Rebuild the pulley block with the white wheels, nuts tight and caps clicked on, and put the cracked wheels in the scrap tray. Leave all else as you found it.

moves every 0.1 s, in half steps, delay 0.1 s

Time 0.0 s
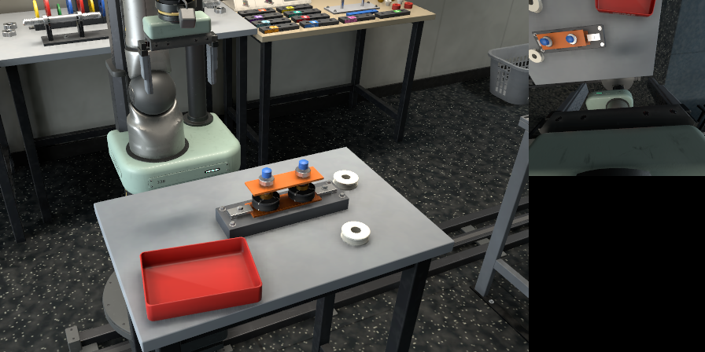C533 R462607488500600500409500459110e430551573

hold
R500496500
R500484500e500484500
R500468500e500466500
R500456500e500458500
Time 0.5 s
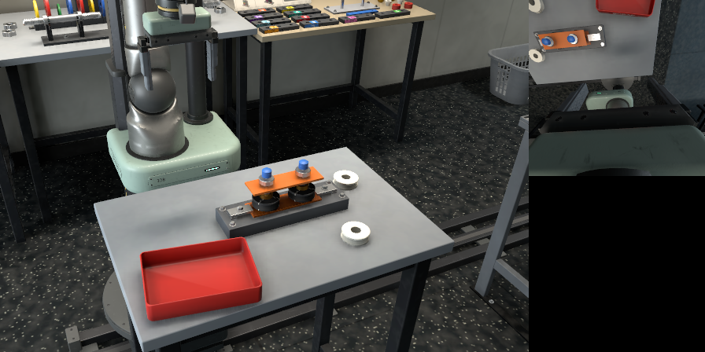C533 R462604488500600500409500459110e430550573

R500450500e500458500
R500452500e500458500
R500458500e500458500
R500460500e500458500
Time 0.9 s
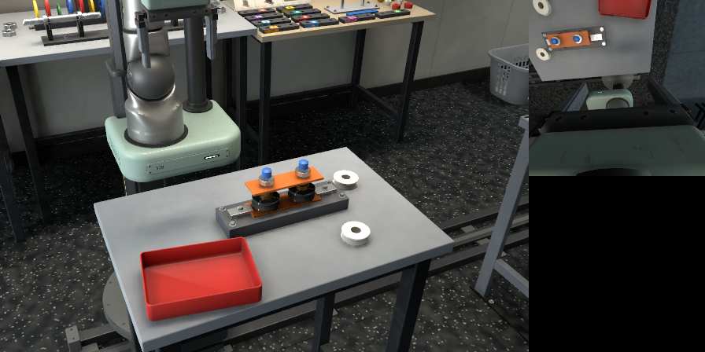C533 R462594488500600500409500459110e430540573

R500460500e500458500
R500460500e500458500
R500464500e500458500
R500474500e500462500
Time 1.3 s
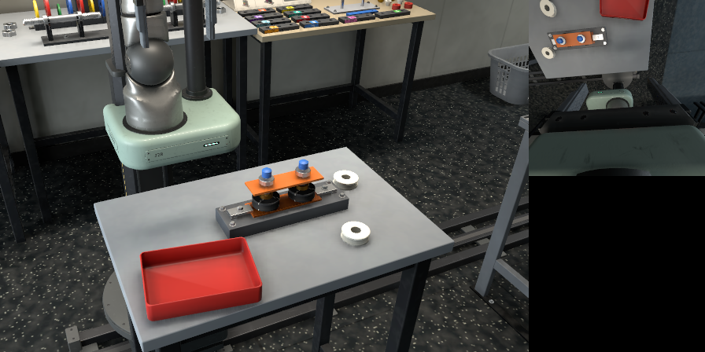C533 R462584488500600500409500459110e430531573

hold
hold
hold
hold
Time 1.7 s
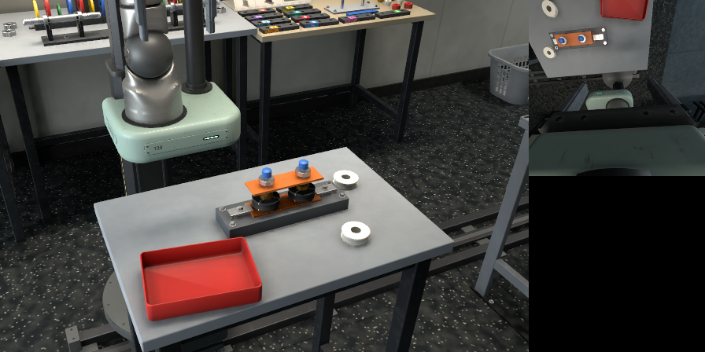C533 R462582488500600500409500459110e430526573

hold
R504498498500506500460
R512502497500514500460
R523524492500526500460
R535546489500536500465
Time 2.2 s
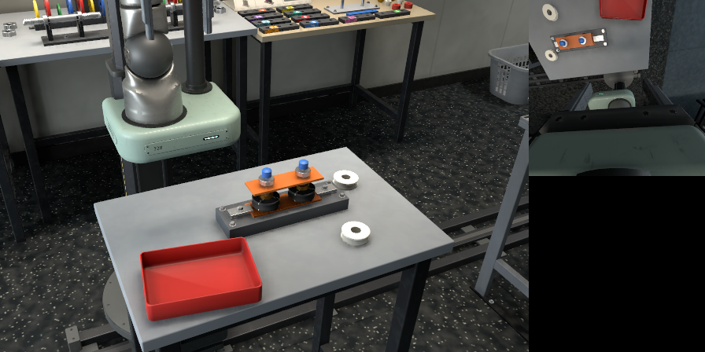C533 R464583488500600500407500464077e430526572

R549566487500550500500
R559582484500564500500
R566592484500572500500
R569598487498578499500
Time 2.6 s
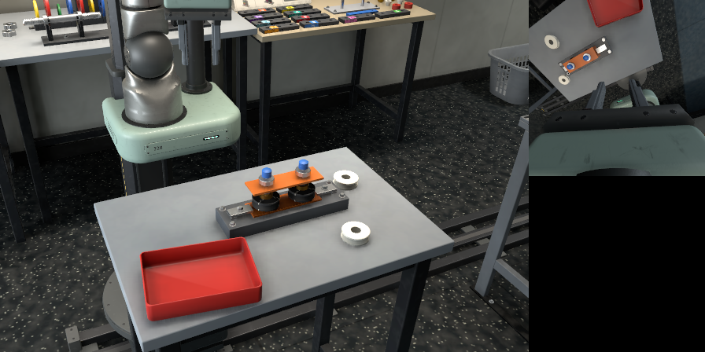C533 R474597485500600500400500501042e435526565

R568600488498582499500
R567600490500580500500
R563598492500576500500
R555592496498568499500
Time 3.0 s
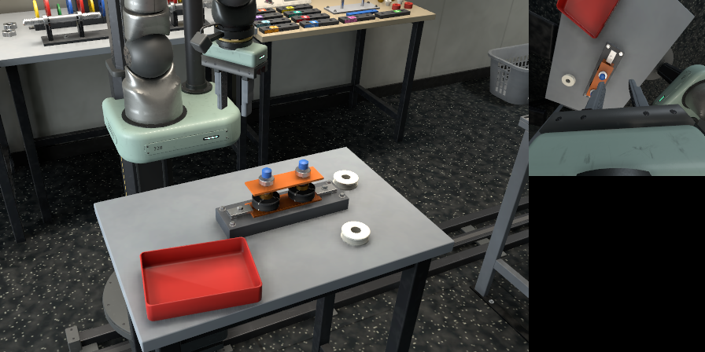C533 R489619482499600500419499558042e443528553

R544578498498556499500
R534566500498544499500
R522544501498530499500
R513524499498518499500
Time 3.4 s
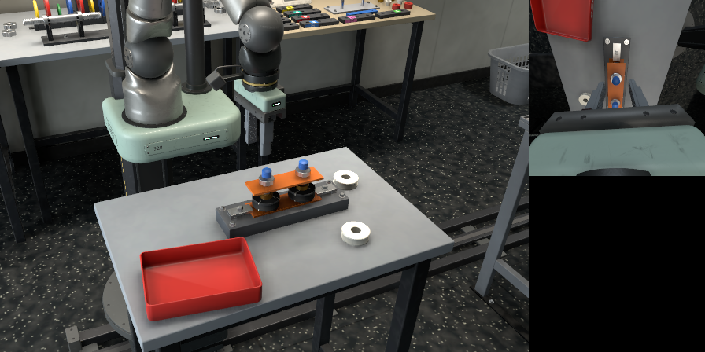C533 R500637482499600500451500587042e452532543

hold
R503502500500502500500
R500498500
hold
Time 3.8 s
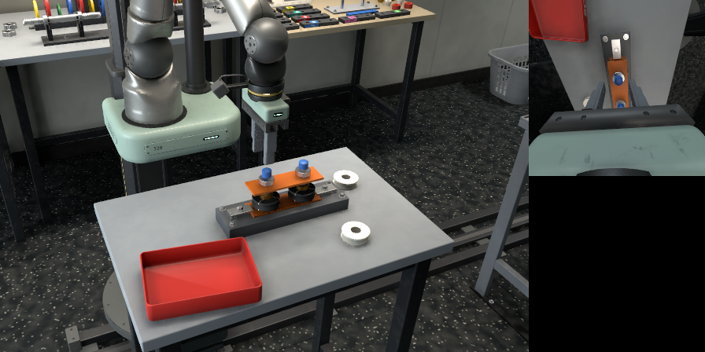C533 R501640482500600500459500591042e454533542

hold
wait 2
R502510501
R505522504
R506538505
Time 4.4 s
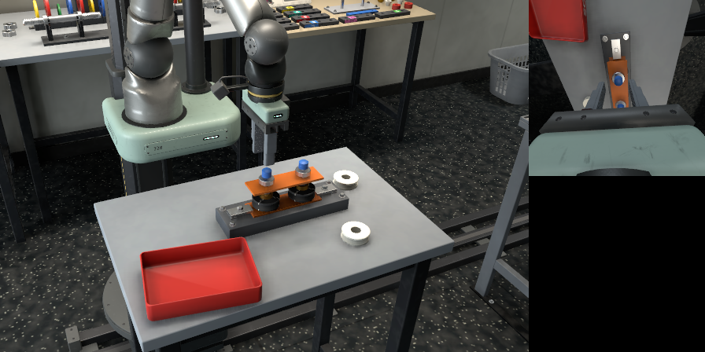C533 R502642482500600500459500591042e454533541

R505546506
R505538506
R506526505
R503516502
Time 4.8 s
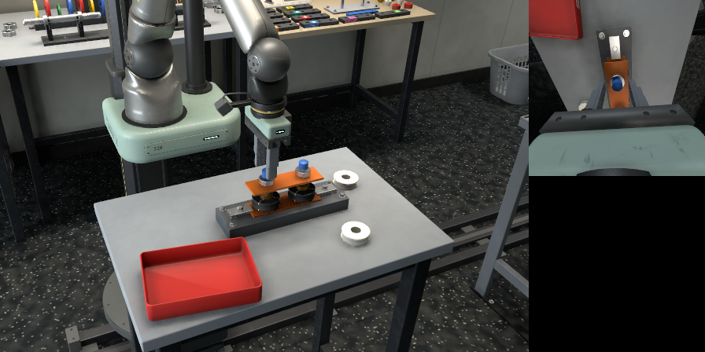C533 R503650483500600500459500591042e458535538

R500510500
R499506502
hold
hold
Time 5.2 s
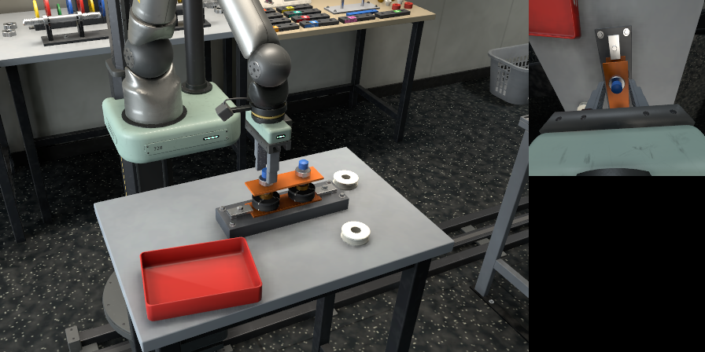C533 R503653483500600500459500591042e459536537

R500500500500500500460
R500500500500500500460
R500500500500500500475
hold
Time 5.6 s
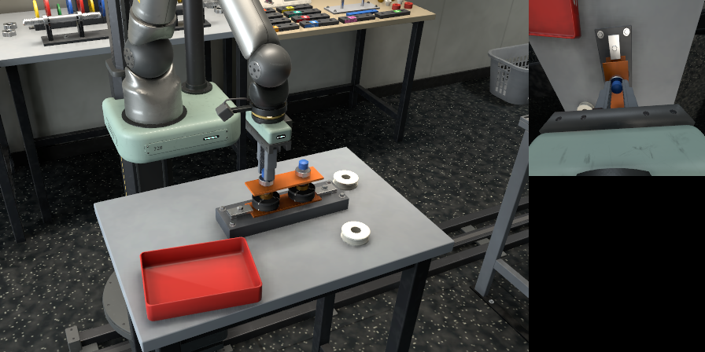C533 R503653483500600500459500591019e459536537

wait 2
R500490500
R500478500
R500464500
R501468498
R514482488
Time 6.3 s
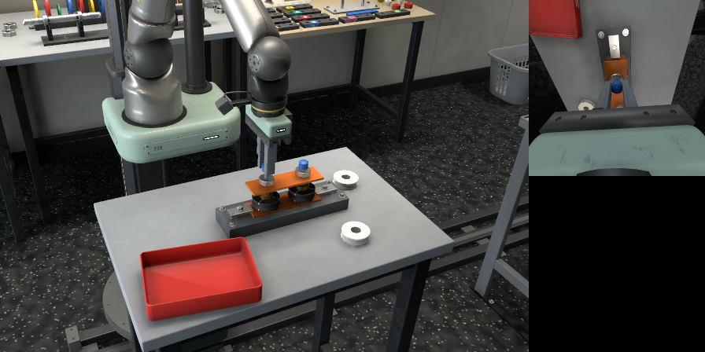C533 R503648483500600500459500591019e457535539

R528498476
R543522465
R554540453
R560560449
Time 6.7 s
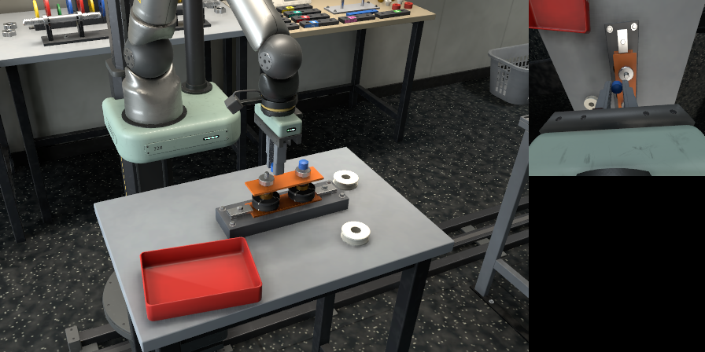C533 R509648479500600500459500591019e461537535

R558574451
R548584461
R533590472
R516584485
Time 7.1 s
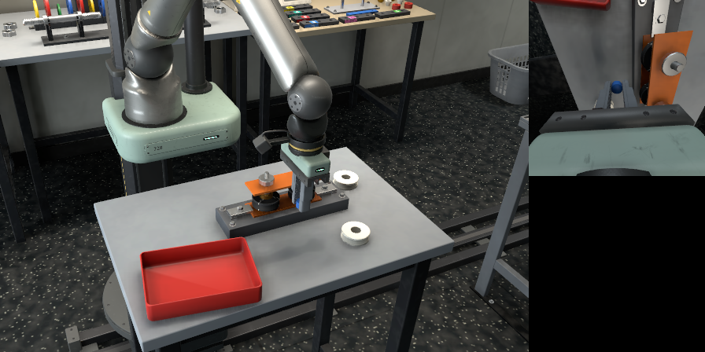C533 R521664468499600500459499591019e474550522

R506572495
R500546500
R499522502
R499508502
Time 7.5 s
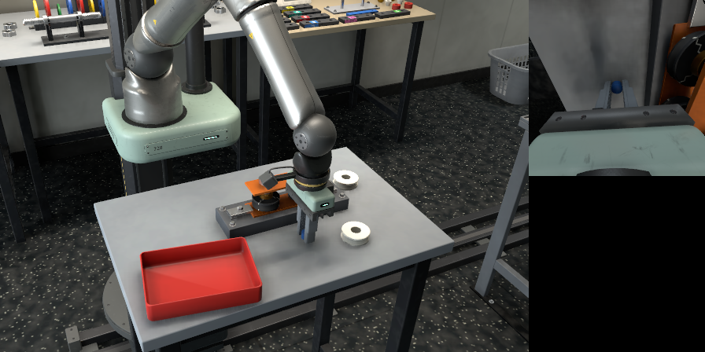C533 R524679466500600500459500591019e480558516

hold
hold
R500502500500500500513
hold
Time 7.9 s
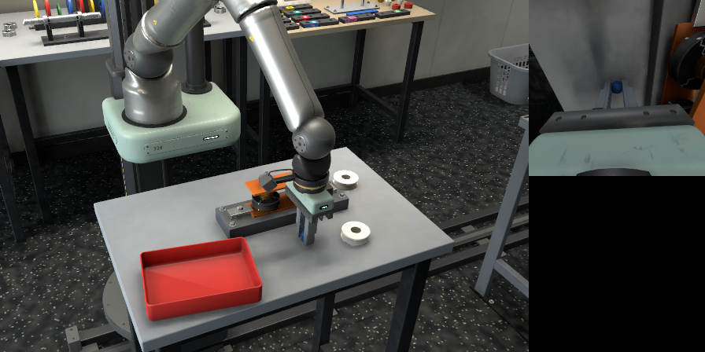C533 R523680467500600500459500591020e480559516

hold
hold
R500486500
R500462500
R500436503500500500503
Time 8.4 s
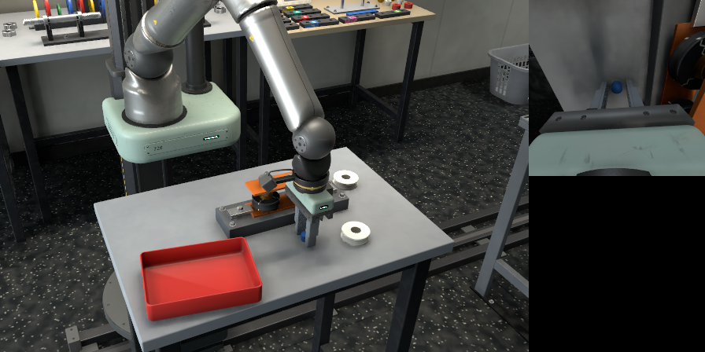C533 R523679467500600500459500591032e480558516

R500416510
R499406524
R498404540
R496412559
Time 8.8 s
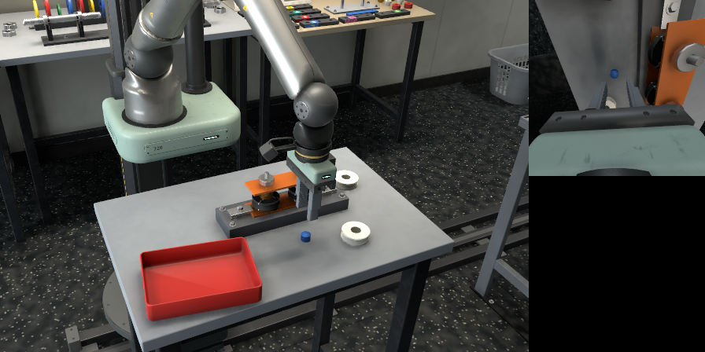C533 R523662469500600500459500591035e475549524

R497426575
R498448578
R499474566
R498496546
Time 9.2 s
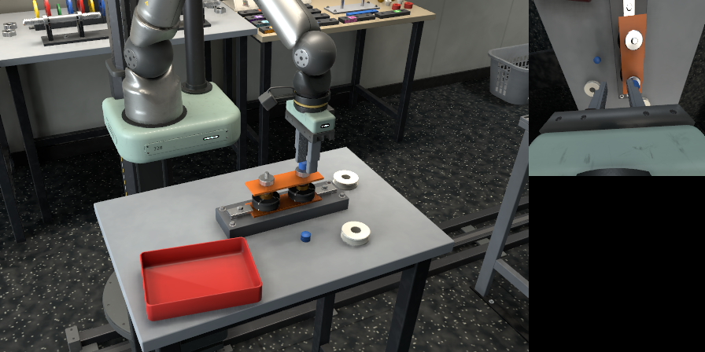C533 R523645484500600499459501591035e467538537

R500512530
R499524514
R501532506e506506485
R500530500
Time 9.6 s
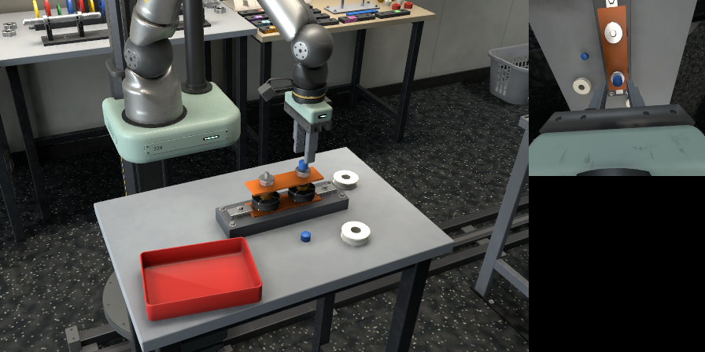C533 R522647492500600500459500591035e466537541

R498524499
R502516501
R502508501
R500502500
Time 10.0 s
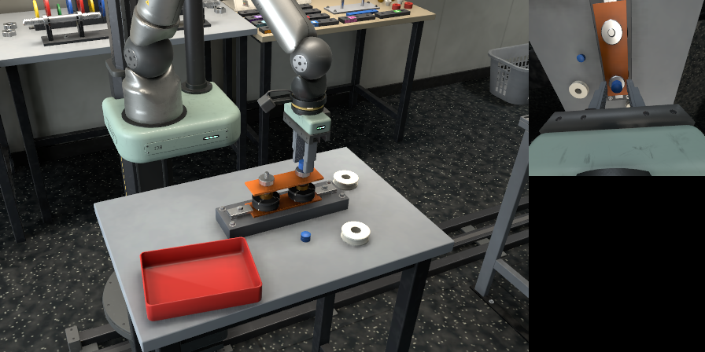C533 R522652492500600500459500591035e468538538

hold
R500500500500500500465
hold
hold
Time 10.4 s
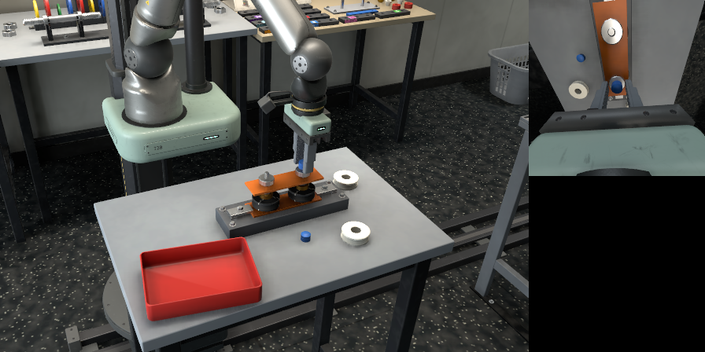C533 R522653492500600500459500591019e468538538

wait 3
R500490500
R500480500
R500464500
R503460500
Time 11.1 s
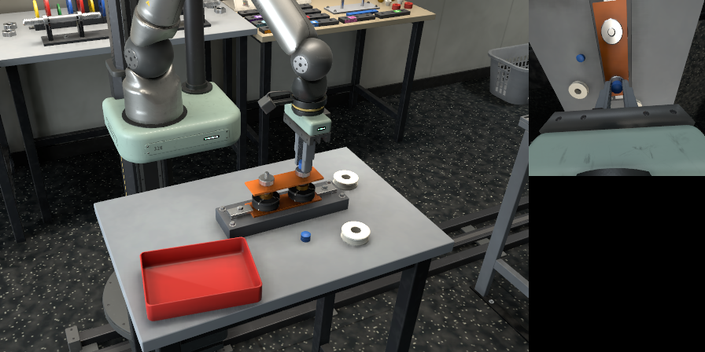C533 R522652492500600500459500591019e467538538

R518486499
R536506502
R556524501
R572538501
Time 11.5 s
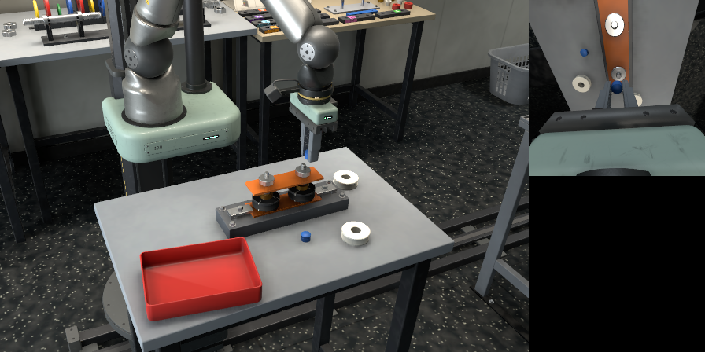C533 R526647492500600500459500591019e468538539

R580552502
R582560503
R580566502
R576568501
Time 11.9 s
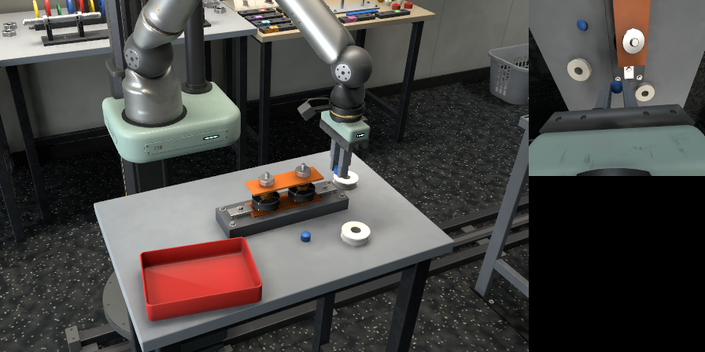C533 R543658493499600500459500591019e482548534

R562566501
R544562500
R524554501
R507544500
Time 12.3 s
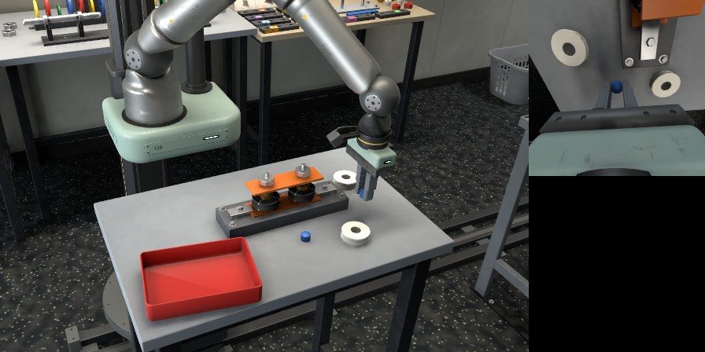C533 R557673493499600500459500591019e495560530

R498530499
R498518499
hold
hold
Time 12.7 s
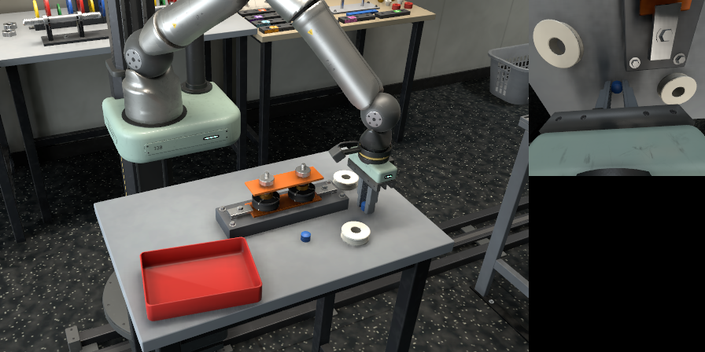C533 R558680493500600500459500591019e498564529

R500502500500500500513
hold
hold
hold
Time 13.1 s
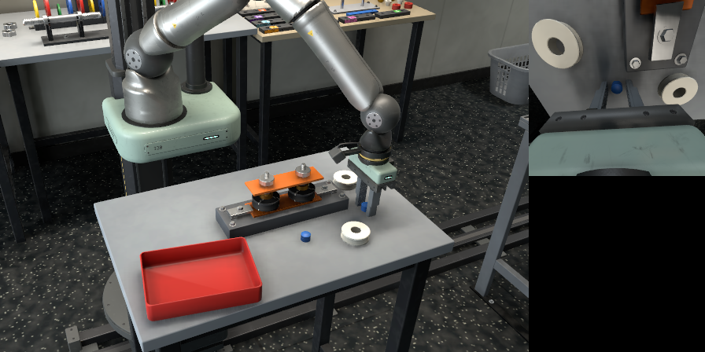C533 R558680493500600500459500591032e498565529

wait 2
R500496500
R500474500
R496448499500504500514
R476418499500518500500
R453400500500536500500
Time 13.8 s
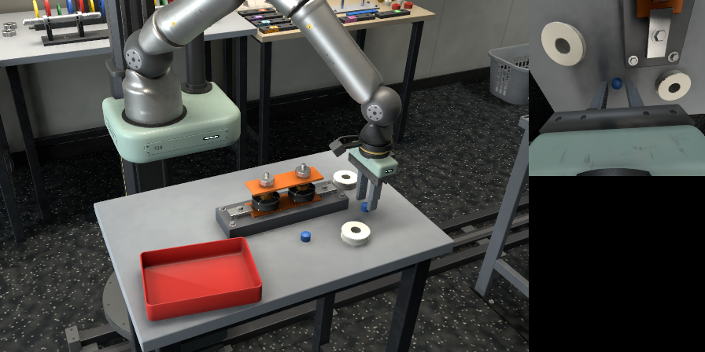C533 R558674493500600500460500592040e496561530

R424404499500560500500e432426535
R402422498500578500500
R392438498500582500500
R397450501502584501500
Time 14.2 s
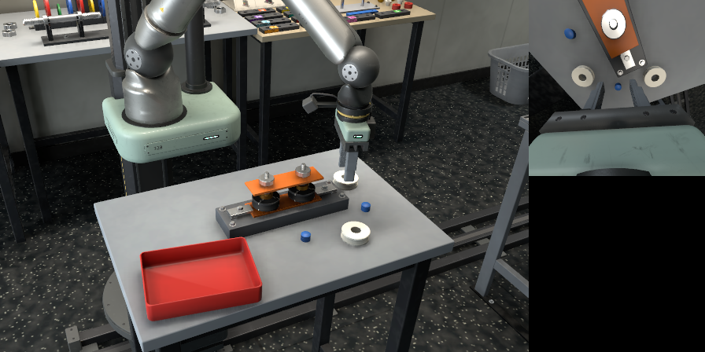C533 R542654492500600499502500600046e481546538

R417478498502586501500
R440506498502582501500e495488531
R468528499502566501500e539508541
R492538501499546502500e564524545
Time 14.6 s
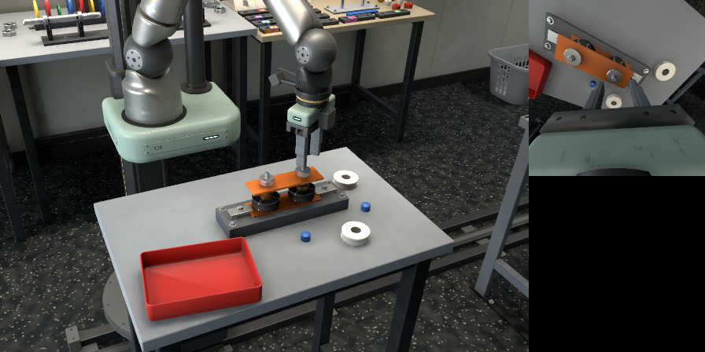C533 R523649492500600500562499578046e473538546

R503534500499524502500e553524529
R501524498e529514511
Re510506503
R498504499500498500460
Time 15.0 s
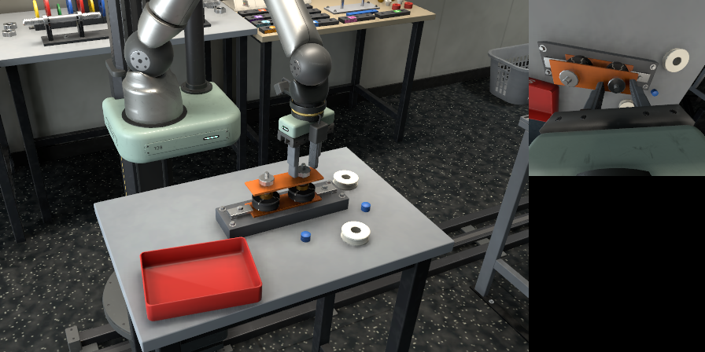C533 R522656492500600500578500563046e483542552

R500500500500500500460
R500500500500500500460
hold
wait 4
R500500500500454500500e502500504
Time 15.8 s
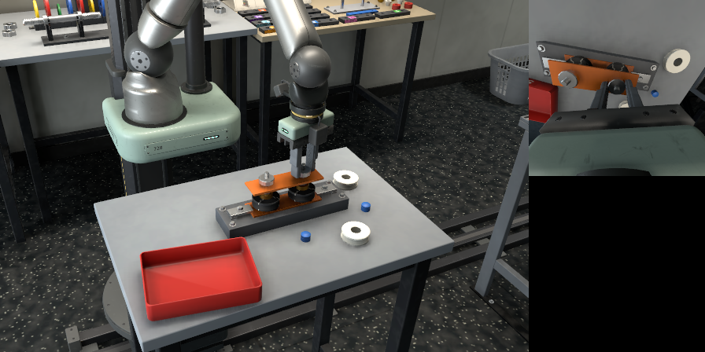C533 R522656492500600500578500563031e483542552

R500500500500408500500
R500500500500394500500
R500500500500392500500
R500500500498392499500
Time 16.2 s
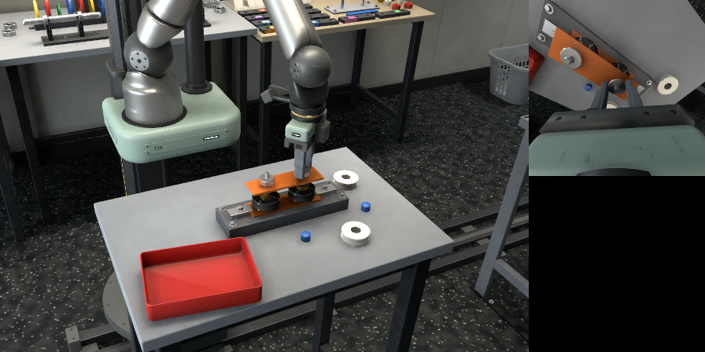C533 R522656492500600500533500594031e481542550

R500500500498394499500
R500500500500394500500
R500500500500392500500
R500500500500392500500
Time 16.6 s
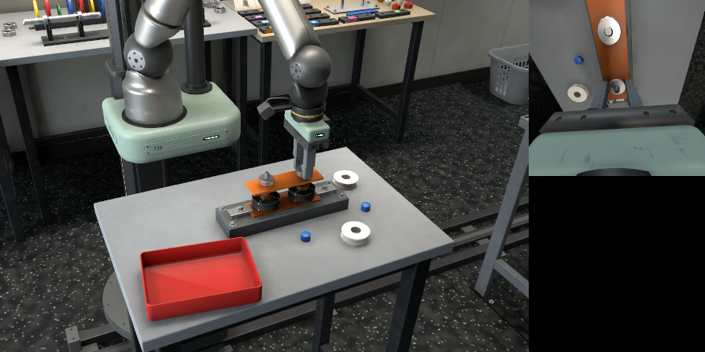C533 R522656492500600500453500588031e477540546

R500500500500394500500
R500500500500394500500
R500500500500392500500
R500500500500392500500
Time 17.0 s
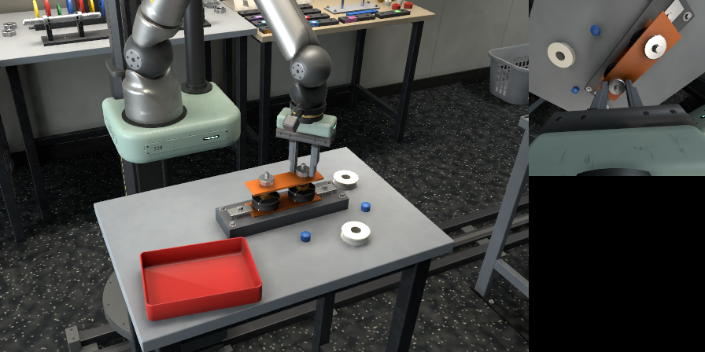C533 R522656492500600500403500525031e473540541

R500500500500392500500
R500500500500392500500
R500500500500394500500
R500502500500394500500
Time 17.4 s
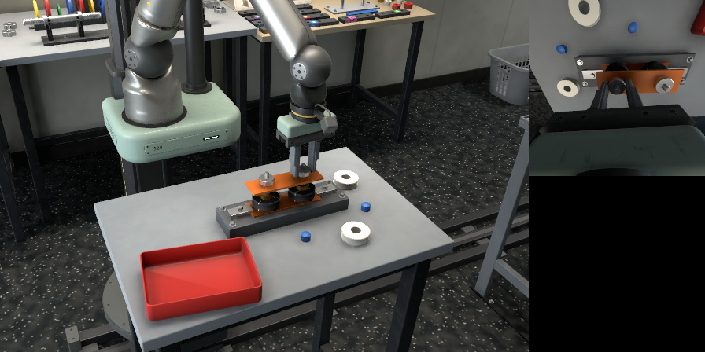C533 R523656492500600500417500445031e469540537

R498502499500392500500
R498502499500392500500
R498502499500392500500
R498502499500394500500
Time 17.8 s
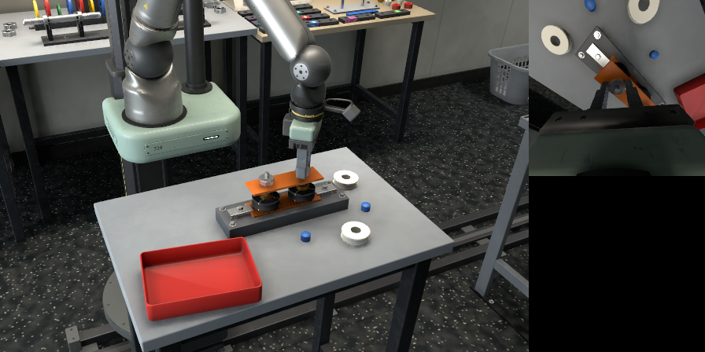C533 R523656492500600500485500401031e465540532

R498502499500394500500
R498502499500392500500
R498502499500392500500
R498502499500394500500
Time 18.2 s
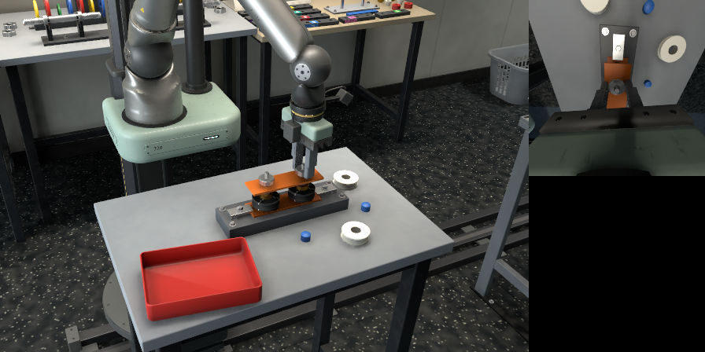C533 R523656492500600500562500422031e461541527

R498502499500394500500
R498502499500392500500
R498502499500392500500
R498502499500392500500
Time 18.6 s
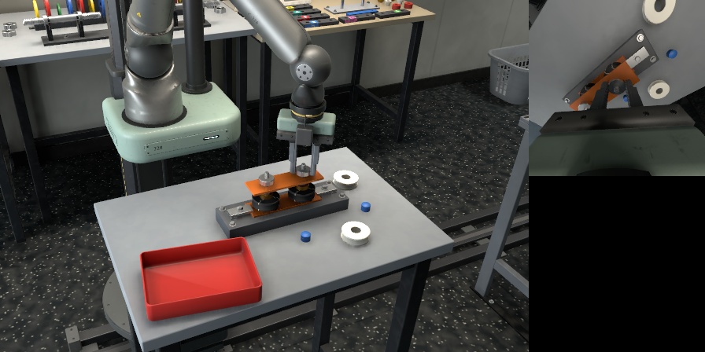C533 R522656492500600500600500493031e457542522

R498502499500394500500
R498502499500394500500
R498502499500400500500
R500502500500438500500
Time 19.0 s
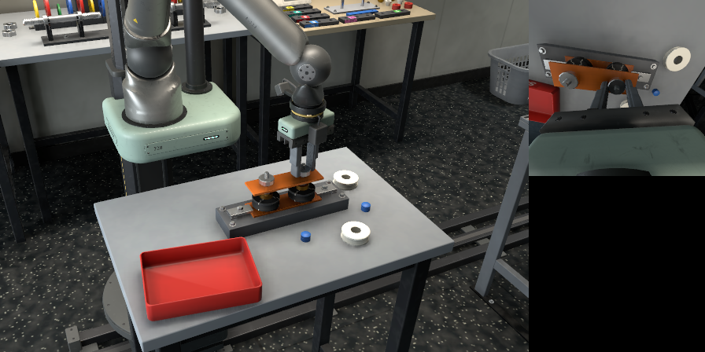C533 R522656492500600500573500569031e452545516

R500502500500480500500
hold
hold
R498502499500500500510
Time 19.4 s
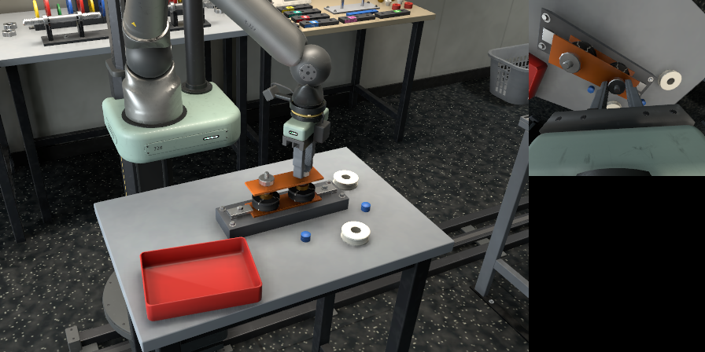C533 R522656492500600500551500586031e450547513

R498502499500500500508
hold
hold
R502500501500526500500
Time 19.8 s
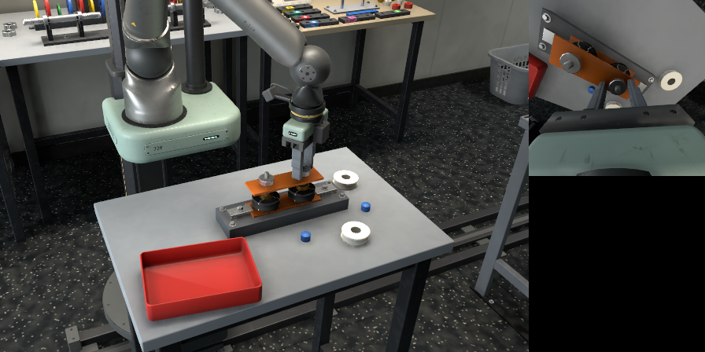C533 R522656492500600500551500586039e450547513

R502500501500570500500
R502500501500598500500
R500500500500606500500
R500500500500606500500
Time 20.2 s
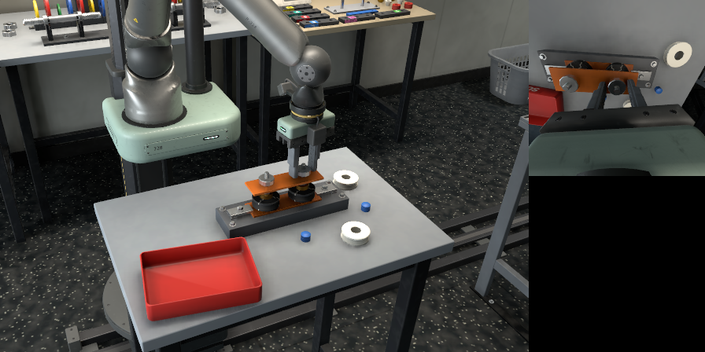C533 R522656492500600500589500546039e453545517

R500500500500606500500
R500500500500608500500
R500500500500608500500
R500500500500606500500
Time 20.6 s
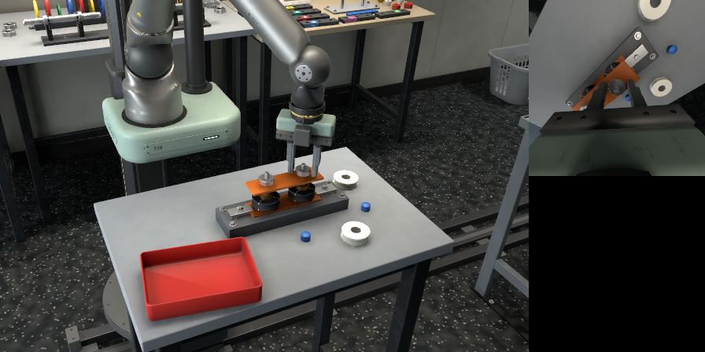C533 R522656492500600500594500465039e458542523

R500500500500606500500
R500500500500608500500
R500500500500608500500
R500500500502606501500
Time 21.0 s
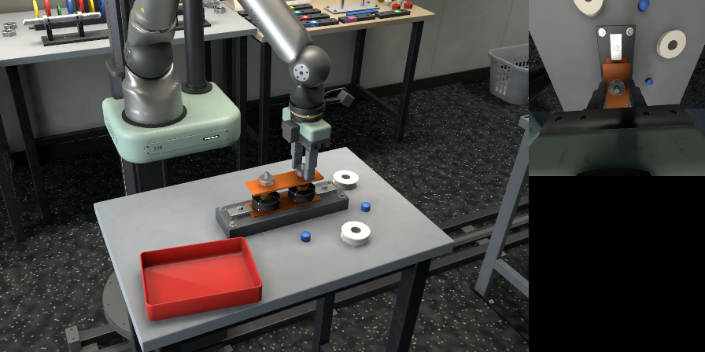C533 R522656492501600500538500407039e462540528

R500500500502606501500
R500500500500608500500
R500500500500608500500
R500500500500606500500
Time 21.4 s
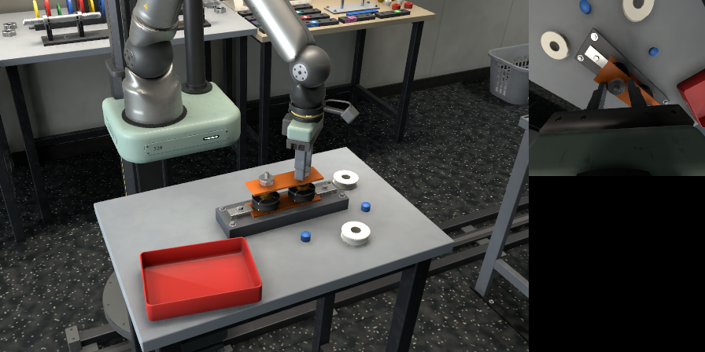C533 R522656492500600500457500410039e466540533

R500500500500606500500
R500500500500606500500
R500500500500608500500
R500500500500608500500
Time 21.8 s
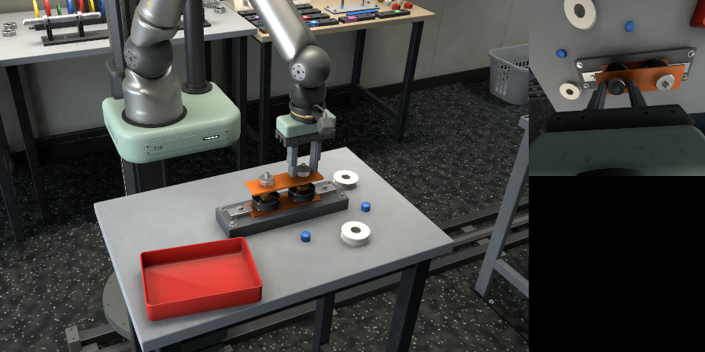C533 R522656492500600500405500470039e469540537

R500500500500606500500
R500500500500606500500
R500500500500608500500
R500500500500608500500
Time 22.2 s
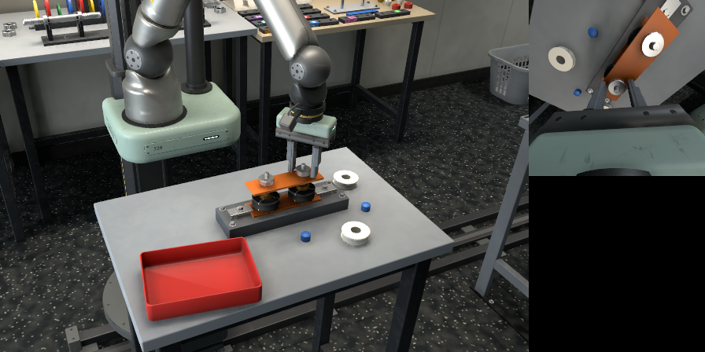C533 R522656492500600500413500550039e473540542

R500500500500606500500
R500500500500606500500
R500500500500608500500
R500500500500608500500
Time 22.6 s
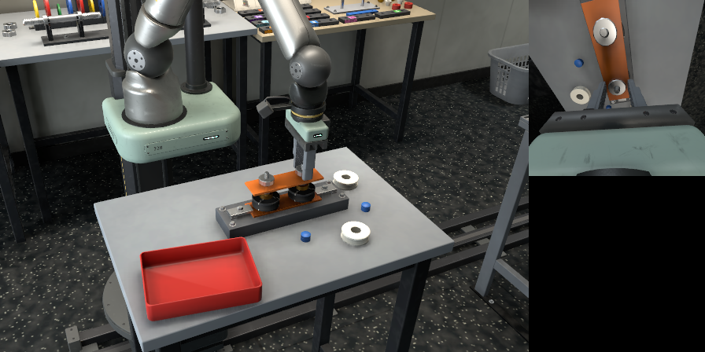C533 R522656492500600500478500598039e477540546

R500500500500606500500
R500500500500606500500
R500502500500608500500
R500500500500582500500e532512531
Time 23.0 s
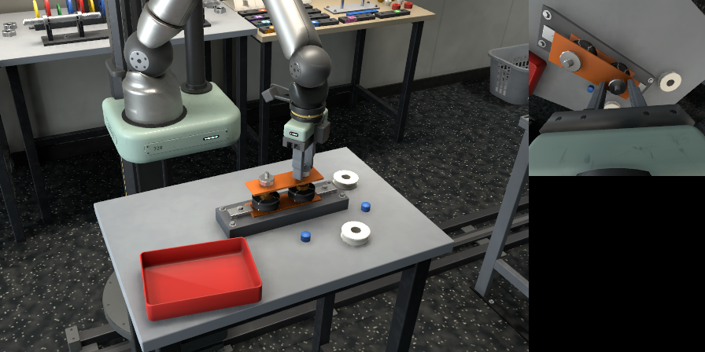C533 R522656492500600500558500582039e482542551

R500500500500538500500
hold
R498500499
R500500500500498500461
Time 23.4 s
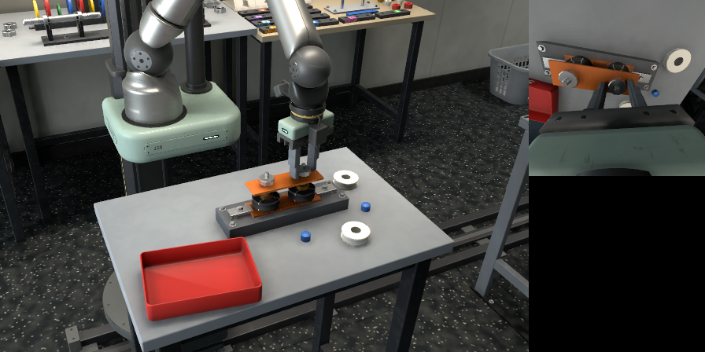C533 R522656492500600500578500563039e486544555

hold
hold
R500500500
R500500500500476500500
R500500500500432500500
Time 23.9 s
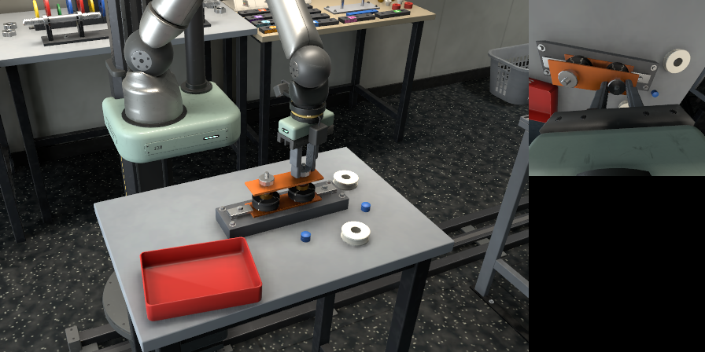C533 R522656492500600500577500563031e486544555

R498500499500402500500
R498500499500394500500
R498500499500394500500
R500500500500392500500
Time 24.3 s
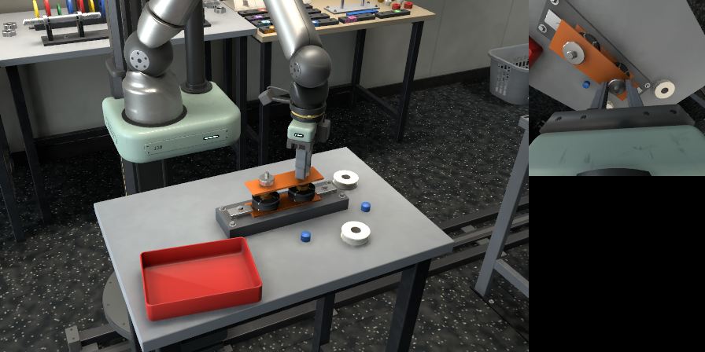C533 R522656492500600500523500597031e482542551

R500500500500392500500
R500500500500392500500
R498500499500392500500
R498500499500394500500
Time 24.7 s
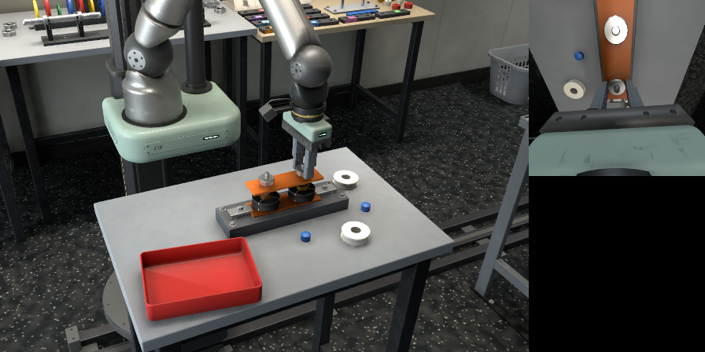C533 R522656492500600500443500582031e477540546

R498500499500394500500
R500500500500392500500
R500500500500392500500
R500500500500394500500
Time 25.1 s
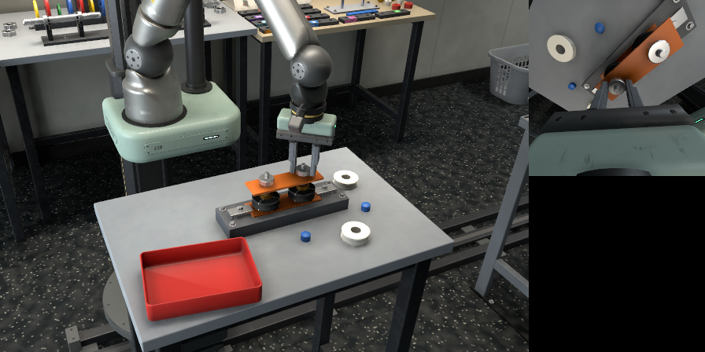C533 R522656492500600500401500514031e473540541

R498502499500394500500
R498502499500392500500
R500502500500392500500
R500502500500394500500
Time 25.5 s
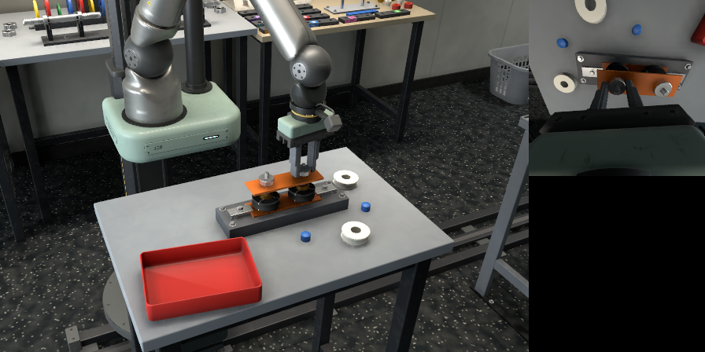C533 R522656492500600500423500436031e469539537

R500502500500392500500
R498502499500392500500
R498502499500392500500
R500502500500394500500
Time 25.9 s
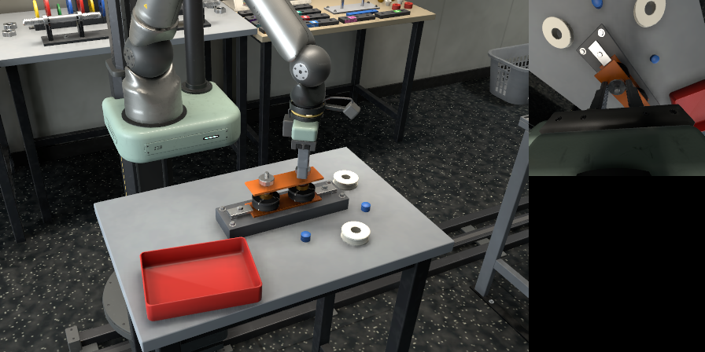C533 R522656492500600500495500400031e465540532

R500502500500394500500
R500502500500392500500
R500502500500392500500
R498502499500392500500
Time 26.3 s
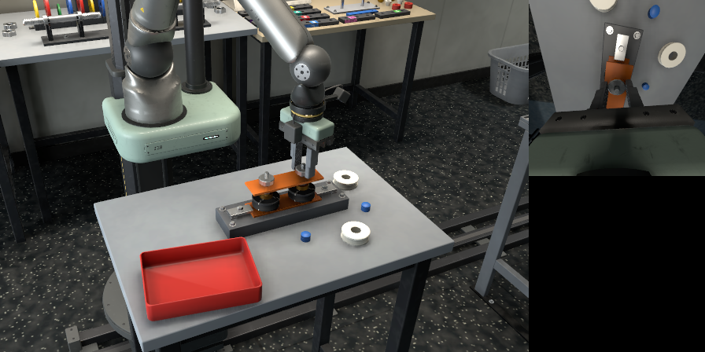C533 R522656492500600500570500429031e461541527

R498502499500394500500
R500502500500394500500
R500502500500392500500
R500502500500392500500e484510478
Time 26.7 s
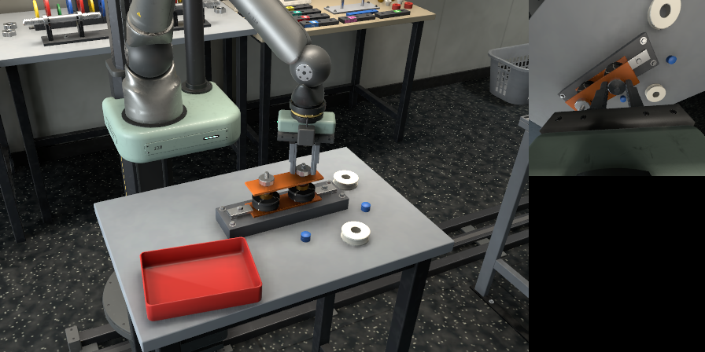C533 R522656492500600500600500503031e457542522

R498502499500394500500
R498502499500392500500
R498502499500416500500
R500502500500462500500
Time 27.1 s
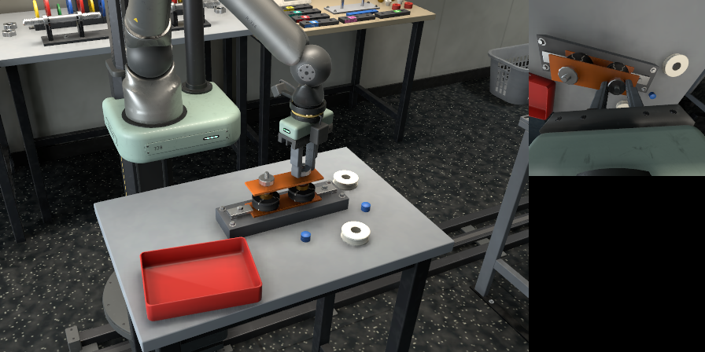C533 R523656492500600500565500576031e452545516

hold
hold
R498502499500500500510
R498502499500500500508
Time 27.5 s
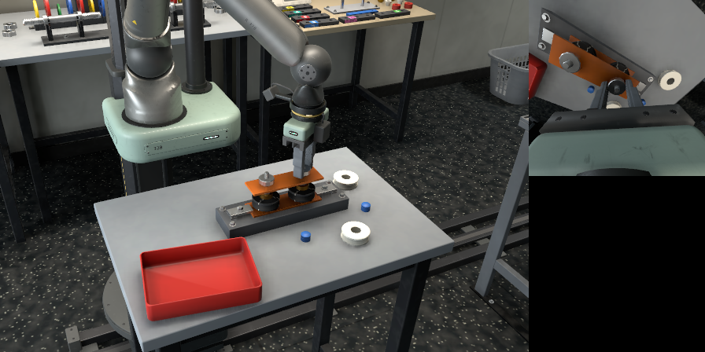C533 R523656492500600500551500586031e452546515

hold
hold
R502500501500508500500
R502500501500546500500
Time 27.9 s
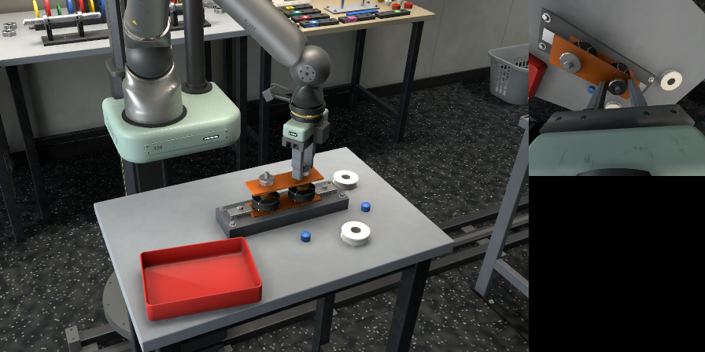C533 R522656492500600500551500586039e451546515

R500500500500588500500
R500500500500604500500
R500500500500606500500
R500500500499608502500
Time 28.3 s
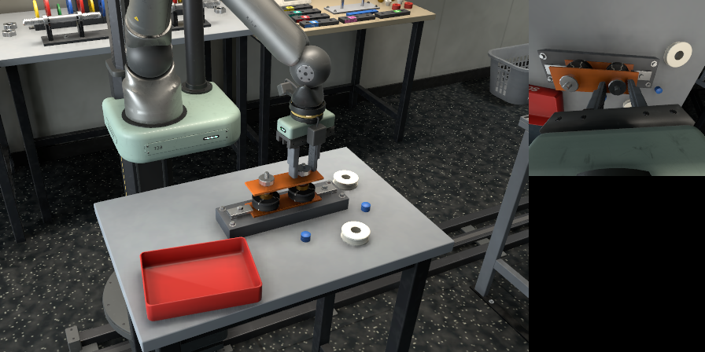C533 R522656492500600500589500546039e455544519

R500500500499608502500
R500500500500606500500
R500500500500606500500
R500500500500608500500
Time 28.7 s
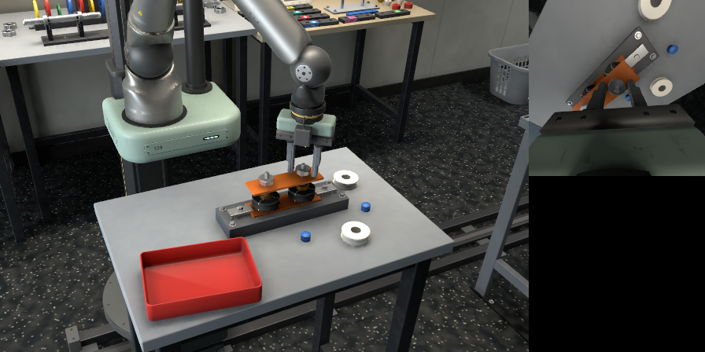C533 R522656492500600500594500466039e459541525

R500500500500608500500
R500500500500606500500
R500500500500606500500
R500500500500608500500
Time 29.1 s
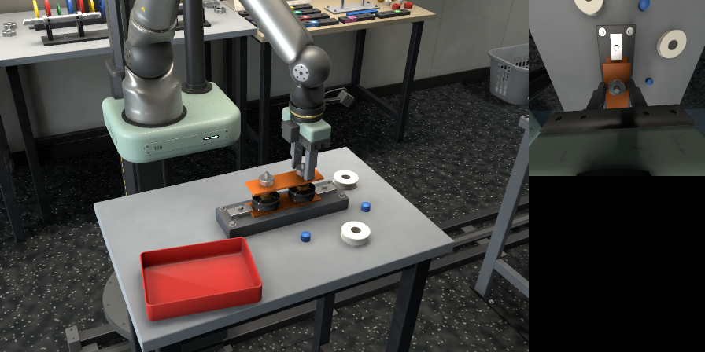C533 R522656492500600500538500408039e463540530

R500500500500608500500
R500500500500606500500
R500500500500606500500
R500500500500608500500
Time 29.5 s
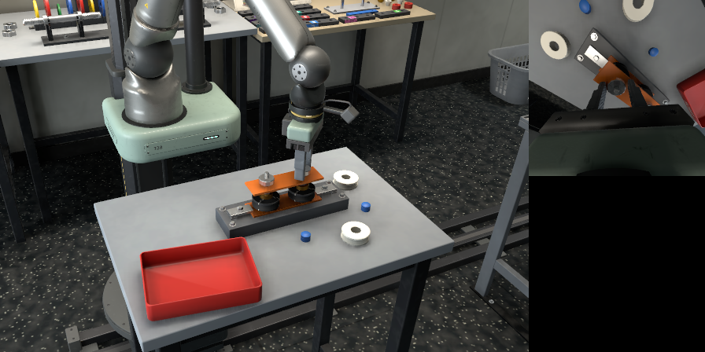C533 R522656492500600500458500409039e467540535

R500500500502608501500
R500500500500606500500
R500500500500606500500
R502498501500608500500
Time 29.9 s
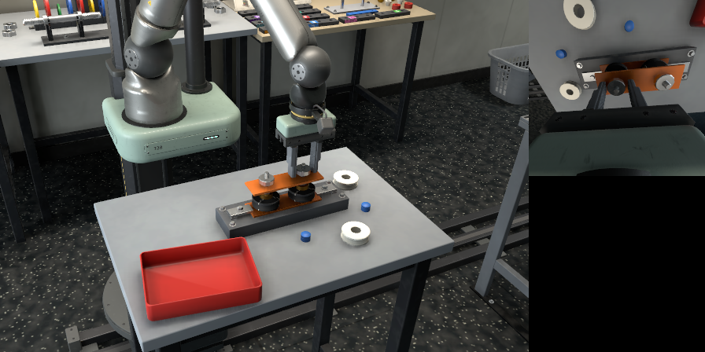C533 R522656492500600500405500470039e471539539

R500500500500608500500
R500500500500606500500
R500500500500606500500
R500500500500608500500
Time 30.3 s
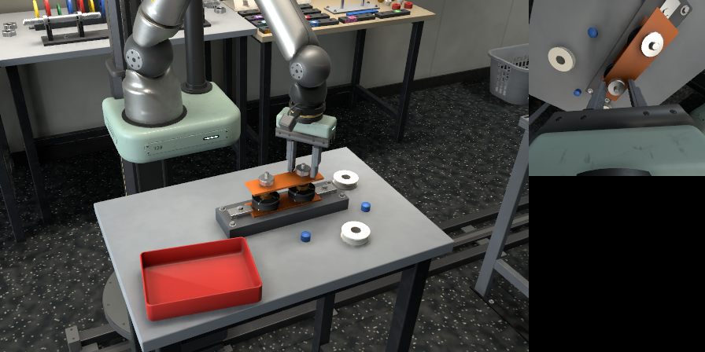C533 R522656492500600500413500550039e475540543

R499502502500608500500
R500502500500606500500
R500500500500606500500
R500498500500608500500
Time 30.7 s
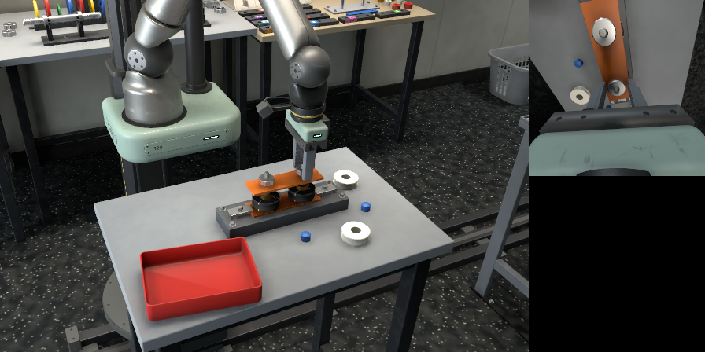C533 R522656492500600500478500598039e479541548

R500500500500606500500
R500502500500606500500e529512529
R500500500500600500500
R500500500500562500500e523510522
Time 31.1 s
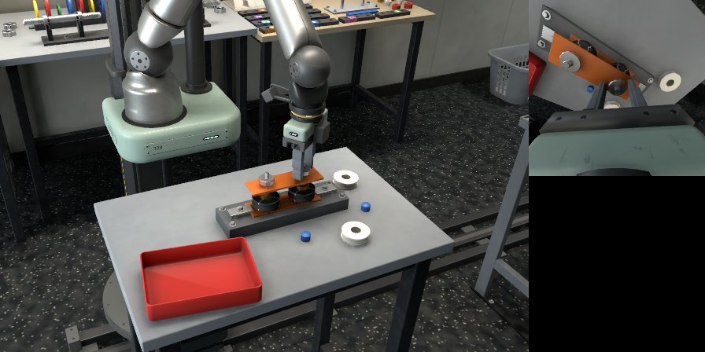C533 R522656492500600500558500582039e484543553

hold
hold
R500500500500500500461
hold
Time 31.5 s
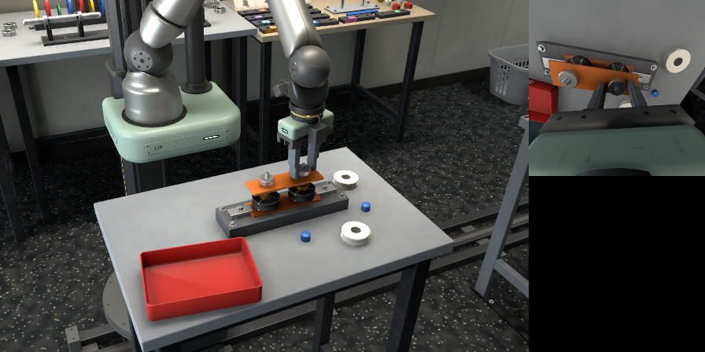C533 R522656492500600500578500563039e487544556

hold
hold
R500500500499492502500
R500500500499452502500
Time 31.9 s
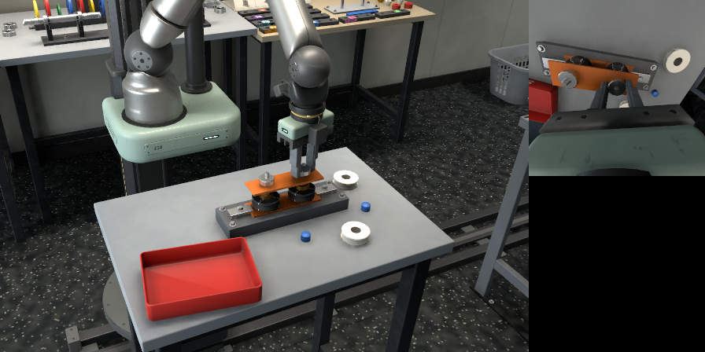C533 R522656492500600500578500563031e487544556

R500500500500412500500
R500500500500396500500
R500500500500394500500
R500500500500394500500
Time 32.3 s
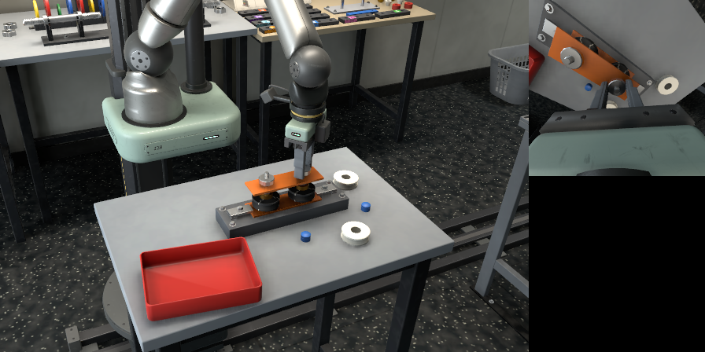C533 R522656492500600500532500595031e483542552

R500500500500392500500
R500500500500392500500
R500500500500392500500
R500500500500392500500
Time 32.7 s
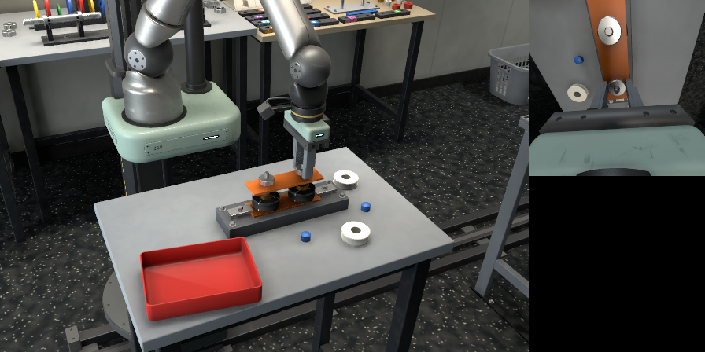C533 R522656492500600500452500588031e478541547

R500500500500394500500
R500500500500394500500
R500500500500392500500
R500500500500392500500
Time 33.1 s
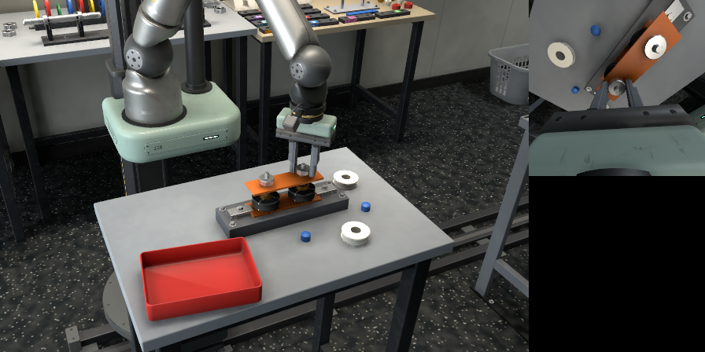C533 R522656492500600500403500525031e474540542

R500500500500394500500
R500500500500394500500
R500500500500392500500
R500502500500392500500
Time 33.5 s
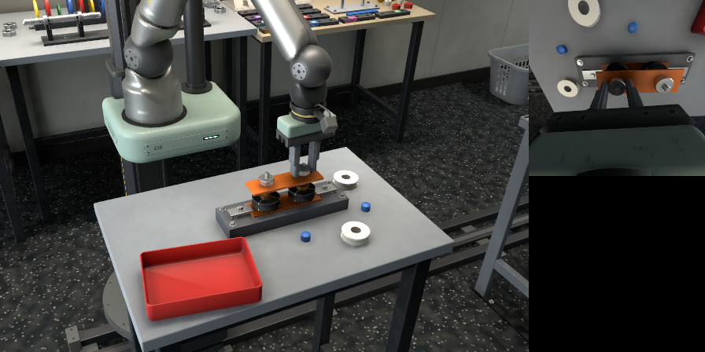C533 R523656492500600500416500445031e470539538

R498502499500392500500
R498502499500392500500
R498502499500394500500
R498502499500394500500
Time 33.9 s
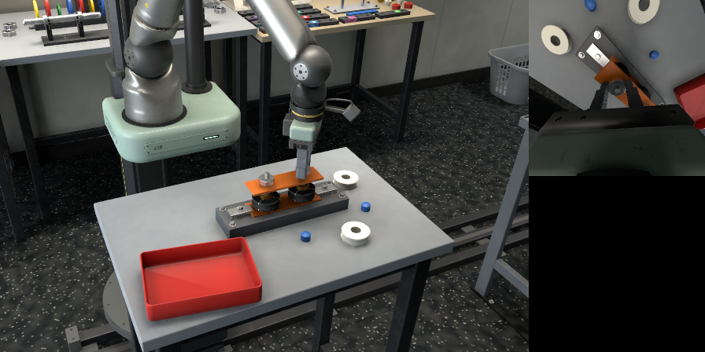C533 R523656492500600500485500401031e466540533

R498502499500392500500
R498502499500392500500
R498502499500394500500
R498502499500394500500
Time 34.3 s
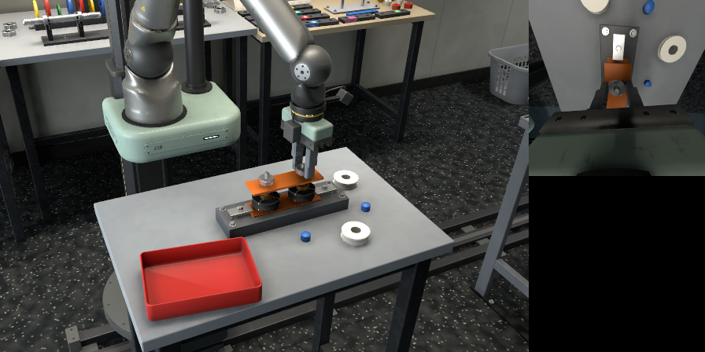C533 R523656492500600500562500422031e462540529

R498502499500392500500
R498502499500392500500e484506481
R498502499500394500500
R498502499500394500500
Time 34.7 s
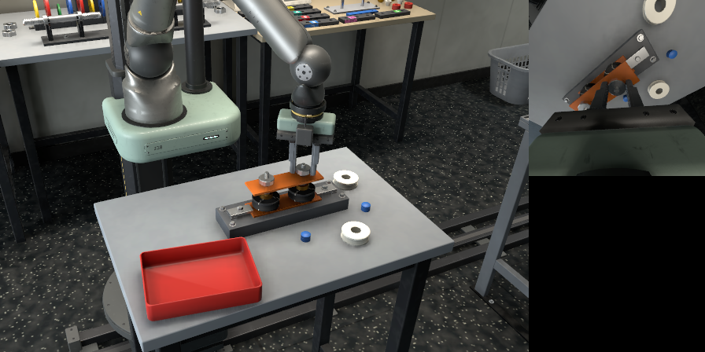C533 R522656492500600500600500493031e458542524

R498502499500392500500
R498502499500392500500
R498502499500400500500
R500502500500438500500
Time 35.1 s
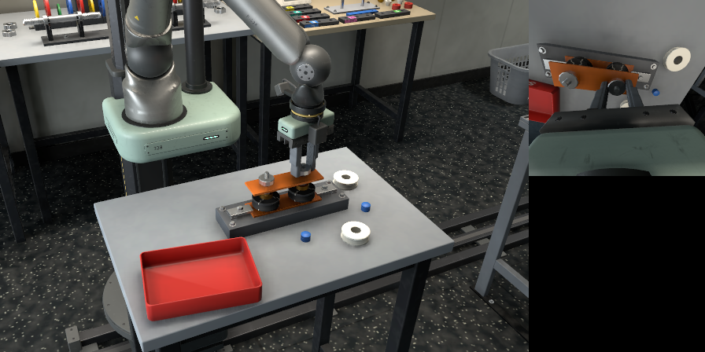C533 R522656492500600500573500569031e454544518

hold
hold
hold
R500502500500500500510
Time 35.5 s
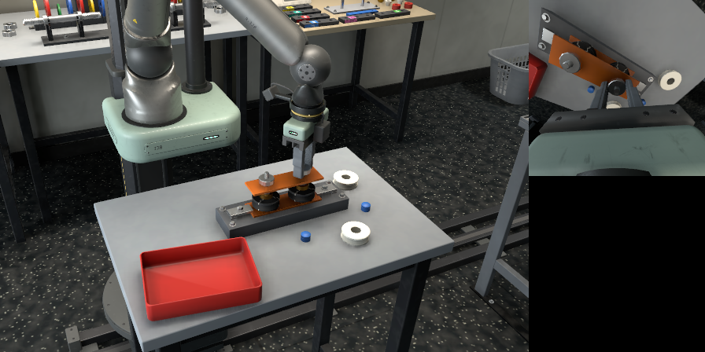C533 R522656492500600500551500586031e452545516

R500502500500500500508
hold
hold
R500500500500526500500
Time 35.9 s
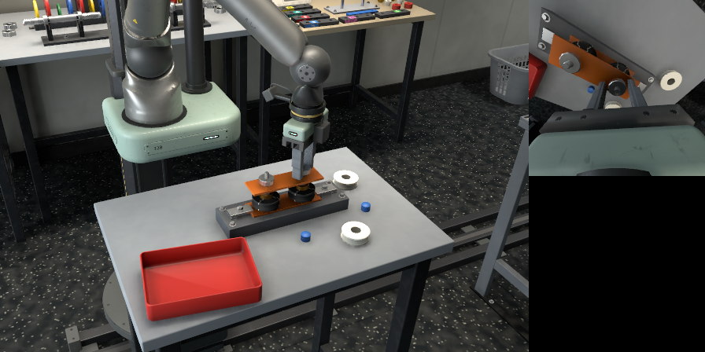C533 R522656492500600500551500586039e452545516

R500500500500570500500
R500500500500598500500
R500500500500606500500
R500500500500608500500
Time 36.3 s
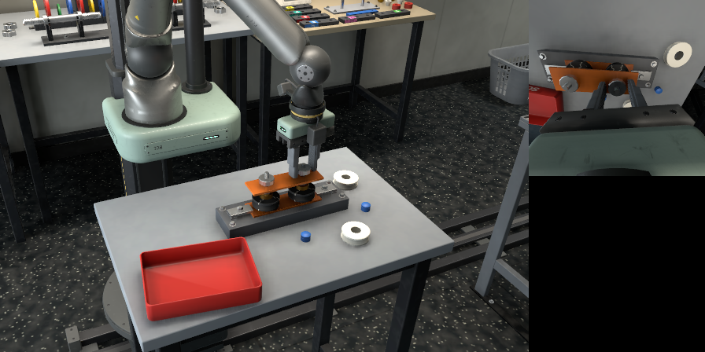C533 R522656492500600500589500546039e455543519

R500500500500608500500
R500500500500608500500
R500500500500608500500
R500500500500608500500
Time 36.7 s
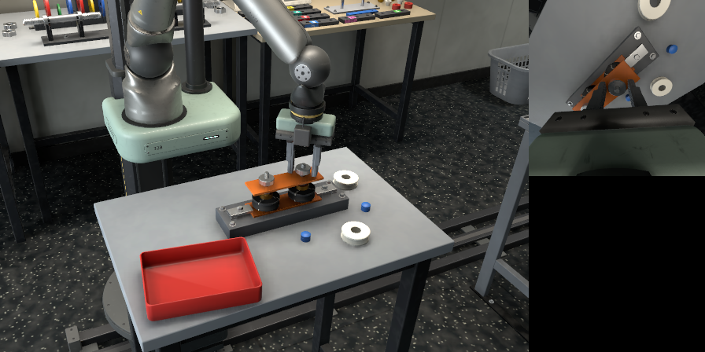C533 R522656492500600500594500465039e459541525

R500500500500608500500
R500500500500608500500
R500500500502608501500
R500500500502608501500
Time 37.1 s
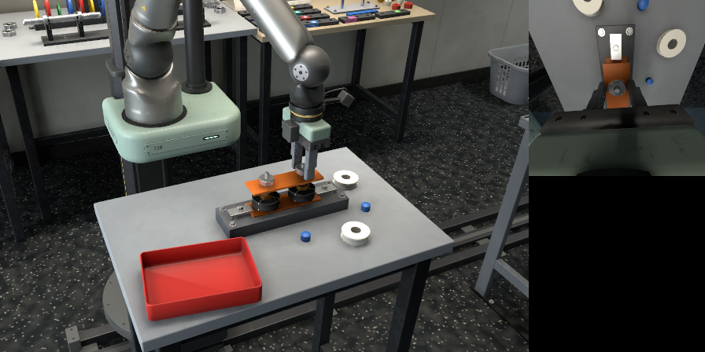C533 R522656492500600500537500407039e463540530

R500500500500608500500
R500500500500608500500
R500500500500608500500
R500500500500608500500
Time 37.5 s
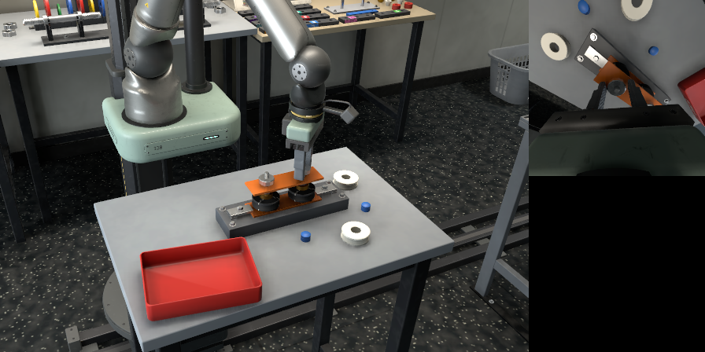C533 R522656492500600500455500411039e467540535

R500500500500608500500
R500500500500608500500
R500500500500608500500
R500500500500608500500
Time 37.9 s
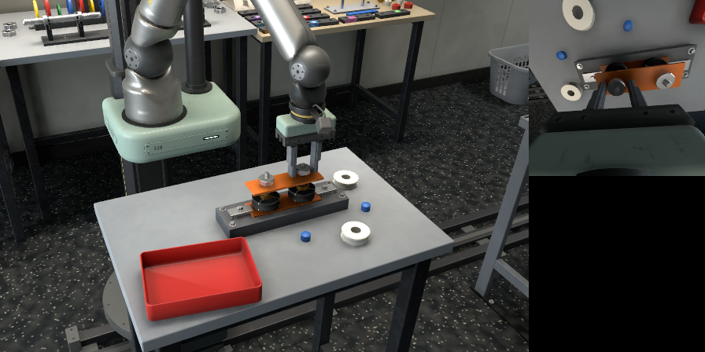C533 R522656492500600500404500473039e471539539

R500500500500608500500
R500500500500606500500
R500500500500606500500
R500500500500608500500e524506525
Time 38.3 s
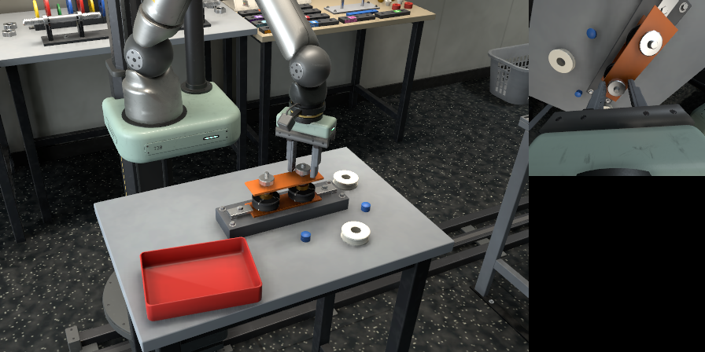C533 R522656492500600500415500553039e475540543

R500500500500608500500
R500500500500608500500
R500500500500608500500
R500500500500584500500
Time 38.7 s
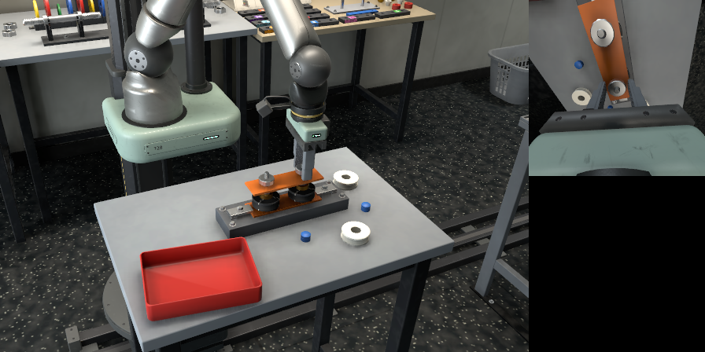C533 R522656492500600500483500598039e479541549

R500500500500538500500
R500500500500508500500
hold
R500500500500500500461
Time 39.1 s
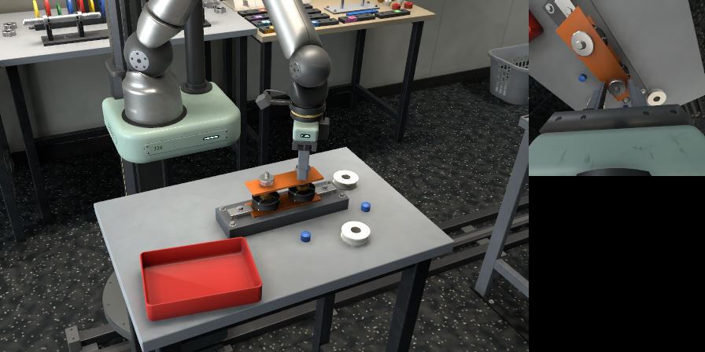C533 R522656492500600500510500599039e482542551

hold
hold
hold
R500500500500490500500
R500496500500474500500
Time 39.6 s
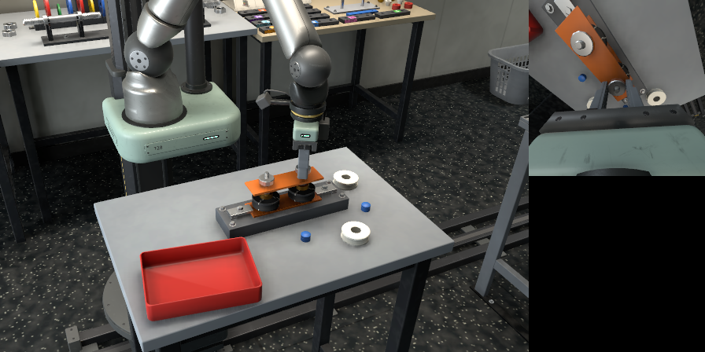C533 R522656492500600500511500599031e482542551

R500496500500450500500
R500494500500420500500
R500494500500400500500
R500496500500396500500
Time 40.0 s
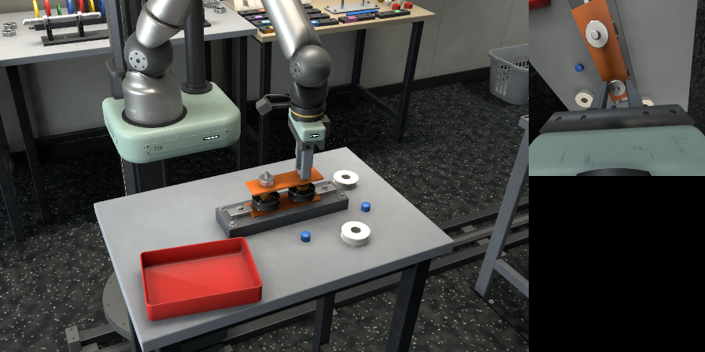C533 R522656492500600500472500596031e479541548

R500496500500396500500
R500496500500394500500
R500496500500394500500
R500496500500394500500
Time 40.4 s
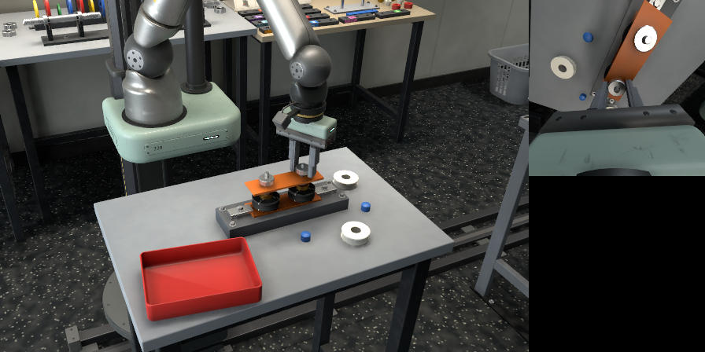C533 R522656492500600500411500546031e475540544

R500496500500394500500
R500496500500394500500
R500496500500396500500
R500496500500396500500
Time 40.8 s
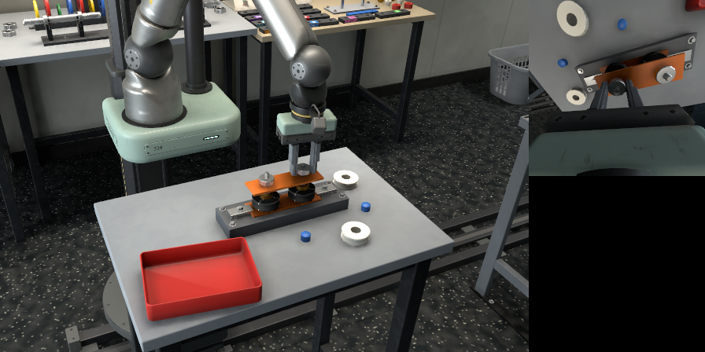C533 R523656492500600500406500466031e471539539

R500496500500394500500
R498496499500394500500
R498496499500396500500
R498496499500396500500
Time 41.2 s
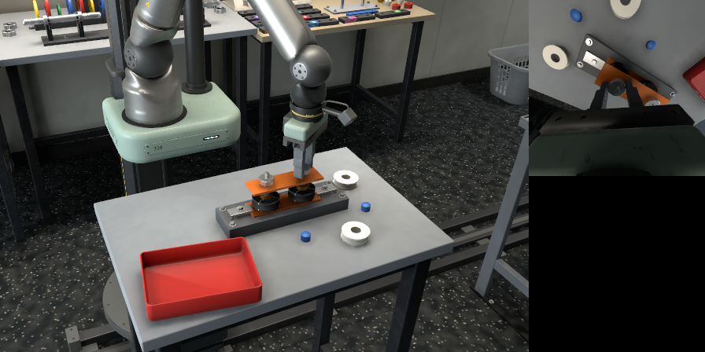C533 R523656492500600500460500408031e467540535

R498496499500394500500
R498496499500394500500
R498496499500394500500
R498496499500394500500
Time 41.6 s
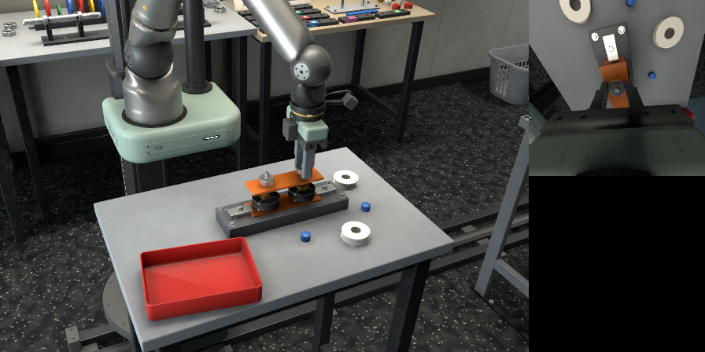C533 R523656492500600500539500408031e464540531

R498496499500396500500
R498496499500396500500e486502485
R498498499500394500500
R498498499500394500500
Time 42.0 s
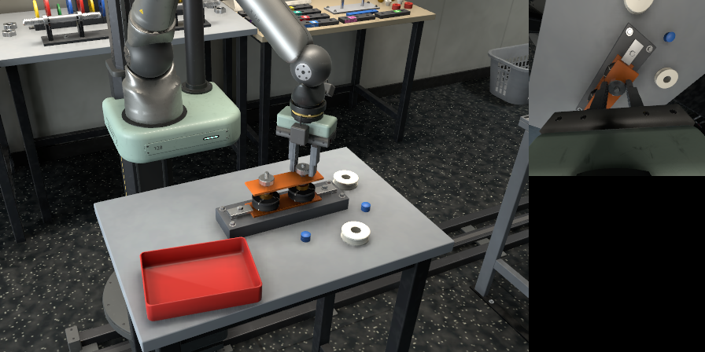C533 R523656492500600500594500465031e460541526

R498498499500394500500
R498498499500396500500
R498498499500396500500
R500498500500394500500
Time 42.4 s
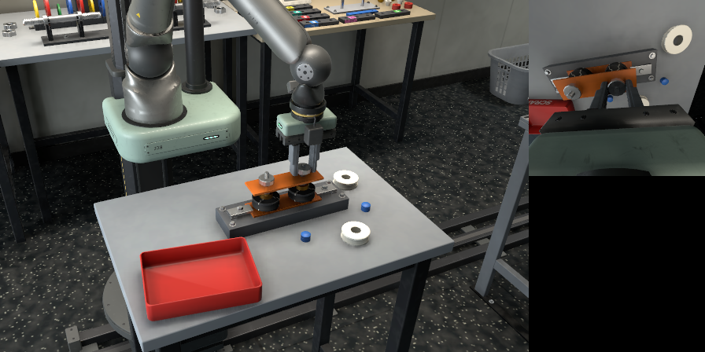C533 R522656492500600500590500544031e456543521

R500500500500418500500
R500500500500462500500
hold
hold
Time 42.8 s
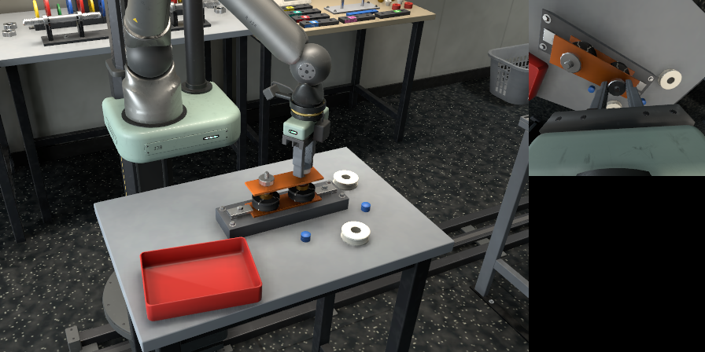C533 R522655492500600500551500586031e452544517

R500488500e491500498
R500474500500504500500e483498500
R499468502500524500500e487490511
R499468502500546500500e498482523
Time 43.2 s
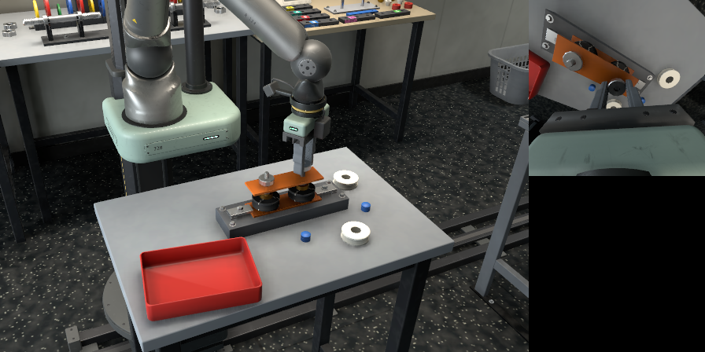C533 R522652492500600500552500585031e451544516

R501474506500574500500
R503482512500596500500
R505492524500604500500e524482548
R507502535500604500500e526484546
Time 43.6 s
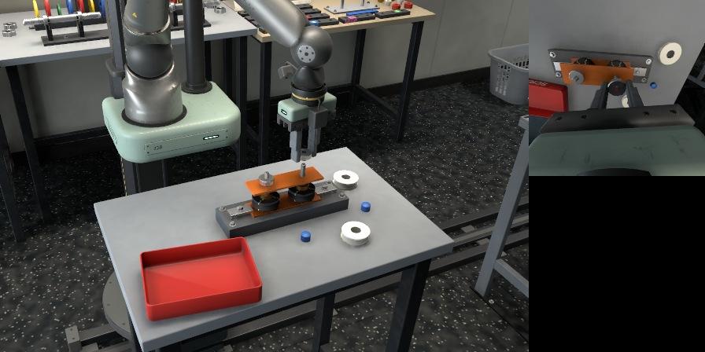C533 R523647493500600500589500546031e452540523

R509514549500604500500e528488540
R511526560500606500500
R513536569500606500500
R514544572500606500500
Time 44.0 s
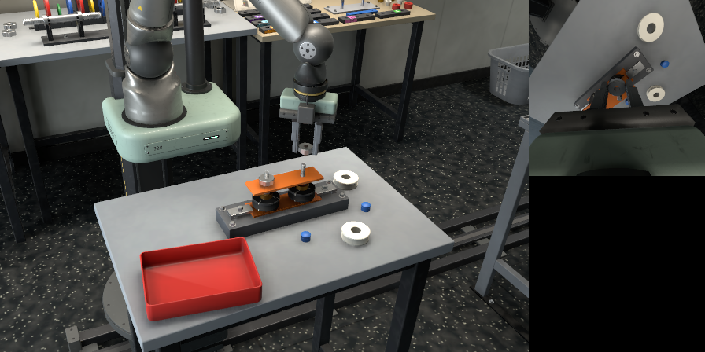C533 R524650504500600500595500468031e458537533

R513550569500604500500
R511554565500606500500
R508556553500606500500
R508558540500602500500
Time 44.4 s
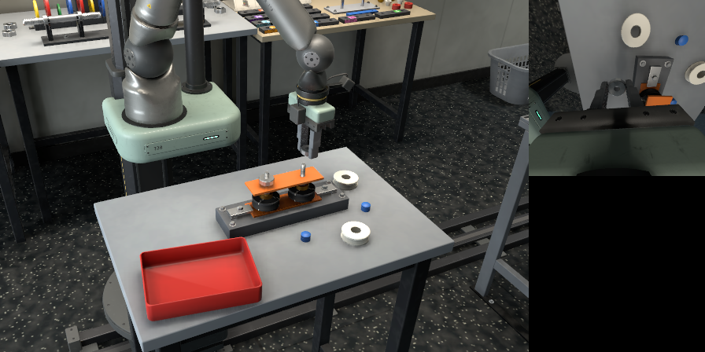C533 R527661519500600500542500409031e467538539

R504556528501584498500
R504550515501560498500
R500544507500532500500
R500538503
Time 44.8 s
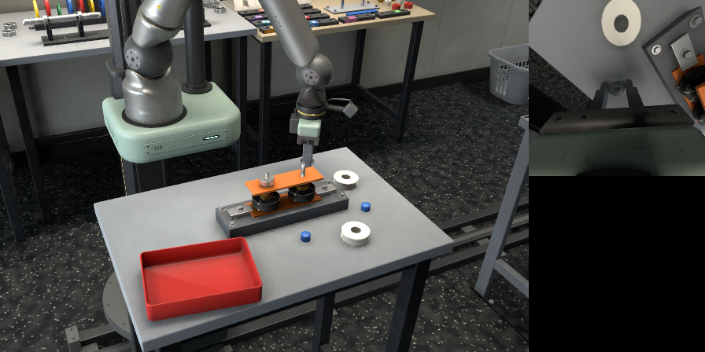C533 R528673526500600500479500402031e477542542

R500526500
R500514500
R500506500
hold
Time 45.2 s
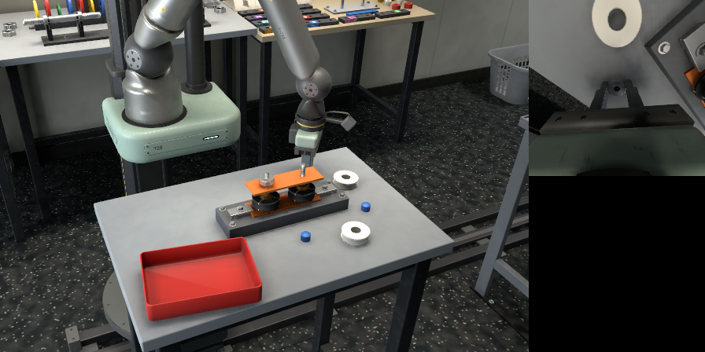C533 R528679526500600500475500403031e481545541

hold
R500502500500500500513
hold
hold
hold
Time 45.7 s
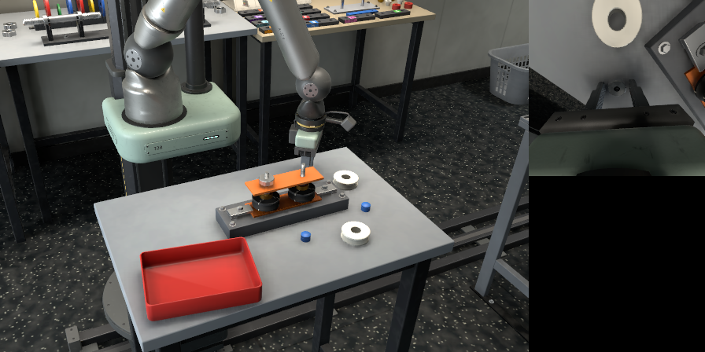C533 R528680526500600500475500403044e482545540

R500500500
hold
R500488500
R500466500
R498452499500512500500
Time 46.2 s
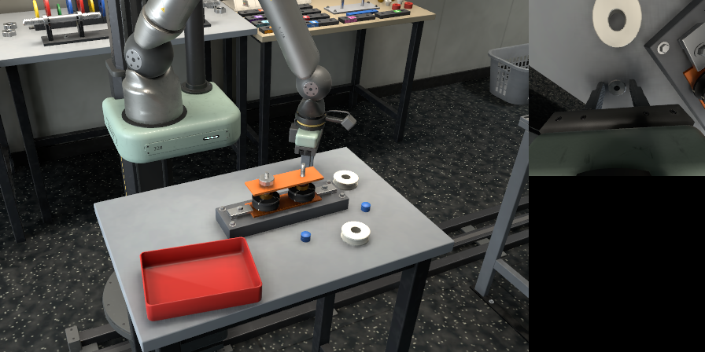C533 R528678526500600500475500403044e481544541

R496450495500534500500
R492450487500560500500
R488450479500582500500
R483452470500596500500
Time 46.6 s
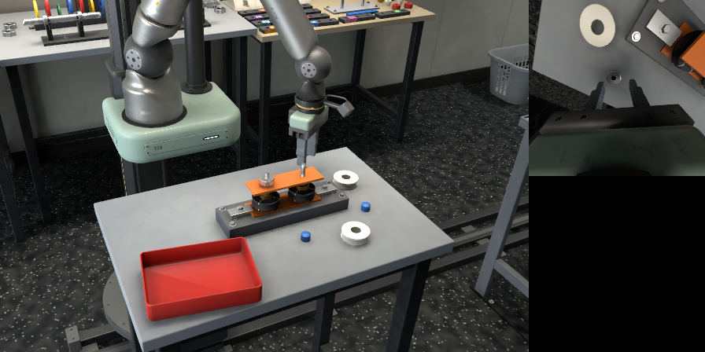C533 R527666524500600500444500417044e474539546

R477454461500602500500
R472456454500602500500
R471458449500602500500
R469460445500602500500
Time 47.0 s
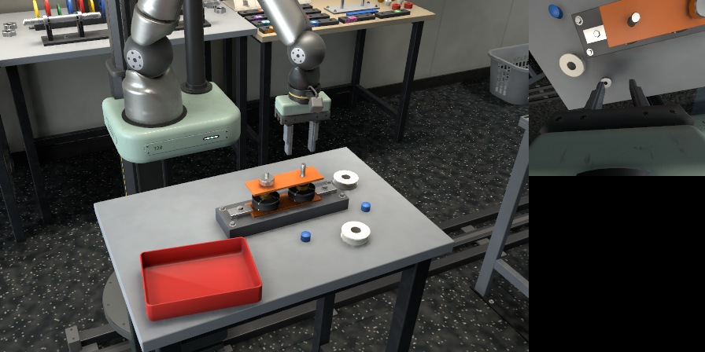C533 R522656515500600500402500480044e468535550

R467464446500602500500
R467468446500602500500
R467472446500600500500
R467476446500600500500
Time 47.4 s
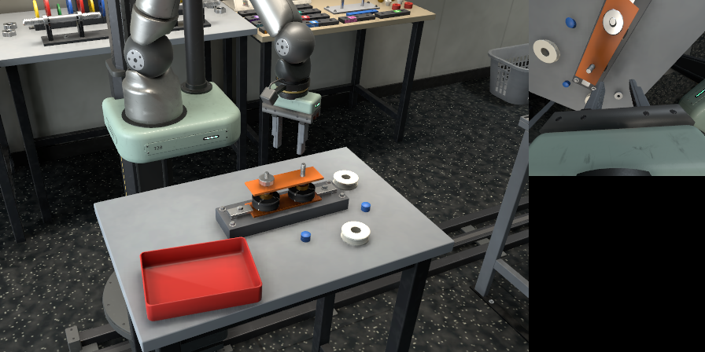C533 R515648503500600500417500556044e464533552

R467480446500602500500
R469488447500602500500
R471494451500602500500
R476500458500602500500
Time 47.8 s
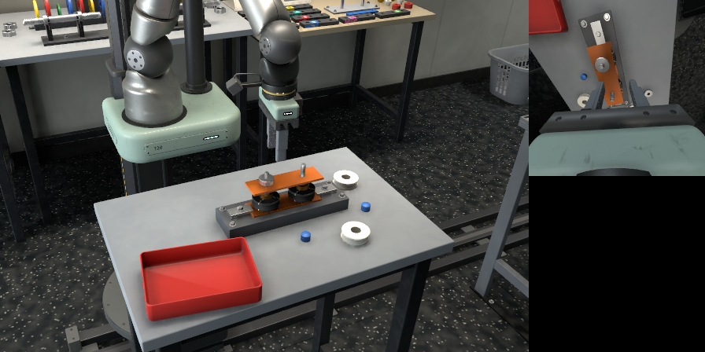C533 R507645491501600500482500598044e464533551

R480506466499602502500
R485514477499600502500
R491522486500600500500e536514502
R496530492500590500500
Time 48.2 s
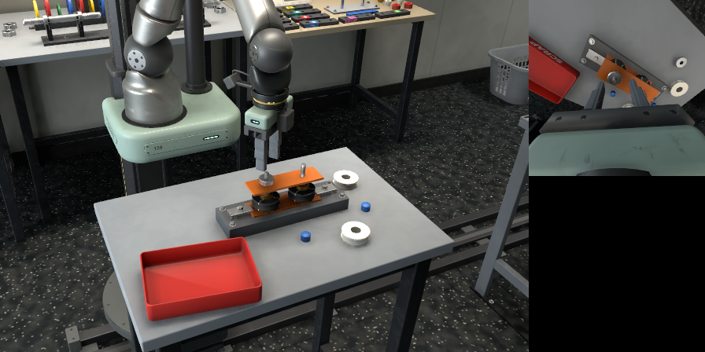C533 R503647484500600500556500583044e468535549

R500540497500570500500e546522504
R500540500500544500500e545522506
R500530500e532516504
R500516500e517510500
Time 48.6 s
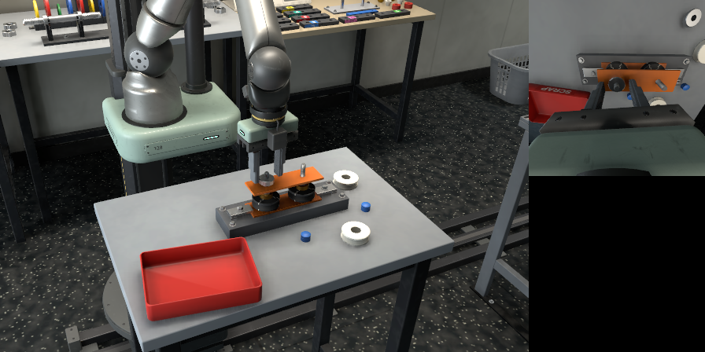C533 R503655483500600500587500549044e478540550

R500506500500500500500
R500502500500500500460
R500500500500500500460
R500500500500500500468
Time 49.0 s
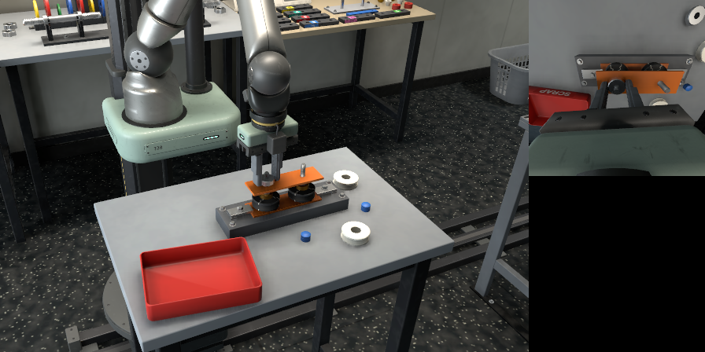C533 R503656483500600500587500549031e480541550

hold
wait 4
R500500500500454500500
R500500500500408500500
R500500500500394500500
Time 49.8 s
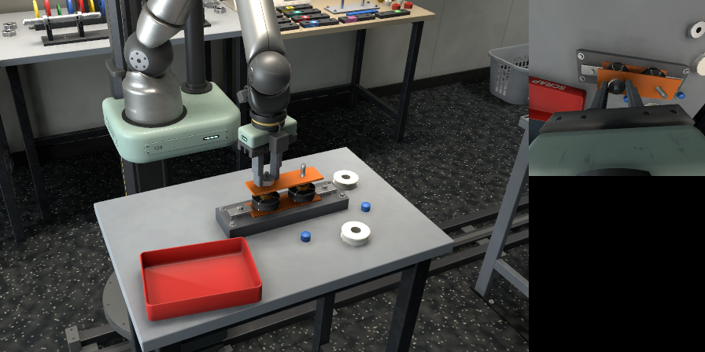C533 R503656483500600500573500569031e479541549

R500500500500392500500
R500500500500392500500
R500500500500392500500
R500500500500392500500
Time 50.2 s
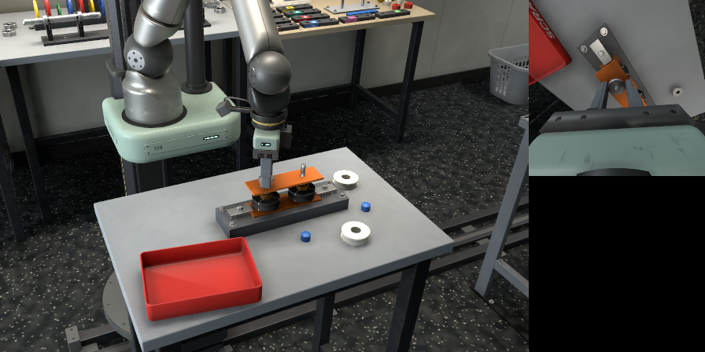C533 R503656483500600500499500600031e473539545

R500500500500394500500
R500500500500394500500
R500500500500392500500
R500500500501392498500
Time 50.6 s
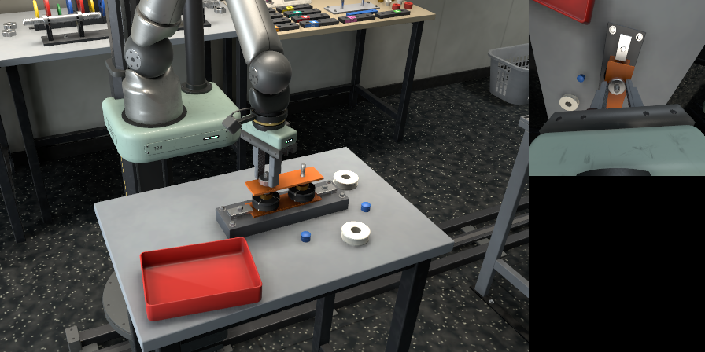C533 R503656483500600500425500567031e468538542

R500500500501392498500
R500500500500394500500
R500500500500394500500
R500500500500392500500
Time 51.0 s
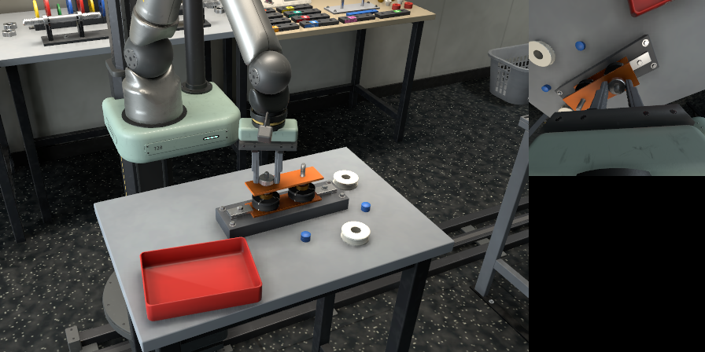C533 R503656483500600500400500490031e464537538

R500500500500392500500
R500500500500392500500
R500502500500392500500
R500502500500394500500
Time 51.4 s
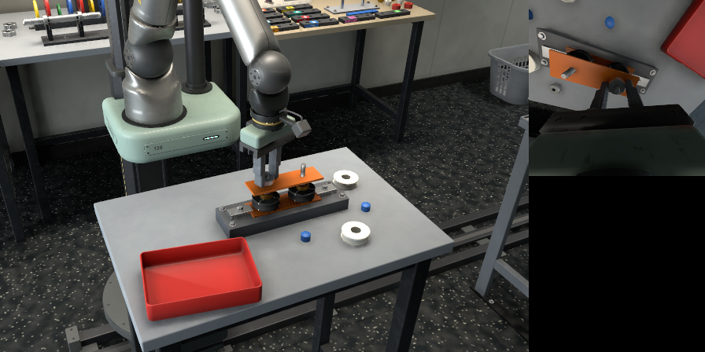C533 R503656483500600500440500420031e460537535

R500502500500394500500
R500502500500392500500
R500502500500392500500
R500502500500392500500
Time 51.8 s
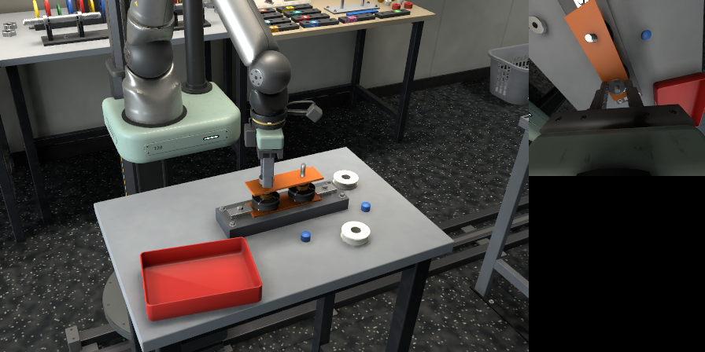C533 R503656483500600500519500402031e456537532

R500502500500392500500
R500502500500394500500
R500502500500394500500
R500502500500392500500
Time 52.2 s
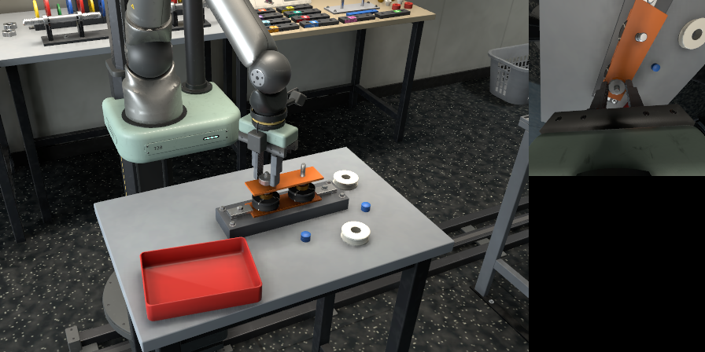C533 R503656483500600500585500447031e452538528

R500502500500392500500
R500502500500392500500
R500502500500394500500
R500502500500392500500e481508481
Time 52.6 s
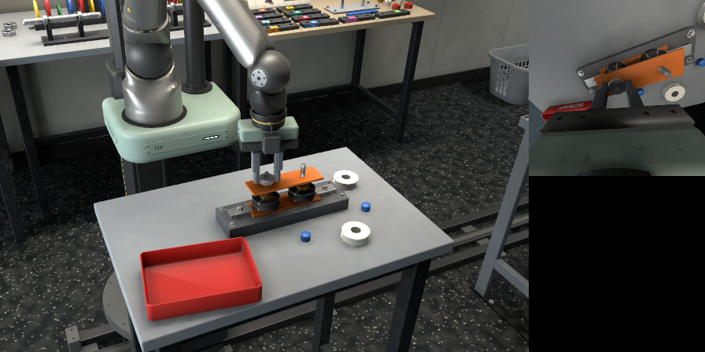C533 R503656483500600500596500527031e447539524

R500502500502400501500
R500502500500440500500e483508480
R500502500500480500500
hold
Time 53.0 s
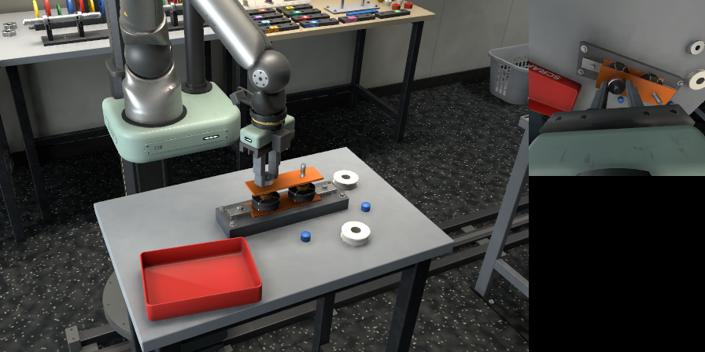C533 R503656483500600500566500576031e443540520

hold
R500502500500500500510
R500502500500500500508
hold
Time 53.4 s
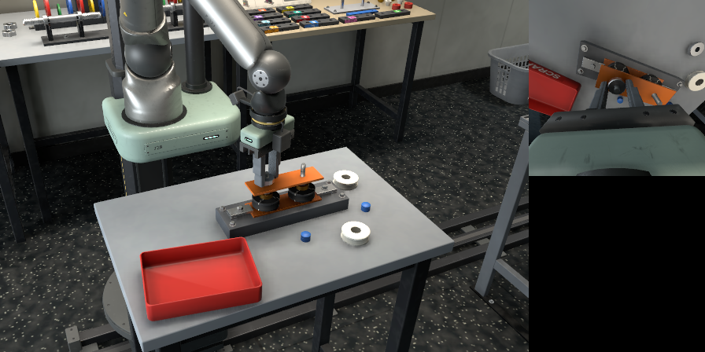C533 R503656483500600500565500576040e442540520

hold
R500500500500526500500
R500500500500570500500
R500500500500598500500
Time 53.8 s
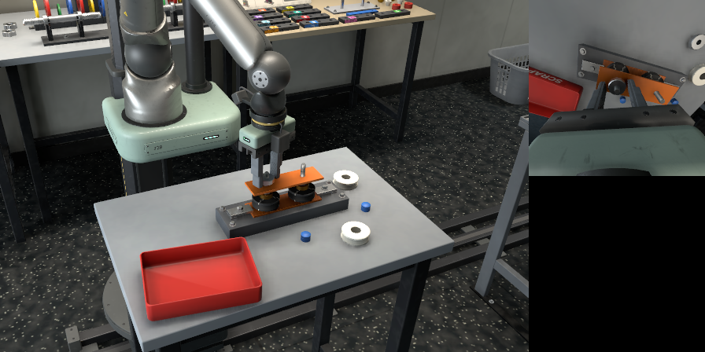C533 R503656483500600500576500565039e443540520

R500500500500606500500
R500500500500606500500
R500500500500608500500
R500500500500608500500
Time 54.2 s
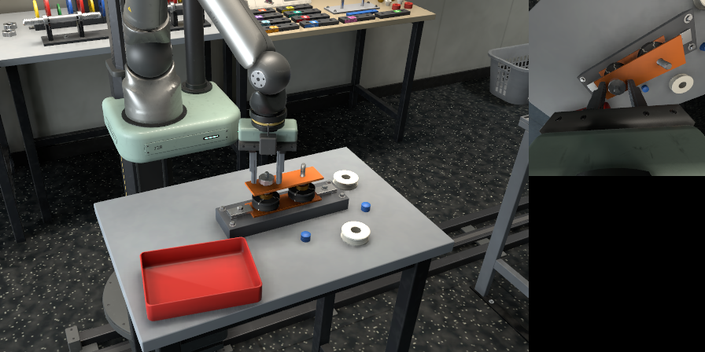C533 R503656483500600500599500489039e448538524

R500500500500606500500
R500500500500606500500
R500500500500608500500
R500500500502608501500
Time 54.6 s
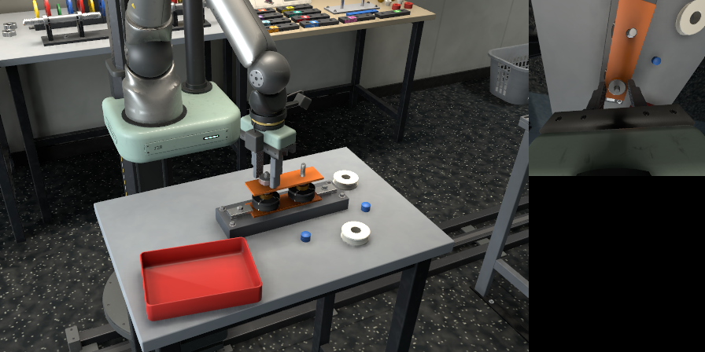C533 R503656483500600500559500419039e452537529

R500500500502608501500
R500500500500606500500
R500500500500606500500
R500500500500606500500
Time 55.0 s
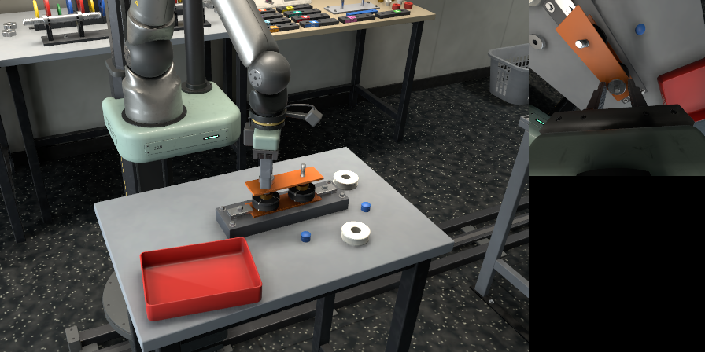C533 R503656483500600500481500402039e457537532

R500500500500608500500
R500500500500608500500
R500500500500606500500
R500500500500606500500
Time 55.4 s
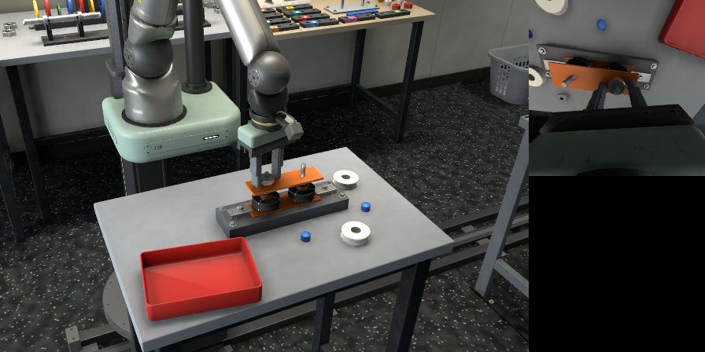C533 R503656483500600500415500448039e460537535

R500500500500608500500
R500500500500608500500
R500500500500608500500
R500500500500606500500
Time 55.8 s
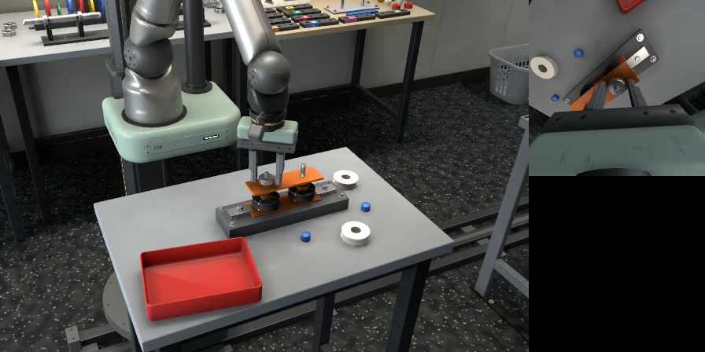C533 R503656483500600500404500528039e464537538

R500500500500606500500
R500500500500606500500
R500500500500608500500
R500500500500608500500
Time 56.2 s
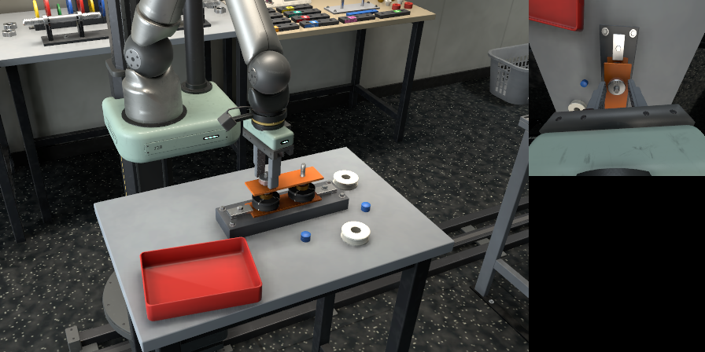C533 R503656483500600500456500590039e468537542

R500500500500606500500
R500500500500606500500
R500500500500608500500
R500500500500608500500
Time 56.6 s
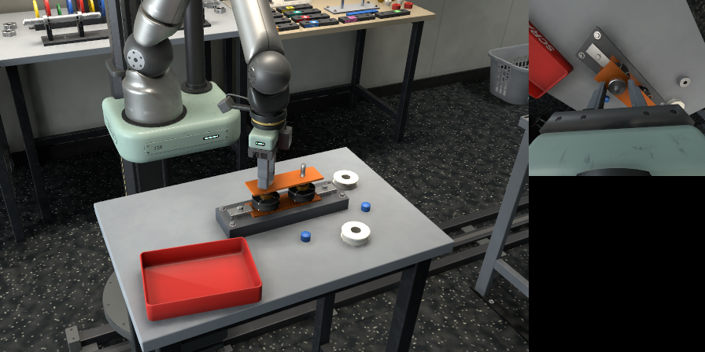C533 R503656483500600500536500593039e473538545

R500500500500606500500e532512524
R500500500500582500500
R502500501500538500500
R500500500500508500500
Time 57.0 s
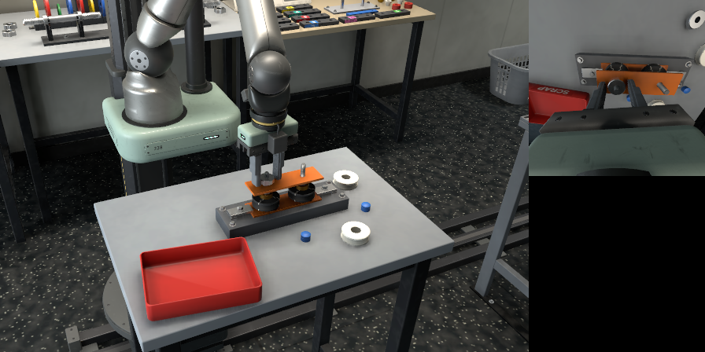C533 R503656483500600500587500550039e479540550

hold
R500502500500500500461
hold
R500500500
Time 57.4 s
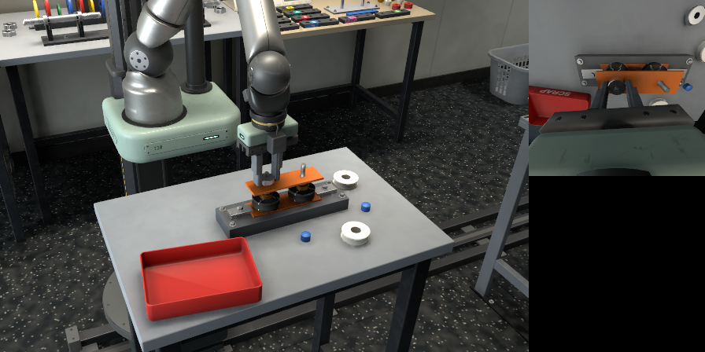C533 R503656483500600500587500549030e479541550

hold
R500500500500474500500
R500500500500430500500
R500500500500402500500
R500500500500394500500
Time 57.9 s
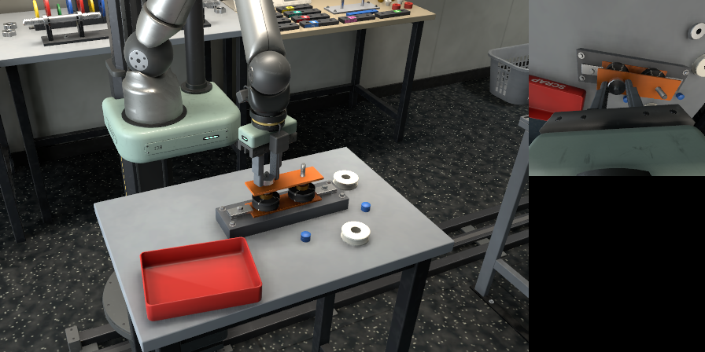C533 R503656483500600500572500569031e478540548

R500500500500392500500
R500500500500394500500
R500500500500394500500
R500500500500392500500
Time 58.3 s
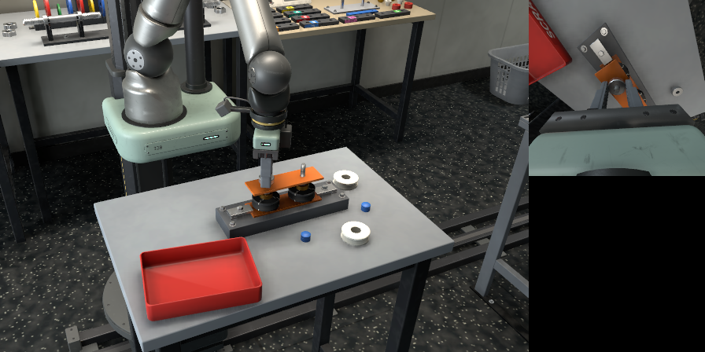C533 R503656483500600500499500600031e472538544

R500500500500392500500
R500500500500392500500
R500500500500394500500
R500502500500394500500
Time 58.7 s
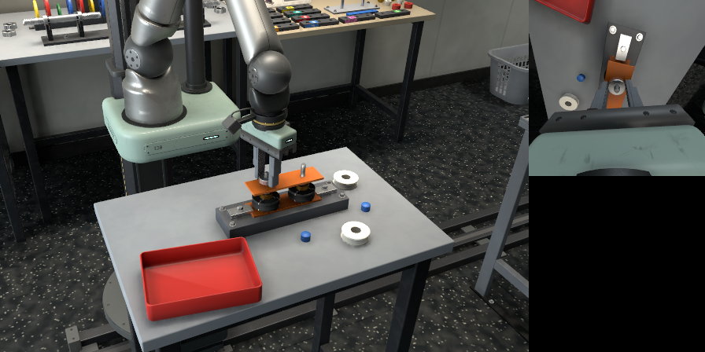C533 R503656483500600500425500566031e467537541

R500502500500392500500
R500502500500392500500
R500502500500392500500
R500502500500392500500
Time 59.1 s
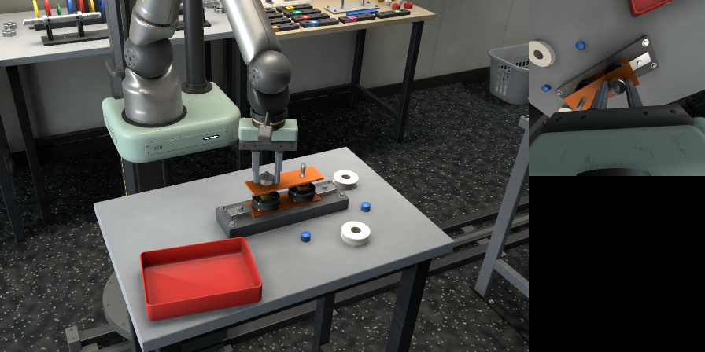C533 R503656483500600500401500490031e463537538

R500502500500392500500
R500502500500394500500
R500502500500394500500
R500502500500392500500
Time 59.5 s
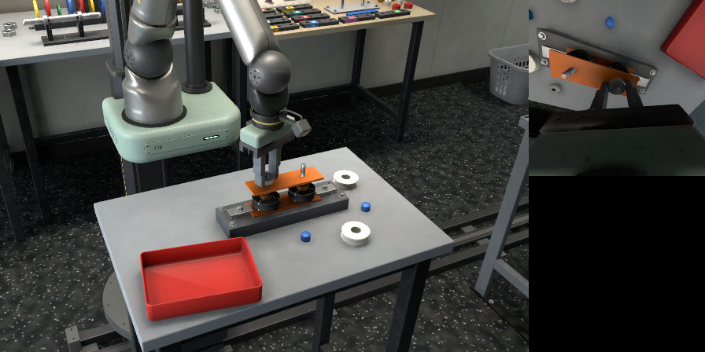C533 R503656483500600500440500420031e459537534

R500502500500392500500
R500502500500392500500e488502489
R500502500500394500500
R500502500500394500500
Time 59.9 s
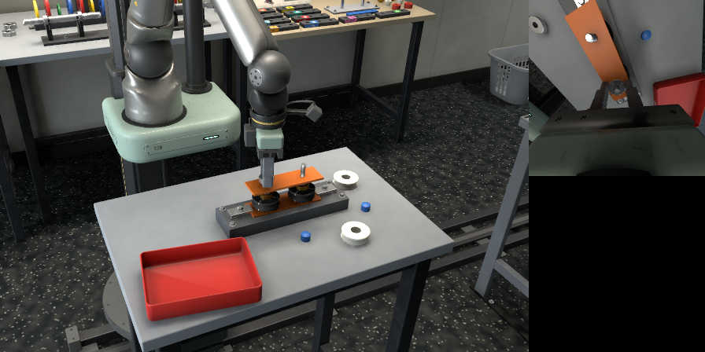C533 R503656483500600500519500402031e456537532

R500502500500392500500
R500502500500392500500
R500502500500394500500
R500502500500394500500
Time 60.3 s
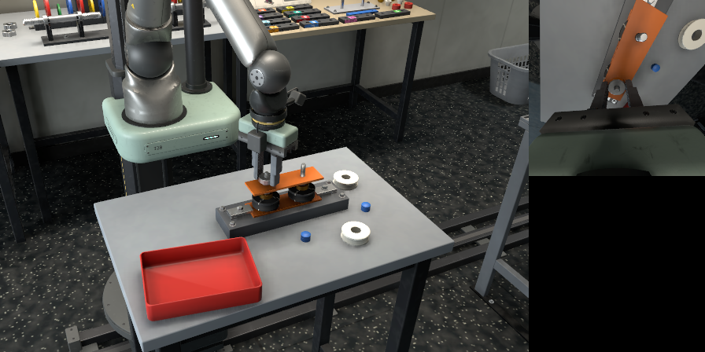C533 R503656483500600500585500448031e452538528

R500502500500392500500
R500502500500392500500
R500504500500392500500
R500504500500394500500
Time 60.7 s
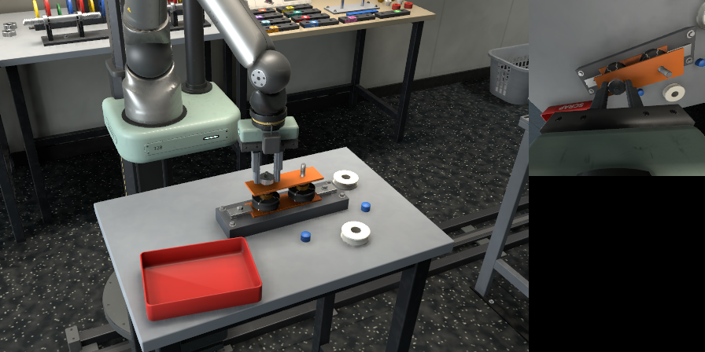C533 R503656483500600500596500527031e447539524

R500504500500418500500
R500504500500462500500
R500504500500490500500
hold
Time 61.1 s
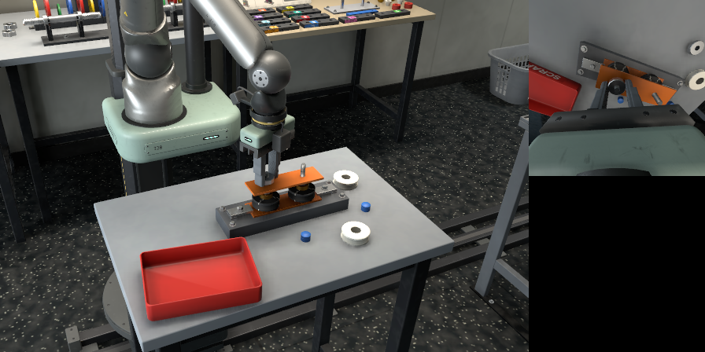C533 R503656483500600500565500576031e443540520

hold
R500504500500502500510
R500504500500502500508
hold
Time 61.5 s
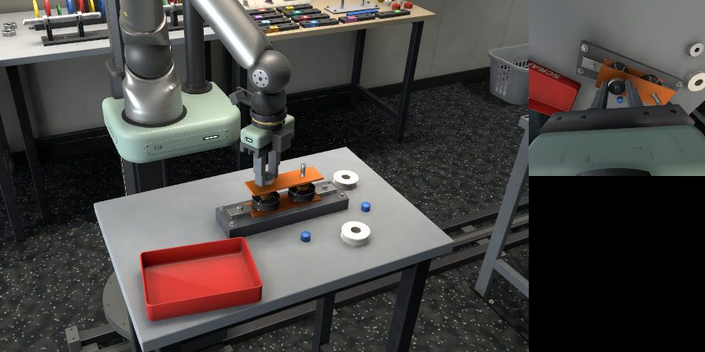C533 R503656483500600500565500576041e443540520

hold
R500500500500526500500
R500500500500570500500
R500500500500598500500
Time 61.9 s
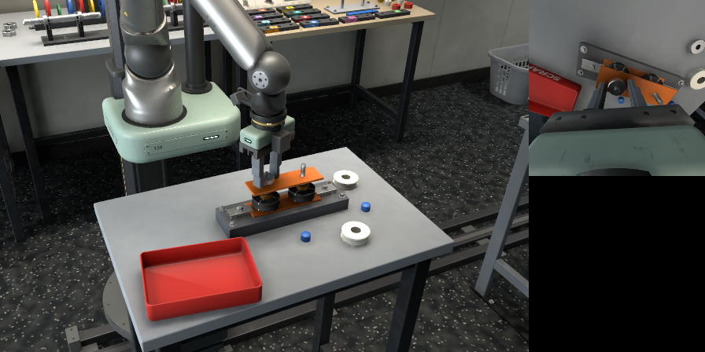C533 R503656483500600500571500571039e443540520

R500498500500606500500
R500500500500608500500
R500500500500608500500
R500500500500606500500
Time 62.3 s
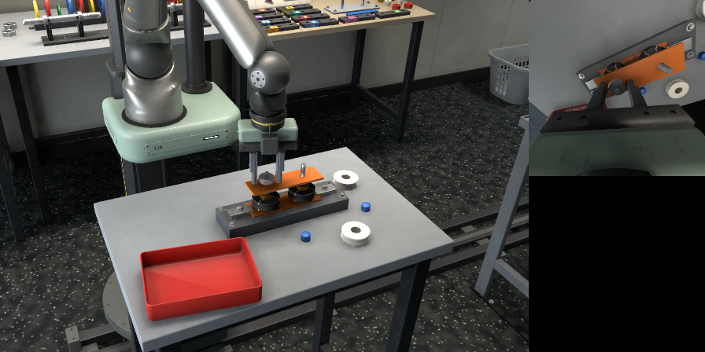C533 R503656483500600500600500499039e448538525

R500500500500606500500
R500500500500608500500
R500500500502608501500
R500500500502608501500
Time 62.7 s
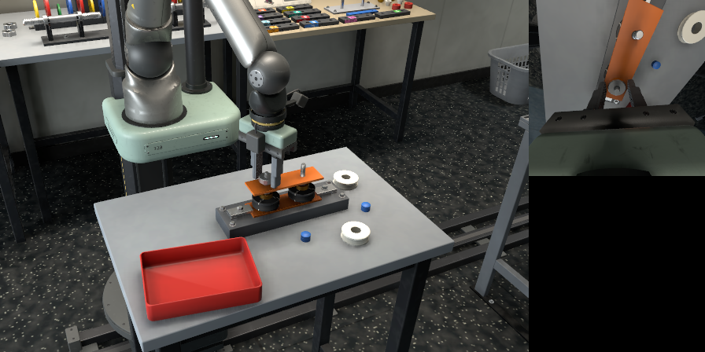C533 R503656483501600500567499426039e453537529

R500500500499606502500
R499500502499606502500
R500500500500606500500
R501500498500608500500
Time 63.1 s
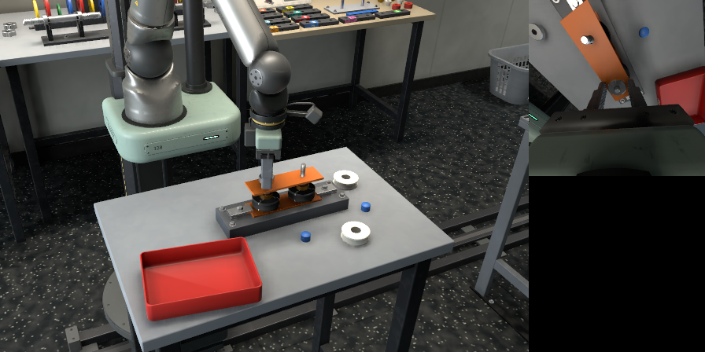C533 R503656484500600500491500400039e457537532

R500500500500608500500
R500500500500606500500
R500500500500606500500
R500500500500608500500
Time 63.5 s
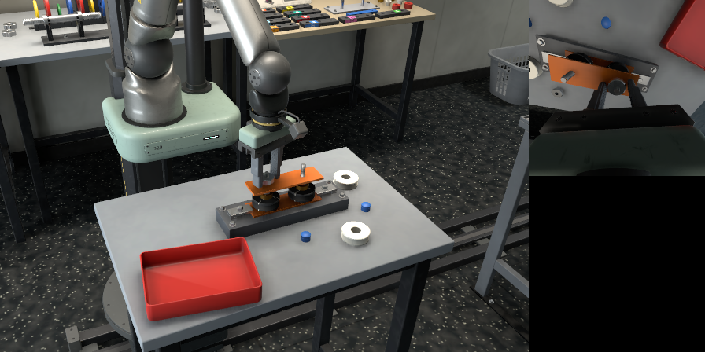C533 R503656483500600500420500439039e461537535

R500500500500608500500
R500500500500606500500
R500500500500606500500
R500500500500608500500
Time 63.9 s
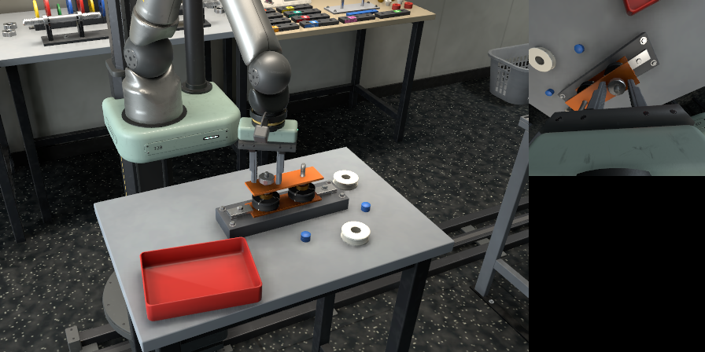C533 R503656483500600500402500518039e465537539

R500500500500608500500
R500500500500608500500
R499500502500608500500
R499500502500606500500
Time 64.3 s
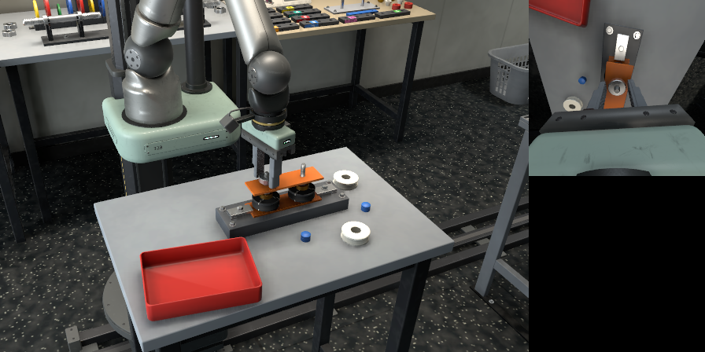C533 R503656483500600500447500585039e469537542

R500500500500606500500
R501500498500606500500
R500500500500608500500
R500500500500608500500
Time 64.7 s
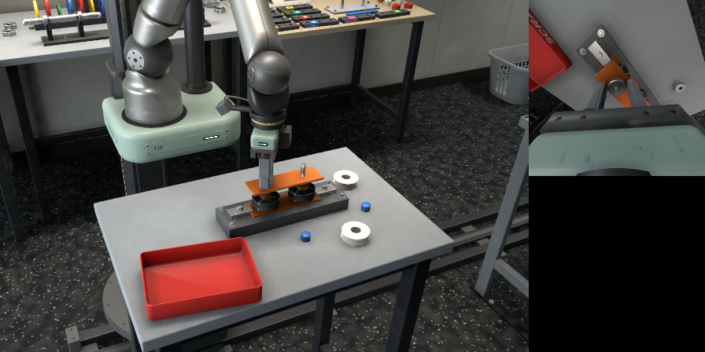C533 R503656483500600500526500597039e473538545

R500500500500606500500
R500500500500582500500e533512522
R500502500499538502500
hold
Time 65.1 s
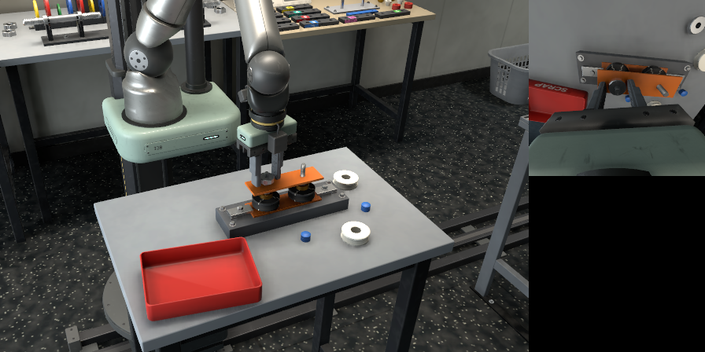C533 R503656483501600500585499552039e479540550

R500500500500500500500
R500498500500500500461
R500500500
hold
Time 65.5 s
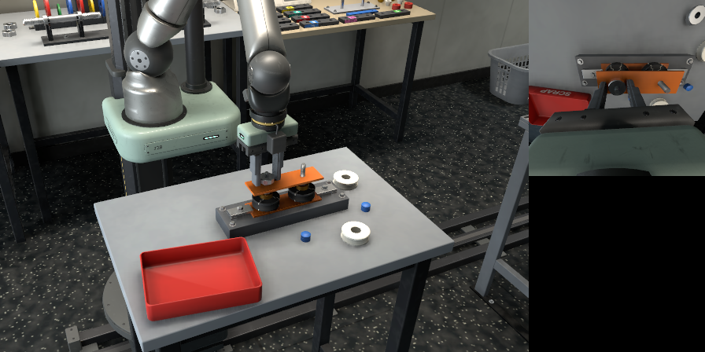C533 R503656483500600500587500549031e480541551

hold
R500500500500474500500
R500500500500430500500
R500500500500402500500
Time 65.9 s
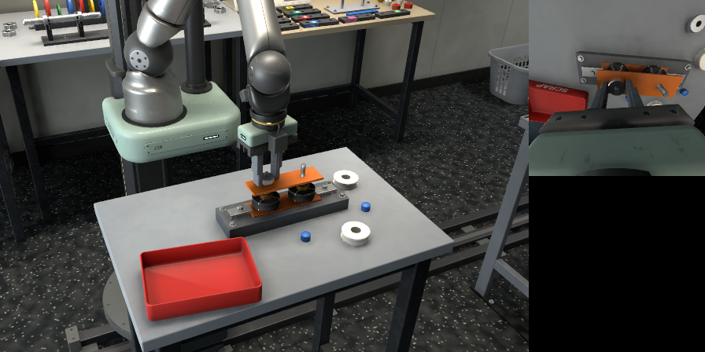C533 R503656483500600500579500562031e480541550

R500500500500394500500
R500500500500394500500
R500500500500392500500
R500500500500392500500
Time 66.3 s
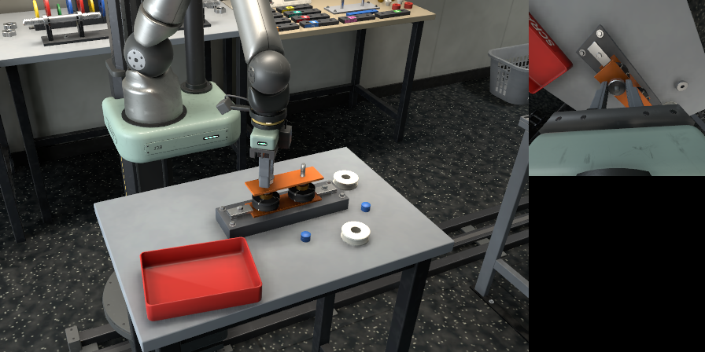C533 R503656483500600500509500600031e474538546

R500502500500394500500
R500502500500394500500
R500502500500392500500
R500502500500392500500
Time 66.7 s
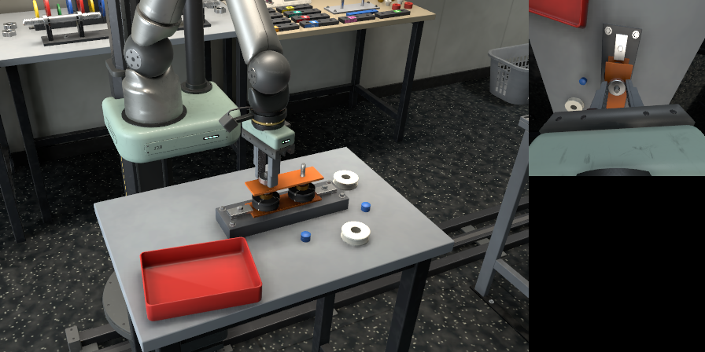C533 R503656483500600500433500574031e469537542

R500502500500394500500
R499502502500394500500
R499502502500392500500
R499502502500392500500
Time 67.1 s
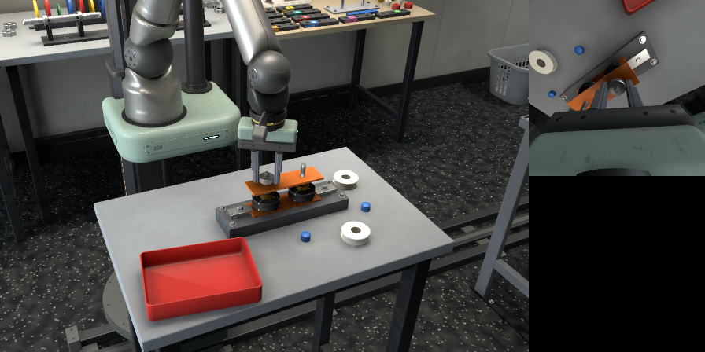C533 R503656483500600500400500500031e464537539

R499502502500392500500
R499502502500394500500
R499502502500394500500
R499502502500392500500
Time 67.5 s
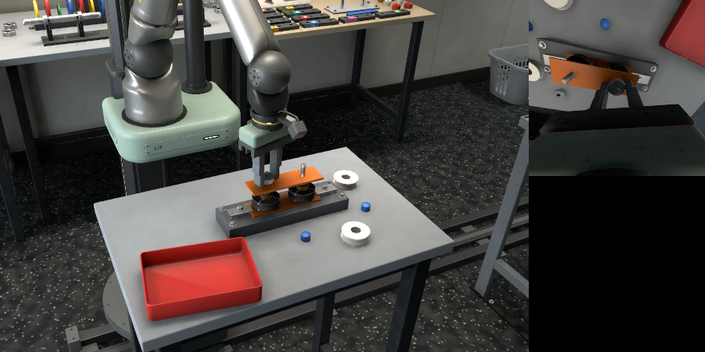C533 R503656483500600500432500427031e460537535

R499502502500392500500
R499502502500392500500
R497502500500392500500
R497502500500394500500
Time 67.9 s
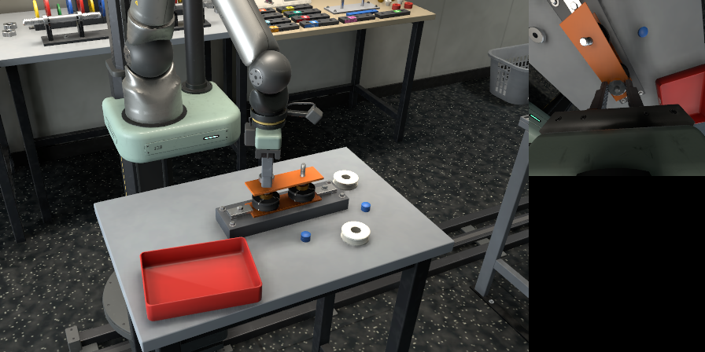C533 R503656483500600500509500400031e457537532

R497502500500394500500
R498502499500392500500
R498502499500392500500
R498502499500394500500
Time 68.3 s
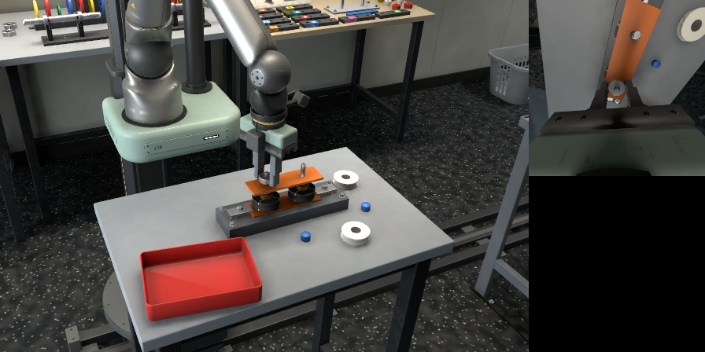C533 R503656483500600500579500439031e452537529

R498504499500394500500
R498504499500392500500
R498504499500392500500
R500504500500394500500e482508484
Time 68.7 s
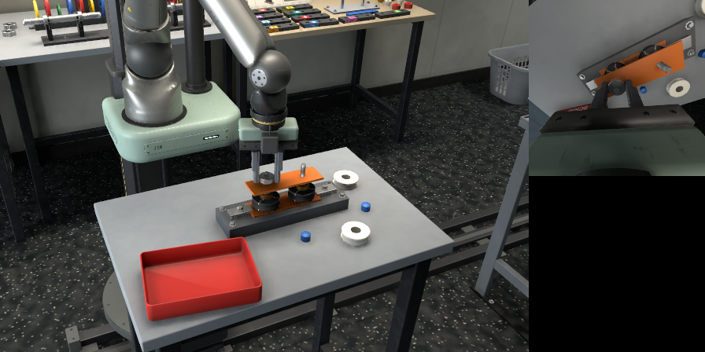C533 R503656484500600500598500518031e448538524

R500504500500394500500
R500504500500418500500
R500504500500462500500e485508484
R500504500500490500500
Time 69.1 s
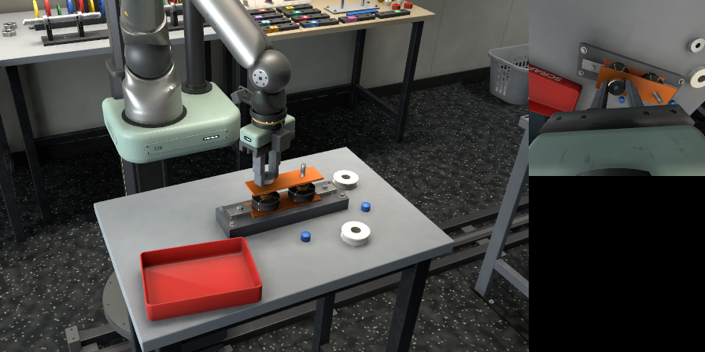C533 R503655483500600500566500575031e443540521

hold
hold
R500504500500502500510
R500504500500502500508
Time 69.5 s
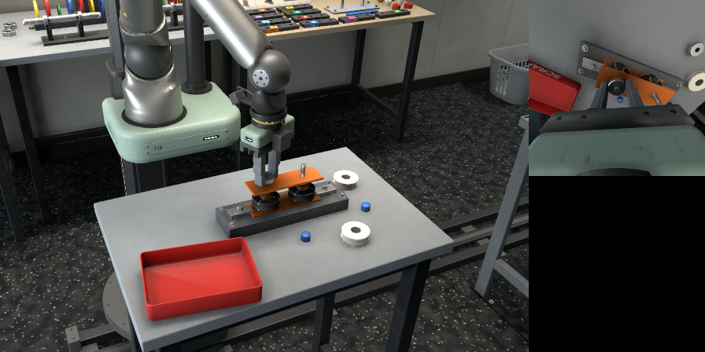C533 R503655483500600500565500576031e442541520

hold
hold
R500500500500526500500
R500500500500570500500
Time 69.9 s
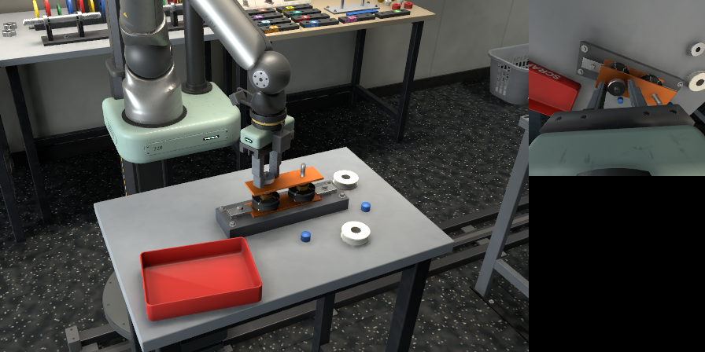C533 R503656483500600500567500574039e442541520

R500500500500598500500
R500500500500606500500
R500500500500608500500
R500500500500608500500
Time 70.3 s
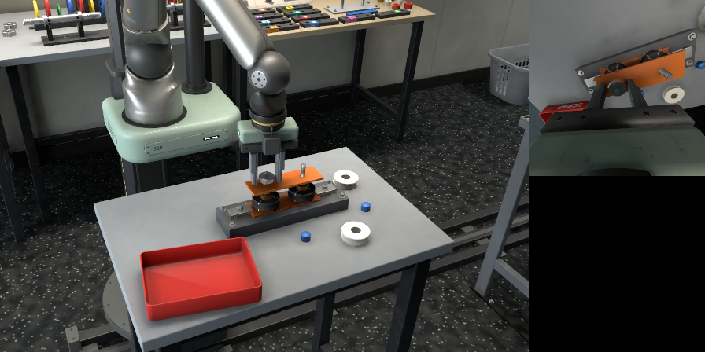C533 R503656483500600500600500509039e447539523

R500498500500608500500
R500500500500608500500
R500500500500608500500
R500500500500608500500
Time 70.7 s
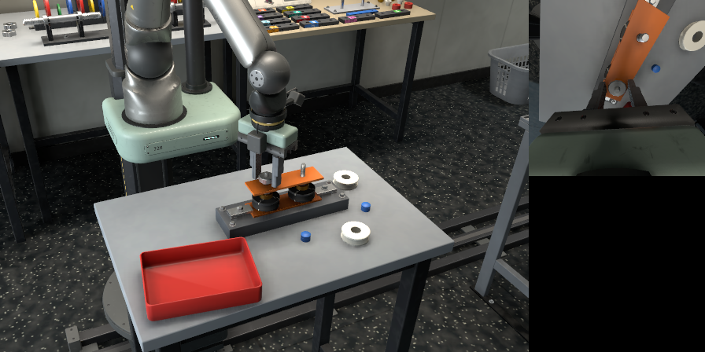C533 R503656484500600500574500432039e451538528

R500500500500608500500
R500500500500608500500
R500500500502608501500
R500500500502608501500
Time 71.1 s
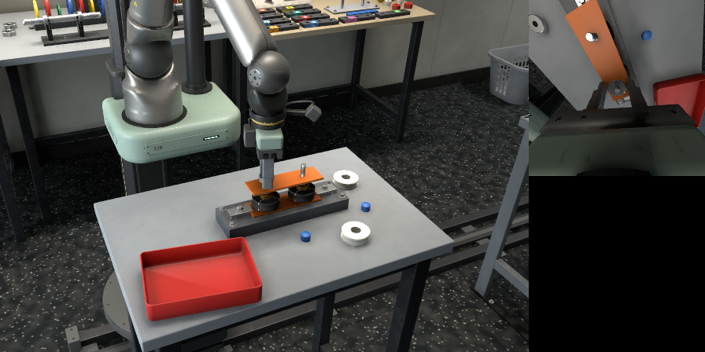C533 R503656484500600500499500400039e455537532

R501500498500608500500
R500500500500608500500
R500500500500608500500
R500500500500606500500
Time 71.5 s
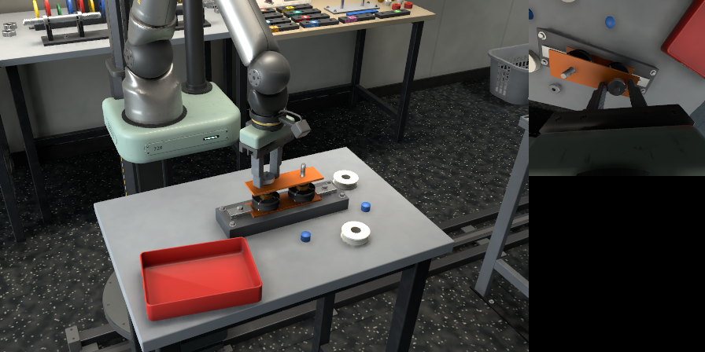C533 R503656483500600500425500434039e459537535

R500500500500606500500
R500500500500608500500
R500500500500608500500
R500500500500608500500
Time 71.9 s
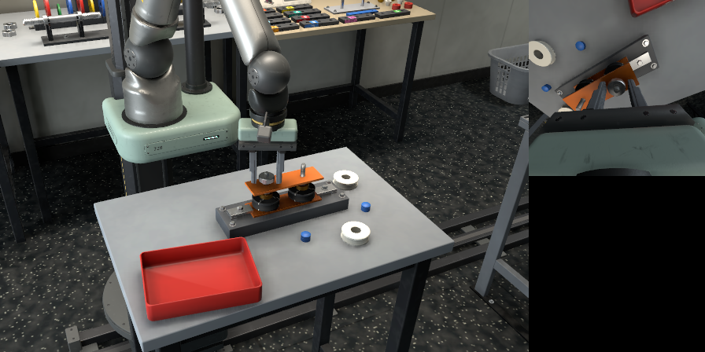C533 R503656483500600500401500511039e463537538

R500500500500608500500
R500500500500608500500
R500500500500608500500
R500500500500608500500
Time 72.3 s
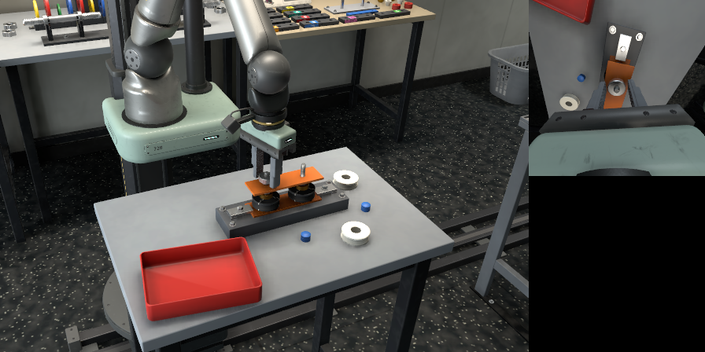C533 R503656483500600500441500581039e467537541

R500500500500608500500
R500500500500608500500e529506519
R500500500500582500500
R502502501500538500500
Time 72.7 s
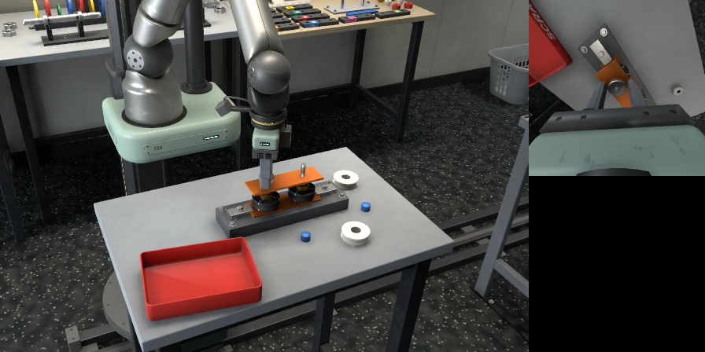C533 R503656483500600500518500598039e472538545

hold
R500500500
R500498500500500500461
hold
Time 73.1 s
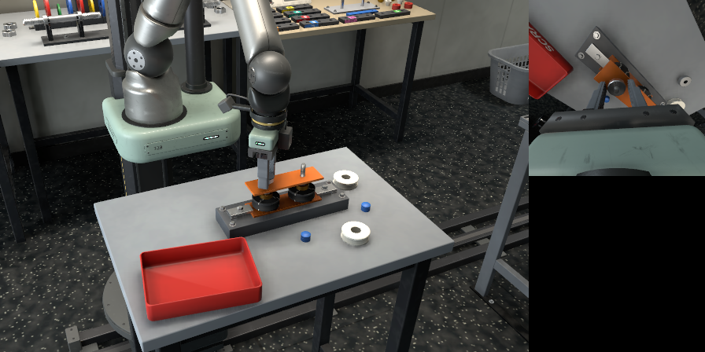C533 R503656483500600500527500596039e474539546

R500500500
hold
R500500500500490500500
R500496500500474500500
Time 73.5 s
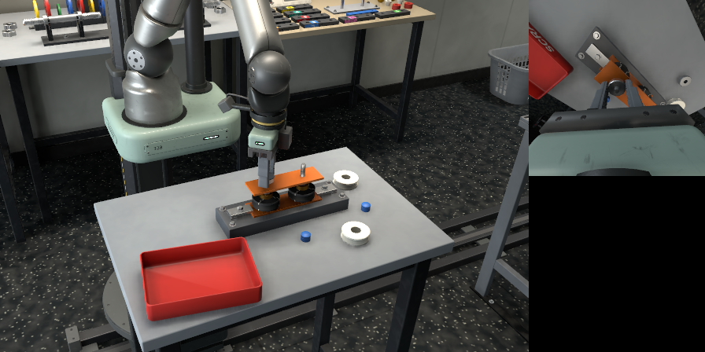C533 R503656483500600500526500596031e473539546

R500494500500450500500
R500494500500420500500
R500494500500400500500
R500494500500396500500
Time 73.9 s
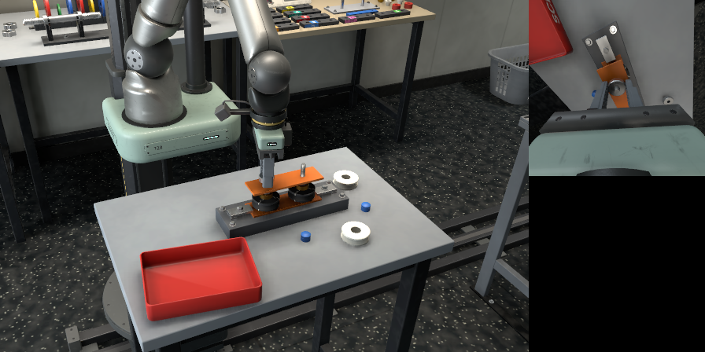C533 R503656483500600500479500598031e471538544

R500494500500394500500
R500496500500394500500
R500496500500396500500
R500496500500394500500
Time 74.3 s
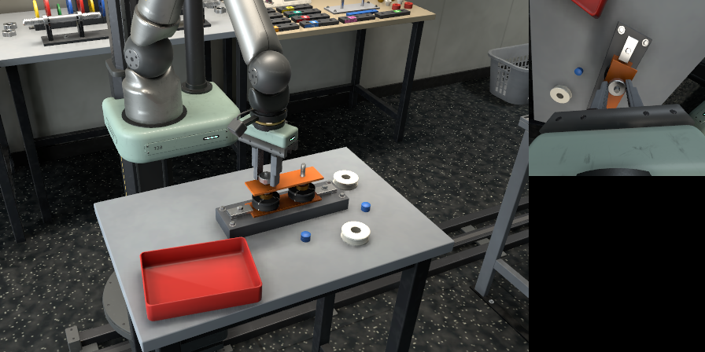C533 R503656483500600500414500552031e467537540

R500496500500394500500
R499496502500396500500
R499496502500396500500
R499496502500394500500
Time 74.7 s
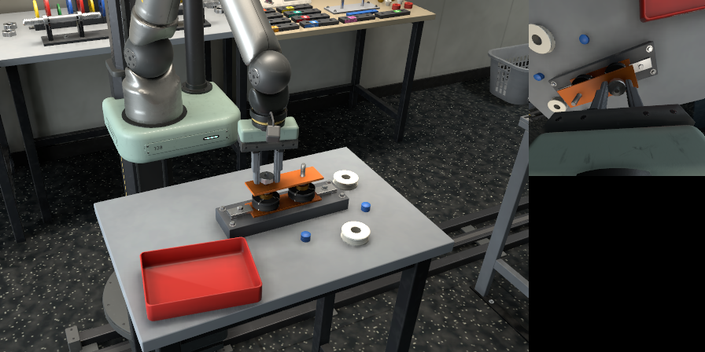C533 R503656483500600500404500473031e463537537

R499496502500394500500
R499496502500394500500
R499496502500394500500
R499496502500396500500
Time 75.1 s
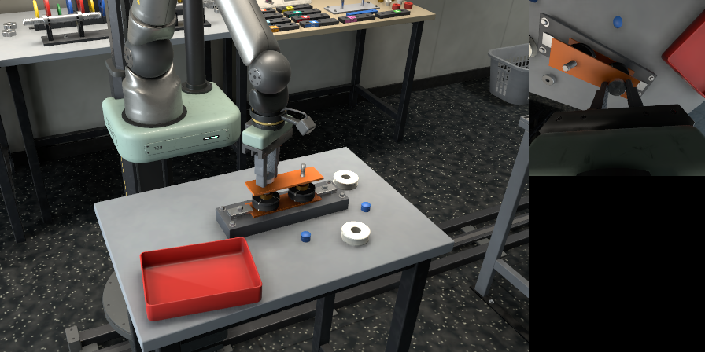C533 R503656483500600500454500411031e459537534

R499496502500396500500
R499496502500394500500
R500496500500394500500
R500496500500394500500
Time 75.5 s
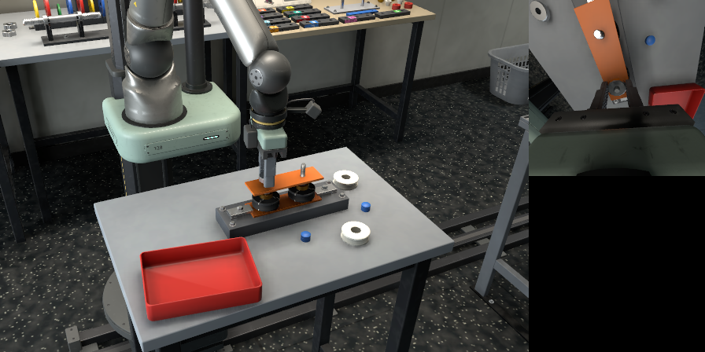C533 R503656483500600500532500405031e455537531

R500496500500394500500
R500496500500394500500
R500496500500396500500
R500496500500396500500
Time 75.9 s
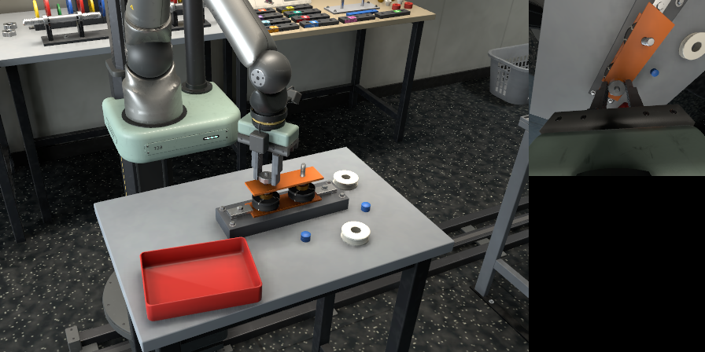C533 R503656483500600500591500459031e451538527

R500498500500394500500
R500498500500394500500
R500498500500394500500e481504486
R499498502500396500500
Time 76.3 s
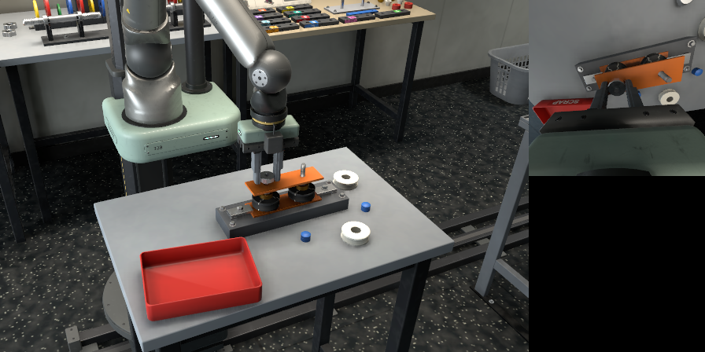C533 R503655483500600500593500538031e446539523

R500500500500420500500
R498500499500462500500e483508485
R500500500
hold
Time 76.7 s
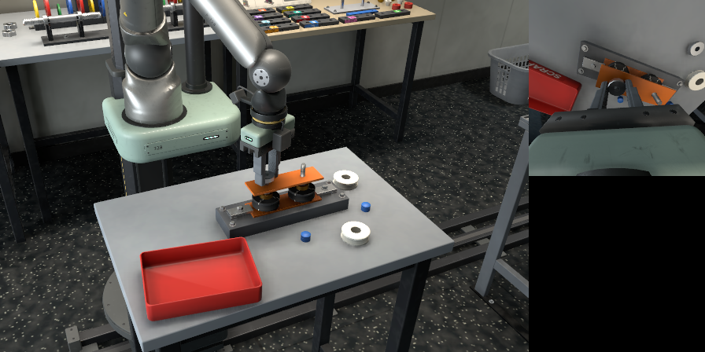C533 R503655483500600500565500576031e442540520

hold
R499486502e489498502
R500472500500502500500e480496503
R500466500500510500500
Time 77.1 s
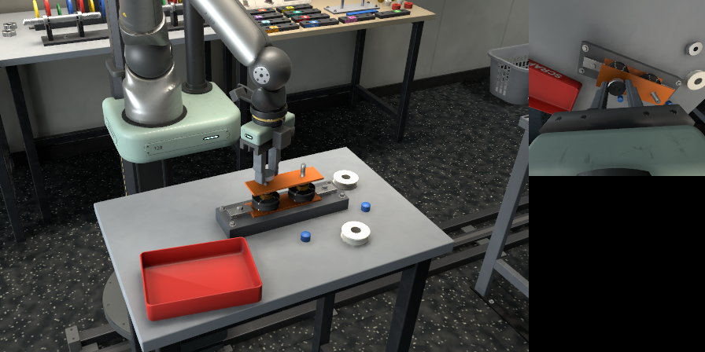C533 R503653484500600500565500576031e441540520

R501468498500522500500
R503476490500536500500
R506490475500544500500
R514514451501548498500
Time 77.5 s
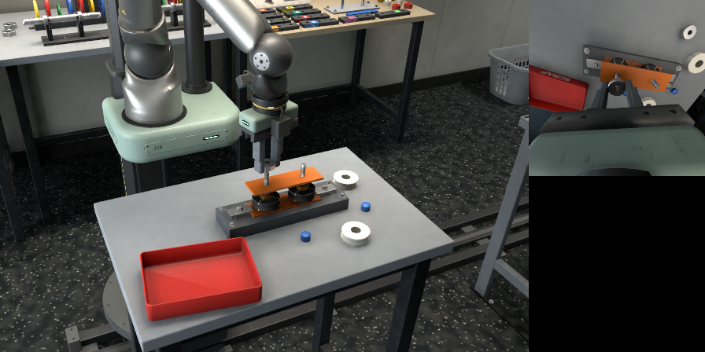C533 R504647482500600500580500560031e440539523

R520536433500550500500
R522560422500550500500
R522576427500546500500
R514586443498538499500
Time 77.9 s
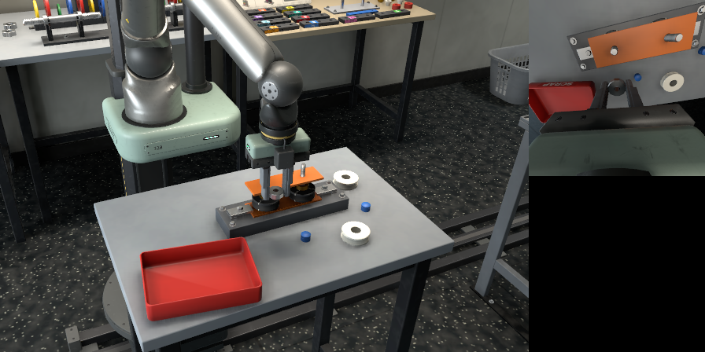C533 R508657467500600501596500526031e446546512

R510586465497528500500
R505578486497514500500
R501566496
R499542502
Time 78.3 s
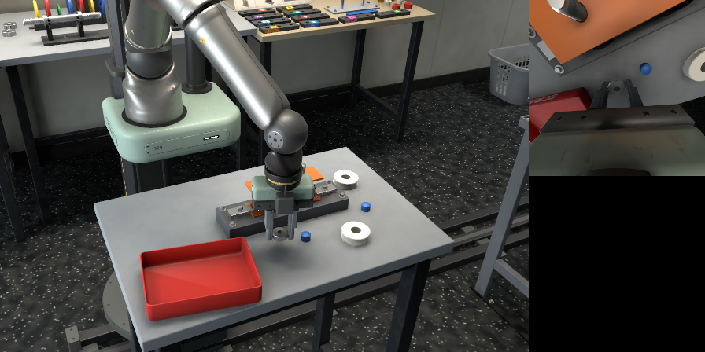C533 R510675460500600500600500509031e453558502

R499522502
hold
R500502500
hold
hold
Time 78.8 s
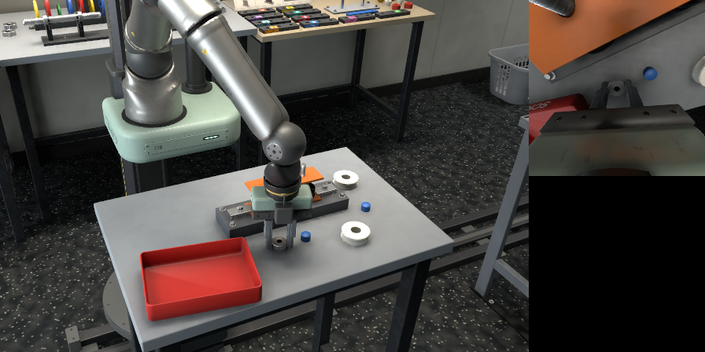C533 R510679460500600499600500509031e455560499

R500502500501500498513
hold
hold
R500500500
hold
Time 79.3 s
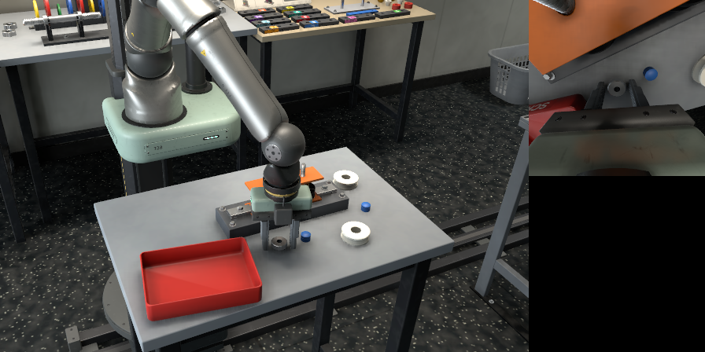C533 R510680460501600500600499509044e454561499

hold
R500486500
R500462500
R501436506500510500518
R502414511500526500500
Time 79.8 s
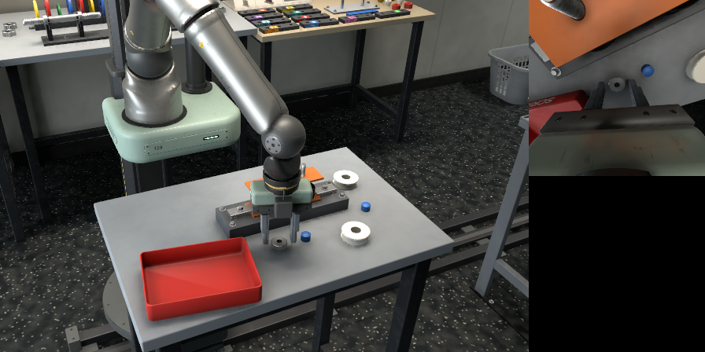C533 R510674460501600500600499508044e453559501

R504404525500546500500
R505402544502566501500
R507414565502576501500
R510436582502578501500
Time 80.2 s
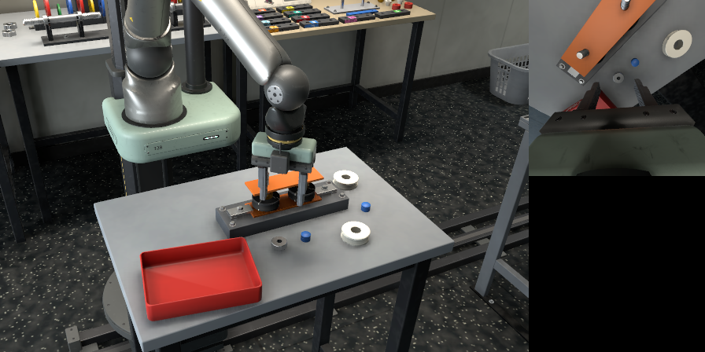C533 R511653468500600500595500468062e451547513

R510464582500580500500
R508492570500580500500
R505514551502570501500
R505530531502554501500
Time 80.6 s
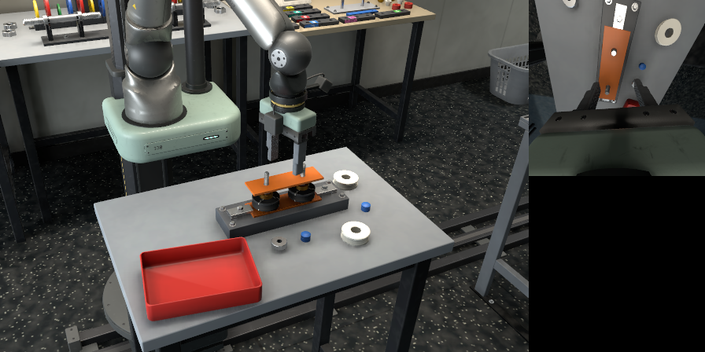C533 R512647485500600499560499420062e453537530

R504540515500534500500
R501544506500514500500
R500538500
R500528500
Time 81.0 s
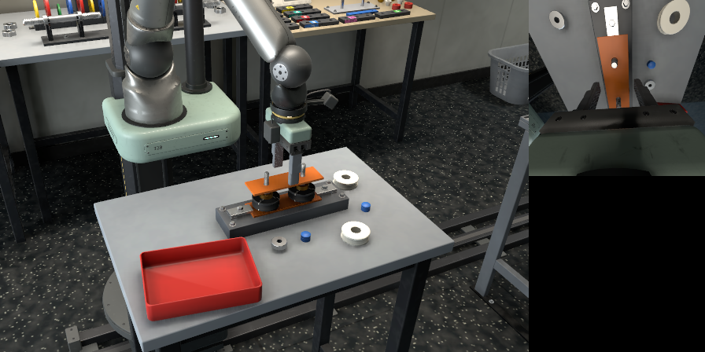C533 R513656488500600500541500409062e457538529

R500516500500500500500
hold
R500502500500500500460
R500500500500500500460
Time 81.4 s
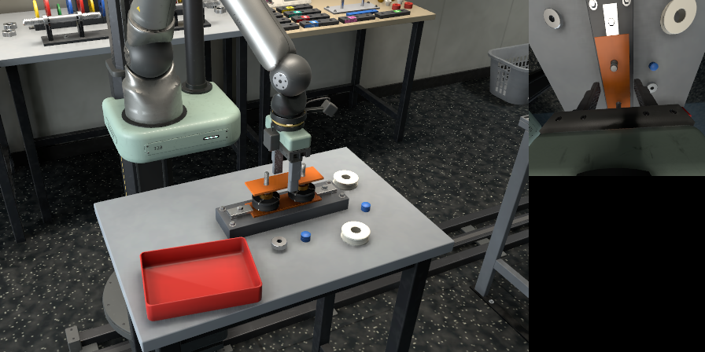C533 R513659488500600500541500409062e458540527

R500500500500500500460
R500500500500500500490
R500500500500500500490
R500500500500500500490
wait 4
R500484500
R500466500
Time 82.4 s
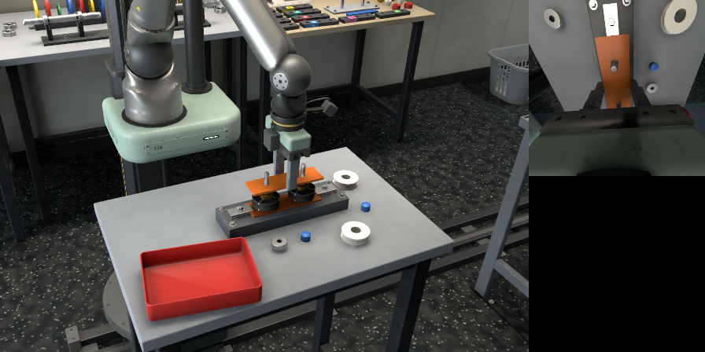C533 R513659488500600500541500409047e458540527

R498452499
R499446502
R495456511
R489476525
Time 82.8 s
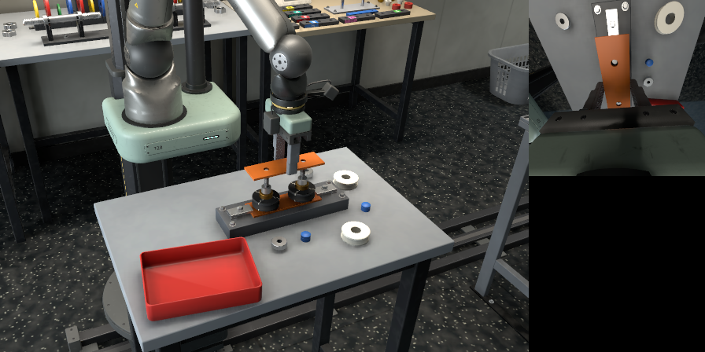C533 R513648488500600500541500409047e455537532

R478504546
R466528567
R462550576
R465568571
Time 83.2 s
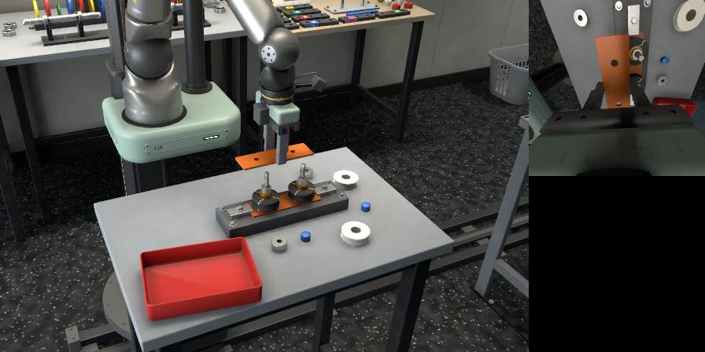C533 R507651500500600500541500409047e452533539

R474584553
R484592533
R492588514
R496574505
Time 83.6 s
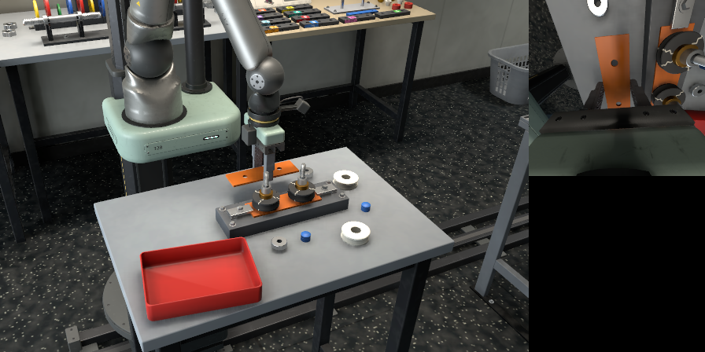C533 R502671510500600500541500409047e456536535

R500546500
R500520500
R500506500
hold
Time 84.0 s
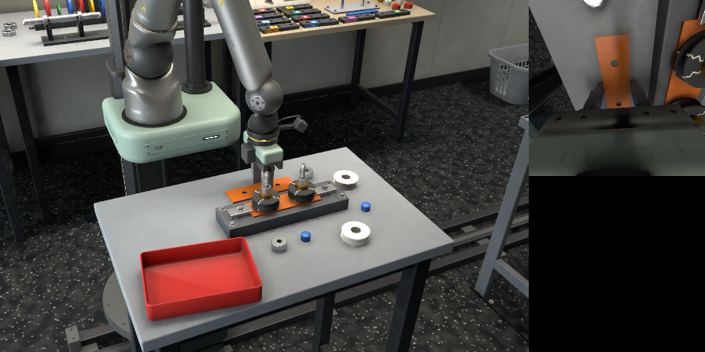C533 R501680510500600500541500409047e464541529

hold
R500502500500500500512
hold
hold
R500500500
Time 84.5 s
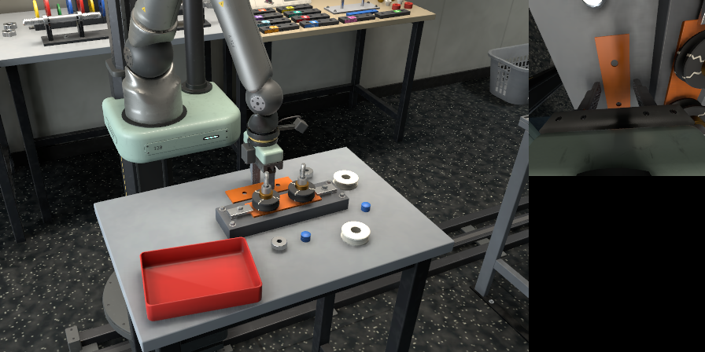C533 R501680510500600500541500409059e464541528

R500486500
R500462500
R501436496500500500483
R501416488
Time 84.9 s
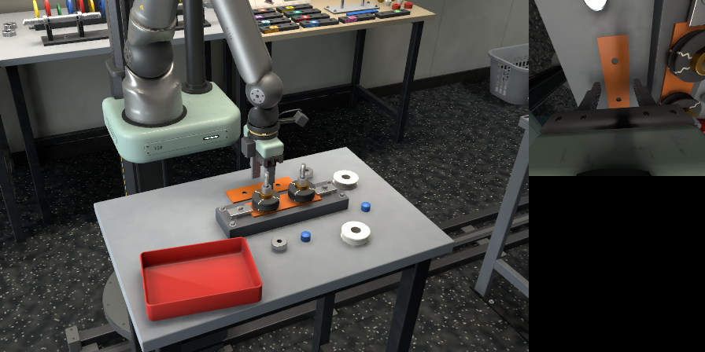C533 R502674510500600500541500409059e461539531

R502406474
R502404457
R503414438
R505430422
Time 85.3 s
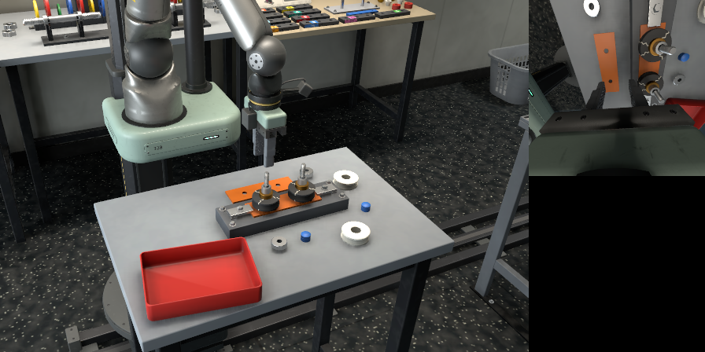C533 R502653502500600500541500409042e450532540

R505454419
R504478431
R502500450
R503522470
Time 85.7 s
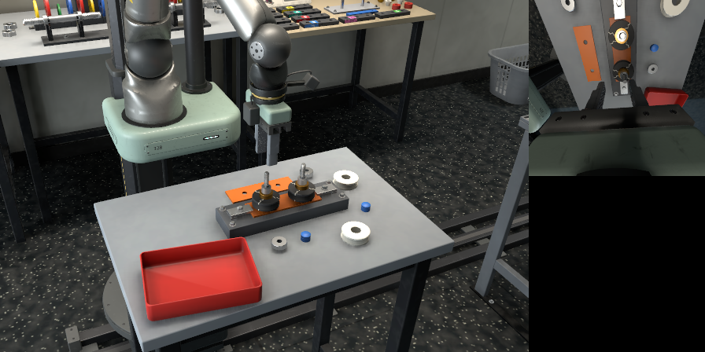C533 R503645486500600500541500409042e449533537

R502540484
R500554493
R500560500
R502560501
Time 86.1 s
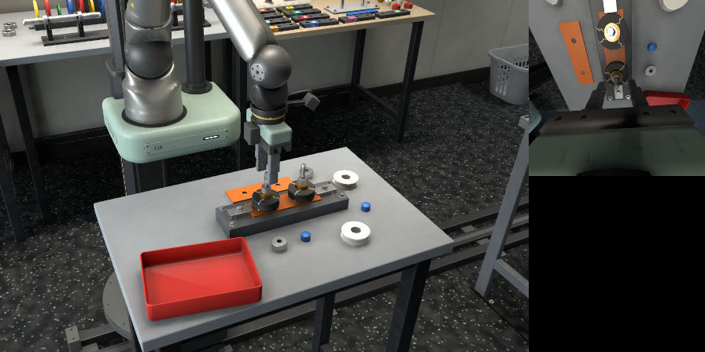C533 R503655483500600500541500409042e451537530

R500550500
R498534499
R499518502
hold
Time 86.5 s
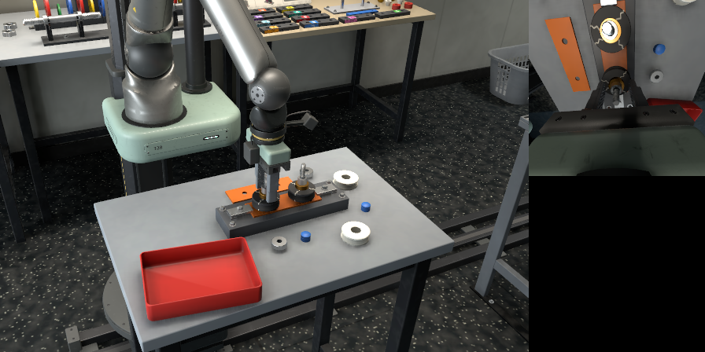C533 R503664483500600500541500409042e455541524

hold
R500500500500500500460
R500500500500500500460
R500500500500500500469
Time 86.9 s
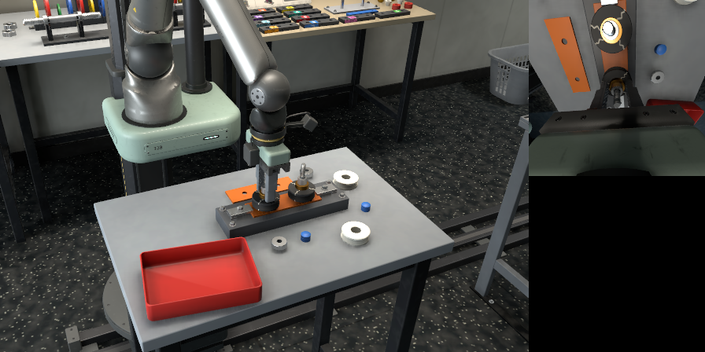C533 R503665483500600500541500409028e455541524

hold
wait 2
R500484500
R500464500
R500442500
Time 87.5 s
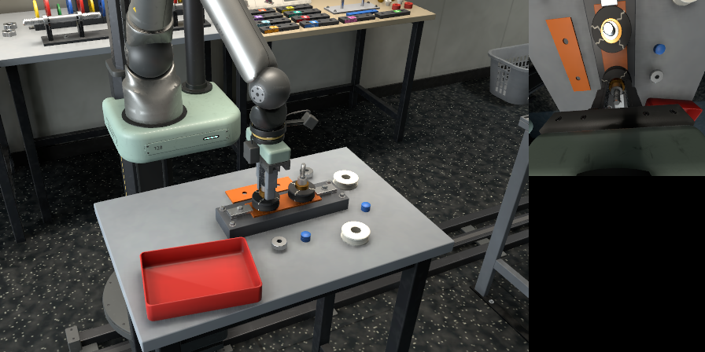C533 R503662483500600500541500409028e455540524

R501424498
R500420500
R503430500
R518452493
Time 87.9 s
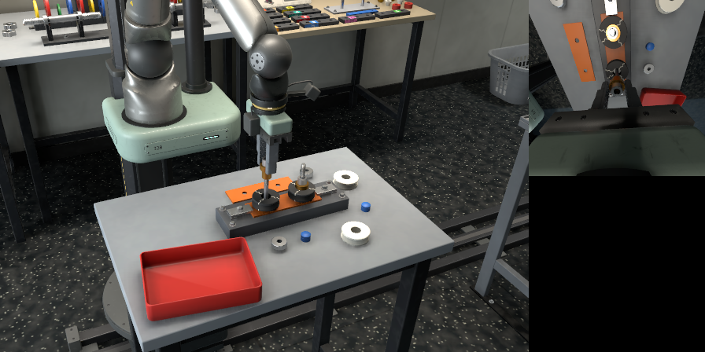C533 R503646483500600500541500409028e450535532

R537476487
R560504479
R575526476
R582546473
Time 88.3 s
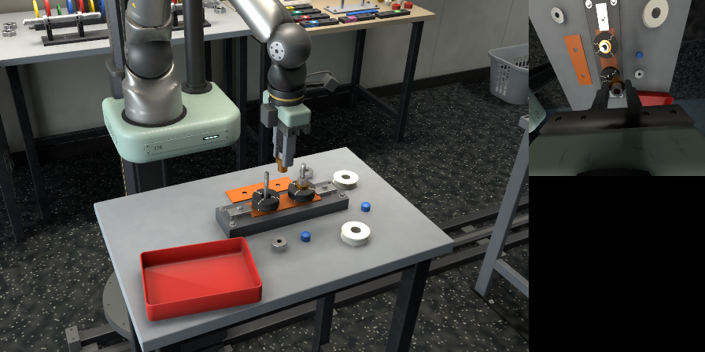C533 R513643480500600500541500409028e453536531

R580558472
R580564472
R582566473
R582562473
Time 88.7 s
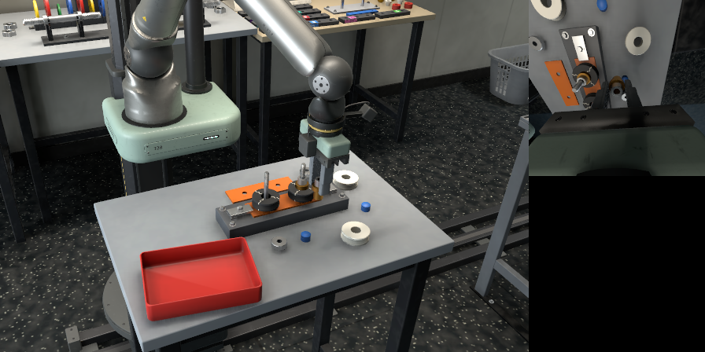C533 R532656474499600501541501409028e466548518

R579554474
R564538477
R546524484
R523510492
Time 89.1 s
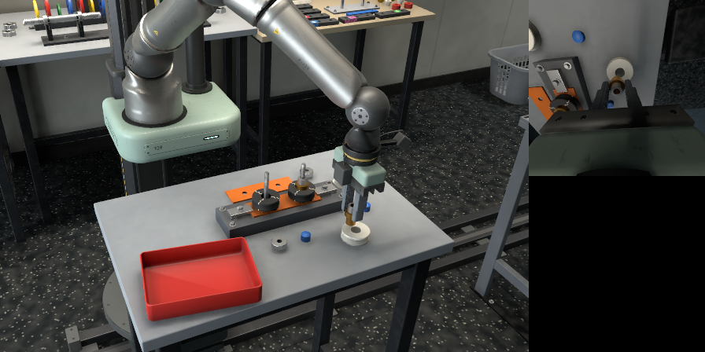C533 R547667469499600500541501409028e479563511

hold
hold
hold
hold
hold
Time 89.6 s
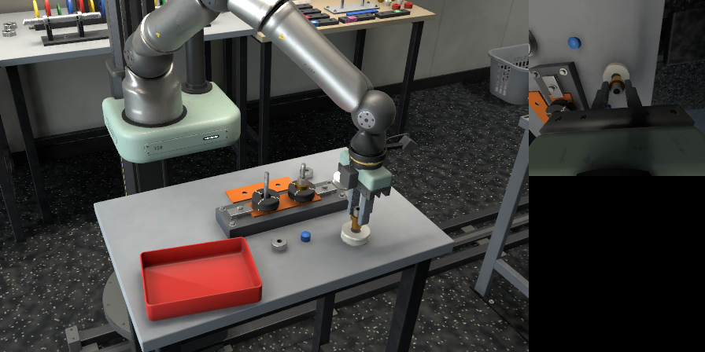C533 R549667469500600500541500409028e481565510

hold
R500506500
R500512500
R500514503
R500512503
R500508500
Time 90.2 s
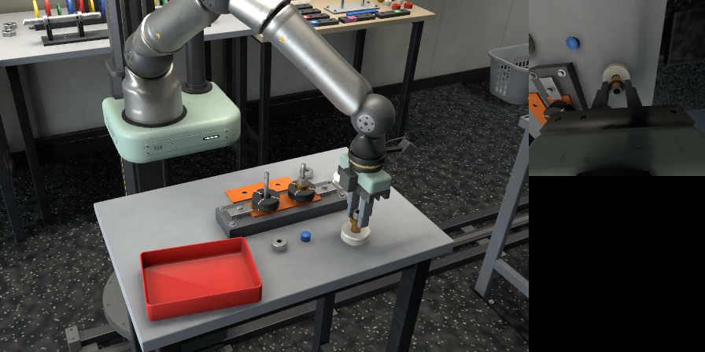C533 R549670469500600500541500409028e482566509

hold
hold
hold
R500510500
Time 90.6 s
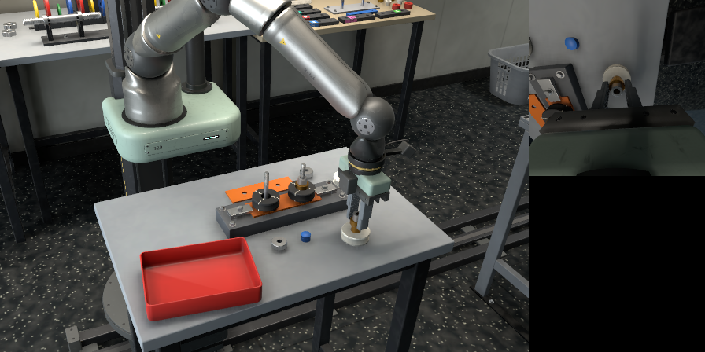C533 R549671469500600500541500409028e482566509

R500520500
R500520500
R500512500
R500506500
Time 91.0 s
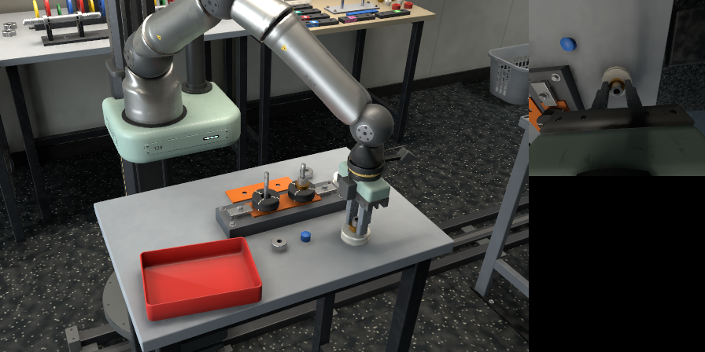C533 R549674469500600500541500409028e483568508

hold
hold
R500502500500500500513
hold
hold
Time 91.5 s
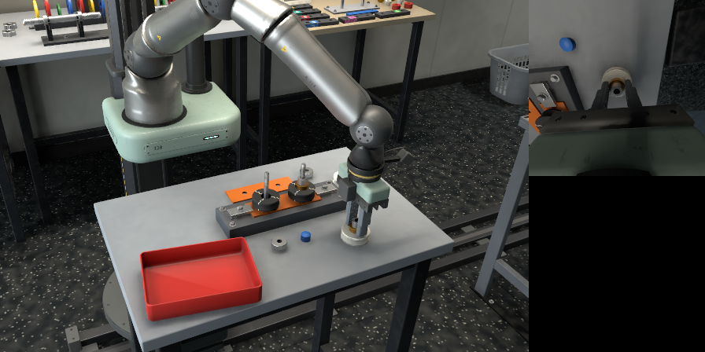C533 R549675469500600500541500409033e483568508

hold
R500492500
R500480500
R500468500
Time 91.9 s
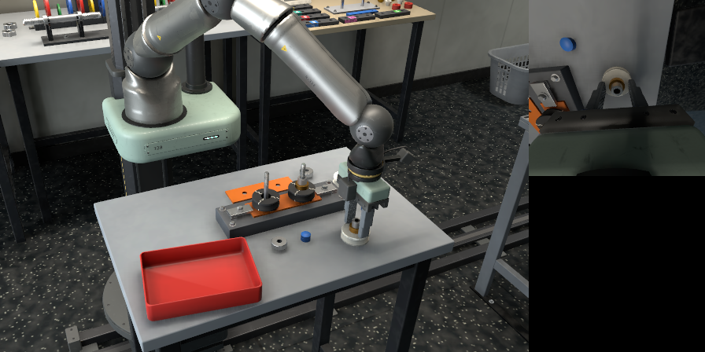C533 R549674469500600500541500409041e483568508

R500458500
R490452503500500500531
R474446508
R454442516
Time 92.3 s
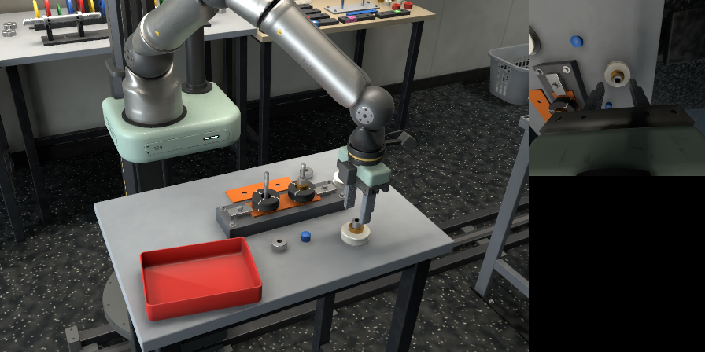C533 R547664469500600500541500409061e480564510

R432440522
R421444526
R418448527
R418456527
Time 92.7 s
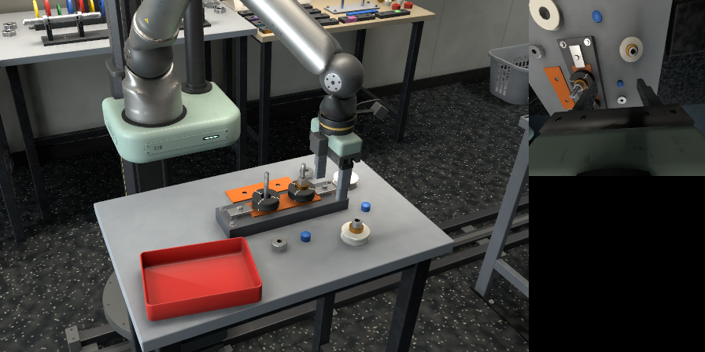C533 R532651474500600500541500409072e469550517

R418464527
R418476527
R418490527
R428506524
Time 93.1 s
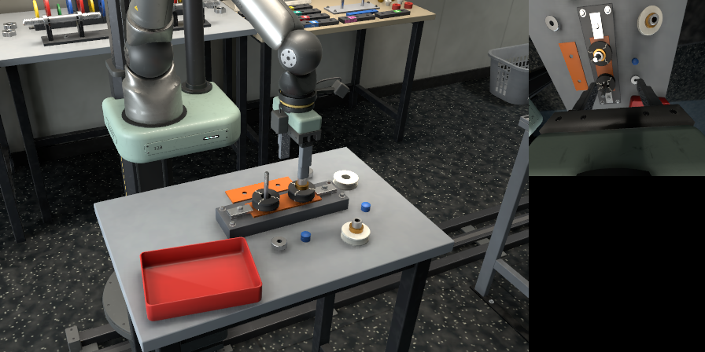C533 R514644480500600500541500409072e456539527

R445524517
R467548511
R486570505
R497582500
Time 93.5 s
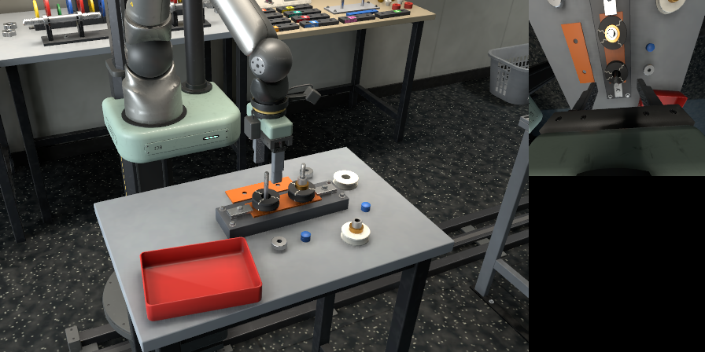C533 R503652483500600500541500409072e450536531

R500582500
R502566501
R500542500
R500520500
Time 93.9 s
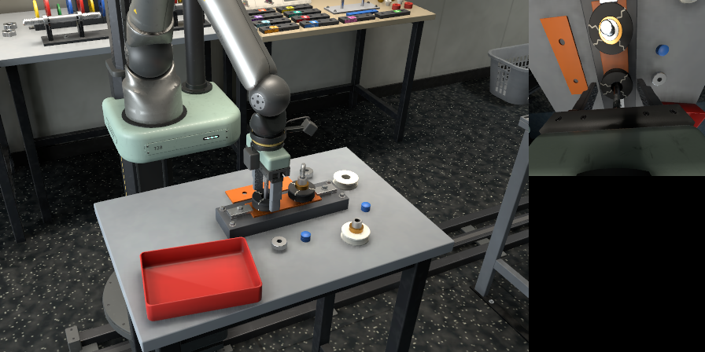C533 R503668483500600500541500409072e456542522

hold
hold
R500500500500500500460
R500500500500500500460
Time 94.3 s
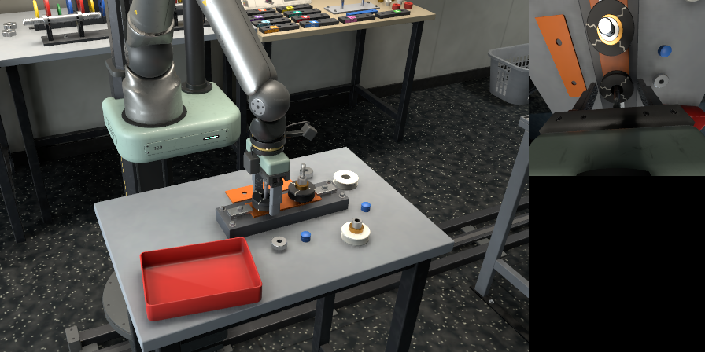C533 R503670483500600500541500409072e457543521

R500500500500500500460
R500500500500500500490
R500500500500500500490
R500500500500500500490
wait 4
R500484500
R500464500
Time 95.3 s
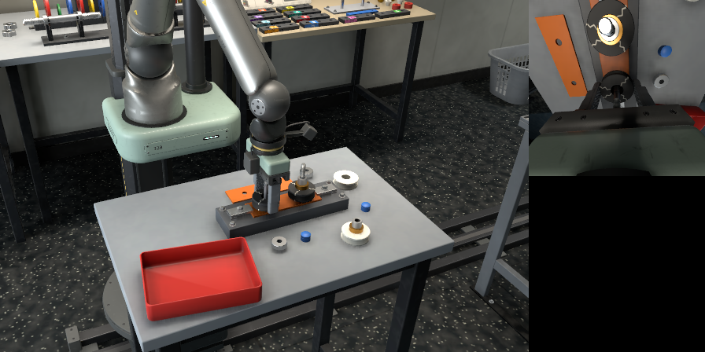C533 R503669483500600500541500409057e457543521

R500442500
R500428500
R500422500
R500428497
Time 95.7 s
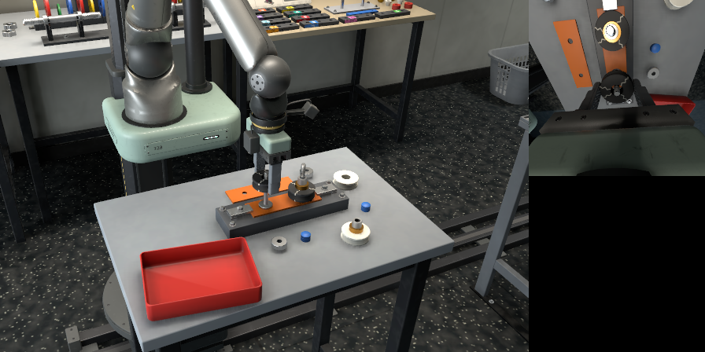C533 R503656483500600500541500409057e453538527

R493448482
R484472461
R473498438
R465516422
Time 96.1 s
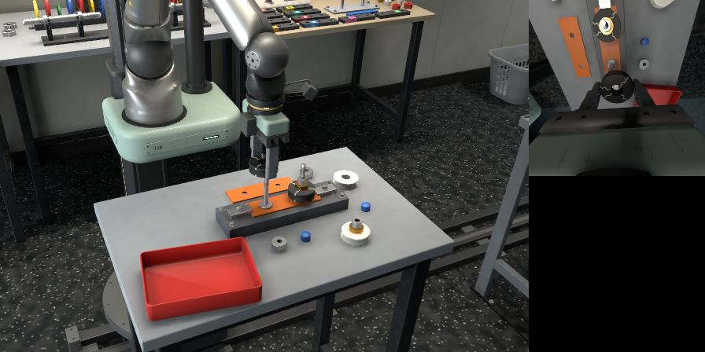C533 R501646477500600500541500409057e449536531

R463530416
R464540414
R464548414
R463552416
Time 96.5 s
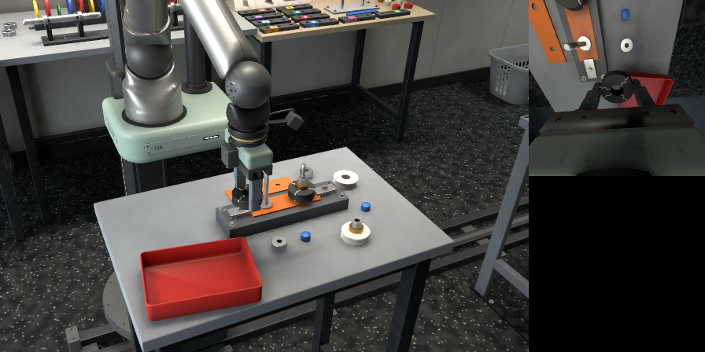C533 R493653459500600501541501409057e448542519

R463550416
R466546418
R471538434
R480528453
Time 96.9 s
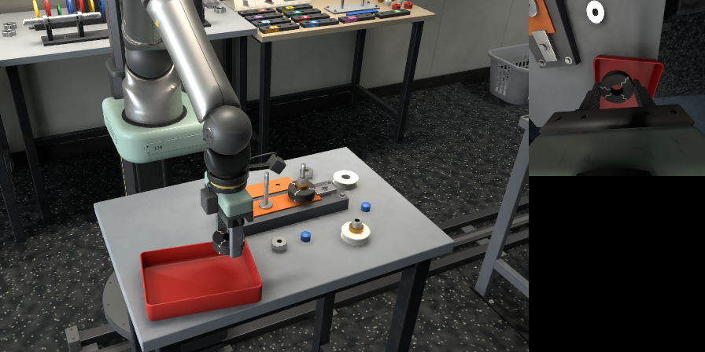C533 R485664440500600501541501409057e447553505

R491514476
hold
hold
hold
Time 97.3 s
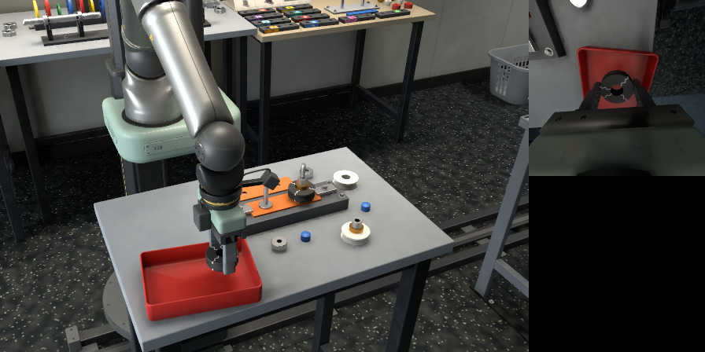C533 R483667436500600500541500409057e446557500

hold
R500516500
R500534500
R500548500
R500550500
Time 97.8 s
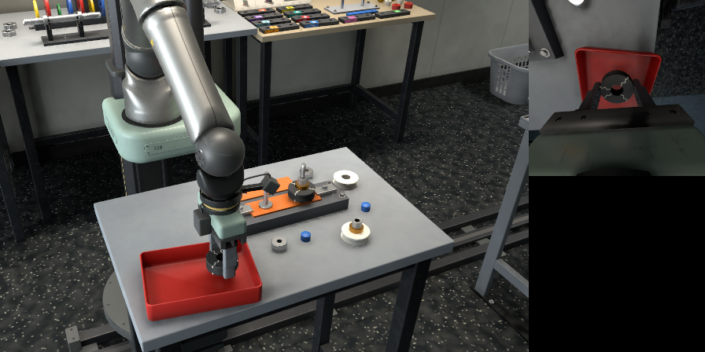C533 R483671436500600500541500409057e446559499

R500536500
R502516501
R502504501
R500502500
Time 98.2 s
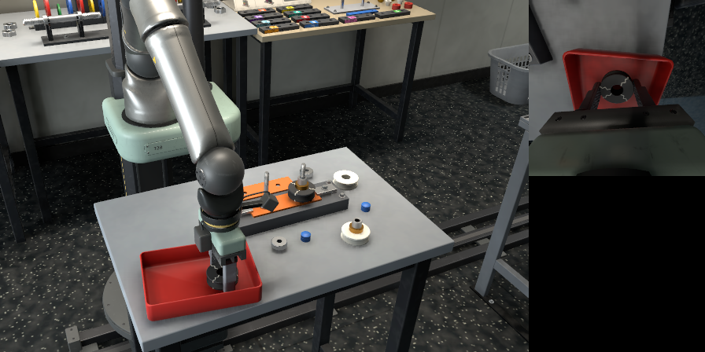C533 R483679436500600500541500409057e448562496

hold
hold
R500502500500500500510
R500502500500500500509
hold
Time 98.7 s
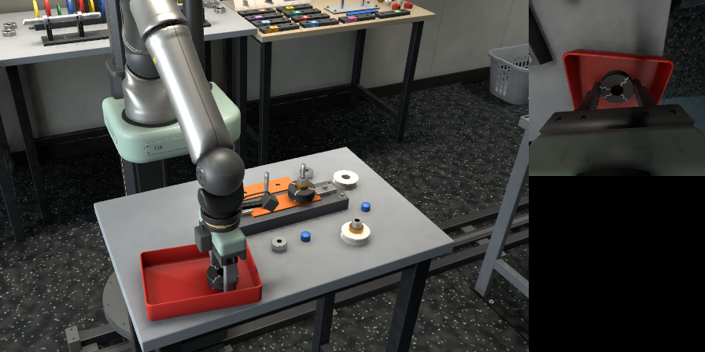C533 R483679436500600500541500409067e448563496

hold
R500494500
R500484500
R500474500
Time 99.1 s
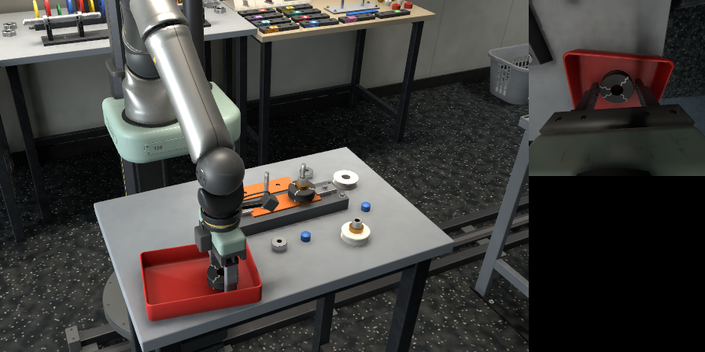C533 R483678436500600500541500409066e448562496

R500468500
R509466504500500500506
R528468513
R549472524
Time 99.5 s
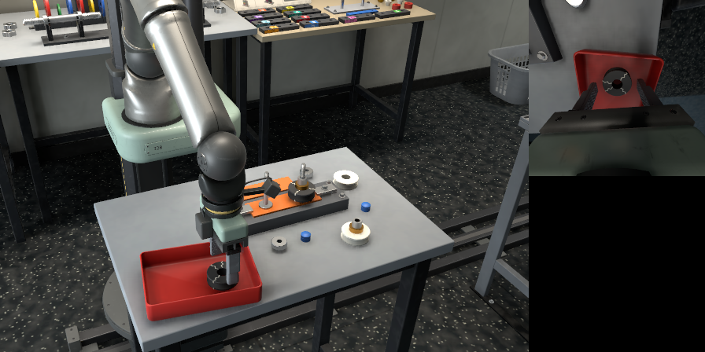C533 R485671437500600500541500409072e447559499

R570474534
R582478540
R585484543
R584490542
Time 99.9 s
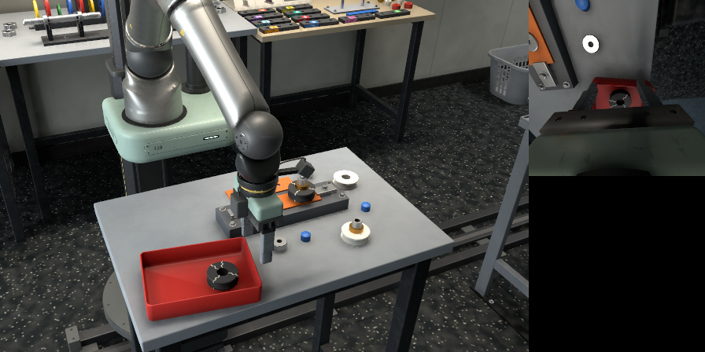C533 R501666445500600500541500409072e454556503

R584492542
R584496542
R584498542
R585502540
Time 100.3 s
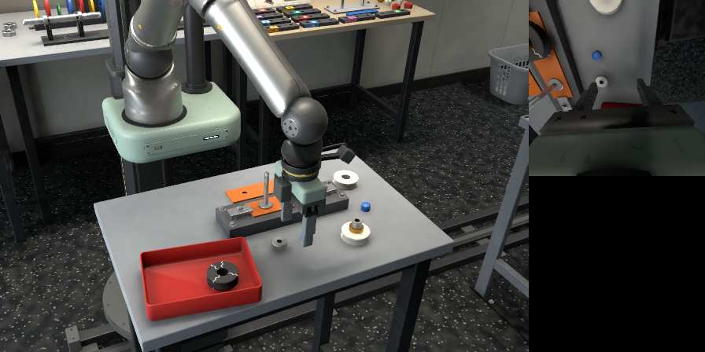C533 R519664454500600500541500409072e463557506

R584504542
R584504542
R584502542
R574504537
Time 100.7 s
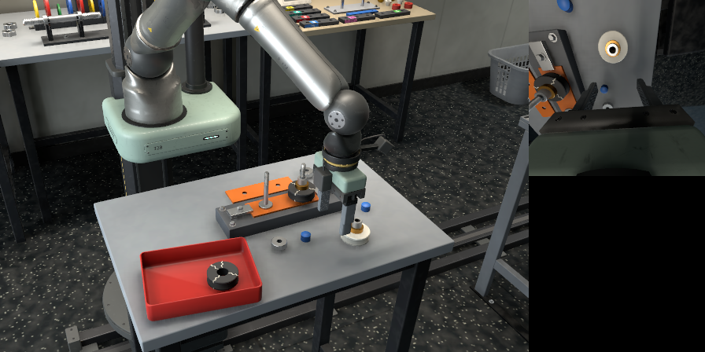C533 R538665464500600500541500409072e474560509

R557504527
R535502516
R515500506
hold
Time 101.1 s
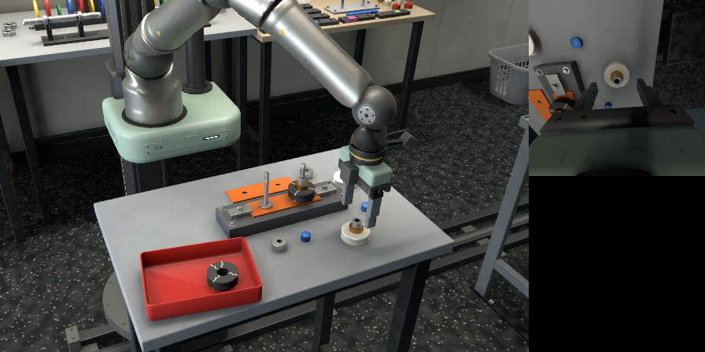C533 R549665469500600500541500409072e482564511

hold
hold
hold
R500518500
R500538500
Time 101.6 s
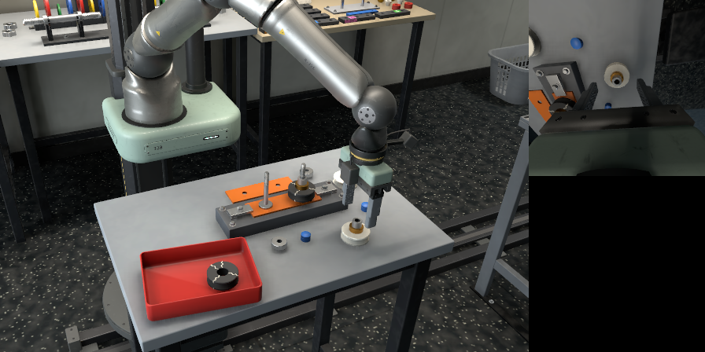C533 R549666469500600500541500409072e482564511

R500556500
R498560499
R497546500
R500524500
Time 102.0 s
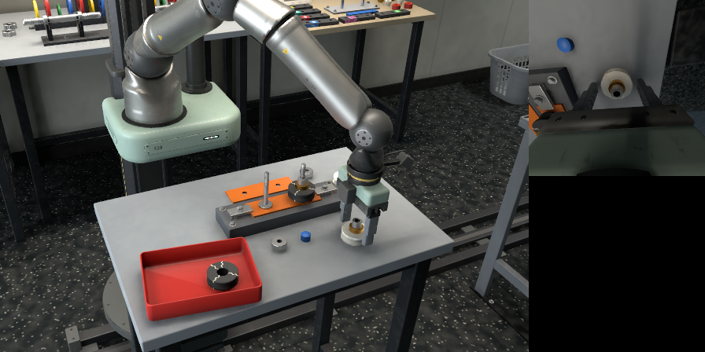C533 R549678469500600500541500409072e484569509

R502508501
R500502500
hold
R500500500500500500460
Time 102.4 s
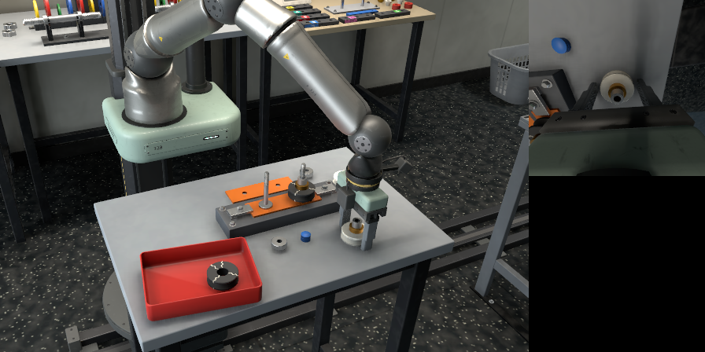C533 R549680469500600500541500409072e485570508

R500500500500500500460
R500500500500500500460
R500500500500500500490
R500500500500500500490
R500500500500500500490
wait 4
R500484500
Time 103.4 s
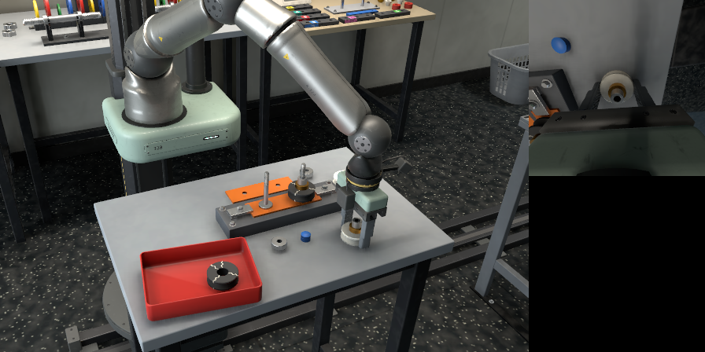C533 R549680469500600500541500409057e485570508

R497468500
R484452505
R465444511
R441436519
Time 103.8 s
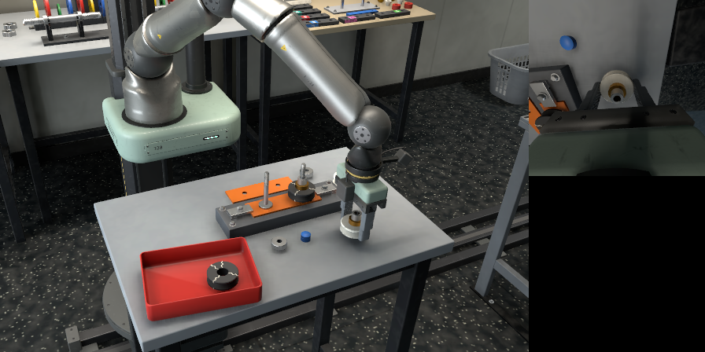C533 R548674469500600500541500409057e483566510

R425434524
R418434527e438426544
R417436528e439432549
R417442528
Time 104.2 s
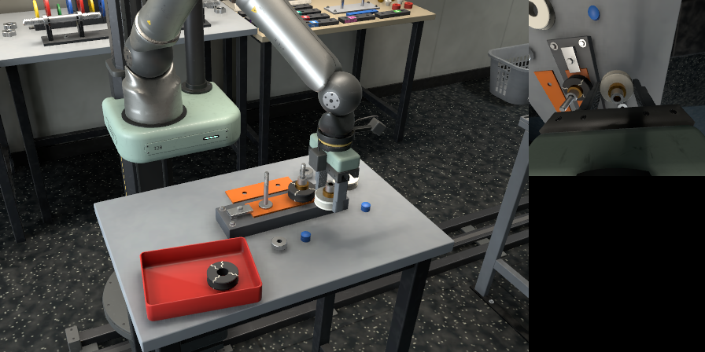C533 R532659474500600500541500409057e470551517

R418450527
R418462527
R421476526
R435492521
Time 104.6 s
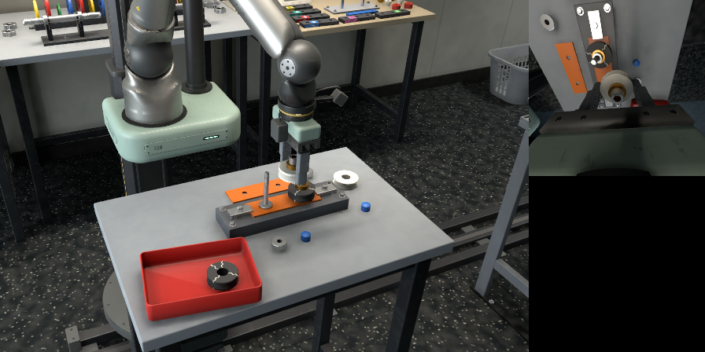C533 R514648480500600500541500409057e456539528

R455504514
R477514508
R493518502
R500520500
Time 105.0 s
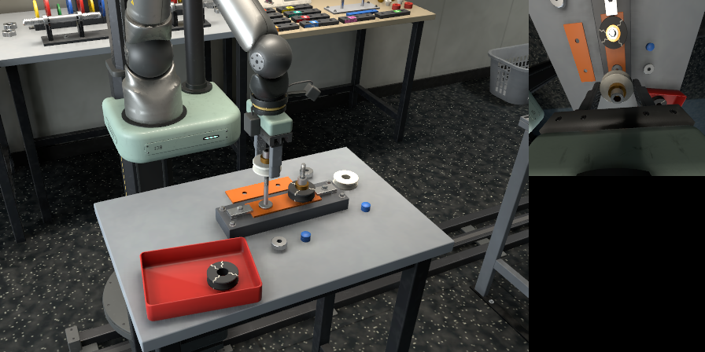C533 R503649484500600500541500409057e451535533

R500518500
hold
R500502500
hold
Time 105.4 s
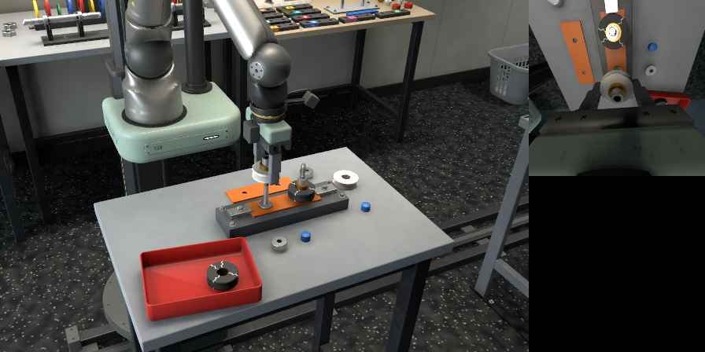C533 R503652484500600500541500409057e452536531

hold
R500506500
R500516500
R500530500
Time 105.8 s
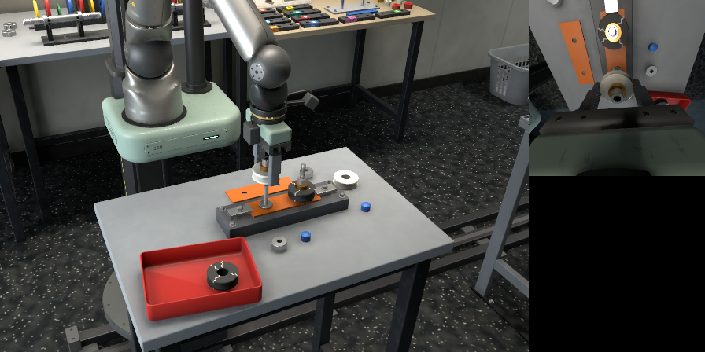C533 R503654484500600500541500409057e452536531

R500538500
R500530500
R500516500
hold
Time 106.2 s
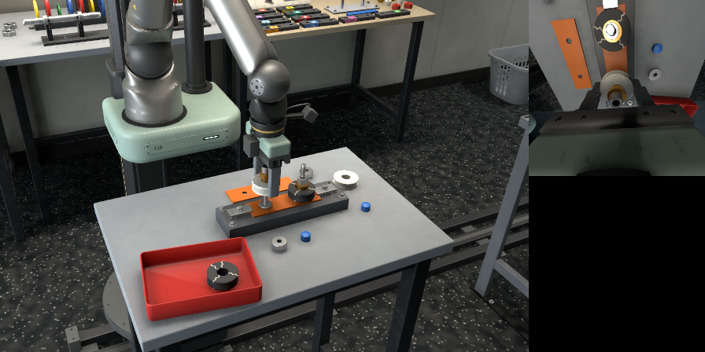C533 R503660484500600500541500409057e455539527

R500502500
hold
hold
R503500500
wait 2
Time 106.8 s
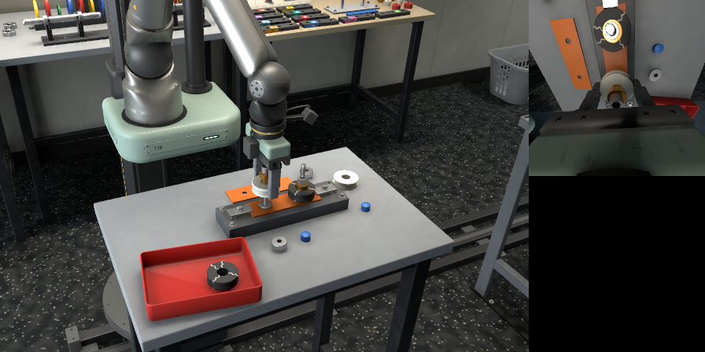C533 R503661484500600500541500409057e455539527

hold
hold
R500498503
hold
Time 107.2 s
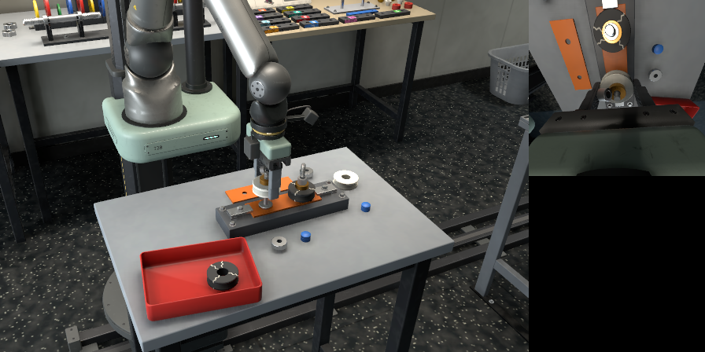C533 R503661484500600500541500409057e455539526

R498498503
hold
R497500500
R498500499
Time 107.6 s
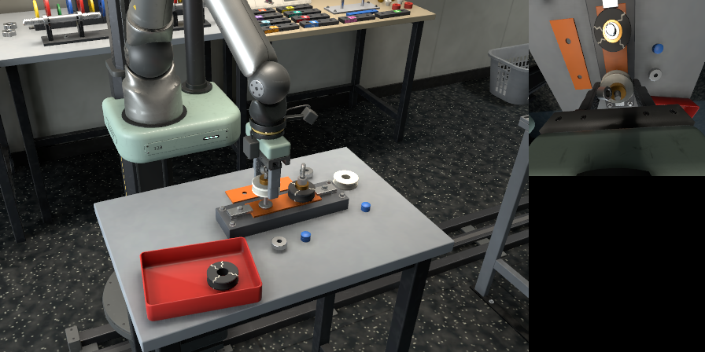C533 R503661484500600500541500409057e455539527

hold
R501498498
hold
hold
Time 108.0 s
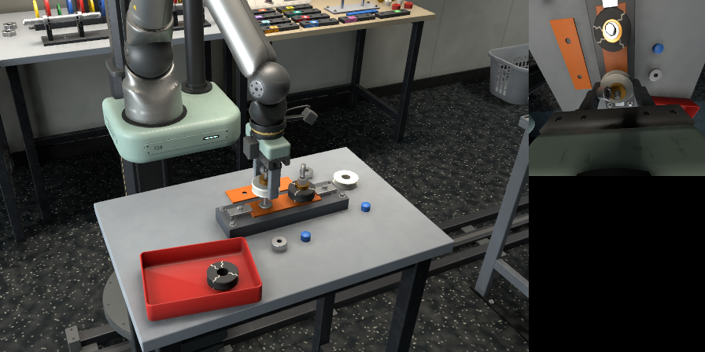C533 R503661483500600500541500409057e455539527

hold
R500500503
hold
R500498500
hold
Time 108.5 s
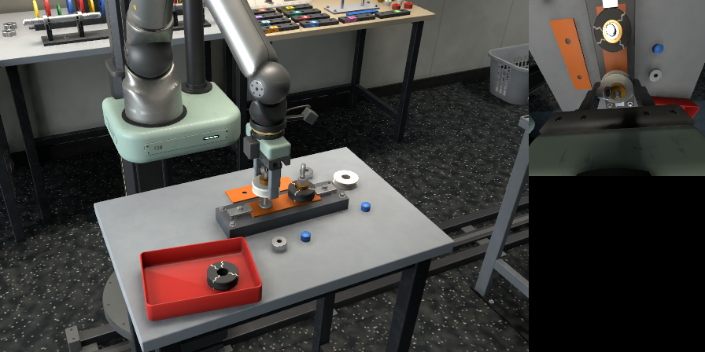C533 R503661484500600500541500409057e455539527

hold
hold
R500512500
R500526500
R500536500
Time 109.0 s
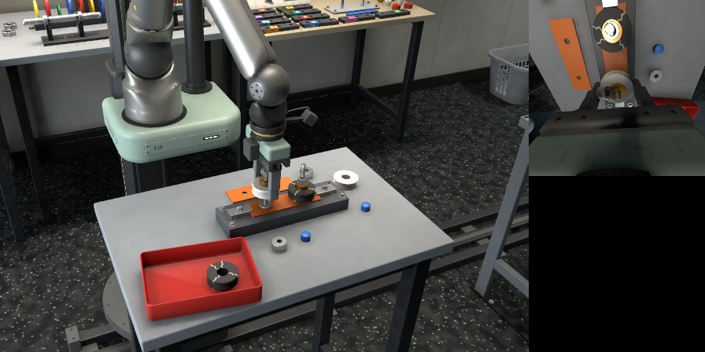C533 R503663484500600500541500409057e455539526

R499536502
R500526500
R500512500
R500504500
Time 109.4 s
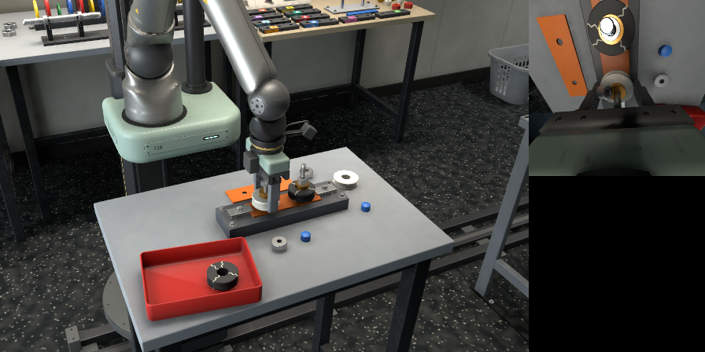C533 R503670484500600500541500409057e458542522

hold
hold
hold
R500502500500500500510
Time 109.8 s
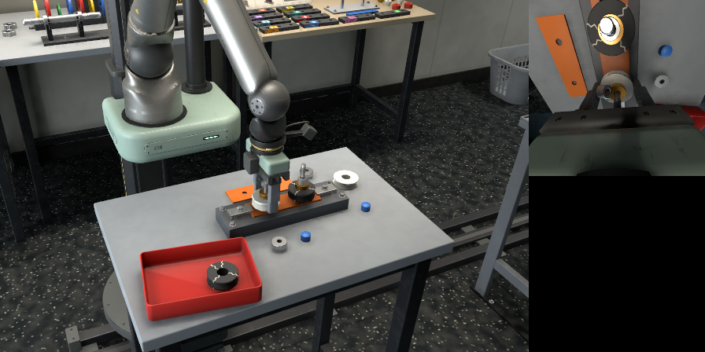C533 R503670484500600500541500409057e458543522

R500502500500500500503
hold
hold
hold
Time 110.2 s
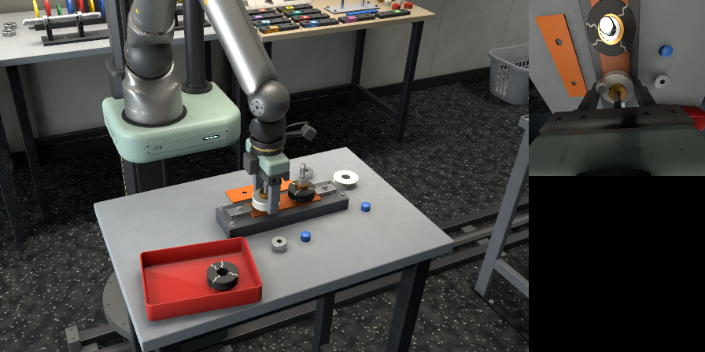C533 R503670484500600500541500409060e458543522

hold
hold
hold
R500500500500500500508
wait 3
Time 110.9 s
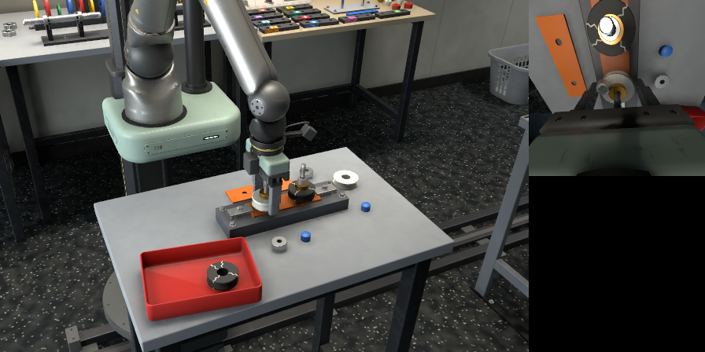C533 R503670484500600500541500409068e458543522

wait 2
R500492500
R500476500
R500462500
R500456500
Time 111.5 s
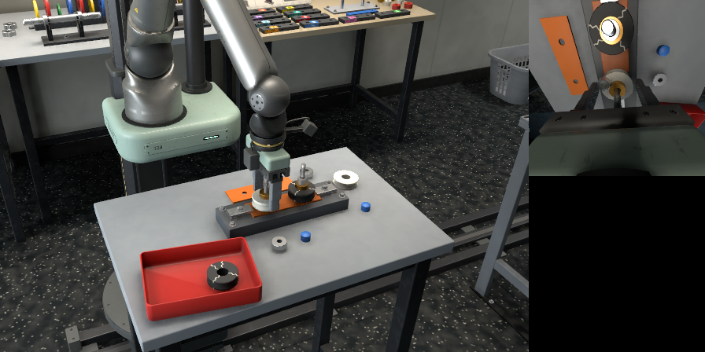C533 R503666484500600500541500409068e457542523

R499460502500488500500
R501470508500466500500
R502482514500442500466
R501492518500418500500
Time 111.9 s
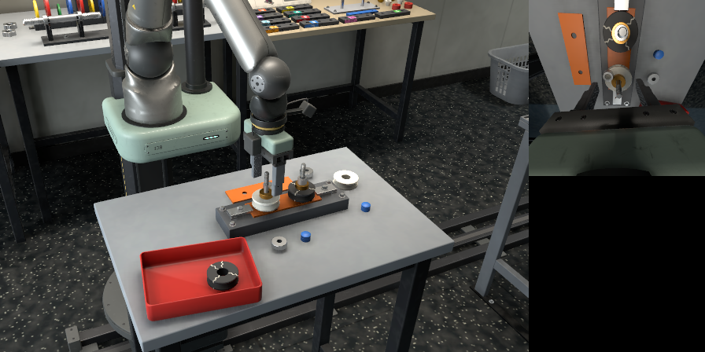C533 R504658485500600500557500418068e453538528

R503498520500408500500
R503502520500412500500
R503506517500430500500
R502506511500454500500
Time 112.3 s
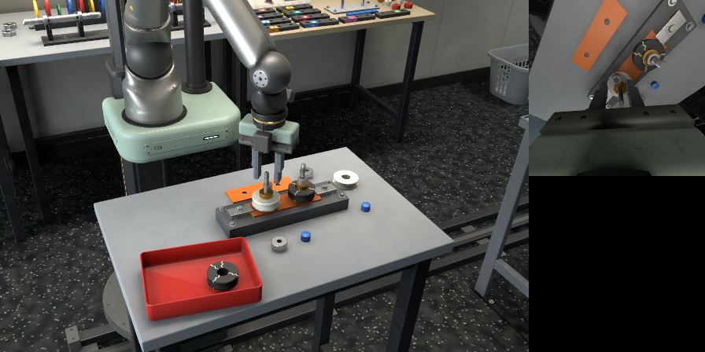C533 R504658489500600500595500470034e450538527

R502506504500474500500
hold
R500500500
hold
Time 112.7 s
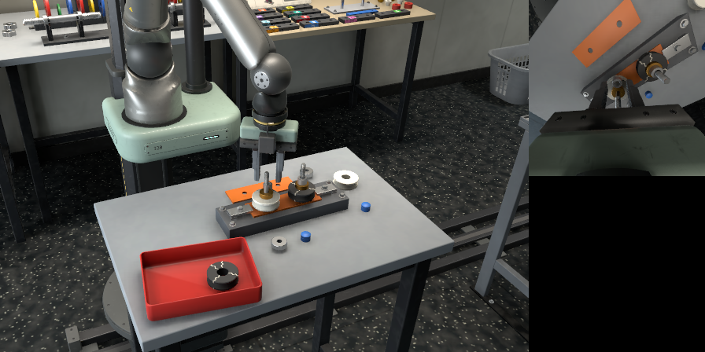C533 R504659490500600500599500487034e449538526

hold
hold
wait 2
R500516500
R500528500
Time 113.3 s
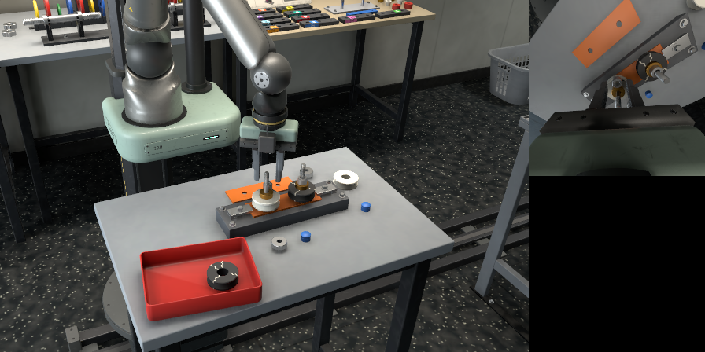C533 R504659490500600500599500486034e449538526

R501526498
R500518500
hold
hold
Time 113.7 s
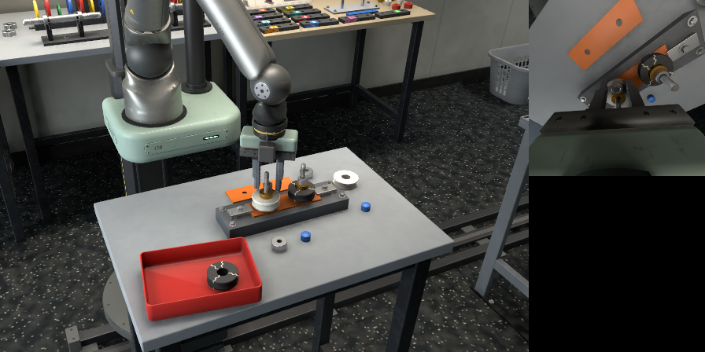C533 R504665490500600500599500486034e451540523

hold
R500500500500500500466
hold
hold
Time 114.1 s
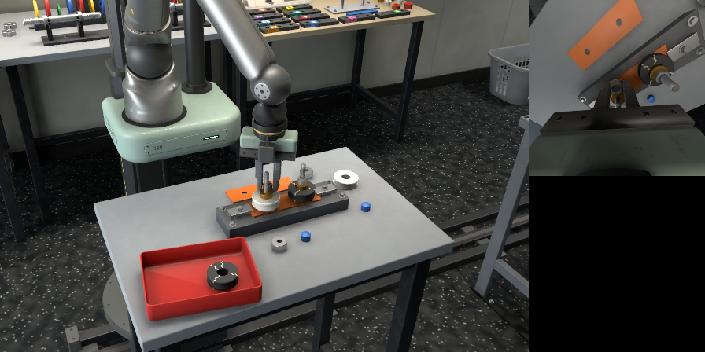C533 R504665490500600500599500486019e451540522

hold
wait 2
R500484500
R500468500
R500454500
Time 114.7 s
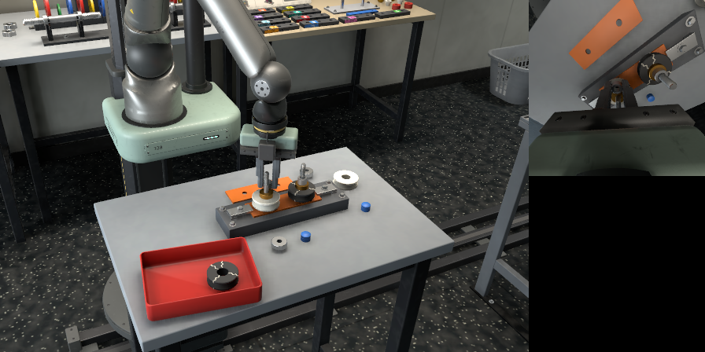C533 R504662490500600500599500486019e450540523

R500446500
R500446500
R500452497
R497466478
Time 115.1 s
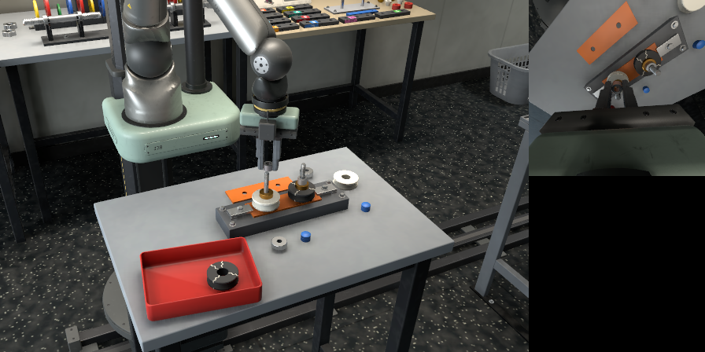C533 R504651490500600499599500486019e447536530

R492482460
R495498469
R500506490
R500506500500500500500
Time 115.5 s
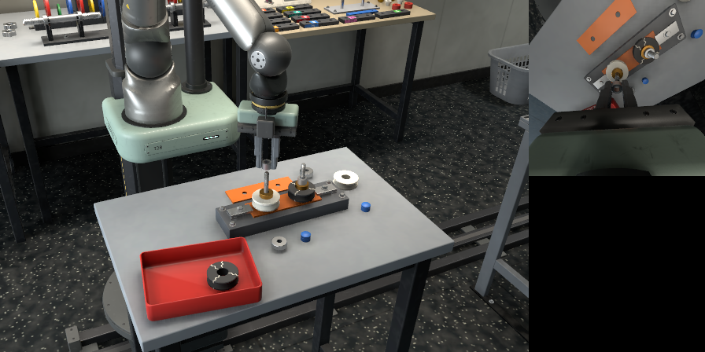C533 R503648484500600500599500486018e445536529

R500502500
hold
hold
hold
R500506500
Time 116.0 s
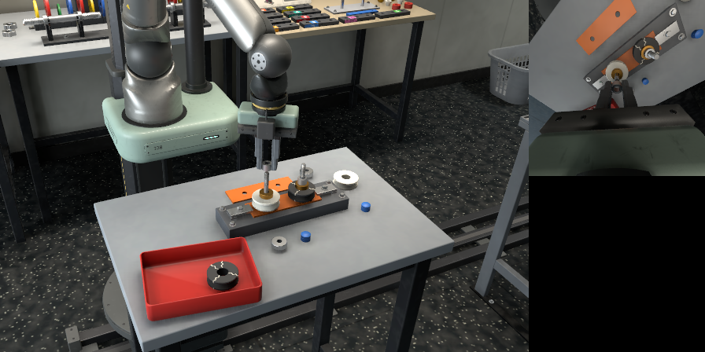C533 R503648484500600500599500486018e445536529

R500512500
R500514500
R500512500
hold
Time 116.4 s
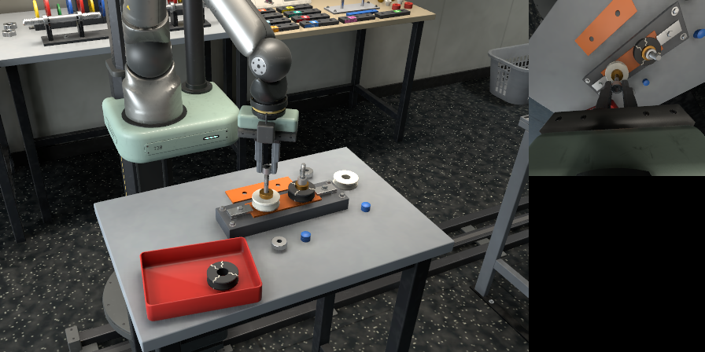C533 R503651484500600500599500486018e446537527

R500502500
hold
hold
R500510500
R500520500
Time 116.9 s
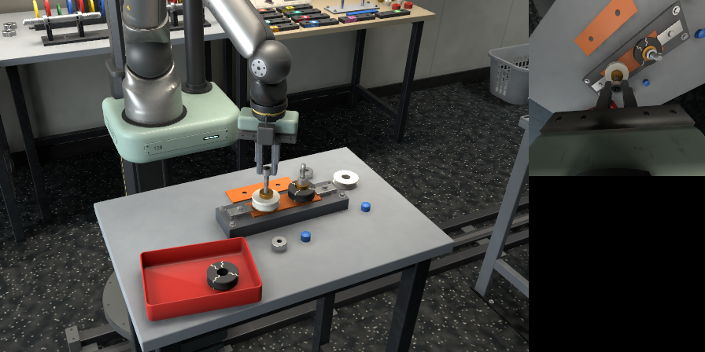C533 R503651484500600500599500486018e446537527

R500528500
R500532500
R500524500
R500512500
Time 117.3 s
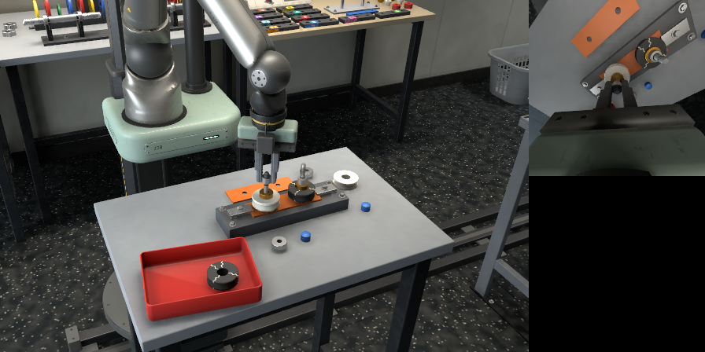C533 R503657484500600500599500486018e448539524

hold
R500502500
hold
hold
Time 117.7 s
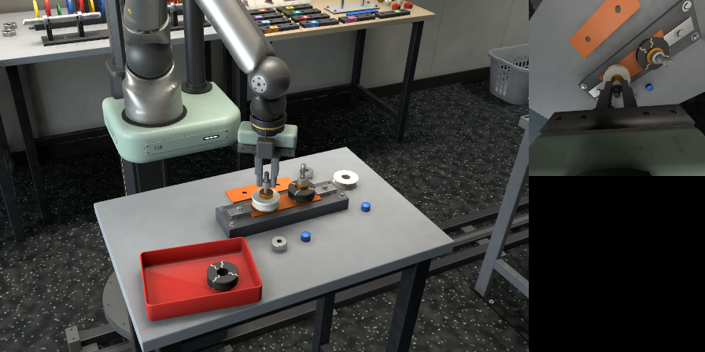C533 R503659484500600500599500486017e448540523

R500510500
R500520500
R500518500
R500510500
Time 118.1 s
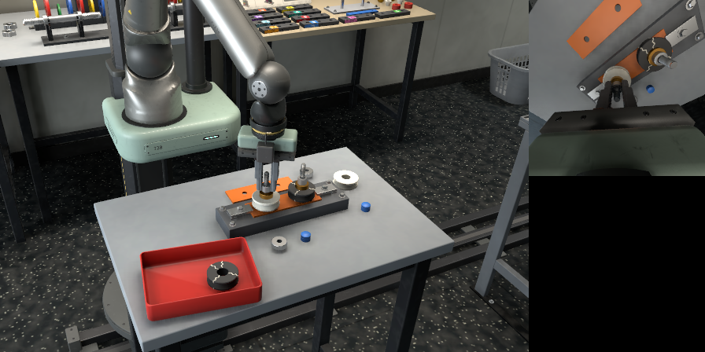C533 R503662484500600500599500486017e449540521

hold
hold
R500502500500500500514
hold
hold
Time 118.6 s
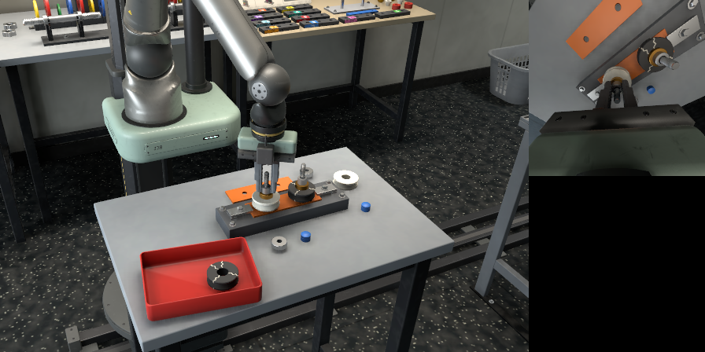C533 R503662484500600500599500486031e449541521

hold
hold
hold
R500488500
R500466500
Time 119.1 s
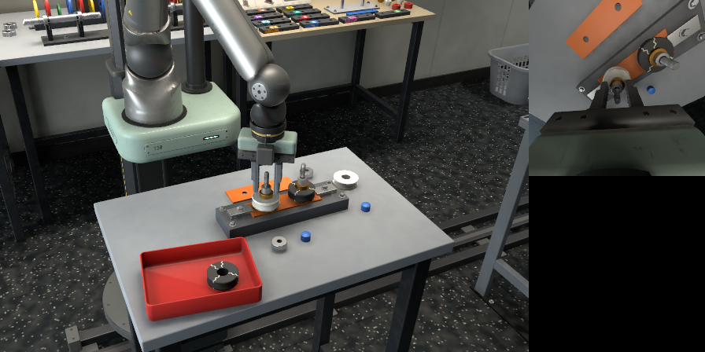C533 R503662484500600500599500486031e449541521

R500446500
R500436500
R504440501500508500511
R514450505500520500500
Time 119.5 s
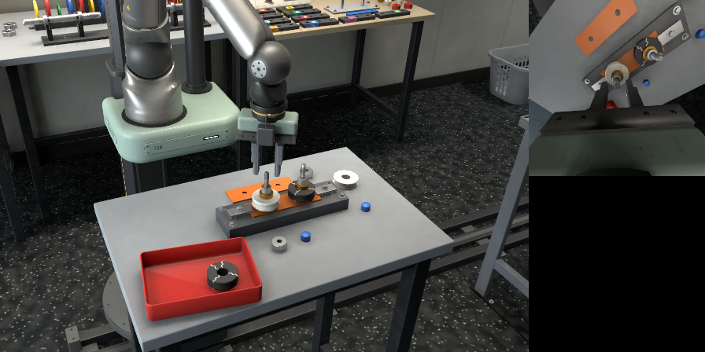C533 R504650484500600500599500485034e446537527

R531466513500544500500
R550478520500574500500
R561492525502592501500
R565504526500598500500
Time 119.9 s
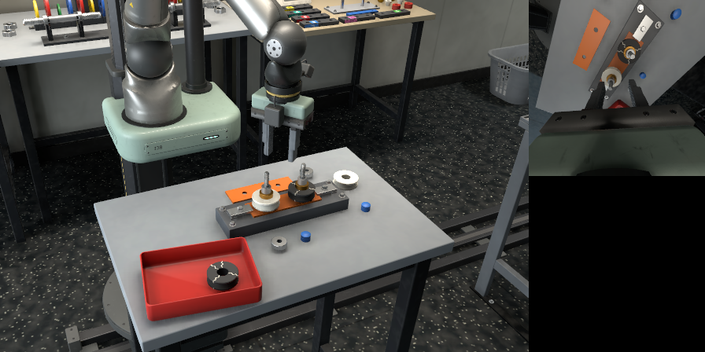C533 R512643487500600500584500445042e449535532

R555518523500584500500
R535532516500556500500
R520544507500530500500
R508556503500512500500
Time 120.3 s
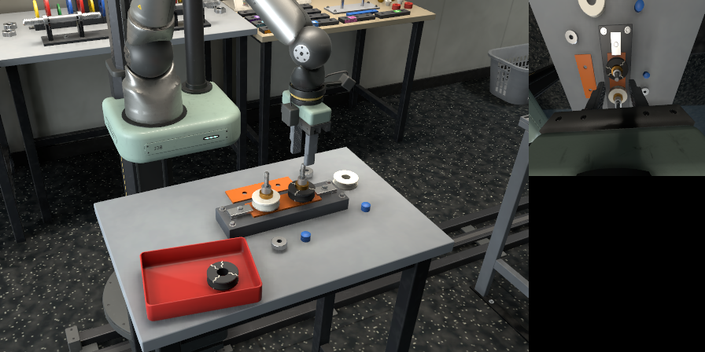C533 R522648492500600500543500410042e458538531

R502562501
R498560499
R498548499
R500532500
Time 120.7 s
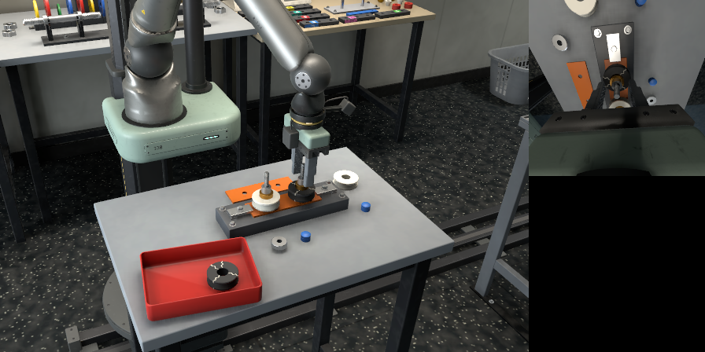C533 R522661492499600500541500409042e463542526

R502518501
hold
R498500499500500500460
R498498499500500500460
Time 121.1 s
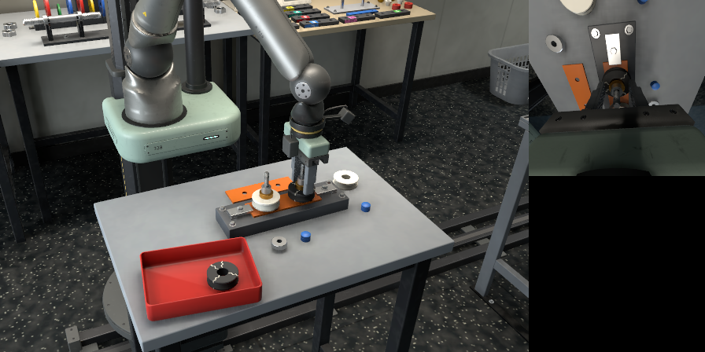C533 R523665492500600500541500409042e465544524

R500500500500500500466
hold
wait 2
R500484500
R500466500
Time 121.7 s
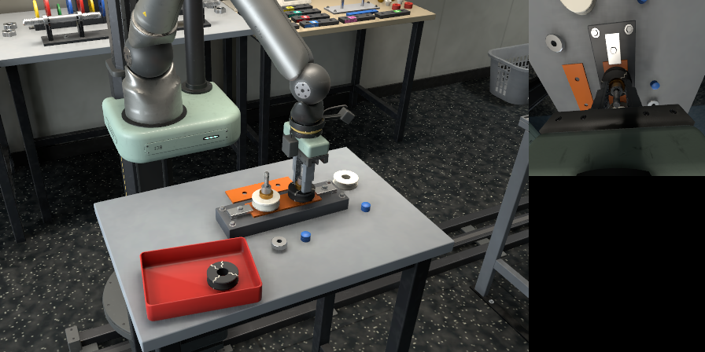C533 R522665492500600500541500409028e465544524

R500442500
R500424500
R500420500
R503430502
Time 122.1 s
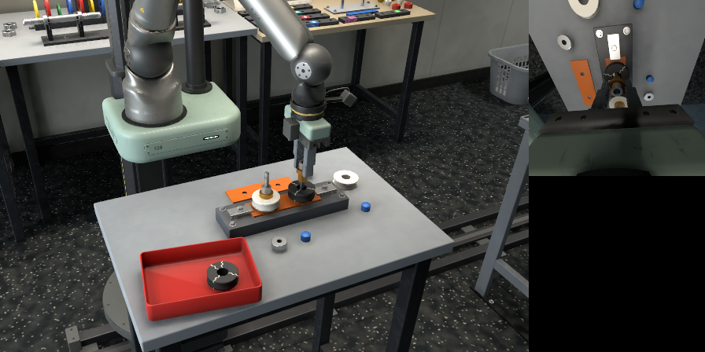C533 R522653492500600500541500409028e460539529

R515450513
R528474526
R545504540
R556526551
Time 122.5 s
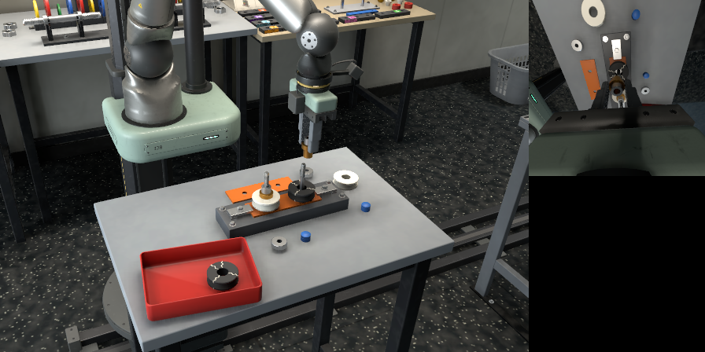C533 R526641495500600500541500409028e458537534

R565546557
R565558557
R565564557
R561564555
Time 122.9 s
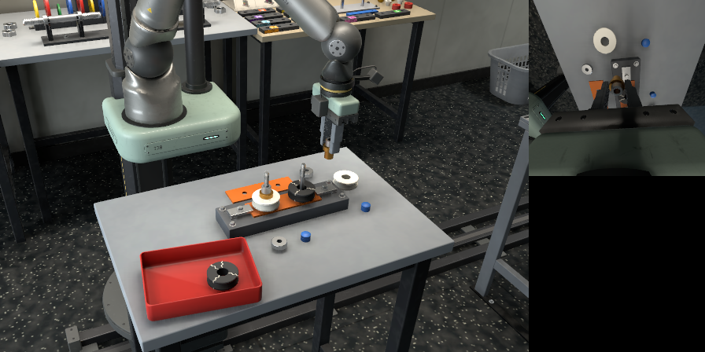C533 R539651507499600500541500409028e469541532

R548562546
R534554532
R518536516
R506520505
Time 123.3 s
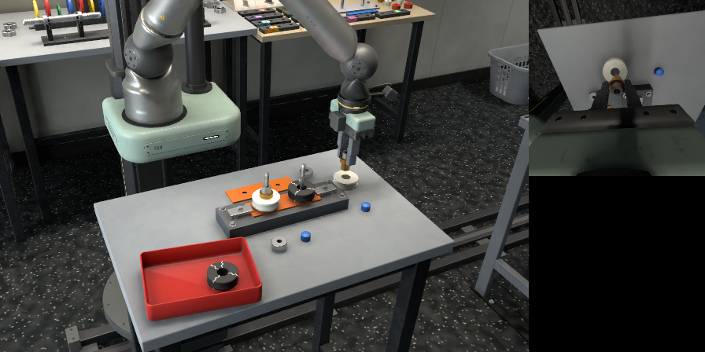C533 R550664517499600500541500409028e481549531

R500508500
hold
hold
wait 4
R500508500
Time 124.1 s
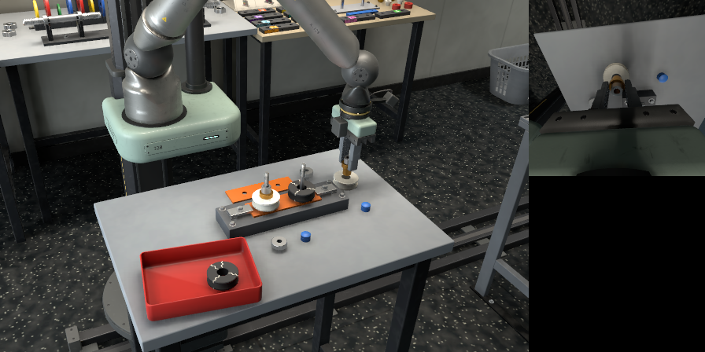C533 R551667518500600500541500409028e483550531

R499514502
R499514502
R500510500
R500506500
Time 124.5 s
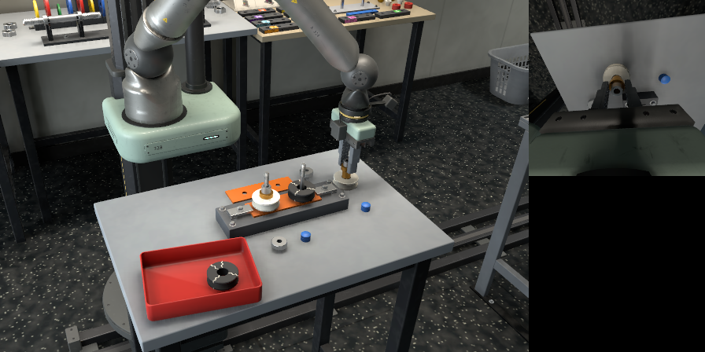C533 R551670518500600500541500409028e484551530

R500502500
hold
hold
R500510500
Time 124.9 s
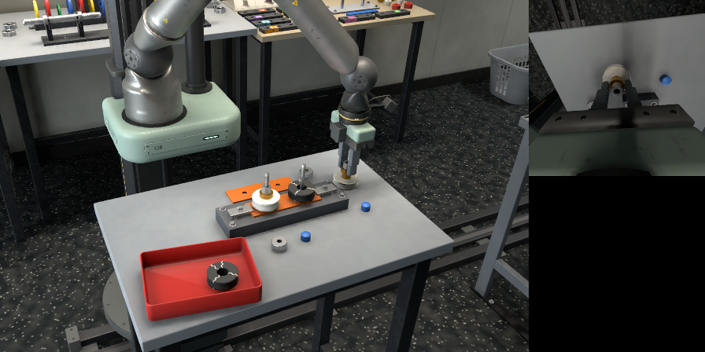C533 R551671518500600500541500409028e484551530

R500520500
R500520500
R500514500
hold
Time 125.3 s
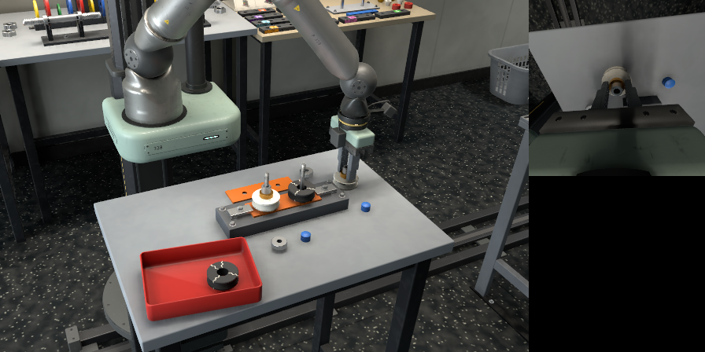C533 R551674518500600500541500409028e486553529

hold
R500504500500500500513
hold
hold
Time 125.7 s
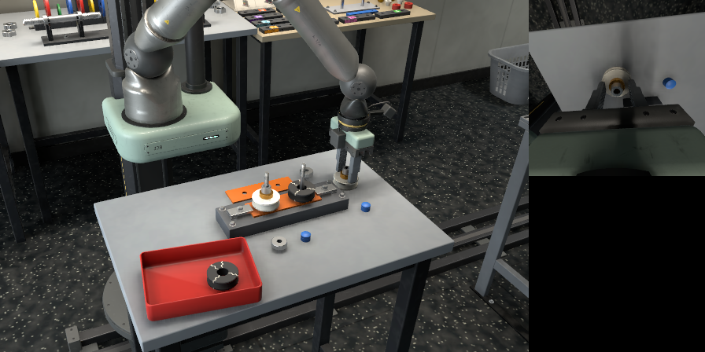C533 R551675518500600500541500409041e486553529

hold
R498496499
R498484499
R500470500
R500458500
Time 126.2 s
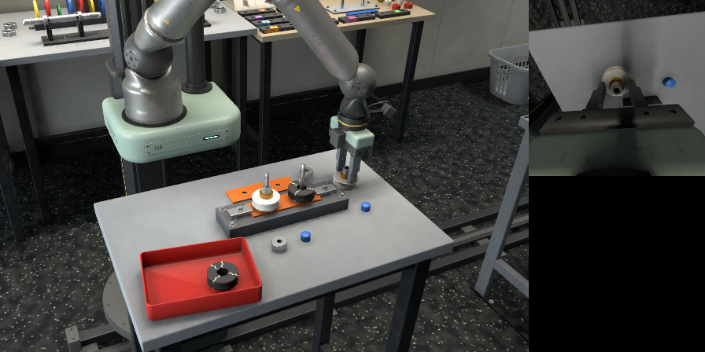C533 R550673518500600500541500409041e486553529

R498450499500500500531
R487442488
R473438473
R454440458
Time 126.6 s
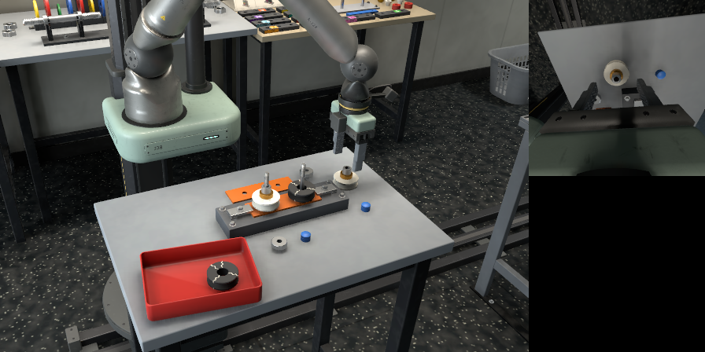C533 R549663517500600500541500409072e480548532

R444442449
R437450444
R437458441
R437470441
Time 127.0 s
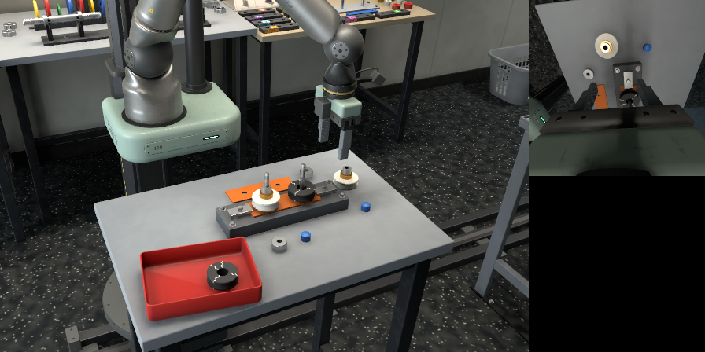C533 R538650506500600500541500409072e467540533

R439486445
R450508456500500500500
R466528468
R483554483
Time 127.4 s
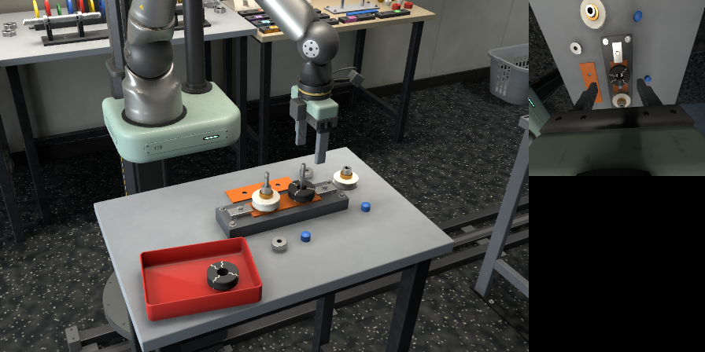C533 R525647494500600500541500409072e459538532

R495574494
R500582500
R500578503
R500556500
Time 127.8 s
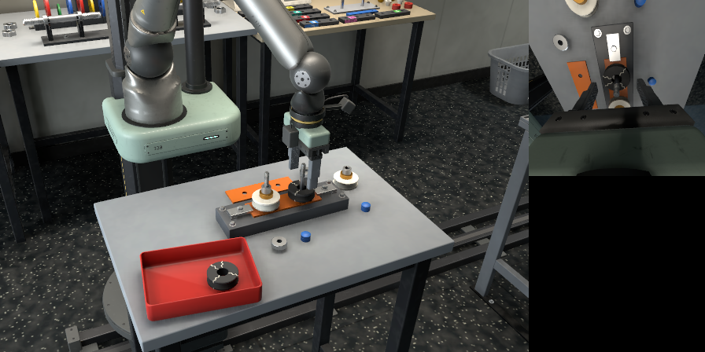C533 R522661492500600500541500409072e463543525

R500530500
R499512502
R500502500
hold
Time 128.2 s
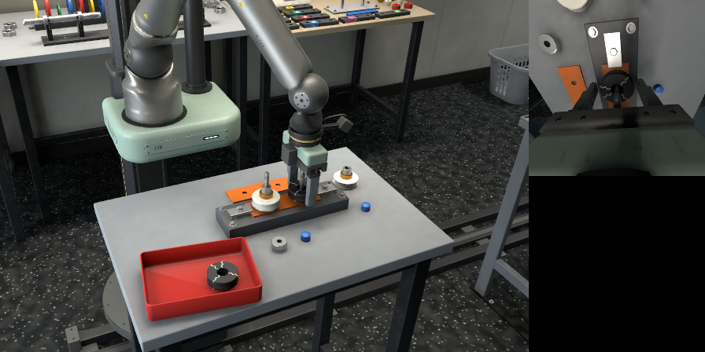C533 R522670492500600500541500409072e467546522

R500500500500500500460
R500500500500500500460
R500500500500500500460
R500500500500500500490
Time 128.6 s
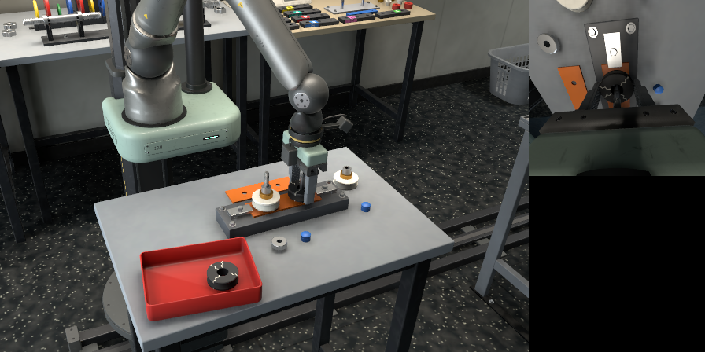C533 R522670492500600500541500409057e467546522

R500500500500500500490
R500500500500500500490
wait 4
R500484500
R500466500
R500444500
R500430500
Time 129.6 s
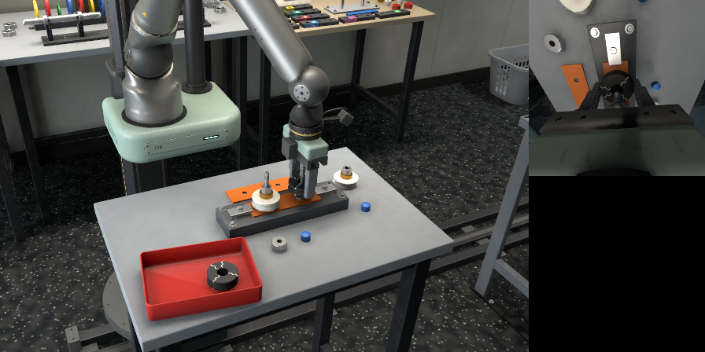C533 R522665492500600500541500409057e465544523

R500422500
R498424499
R493440492
R484460481
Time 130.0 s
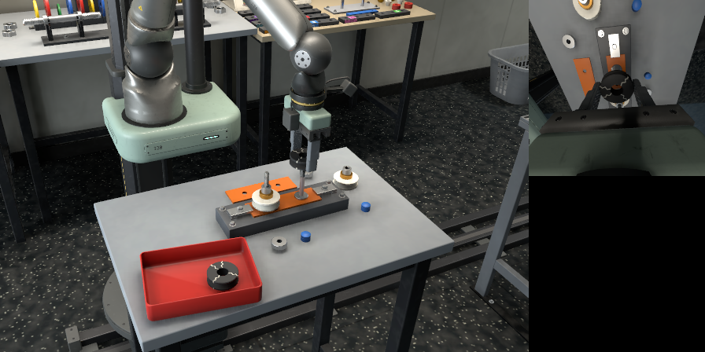C533 R522648492500600500541500409057e459539530

R467480464
R451494449
R437506434
R431518425
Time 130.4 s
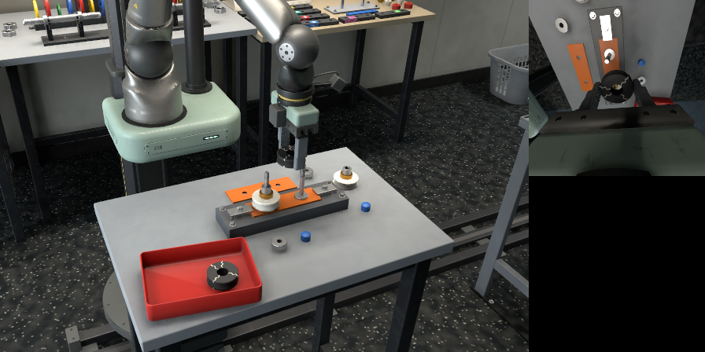C533 R514644482500600500541500409057e454537531

R428526422
R428530422
R427532424
R428534425
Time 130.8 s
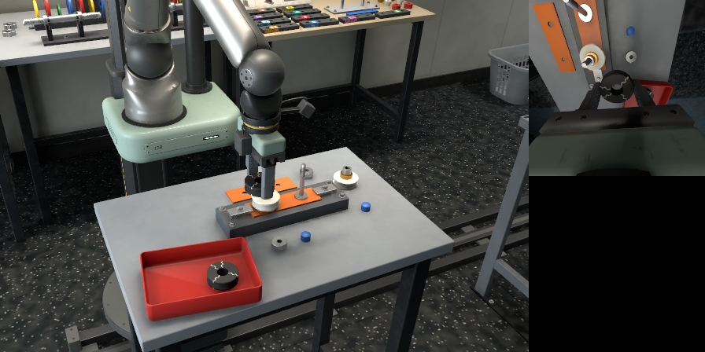C533 R498650465500600500541500409057e449540523

R430534423
R428534422
R427534424
R428534425
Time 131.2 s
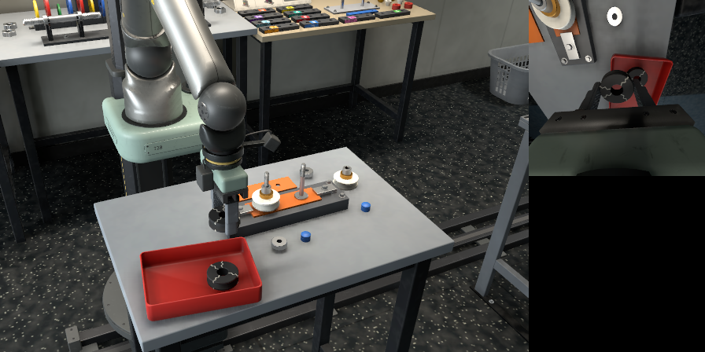C533 R482658448500600500541500409057e444546512

R437532431
R447532444
R462528460
R478520476
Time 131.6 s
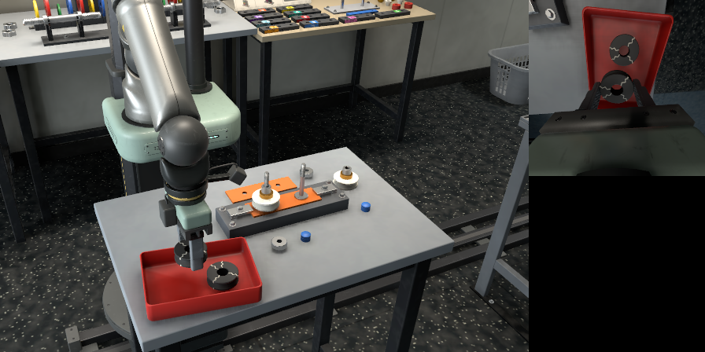C533 R468665434500600500541500409057e438554502

R490510490
hold
hold
R500500500
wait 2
R500516500
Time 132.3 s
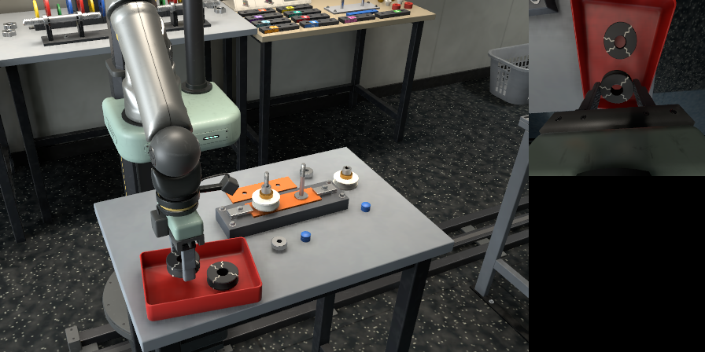C533 R466667432500600500541500409057e437556500

R500534500
R500548500
R502548501
R502536501
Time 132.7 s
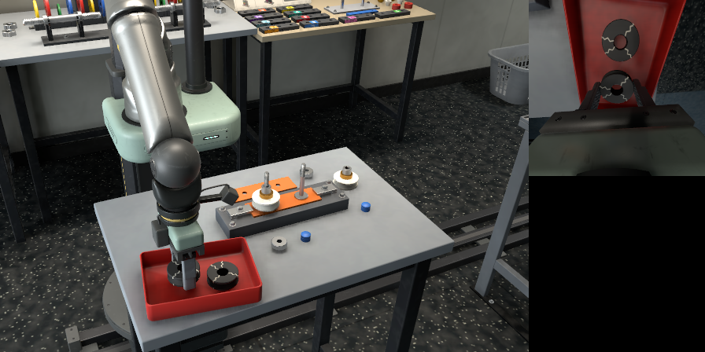C533 R466674431500600500541500409057e438560497

R500518500
R500506500
hold
hold
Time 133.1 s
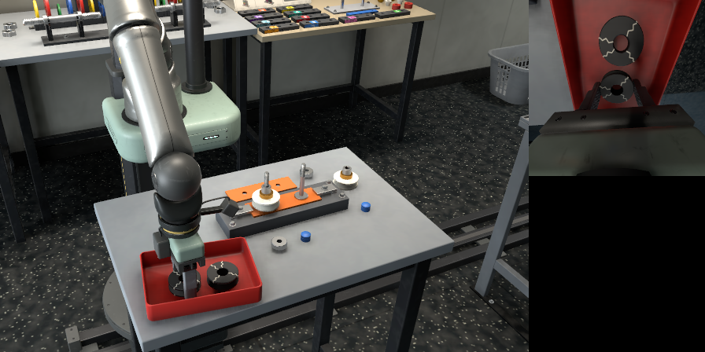C533 R466679431500600500541500409057e438562495

R500502500500500500510
R500502500500500500509
hold
hold
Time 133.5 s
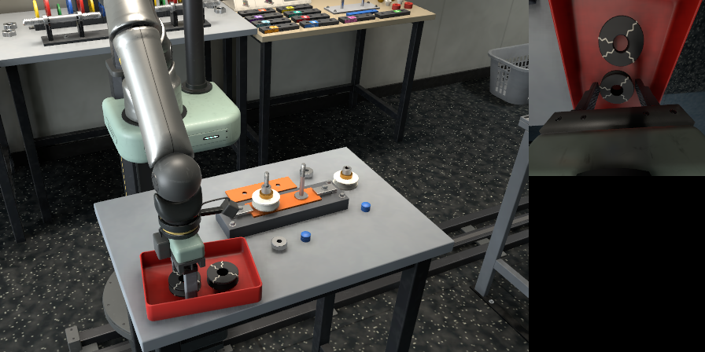C533 R466679431500600500541500409066e438562495

R500494500
R500484500
R500474500
R500468500
R505464504500500500506
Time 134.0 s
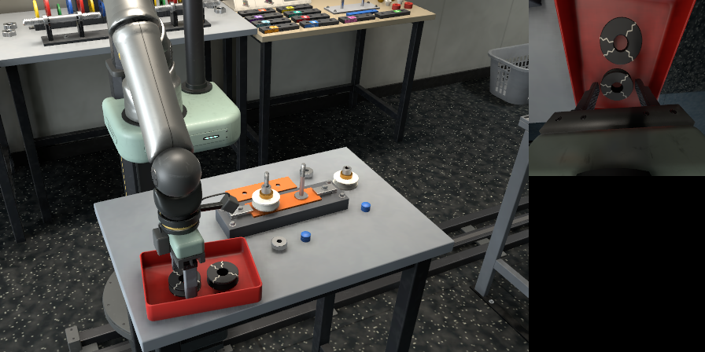C533 R466676432500600500541500409066e438560496

R510462510
R520458520
R532456534
R548456550
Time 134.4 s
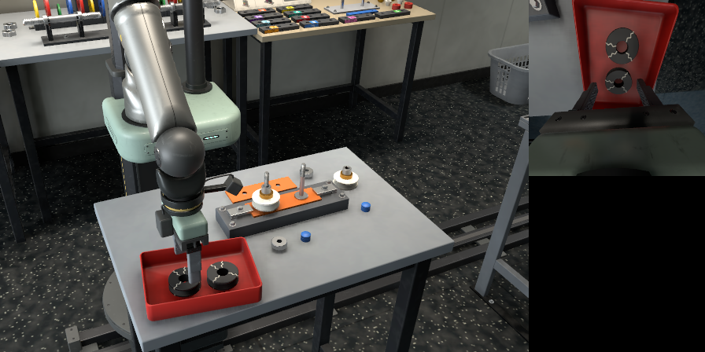C533 R469667434500600500541500409072e438555501

R561458562
R571458569
R571460572
R571462572
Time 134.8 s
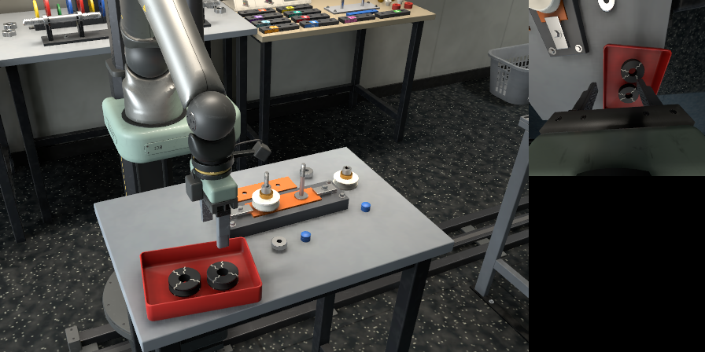C533 R482658447500600500541500409072e443547511

R571466572
R571470572
R571472572
R571478572
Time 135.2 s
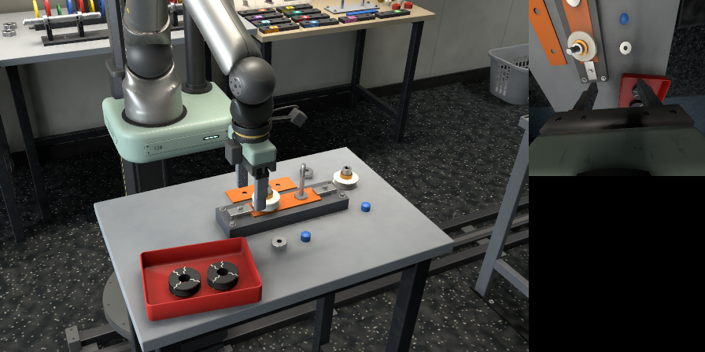C533 R498650463500600499541500409072e449541521

R571484572
R571492572
R571498572
R571506572
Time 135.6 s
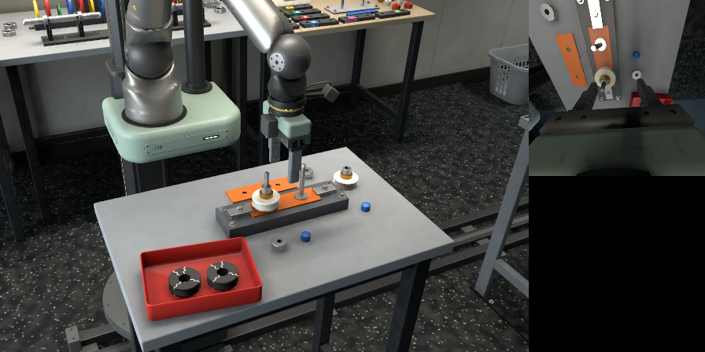C533 R513646480500600500541500409072e454538528

R571514572
R572526571
R572536571
R571540572
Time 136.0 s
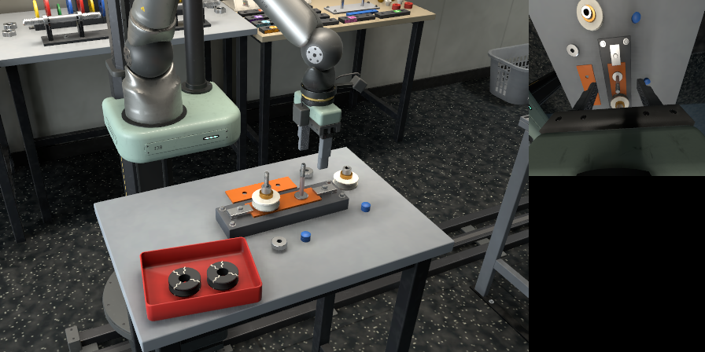C533 R529649496500600500541500409072e463540530

R571542572
R564544565
R553544553
R539538538
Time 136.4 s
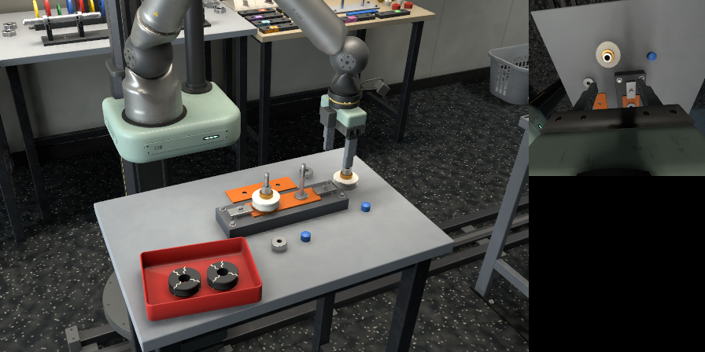C533 R545659512500600500541500409072e475545531

R524528525
R513516512
hold
R500502500
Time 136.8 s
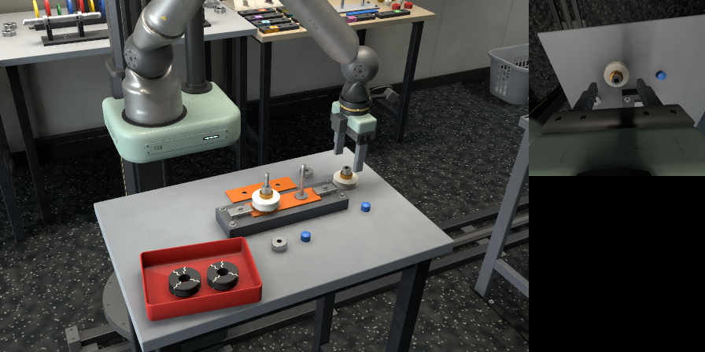C533 R551665518500600500541500409072e482549531

hold
hold
hold
R500518500
R500538500
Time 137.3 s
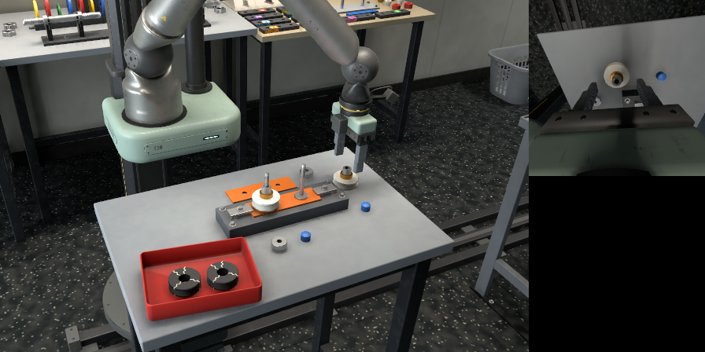C533 R551666518500600500541500409072e482549531

R500554500
R499558502
R500544500
R500524500
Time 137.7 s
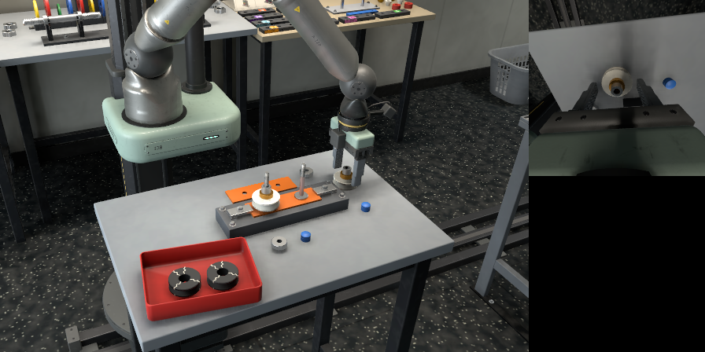C533 R551676518500600500541500409072e487554529

R500510500
hold
R500500500
R500500500500500500460
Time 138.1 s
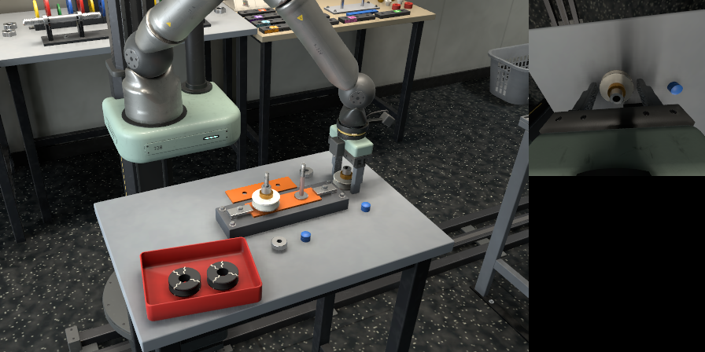C533 R551680518500600500541500409072e489556528

R500500500500500500460
R500500500500500500460
R500500500500500500490
R500500500500500500490
R500500500500500500490
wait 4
R500484500
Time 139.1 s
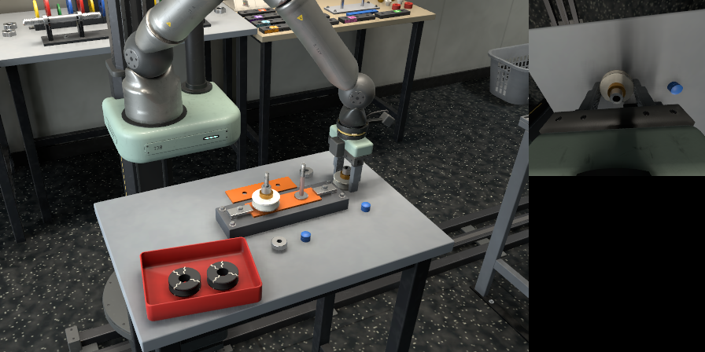C533 R550680518500600500541500409057e489556528

R498464499
R487440488
R470422473
R454420458
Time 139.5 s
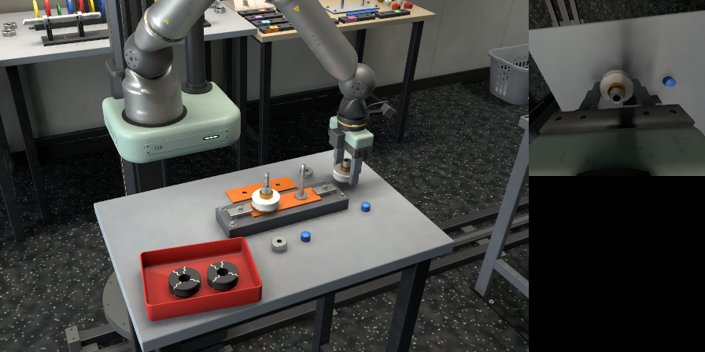C533 R550672517500600500541500409057e484552529

R442426447
R437430441
R435432443
R438444442
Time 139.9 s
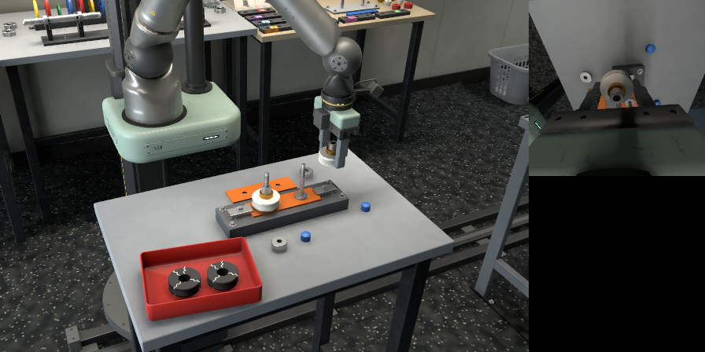C533 R537655506500600500541500409057e469542531

R440460443
R452484454
R464502468
R482516484
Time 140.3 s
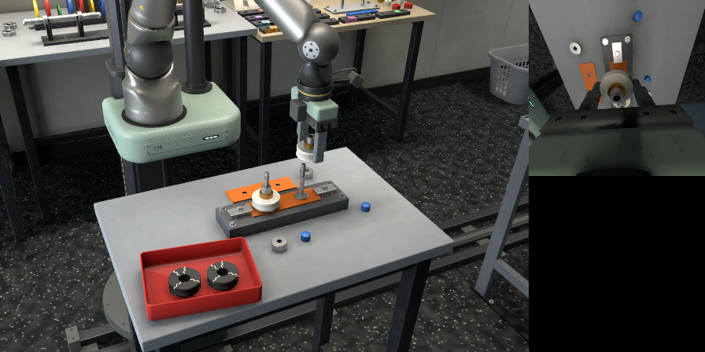C533 R525646494500600500541500409057e459538532

R495524496
R501524498
R501520498
R500510500
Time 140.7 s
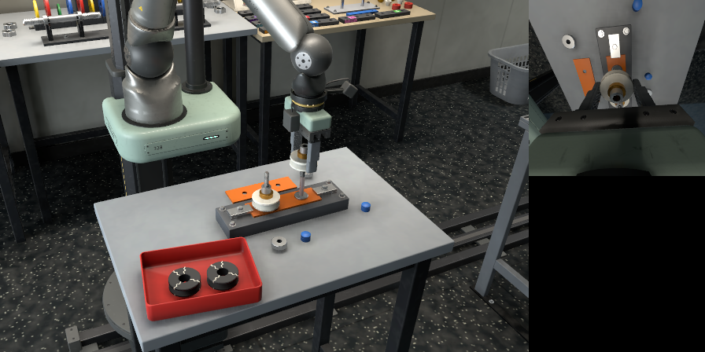C533 R522651492500600500541500409057e460539529

hold
hold
R500506500
R500514500
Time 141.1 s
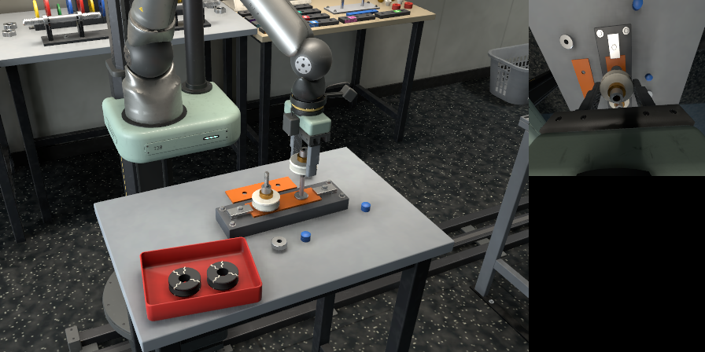C533 R522653492500600500541500409057e460540529

R500526500
R499532502
R500524500
R500512500
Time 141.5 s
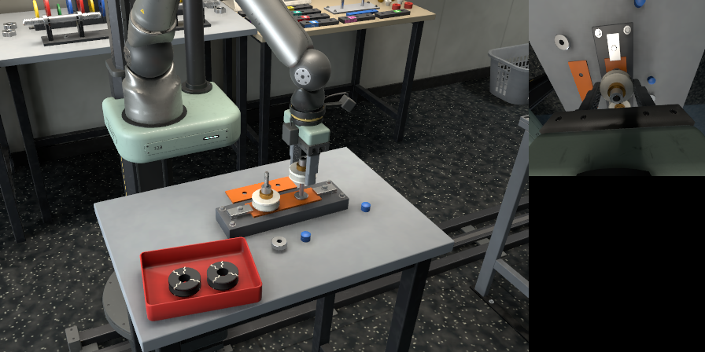C533 R522659492500600500541500409057e462541526

hold
hold
hold
R500514500
R500530500
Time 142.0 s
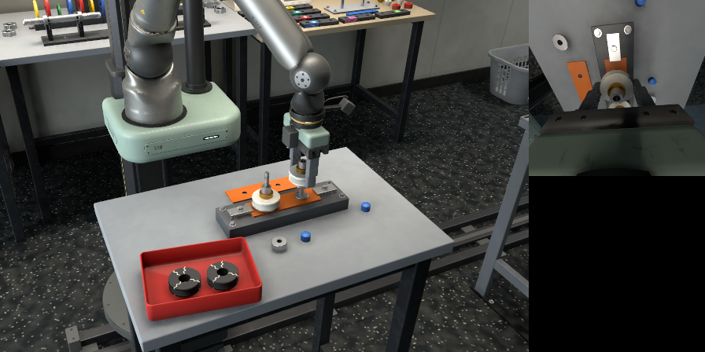C533 R522659492500600500541500409057e463542526

R500540500
R500542500
R500530500
R499516502
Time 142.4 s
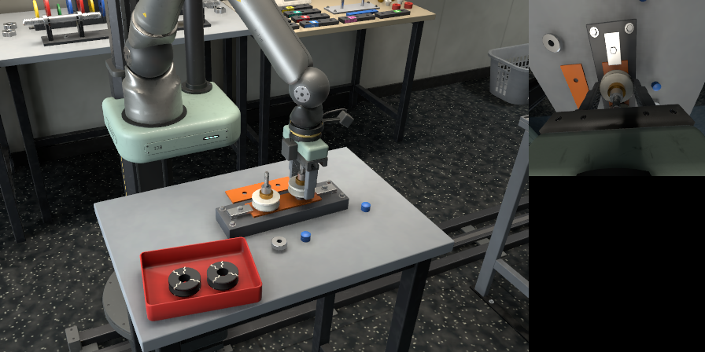C533 R522668492500600500541500409057e466545522

hold
R500502500
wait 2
R500502500500500500513
hold
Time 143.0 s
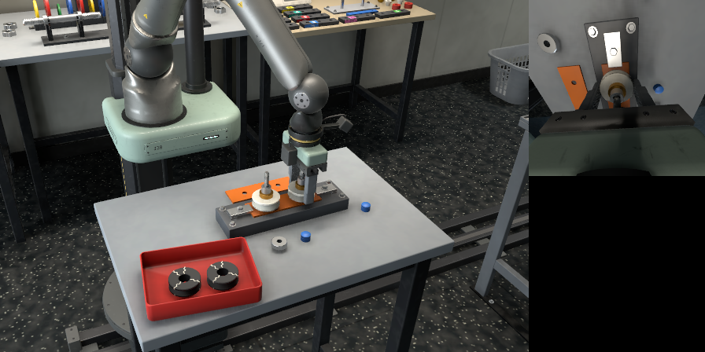C533 R522670492500600500541500409057e467546522

hold
hold
R500488500
R500466500
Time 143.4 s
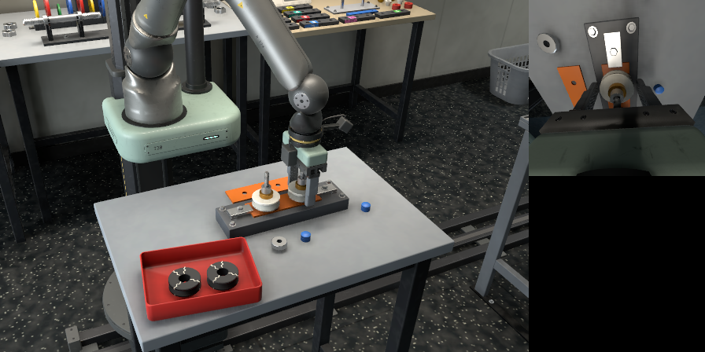C533 R522670492500600500541500409070e467546521

R500446500
R500434500
R500430500
R500432500
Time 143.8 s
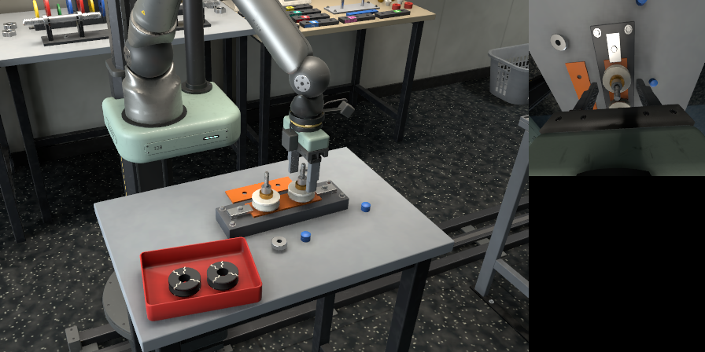C533 R522659492500600500541500409070e462542526

R498444503500500500492
R491460508
R480480517
R467500528
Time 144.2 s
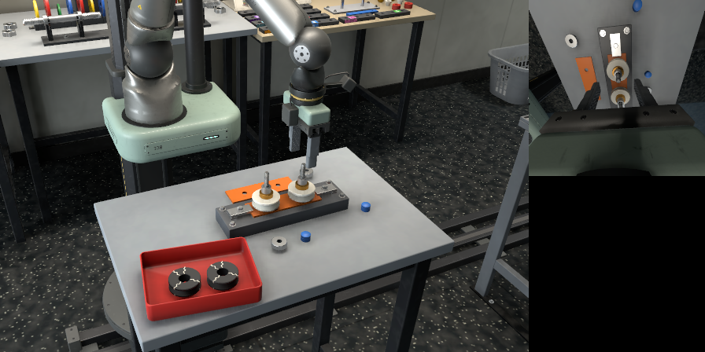C533 R521647493500600500541500409062e457537532

R452520542
R438542554
R438562554
R447580545
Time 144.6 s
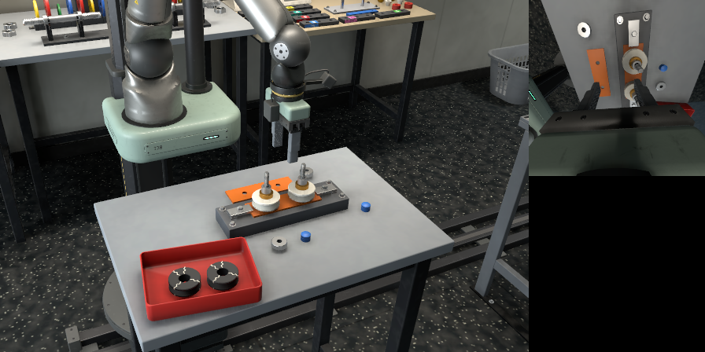C533 R511651502500600500541500409062e453533538

R462588534
R476584522
R486568512
R495542504
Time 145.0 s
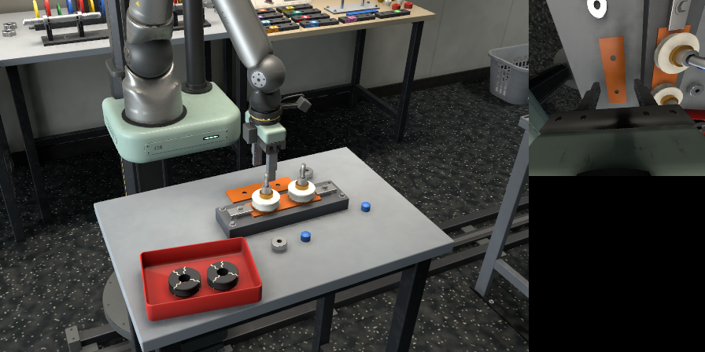C533 R502669510500600500541500409062e457536534

R500520500
hold
hold
R500500500
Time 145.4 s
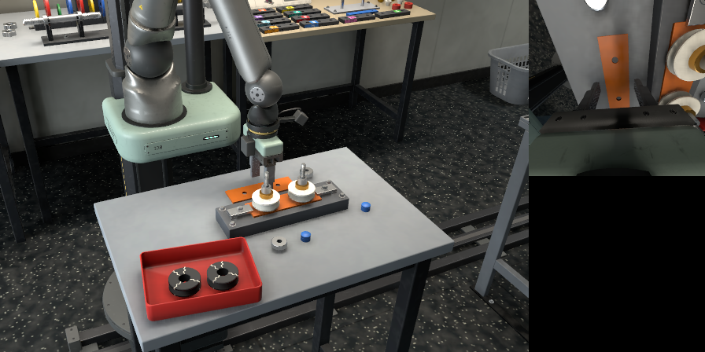C533 R501675510500600500541500409062e460539530

hold
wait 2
R500512500
R500522500
R500520500
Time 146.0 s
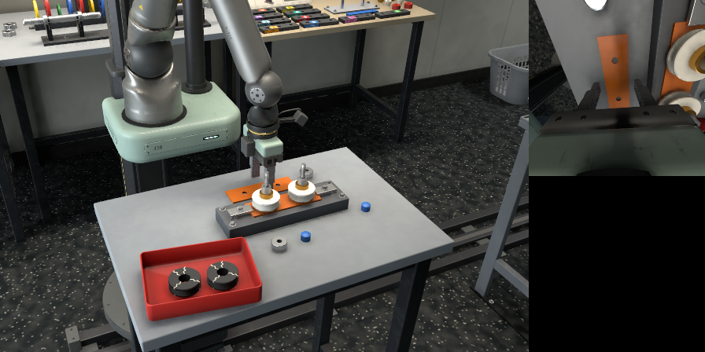C533 R501676510500600500541500409062e461539530

R500514500
hold
R500502500
R500500500500500500460
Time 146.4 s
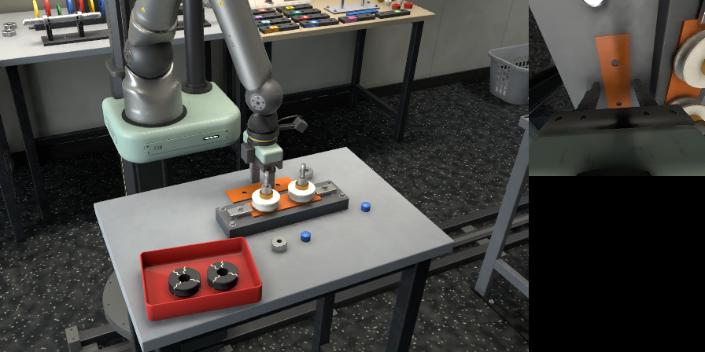C533 R501680510500600500541500409062e463541528

R500500500500500500460
R500500500500500500460
R500500500500500500490
R500500500500500500490
R500500500500500500490
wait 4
R500484500
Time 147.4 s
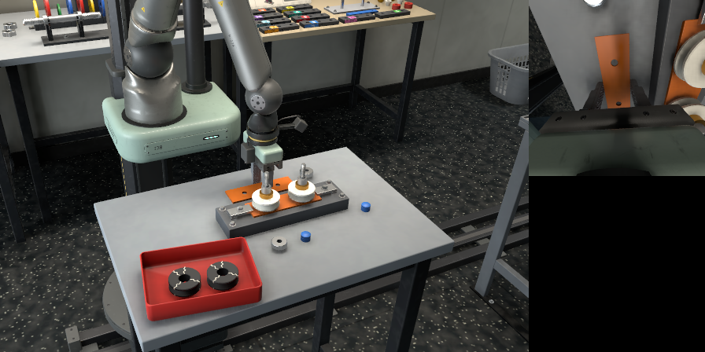C533 R501680510500600500541500409047e463541528

R501466498
R502442494
R506422485
R514410471
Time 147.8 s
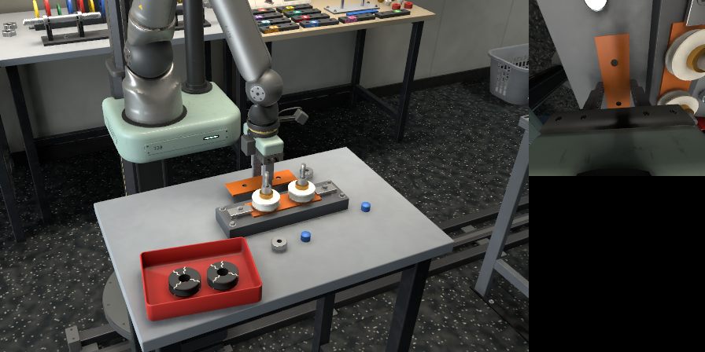C533 R502673509500600500541500409047e458538532

R522408457
R531416441
R537428430
R533452435
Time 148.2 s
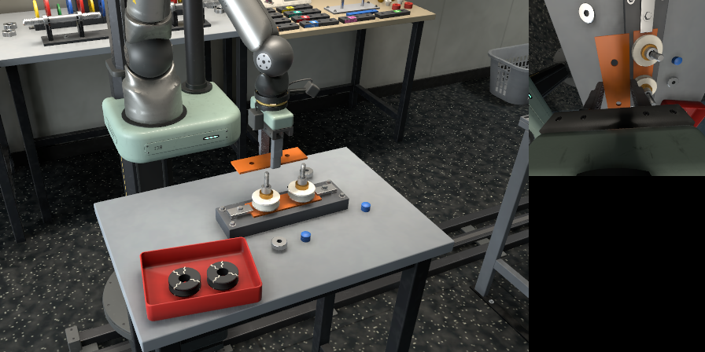C533 R506653500500600500541500409047e451533538

R525472449
R516492467
R510504480
R506514492
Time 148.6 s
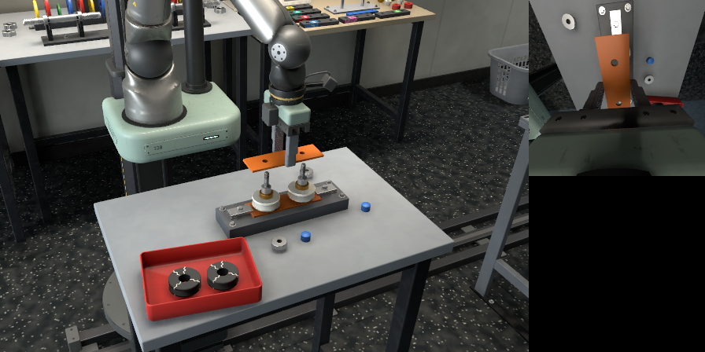C533 R512646489500600500541500409047e453536533

R501518498
R499518502
R499516502
hold
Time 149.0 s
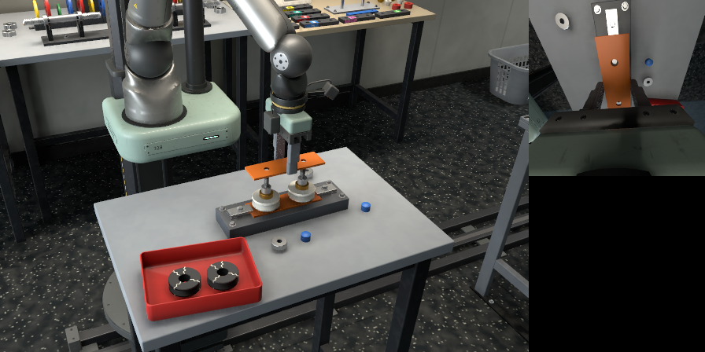C533 R513650488500600500541500409047e454537530

R500502500
R500498500
hold
R500500500
R500508500
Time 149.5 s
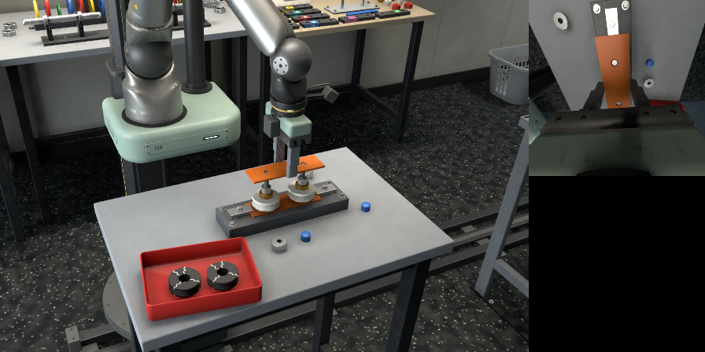C533 R513651488500600500541500409047e455537530

R500520500
R500528500
R500530500
R500522500
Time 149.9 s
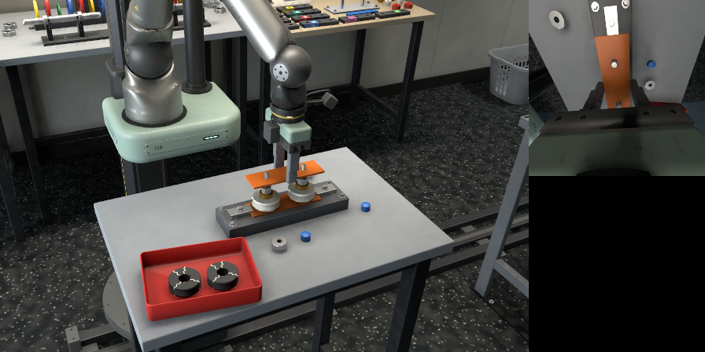C533 R513656488500600500541500409047e456539528

R500510500
hold
hold
R500500500500500500512
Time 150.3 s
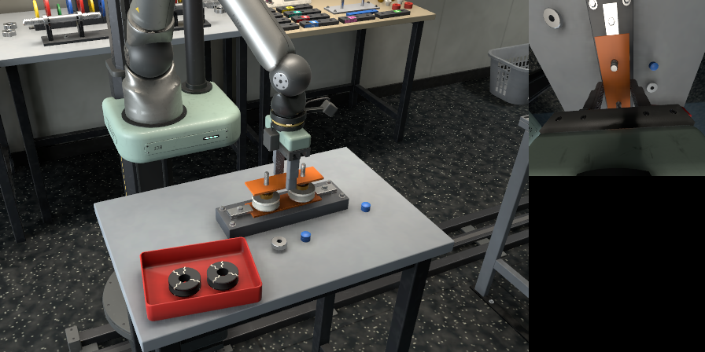C533 R513659488500600500541500409047e457540526

R500502500
hold
hold
hold
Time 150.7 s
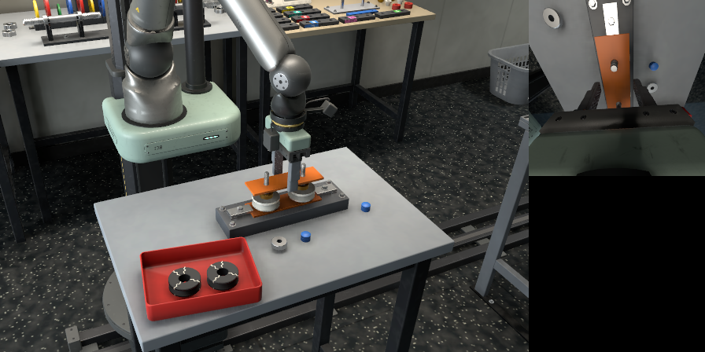C533 R513659488500600500541500409059e457540526

R500484500
R500460500500500500486
R501446506500496500500
R505444514500490500500
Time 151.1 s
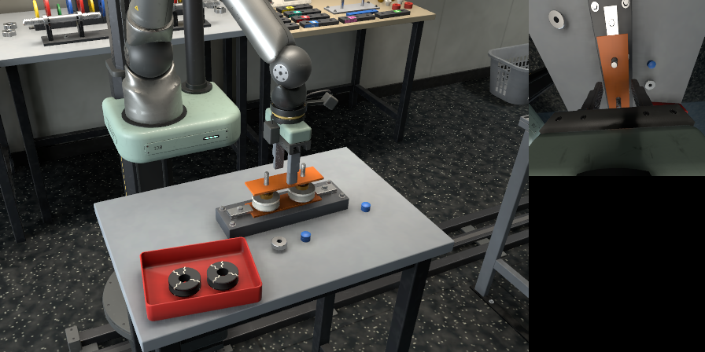C533 R513653488500600500541500409045e456539528

R511456528500478500500
R520478547500464500500
R529508566502448501500
R536538583502434501500
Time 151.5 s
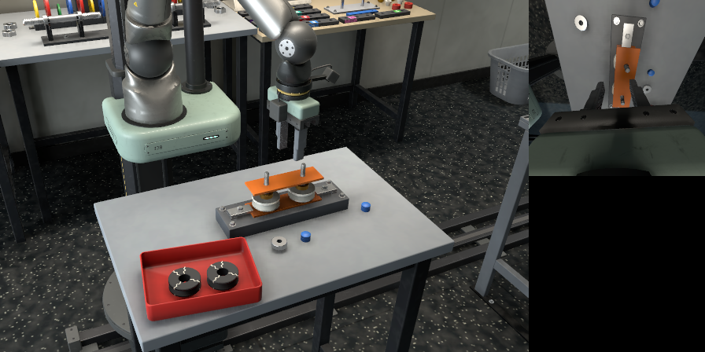C533 R516646496500600499560500420045e453535534

R538560593500428500500
R538572593501426498500
R536578583501434498500
R529582569500446500500
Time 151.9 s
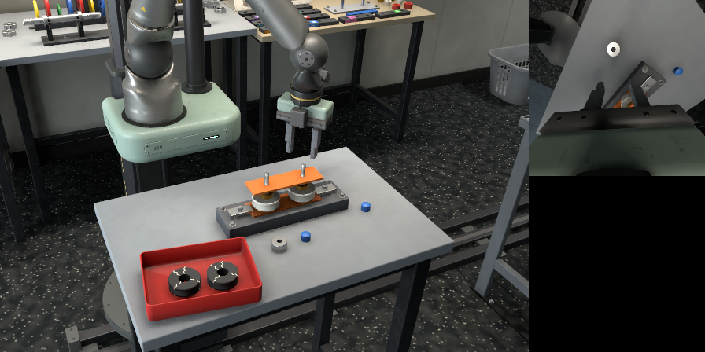C533 R524660516500600500593500463045e459538532

R520568550500462500500
R512542531500476500500
R505518516500488500500
R501506506501496498500
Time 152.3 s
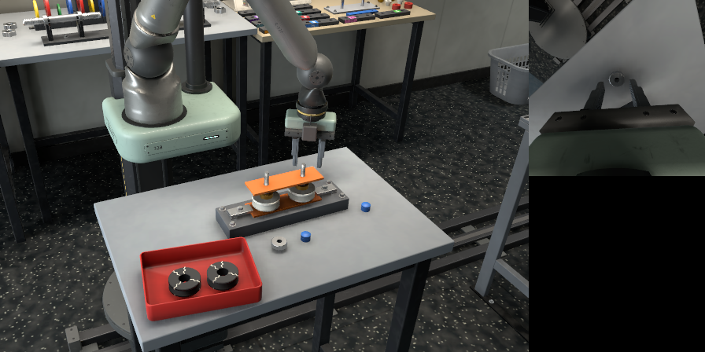C533 R528672526499600500599501489045e470544528

R500500500
hold
hold
hold
R500518500
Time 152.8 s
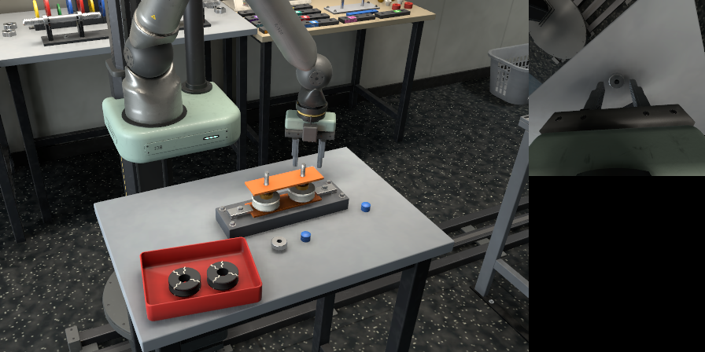C533 R528673526500600500599500490045e470544527

R500536500
R500534500
R500520500
hold
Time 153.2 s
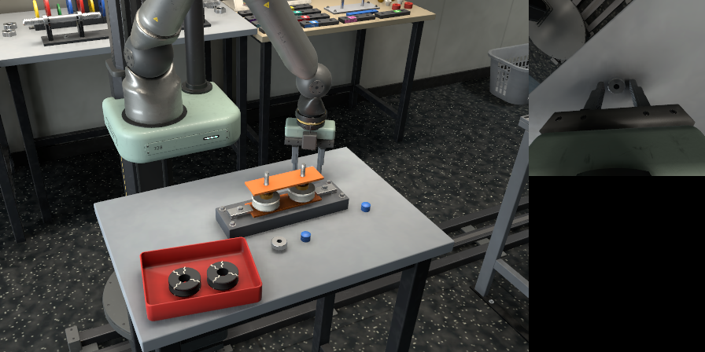C533 R528678526500600501599500490045e474547526

R500502500
R500500500500500500460
R500500500500500500460
R500500500500500500463
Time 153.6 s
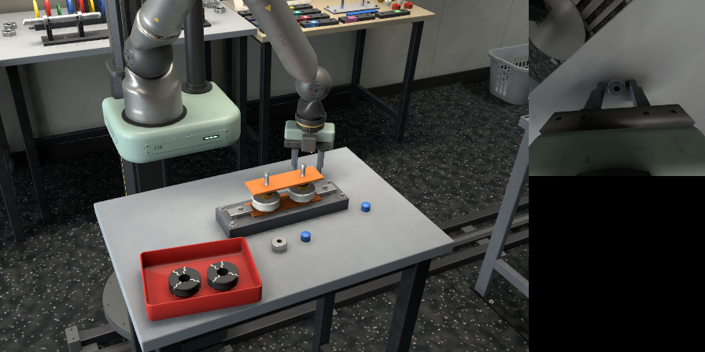C533 R528679526500600501599500490037e474548525

hold
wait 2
R500484500
R500468497
R499452492498494499500
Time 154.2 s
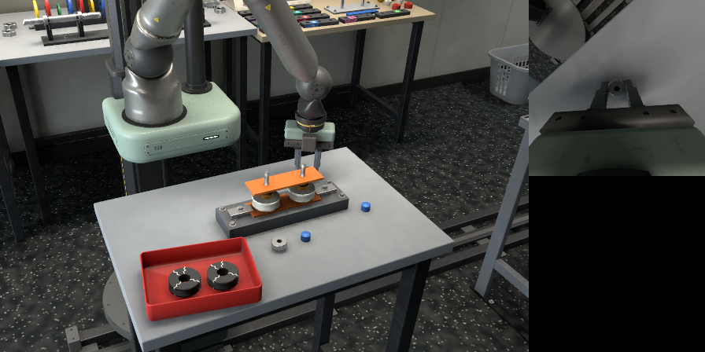C533 R528678526500600501599500490031e474547526

R497442483500486500500
R494434468499478502500
R492432454500474500500
R489432437500472500500
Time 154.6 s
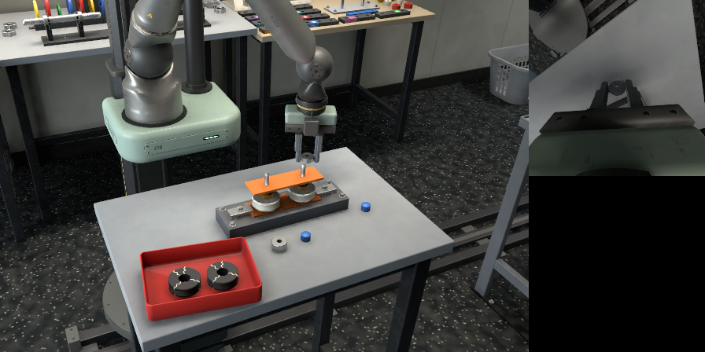C533 R528666522500600500600500500031e465542527

R485434422500470500500
R486442415502470501500
R484452417500470500500
R487468431500470500500
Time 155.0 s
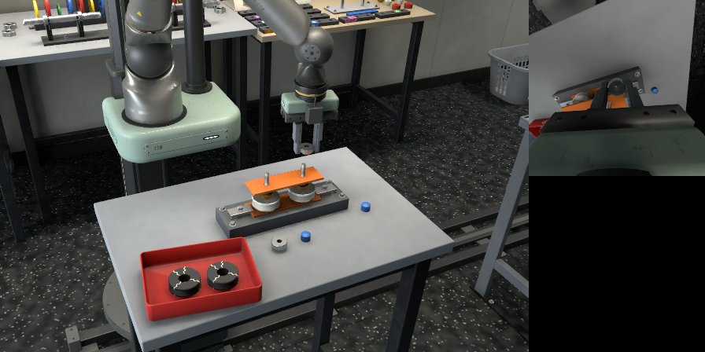C533 R525651506500600500597500522031e454540525

R490482446500472500500e487508483
R494498464500478500500
R495506479500484500500
R498512489497490500500
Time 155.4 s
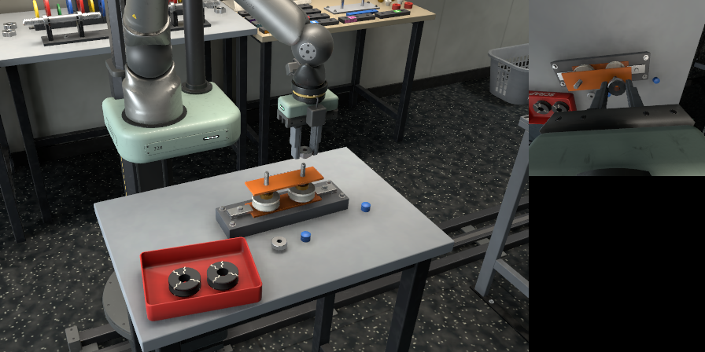C533 R523647493500600501591500542031e450541521

R500516497
R500516503500500500500
R500514500
hold
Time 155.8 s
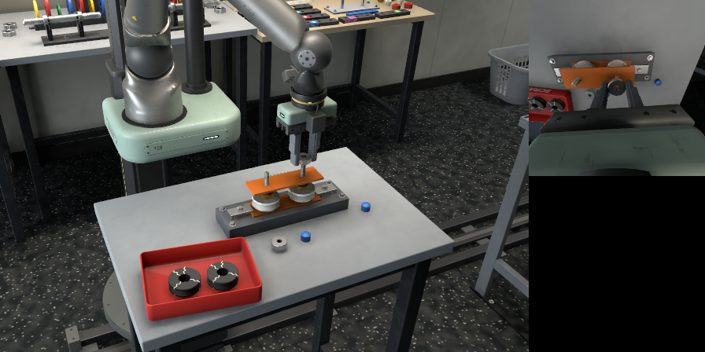C533 R522650492500600500589500546031e451543519

R500502500
hold
hold
R500500500500478500500
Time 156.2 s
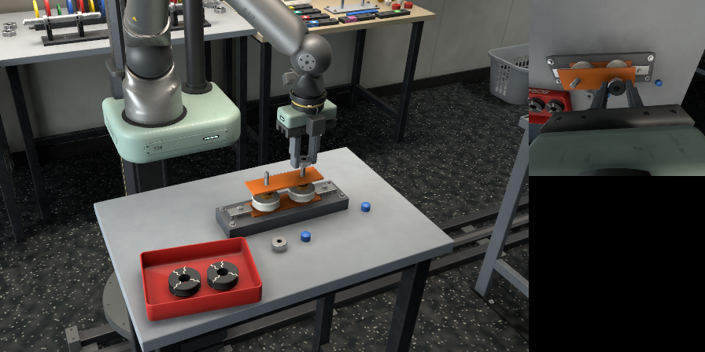C533 R522651492500600500589500546031e451543518

R500500500500454500500
R500500500500446500500
R500502500500448500500
R500512500500454500500
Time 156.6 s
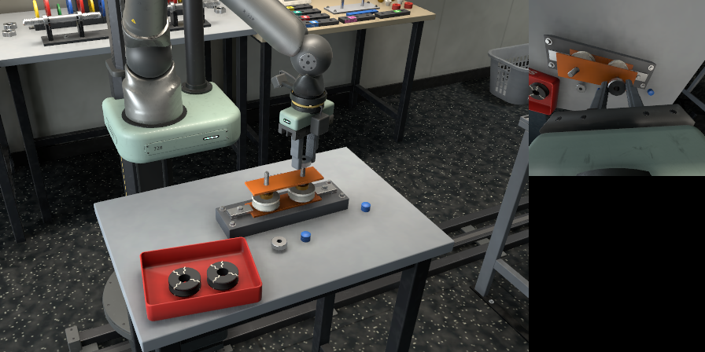C533 R522651492500600500569500572031e449544516

R500524500500462500500
R500524500500480500500
R500516500500502500500
R500508500500546500500
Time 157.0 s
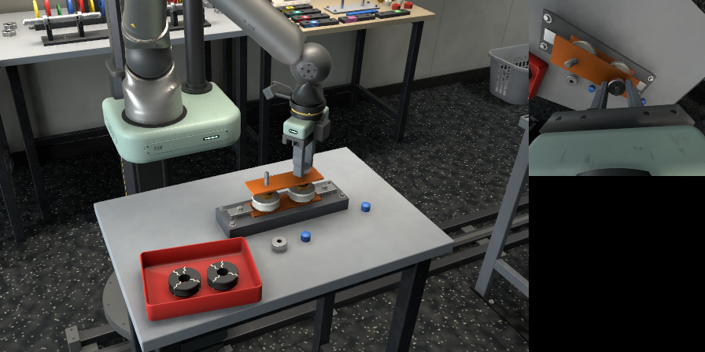C533 R522655492500600500552500585031e449547512

R500504500500588500500
R500504500500606500500
R500504500500608500500
R500504500500610500500
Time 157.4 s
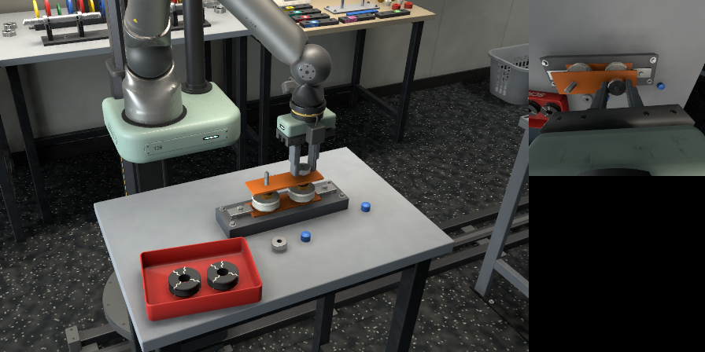C533 R522655492500600500593500537031e453545516

R500504500500610500500
R500504500500610500500
R500504500500610500500
R500502500500610500500
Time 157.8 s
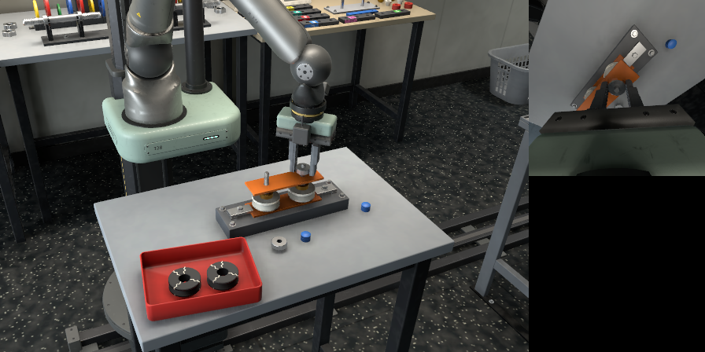C533 R522655492500600500590500457031e457542523

R500502500500610500500
R500502500500610500500
R500502500500610500500
R500502500500610500500
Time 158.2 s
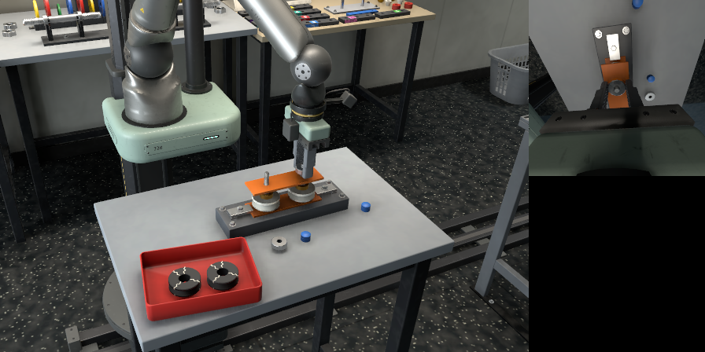C533 R522656492500600500529500404031e461541528

R500502500500608500500
R500502500500608500500
R500502500500608500500
R500502500500608500500
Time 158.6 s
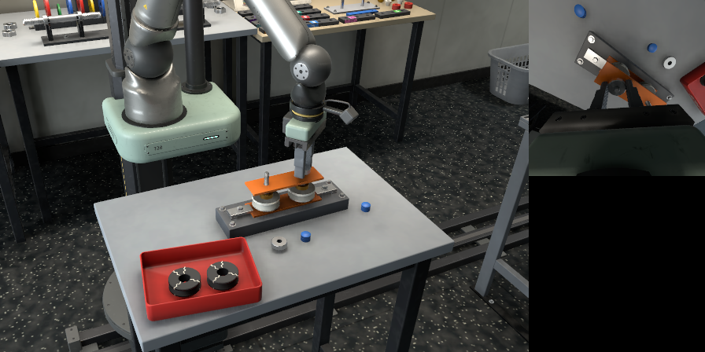C533 R522656492500600500449500414031e465540533

R500502500500608500500
R500502500500608500500
R500502500500608500500
R500502500500610500500
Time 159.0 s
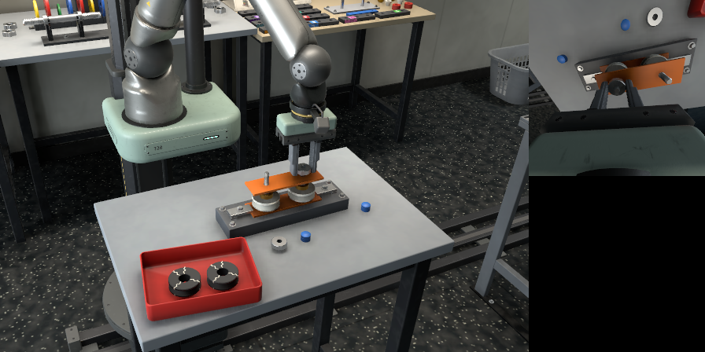C533 R522656492500600500402500479031e469539537

R500502500500610500500
R500502500500608500500
R500502500500608500500
R500502500500608500500
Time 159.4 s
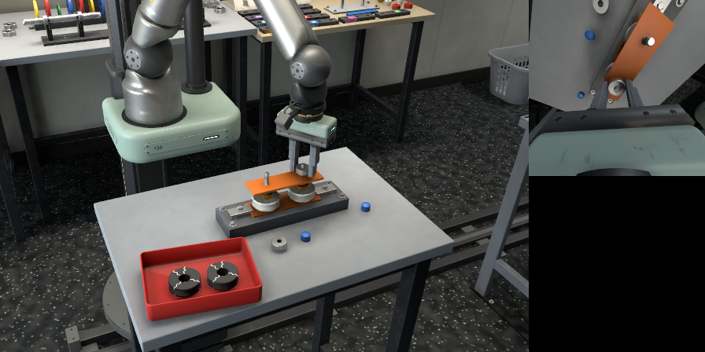C533 R522656492500600500419500558031e473540541

R500502500500608500500
R500502500500608500500
R500500500500608500500
R500500500500608500500
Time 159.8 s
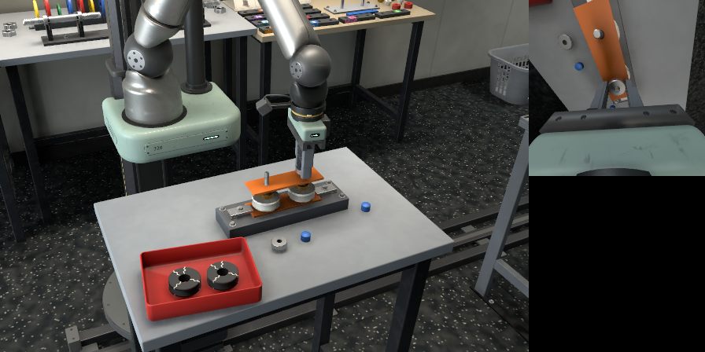C533 R522656492500600500488500599031e477540546

R500500500500608500500
R500500500500608500500
R500500500500600500500e534512532
R500500500500562500500
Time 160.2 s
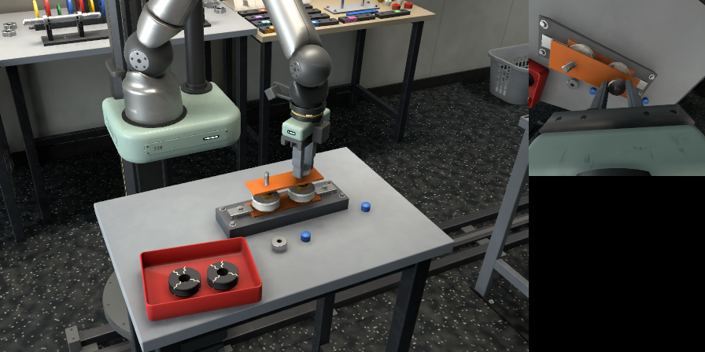C533 R522656492500600500565500576031e481542551

hold
hold
hold
R500500500500500500510
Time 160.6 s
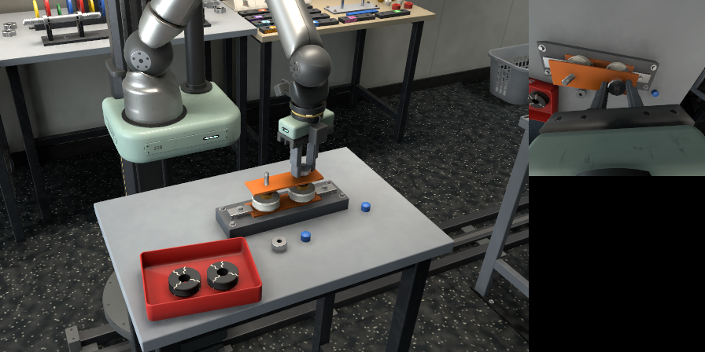C533 R522656492500600500578500563031e485543554

R500500500500500500508
hold
hold
R500500500500474500500
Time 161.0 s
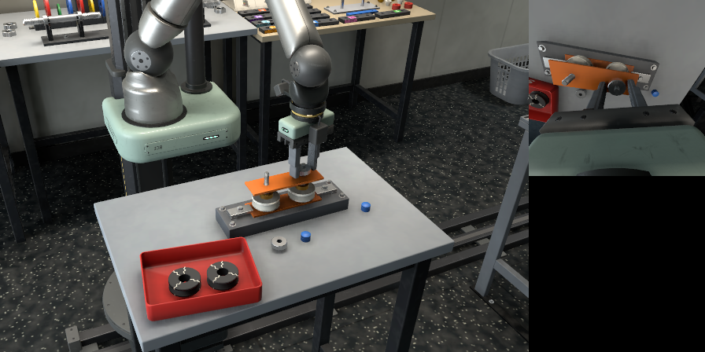C533 R522656492500600500578500563039e485543554

R500500500500430500500
R498500499500402500500
R500500500500394500500
R500500500500394500500
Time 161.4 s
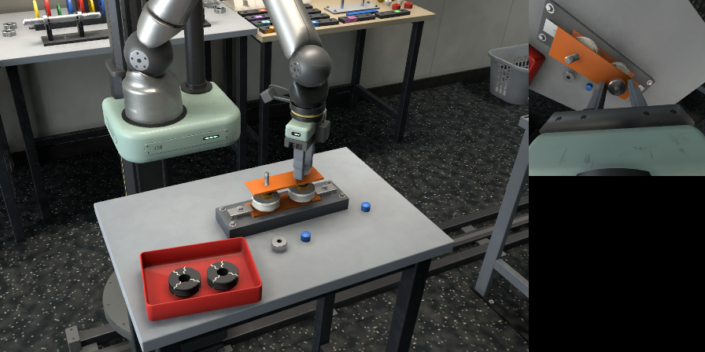C533 R522656492500600500532500595039e482542551

R500500500500394500500
R500500500500392500500
R500500500500392500500
R500500500502394501500
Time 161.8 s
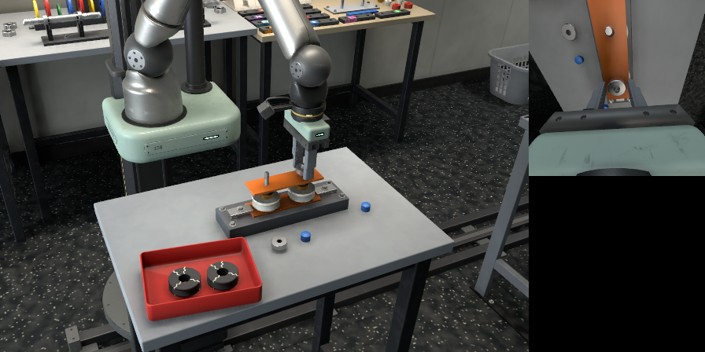C533 R522656492500600500452500588039e477540546

R500500500502394501500
R500500500500392500500
R499500502500392500500
R500500500500394500500
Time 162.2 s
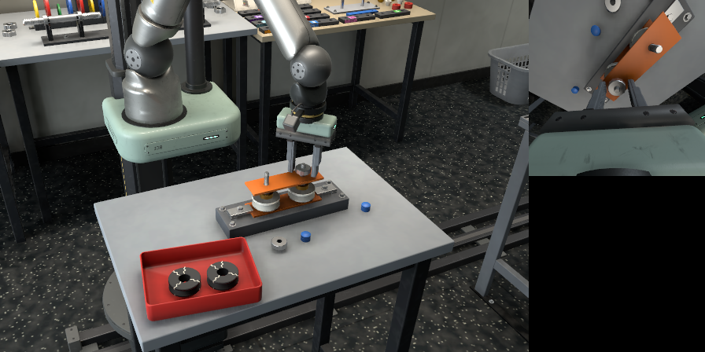C533 R522656492500600500403500524039e473540541

R500500500500394500500
R500500500500392500500
R500500500500392500500
R500500500500394500500
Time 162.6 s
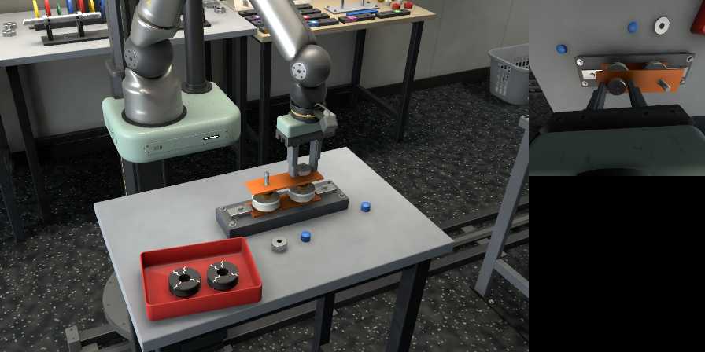C533 R522656492500600500417500445039e469539537

R500500500502394501500
R500500500502392501500
R500500500500392500500
R500500500500394500500
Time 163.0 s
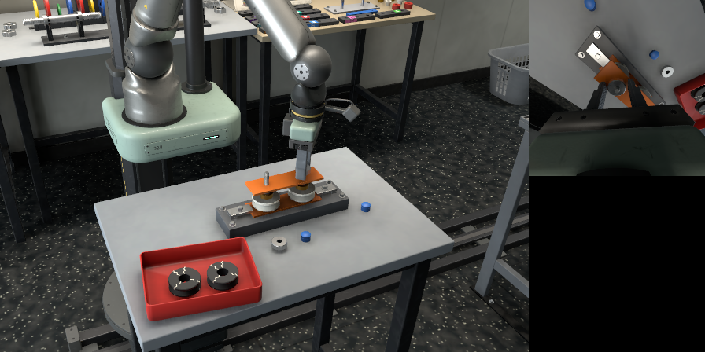C533 R522656492500600500485500401039e466540533

R500502500500394500500
R500502500500394500500
R500500500500392500500
R500500500500392500500
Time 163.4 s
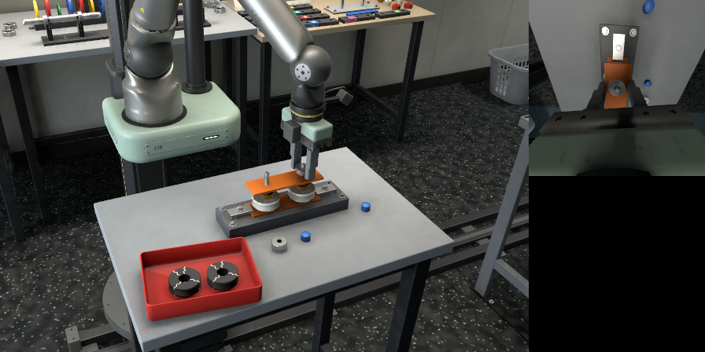C533 R522656492500600500562500422039e462541528

R500500500500394500500
R500500500500394500500
R500500500500392500500
R500500500500392500500e481508479
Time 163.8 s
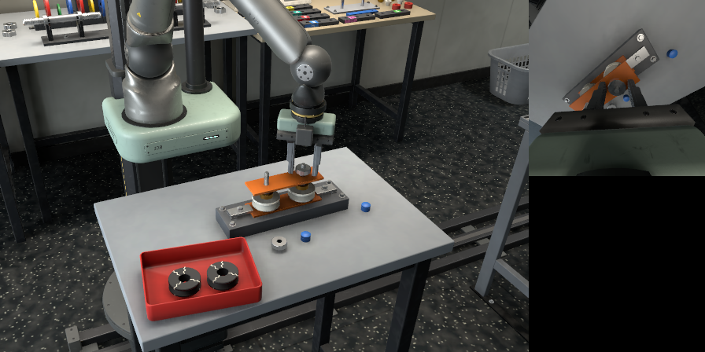C533 R522656492500600500600500493039e457542522

R500500500500394500500
R500500500502394501500
R498500499502392501500
R500500500501418498500
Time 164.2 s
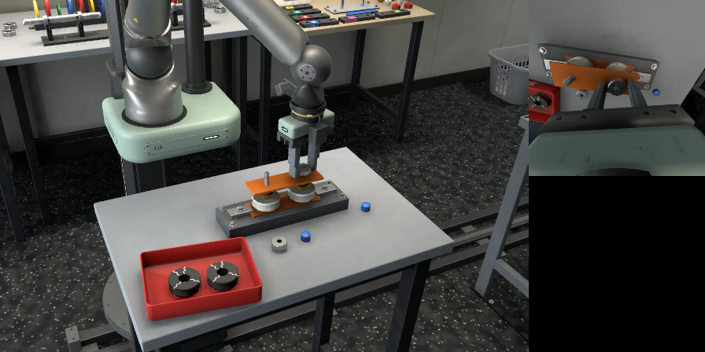C533 R522656492499600500573500569039e453545517

R500500500501462498500
hold
hold
R500500500500502500461
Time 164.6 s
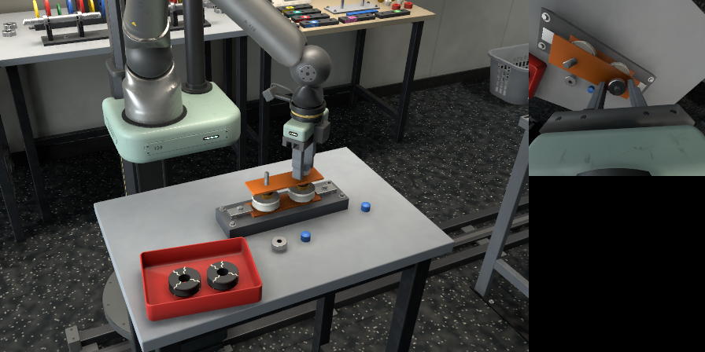C533 R522656492500600500551500586039e450546513

hold
hold
hold
R500500500499524502500
R500500500499568502500
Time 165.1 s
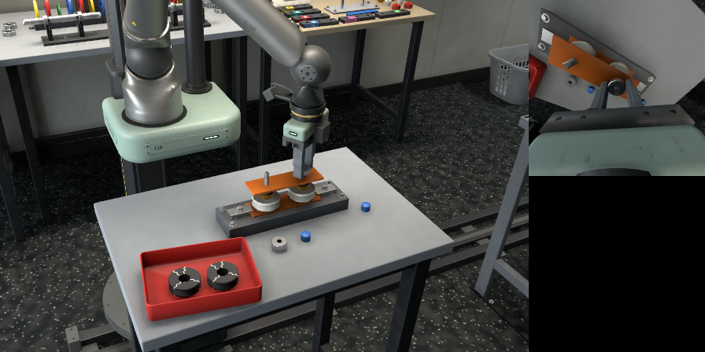C533 R522656492500600501551499586031e451546513

R500500500500598500500
R500500500500606500500
R500500500499608502500
R500500500499608502500
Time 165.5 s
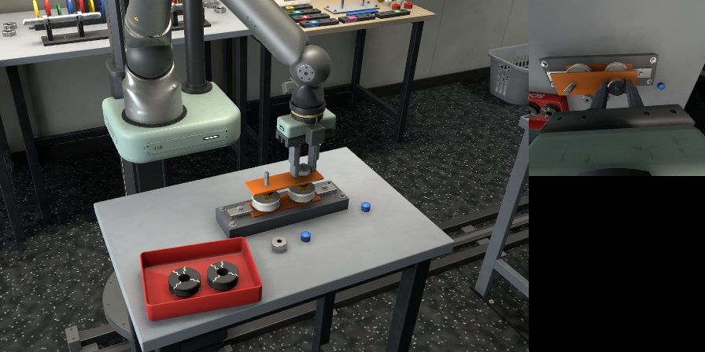C533 R522656492500600500593500537031e454544519

R498500499500606500500
R498500499500606500500
R498500499499608502500
R500500500499608502500
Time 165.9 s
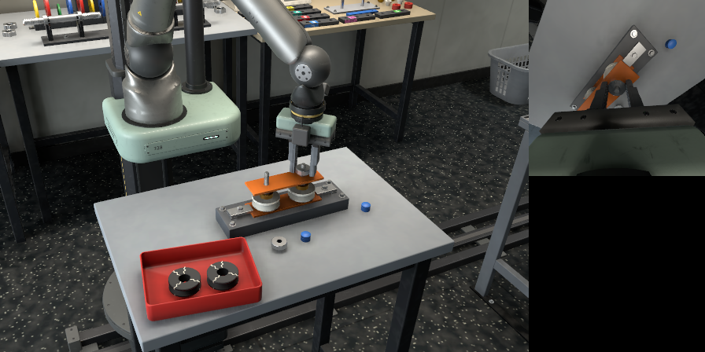C533 R523656492501600500590500456031e459541525

R500500500500606500500
R498500499500606500500
R498500499502608501500
R498500499502608501500
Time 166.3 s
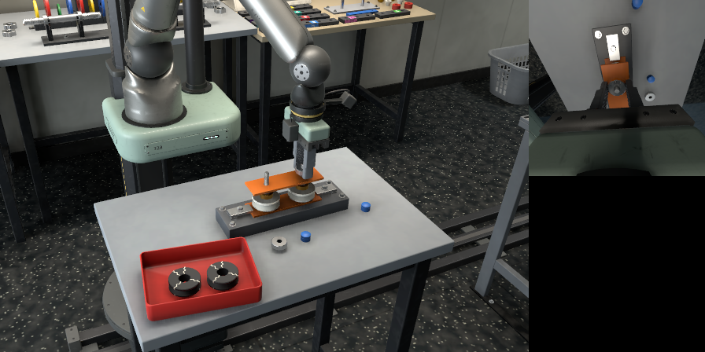C533 R523656492500600500529500404031e463540530

R500500500500606500500
R500500500500608500500
R500498500502608501500
R500498500500608500500
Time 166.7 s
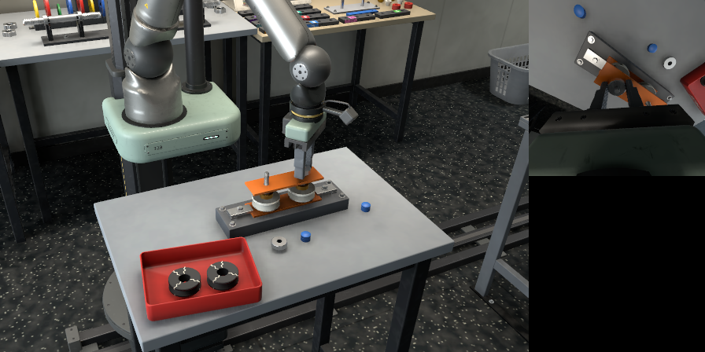C533 R523656492500600500448500414031e467540534

R500498500500608500500
R500498500500606500500
R500498500500606500500
R500498500500608500500
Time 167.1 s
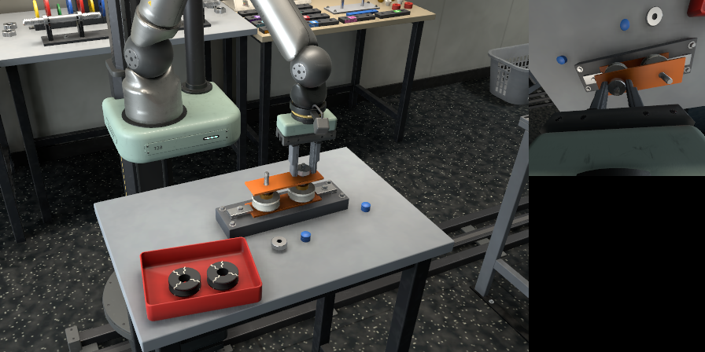C533 R522656492500600500402500480031e471540539

R500498500500608500500
R500498500500606500500
R500498500500606500500
R500498500500608500500
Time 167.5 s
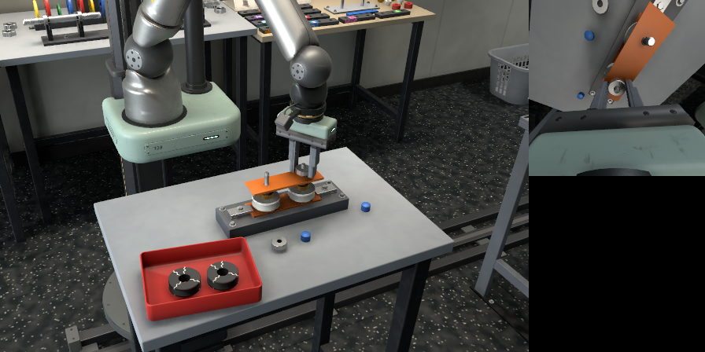C533 R522656492500600500419500559031e475540543

R500498500500608500500
R500498500500608500500
R500498500500608500500
R500498500500606500500
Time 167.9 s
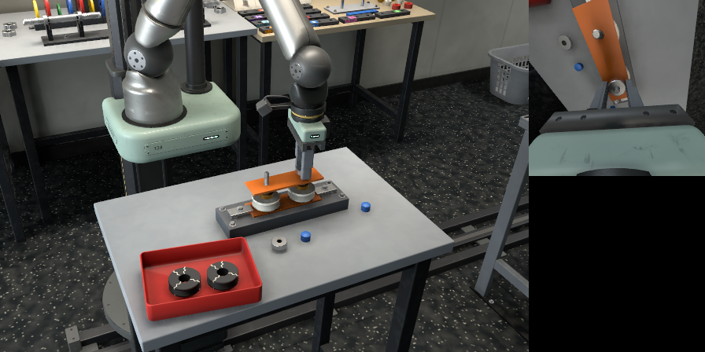C533 R522656492500600500489500599031e479541547

R500498500500606500500
R500498500500608500500e527510530
R500498500500582500500
R500498500500538500500e515506516
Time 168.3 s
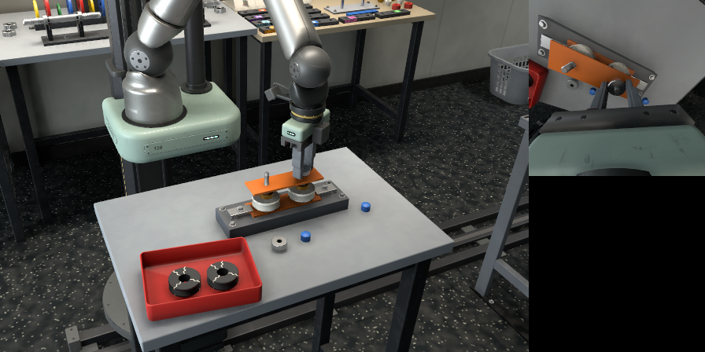C533 R522656492500600500566500575031e484543553

hold
hold
R500498500500500500510
R500498500500500500508
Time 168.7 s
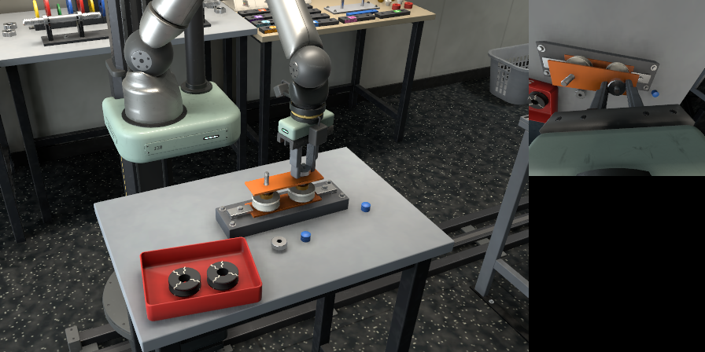C533 R522656492500600500578500563031e486544555

R500498500500492500500
R500500500500454500500
R497500500500412500500
R498500499500396500500
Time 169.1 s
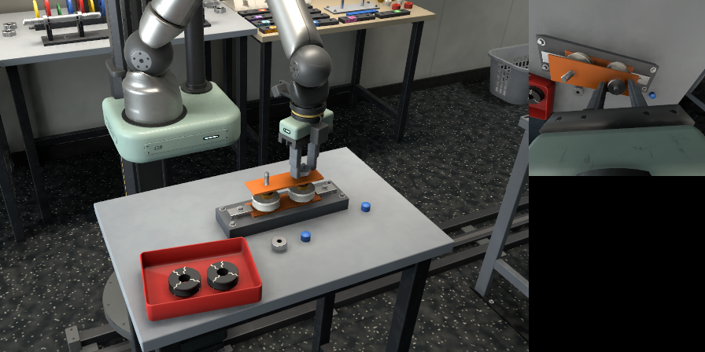C533 R523656492500600500567500574039e485543554

R500500500500394500500
R502500501500392500500
R500500500500392500500
R500500500500392500500
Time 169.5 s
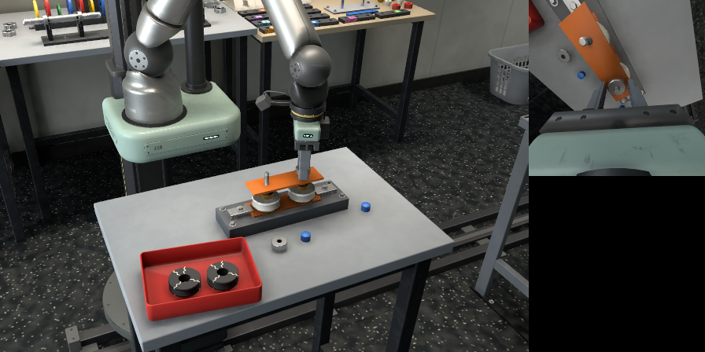C533 R522656492500600500492500600039e480541549

R500500500500394500500
R500500500500394500500
R500500500500392500500
R500500500500392500500
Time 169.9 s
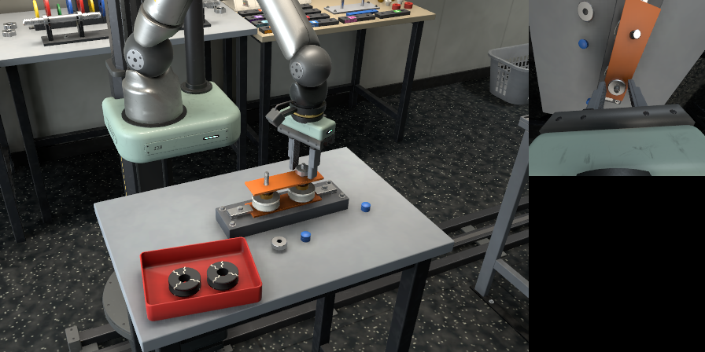C533 R522656492500600500421500561039e475540544

R500500500500394500500
R500500500500394500500
R500500500500392500500
R500500500500392500500
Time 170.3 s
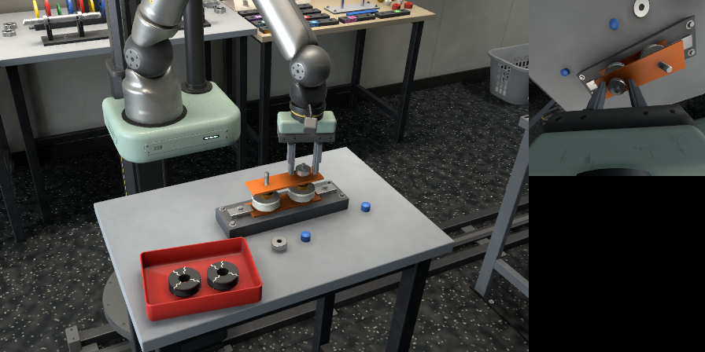C533 R522656492500600500401500483039e471539540

R500500500500394500500
R500500500500394500500
R500500500500394500500
R500500500500392500500
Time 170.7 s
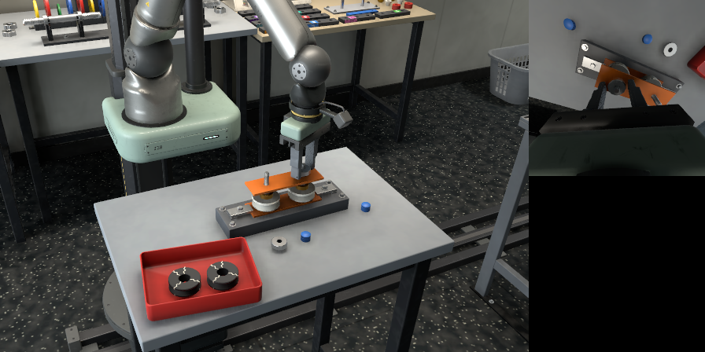C533 R522656492500600500446500416039e468539535

R500500500500392500500
R500500500499394502500
R500500500499394502500
R500500500500392500500
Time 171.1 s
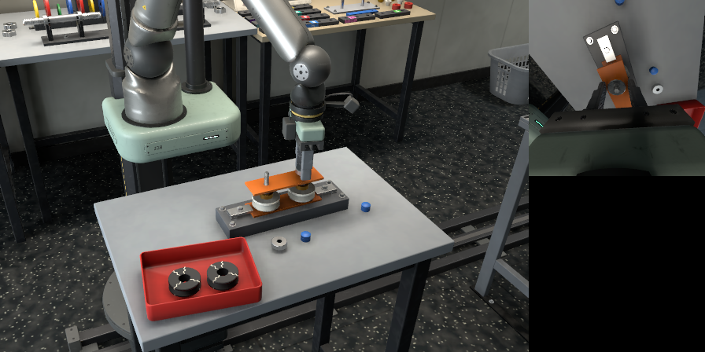C533 R522656492500600500525500403039e464540531

R498500499500392500500
R500500500500394500500
R500500500500394500500
R500500500500392500500
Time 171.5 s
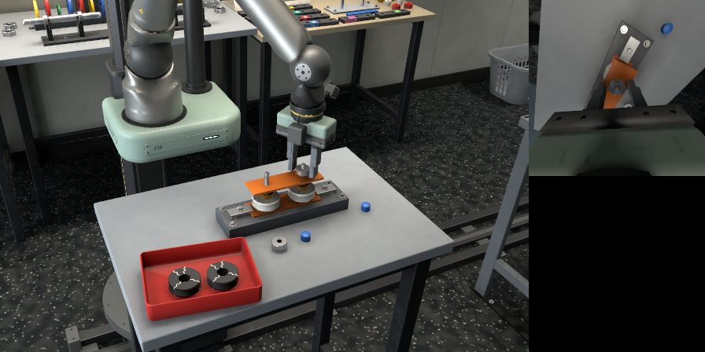C533 R522656492500600500588500453039e460541526

R499500502500392500500
R500500500500394500500
R500502500500394500500e483512475
R500502500500392500500
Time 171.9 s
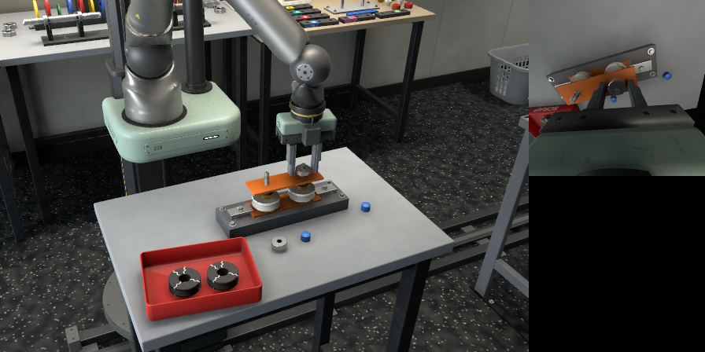C533 R522656492500600500594500534039e455543520

R500500500500400500500
R500500500500440500500
R500500500500480500500
hold
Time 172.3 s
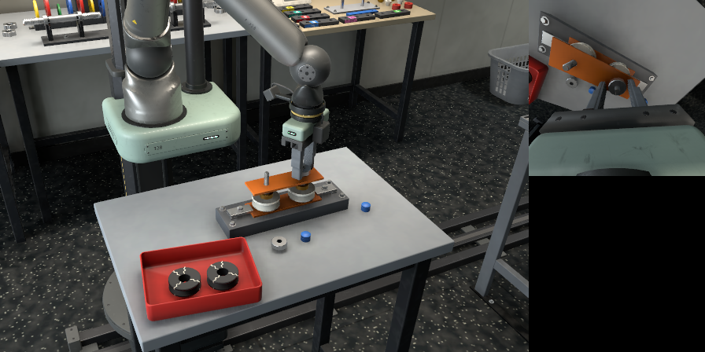C533 R522656492500600500552500585039e452545515

R500500500500500500461
hold
hold
hold
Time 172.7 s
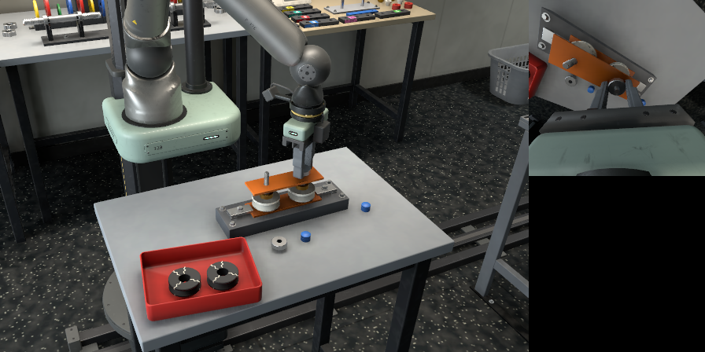C533 R522656492500600500551500586031e451546515

R500500500500508500500
R500500500500548500500
R500500500500588500500
R500500500500604500500
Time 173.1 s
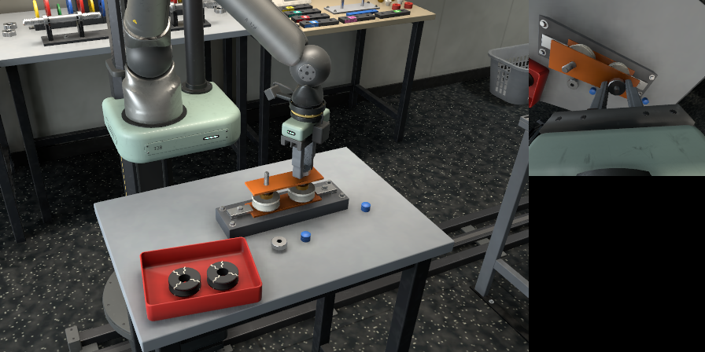C533 R522656492500600500564500577031e452545516

R500500500500606500500
R500500500500606500500
R498500499500608500500
R498500499500608500500
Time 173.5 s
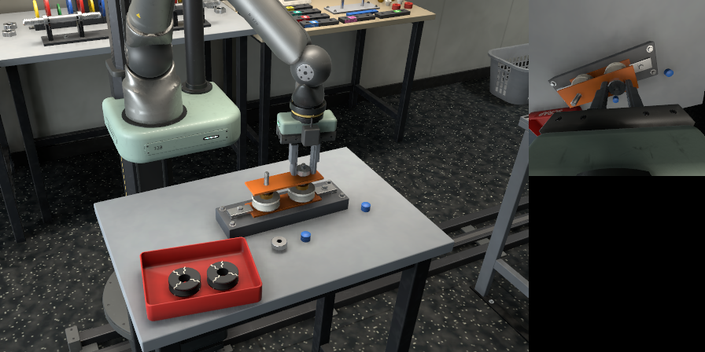C533 R522656492500600500600500507031e457542522

R498500499500608500500
R498500499500608500500
R498498499500606500500
R498498499500606500500
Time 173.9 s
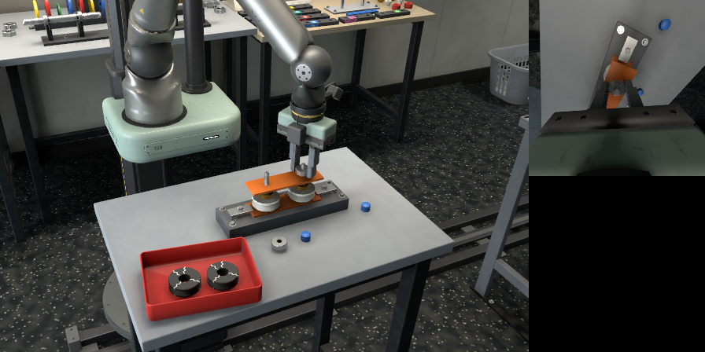C533 R523656492500600500572500431031e461541527

R498498499500608500500
R498498499500608500500
R498498499499606502500
R498498499499606502500
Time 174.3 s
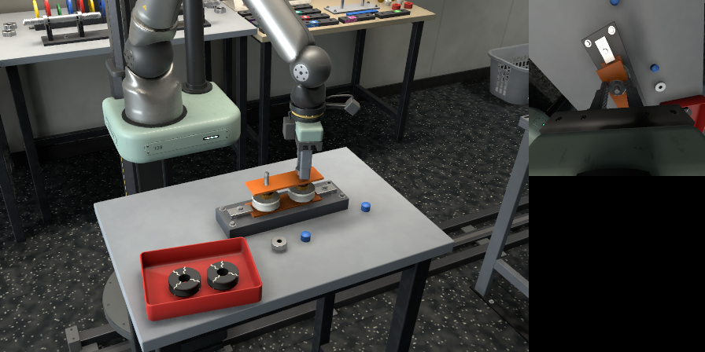C533 R523656492500600500497500400031e465540532

R497498500500608500500
R497498500500608500500
R497498500500608500500
R499498502500608500500
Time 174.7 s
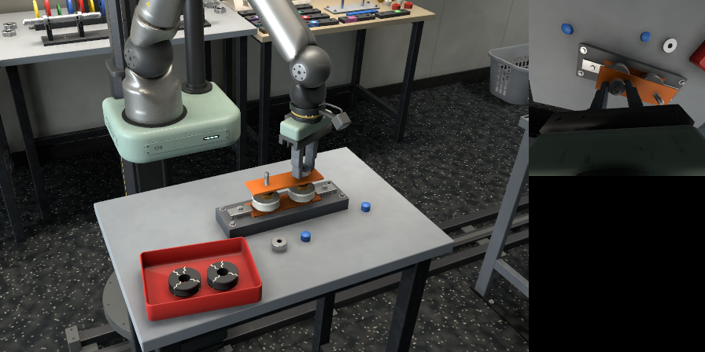C533 R523656492500600500425500434031e469539536

R499498502500606500500
R499498502500606500500
R499498502500608500500
R499498502500608500500
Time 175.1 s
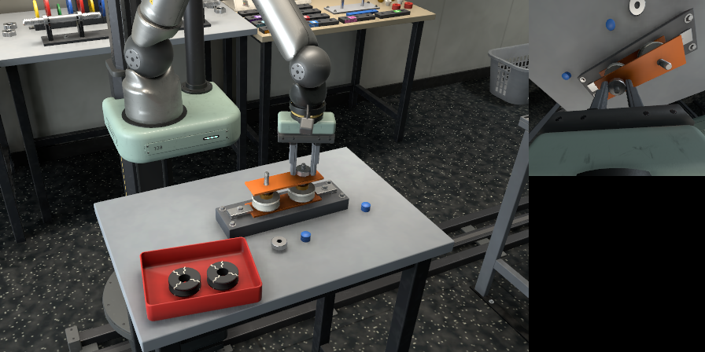C533 R522656492500600500401500511031e472540541

R500498500500606500500
R500498500500606500500
R500498500500608500500
R500498500500608500500e523506527
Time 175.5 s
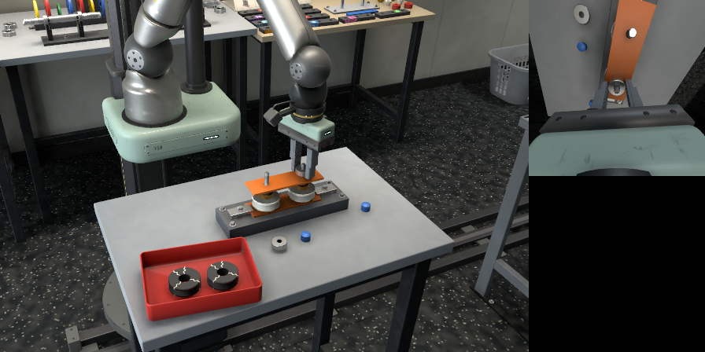C533 R522656492500600500441500581031e476540545

R500498500500608500500
R500498500500606500500
R500496500500606500500
R500496500500608500500
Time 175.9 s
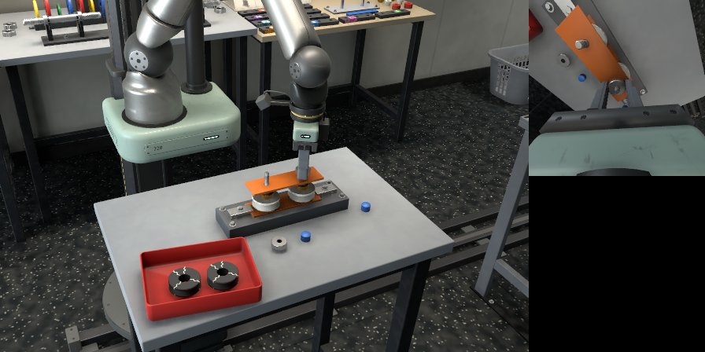C533 R522656492500600500519500598031e481542551

R500496500500600500500e529512529
R500496500500562500500
hold
R500496500500502500500
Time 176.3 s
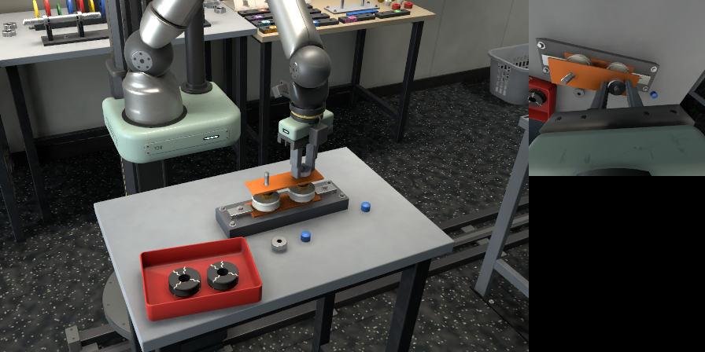C533 R522656492500600500577500564031e487544556

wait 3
R500494500
hold
R500492500
hold
hold
R500492500500500500510
R500492500500500500508
hold
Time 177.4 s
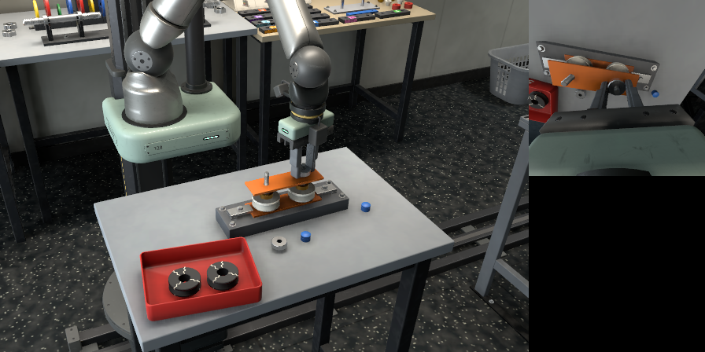C533 R523656492500600500578500563039e486544556

hold
R500502500500476500500
R500502500500432500500
R498502499500402500500
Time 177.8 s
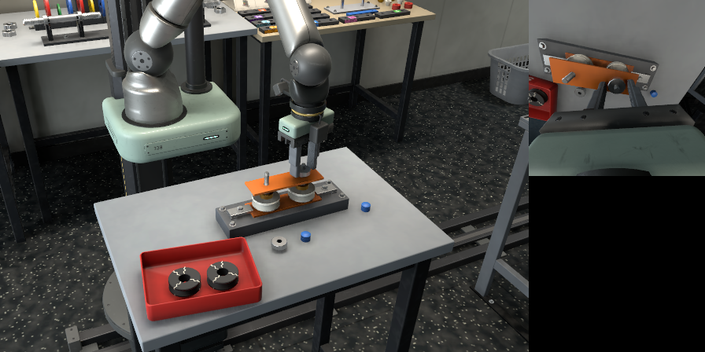C533 R523655492500600500573500569039e486543555

R498500499500394500500
R499500502500392500500
R502500501500392500500
R500500500500392500500
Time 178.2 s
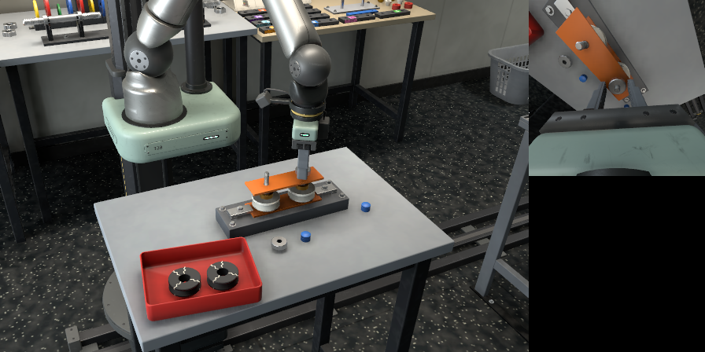C533 R522655492500600500502500600039e481541550

R500498500500394500500
R500498500500394500500
R500500500500392500500
R500502500500392500500
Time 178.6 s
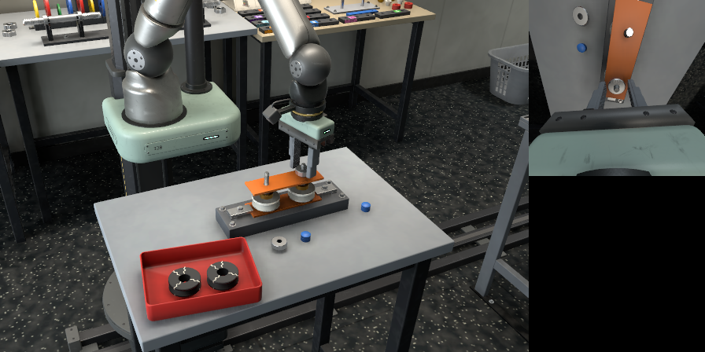C533 R522655492500600500428500569039e476540545

R500500500500394500500
R500500500500394500500
R500500500500392500500
R500500500500392500500
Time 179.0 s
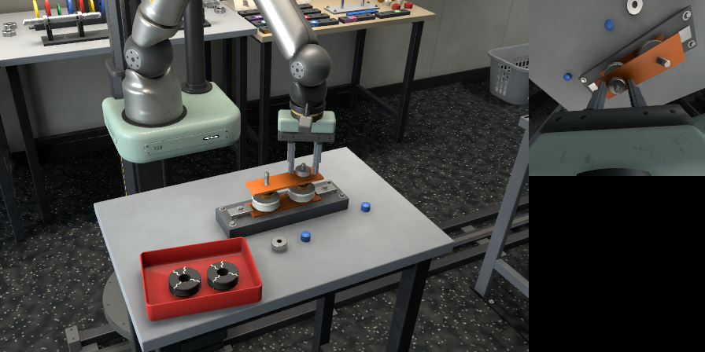C533 R522655492500600500400500493039e472539541

R500498500500394500500
R500500500500394500500
R500500500500392500500
R500500500499392502500
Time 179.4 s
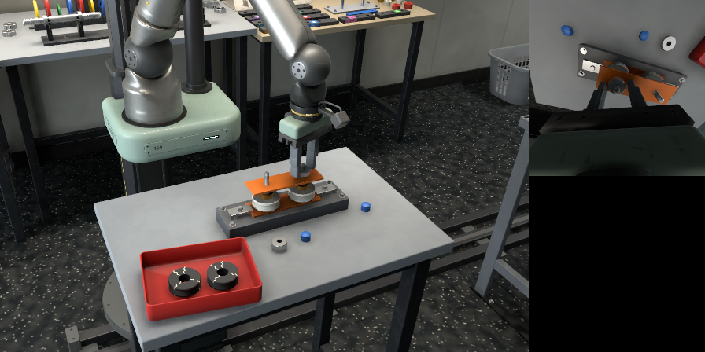C533 R522655492500600500437500422039e468539536

R500500500499394502500
R500500500500394500500
R498500499500392500500
R499500502500392500500e487502483
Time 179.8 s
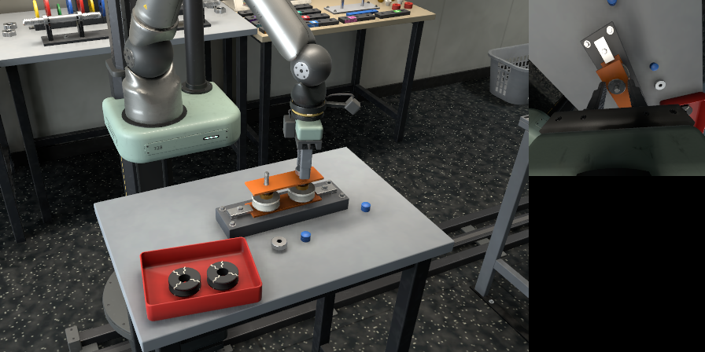C533 R523655492500600500515500401039e465540532

R500500500500394500500
R500500500500394500500
R500502500500394500500
R500500500500392500500
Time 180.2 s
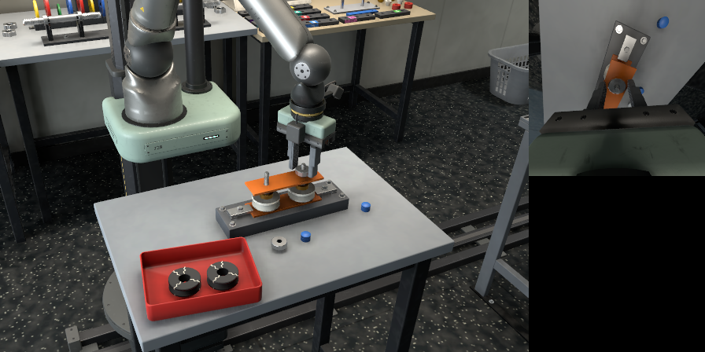C533 R522655492500600500583500444039e461540528

R500500500500392500500
R500500500500394500500
R500500500500394500500
R500500500500392500500
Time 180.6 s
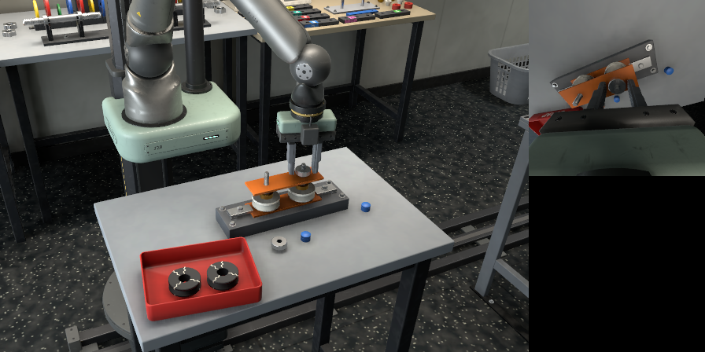C533 R522655492500600500597500524039e457542522

R500500500500392500500
R500500500500418500500
R500500500500462500500
hold
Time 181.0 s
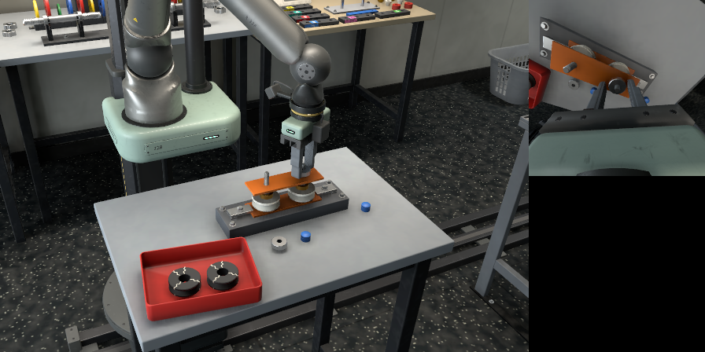C533 R522655492500600500554500584039e452544516

hold
R500500500500502500461
hold
hold
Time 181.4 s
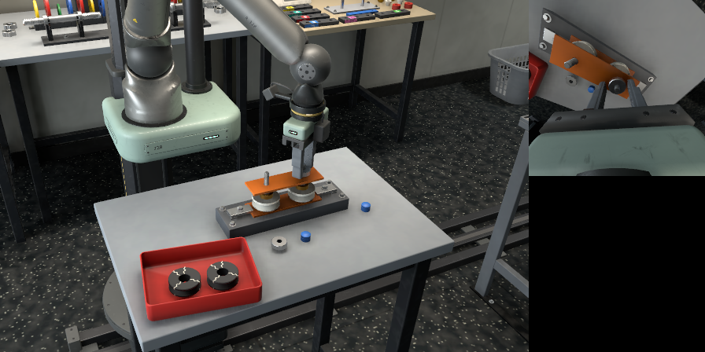C533 R522655492500600500551500586031e452545516

R500500500500500500500
R500500500500524500500
R500500500500568500500
R500500500500598500500
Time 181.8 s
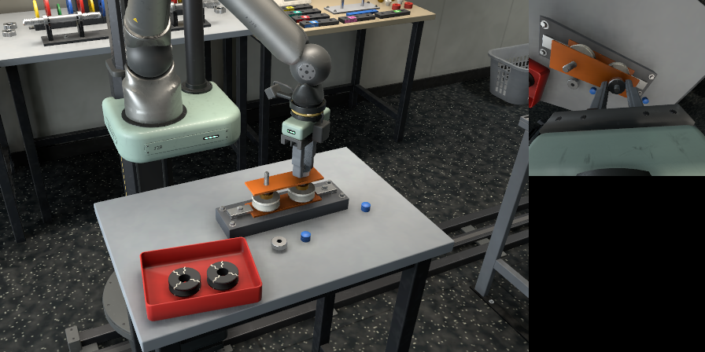C533 R522655492500600500564500577031e453544517

R500500500500606500500
R500500500500608500500
R500500500500608500500
R498500499500608500500
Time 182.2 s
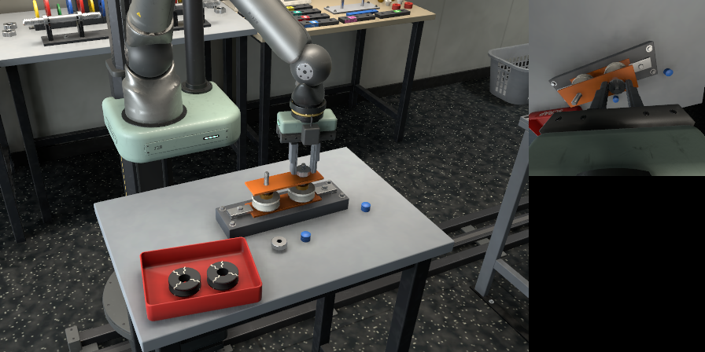C533 R522655492500600500600500506031e457542522

R498500499500608500500
R498500499500606500500
R498500499500606500500
R498500499500608500500
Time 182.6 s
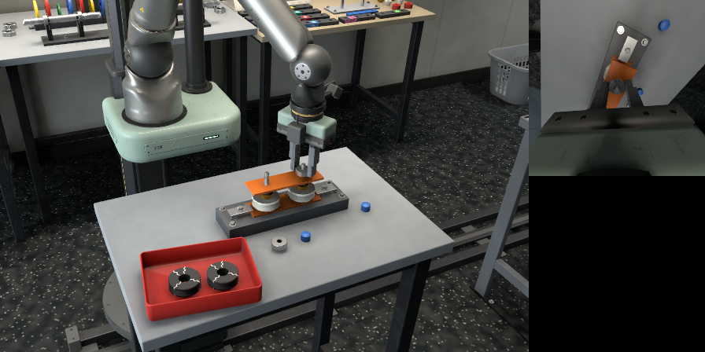C533 R523655492500600500572500431031e461540528

R498500499500608500500
R498500499499608502500
R498500499499608502500
R498500499500606500500
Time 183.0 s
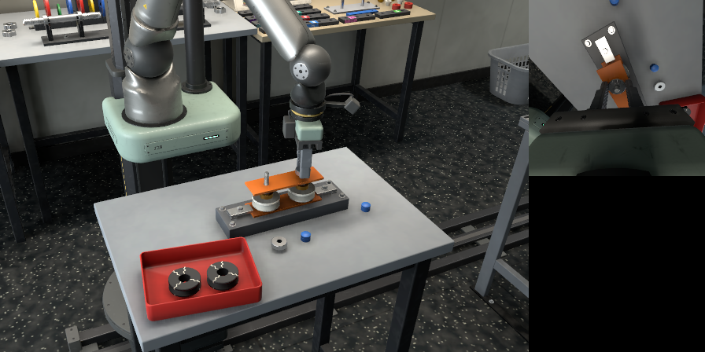C533 R523656492500600500497500400031e465539532

R498498499500606500500
R498498499500608500500
R500498500500608500500
R500498500500606500500
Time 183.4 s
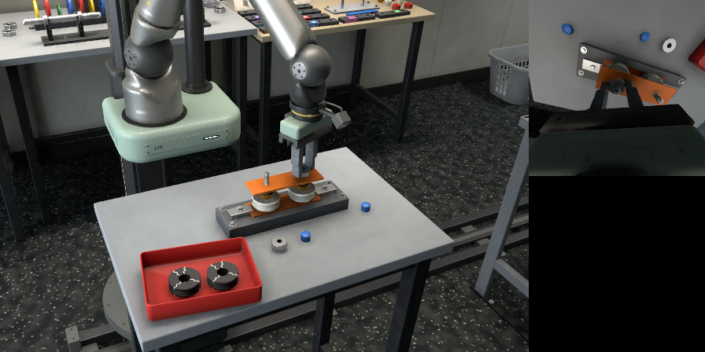C533 R523656492500600500424500435031e469539537

R500498500500606500500e521502525
R500498500500608500500
R500498500500608500500
R500498500500608500500
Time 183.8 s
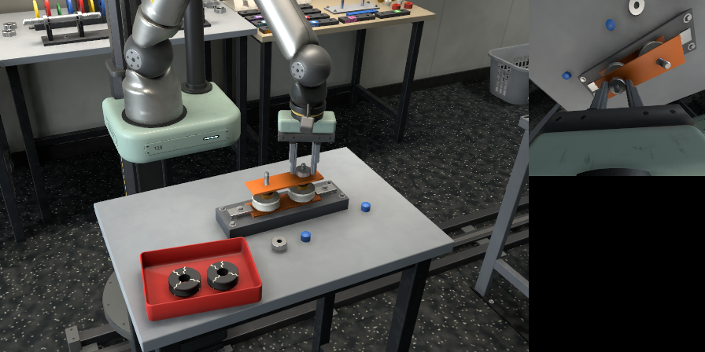C533 R522656492500600500401500511031e473540542

R500498500500606500500
R500498500500606500500
R500498500500608500500
R500498500500608500500
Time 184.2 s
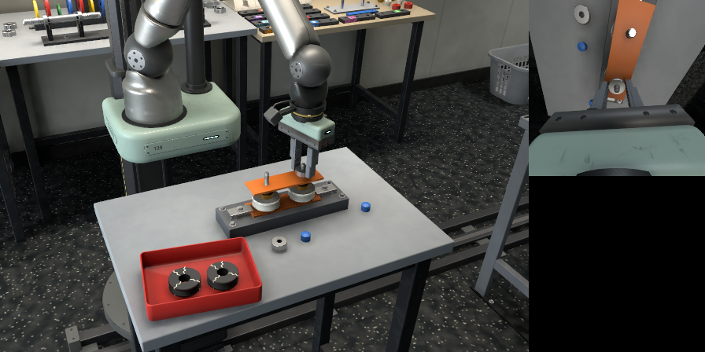C533 R522656492500600500441500581031e477540546

R500498500500608500500
R500498500500608500500
R500498500500610500500
R500500500500610500500
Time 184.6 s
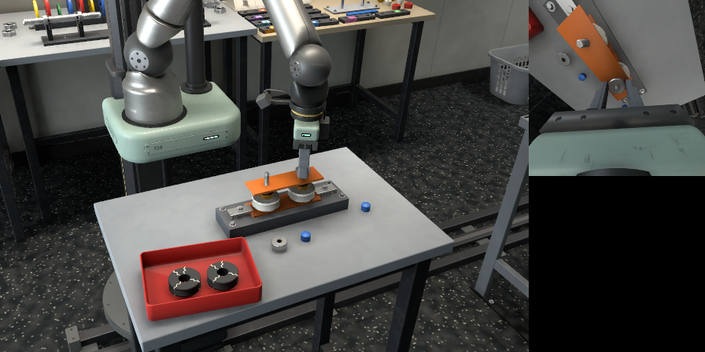C533 R522655492500600500519500598031e481541551

R498500499500608500500
R497500500500584500500e529514529
R500500500500540500500
R500500500500512500500
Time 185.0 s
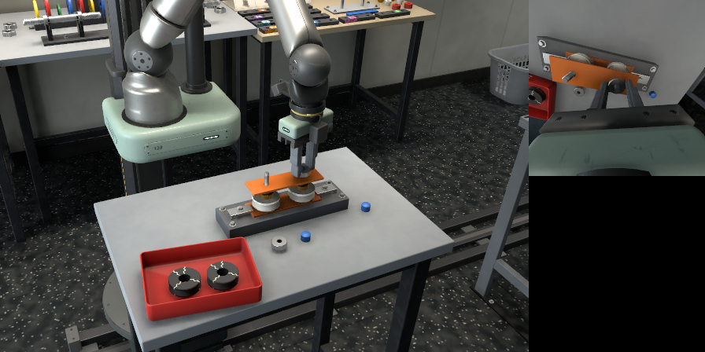C533 R522655492500600500575500566031e487544556

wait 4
R498504499
hold
hold
R500504500500502500513
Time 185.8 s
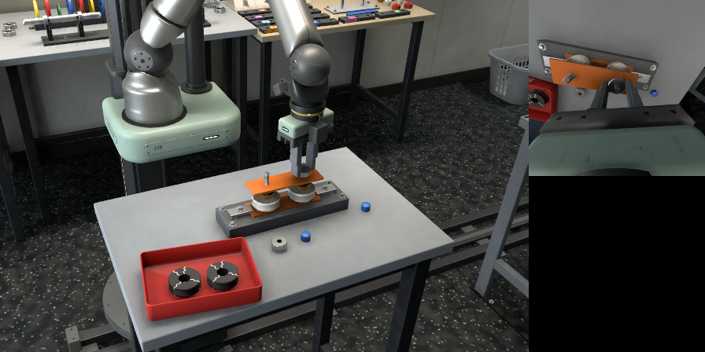C533 R522655492500600500577500564031e487544557

hold
R500502500
hold
hold
R500500500
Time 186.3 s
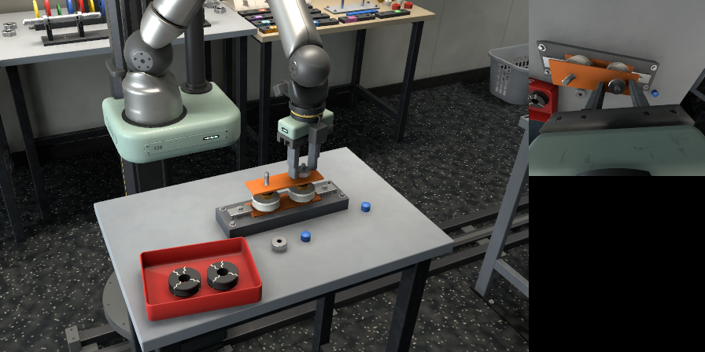C533 R522656492500600500577500564044e487544557

R500494500
R500482500e504500515
R500472500500488500500e500498517
R502466501500466500500
R498466499500440500503
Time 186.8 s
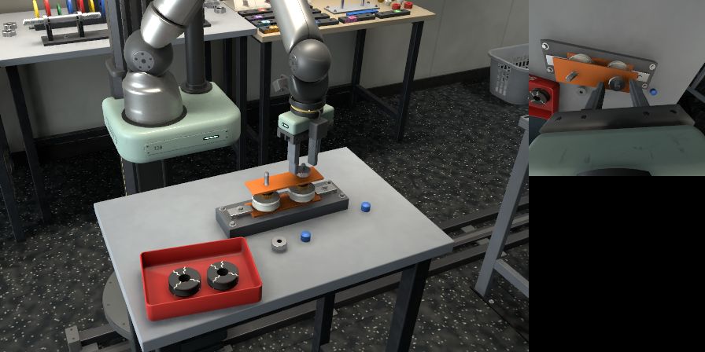C533 R522652492500600500575500566044e487544559

R497470498502416501500
R498476493500400500500
R497480488500396500500
R495484486500396500500
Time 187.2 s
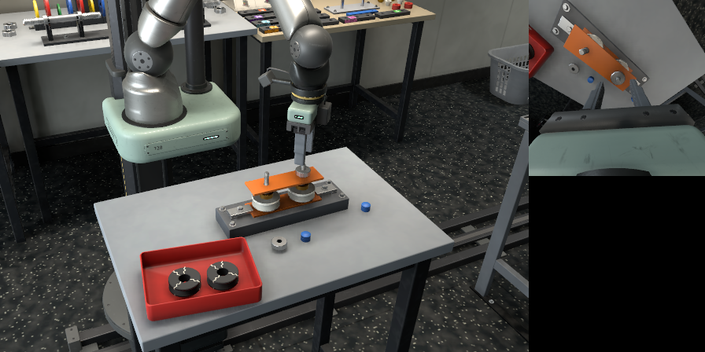C533 R522646491500600500524500597047e480540556

R493490482500396500500
R491494478500394500500
R491498476500394500500
R489502475500396500500
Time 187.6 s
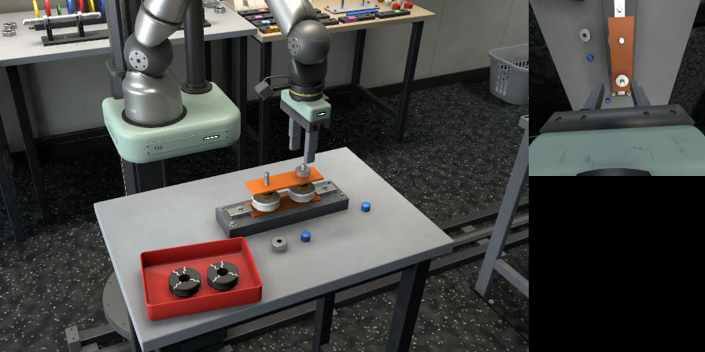C533 R521643487500600500446500584047e475538550

R489504475500396500500
R489508475500396500500
R489514475500396500500
R489518475500394500500
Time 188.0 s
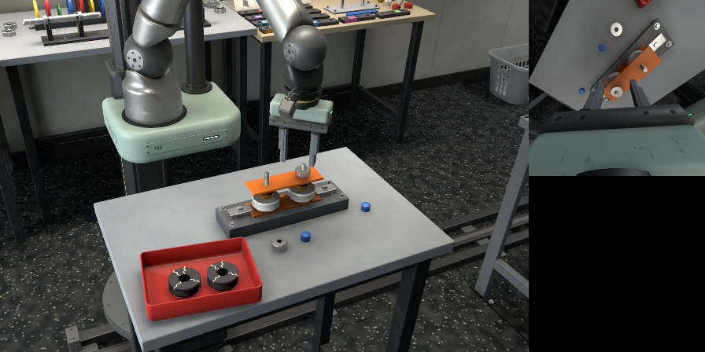C533 R518644482500600500402500519047e472538544

R490520473500394500500
R491522476500396500500e497510470
R491524476500396500500
R491528476500394500500
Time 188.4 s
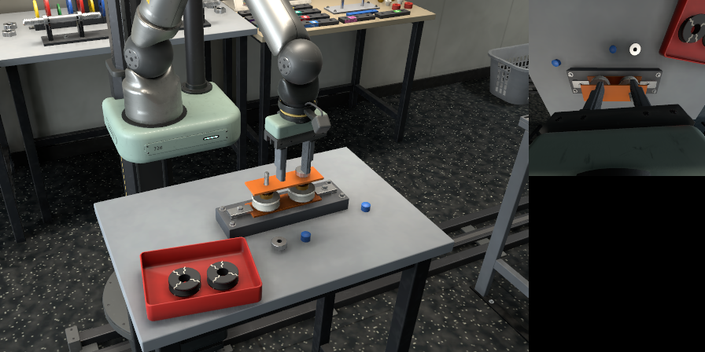C533 R516648476500600500418500442047e470540536

R489530472500396500500
R489534475500396500500
R491536476500394500500
R489538475500394500500
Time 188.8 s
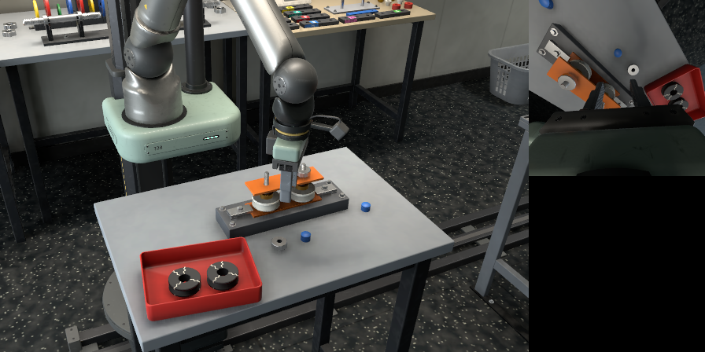C533 R514655470500600500485500401047e468544527

R489538475498396499500
R491538476498396499500
R492538477500394500500
R493536480500394500500
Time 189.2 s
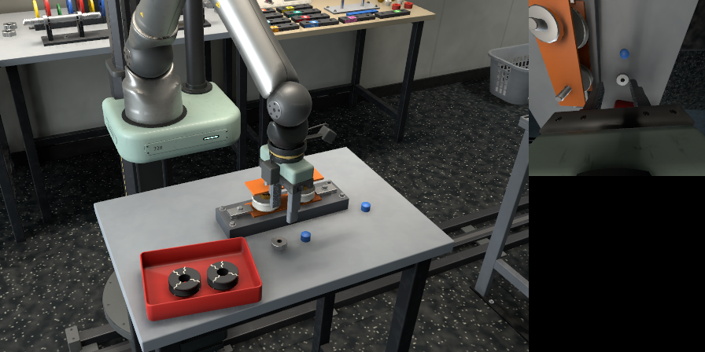C533 R511664465500600500562500421047e464548517

R492532484500396500500
R495526489500408500500
R498520493500430500500
R498514496500456500500e495508489
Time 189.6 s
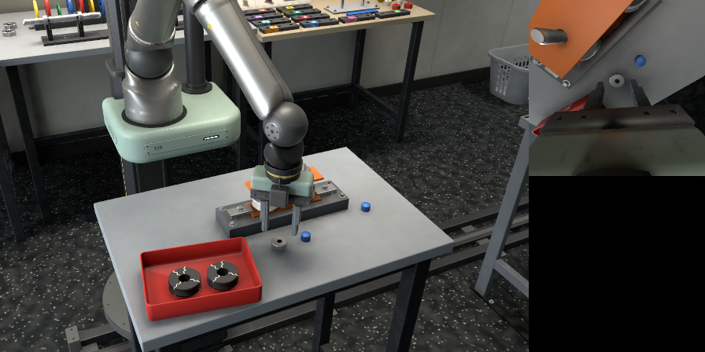C533 R510671461500600500599500487047e459554508

R498506499500482500500
hold
hold
hold
hold
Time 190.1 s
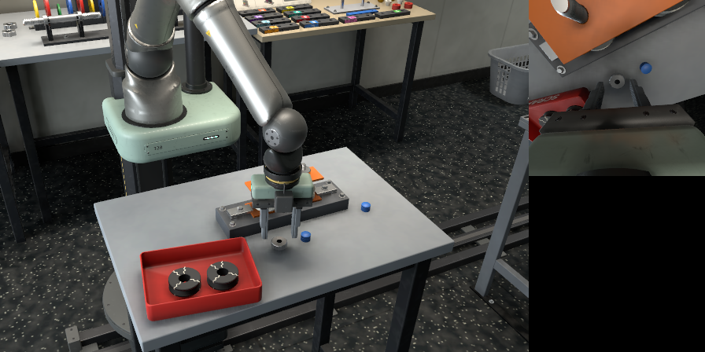C533 R510673460500600500600500507047e459555506

R500518500
R500534500
R502532501
R502520501
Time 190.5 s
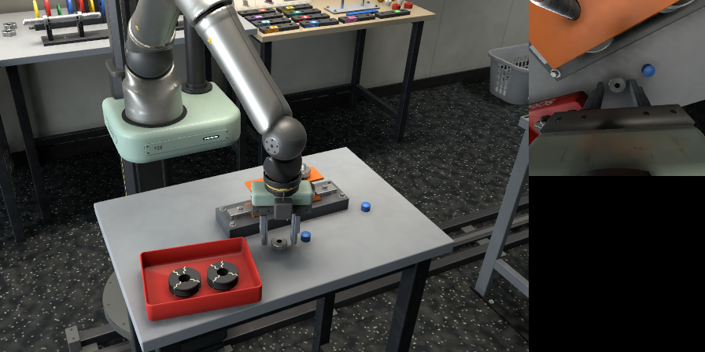C533 R510677460500600500600500507047e460557505

hold
hold
R500500500500500500460
R500500500500500500460
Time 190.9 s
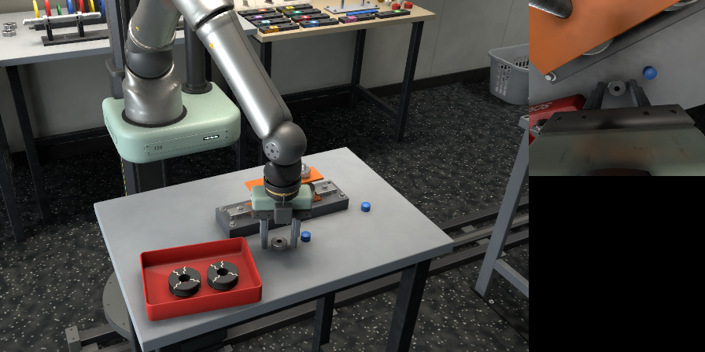C533 R510679460500600500600500507047e461558504

R500500500500500500460
R500500500500500500490
R500500500500500500490
R500500500500500500490
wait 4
R500484500
R500464500498498499500
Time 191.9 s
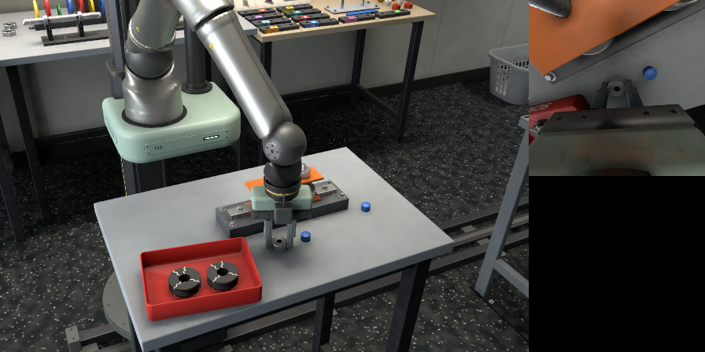C533 R510679460500600500600500507031e461558504

R498442506498490499500
R497428515500484500500
R490416530502474501500
R487410545502466501500
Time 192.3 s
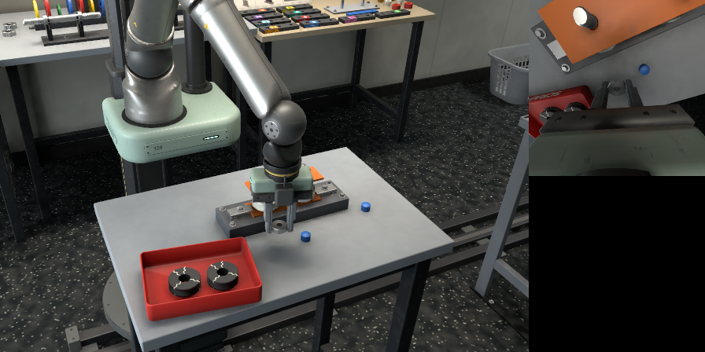C533 R510668462500600499599500514031e457552509

R482416561500464500500
R479428572500464500500
R481450566502464501500
R487472552502464501500
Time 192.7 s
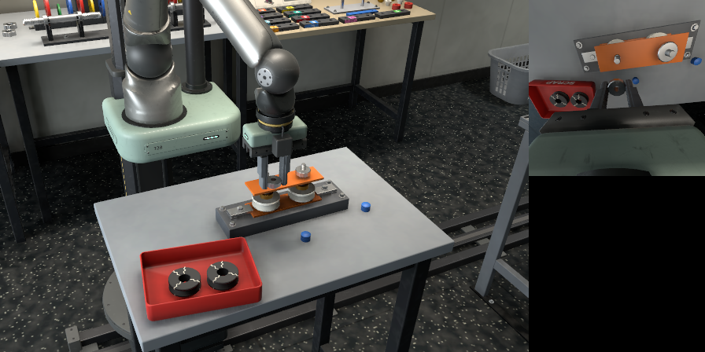C533 R506649475500600499592500540031e448539523

R491492533503470500500
R495504521503480500500
R498514509500490500500
R500520503
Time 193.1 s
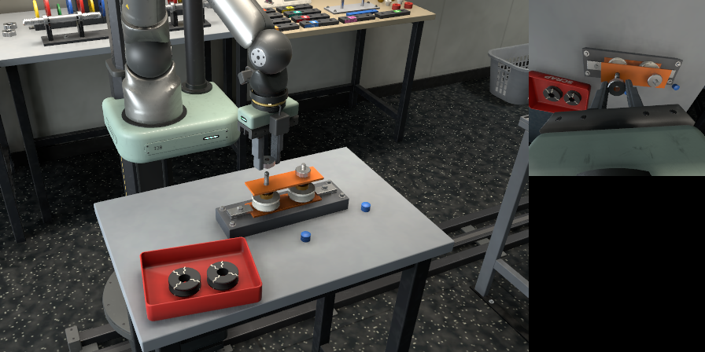C533 R503646483500600500580500559031e444536529

R500520500
R498518499
R500510500
hold
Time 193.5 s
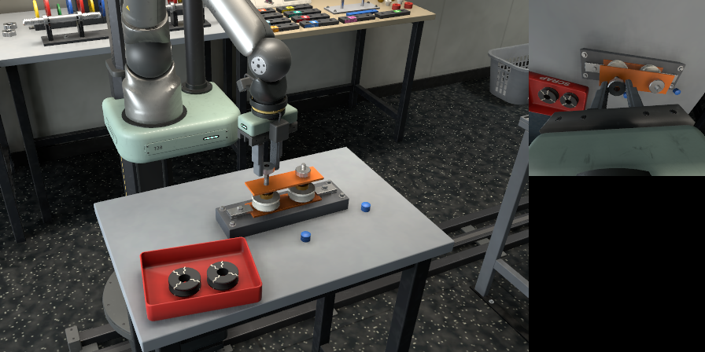C533 R503650484500600500580500561031e445537527

hold
hold
R500500500500492500500
R500502500500482500500
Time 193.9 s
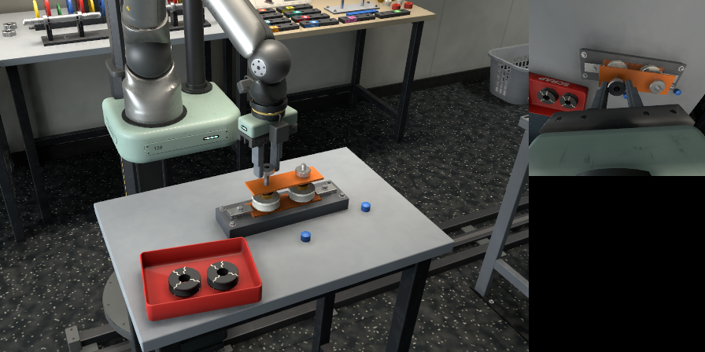C533 R503651484500600500579500561031e445537527

R500514500500474500500
R500524500500470500500
R500522500500480500500
R500516500500502500500
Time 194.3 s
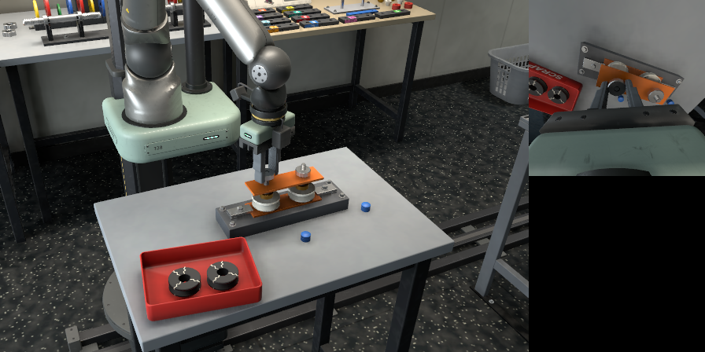C533 R503654484500600500566500575031e445539524

R500508500500546500500
R500504500500586500500
R500504500500604500500
R500504500500610500500
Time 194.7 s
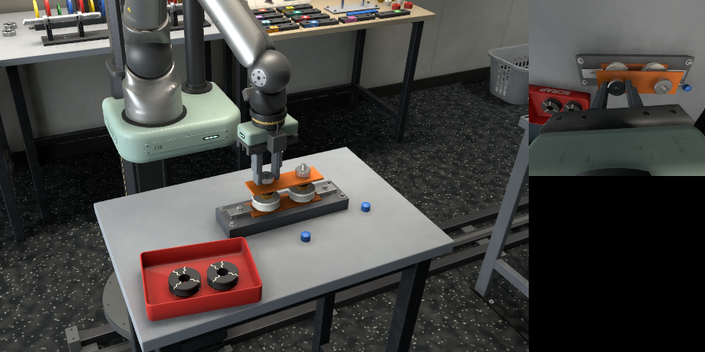C533 R503656484500600500591500541031e447539524

R500504500500610500500
R500502500500610500500
R500502500500610500500
R498502499500610500500
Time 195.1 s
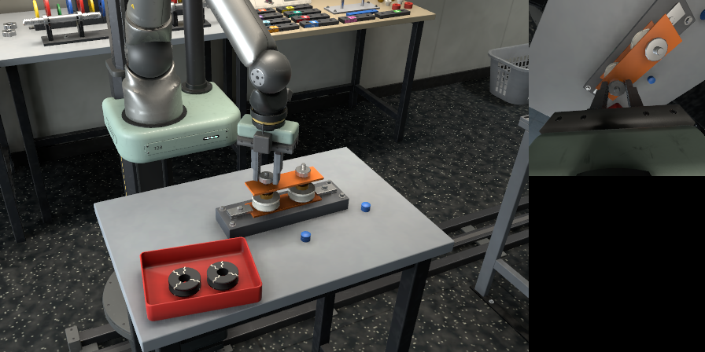C533 R503656484500600500592500460031e452537528

R497502500500608500500
R497502500500608500500
R497502500500608500500
R497502500500610500500
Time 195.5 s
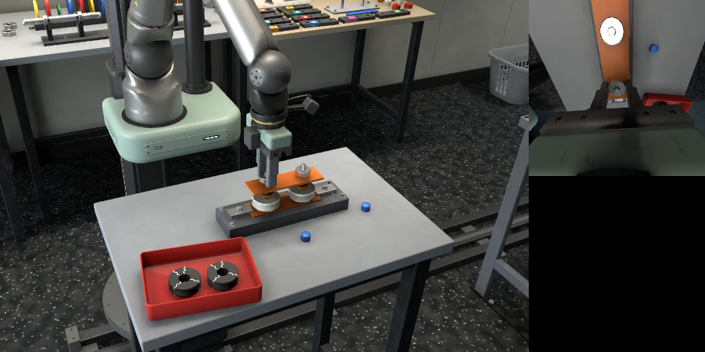C533 R503656483500600500532500405031e456537532

R497502500500610500500
R497502500500608500500
R497502500500608500500
R499502502500610500500
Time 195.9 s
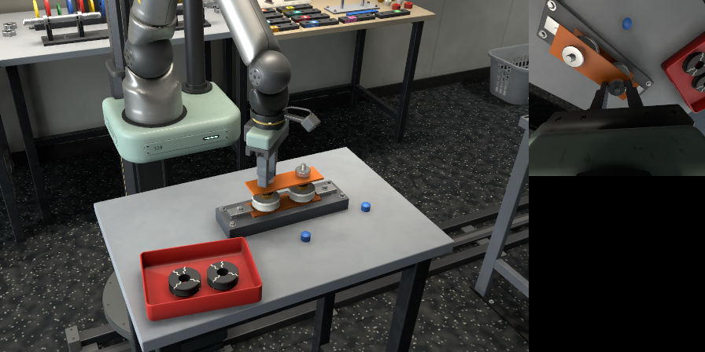C533 R503656483500600500452500412031e460537535

R499502502500610500500
R499502502500608500500
R499502502500608500500
R499502502500608500500
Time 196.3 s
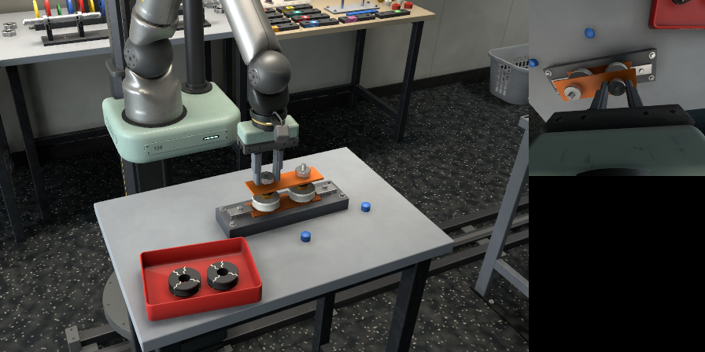C533 R503656483500600500403500476031e463537538

R499502502500608500500
R499502502500608500500
R499502502500608500500
R499502502500608500500
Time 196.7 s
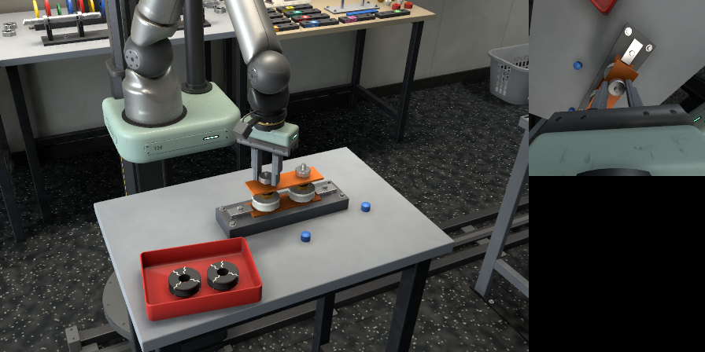C533 R503656483500600500417500556031e467537541

R499502502500608500500
R499502502500608500500e529506521
R499500502500606500500
R499500502500608500500
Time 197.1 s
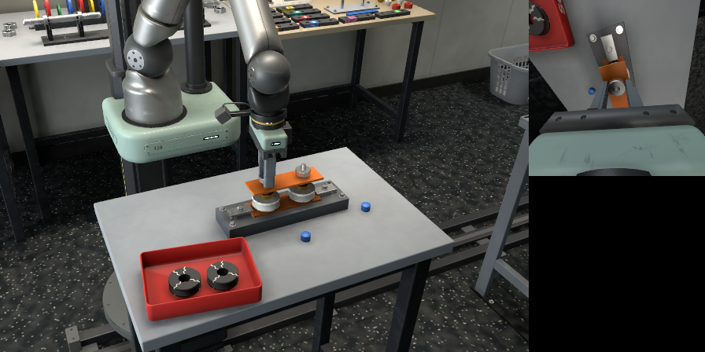C533 R503656483500600500485500599031e472538545

R500500500500608500500
R500500500500606500500
R500500500500608500500
R500500500500600500500
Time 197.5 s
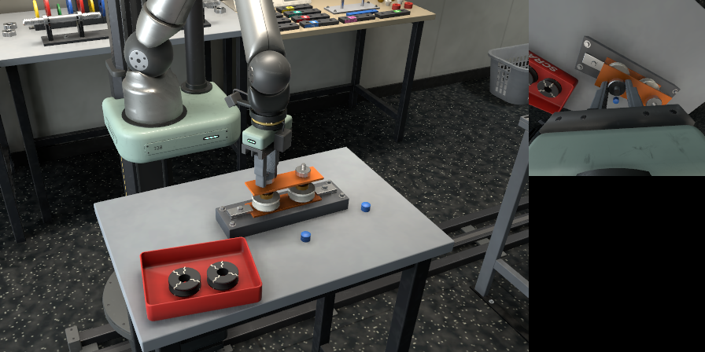C533 R503656483500600500563500578031e478540549

R500500500500560500500
R500500500500520500500
hold
R500500500500500500500
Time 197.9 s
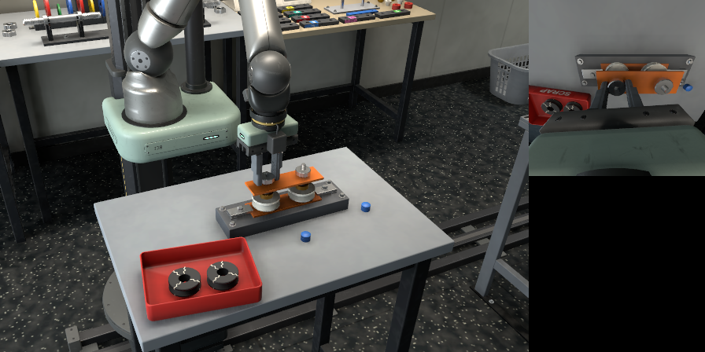C533 R503656483500600500587500549031e482542552

R500500500500500500510
R500500500500500500508
hold
hold
R500500500500492500500
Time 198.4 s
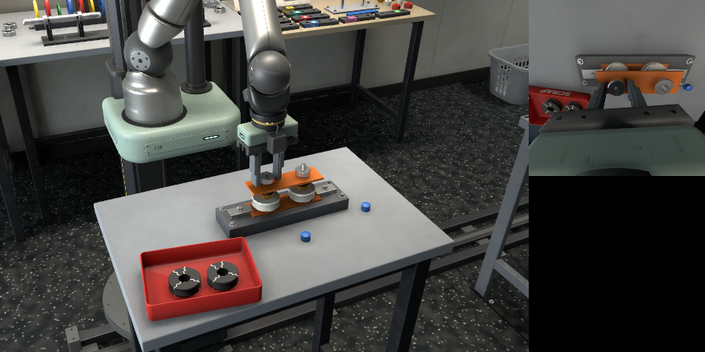C533 R503656483500600500587500549039e482542552

R500500500500454500500
R500500500500414500500
R498500499500396500500
R500500500500392500500
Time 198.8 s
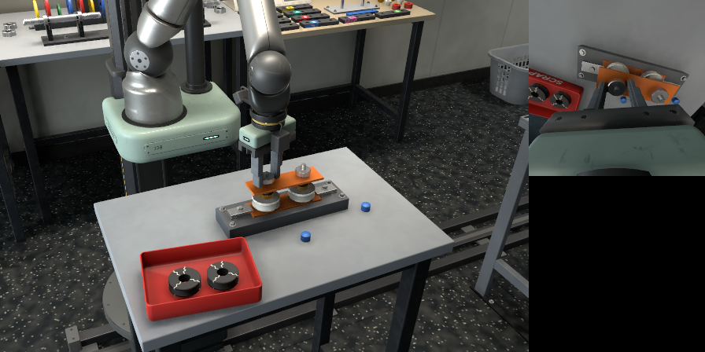C533 R503656484500600500565500576039e479540550

R500500500500392500500
R500500500500394500500
R500500500500394500500
R500500500500392500500
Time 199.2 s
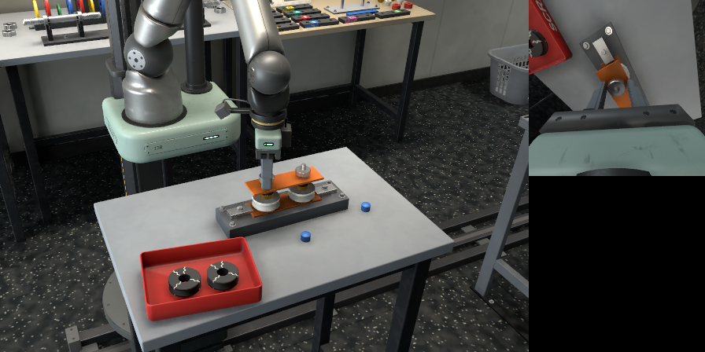C533 R503656483500600500488500599039e473538546

R500500500500392500500
R500500500500394500500
R500500500500394500500
R500500500502392501500
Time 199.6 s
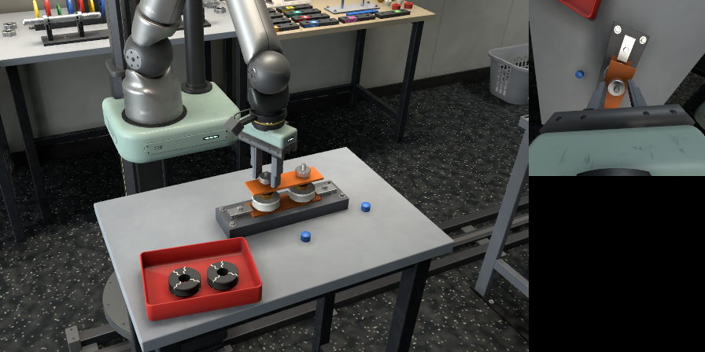C533 R503656483500600499419500558039e468537542

R500500500502392501500
R500500500500394500500
R500500500500394500500
R500500500500392500500
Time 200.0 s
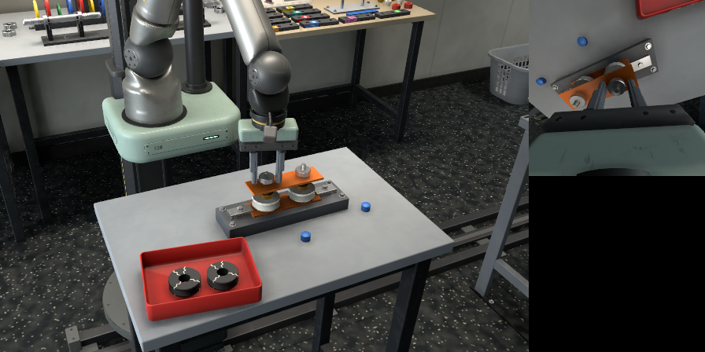C533 R503656483500600500402500480039e464537538

R500500500500392500500
R500500500500394500500
R500500500500394500500
R500500500500392500500
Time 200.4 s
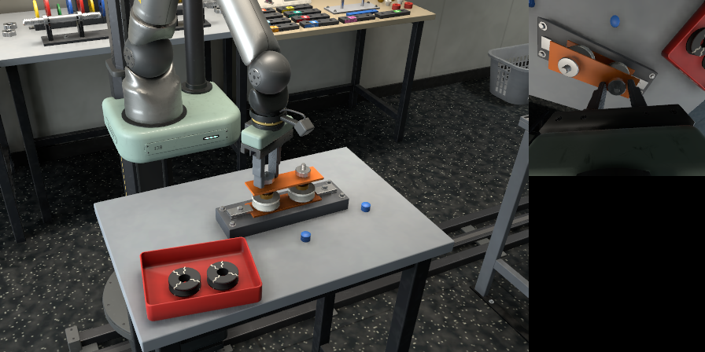C533 R503656484500600500449500414039e460537535

R500500500500392500500
R500500500500394500500
R500500500500394500500
R500500500500392500500e488502489
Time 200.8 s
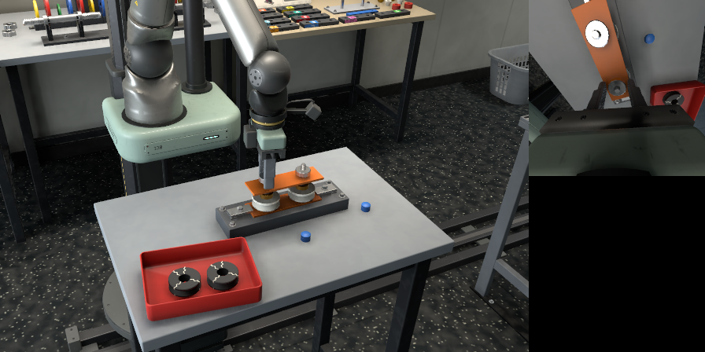C533 R503656483500600500529500404039e456537532

R500500500500392500500
R500500500500394500500
R498500499500394500500
R500500500500392500500
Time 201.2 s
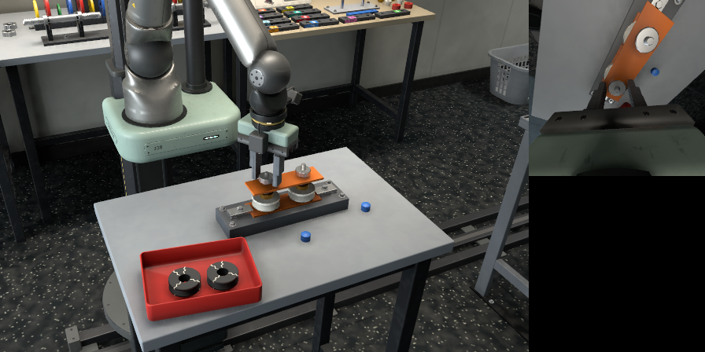C533 R503656483500600500590500457039e452537529

R500500500500392500500
R500500500500394500500
R500500500500394500500
R500502500500400500500e470512473
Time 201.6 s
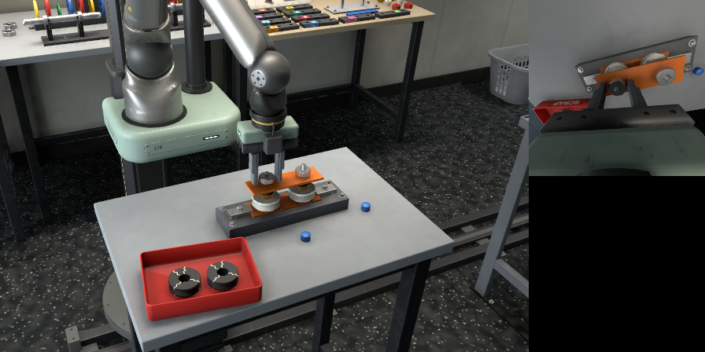C533 R503656483500600500593500537039e448539524

R500500500500438500500
R500500500500480500500
hold
R500500500500502500461
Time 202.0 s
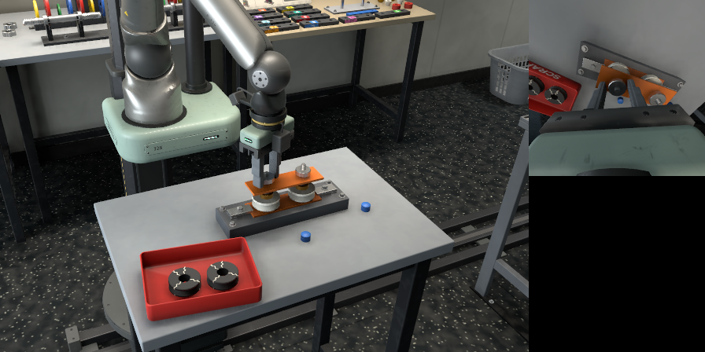C533 R503656483500600500565500576039e444540521

hold
hold
hold
R500500500500508500500
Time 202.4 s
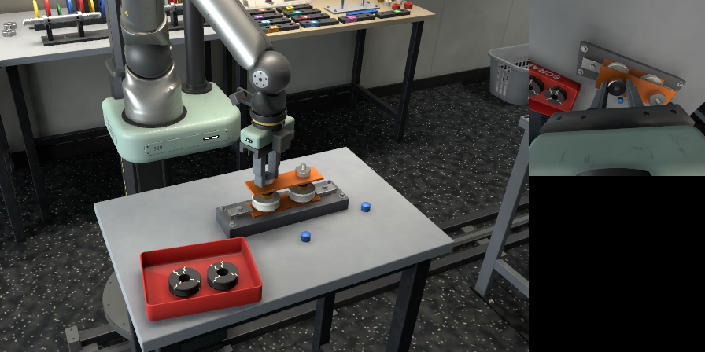C533 R503656483500600500565500576031e444540521

R500500500500546500500
R500500500500586500500
R500500500500604500500
R500500500500606500500
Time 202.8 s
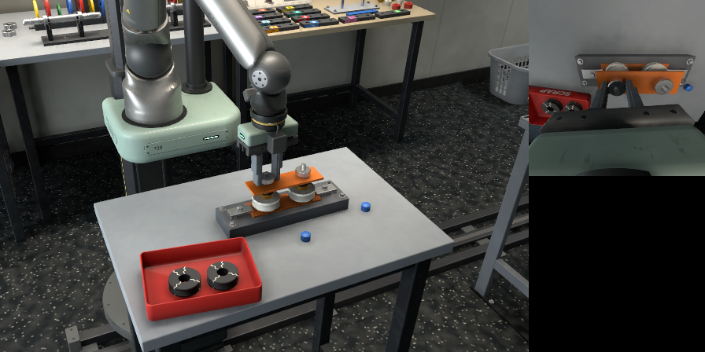C533 R503656483500600500592500540031e446539523

R500500500500606500500
R500500500500608500500
R500500500500608500500
R498500499500608500500
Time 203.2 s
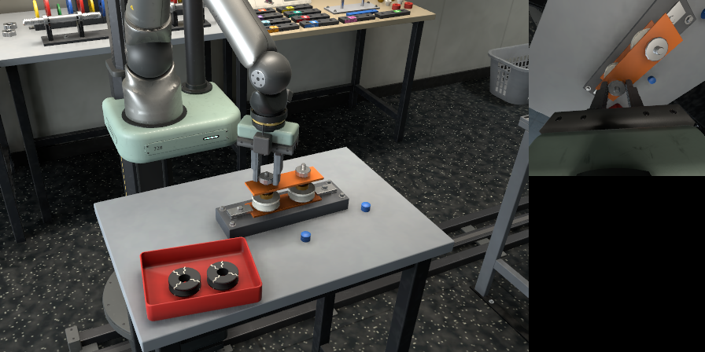C533 R503656483500600500591500459031e451538527

R497500500500608500500
R497500500500606500500
R499500502500606500500
R497498500500608500500
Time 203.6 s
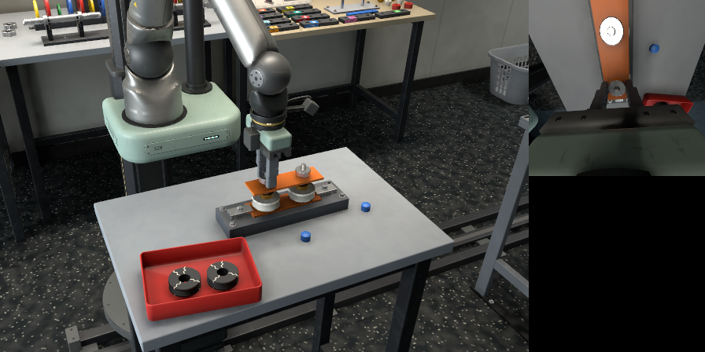C533 R503656483500600500532500405031e455537531

R497498500500608500500
R497498500500608500500
R499498502500608500500
R499498502500608500500
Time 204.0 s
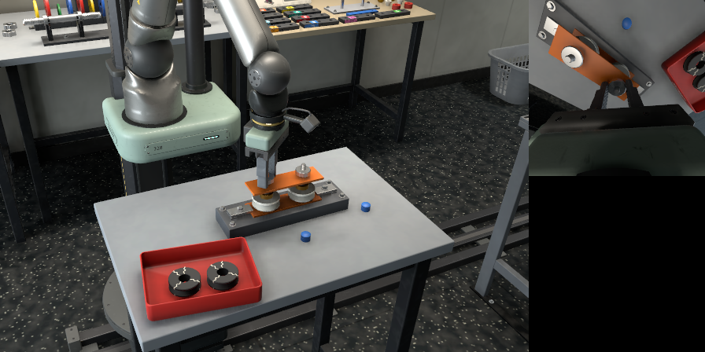C533 R503656483500600500451500413031e459537534

R499498502500606500500
R499498502500606500500
R499498502500608500500
R499498502502608501500
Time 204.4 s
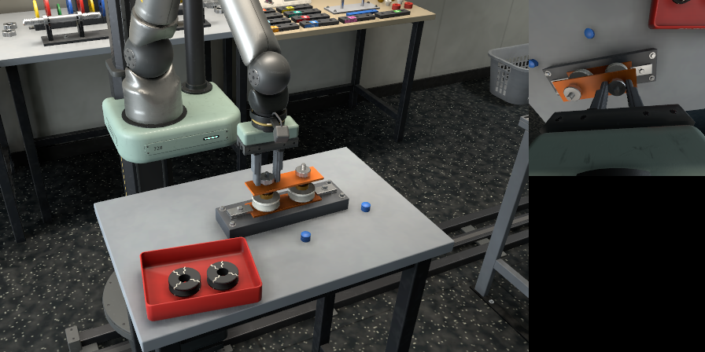C533 R503656483500600500403500477031e462537537

R499498502500606500500
R499498502500606500500
R499498502500608500500
R499498502500608500500
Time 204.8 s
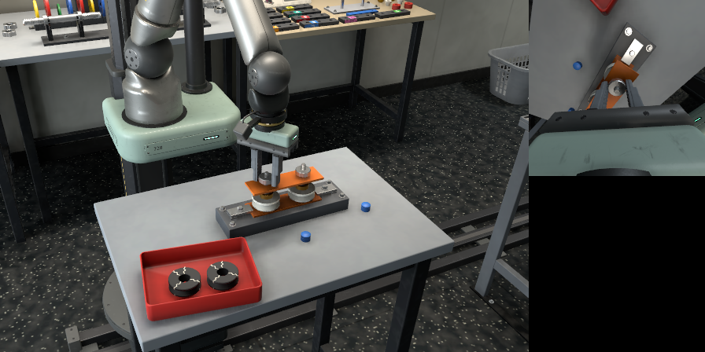C533 R503656483500600500417500556031e466537540

R499498502500608500500
R499498502500608500500
R499498502500606500500
R499498502500606500500
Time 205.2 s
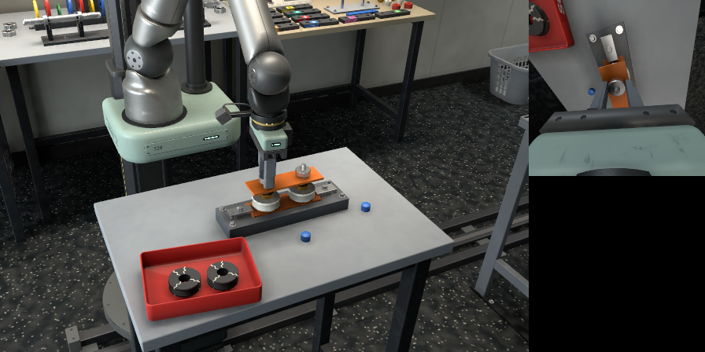C533 R503656483500600500486500599031e471538544

R499498502500608500500
R500498500500608500500
R500498500500606500500
R500498500500600500500e534512525
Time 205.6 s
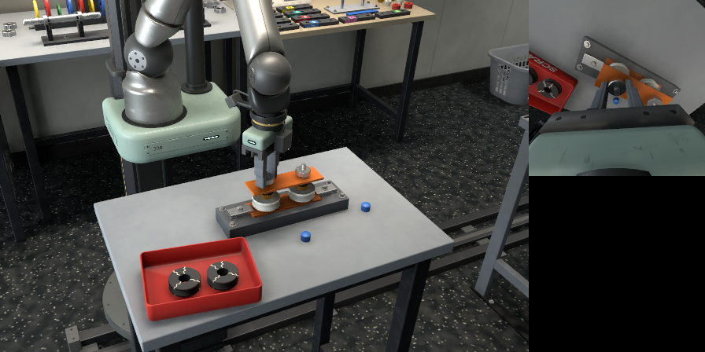C533 R503656483500600500563500578031e476539547

R500496500500562500500
R500496500500520500500
hold
hold
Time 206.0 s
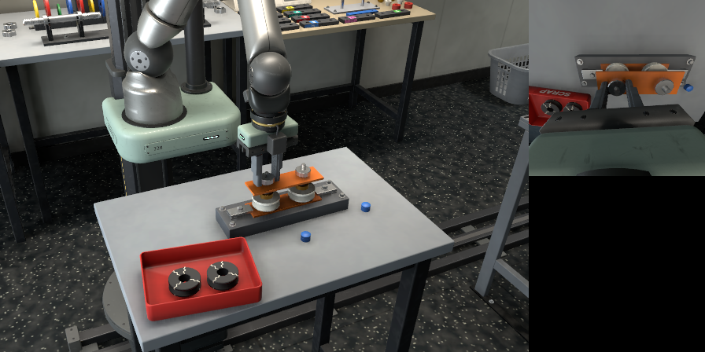C533 R503656483500600500587500549031e481541551

hold
hold
R500494500
hold
R500492500
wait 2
R500492500500500500510
R500492500500500500508
hold
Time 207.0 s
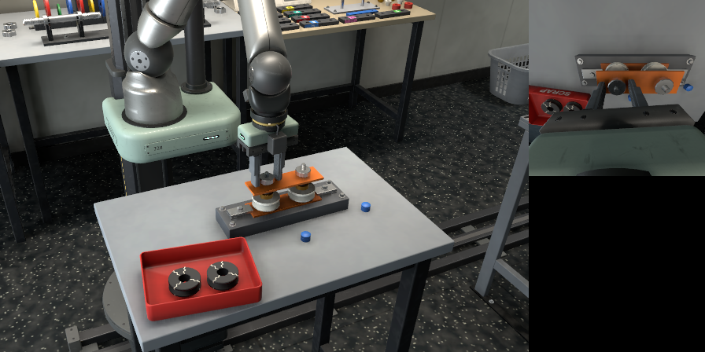C533 R503656483500600500587500549041e481541551

R499502502500500500500
R499502502500476500500
R499502502500432500500
R500502500500402500500
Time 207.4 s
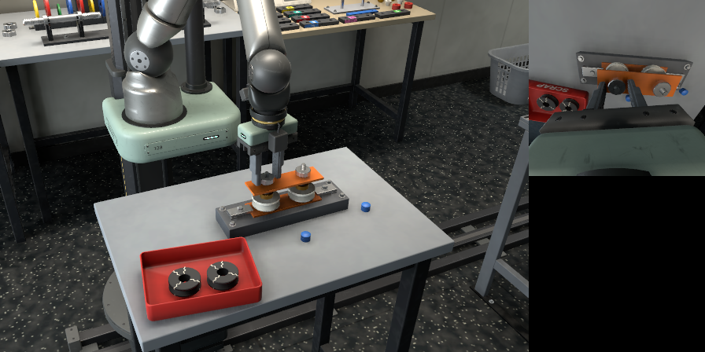C533 R503655484500600500579500562039e480541551

R500500500500394500500
R500498500500392500500
R500500500500392500500
R500500500500394500500
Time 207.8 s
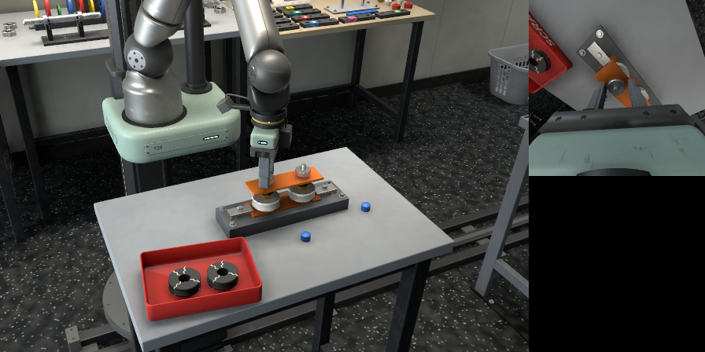C533 R503655484500600500509500600039e474539546

R500500500500394500500
R500500500500392500500
R500500500500392500500
R500500500502394501500
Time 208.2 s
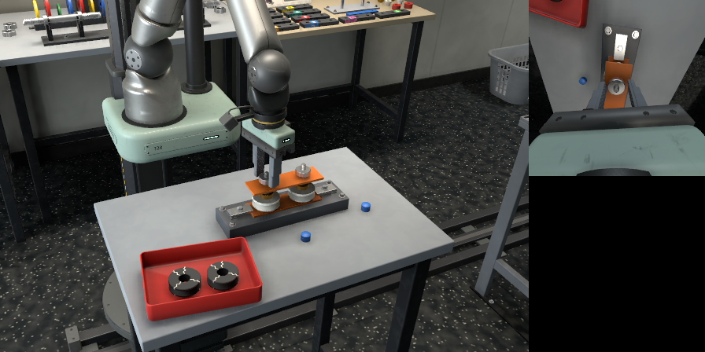C533 R503656484500600499432500574039e469537543

R500500500502394501500
R500500500500392500500
R500500500500392500500
R500500500500394500500
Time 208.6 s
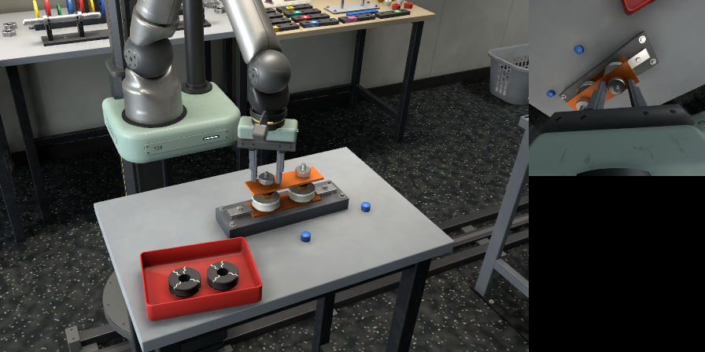C533 R503656484500600500400500500039e465537539

R500498500500394500500
R500498500500392500500
R500500500500392500500
R500500500500394500500
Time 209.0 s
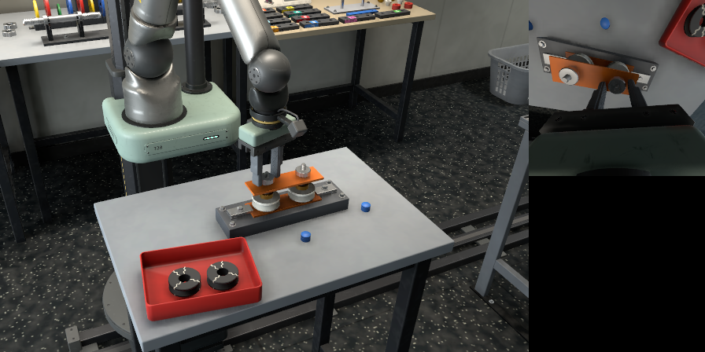C533 R503655484500600500432500426039e460536536

R500500500500394500500
R500500500500392500500
R500500500500392500500
R500500500500394500500e490502490
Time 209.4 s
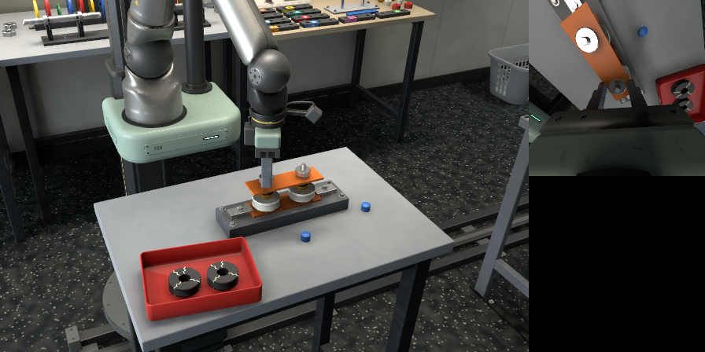C533 R503655484500600500509500400039e456537533

R500500500500394500500
R500500500500392500500
R498500499500392500500
R500502500500394500500
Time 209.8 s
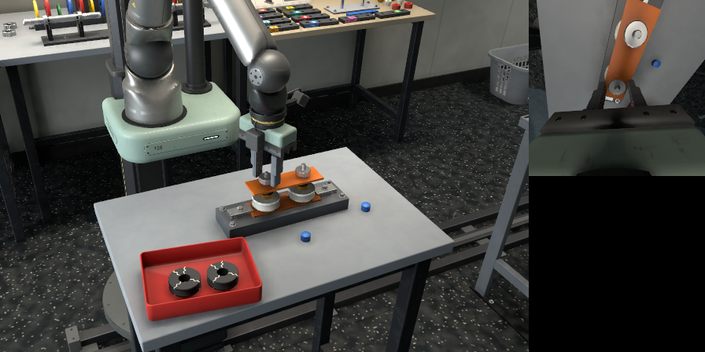C533 R503655483500600500579500439039e453537530

R500502500500394500500
R500500500500392500500
R500498500500392500500
R500500500500394500500
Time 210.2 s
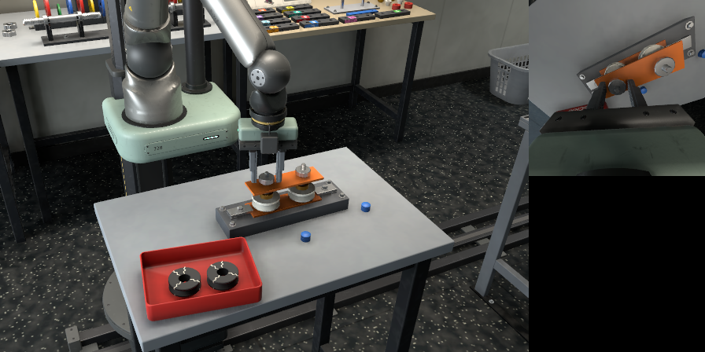C533 R503655484500600500598500518039e449538526

R500502500500394500500
R500500500500418500500e470510473
R500500500500462500500
hold
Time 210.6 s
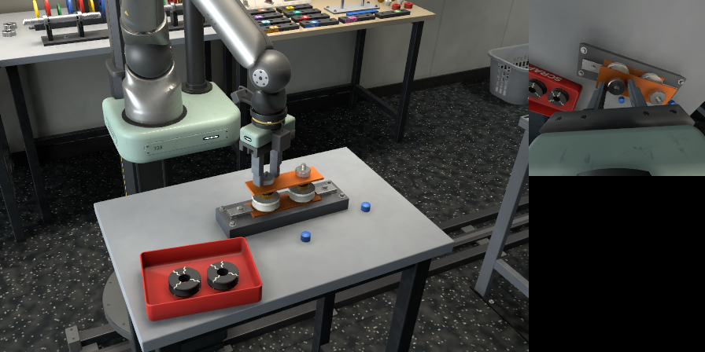C533 R503655483500600500566500575039e444540521

hold
R500500500500500500461
hold
hold
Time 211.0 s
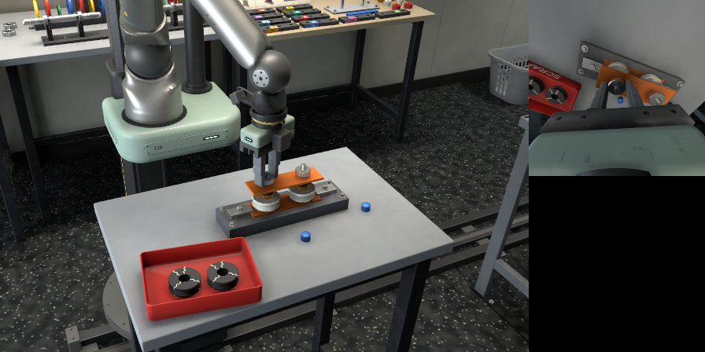C533 R503656483500600500565500576031e443540520

hold
R500500500500524500500
R500500500500568500500
R500500500500598500500
R500500500500606500500
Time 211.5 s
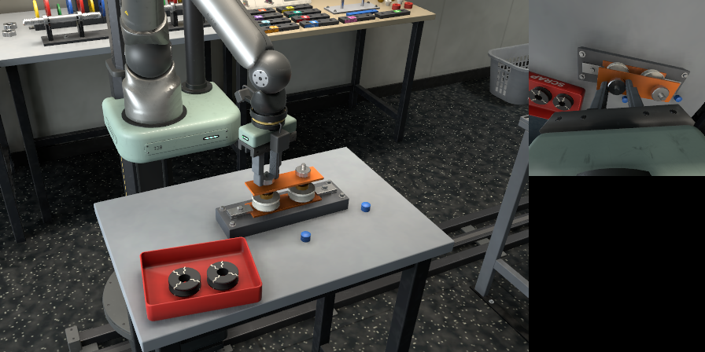C533 R503656484500600500582500558031e445540522

R500500500500608500500
R500498500500608500500
R500498500500608500500
R500498500500608500500
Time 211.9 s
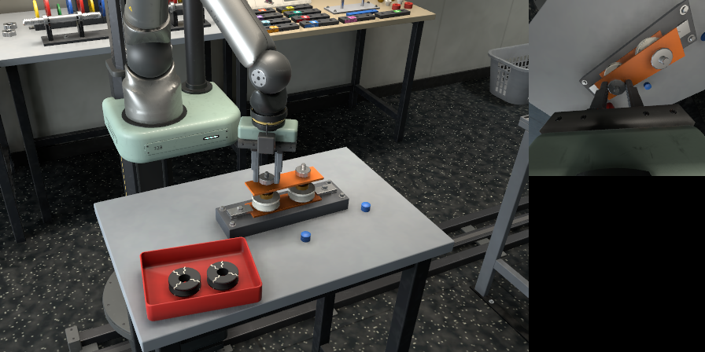C533 R503656484500600500598500479031e449538526

R497498500500608500500
R497498500500608500500
R497498500500606500500
R497498500500606500500
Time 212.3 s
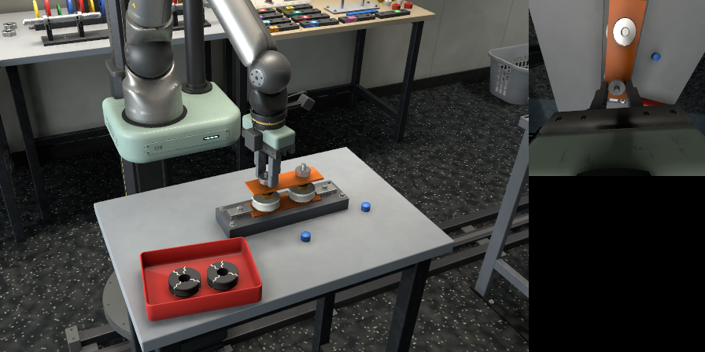C533 R503656483500600500550500414031e454537530

R497498500499608502500
R497498500499608502500
R499498502500608500500
R499498502500608500500
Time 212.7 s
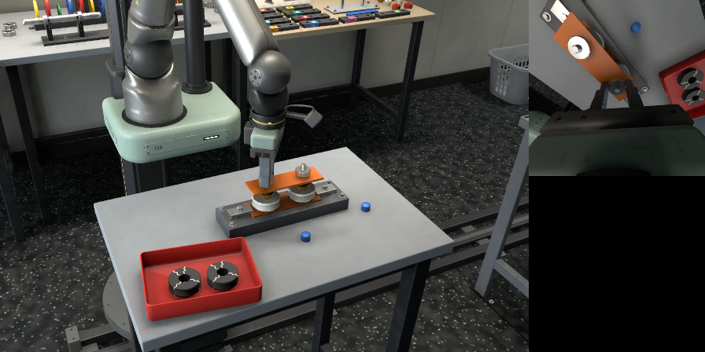C533 R503656483500600500471500404031e457537533

R499498502500608500500
R499498502500606500500
R499498502500606500500
R499498502500608500500
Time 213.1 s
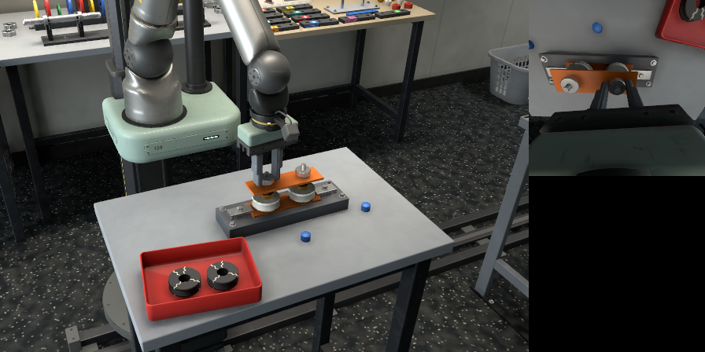C533 R503656483500600500410500457031e461537536

R499498502500608500500
R499498502500608500500
R499498502500606500500
R499498502501606498500
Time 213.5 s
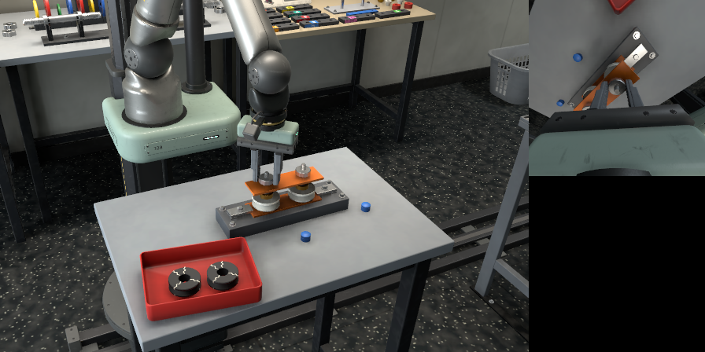C533 R503656483500600500407500538031e465537539

R499498502501608498500
R499496502500608500500
R499496502500608500500
R499496502500608500500
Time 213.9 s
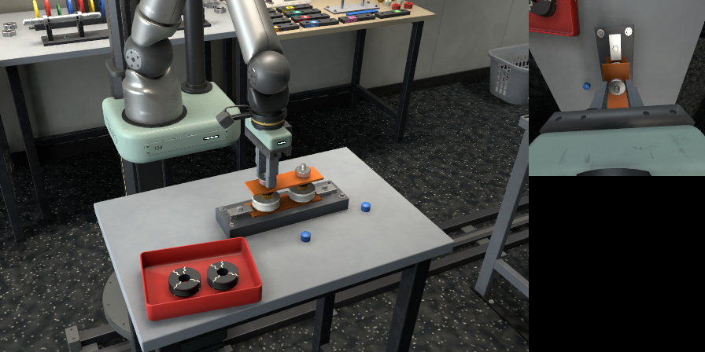C533 R503656483500600500465500594031e469537543

R499496502500606500500
R499496502500606500500
R500496500500608500500
R500496500500608500500e532510524
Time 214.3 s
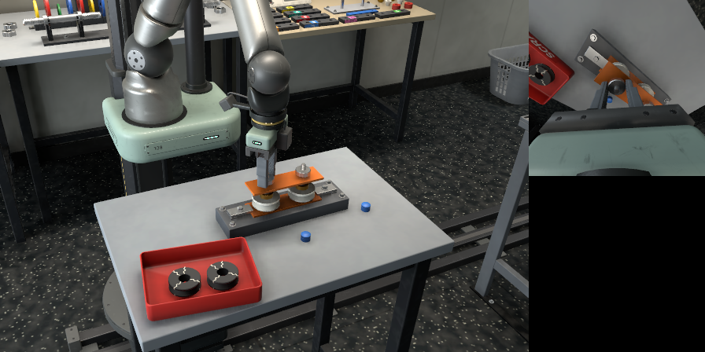C533 R503656483500600500545500589031e474539546

R500496500500582500500
R500496500500538500500
Re507504508
hold
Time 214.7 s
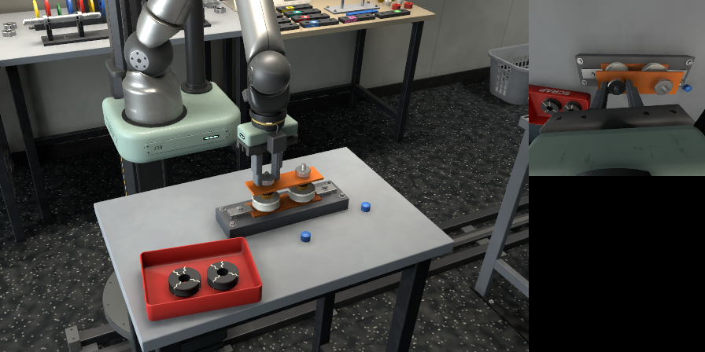C533 R503656483500600500587500549031e479540550

R500496500500500500500
hold
R500496500500500500510
R500496500500500500508
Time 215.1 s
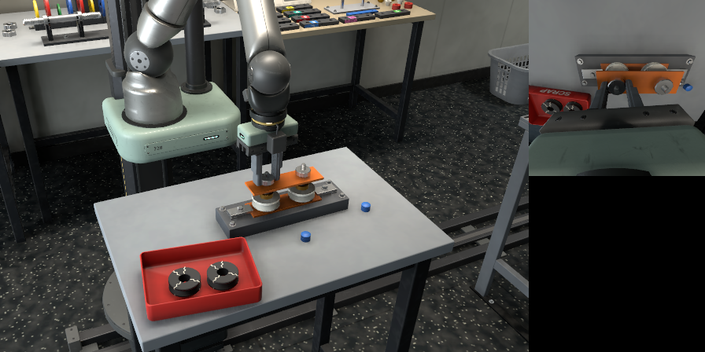C533 R503656483500600500587500549031e480541551

hold
hold
R499502502500476500500
R499500502500432500500
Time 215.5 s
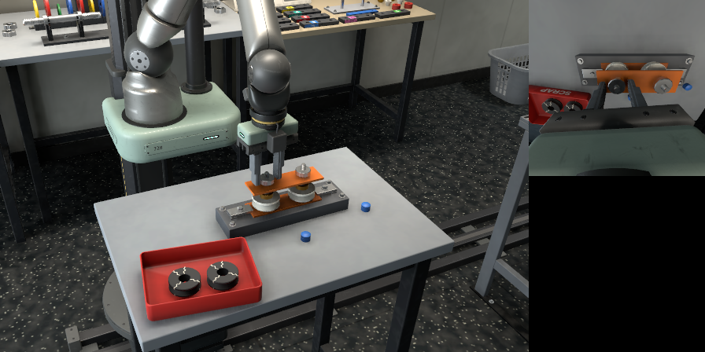C533 R503655483500600500586500551039e480541551

R498500499500402500500
R500500500500392500500
R500500500500392500500
R500498500500394500500
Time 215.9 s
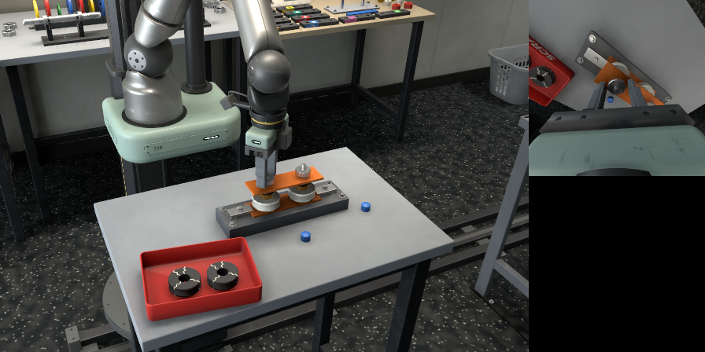C533 R503656484500600500529500596039e475539547

R500500500500394500500
R500500500500392500500
R500500500500392500500
R500500500500392500500
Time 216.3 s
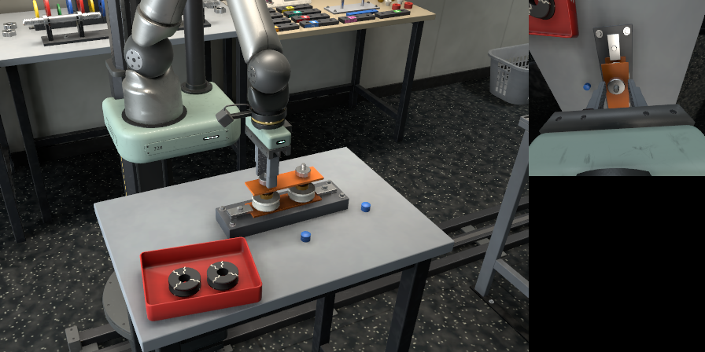C533 R503655484500600500449500586039e470537543

R500500500500394500500
R500500500500394500500
R500500500500392500500
R500500500500392500500
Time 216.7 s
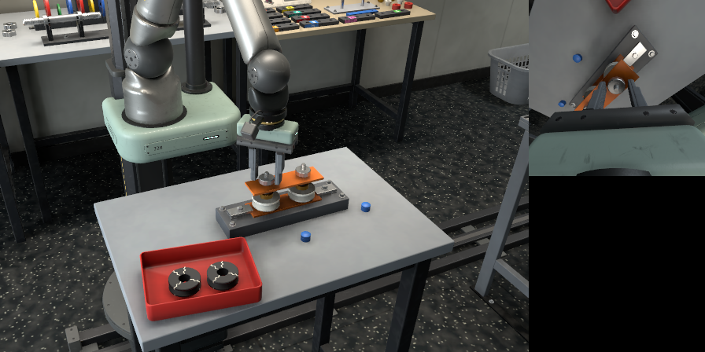C533 R503656484500600500402500521039e465537540

R500500500500394500500
R500500500500394500500
R500500500500392500500
R500498500500392500500
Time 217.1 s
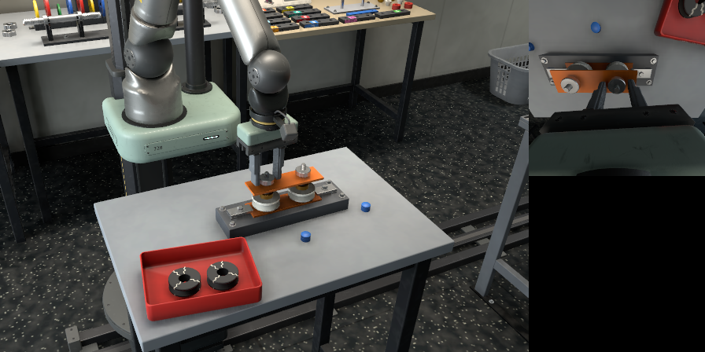C533 R503656484500600500419500442039e461537537

R500500500500394500500
R500500500500394500500
R500500500500392500500
R500500500500392500500
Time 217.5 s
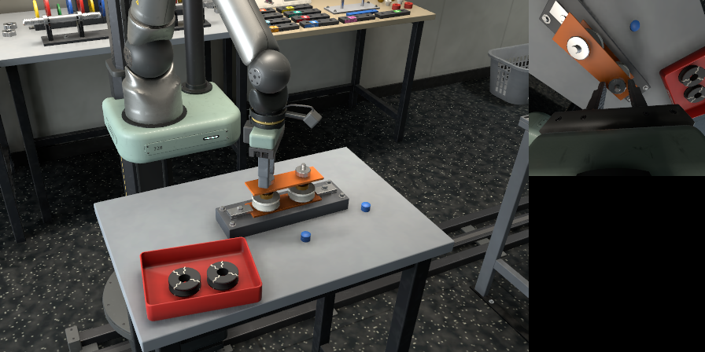C533 R503655484500600500488500401039e457537533

R500500500500394500500
R500500500500394500500
R500500500500392500500
R500500500500392500500
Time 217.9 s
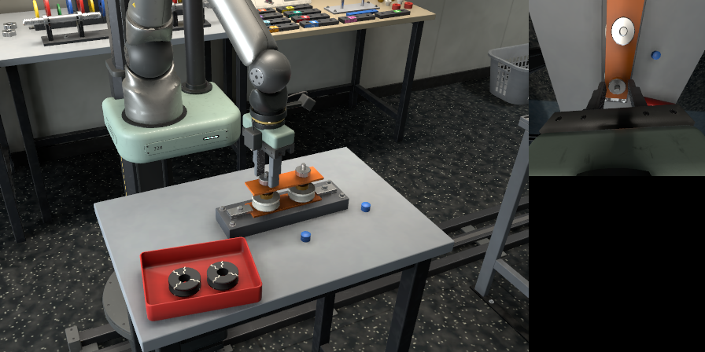C533 R503655484500600500565500424039e453537530

R500500500500394500500
R500500500500394500500
R500500500500392500500
R500500500500392500500
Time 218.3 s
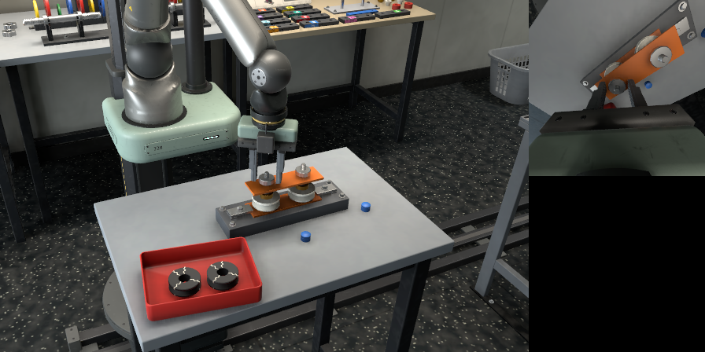C533 R503655484500600500600500496039e449538526

R500502500500394500500
R500502500501394498500
R500500500501418498500
R498500499500462500500
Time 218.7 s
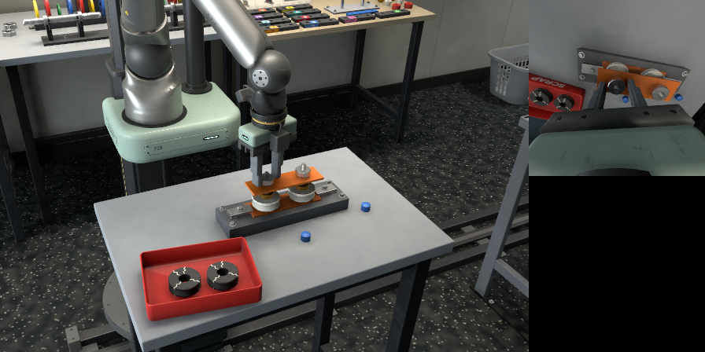C533 R503656484500600500572500569039e444540521

hold
R502500501500500500500
R500500500500500500461
hold
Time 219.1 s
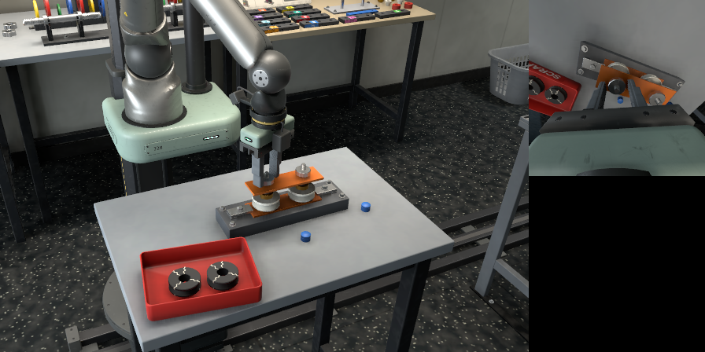C533 R503656484500600500565500576039e443540520

hold
hold
R500500500500526500500
R500500500500570500500
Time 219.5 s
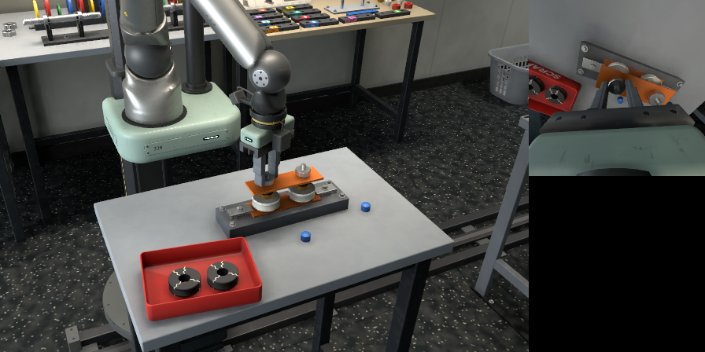C533 R503656483500600500567500574031e443540520

R500500500500598500500
R500500500500606500500
R500500500500608500500
R500500500500608500500
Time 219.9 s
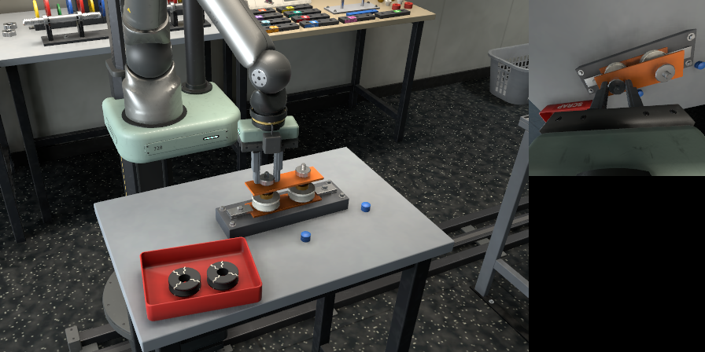C533 R503656484500600500600500510031e447539524

R500500500500606500500
R498498499500606500500
R497498500500608500500
R497498500500608500500
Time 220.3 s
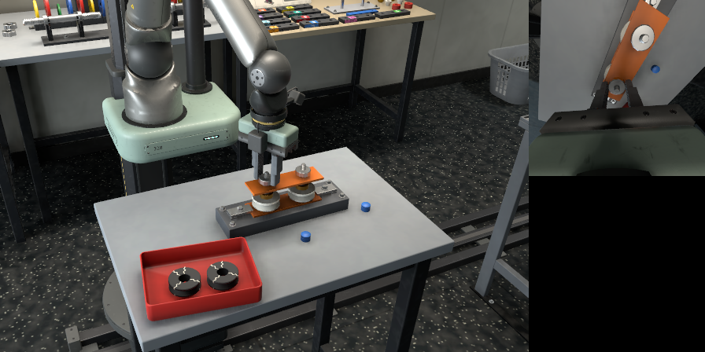C533 R503656484500600500575500433031e451538528

R497498500500606500500
R497498500500608500500
R497498500499608502500
R497498500499606502500
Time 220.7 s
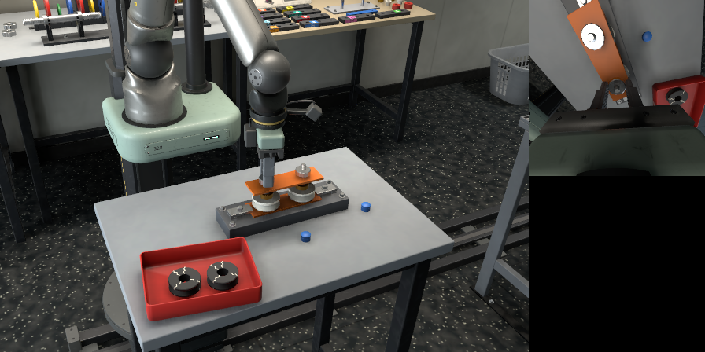C533 R504656483501600500501500400031e455537532

R497498500500608500500
R499498502500608500500
R499498502500608500500
R499498502502606501500
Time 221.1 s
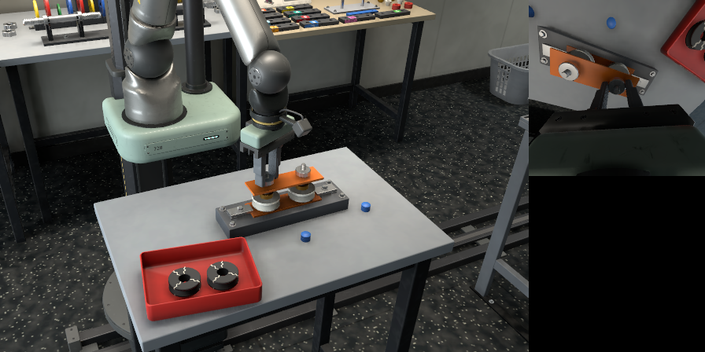C533 R503656483500600500427500432031e459537535

R499498502502606501500
R499498502500608500500
R499498502500608500500
R499498502500608500500
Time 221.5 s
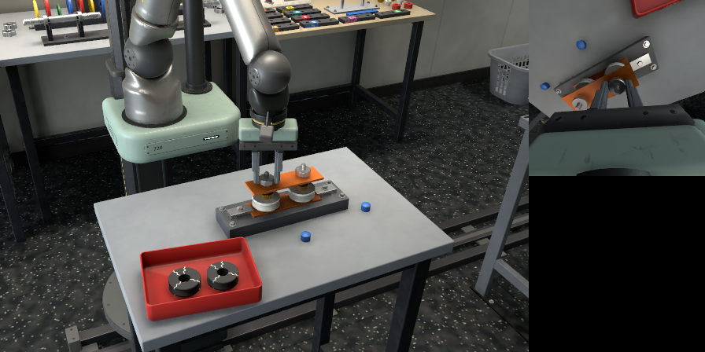C533 R503656483500600500400500508031e463537538

R499498502500606500500
R499498502500606500500
R499498502500608500500
R500498503500608500500
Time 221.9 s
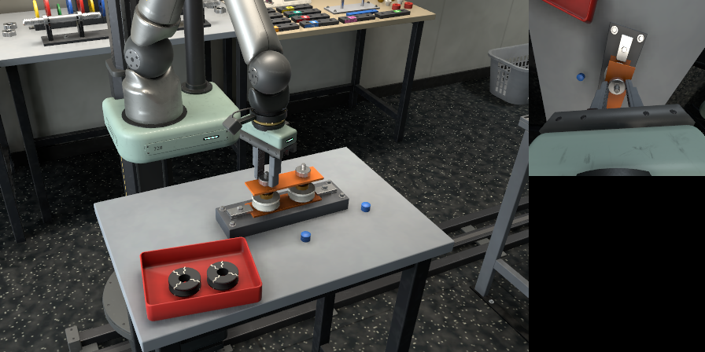C533 R503656483500600500438500579031e467537541

R500498503500608500500
R499498502500606500500
R499498502500608500500
R500498500500610500500
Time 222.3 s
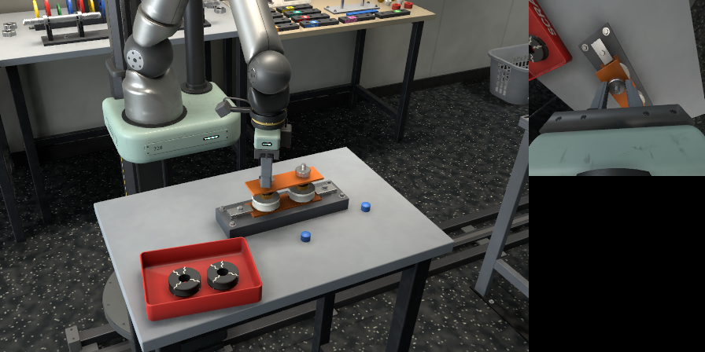C533 R503656483500600500515500599032e471538544

R502498501500610500500
R500498500500610500500e532510524
R499500502500586500500
R500500500500542500500e519506514
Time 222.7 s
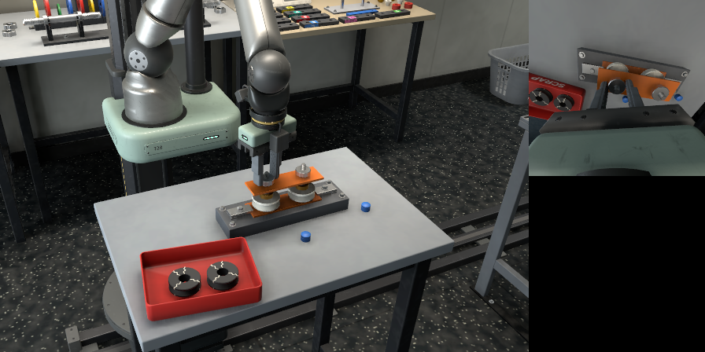C533 R503655484500600500582500558032e477540549

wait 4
R500502500
R501504498
hold
hold
R501504498500500500513
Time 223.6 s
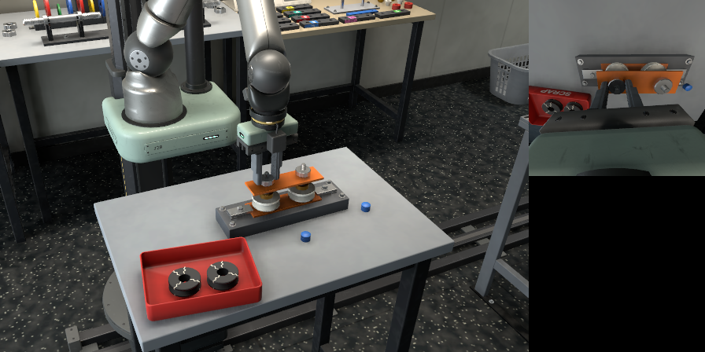C533 R503655484500600500587500549031e480541550

hold
hold
hold
hold
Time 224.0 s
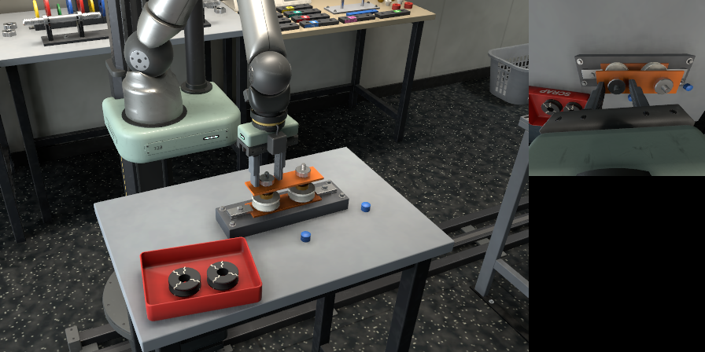C533 R503656483500600500587500549044e480541550

hold
R499492502
R499478502e500496517
R500468500500490500500e497494520
R501462498500470500500
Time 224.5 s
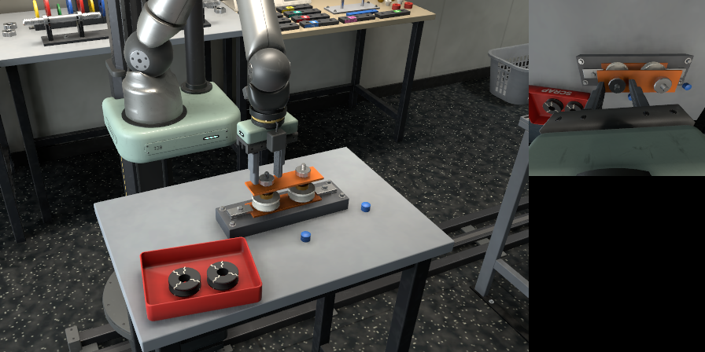C533 R503654484500600500587500548044e480540552

R505464494500448500490
R518474486500424500500
R535492473500410500500
R548516458500406500500
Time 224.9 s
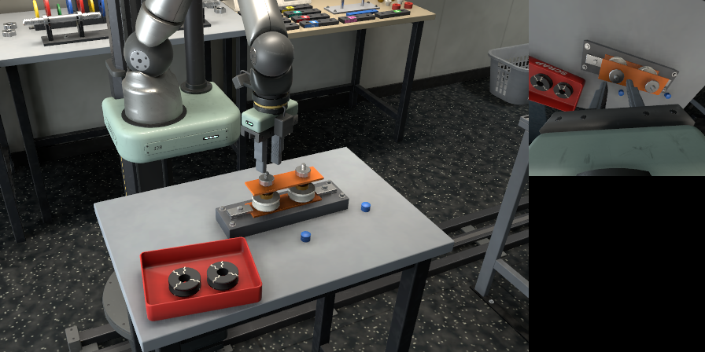C533 R505646482500600500562500578034e476538552

R557544450500404500500
R561574448500404500500
R554588453498414499500
R543590465498432499500
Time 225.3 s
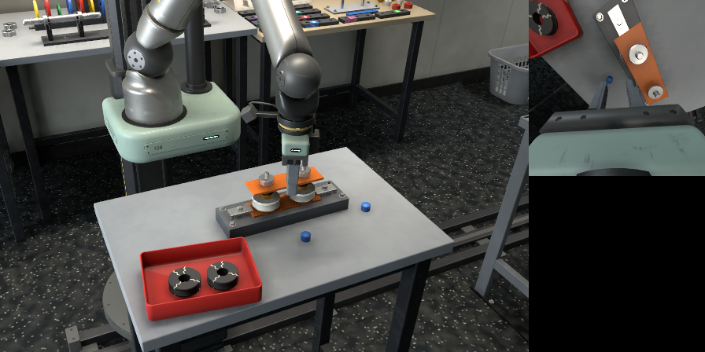C533 R517655472499600500494500600034e484547539

R525574479500456500500
R512548491500480500500
R502524497
hold
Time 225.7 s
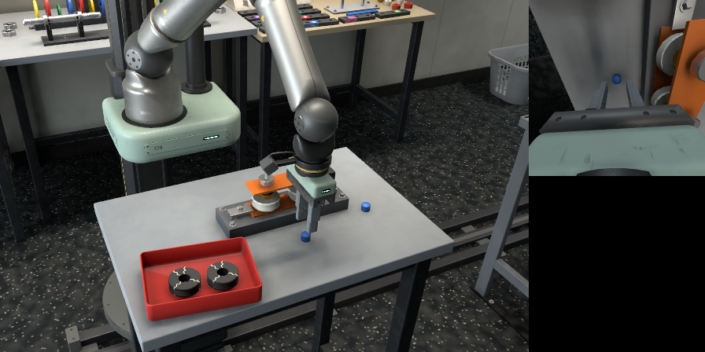C533 R524671466499600500459499591034e490557529

hold
hold
hold
hold
R500520500
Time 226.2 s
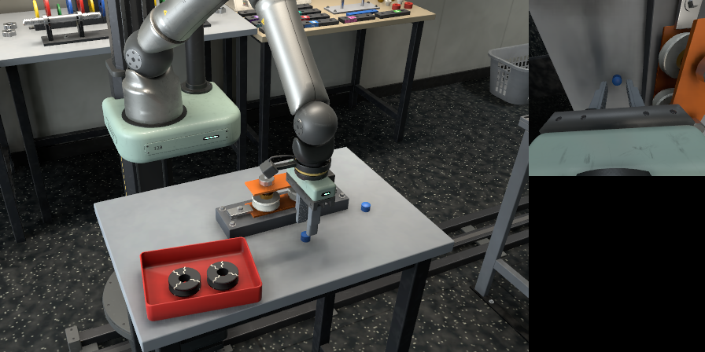C533 R523672467500600500459500591034e490557529

R500540500
R500538500
R500522500
R500510500
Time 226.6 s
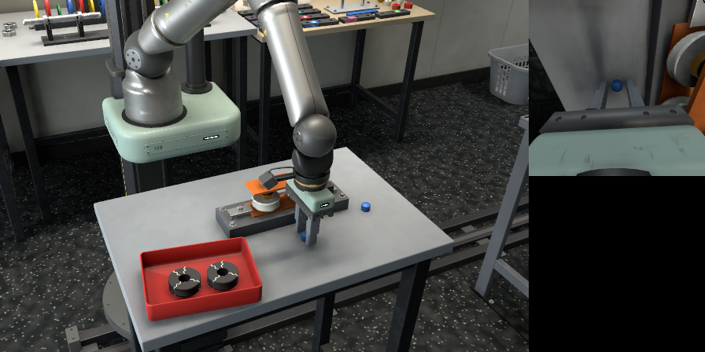C533 R523679467499600500459500591034e492560527

hold
hold
R502500501500500500466
hold
R500500500
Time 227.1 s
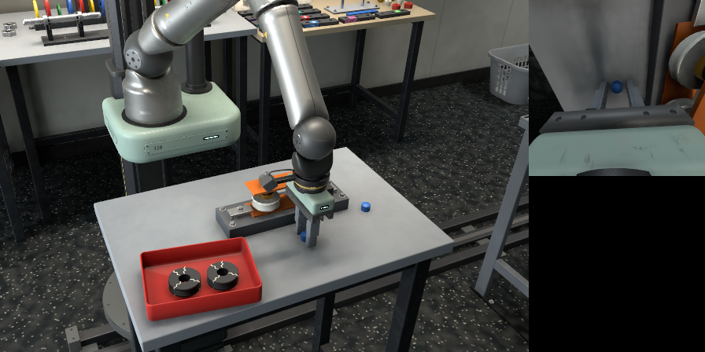C533 R524680467500600500459500591034e492561526

hold
hold
hold
hold
hold
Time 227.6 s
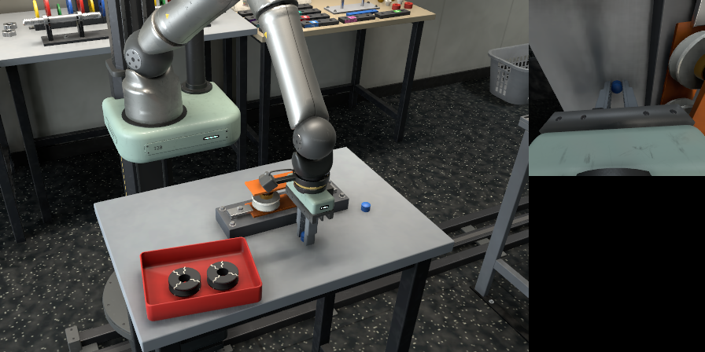C533 R524680467500600500459500591019e492561526

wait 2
R500484500
R499466502
R494442505
R487424511
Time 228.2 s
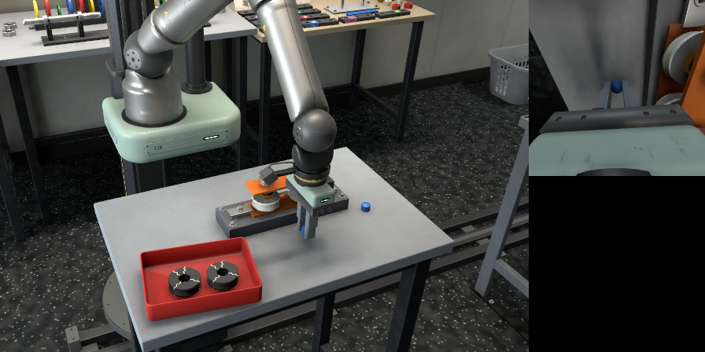C533 R523675467500600500459500591019e491559528

R475412521
R461410533
R445418544
R438434554
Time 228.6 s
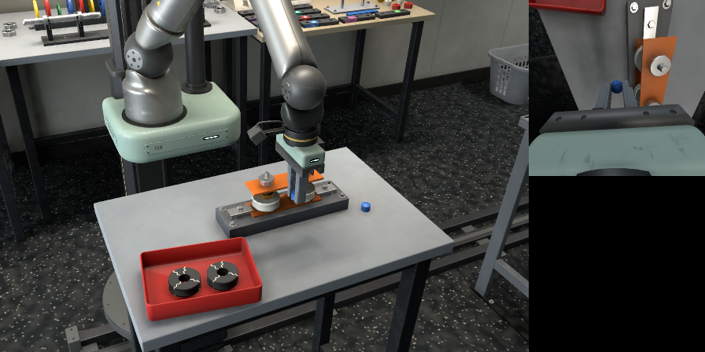C533 R516655473500600500459500591019e482547536

R443456547
R454476538
R469492525
R482504514500500500500
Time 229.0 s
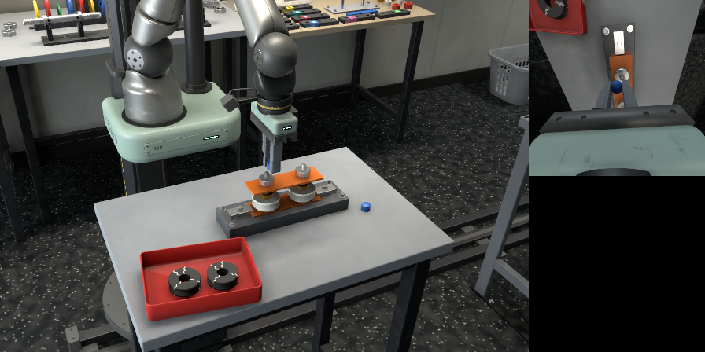C533 R505647482500600500459500591019e469536546

R492514507
R498518503
R503518500
R501518498
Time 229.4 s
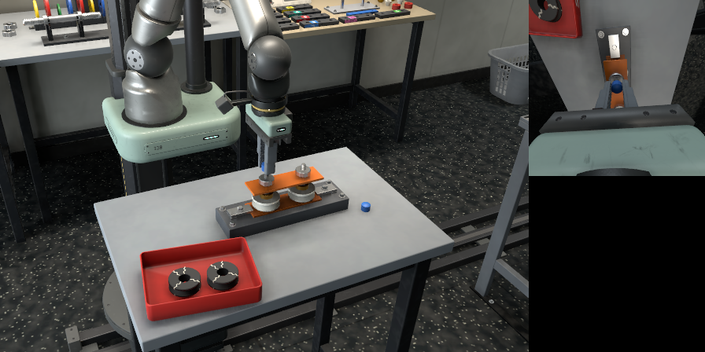C533 R503650483500600500459500591019e468536547

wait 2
R500500500
hold
R500502500
R500508500
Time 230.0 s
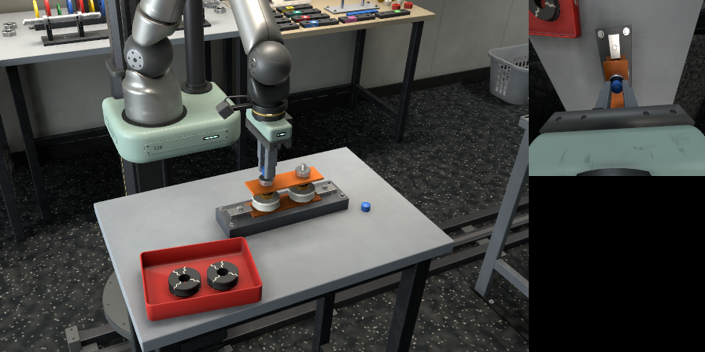C533 R503651483500600500459500591019e469536546

R500514500
R500516500
R500518500
R500524500
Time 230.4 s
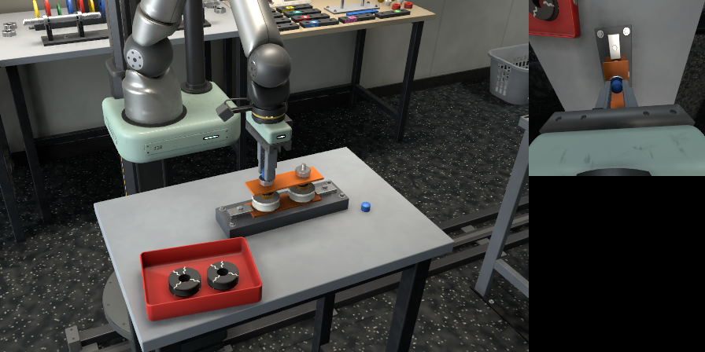C533 R503653483500600500459500591019e470537545

R500528500
hold
hold
hold
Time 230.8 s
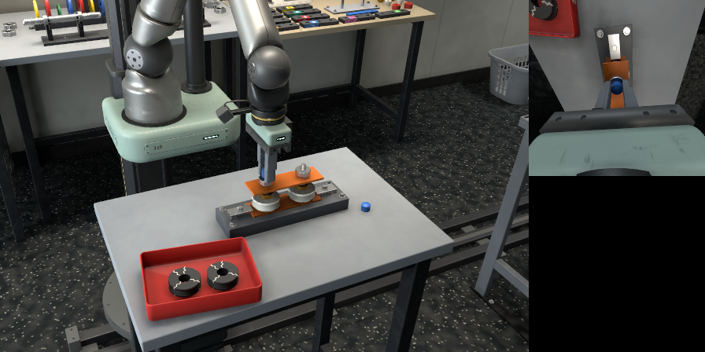C533 R503654483500600500459500591019e470537545

R500514500
R500508500
R500502500
R500498500
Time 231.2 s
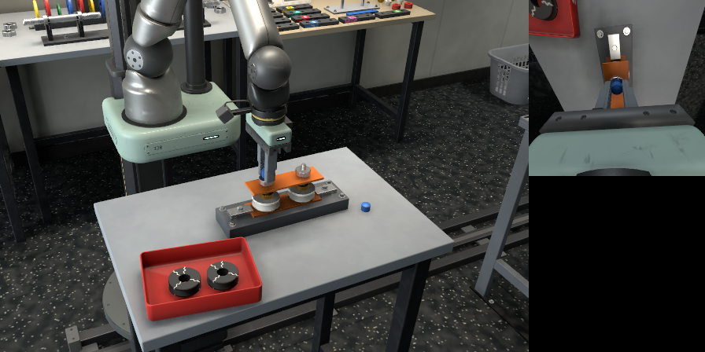C533 R503654483500600500459500591019e470537545

R500496500
hold
hold
R500496500500500500513
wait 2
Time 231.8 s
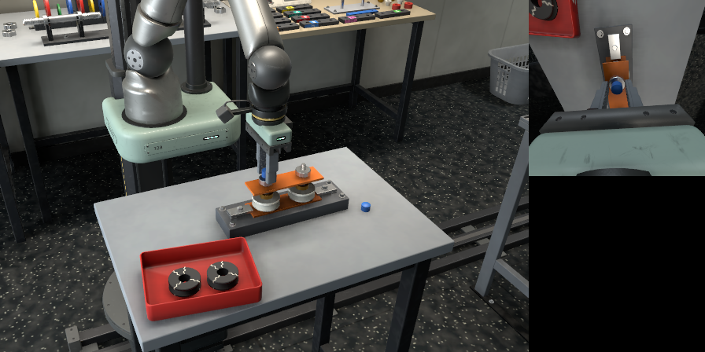C533 R503653483500600500459500591032e470537545

hold
R499496502
R499484502
R500474500
R501470498
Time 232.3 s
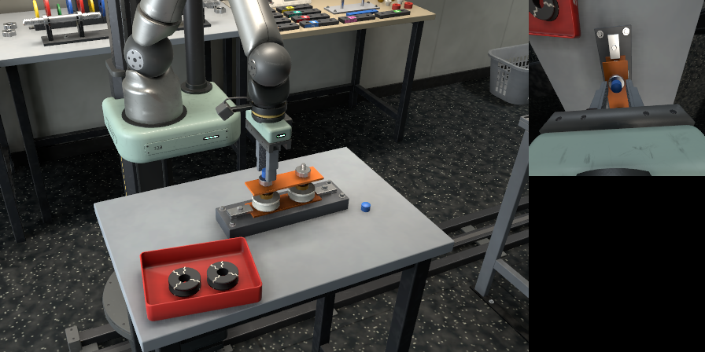C533 R503651484500600500459500591032e469536546

R504472501500500500503
R510478503
R524484505
R538492506
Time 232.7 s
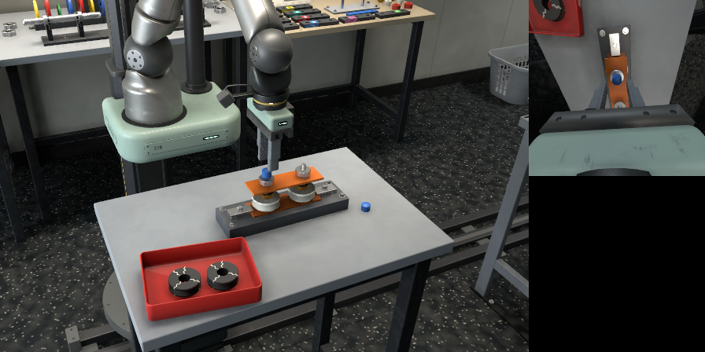C533 R504645484500600500459500591035e467535548

R556500509
R571506512
R585514513
R594524514
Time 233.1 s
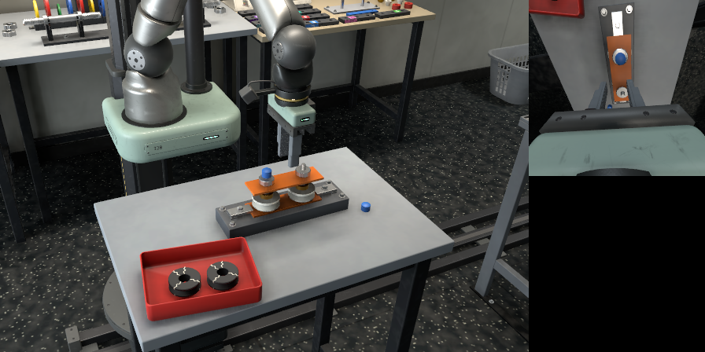C533 R516645486500600500459500591035e472537548

R597534517
R597542517
R595552515
R588564512
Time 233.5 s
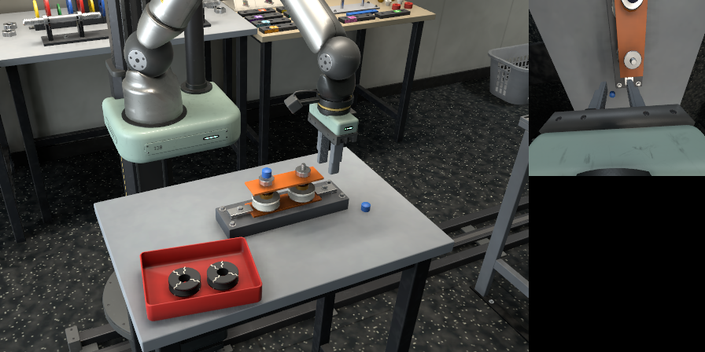C533 R537652489500600500459500591035e486546546

R575570513
R560572509
R542558506
R528538506
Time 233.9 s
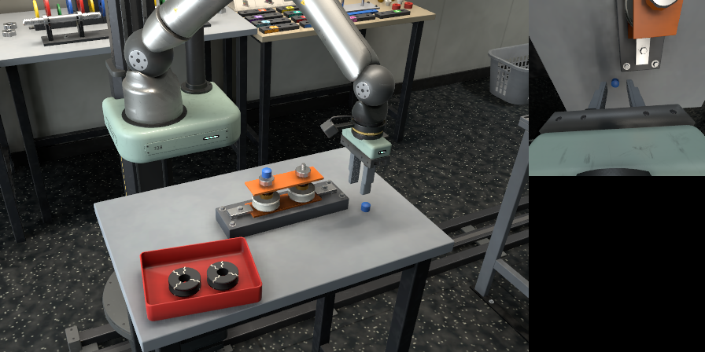C533 R554667492500600500459500591035e500558544

R515520503
hold
hold
hold
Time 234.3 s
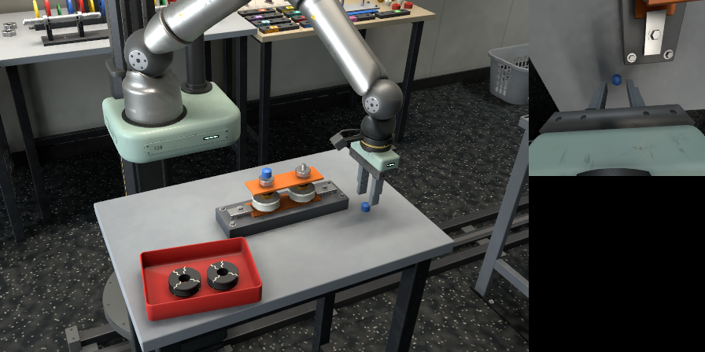C533 R559673493500600500459500591035e503563543

hold
hold
R500520500
R500538500
R500536497
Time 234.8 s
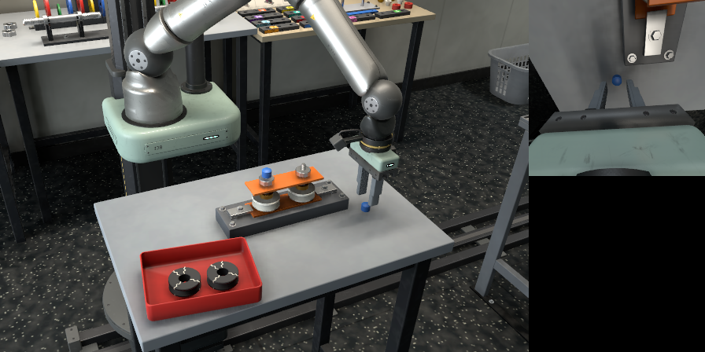C533 R558674493500600500459500591035e504563543

R498524499
hold
R502504501
R500500500500500500465
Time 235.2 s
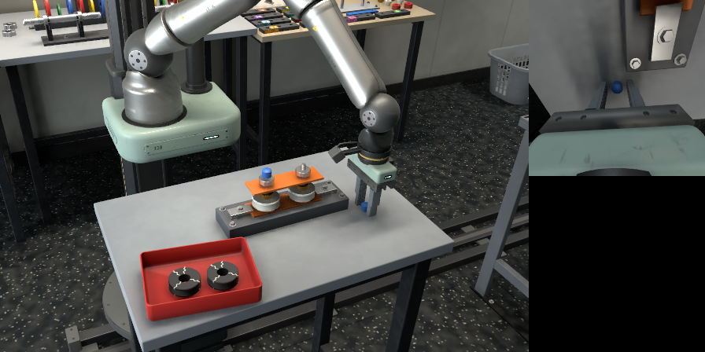C533 R558680493500600500459500591035e505566542

R500500500
hold
hold
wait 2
R500484500
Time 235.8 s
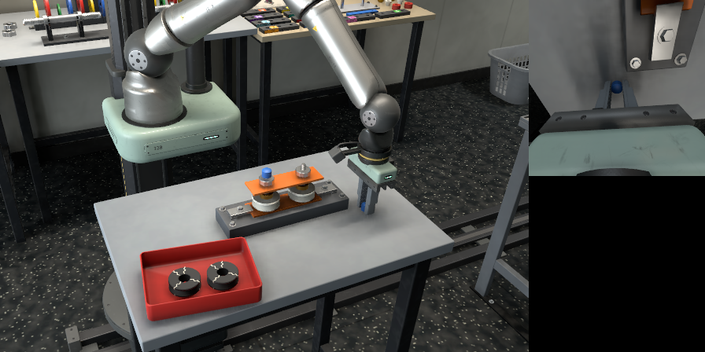C533 R558680493500600500459500591019e505566542

R497468500
R483450500
R464438498
R441428499
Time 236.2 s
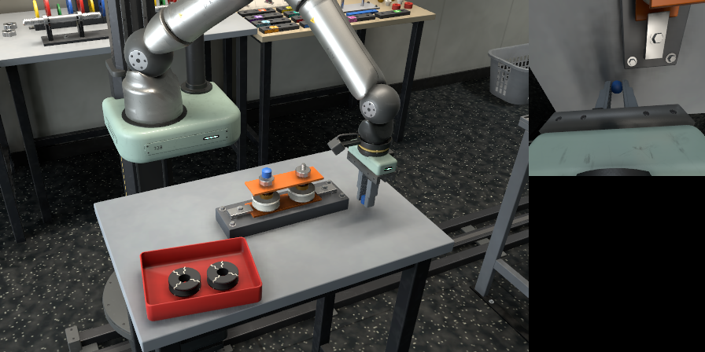C533 R557673493500600500459500591019e503562543

R427426498
R421428499
R420432498
R418444500
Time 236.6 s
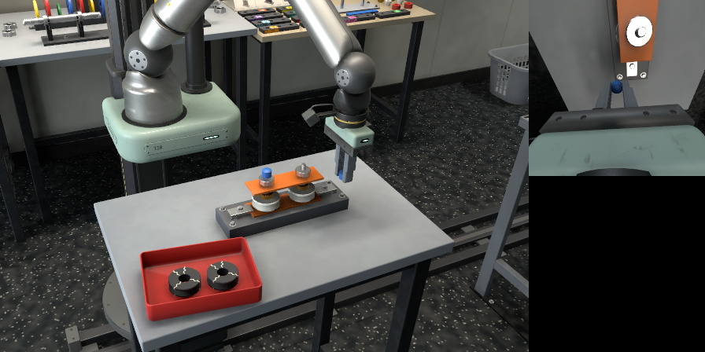C533 R542657492501600499459501591019e489548547

R421456499
R438476499
R457494501
R478508499
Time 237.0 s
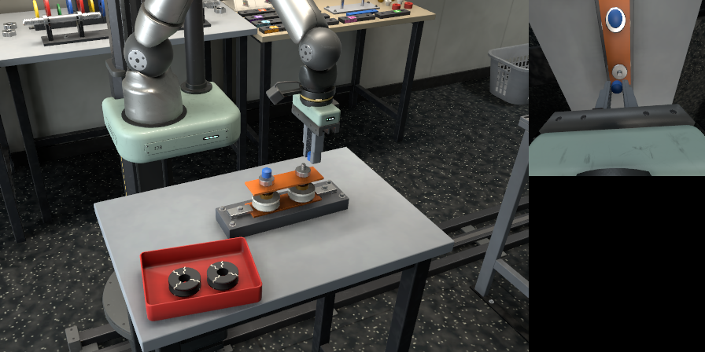C533 R525647492501600500459501591019e476539550

R491514498
R501518498
R501518498
R500510500
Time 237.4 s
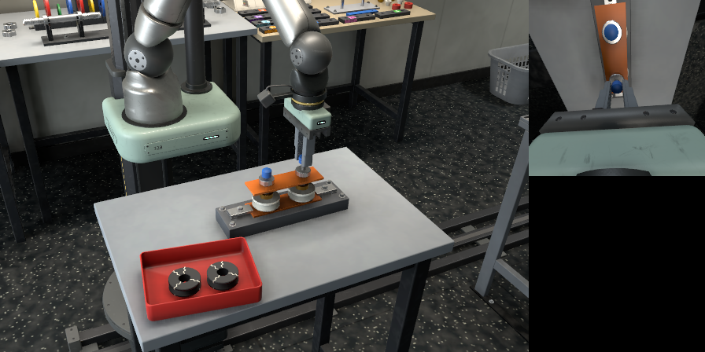C533 R522650492500600500459500591019e476539549

hold
hold
hold
R500508500
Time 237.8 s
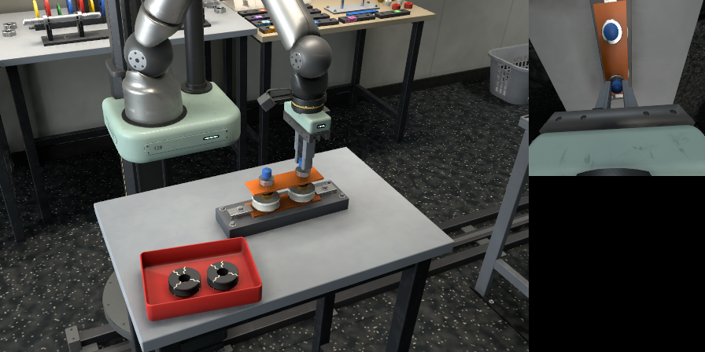C533 R522651492500600500459500591019e476539549

R500514500
R500516500
R500520500
R500526500
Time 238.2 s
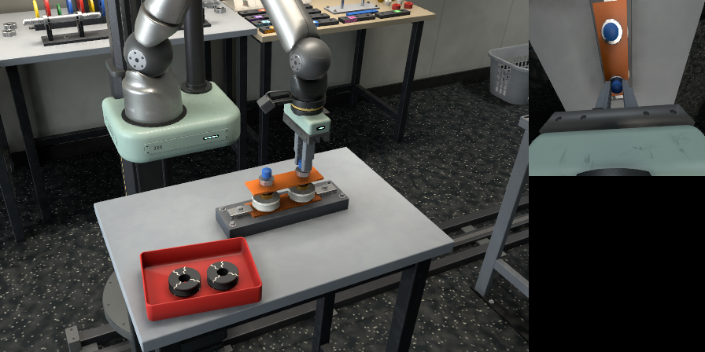C533 R522652492500600499459501591019e477539548

R500530500
R500528500
hold
hold
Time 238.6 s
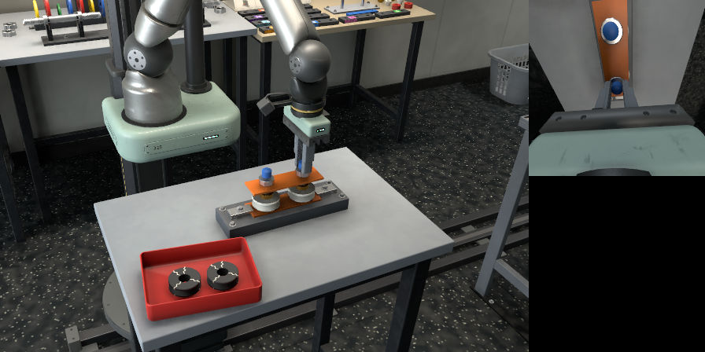C533 R522654492501600500459501591019e477540548

R500514500
R500508500
R500502500
R500498500
R500496500
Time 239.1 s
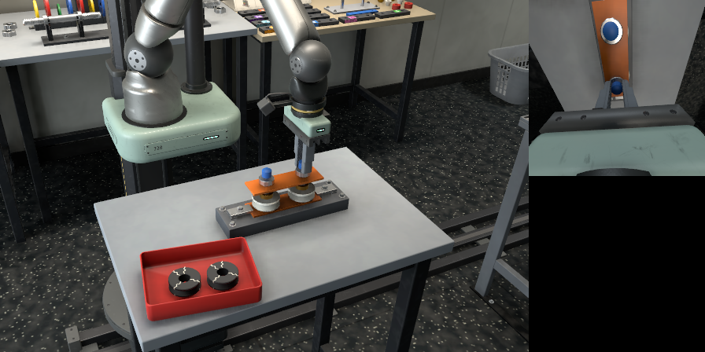C533 R522654492500600500459500591019e477540548

hold
hold
R500496500500500500513
hold
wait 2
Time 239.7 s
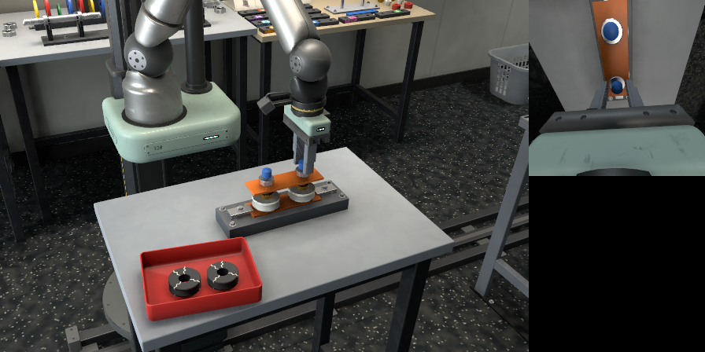C533 R522653492500600500459500591032e477540548

R500488500
R500464500
R492440507500500500528
R480426517
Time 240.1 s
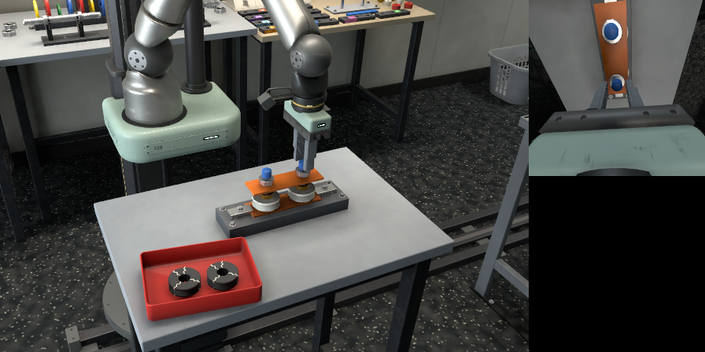C533 R523649492500600500459500591032e475538549

R466420530
R452424542
R448436544
R460454535
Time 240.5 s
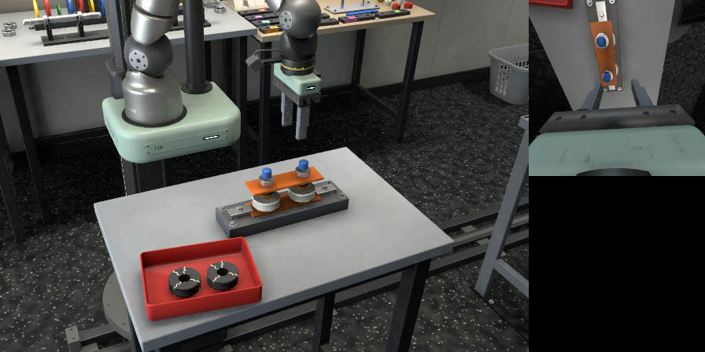C533 R515632498501600500459501591060e460531557

R476476522
R491492508
R497498500
hold
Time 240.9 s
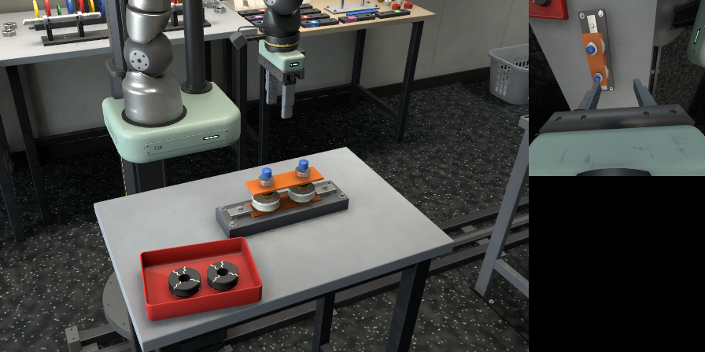C533 R509626504500600500459501591060e450528560

hold
hold
hold
hold
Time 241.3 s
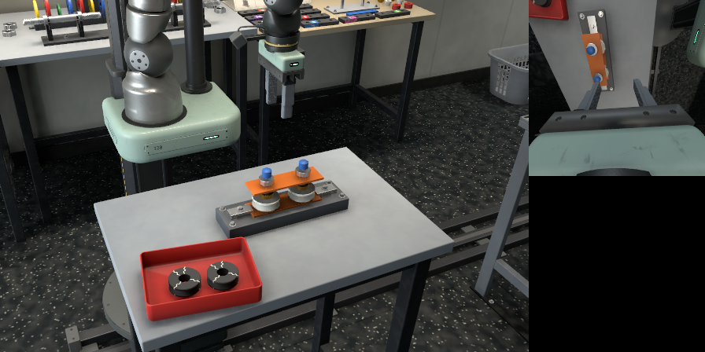C533 R509625503500600500459500591060e450528560

hold
hold
hold
hold
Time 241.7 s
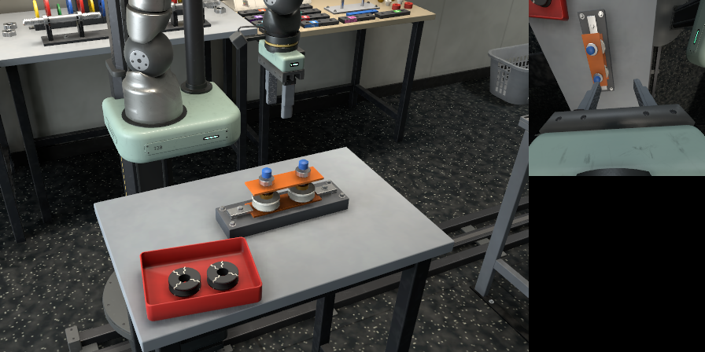C533 R509625503500600500459500591060e450528560

done
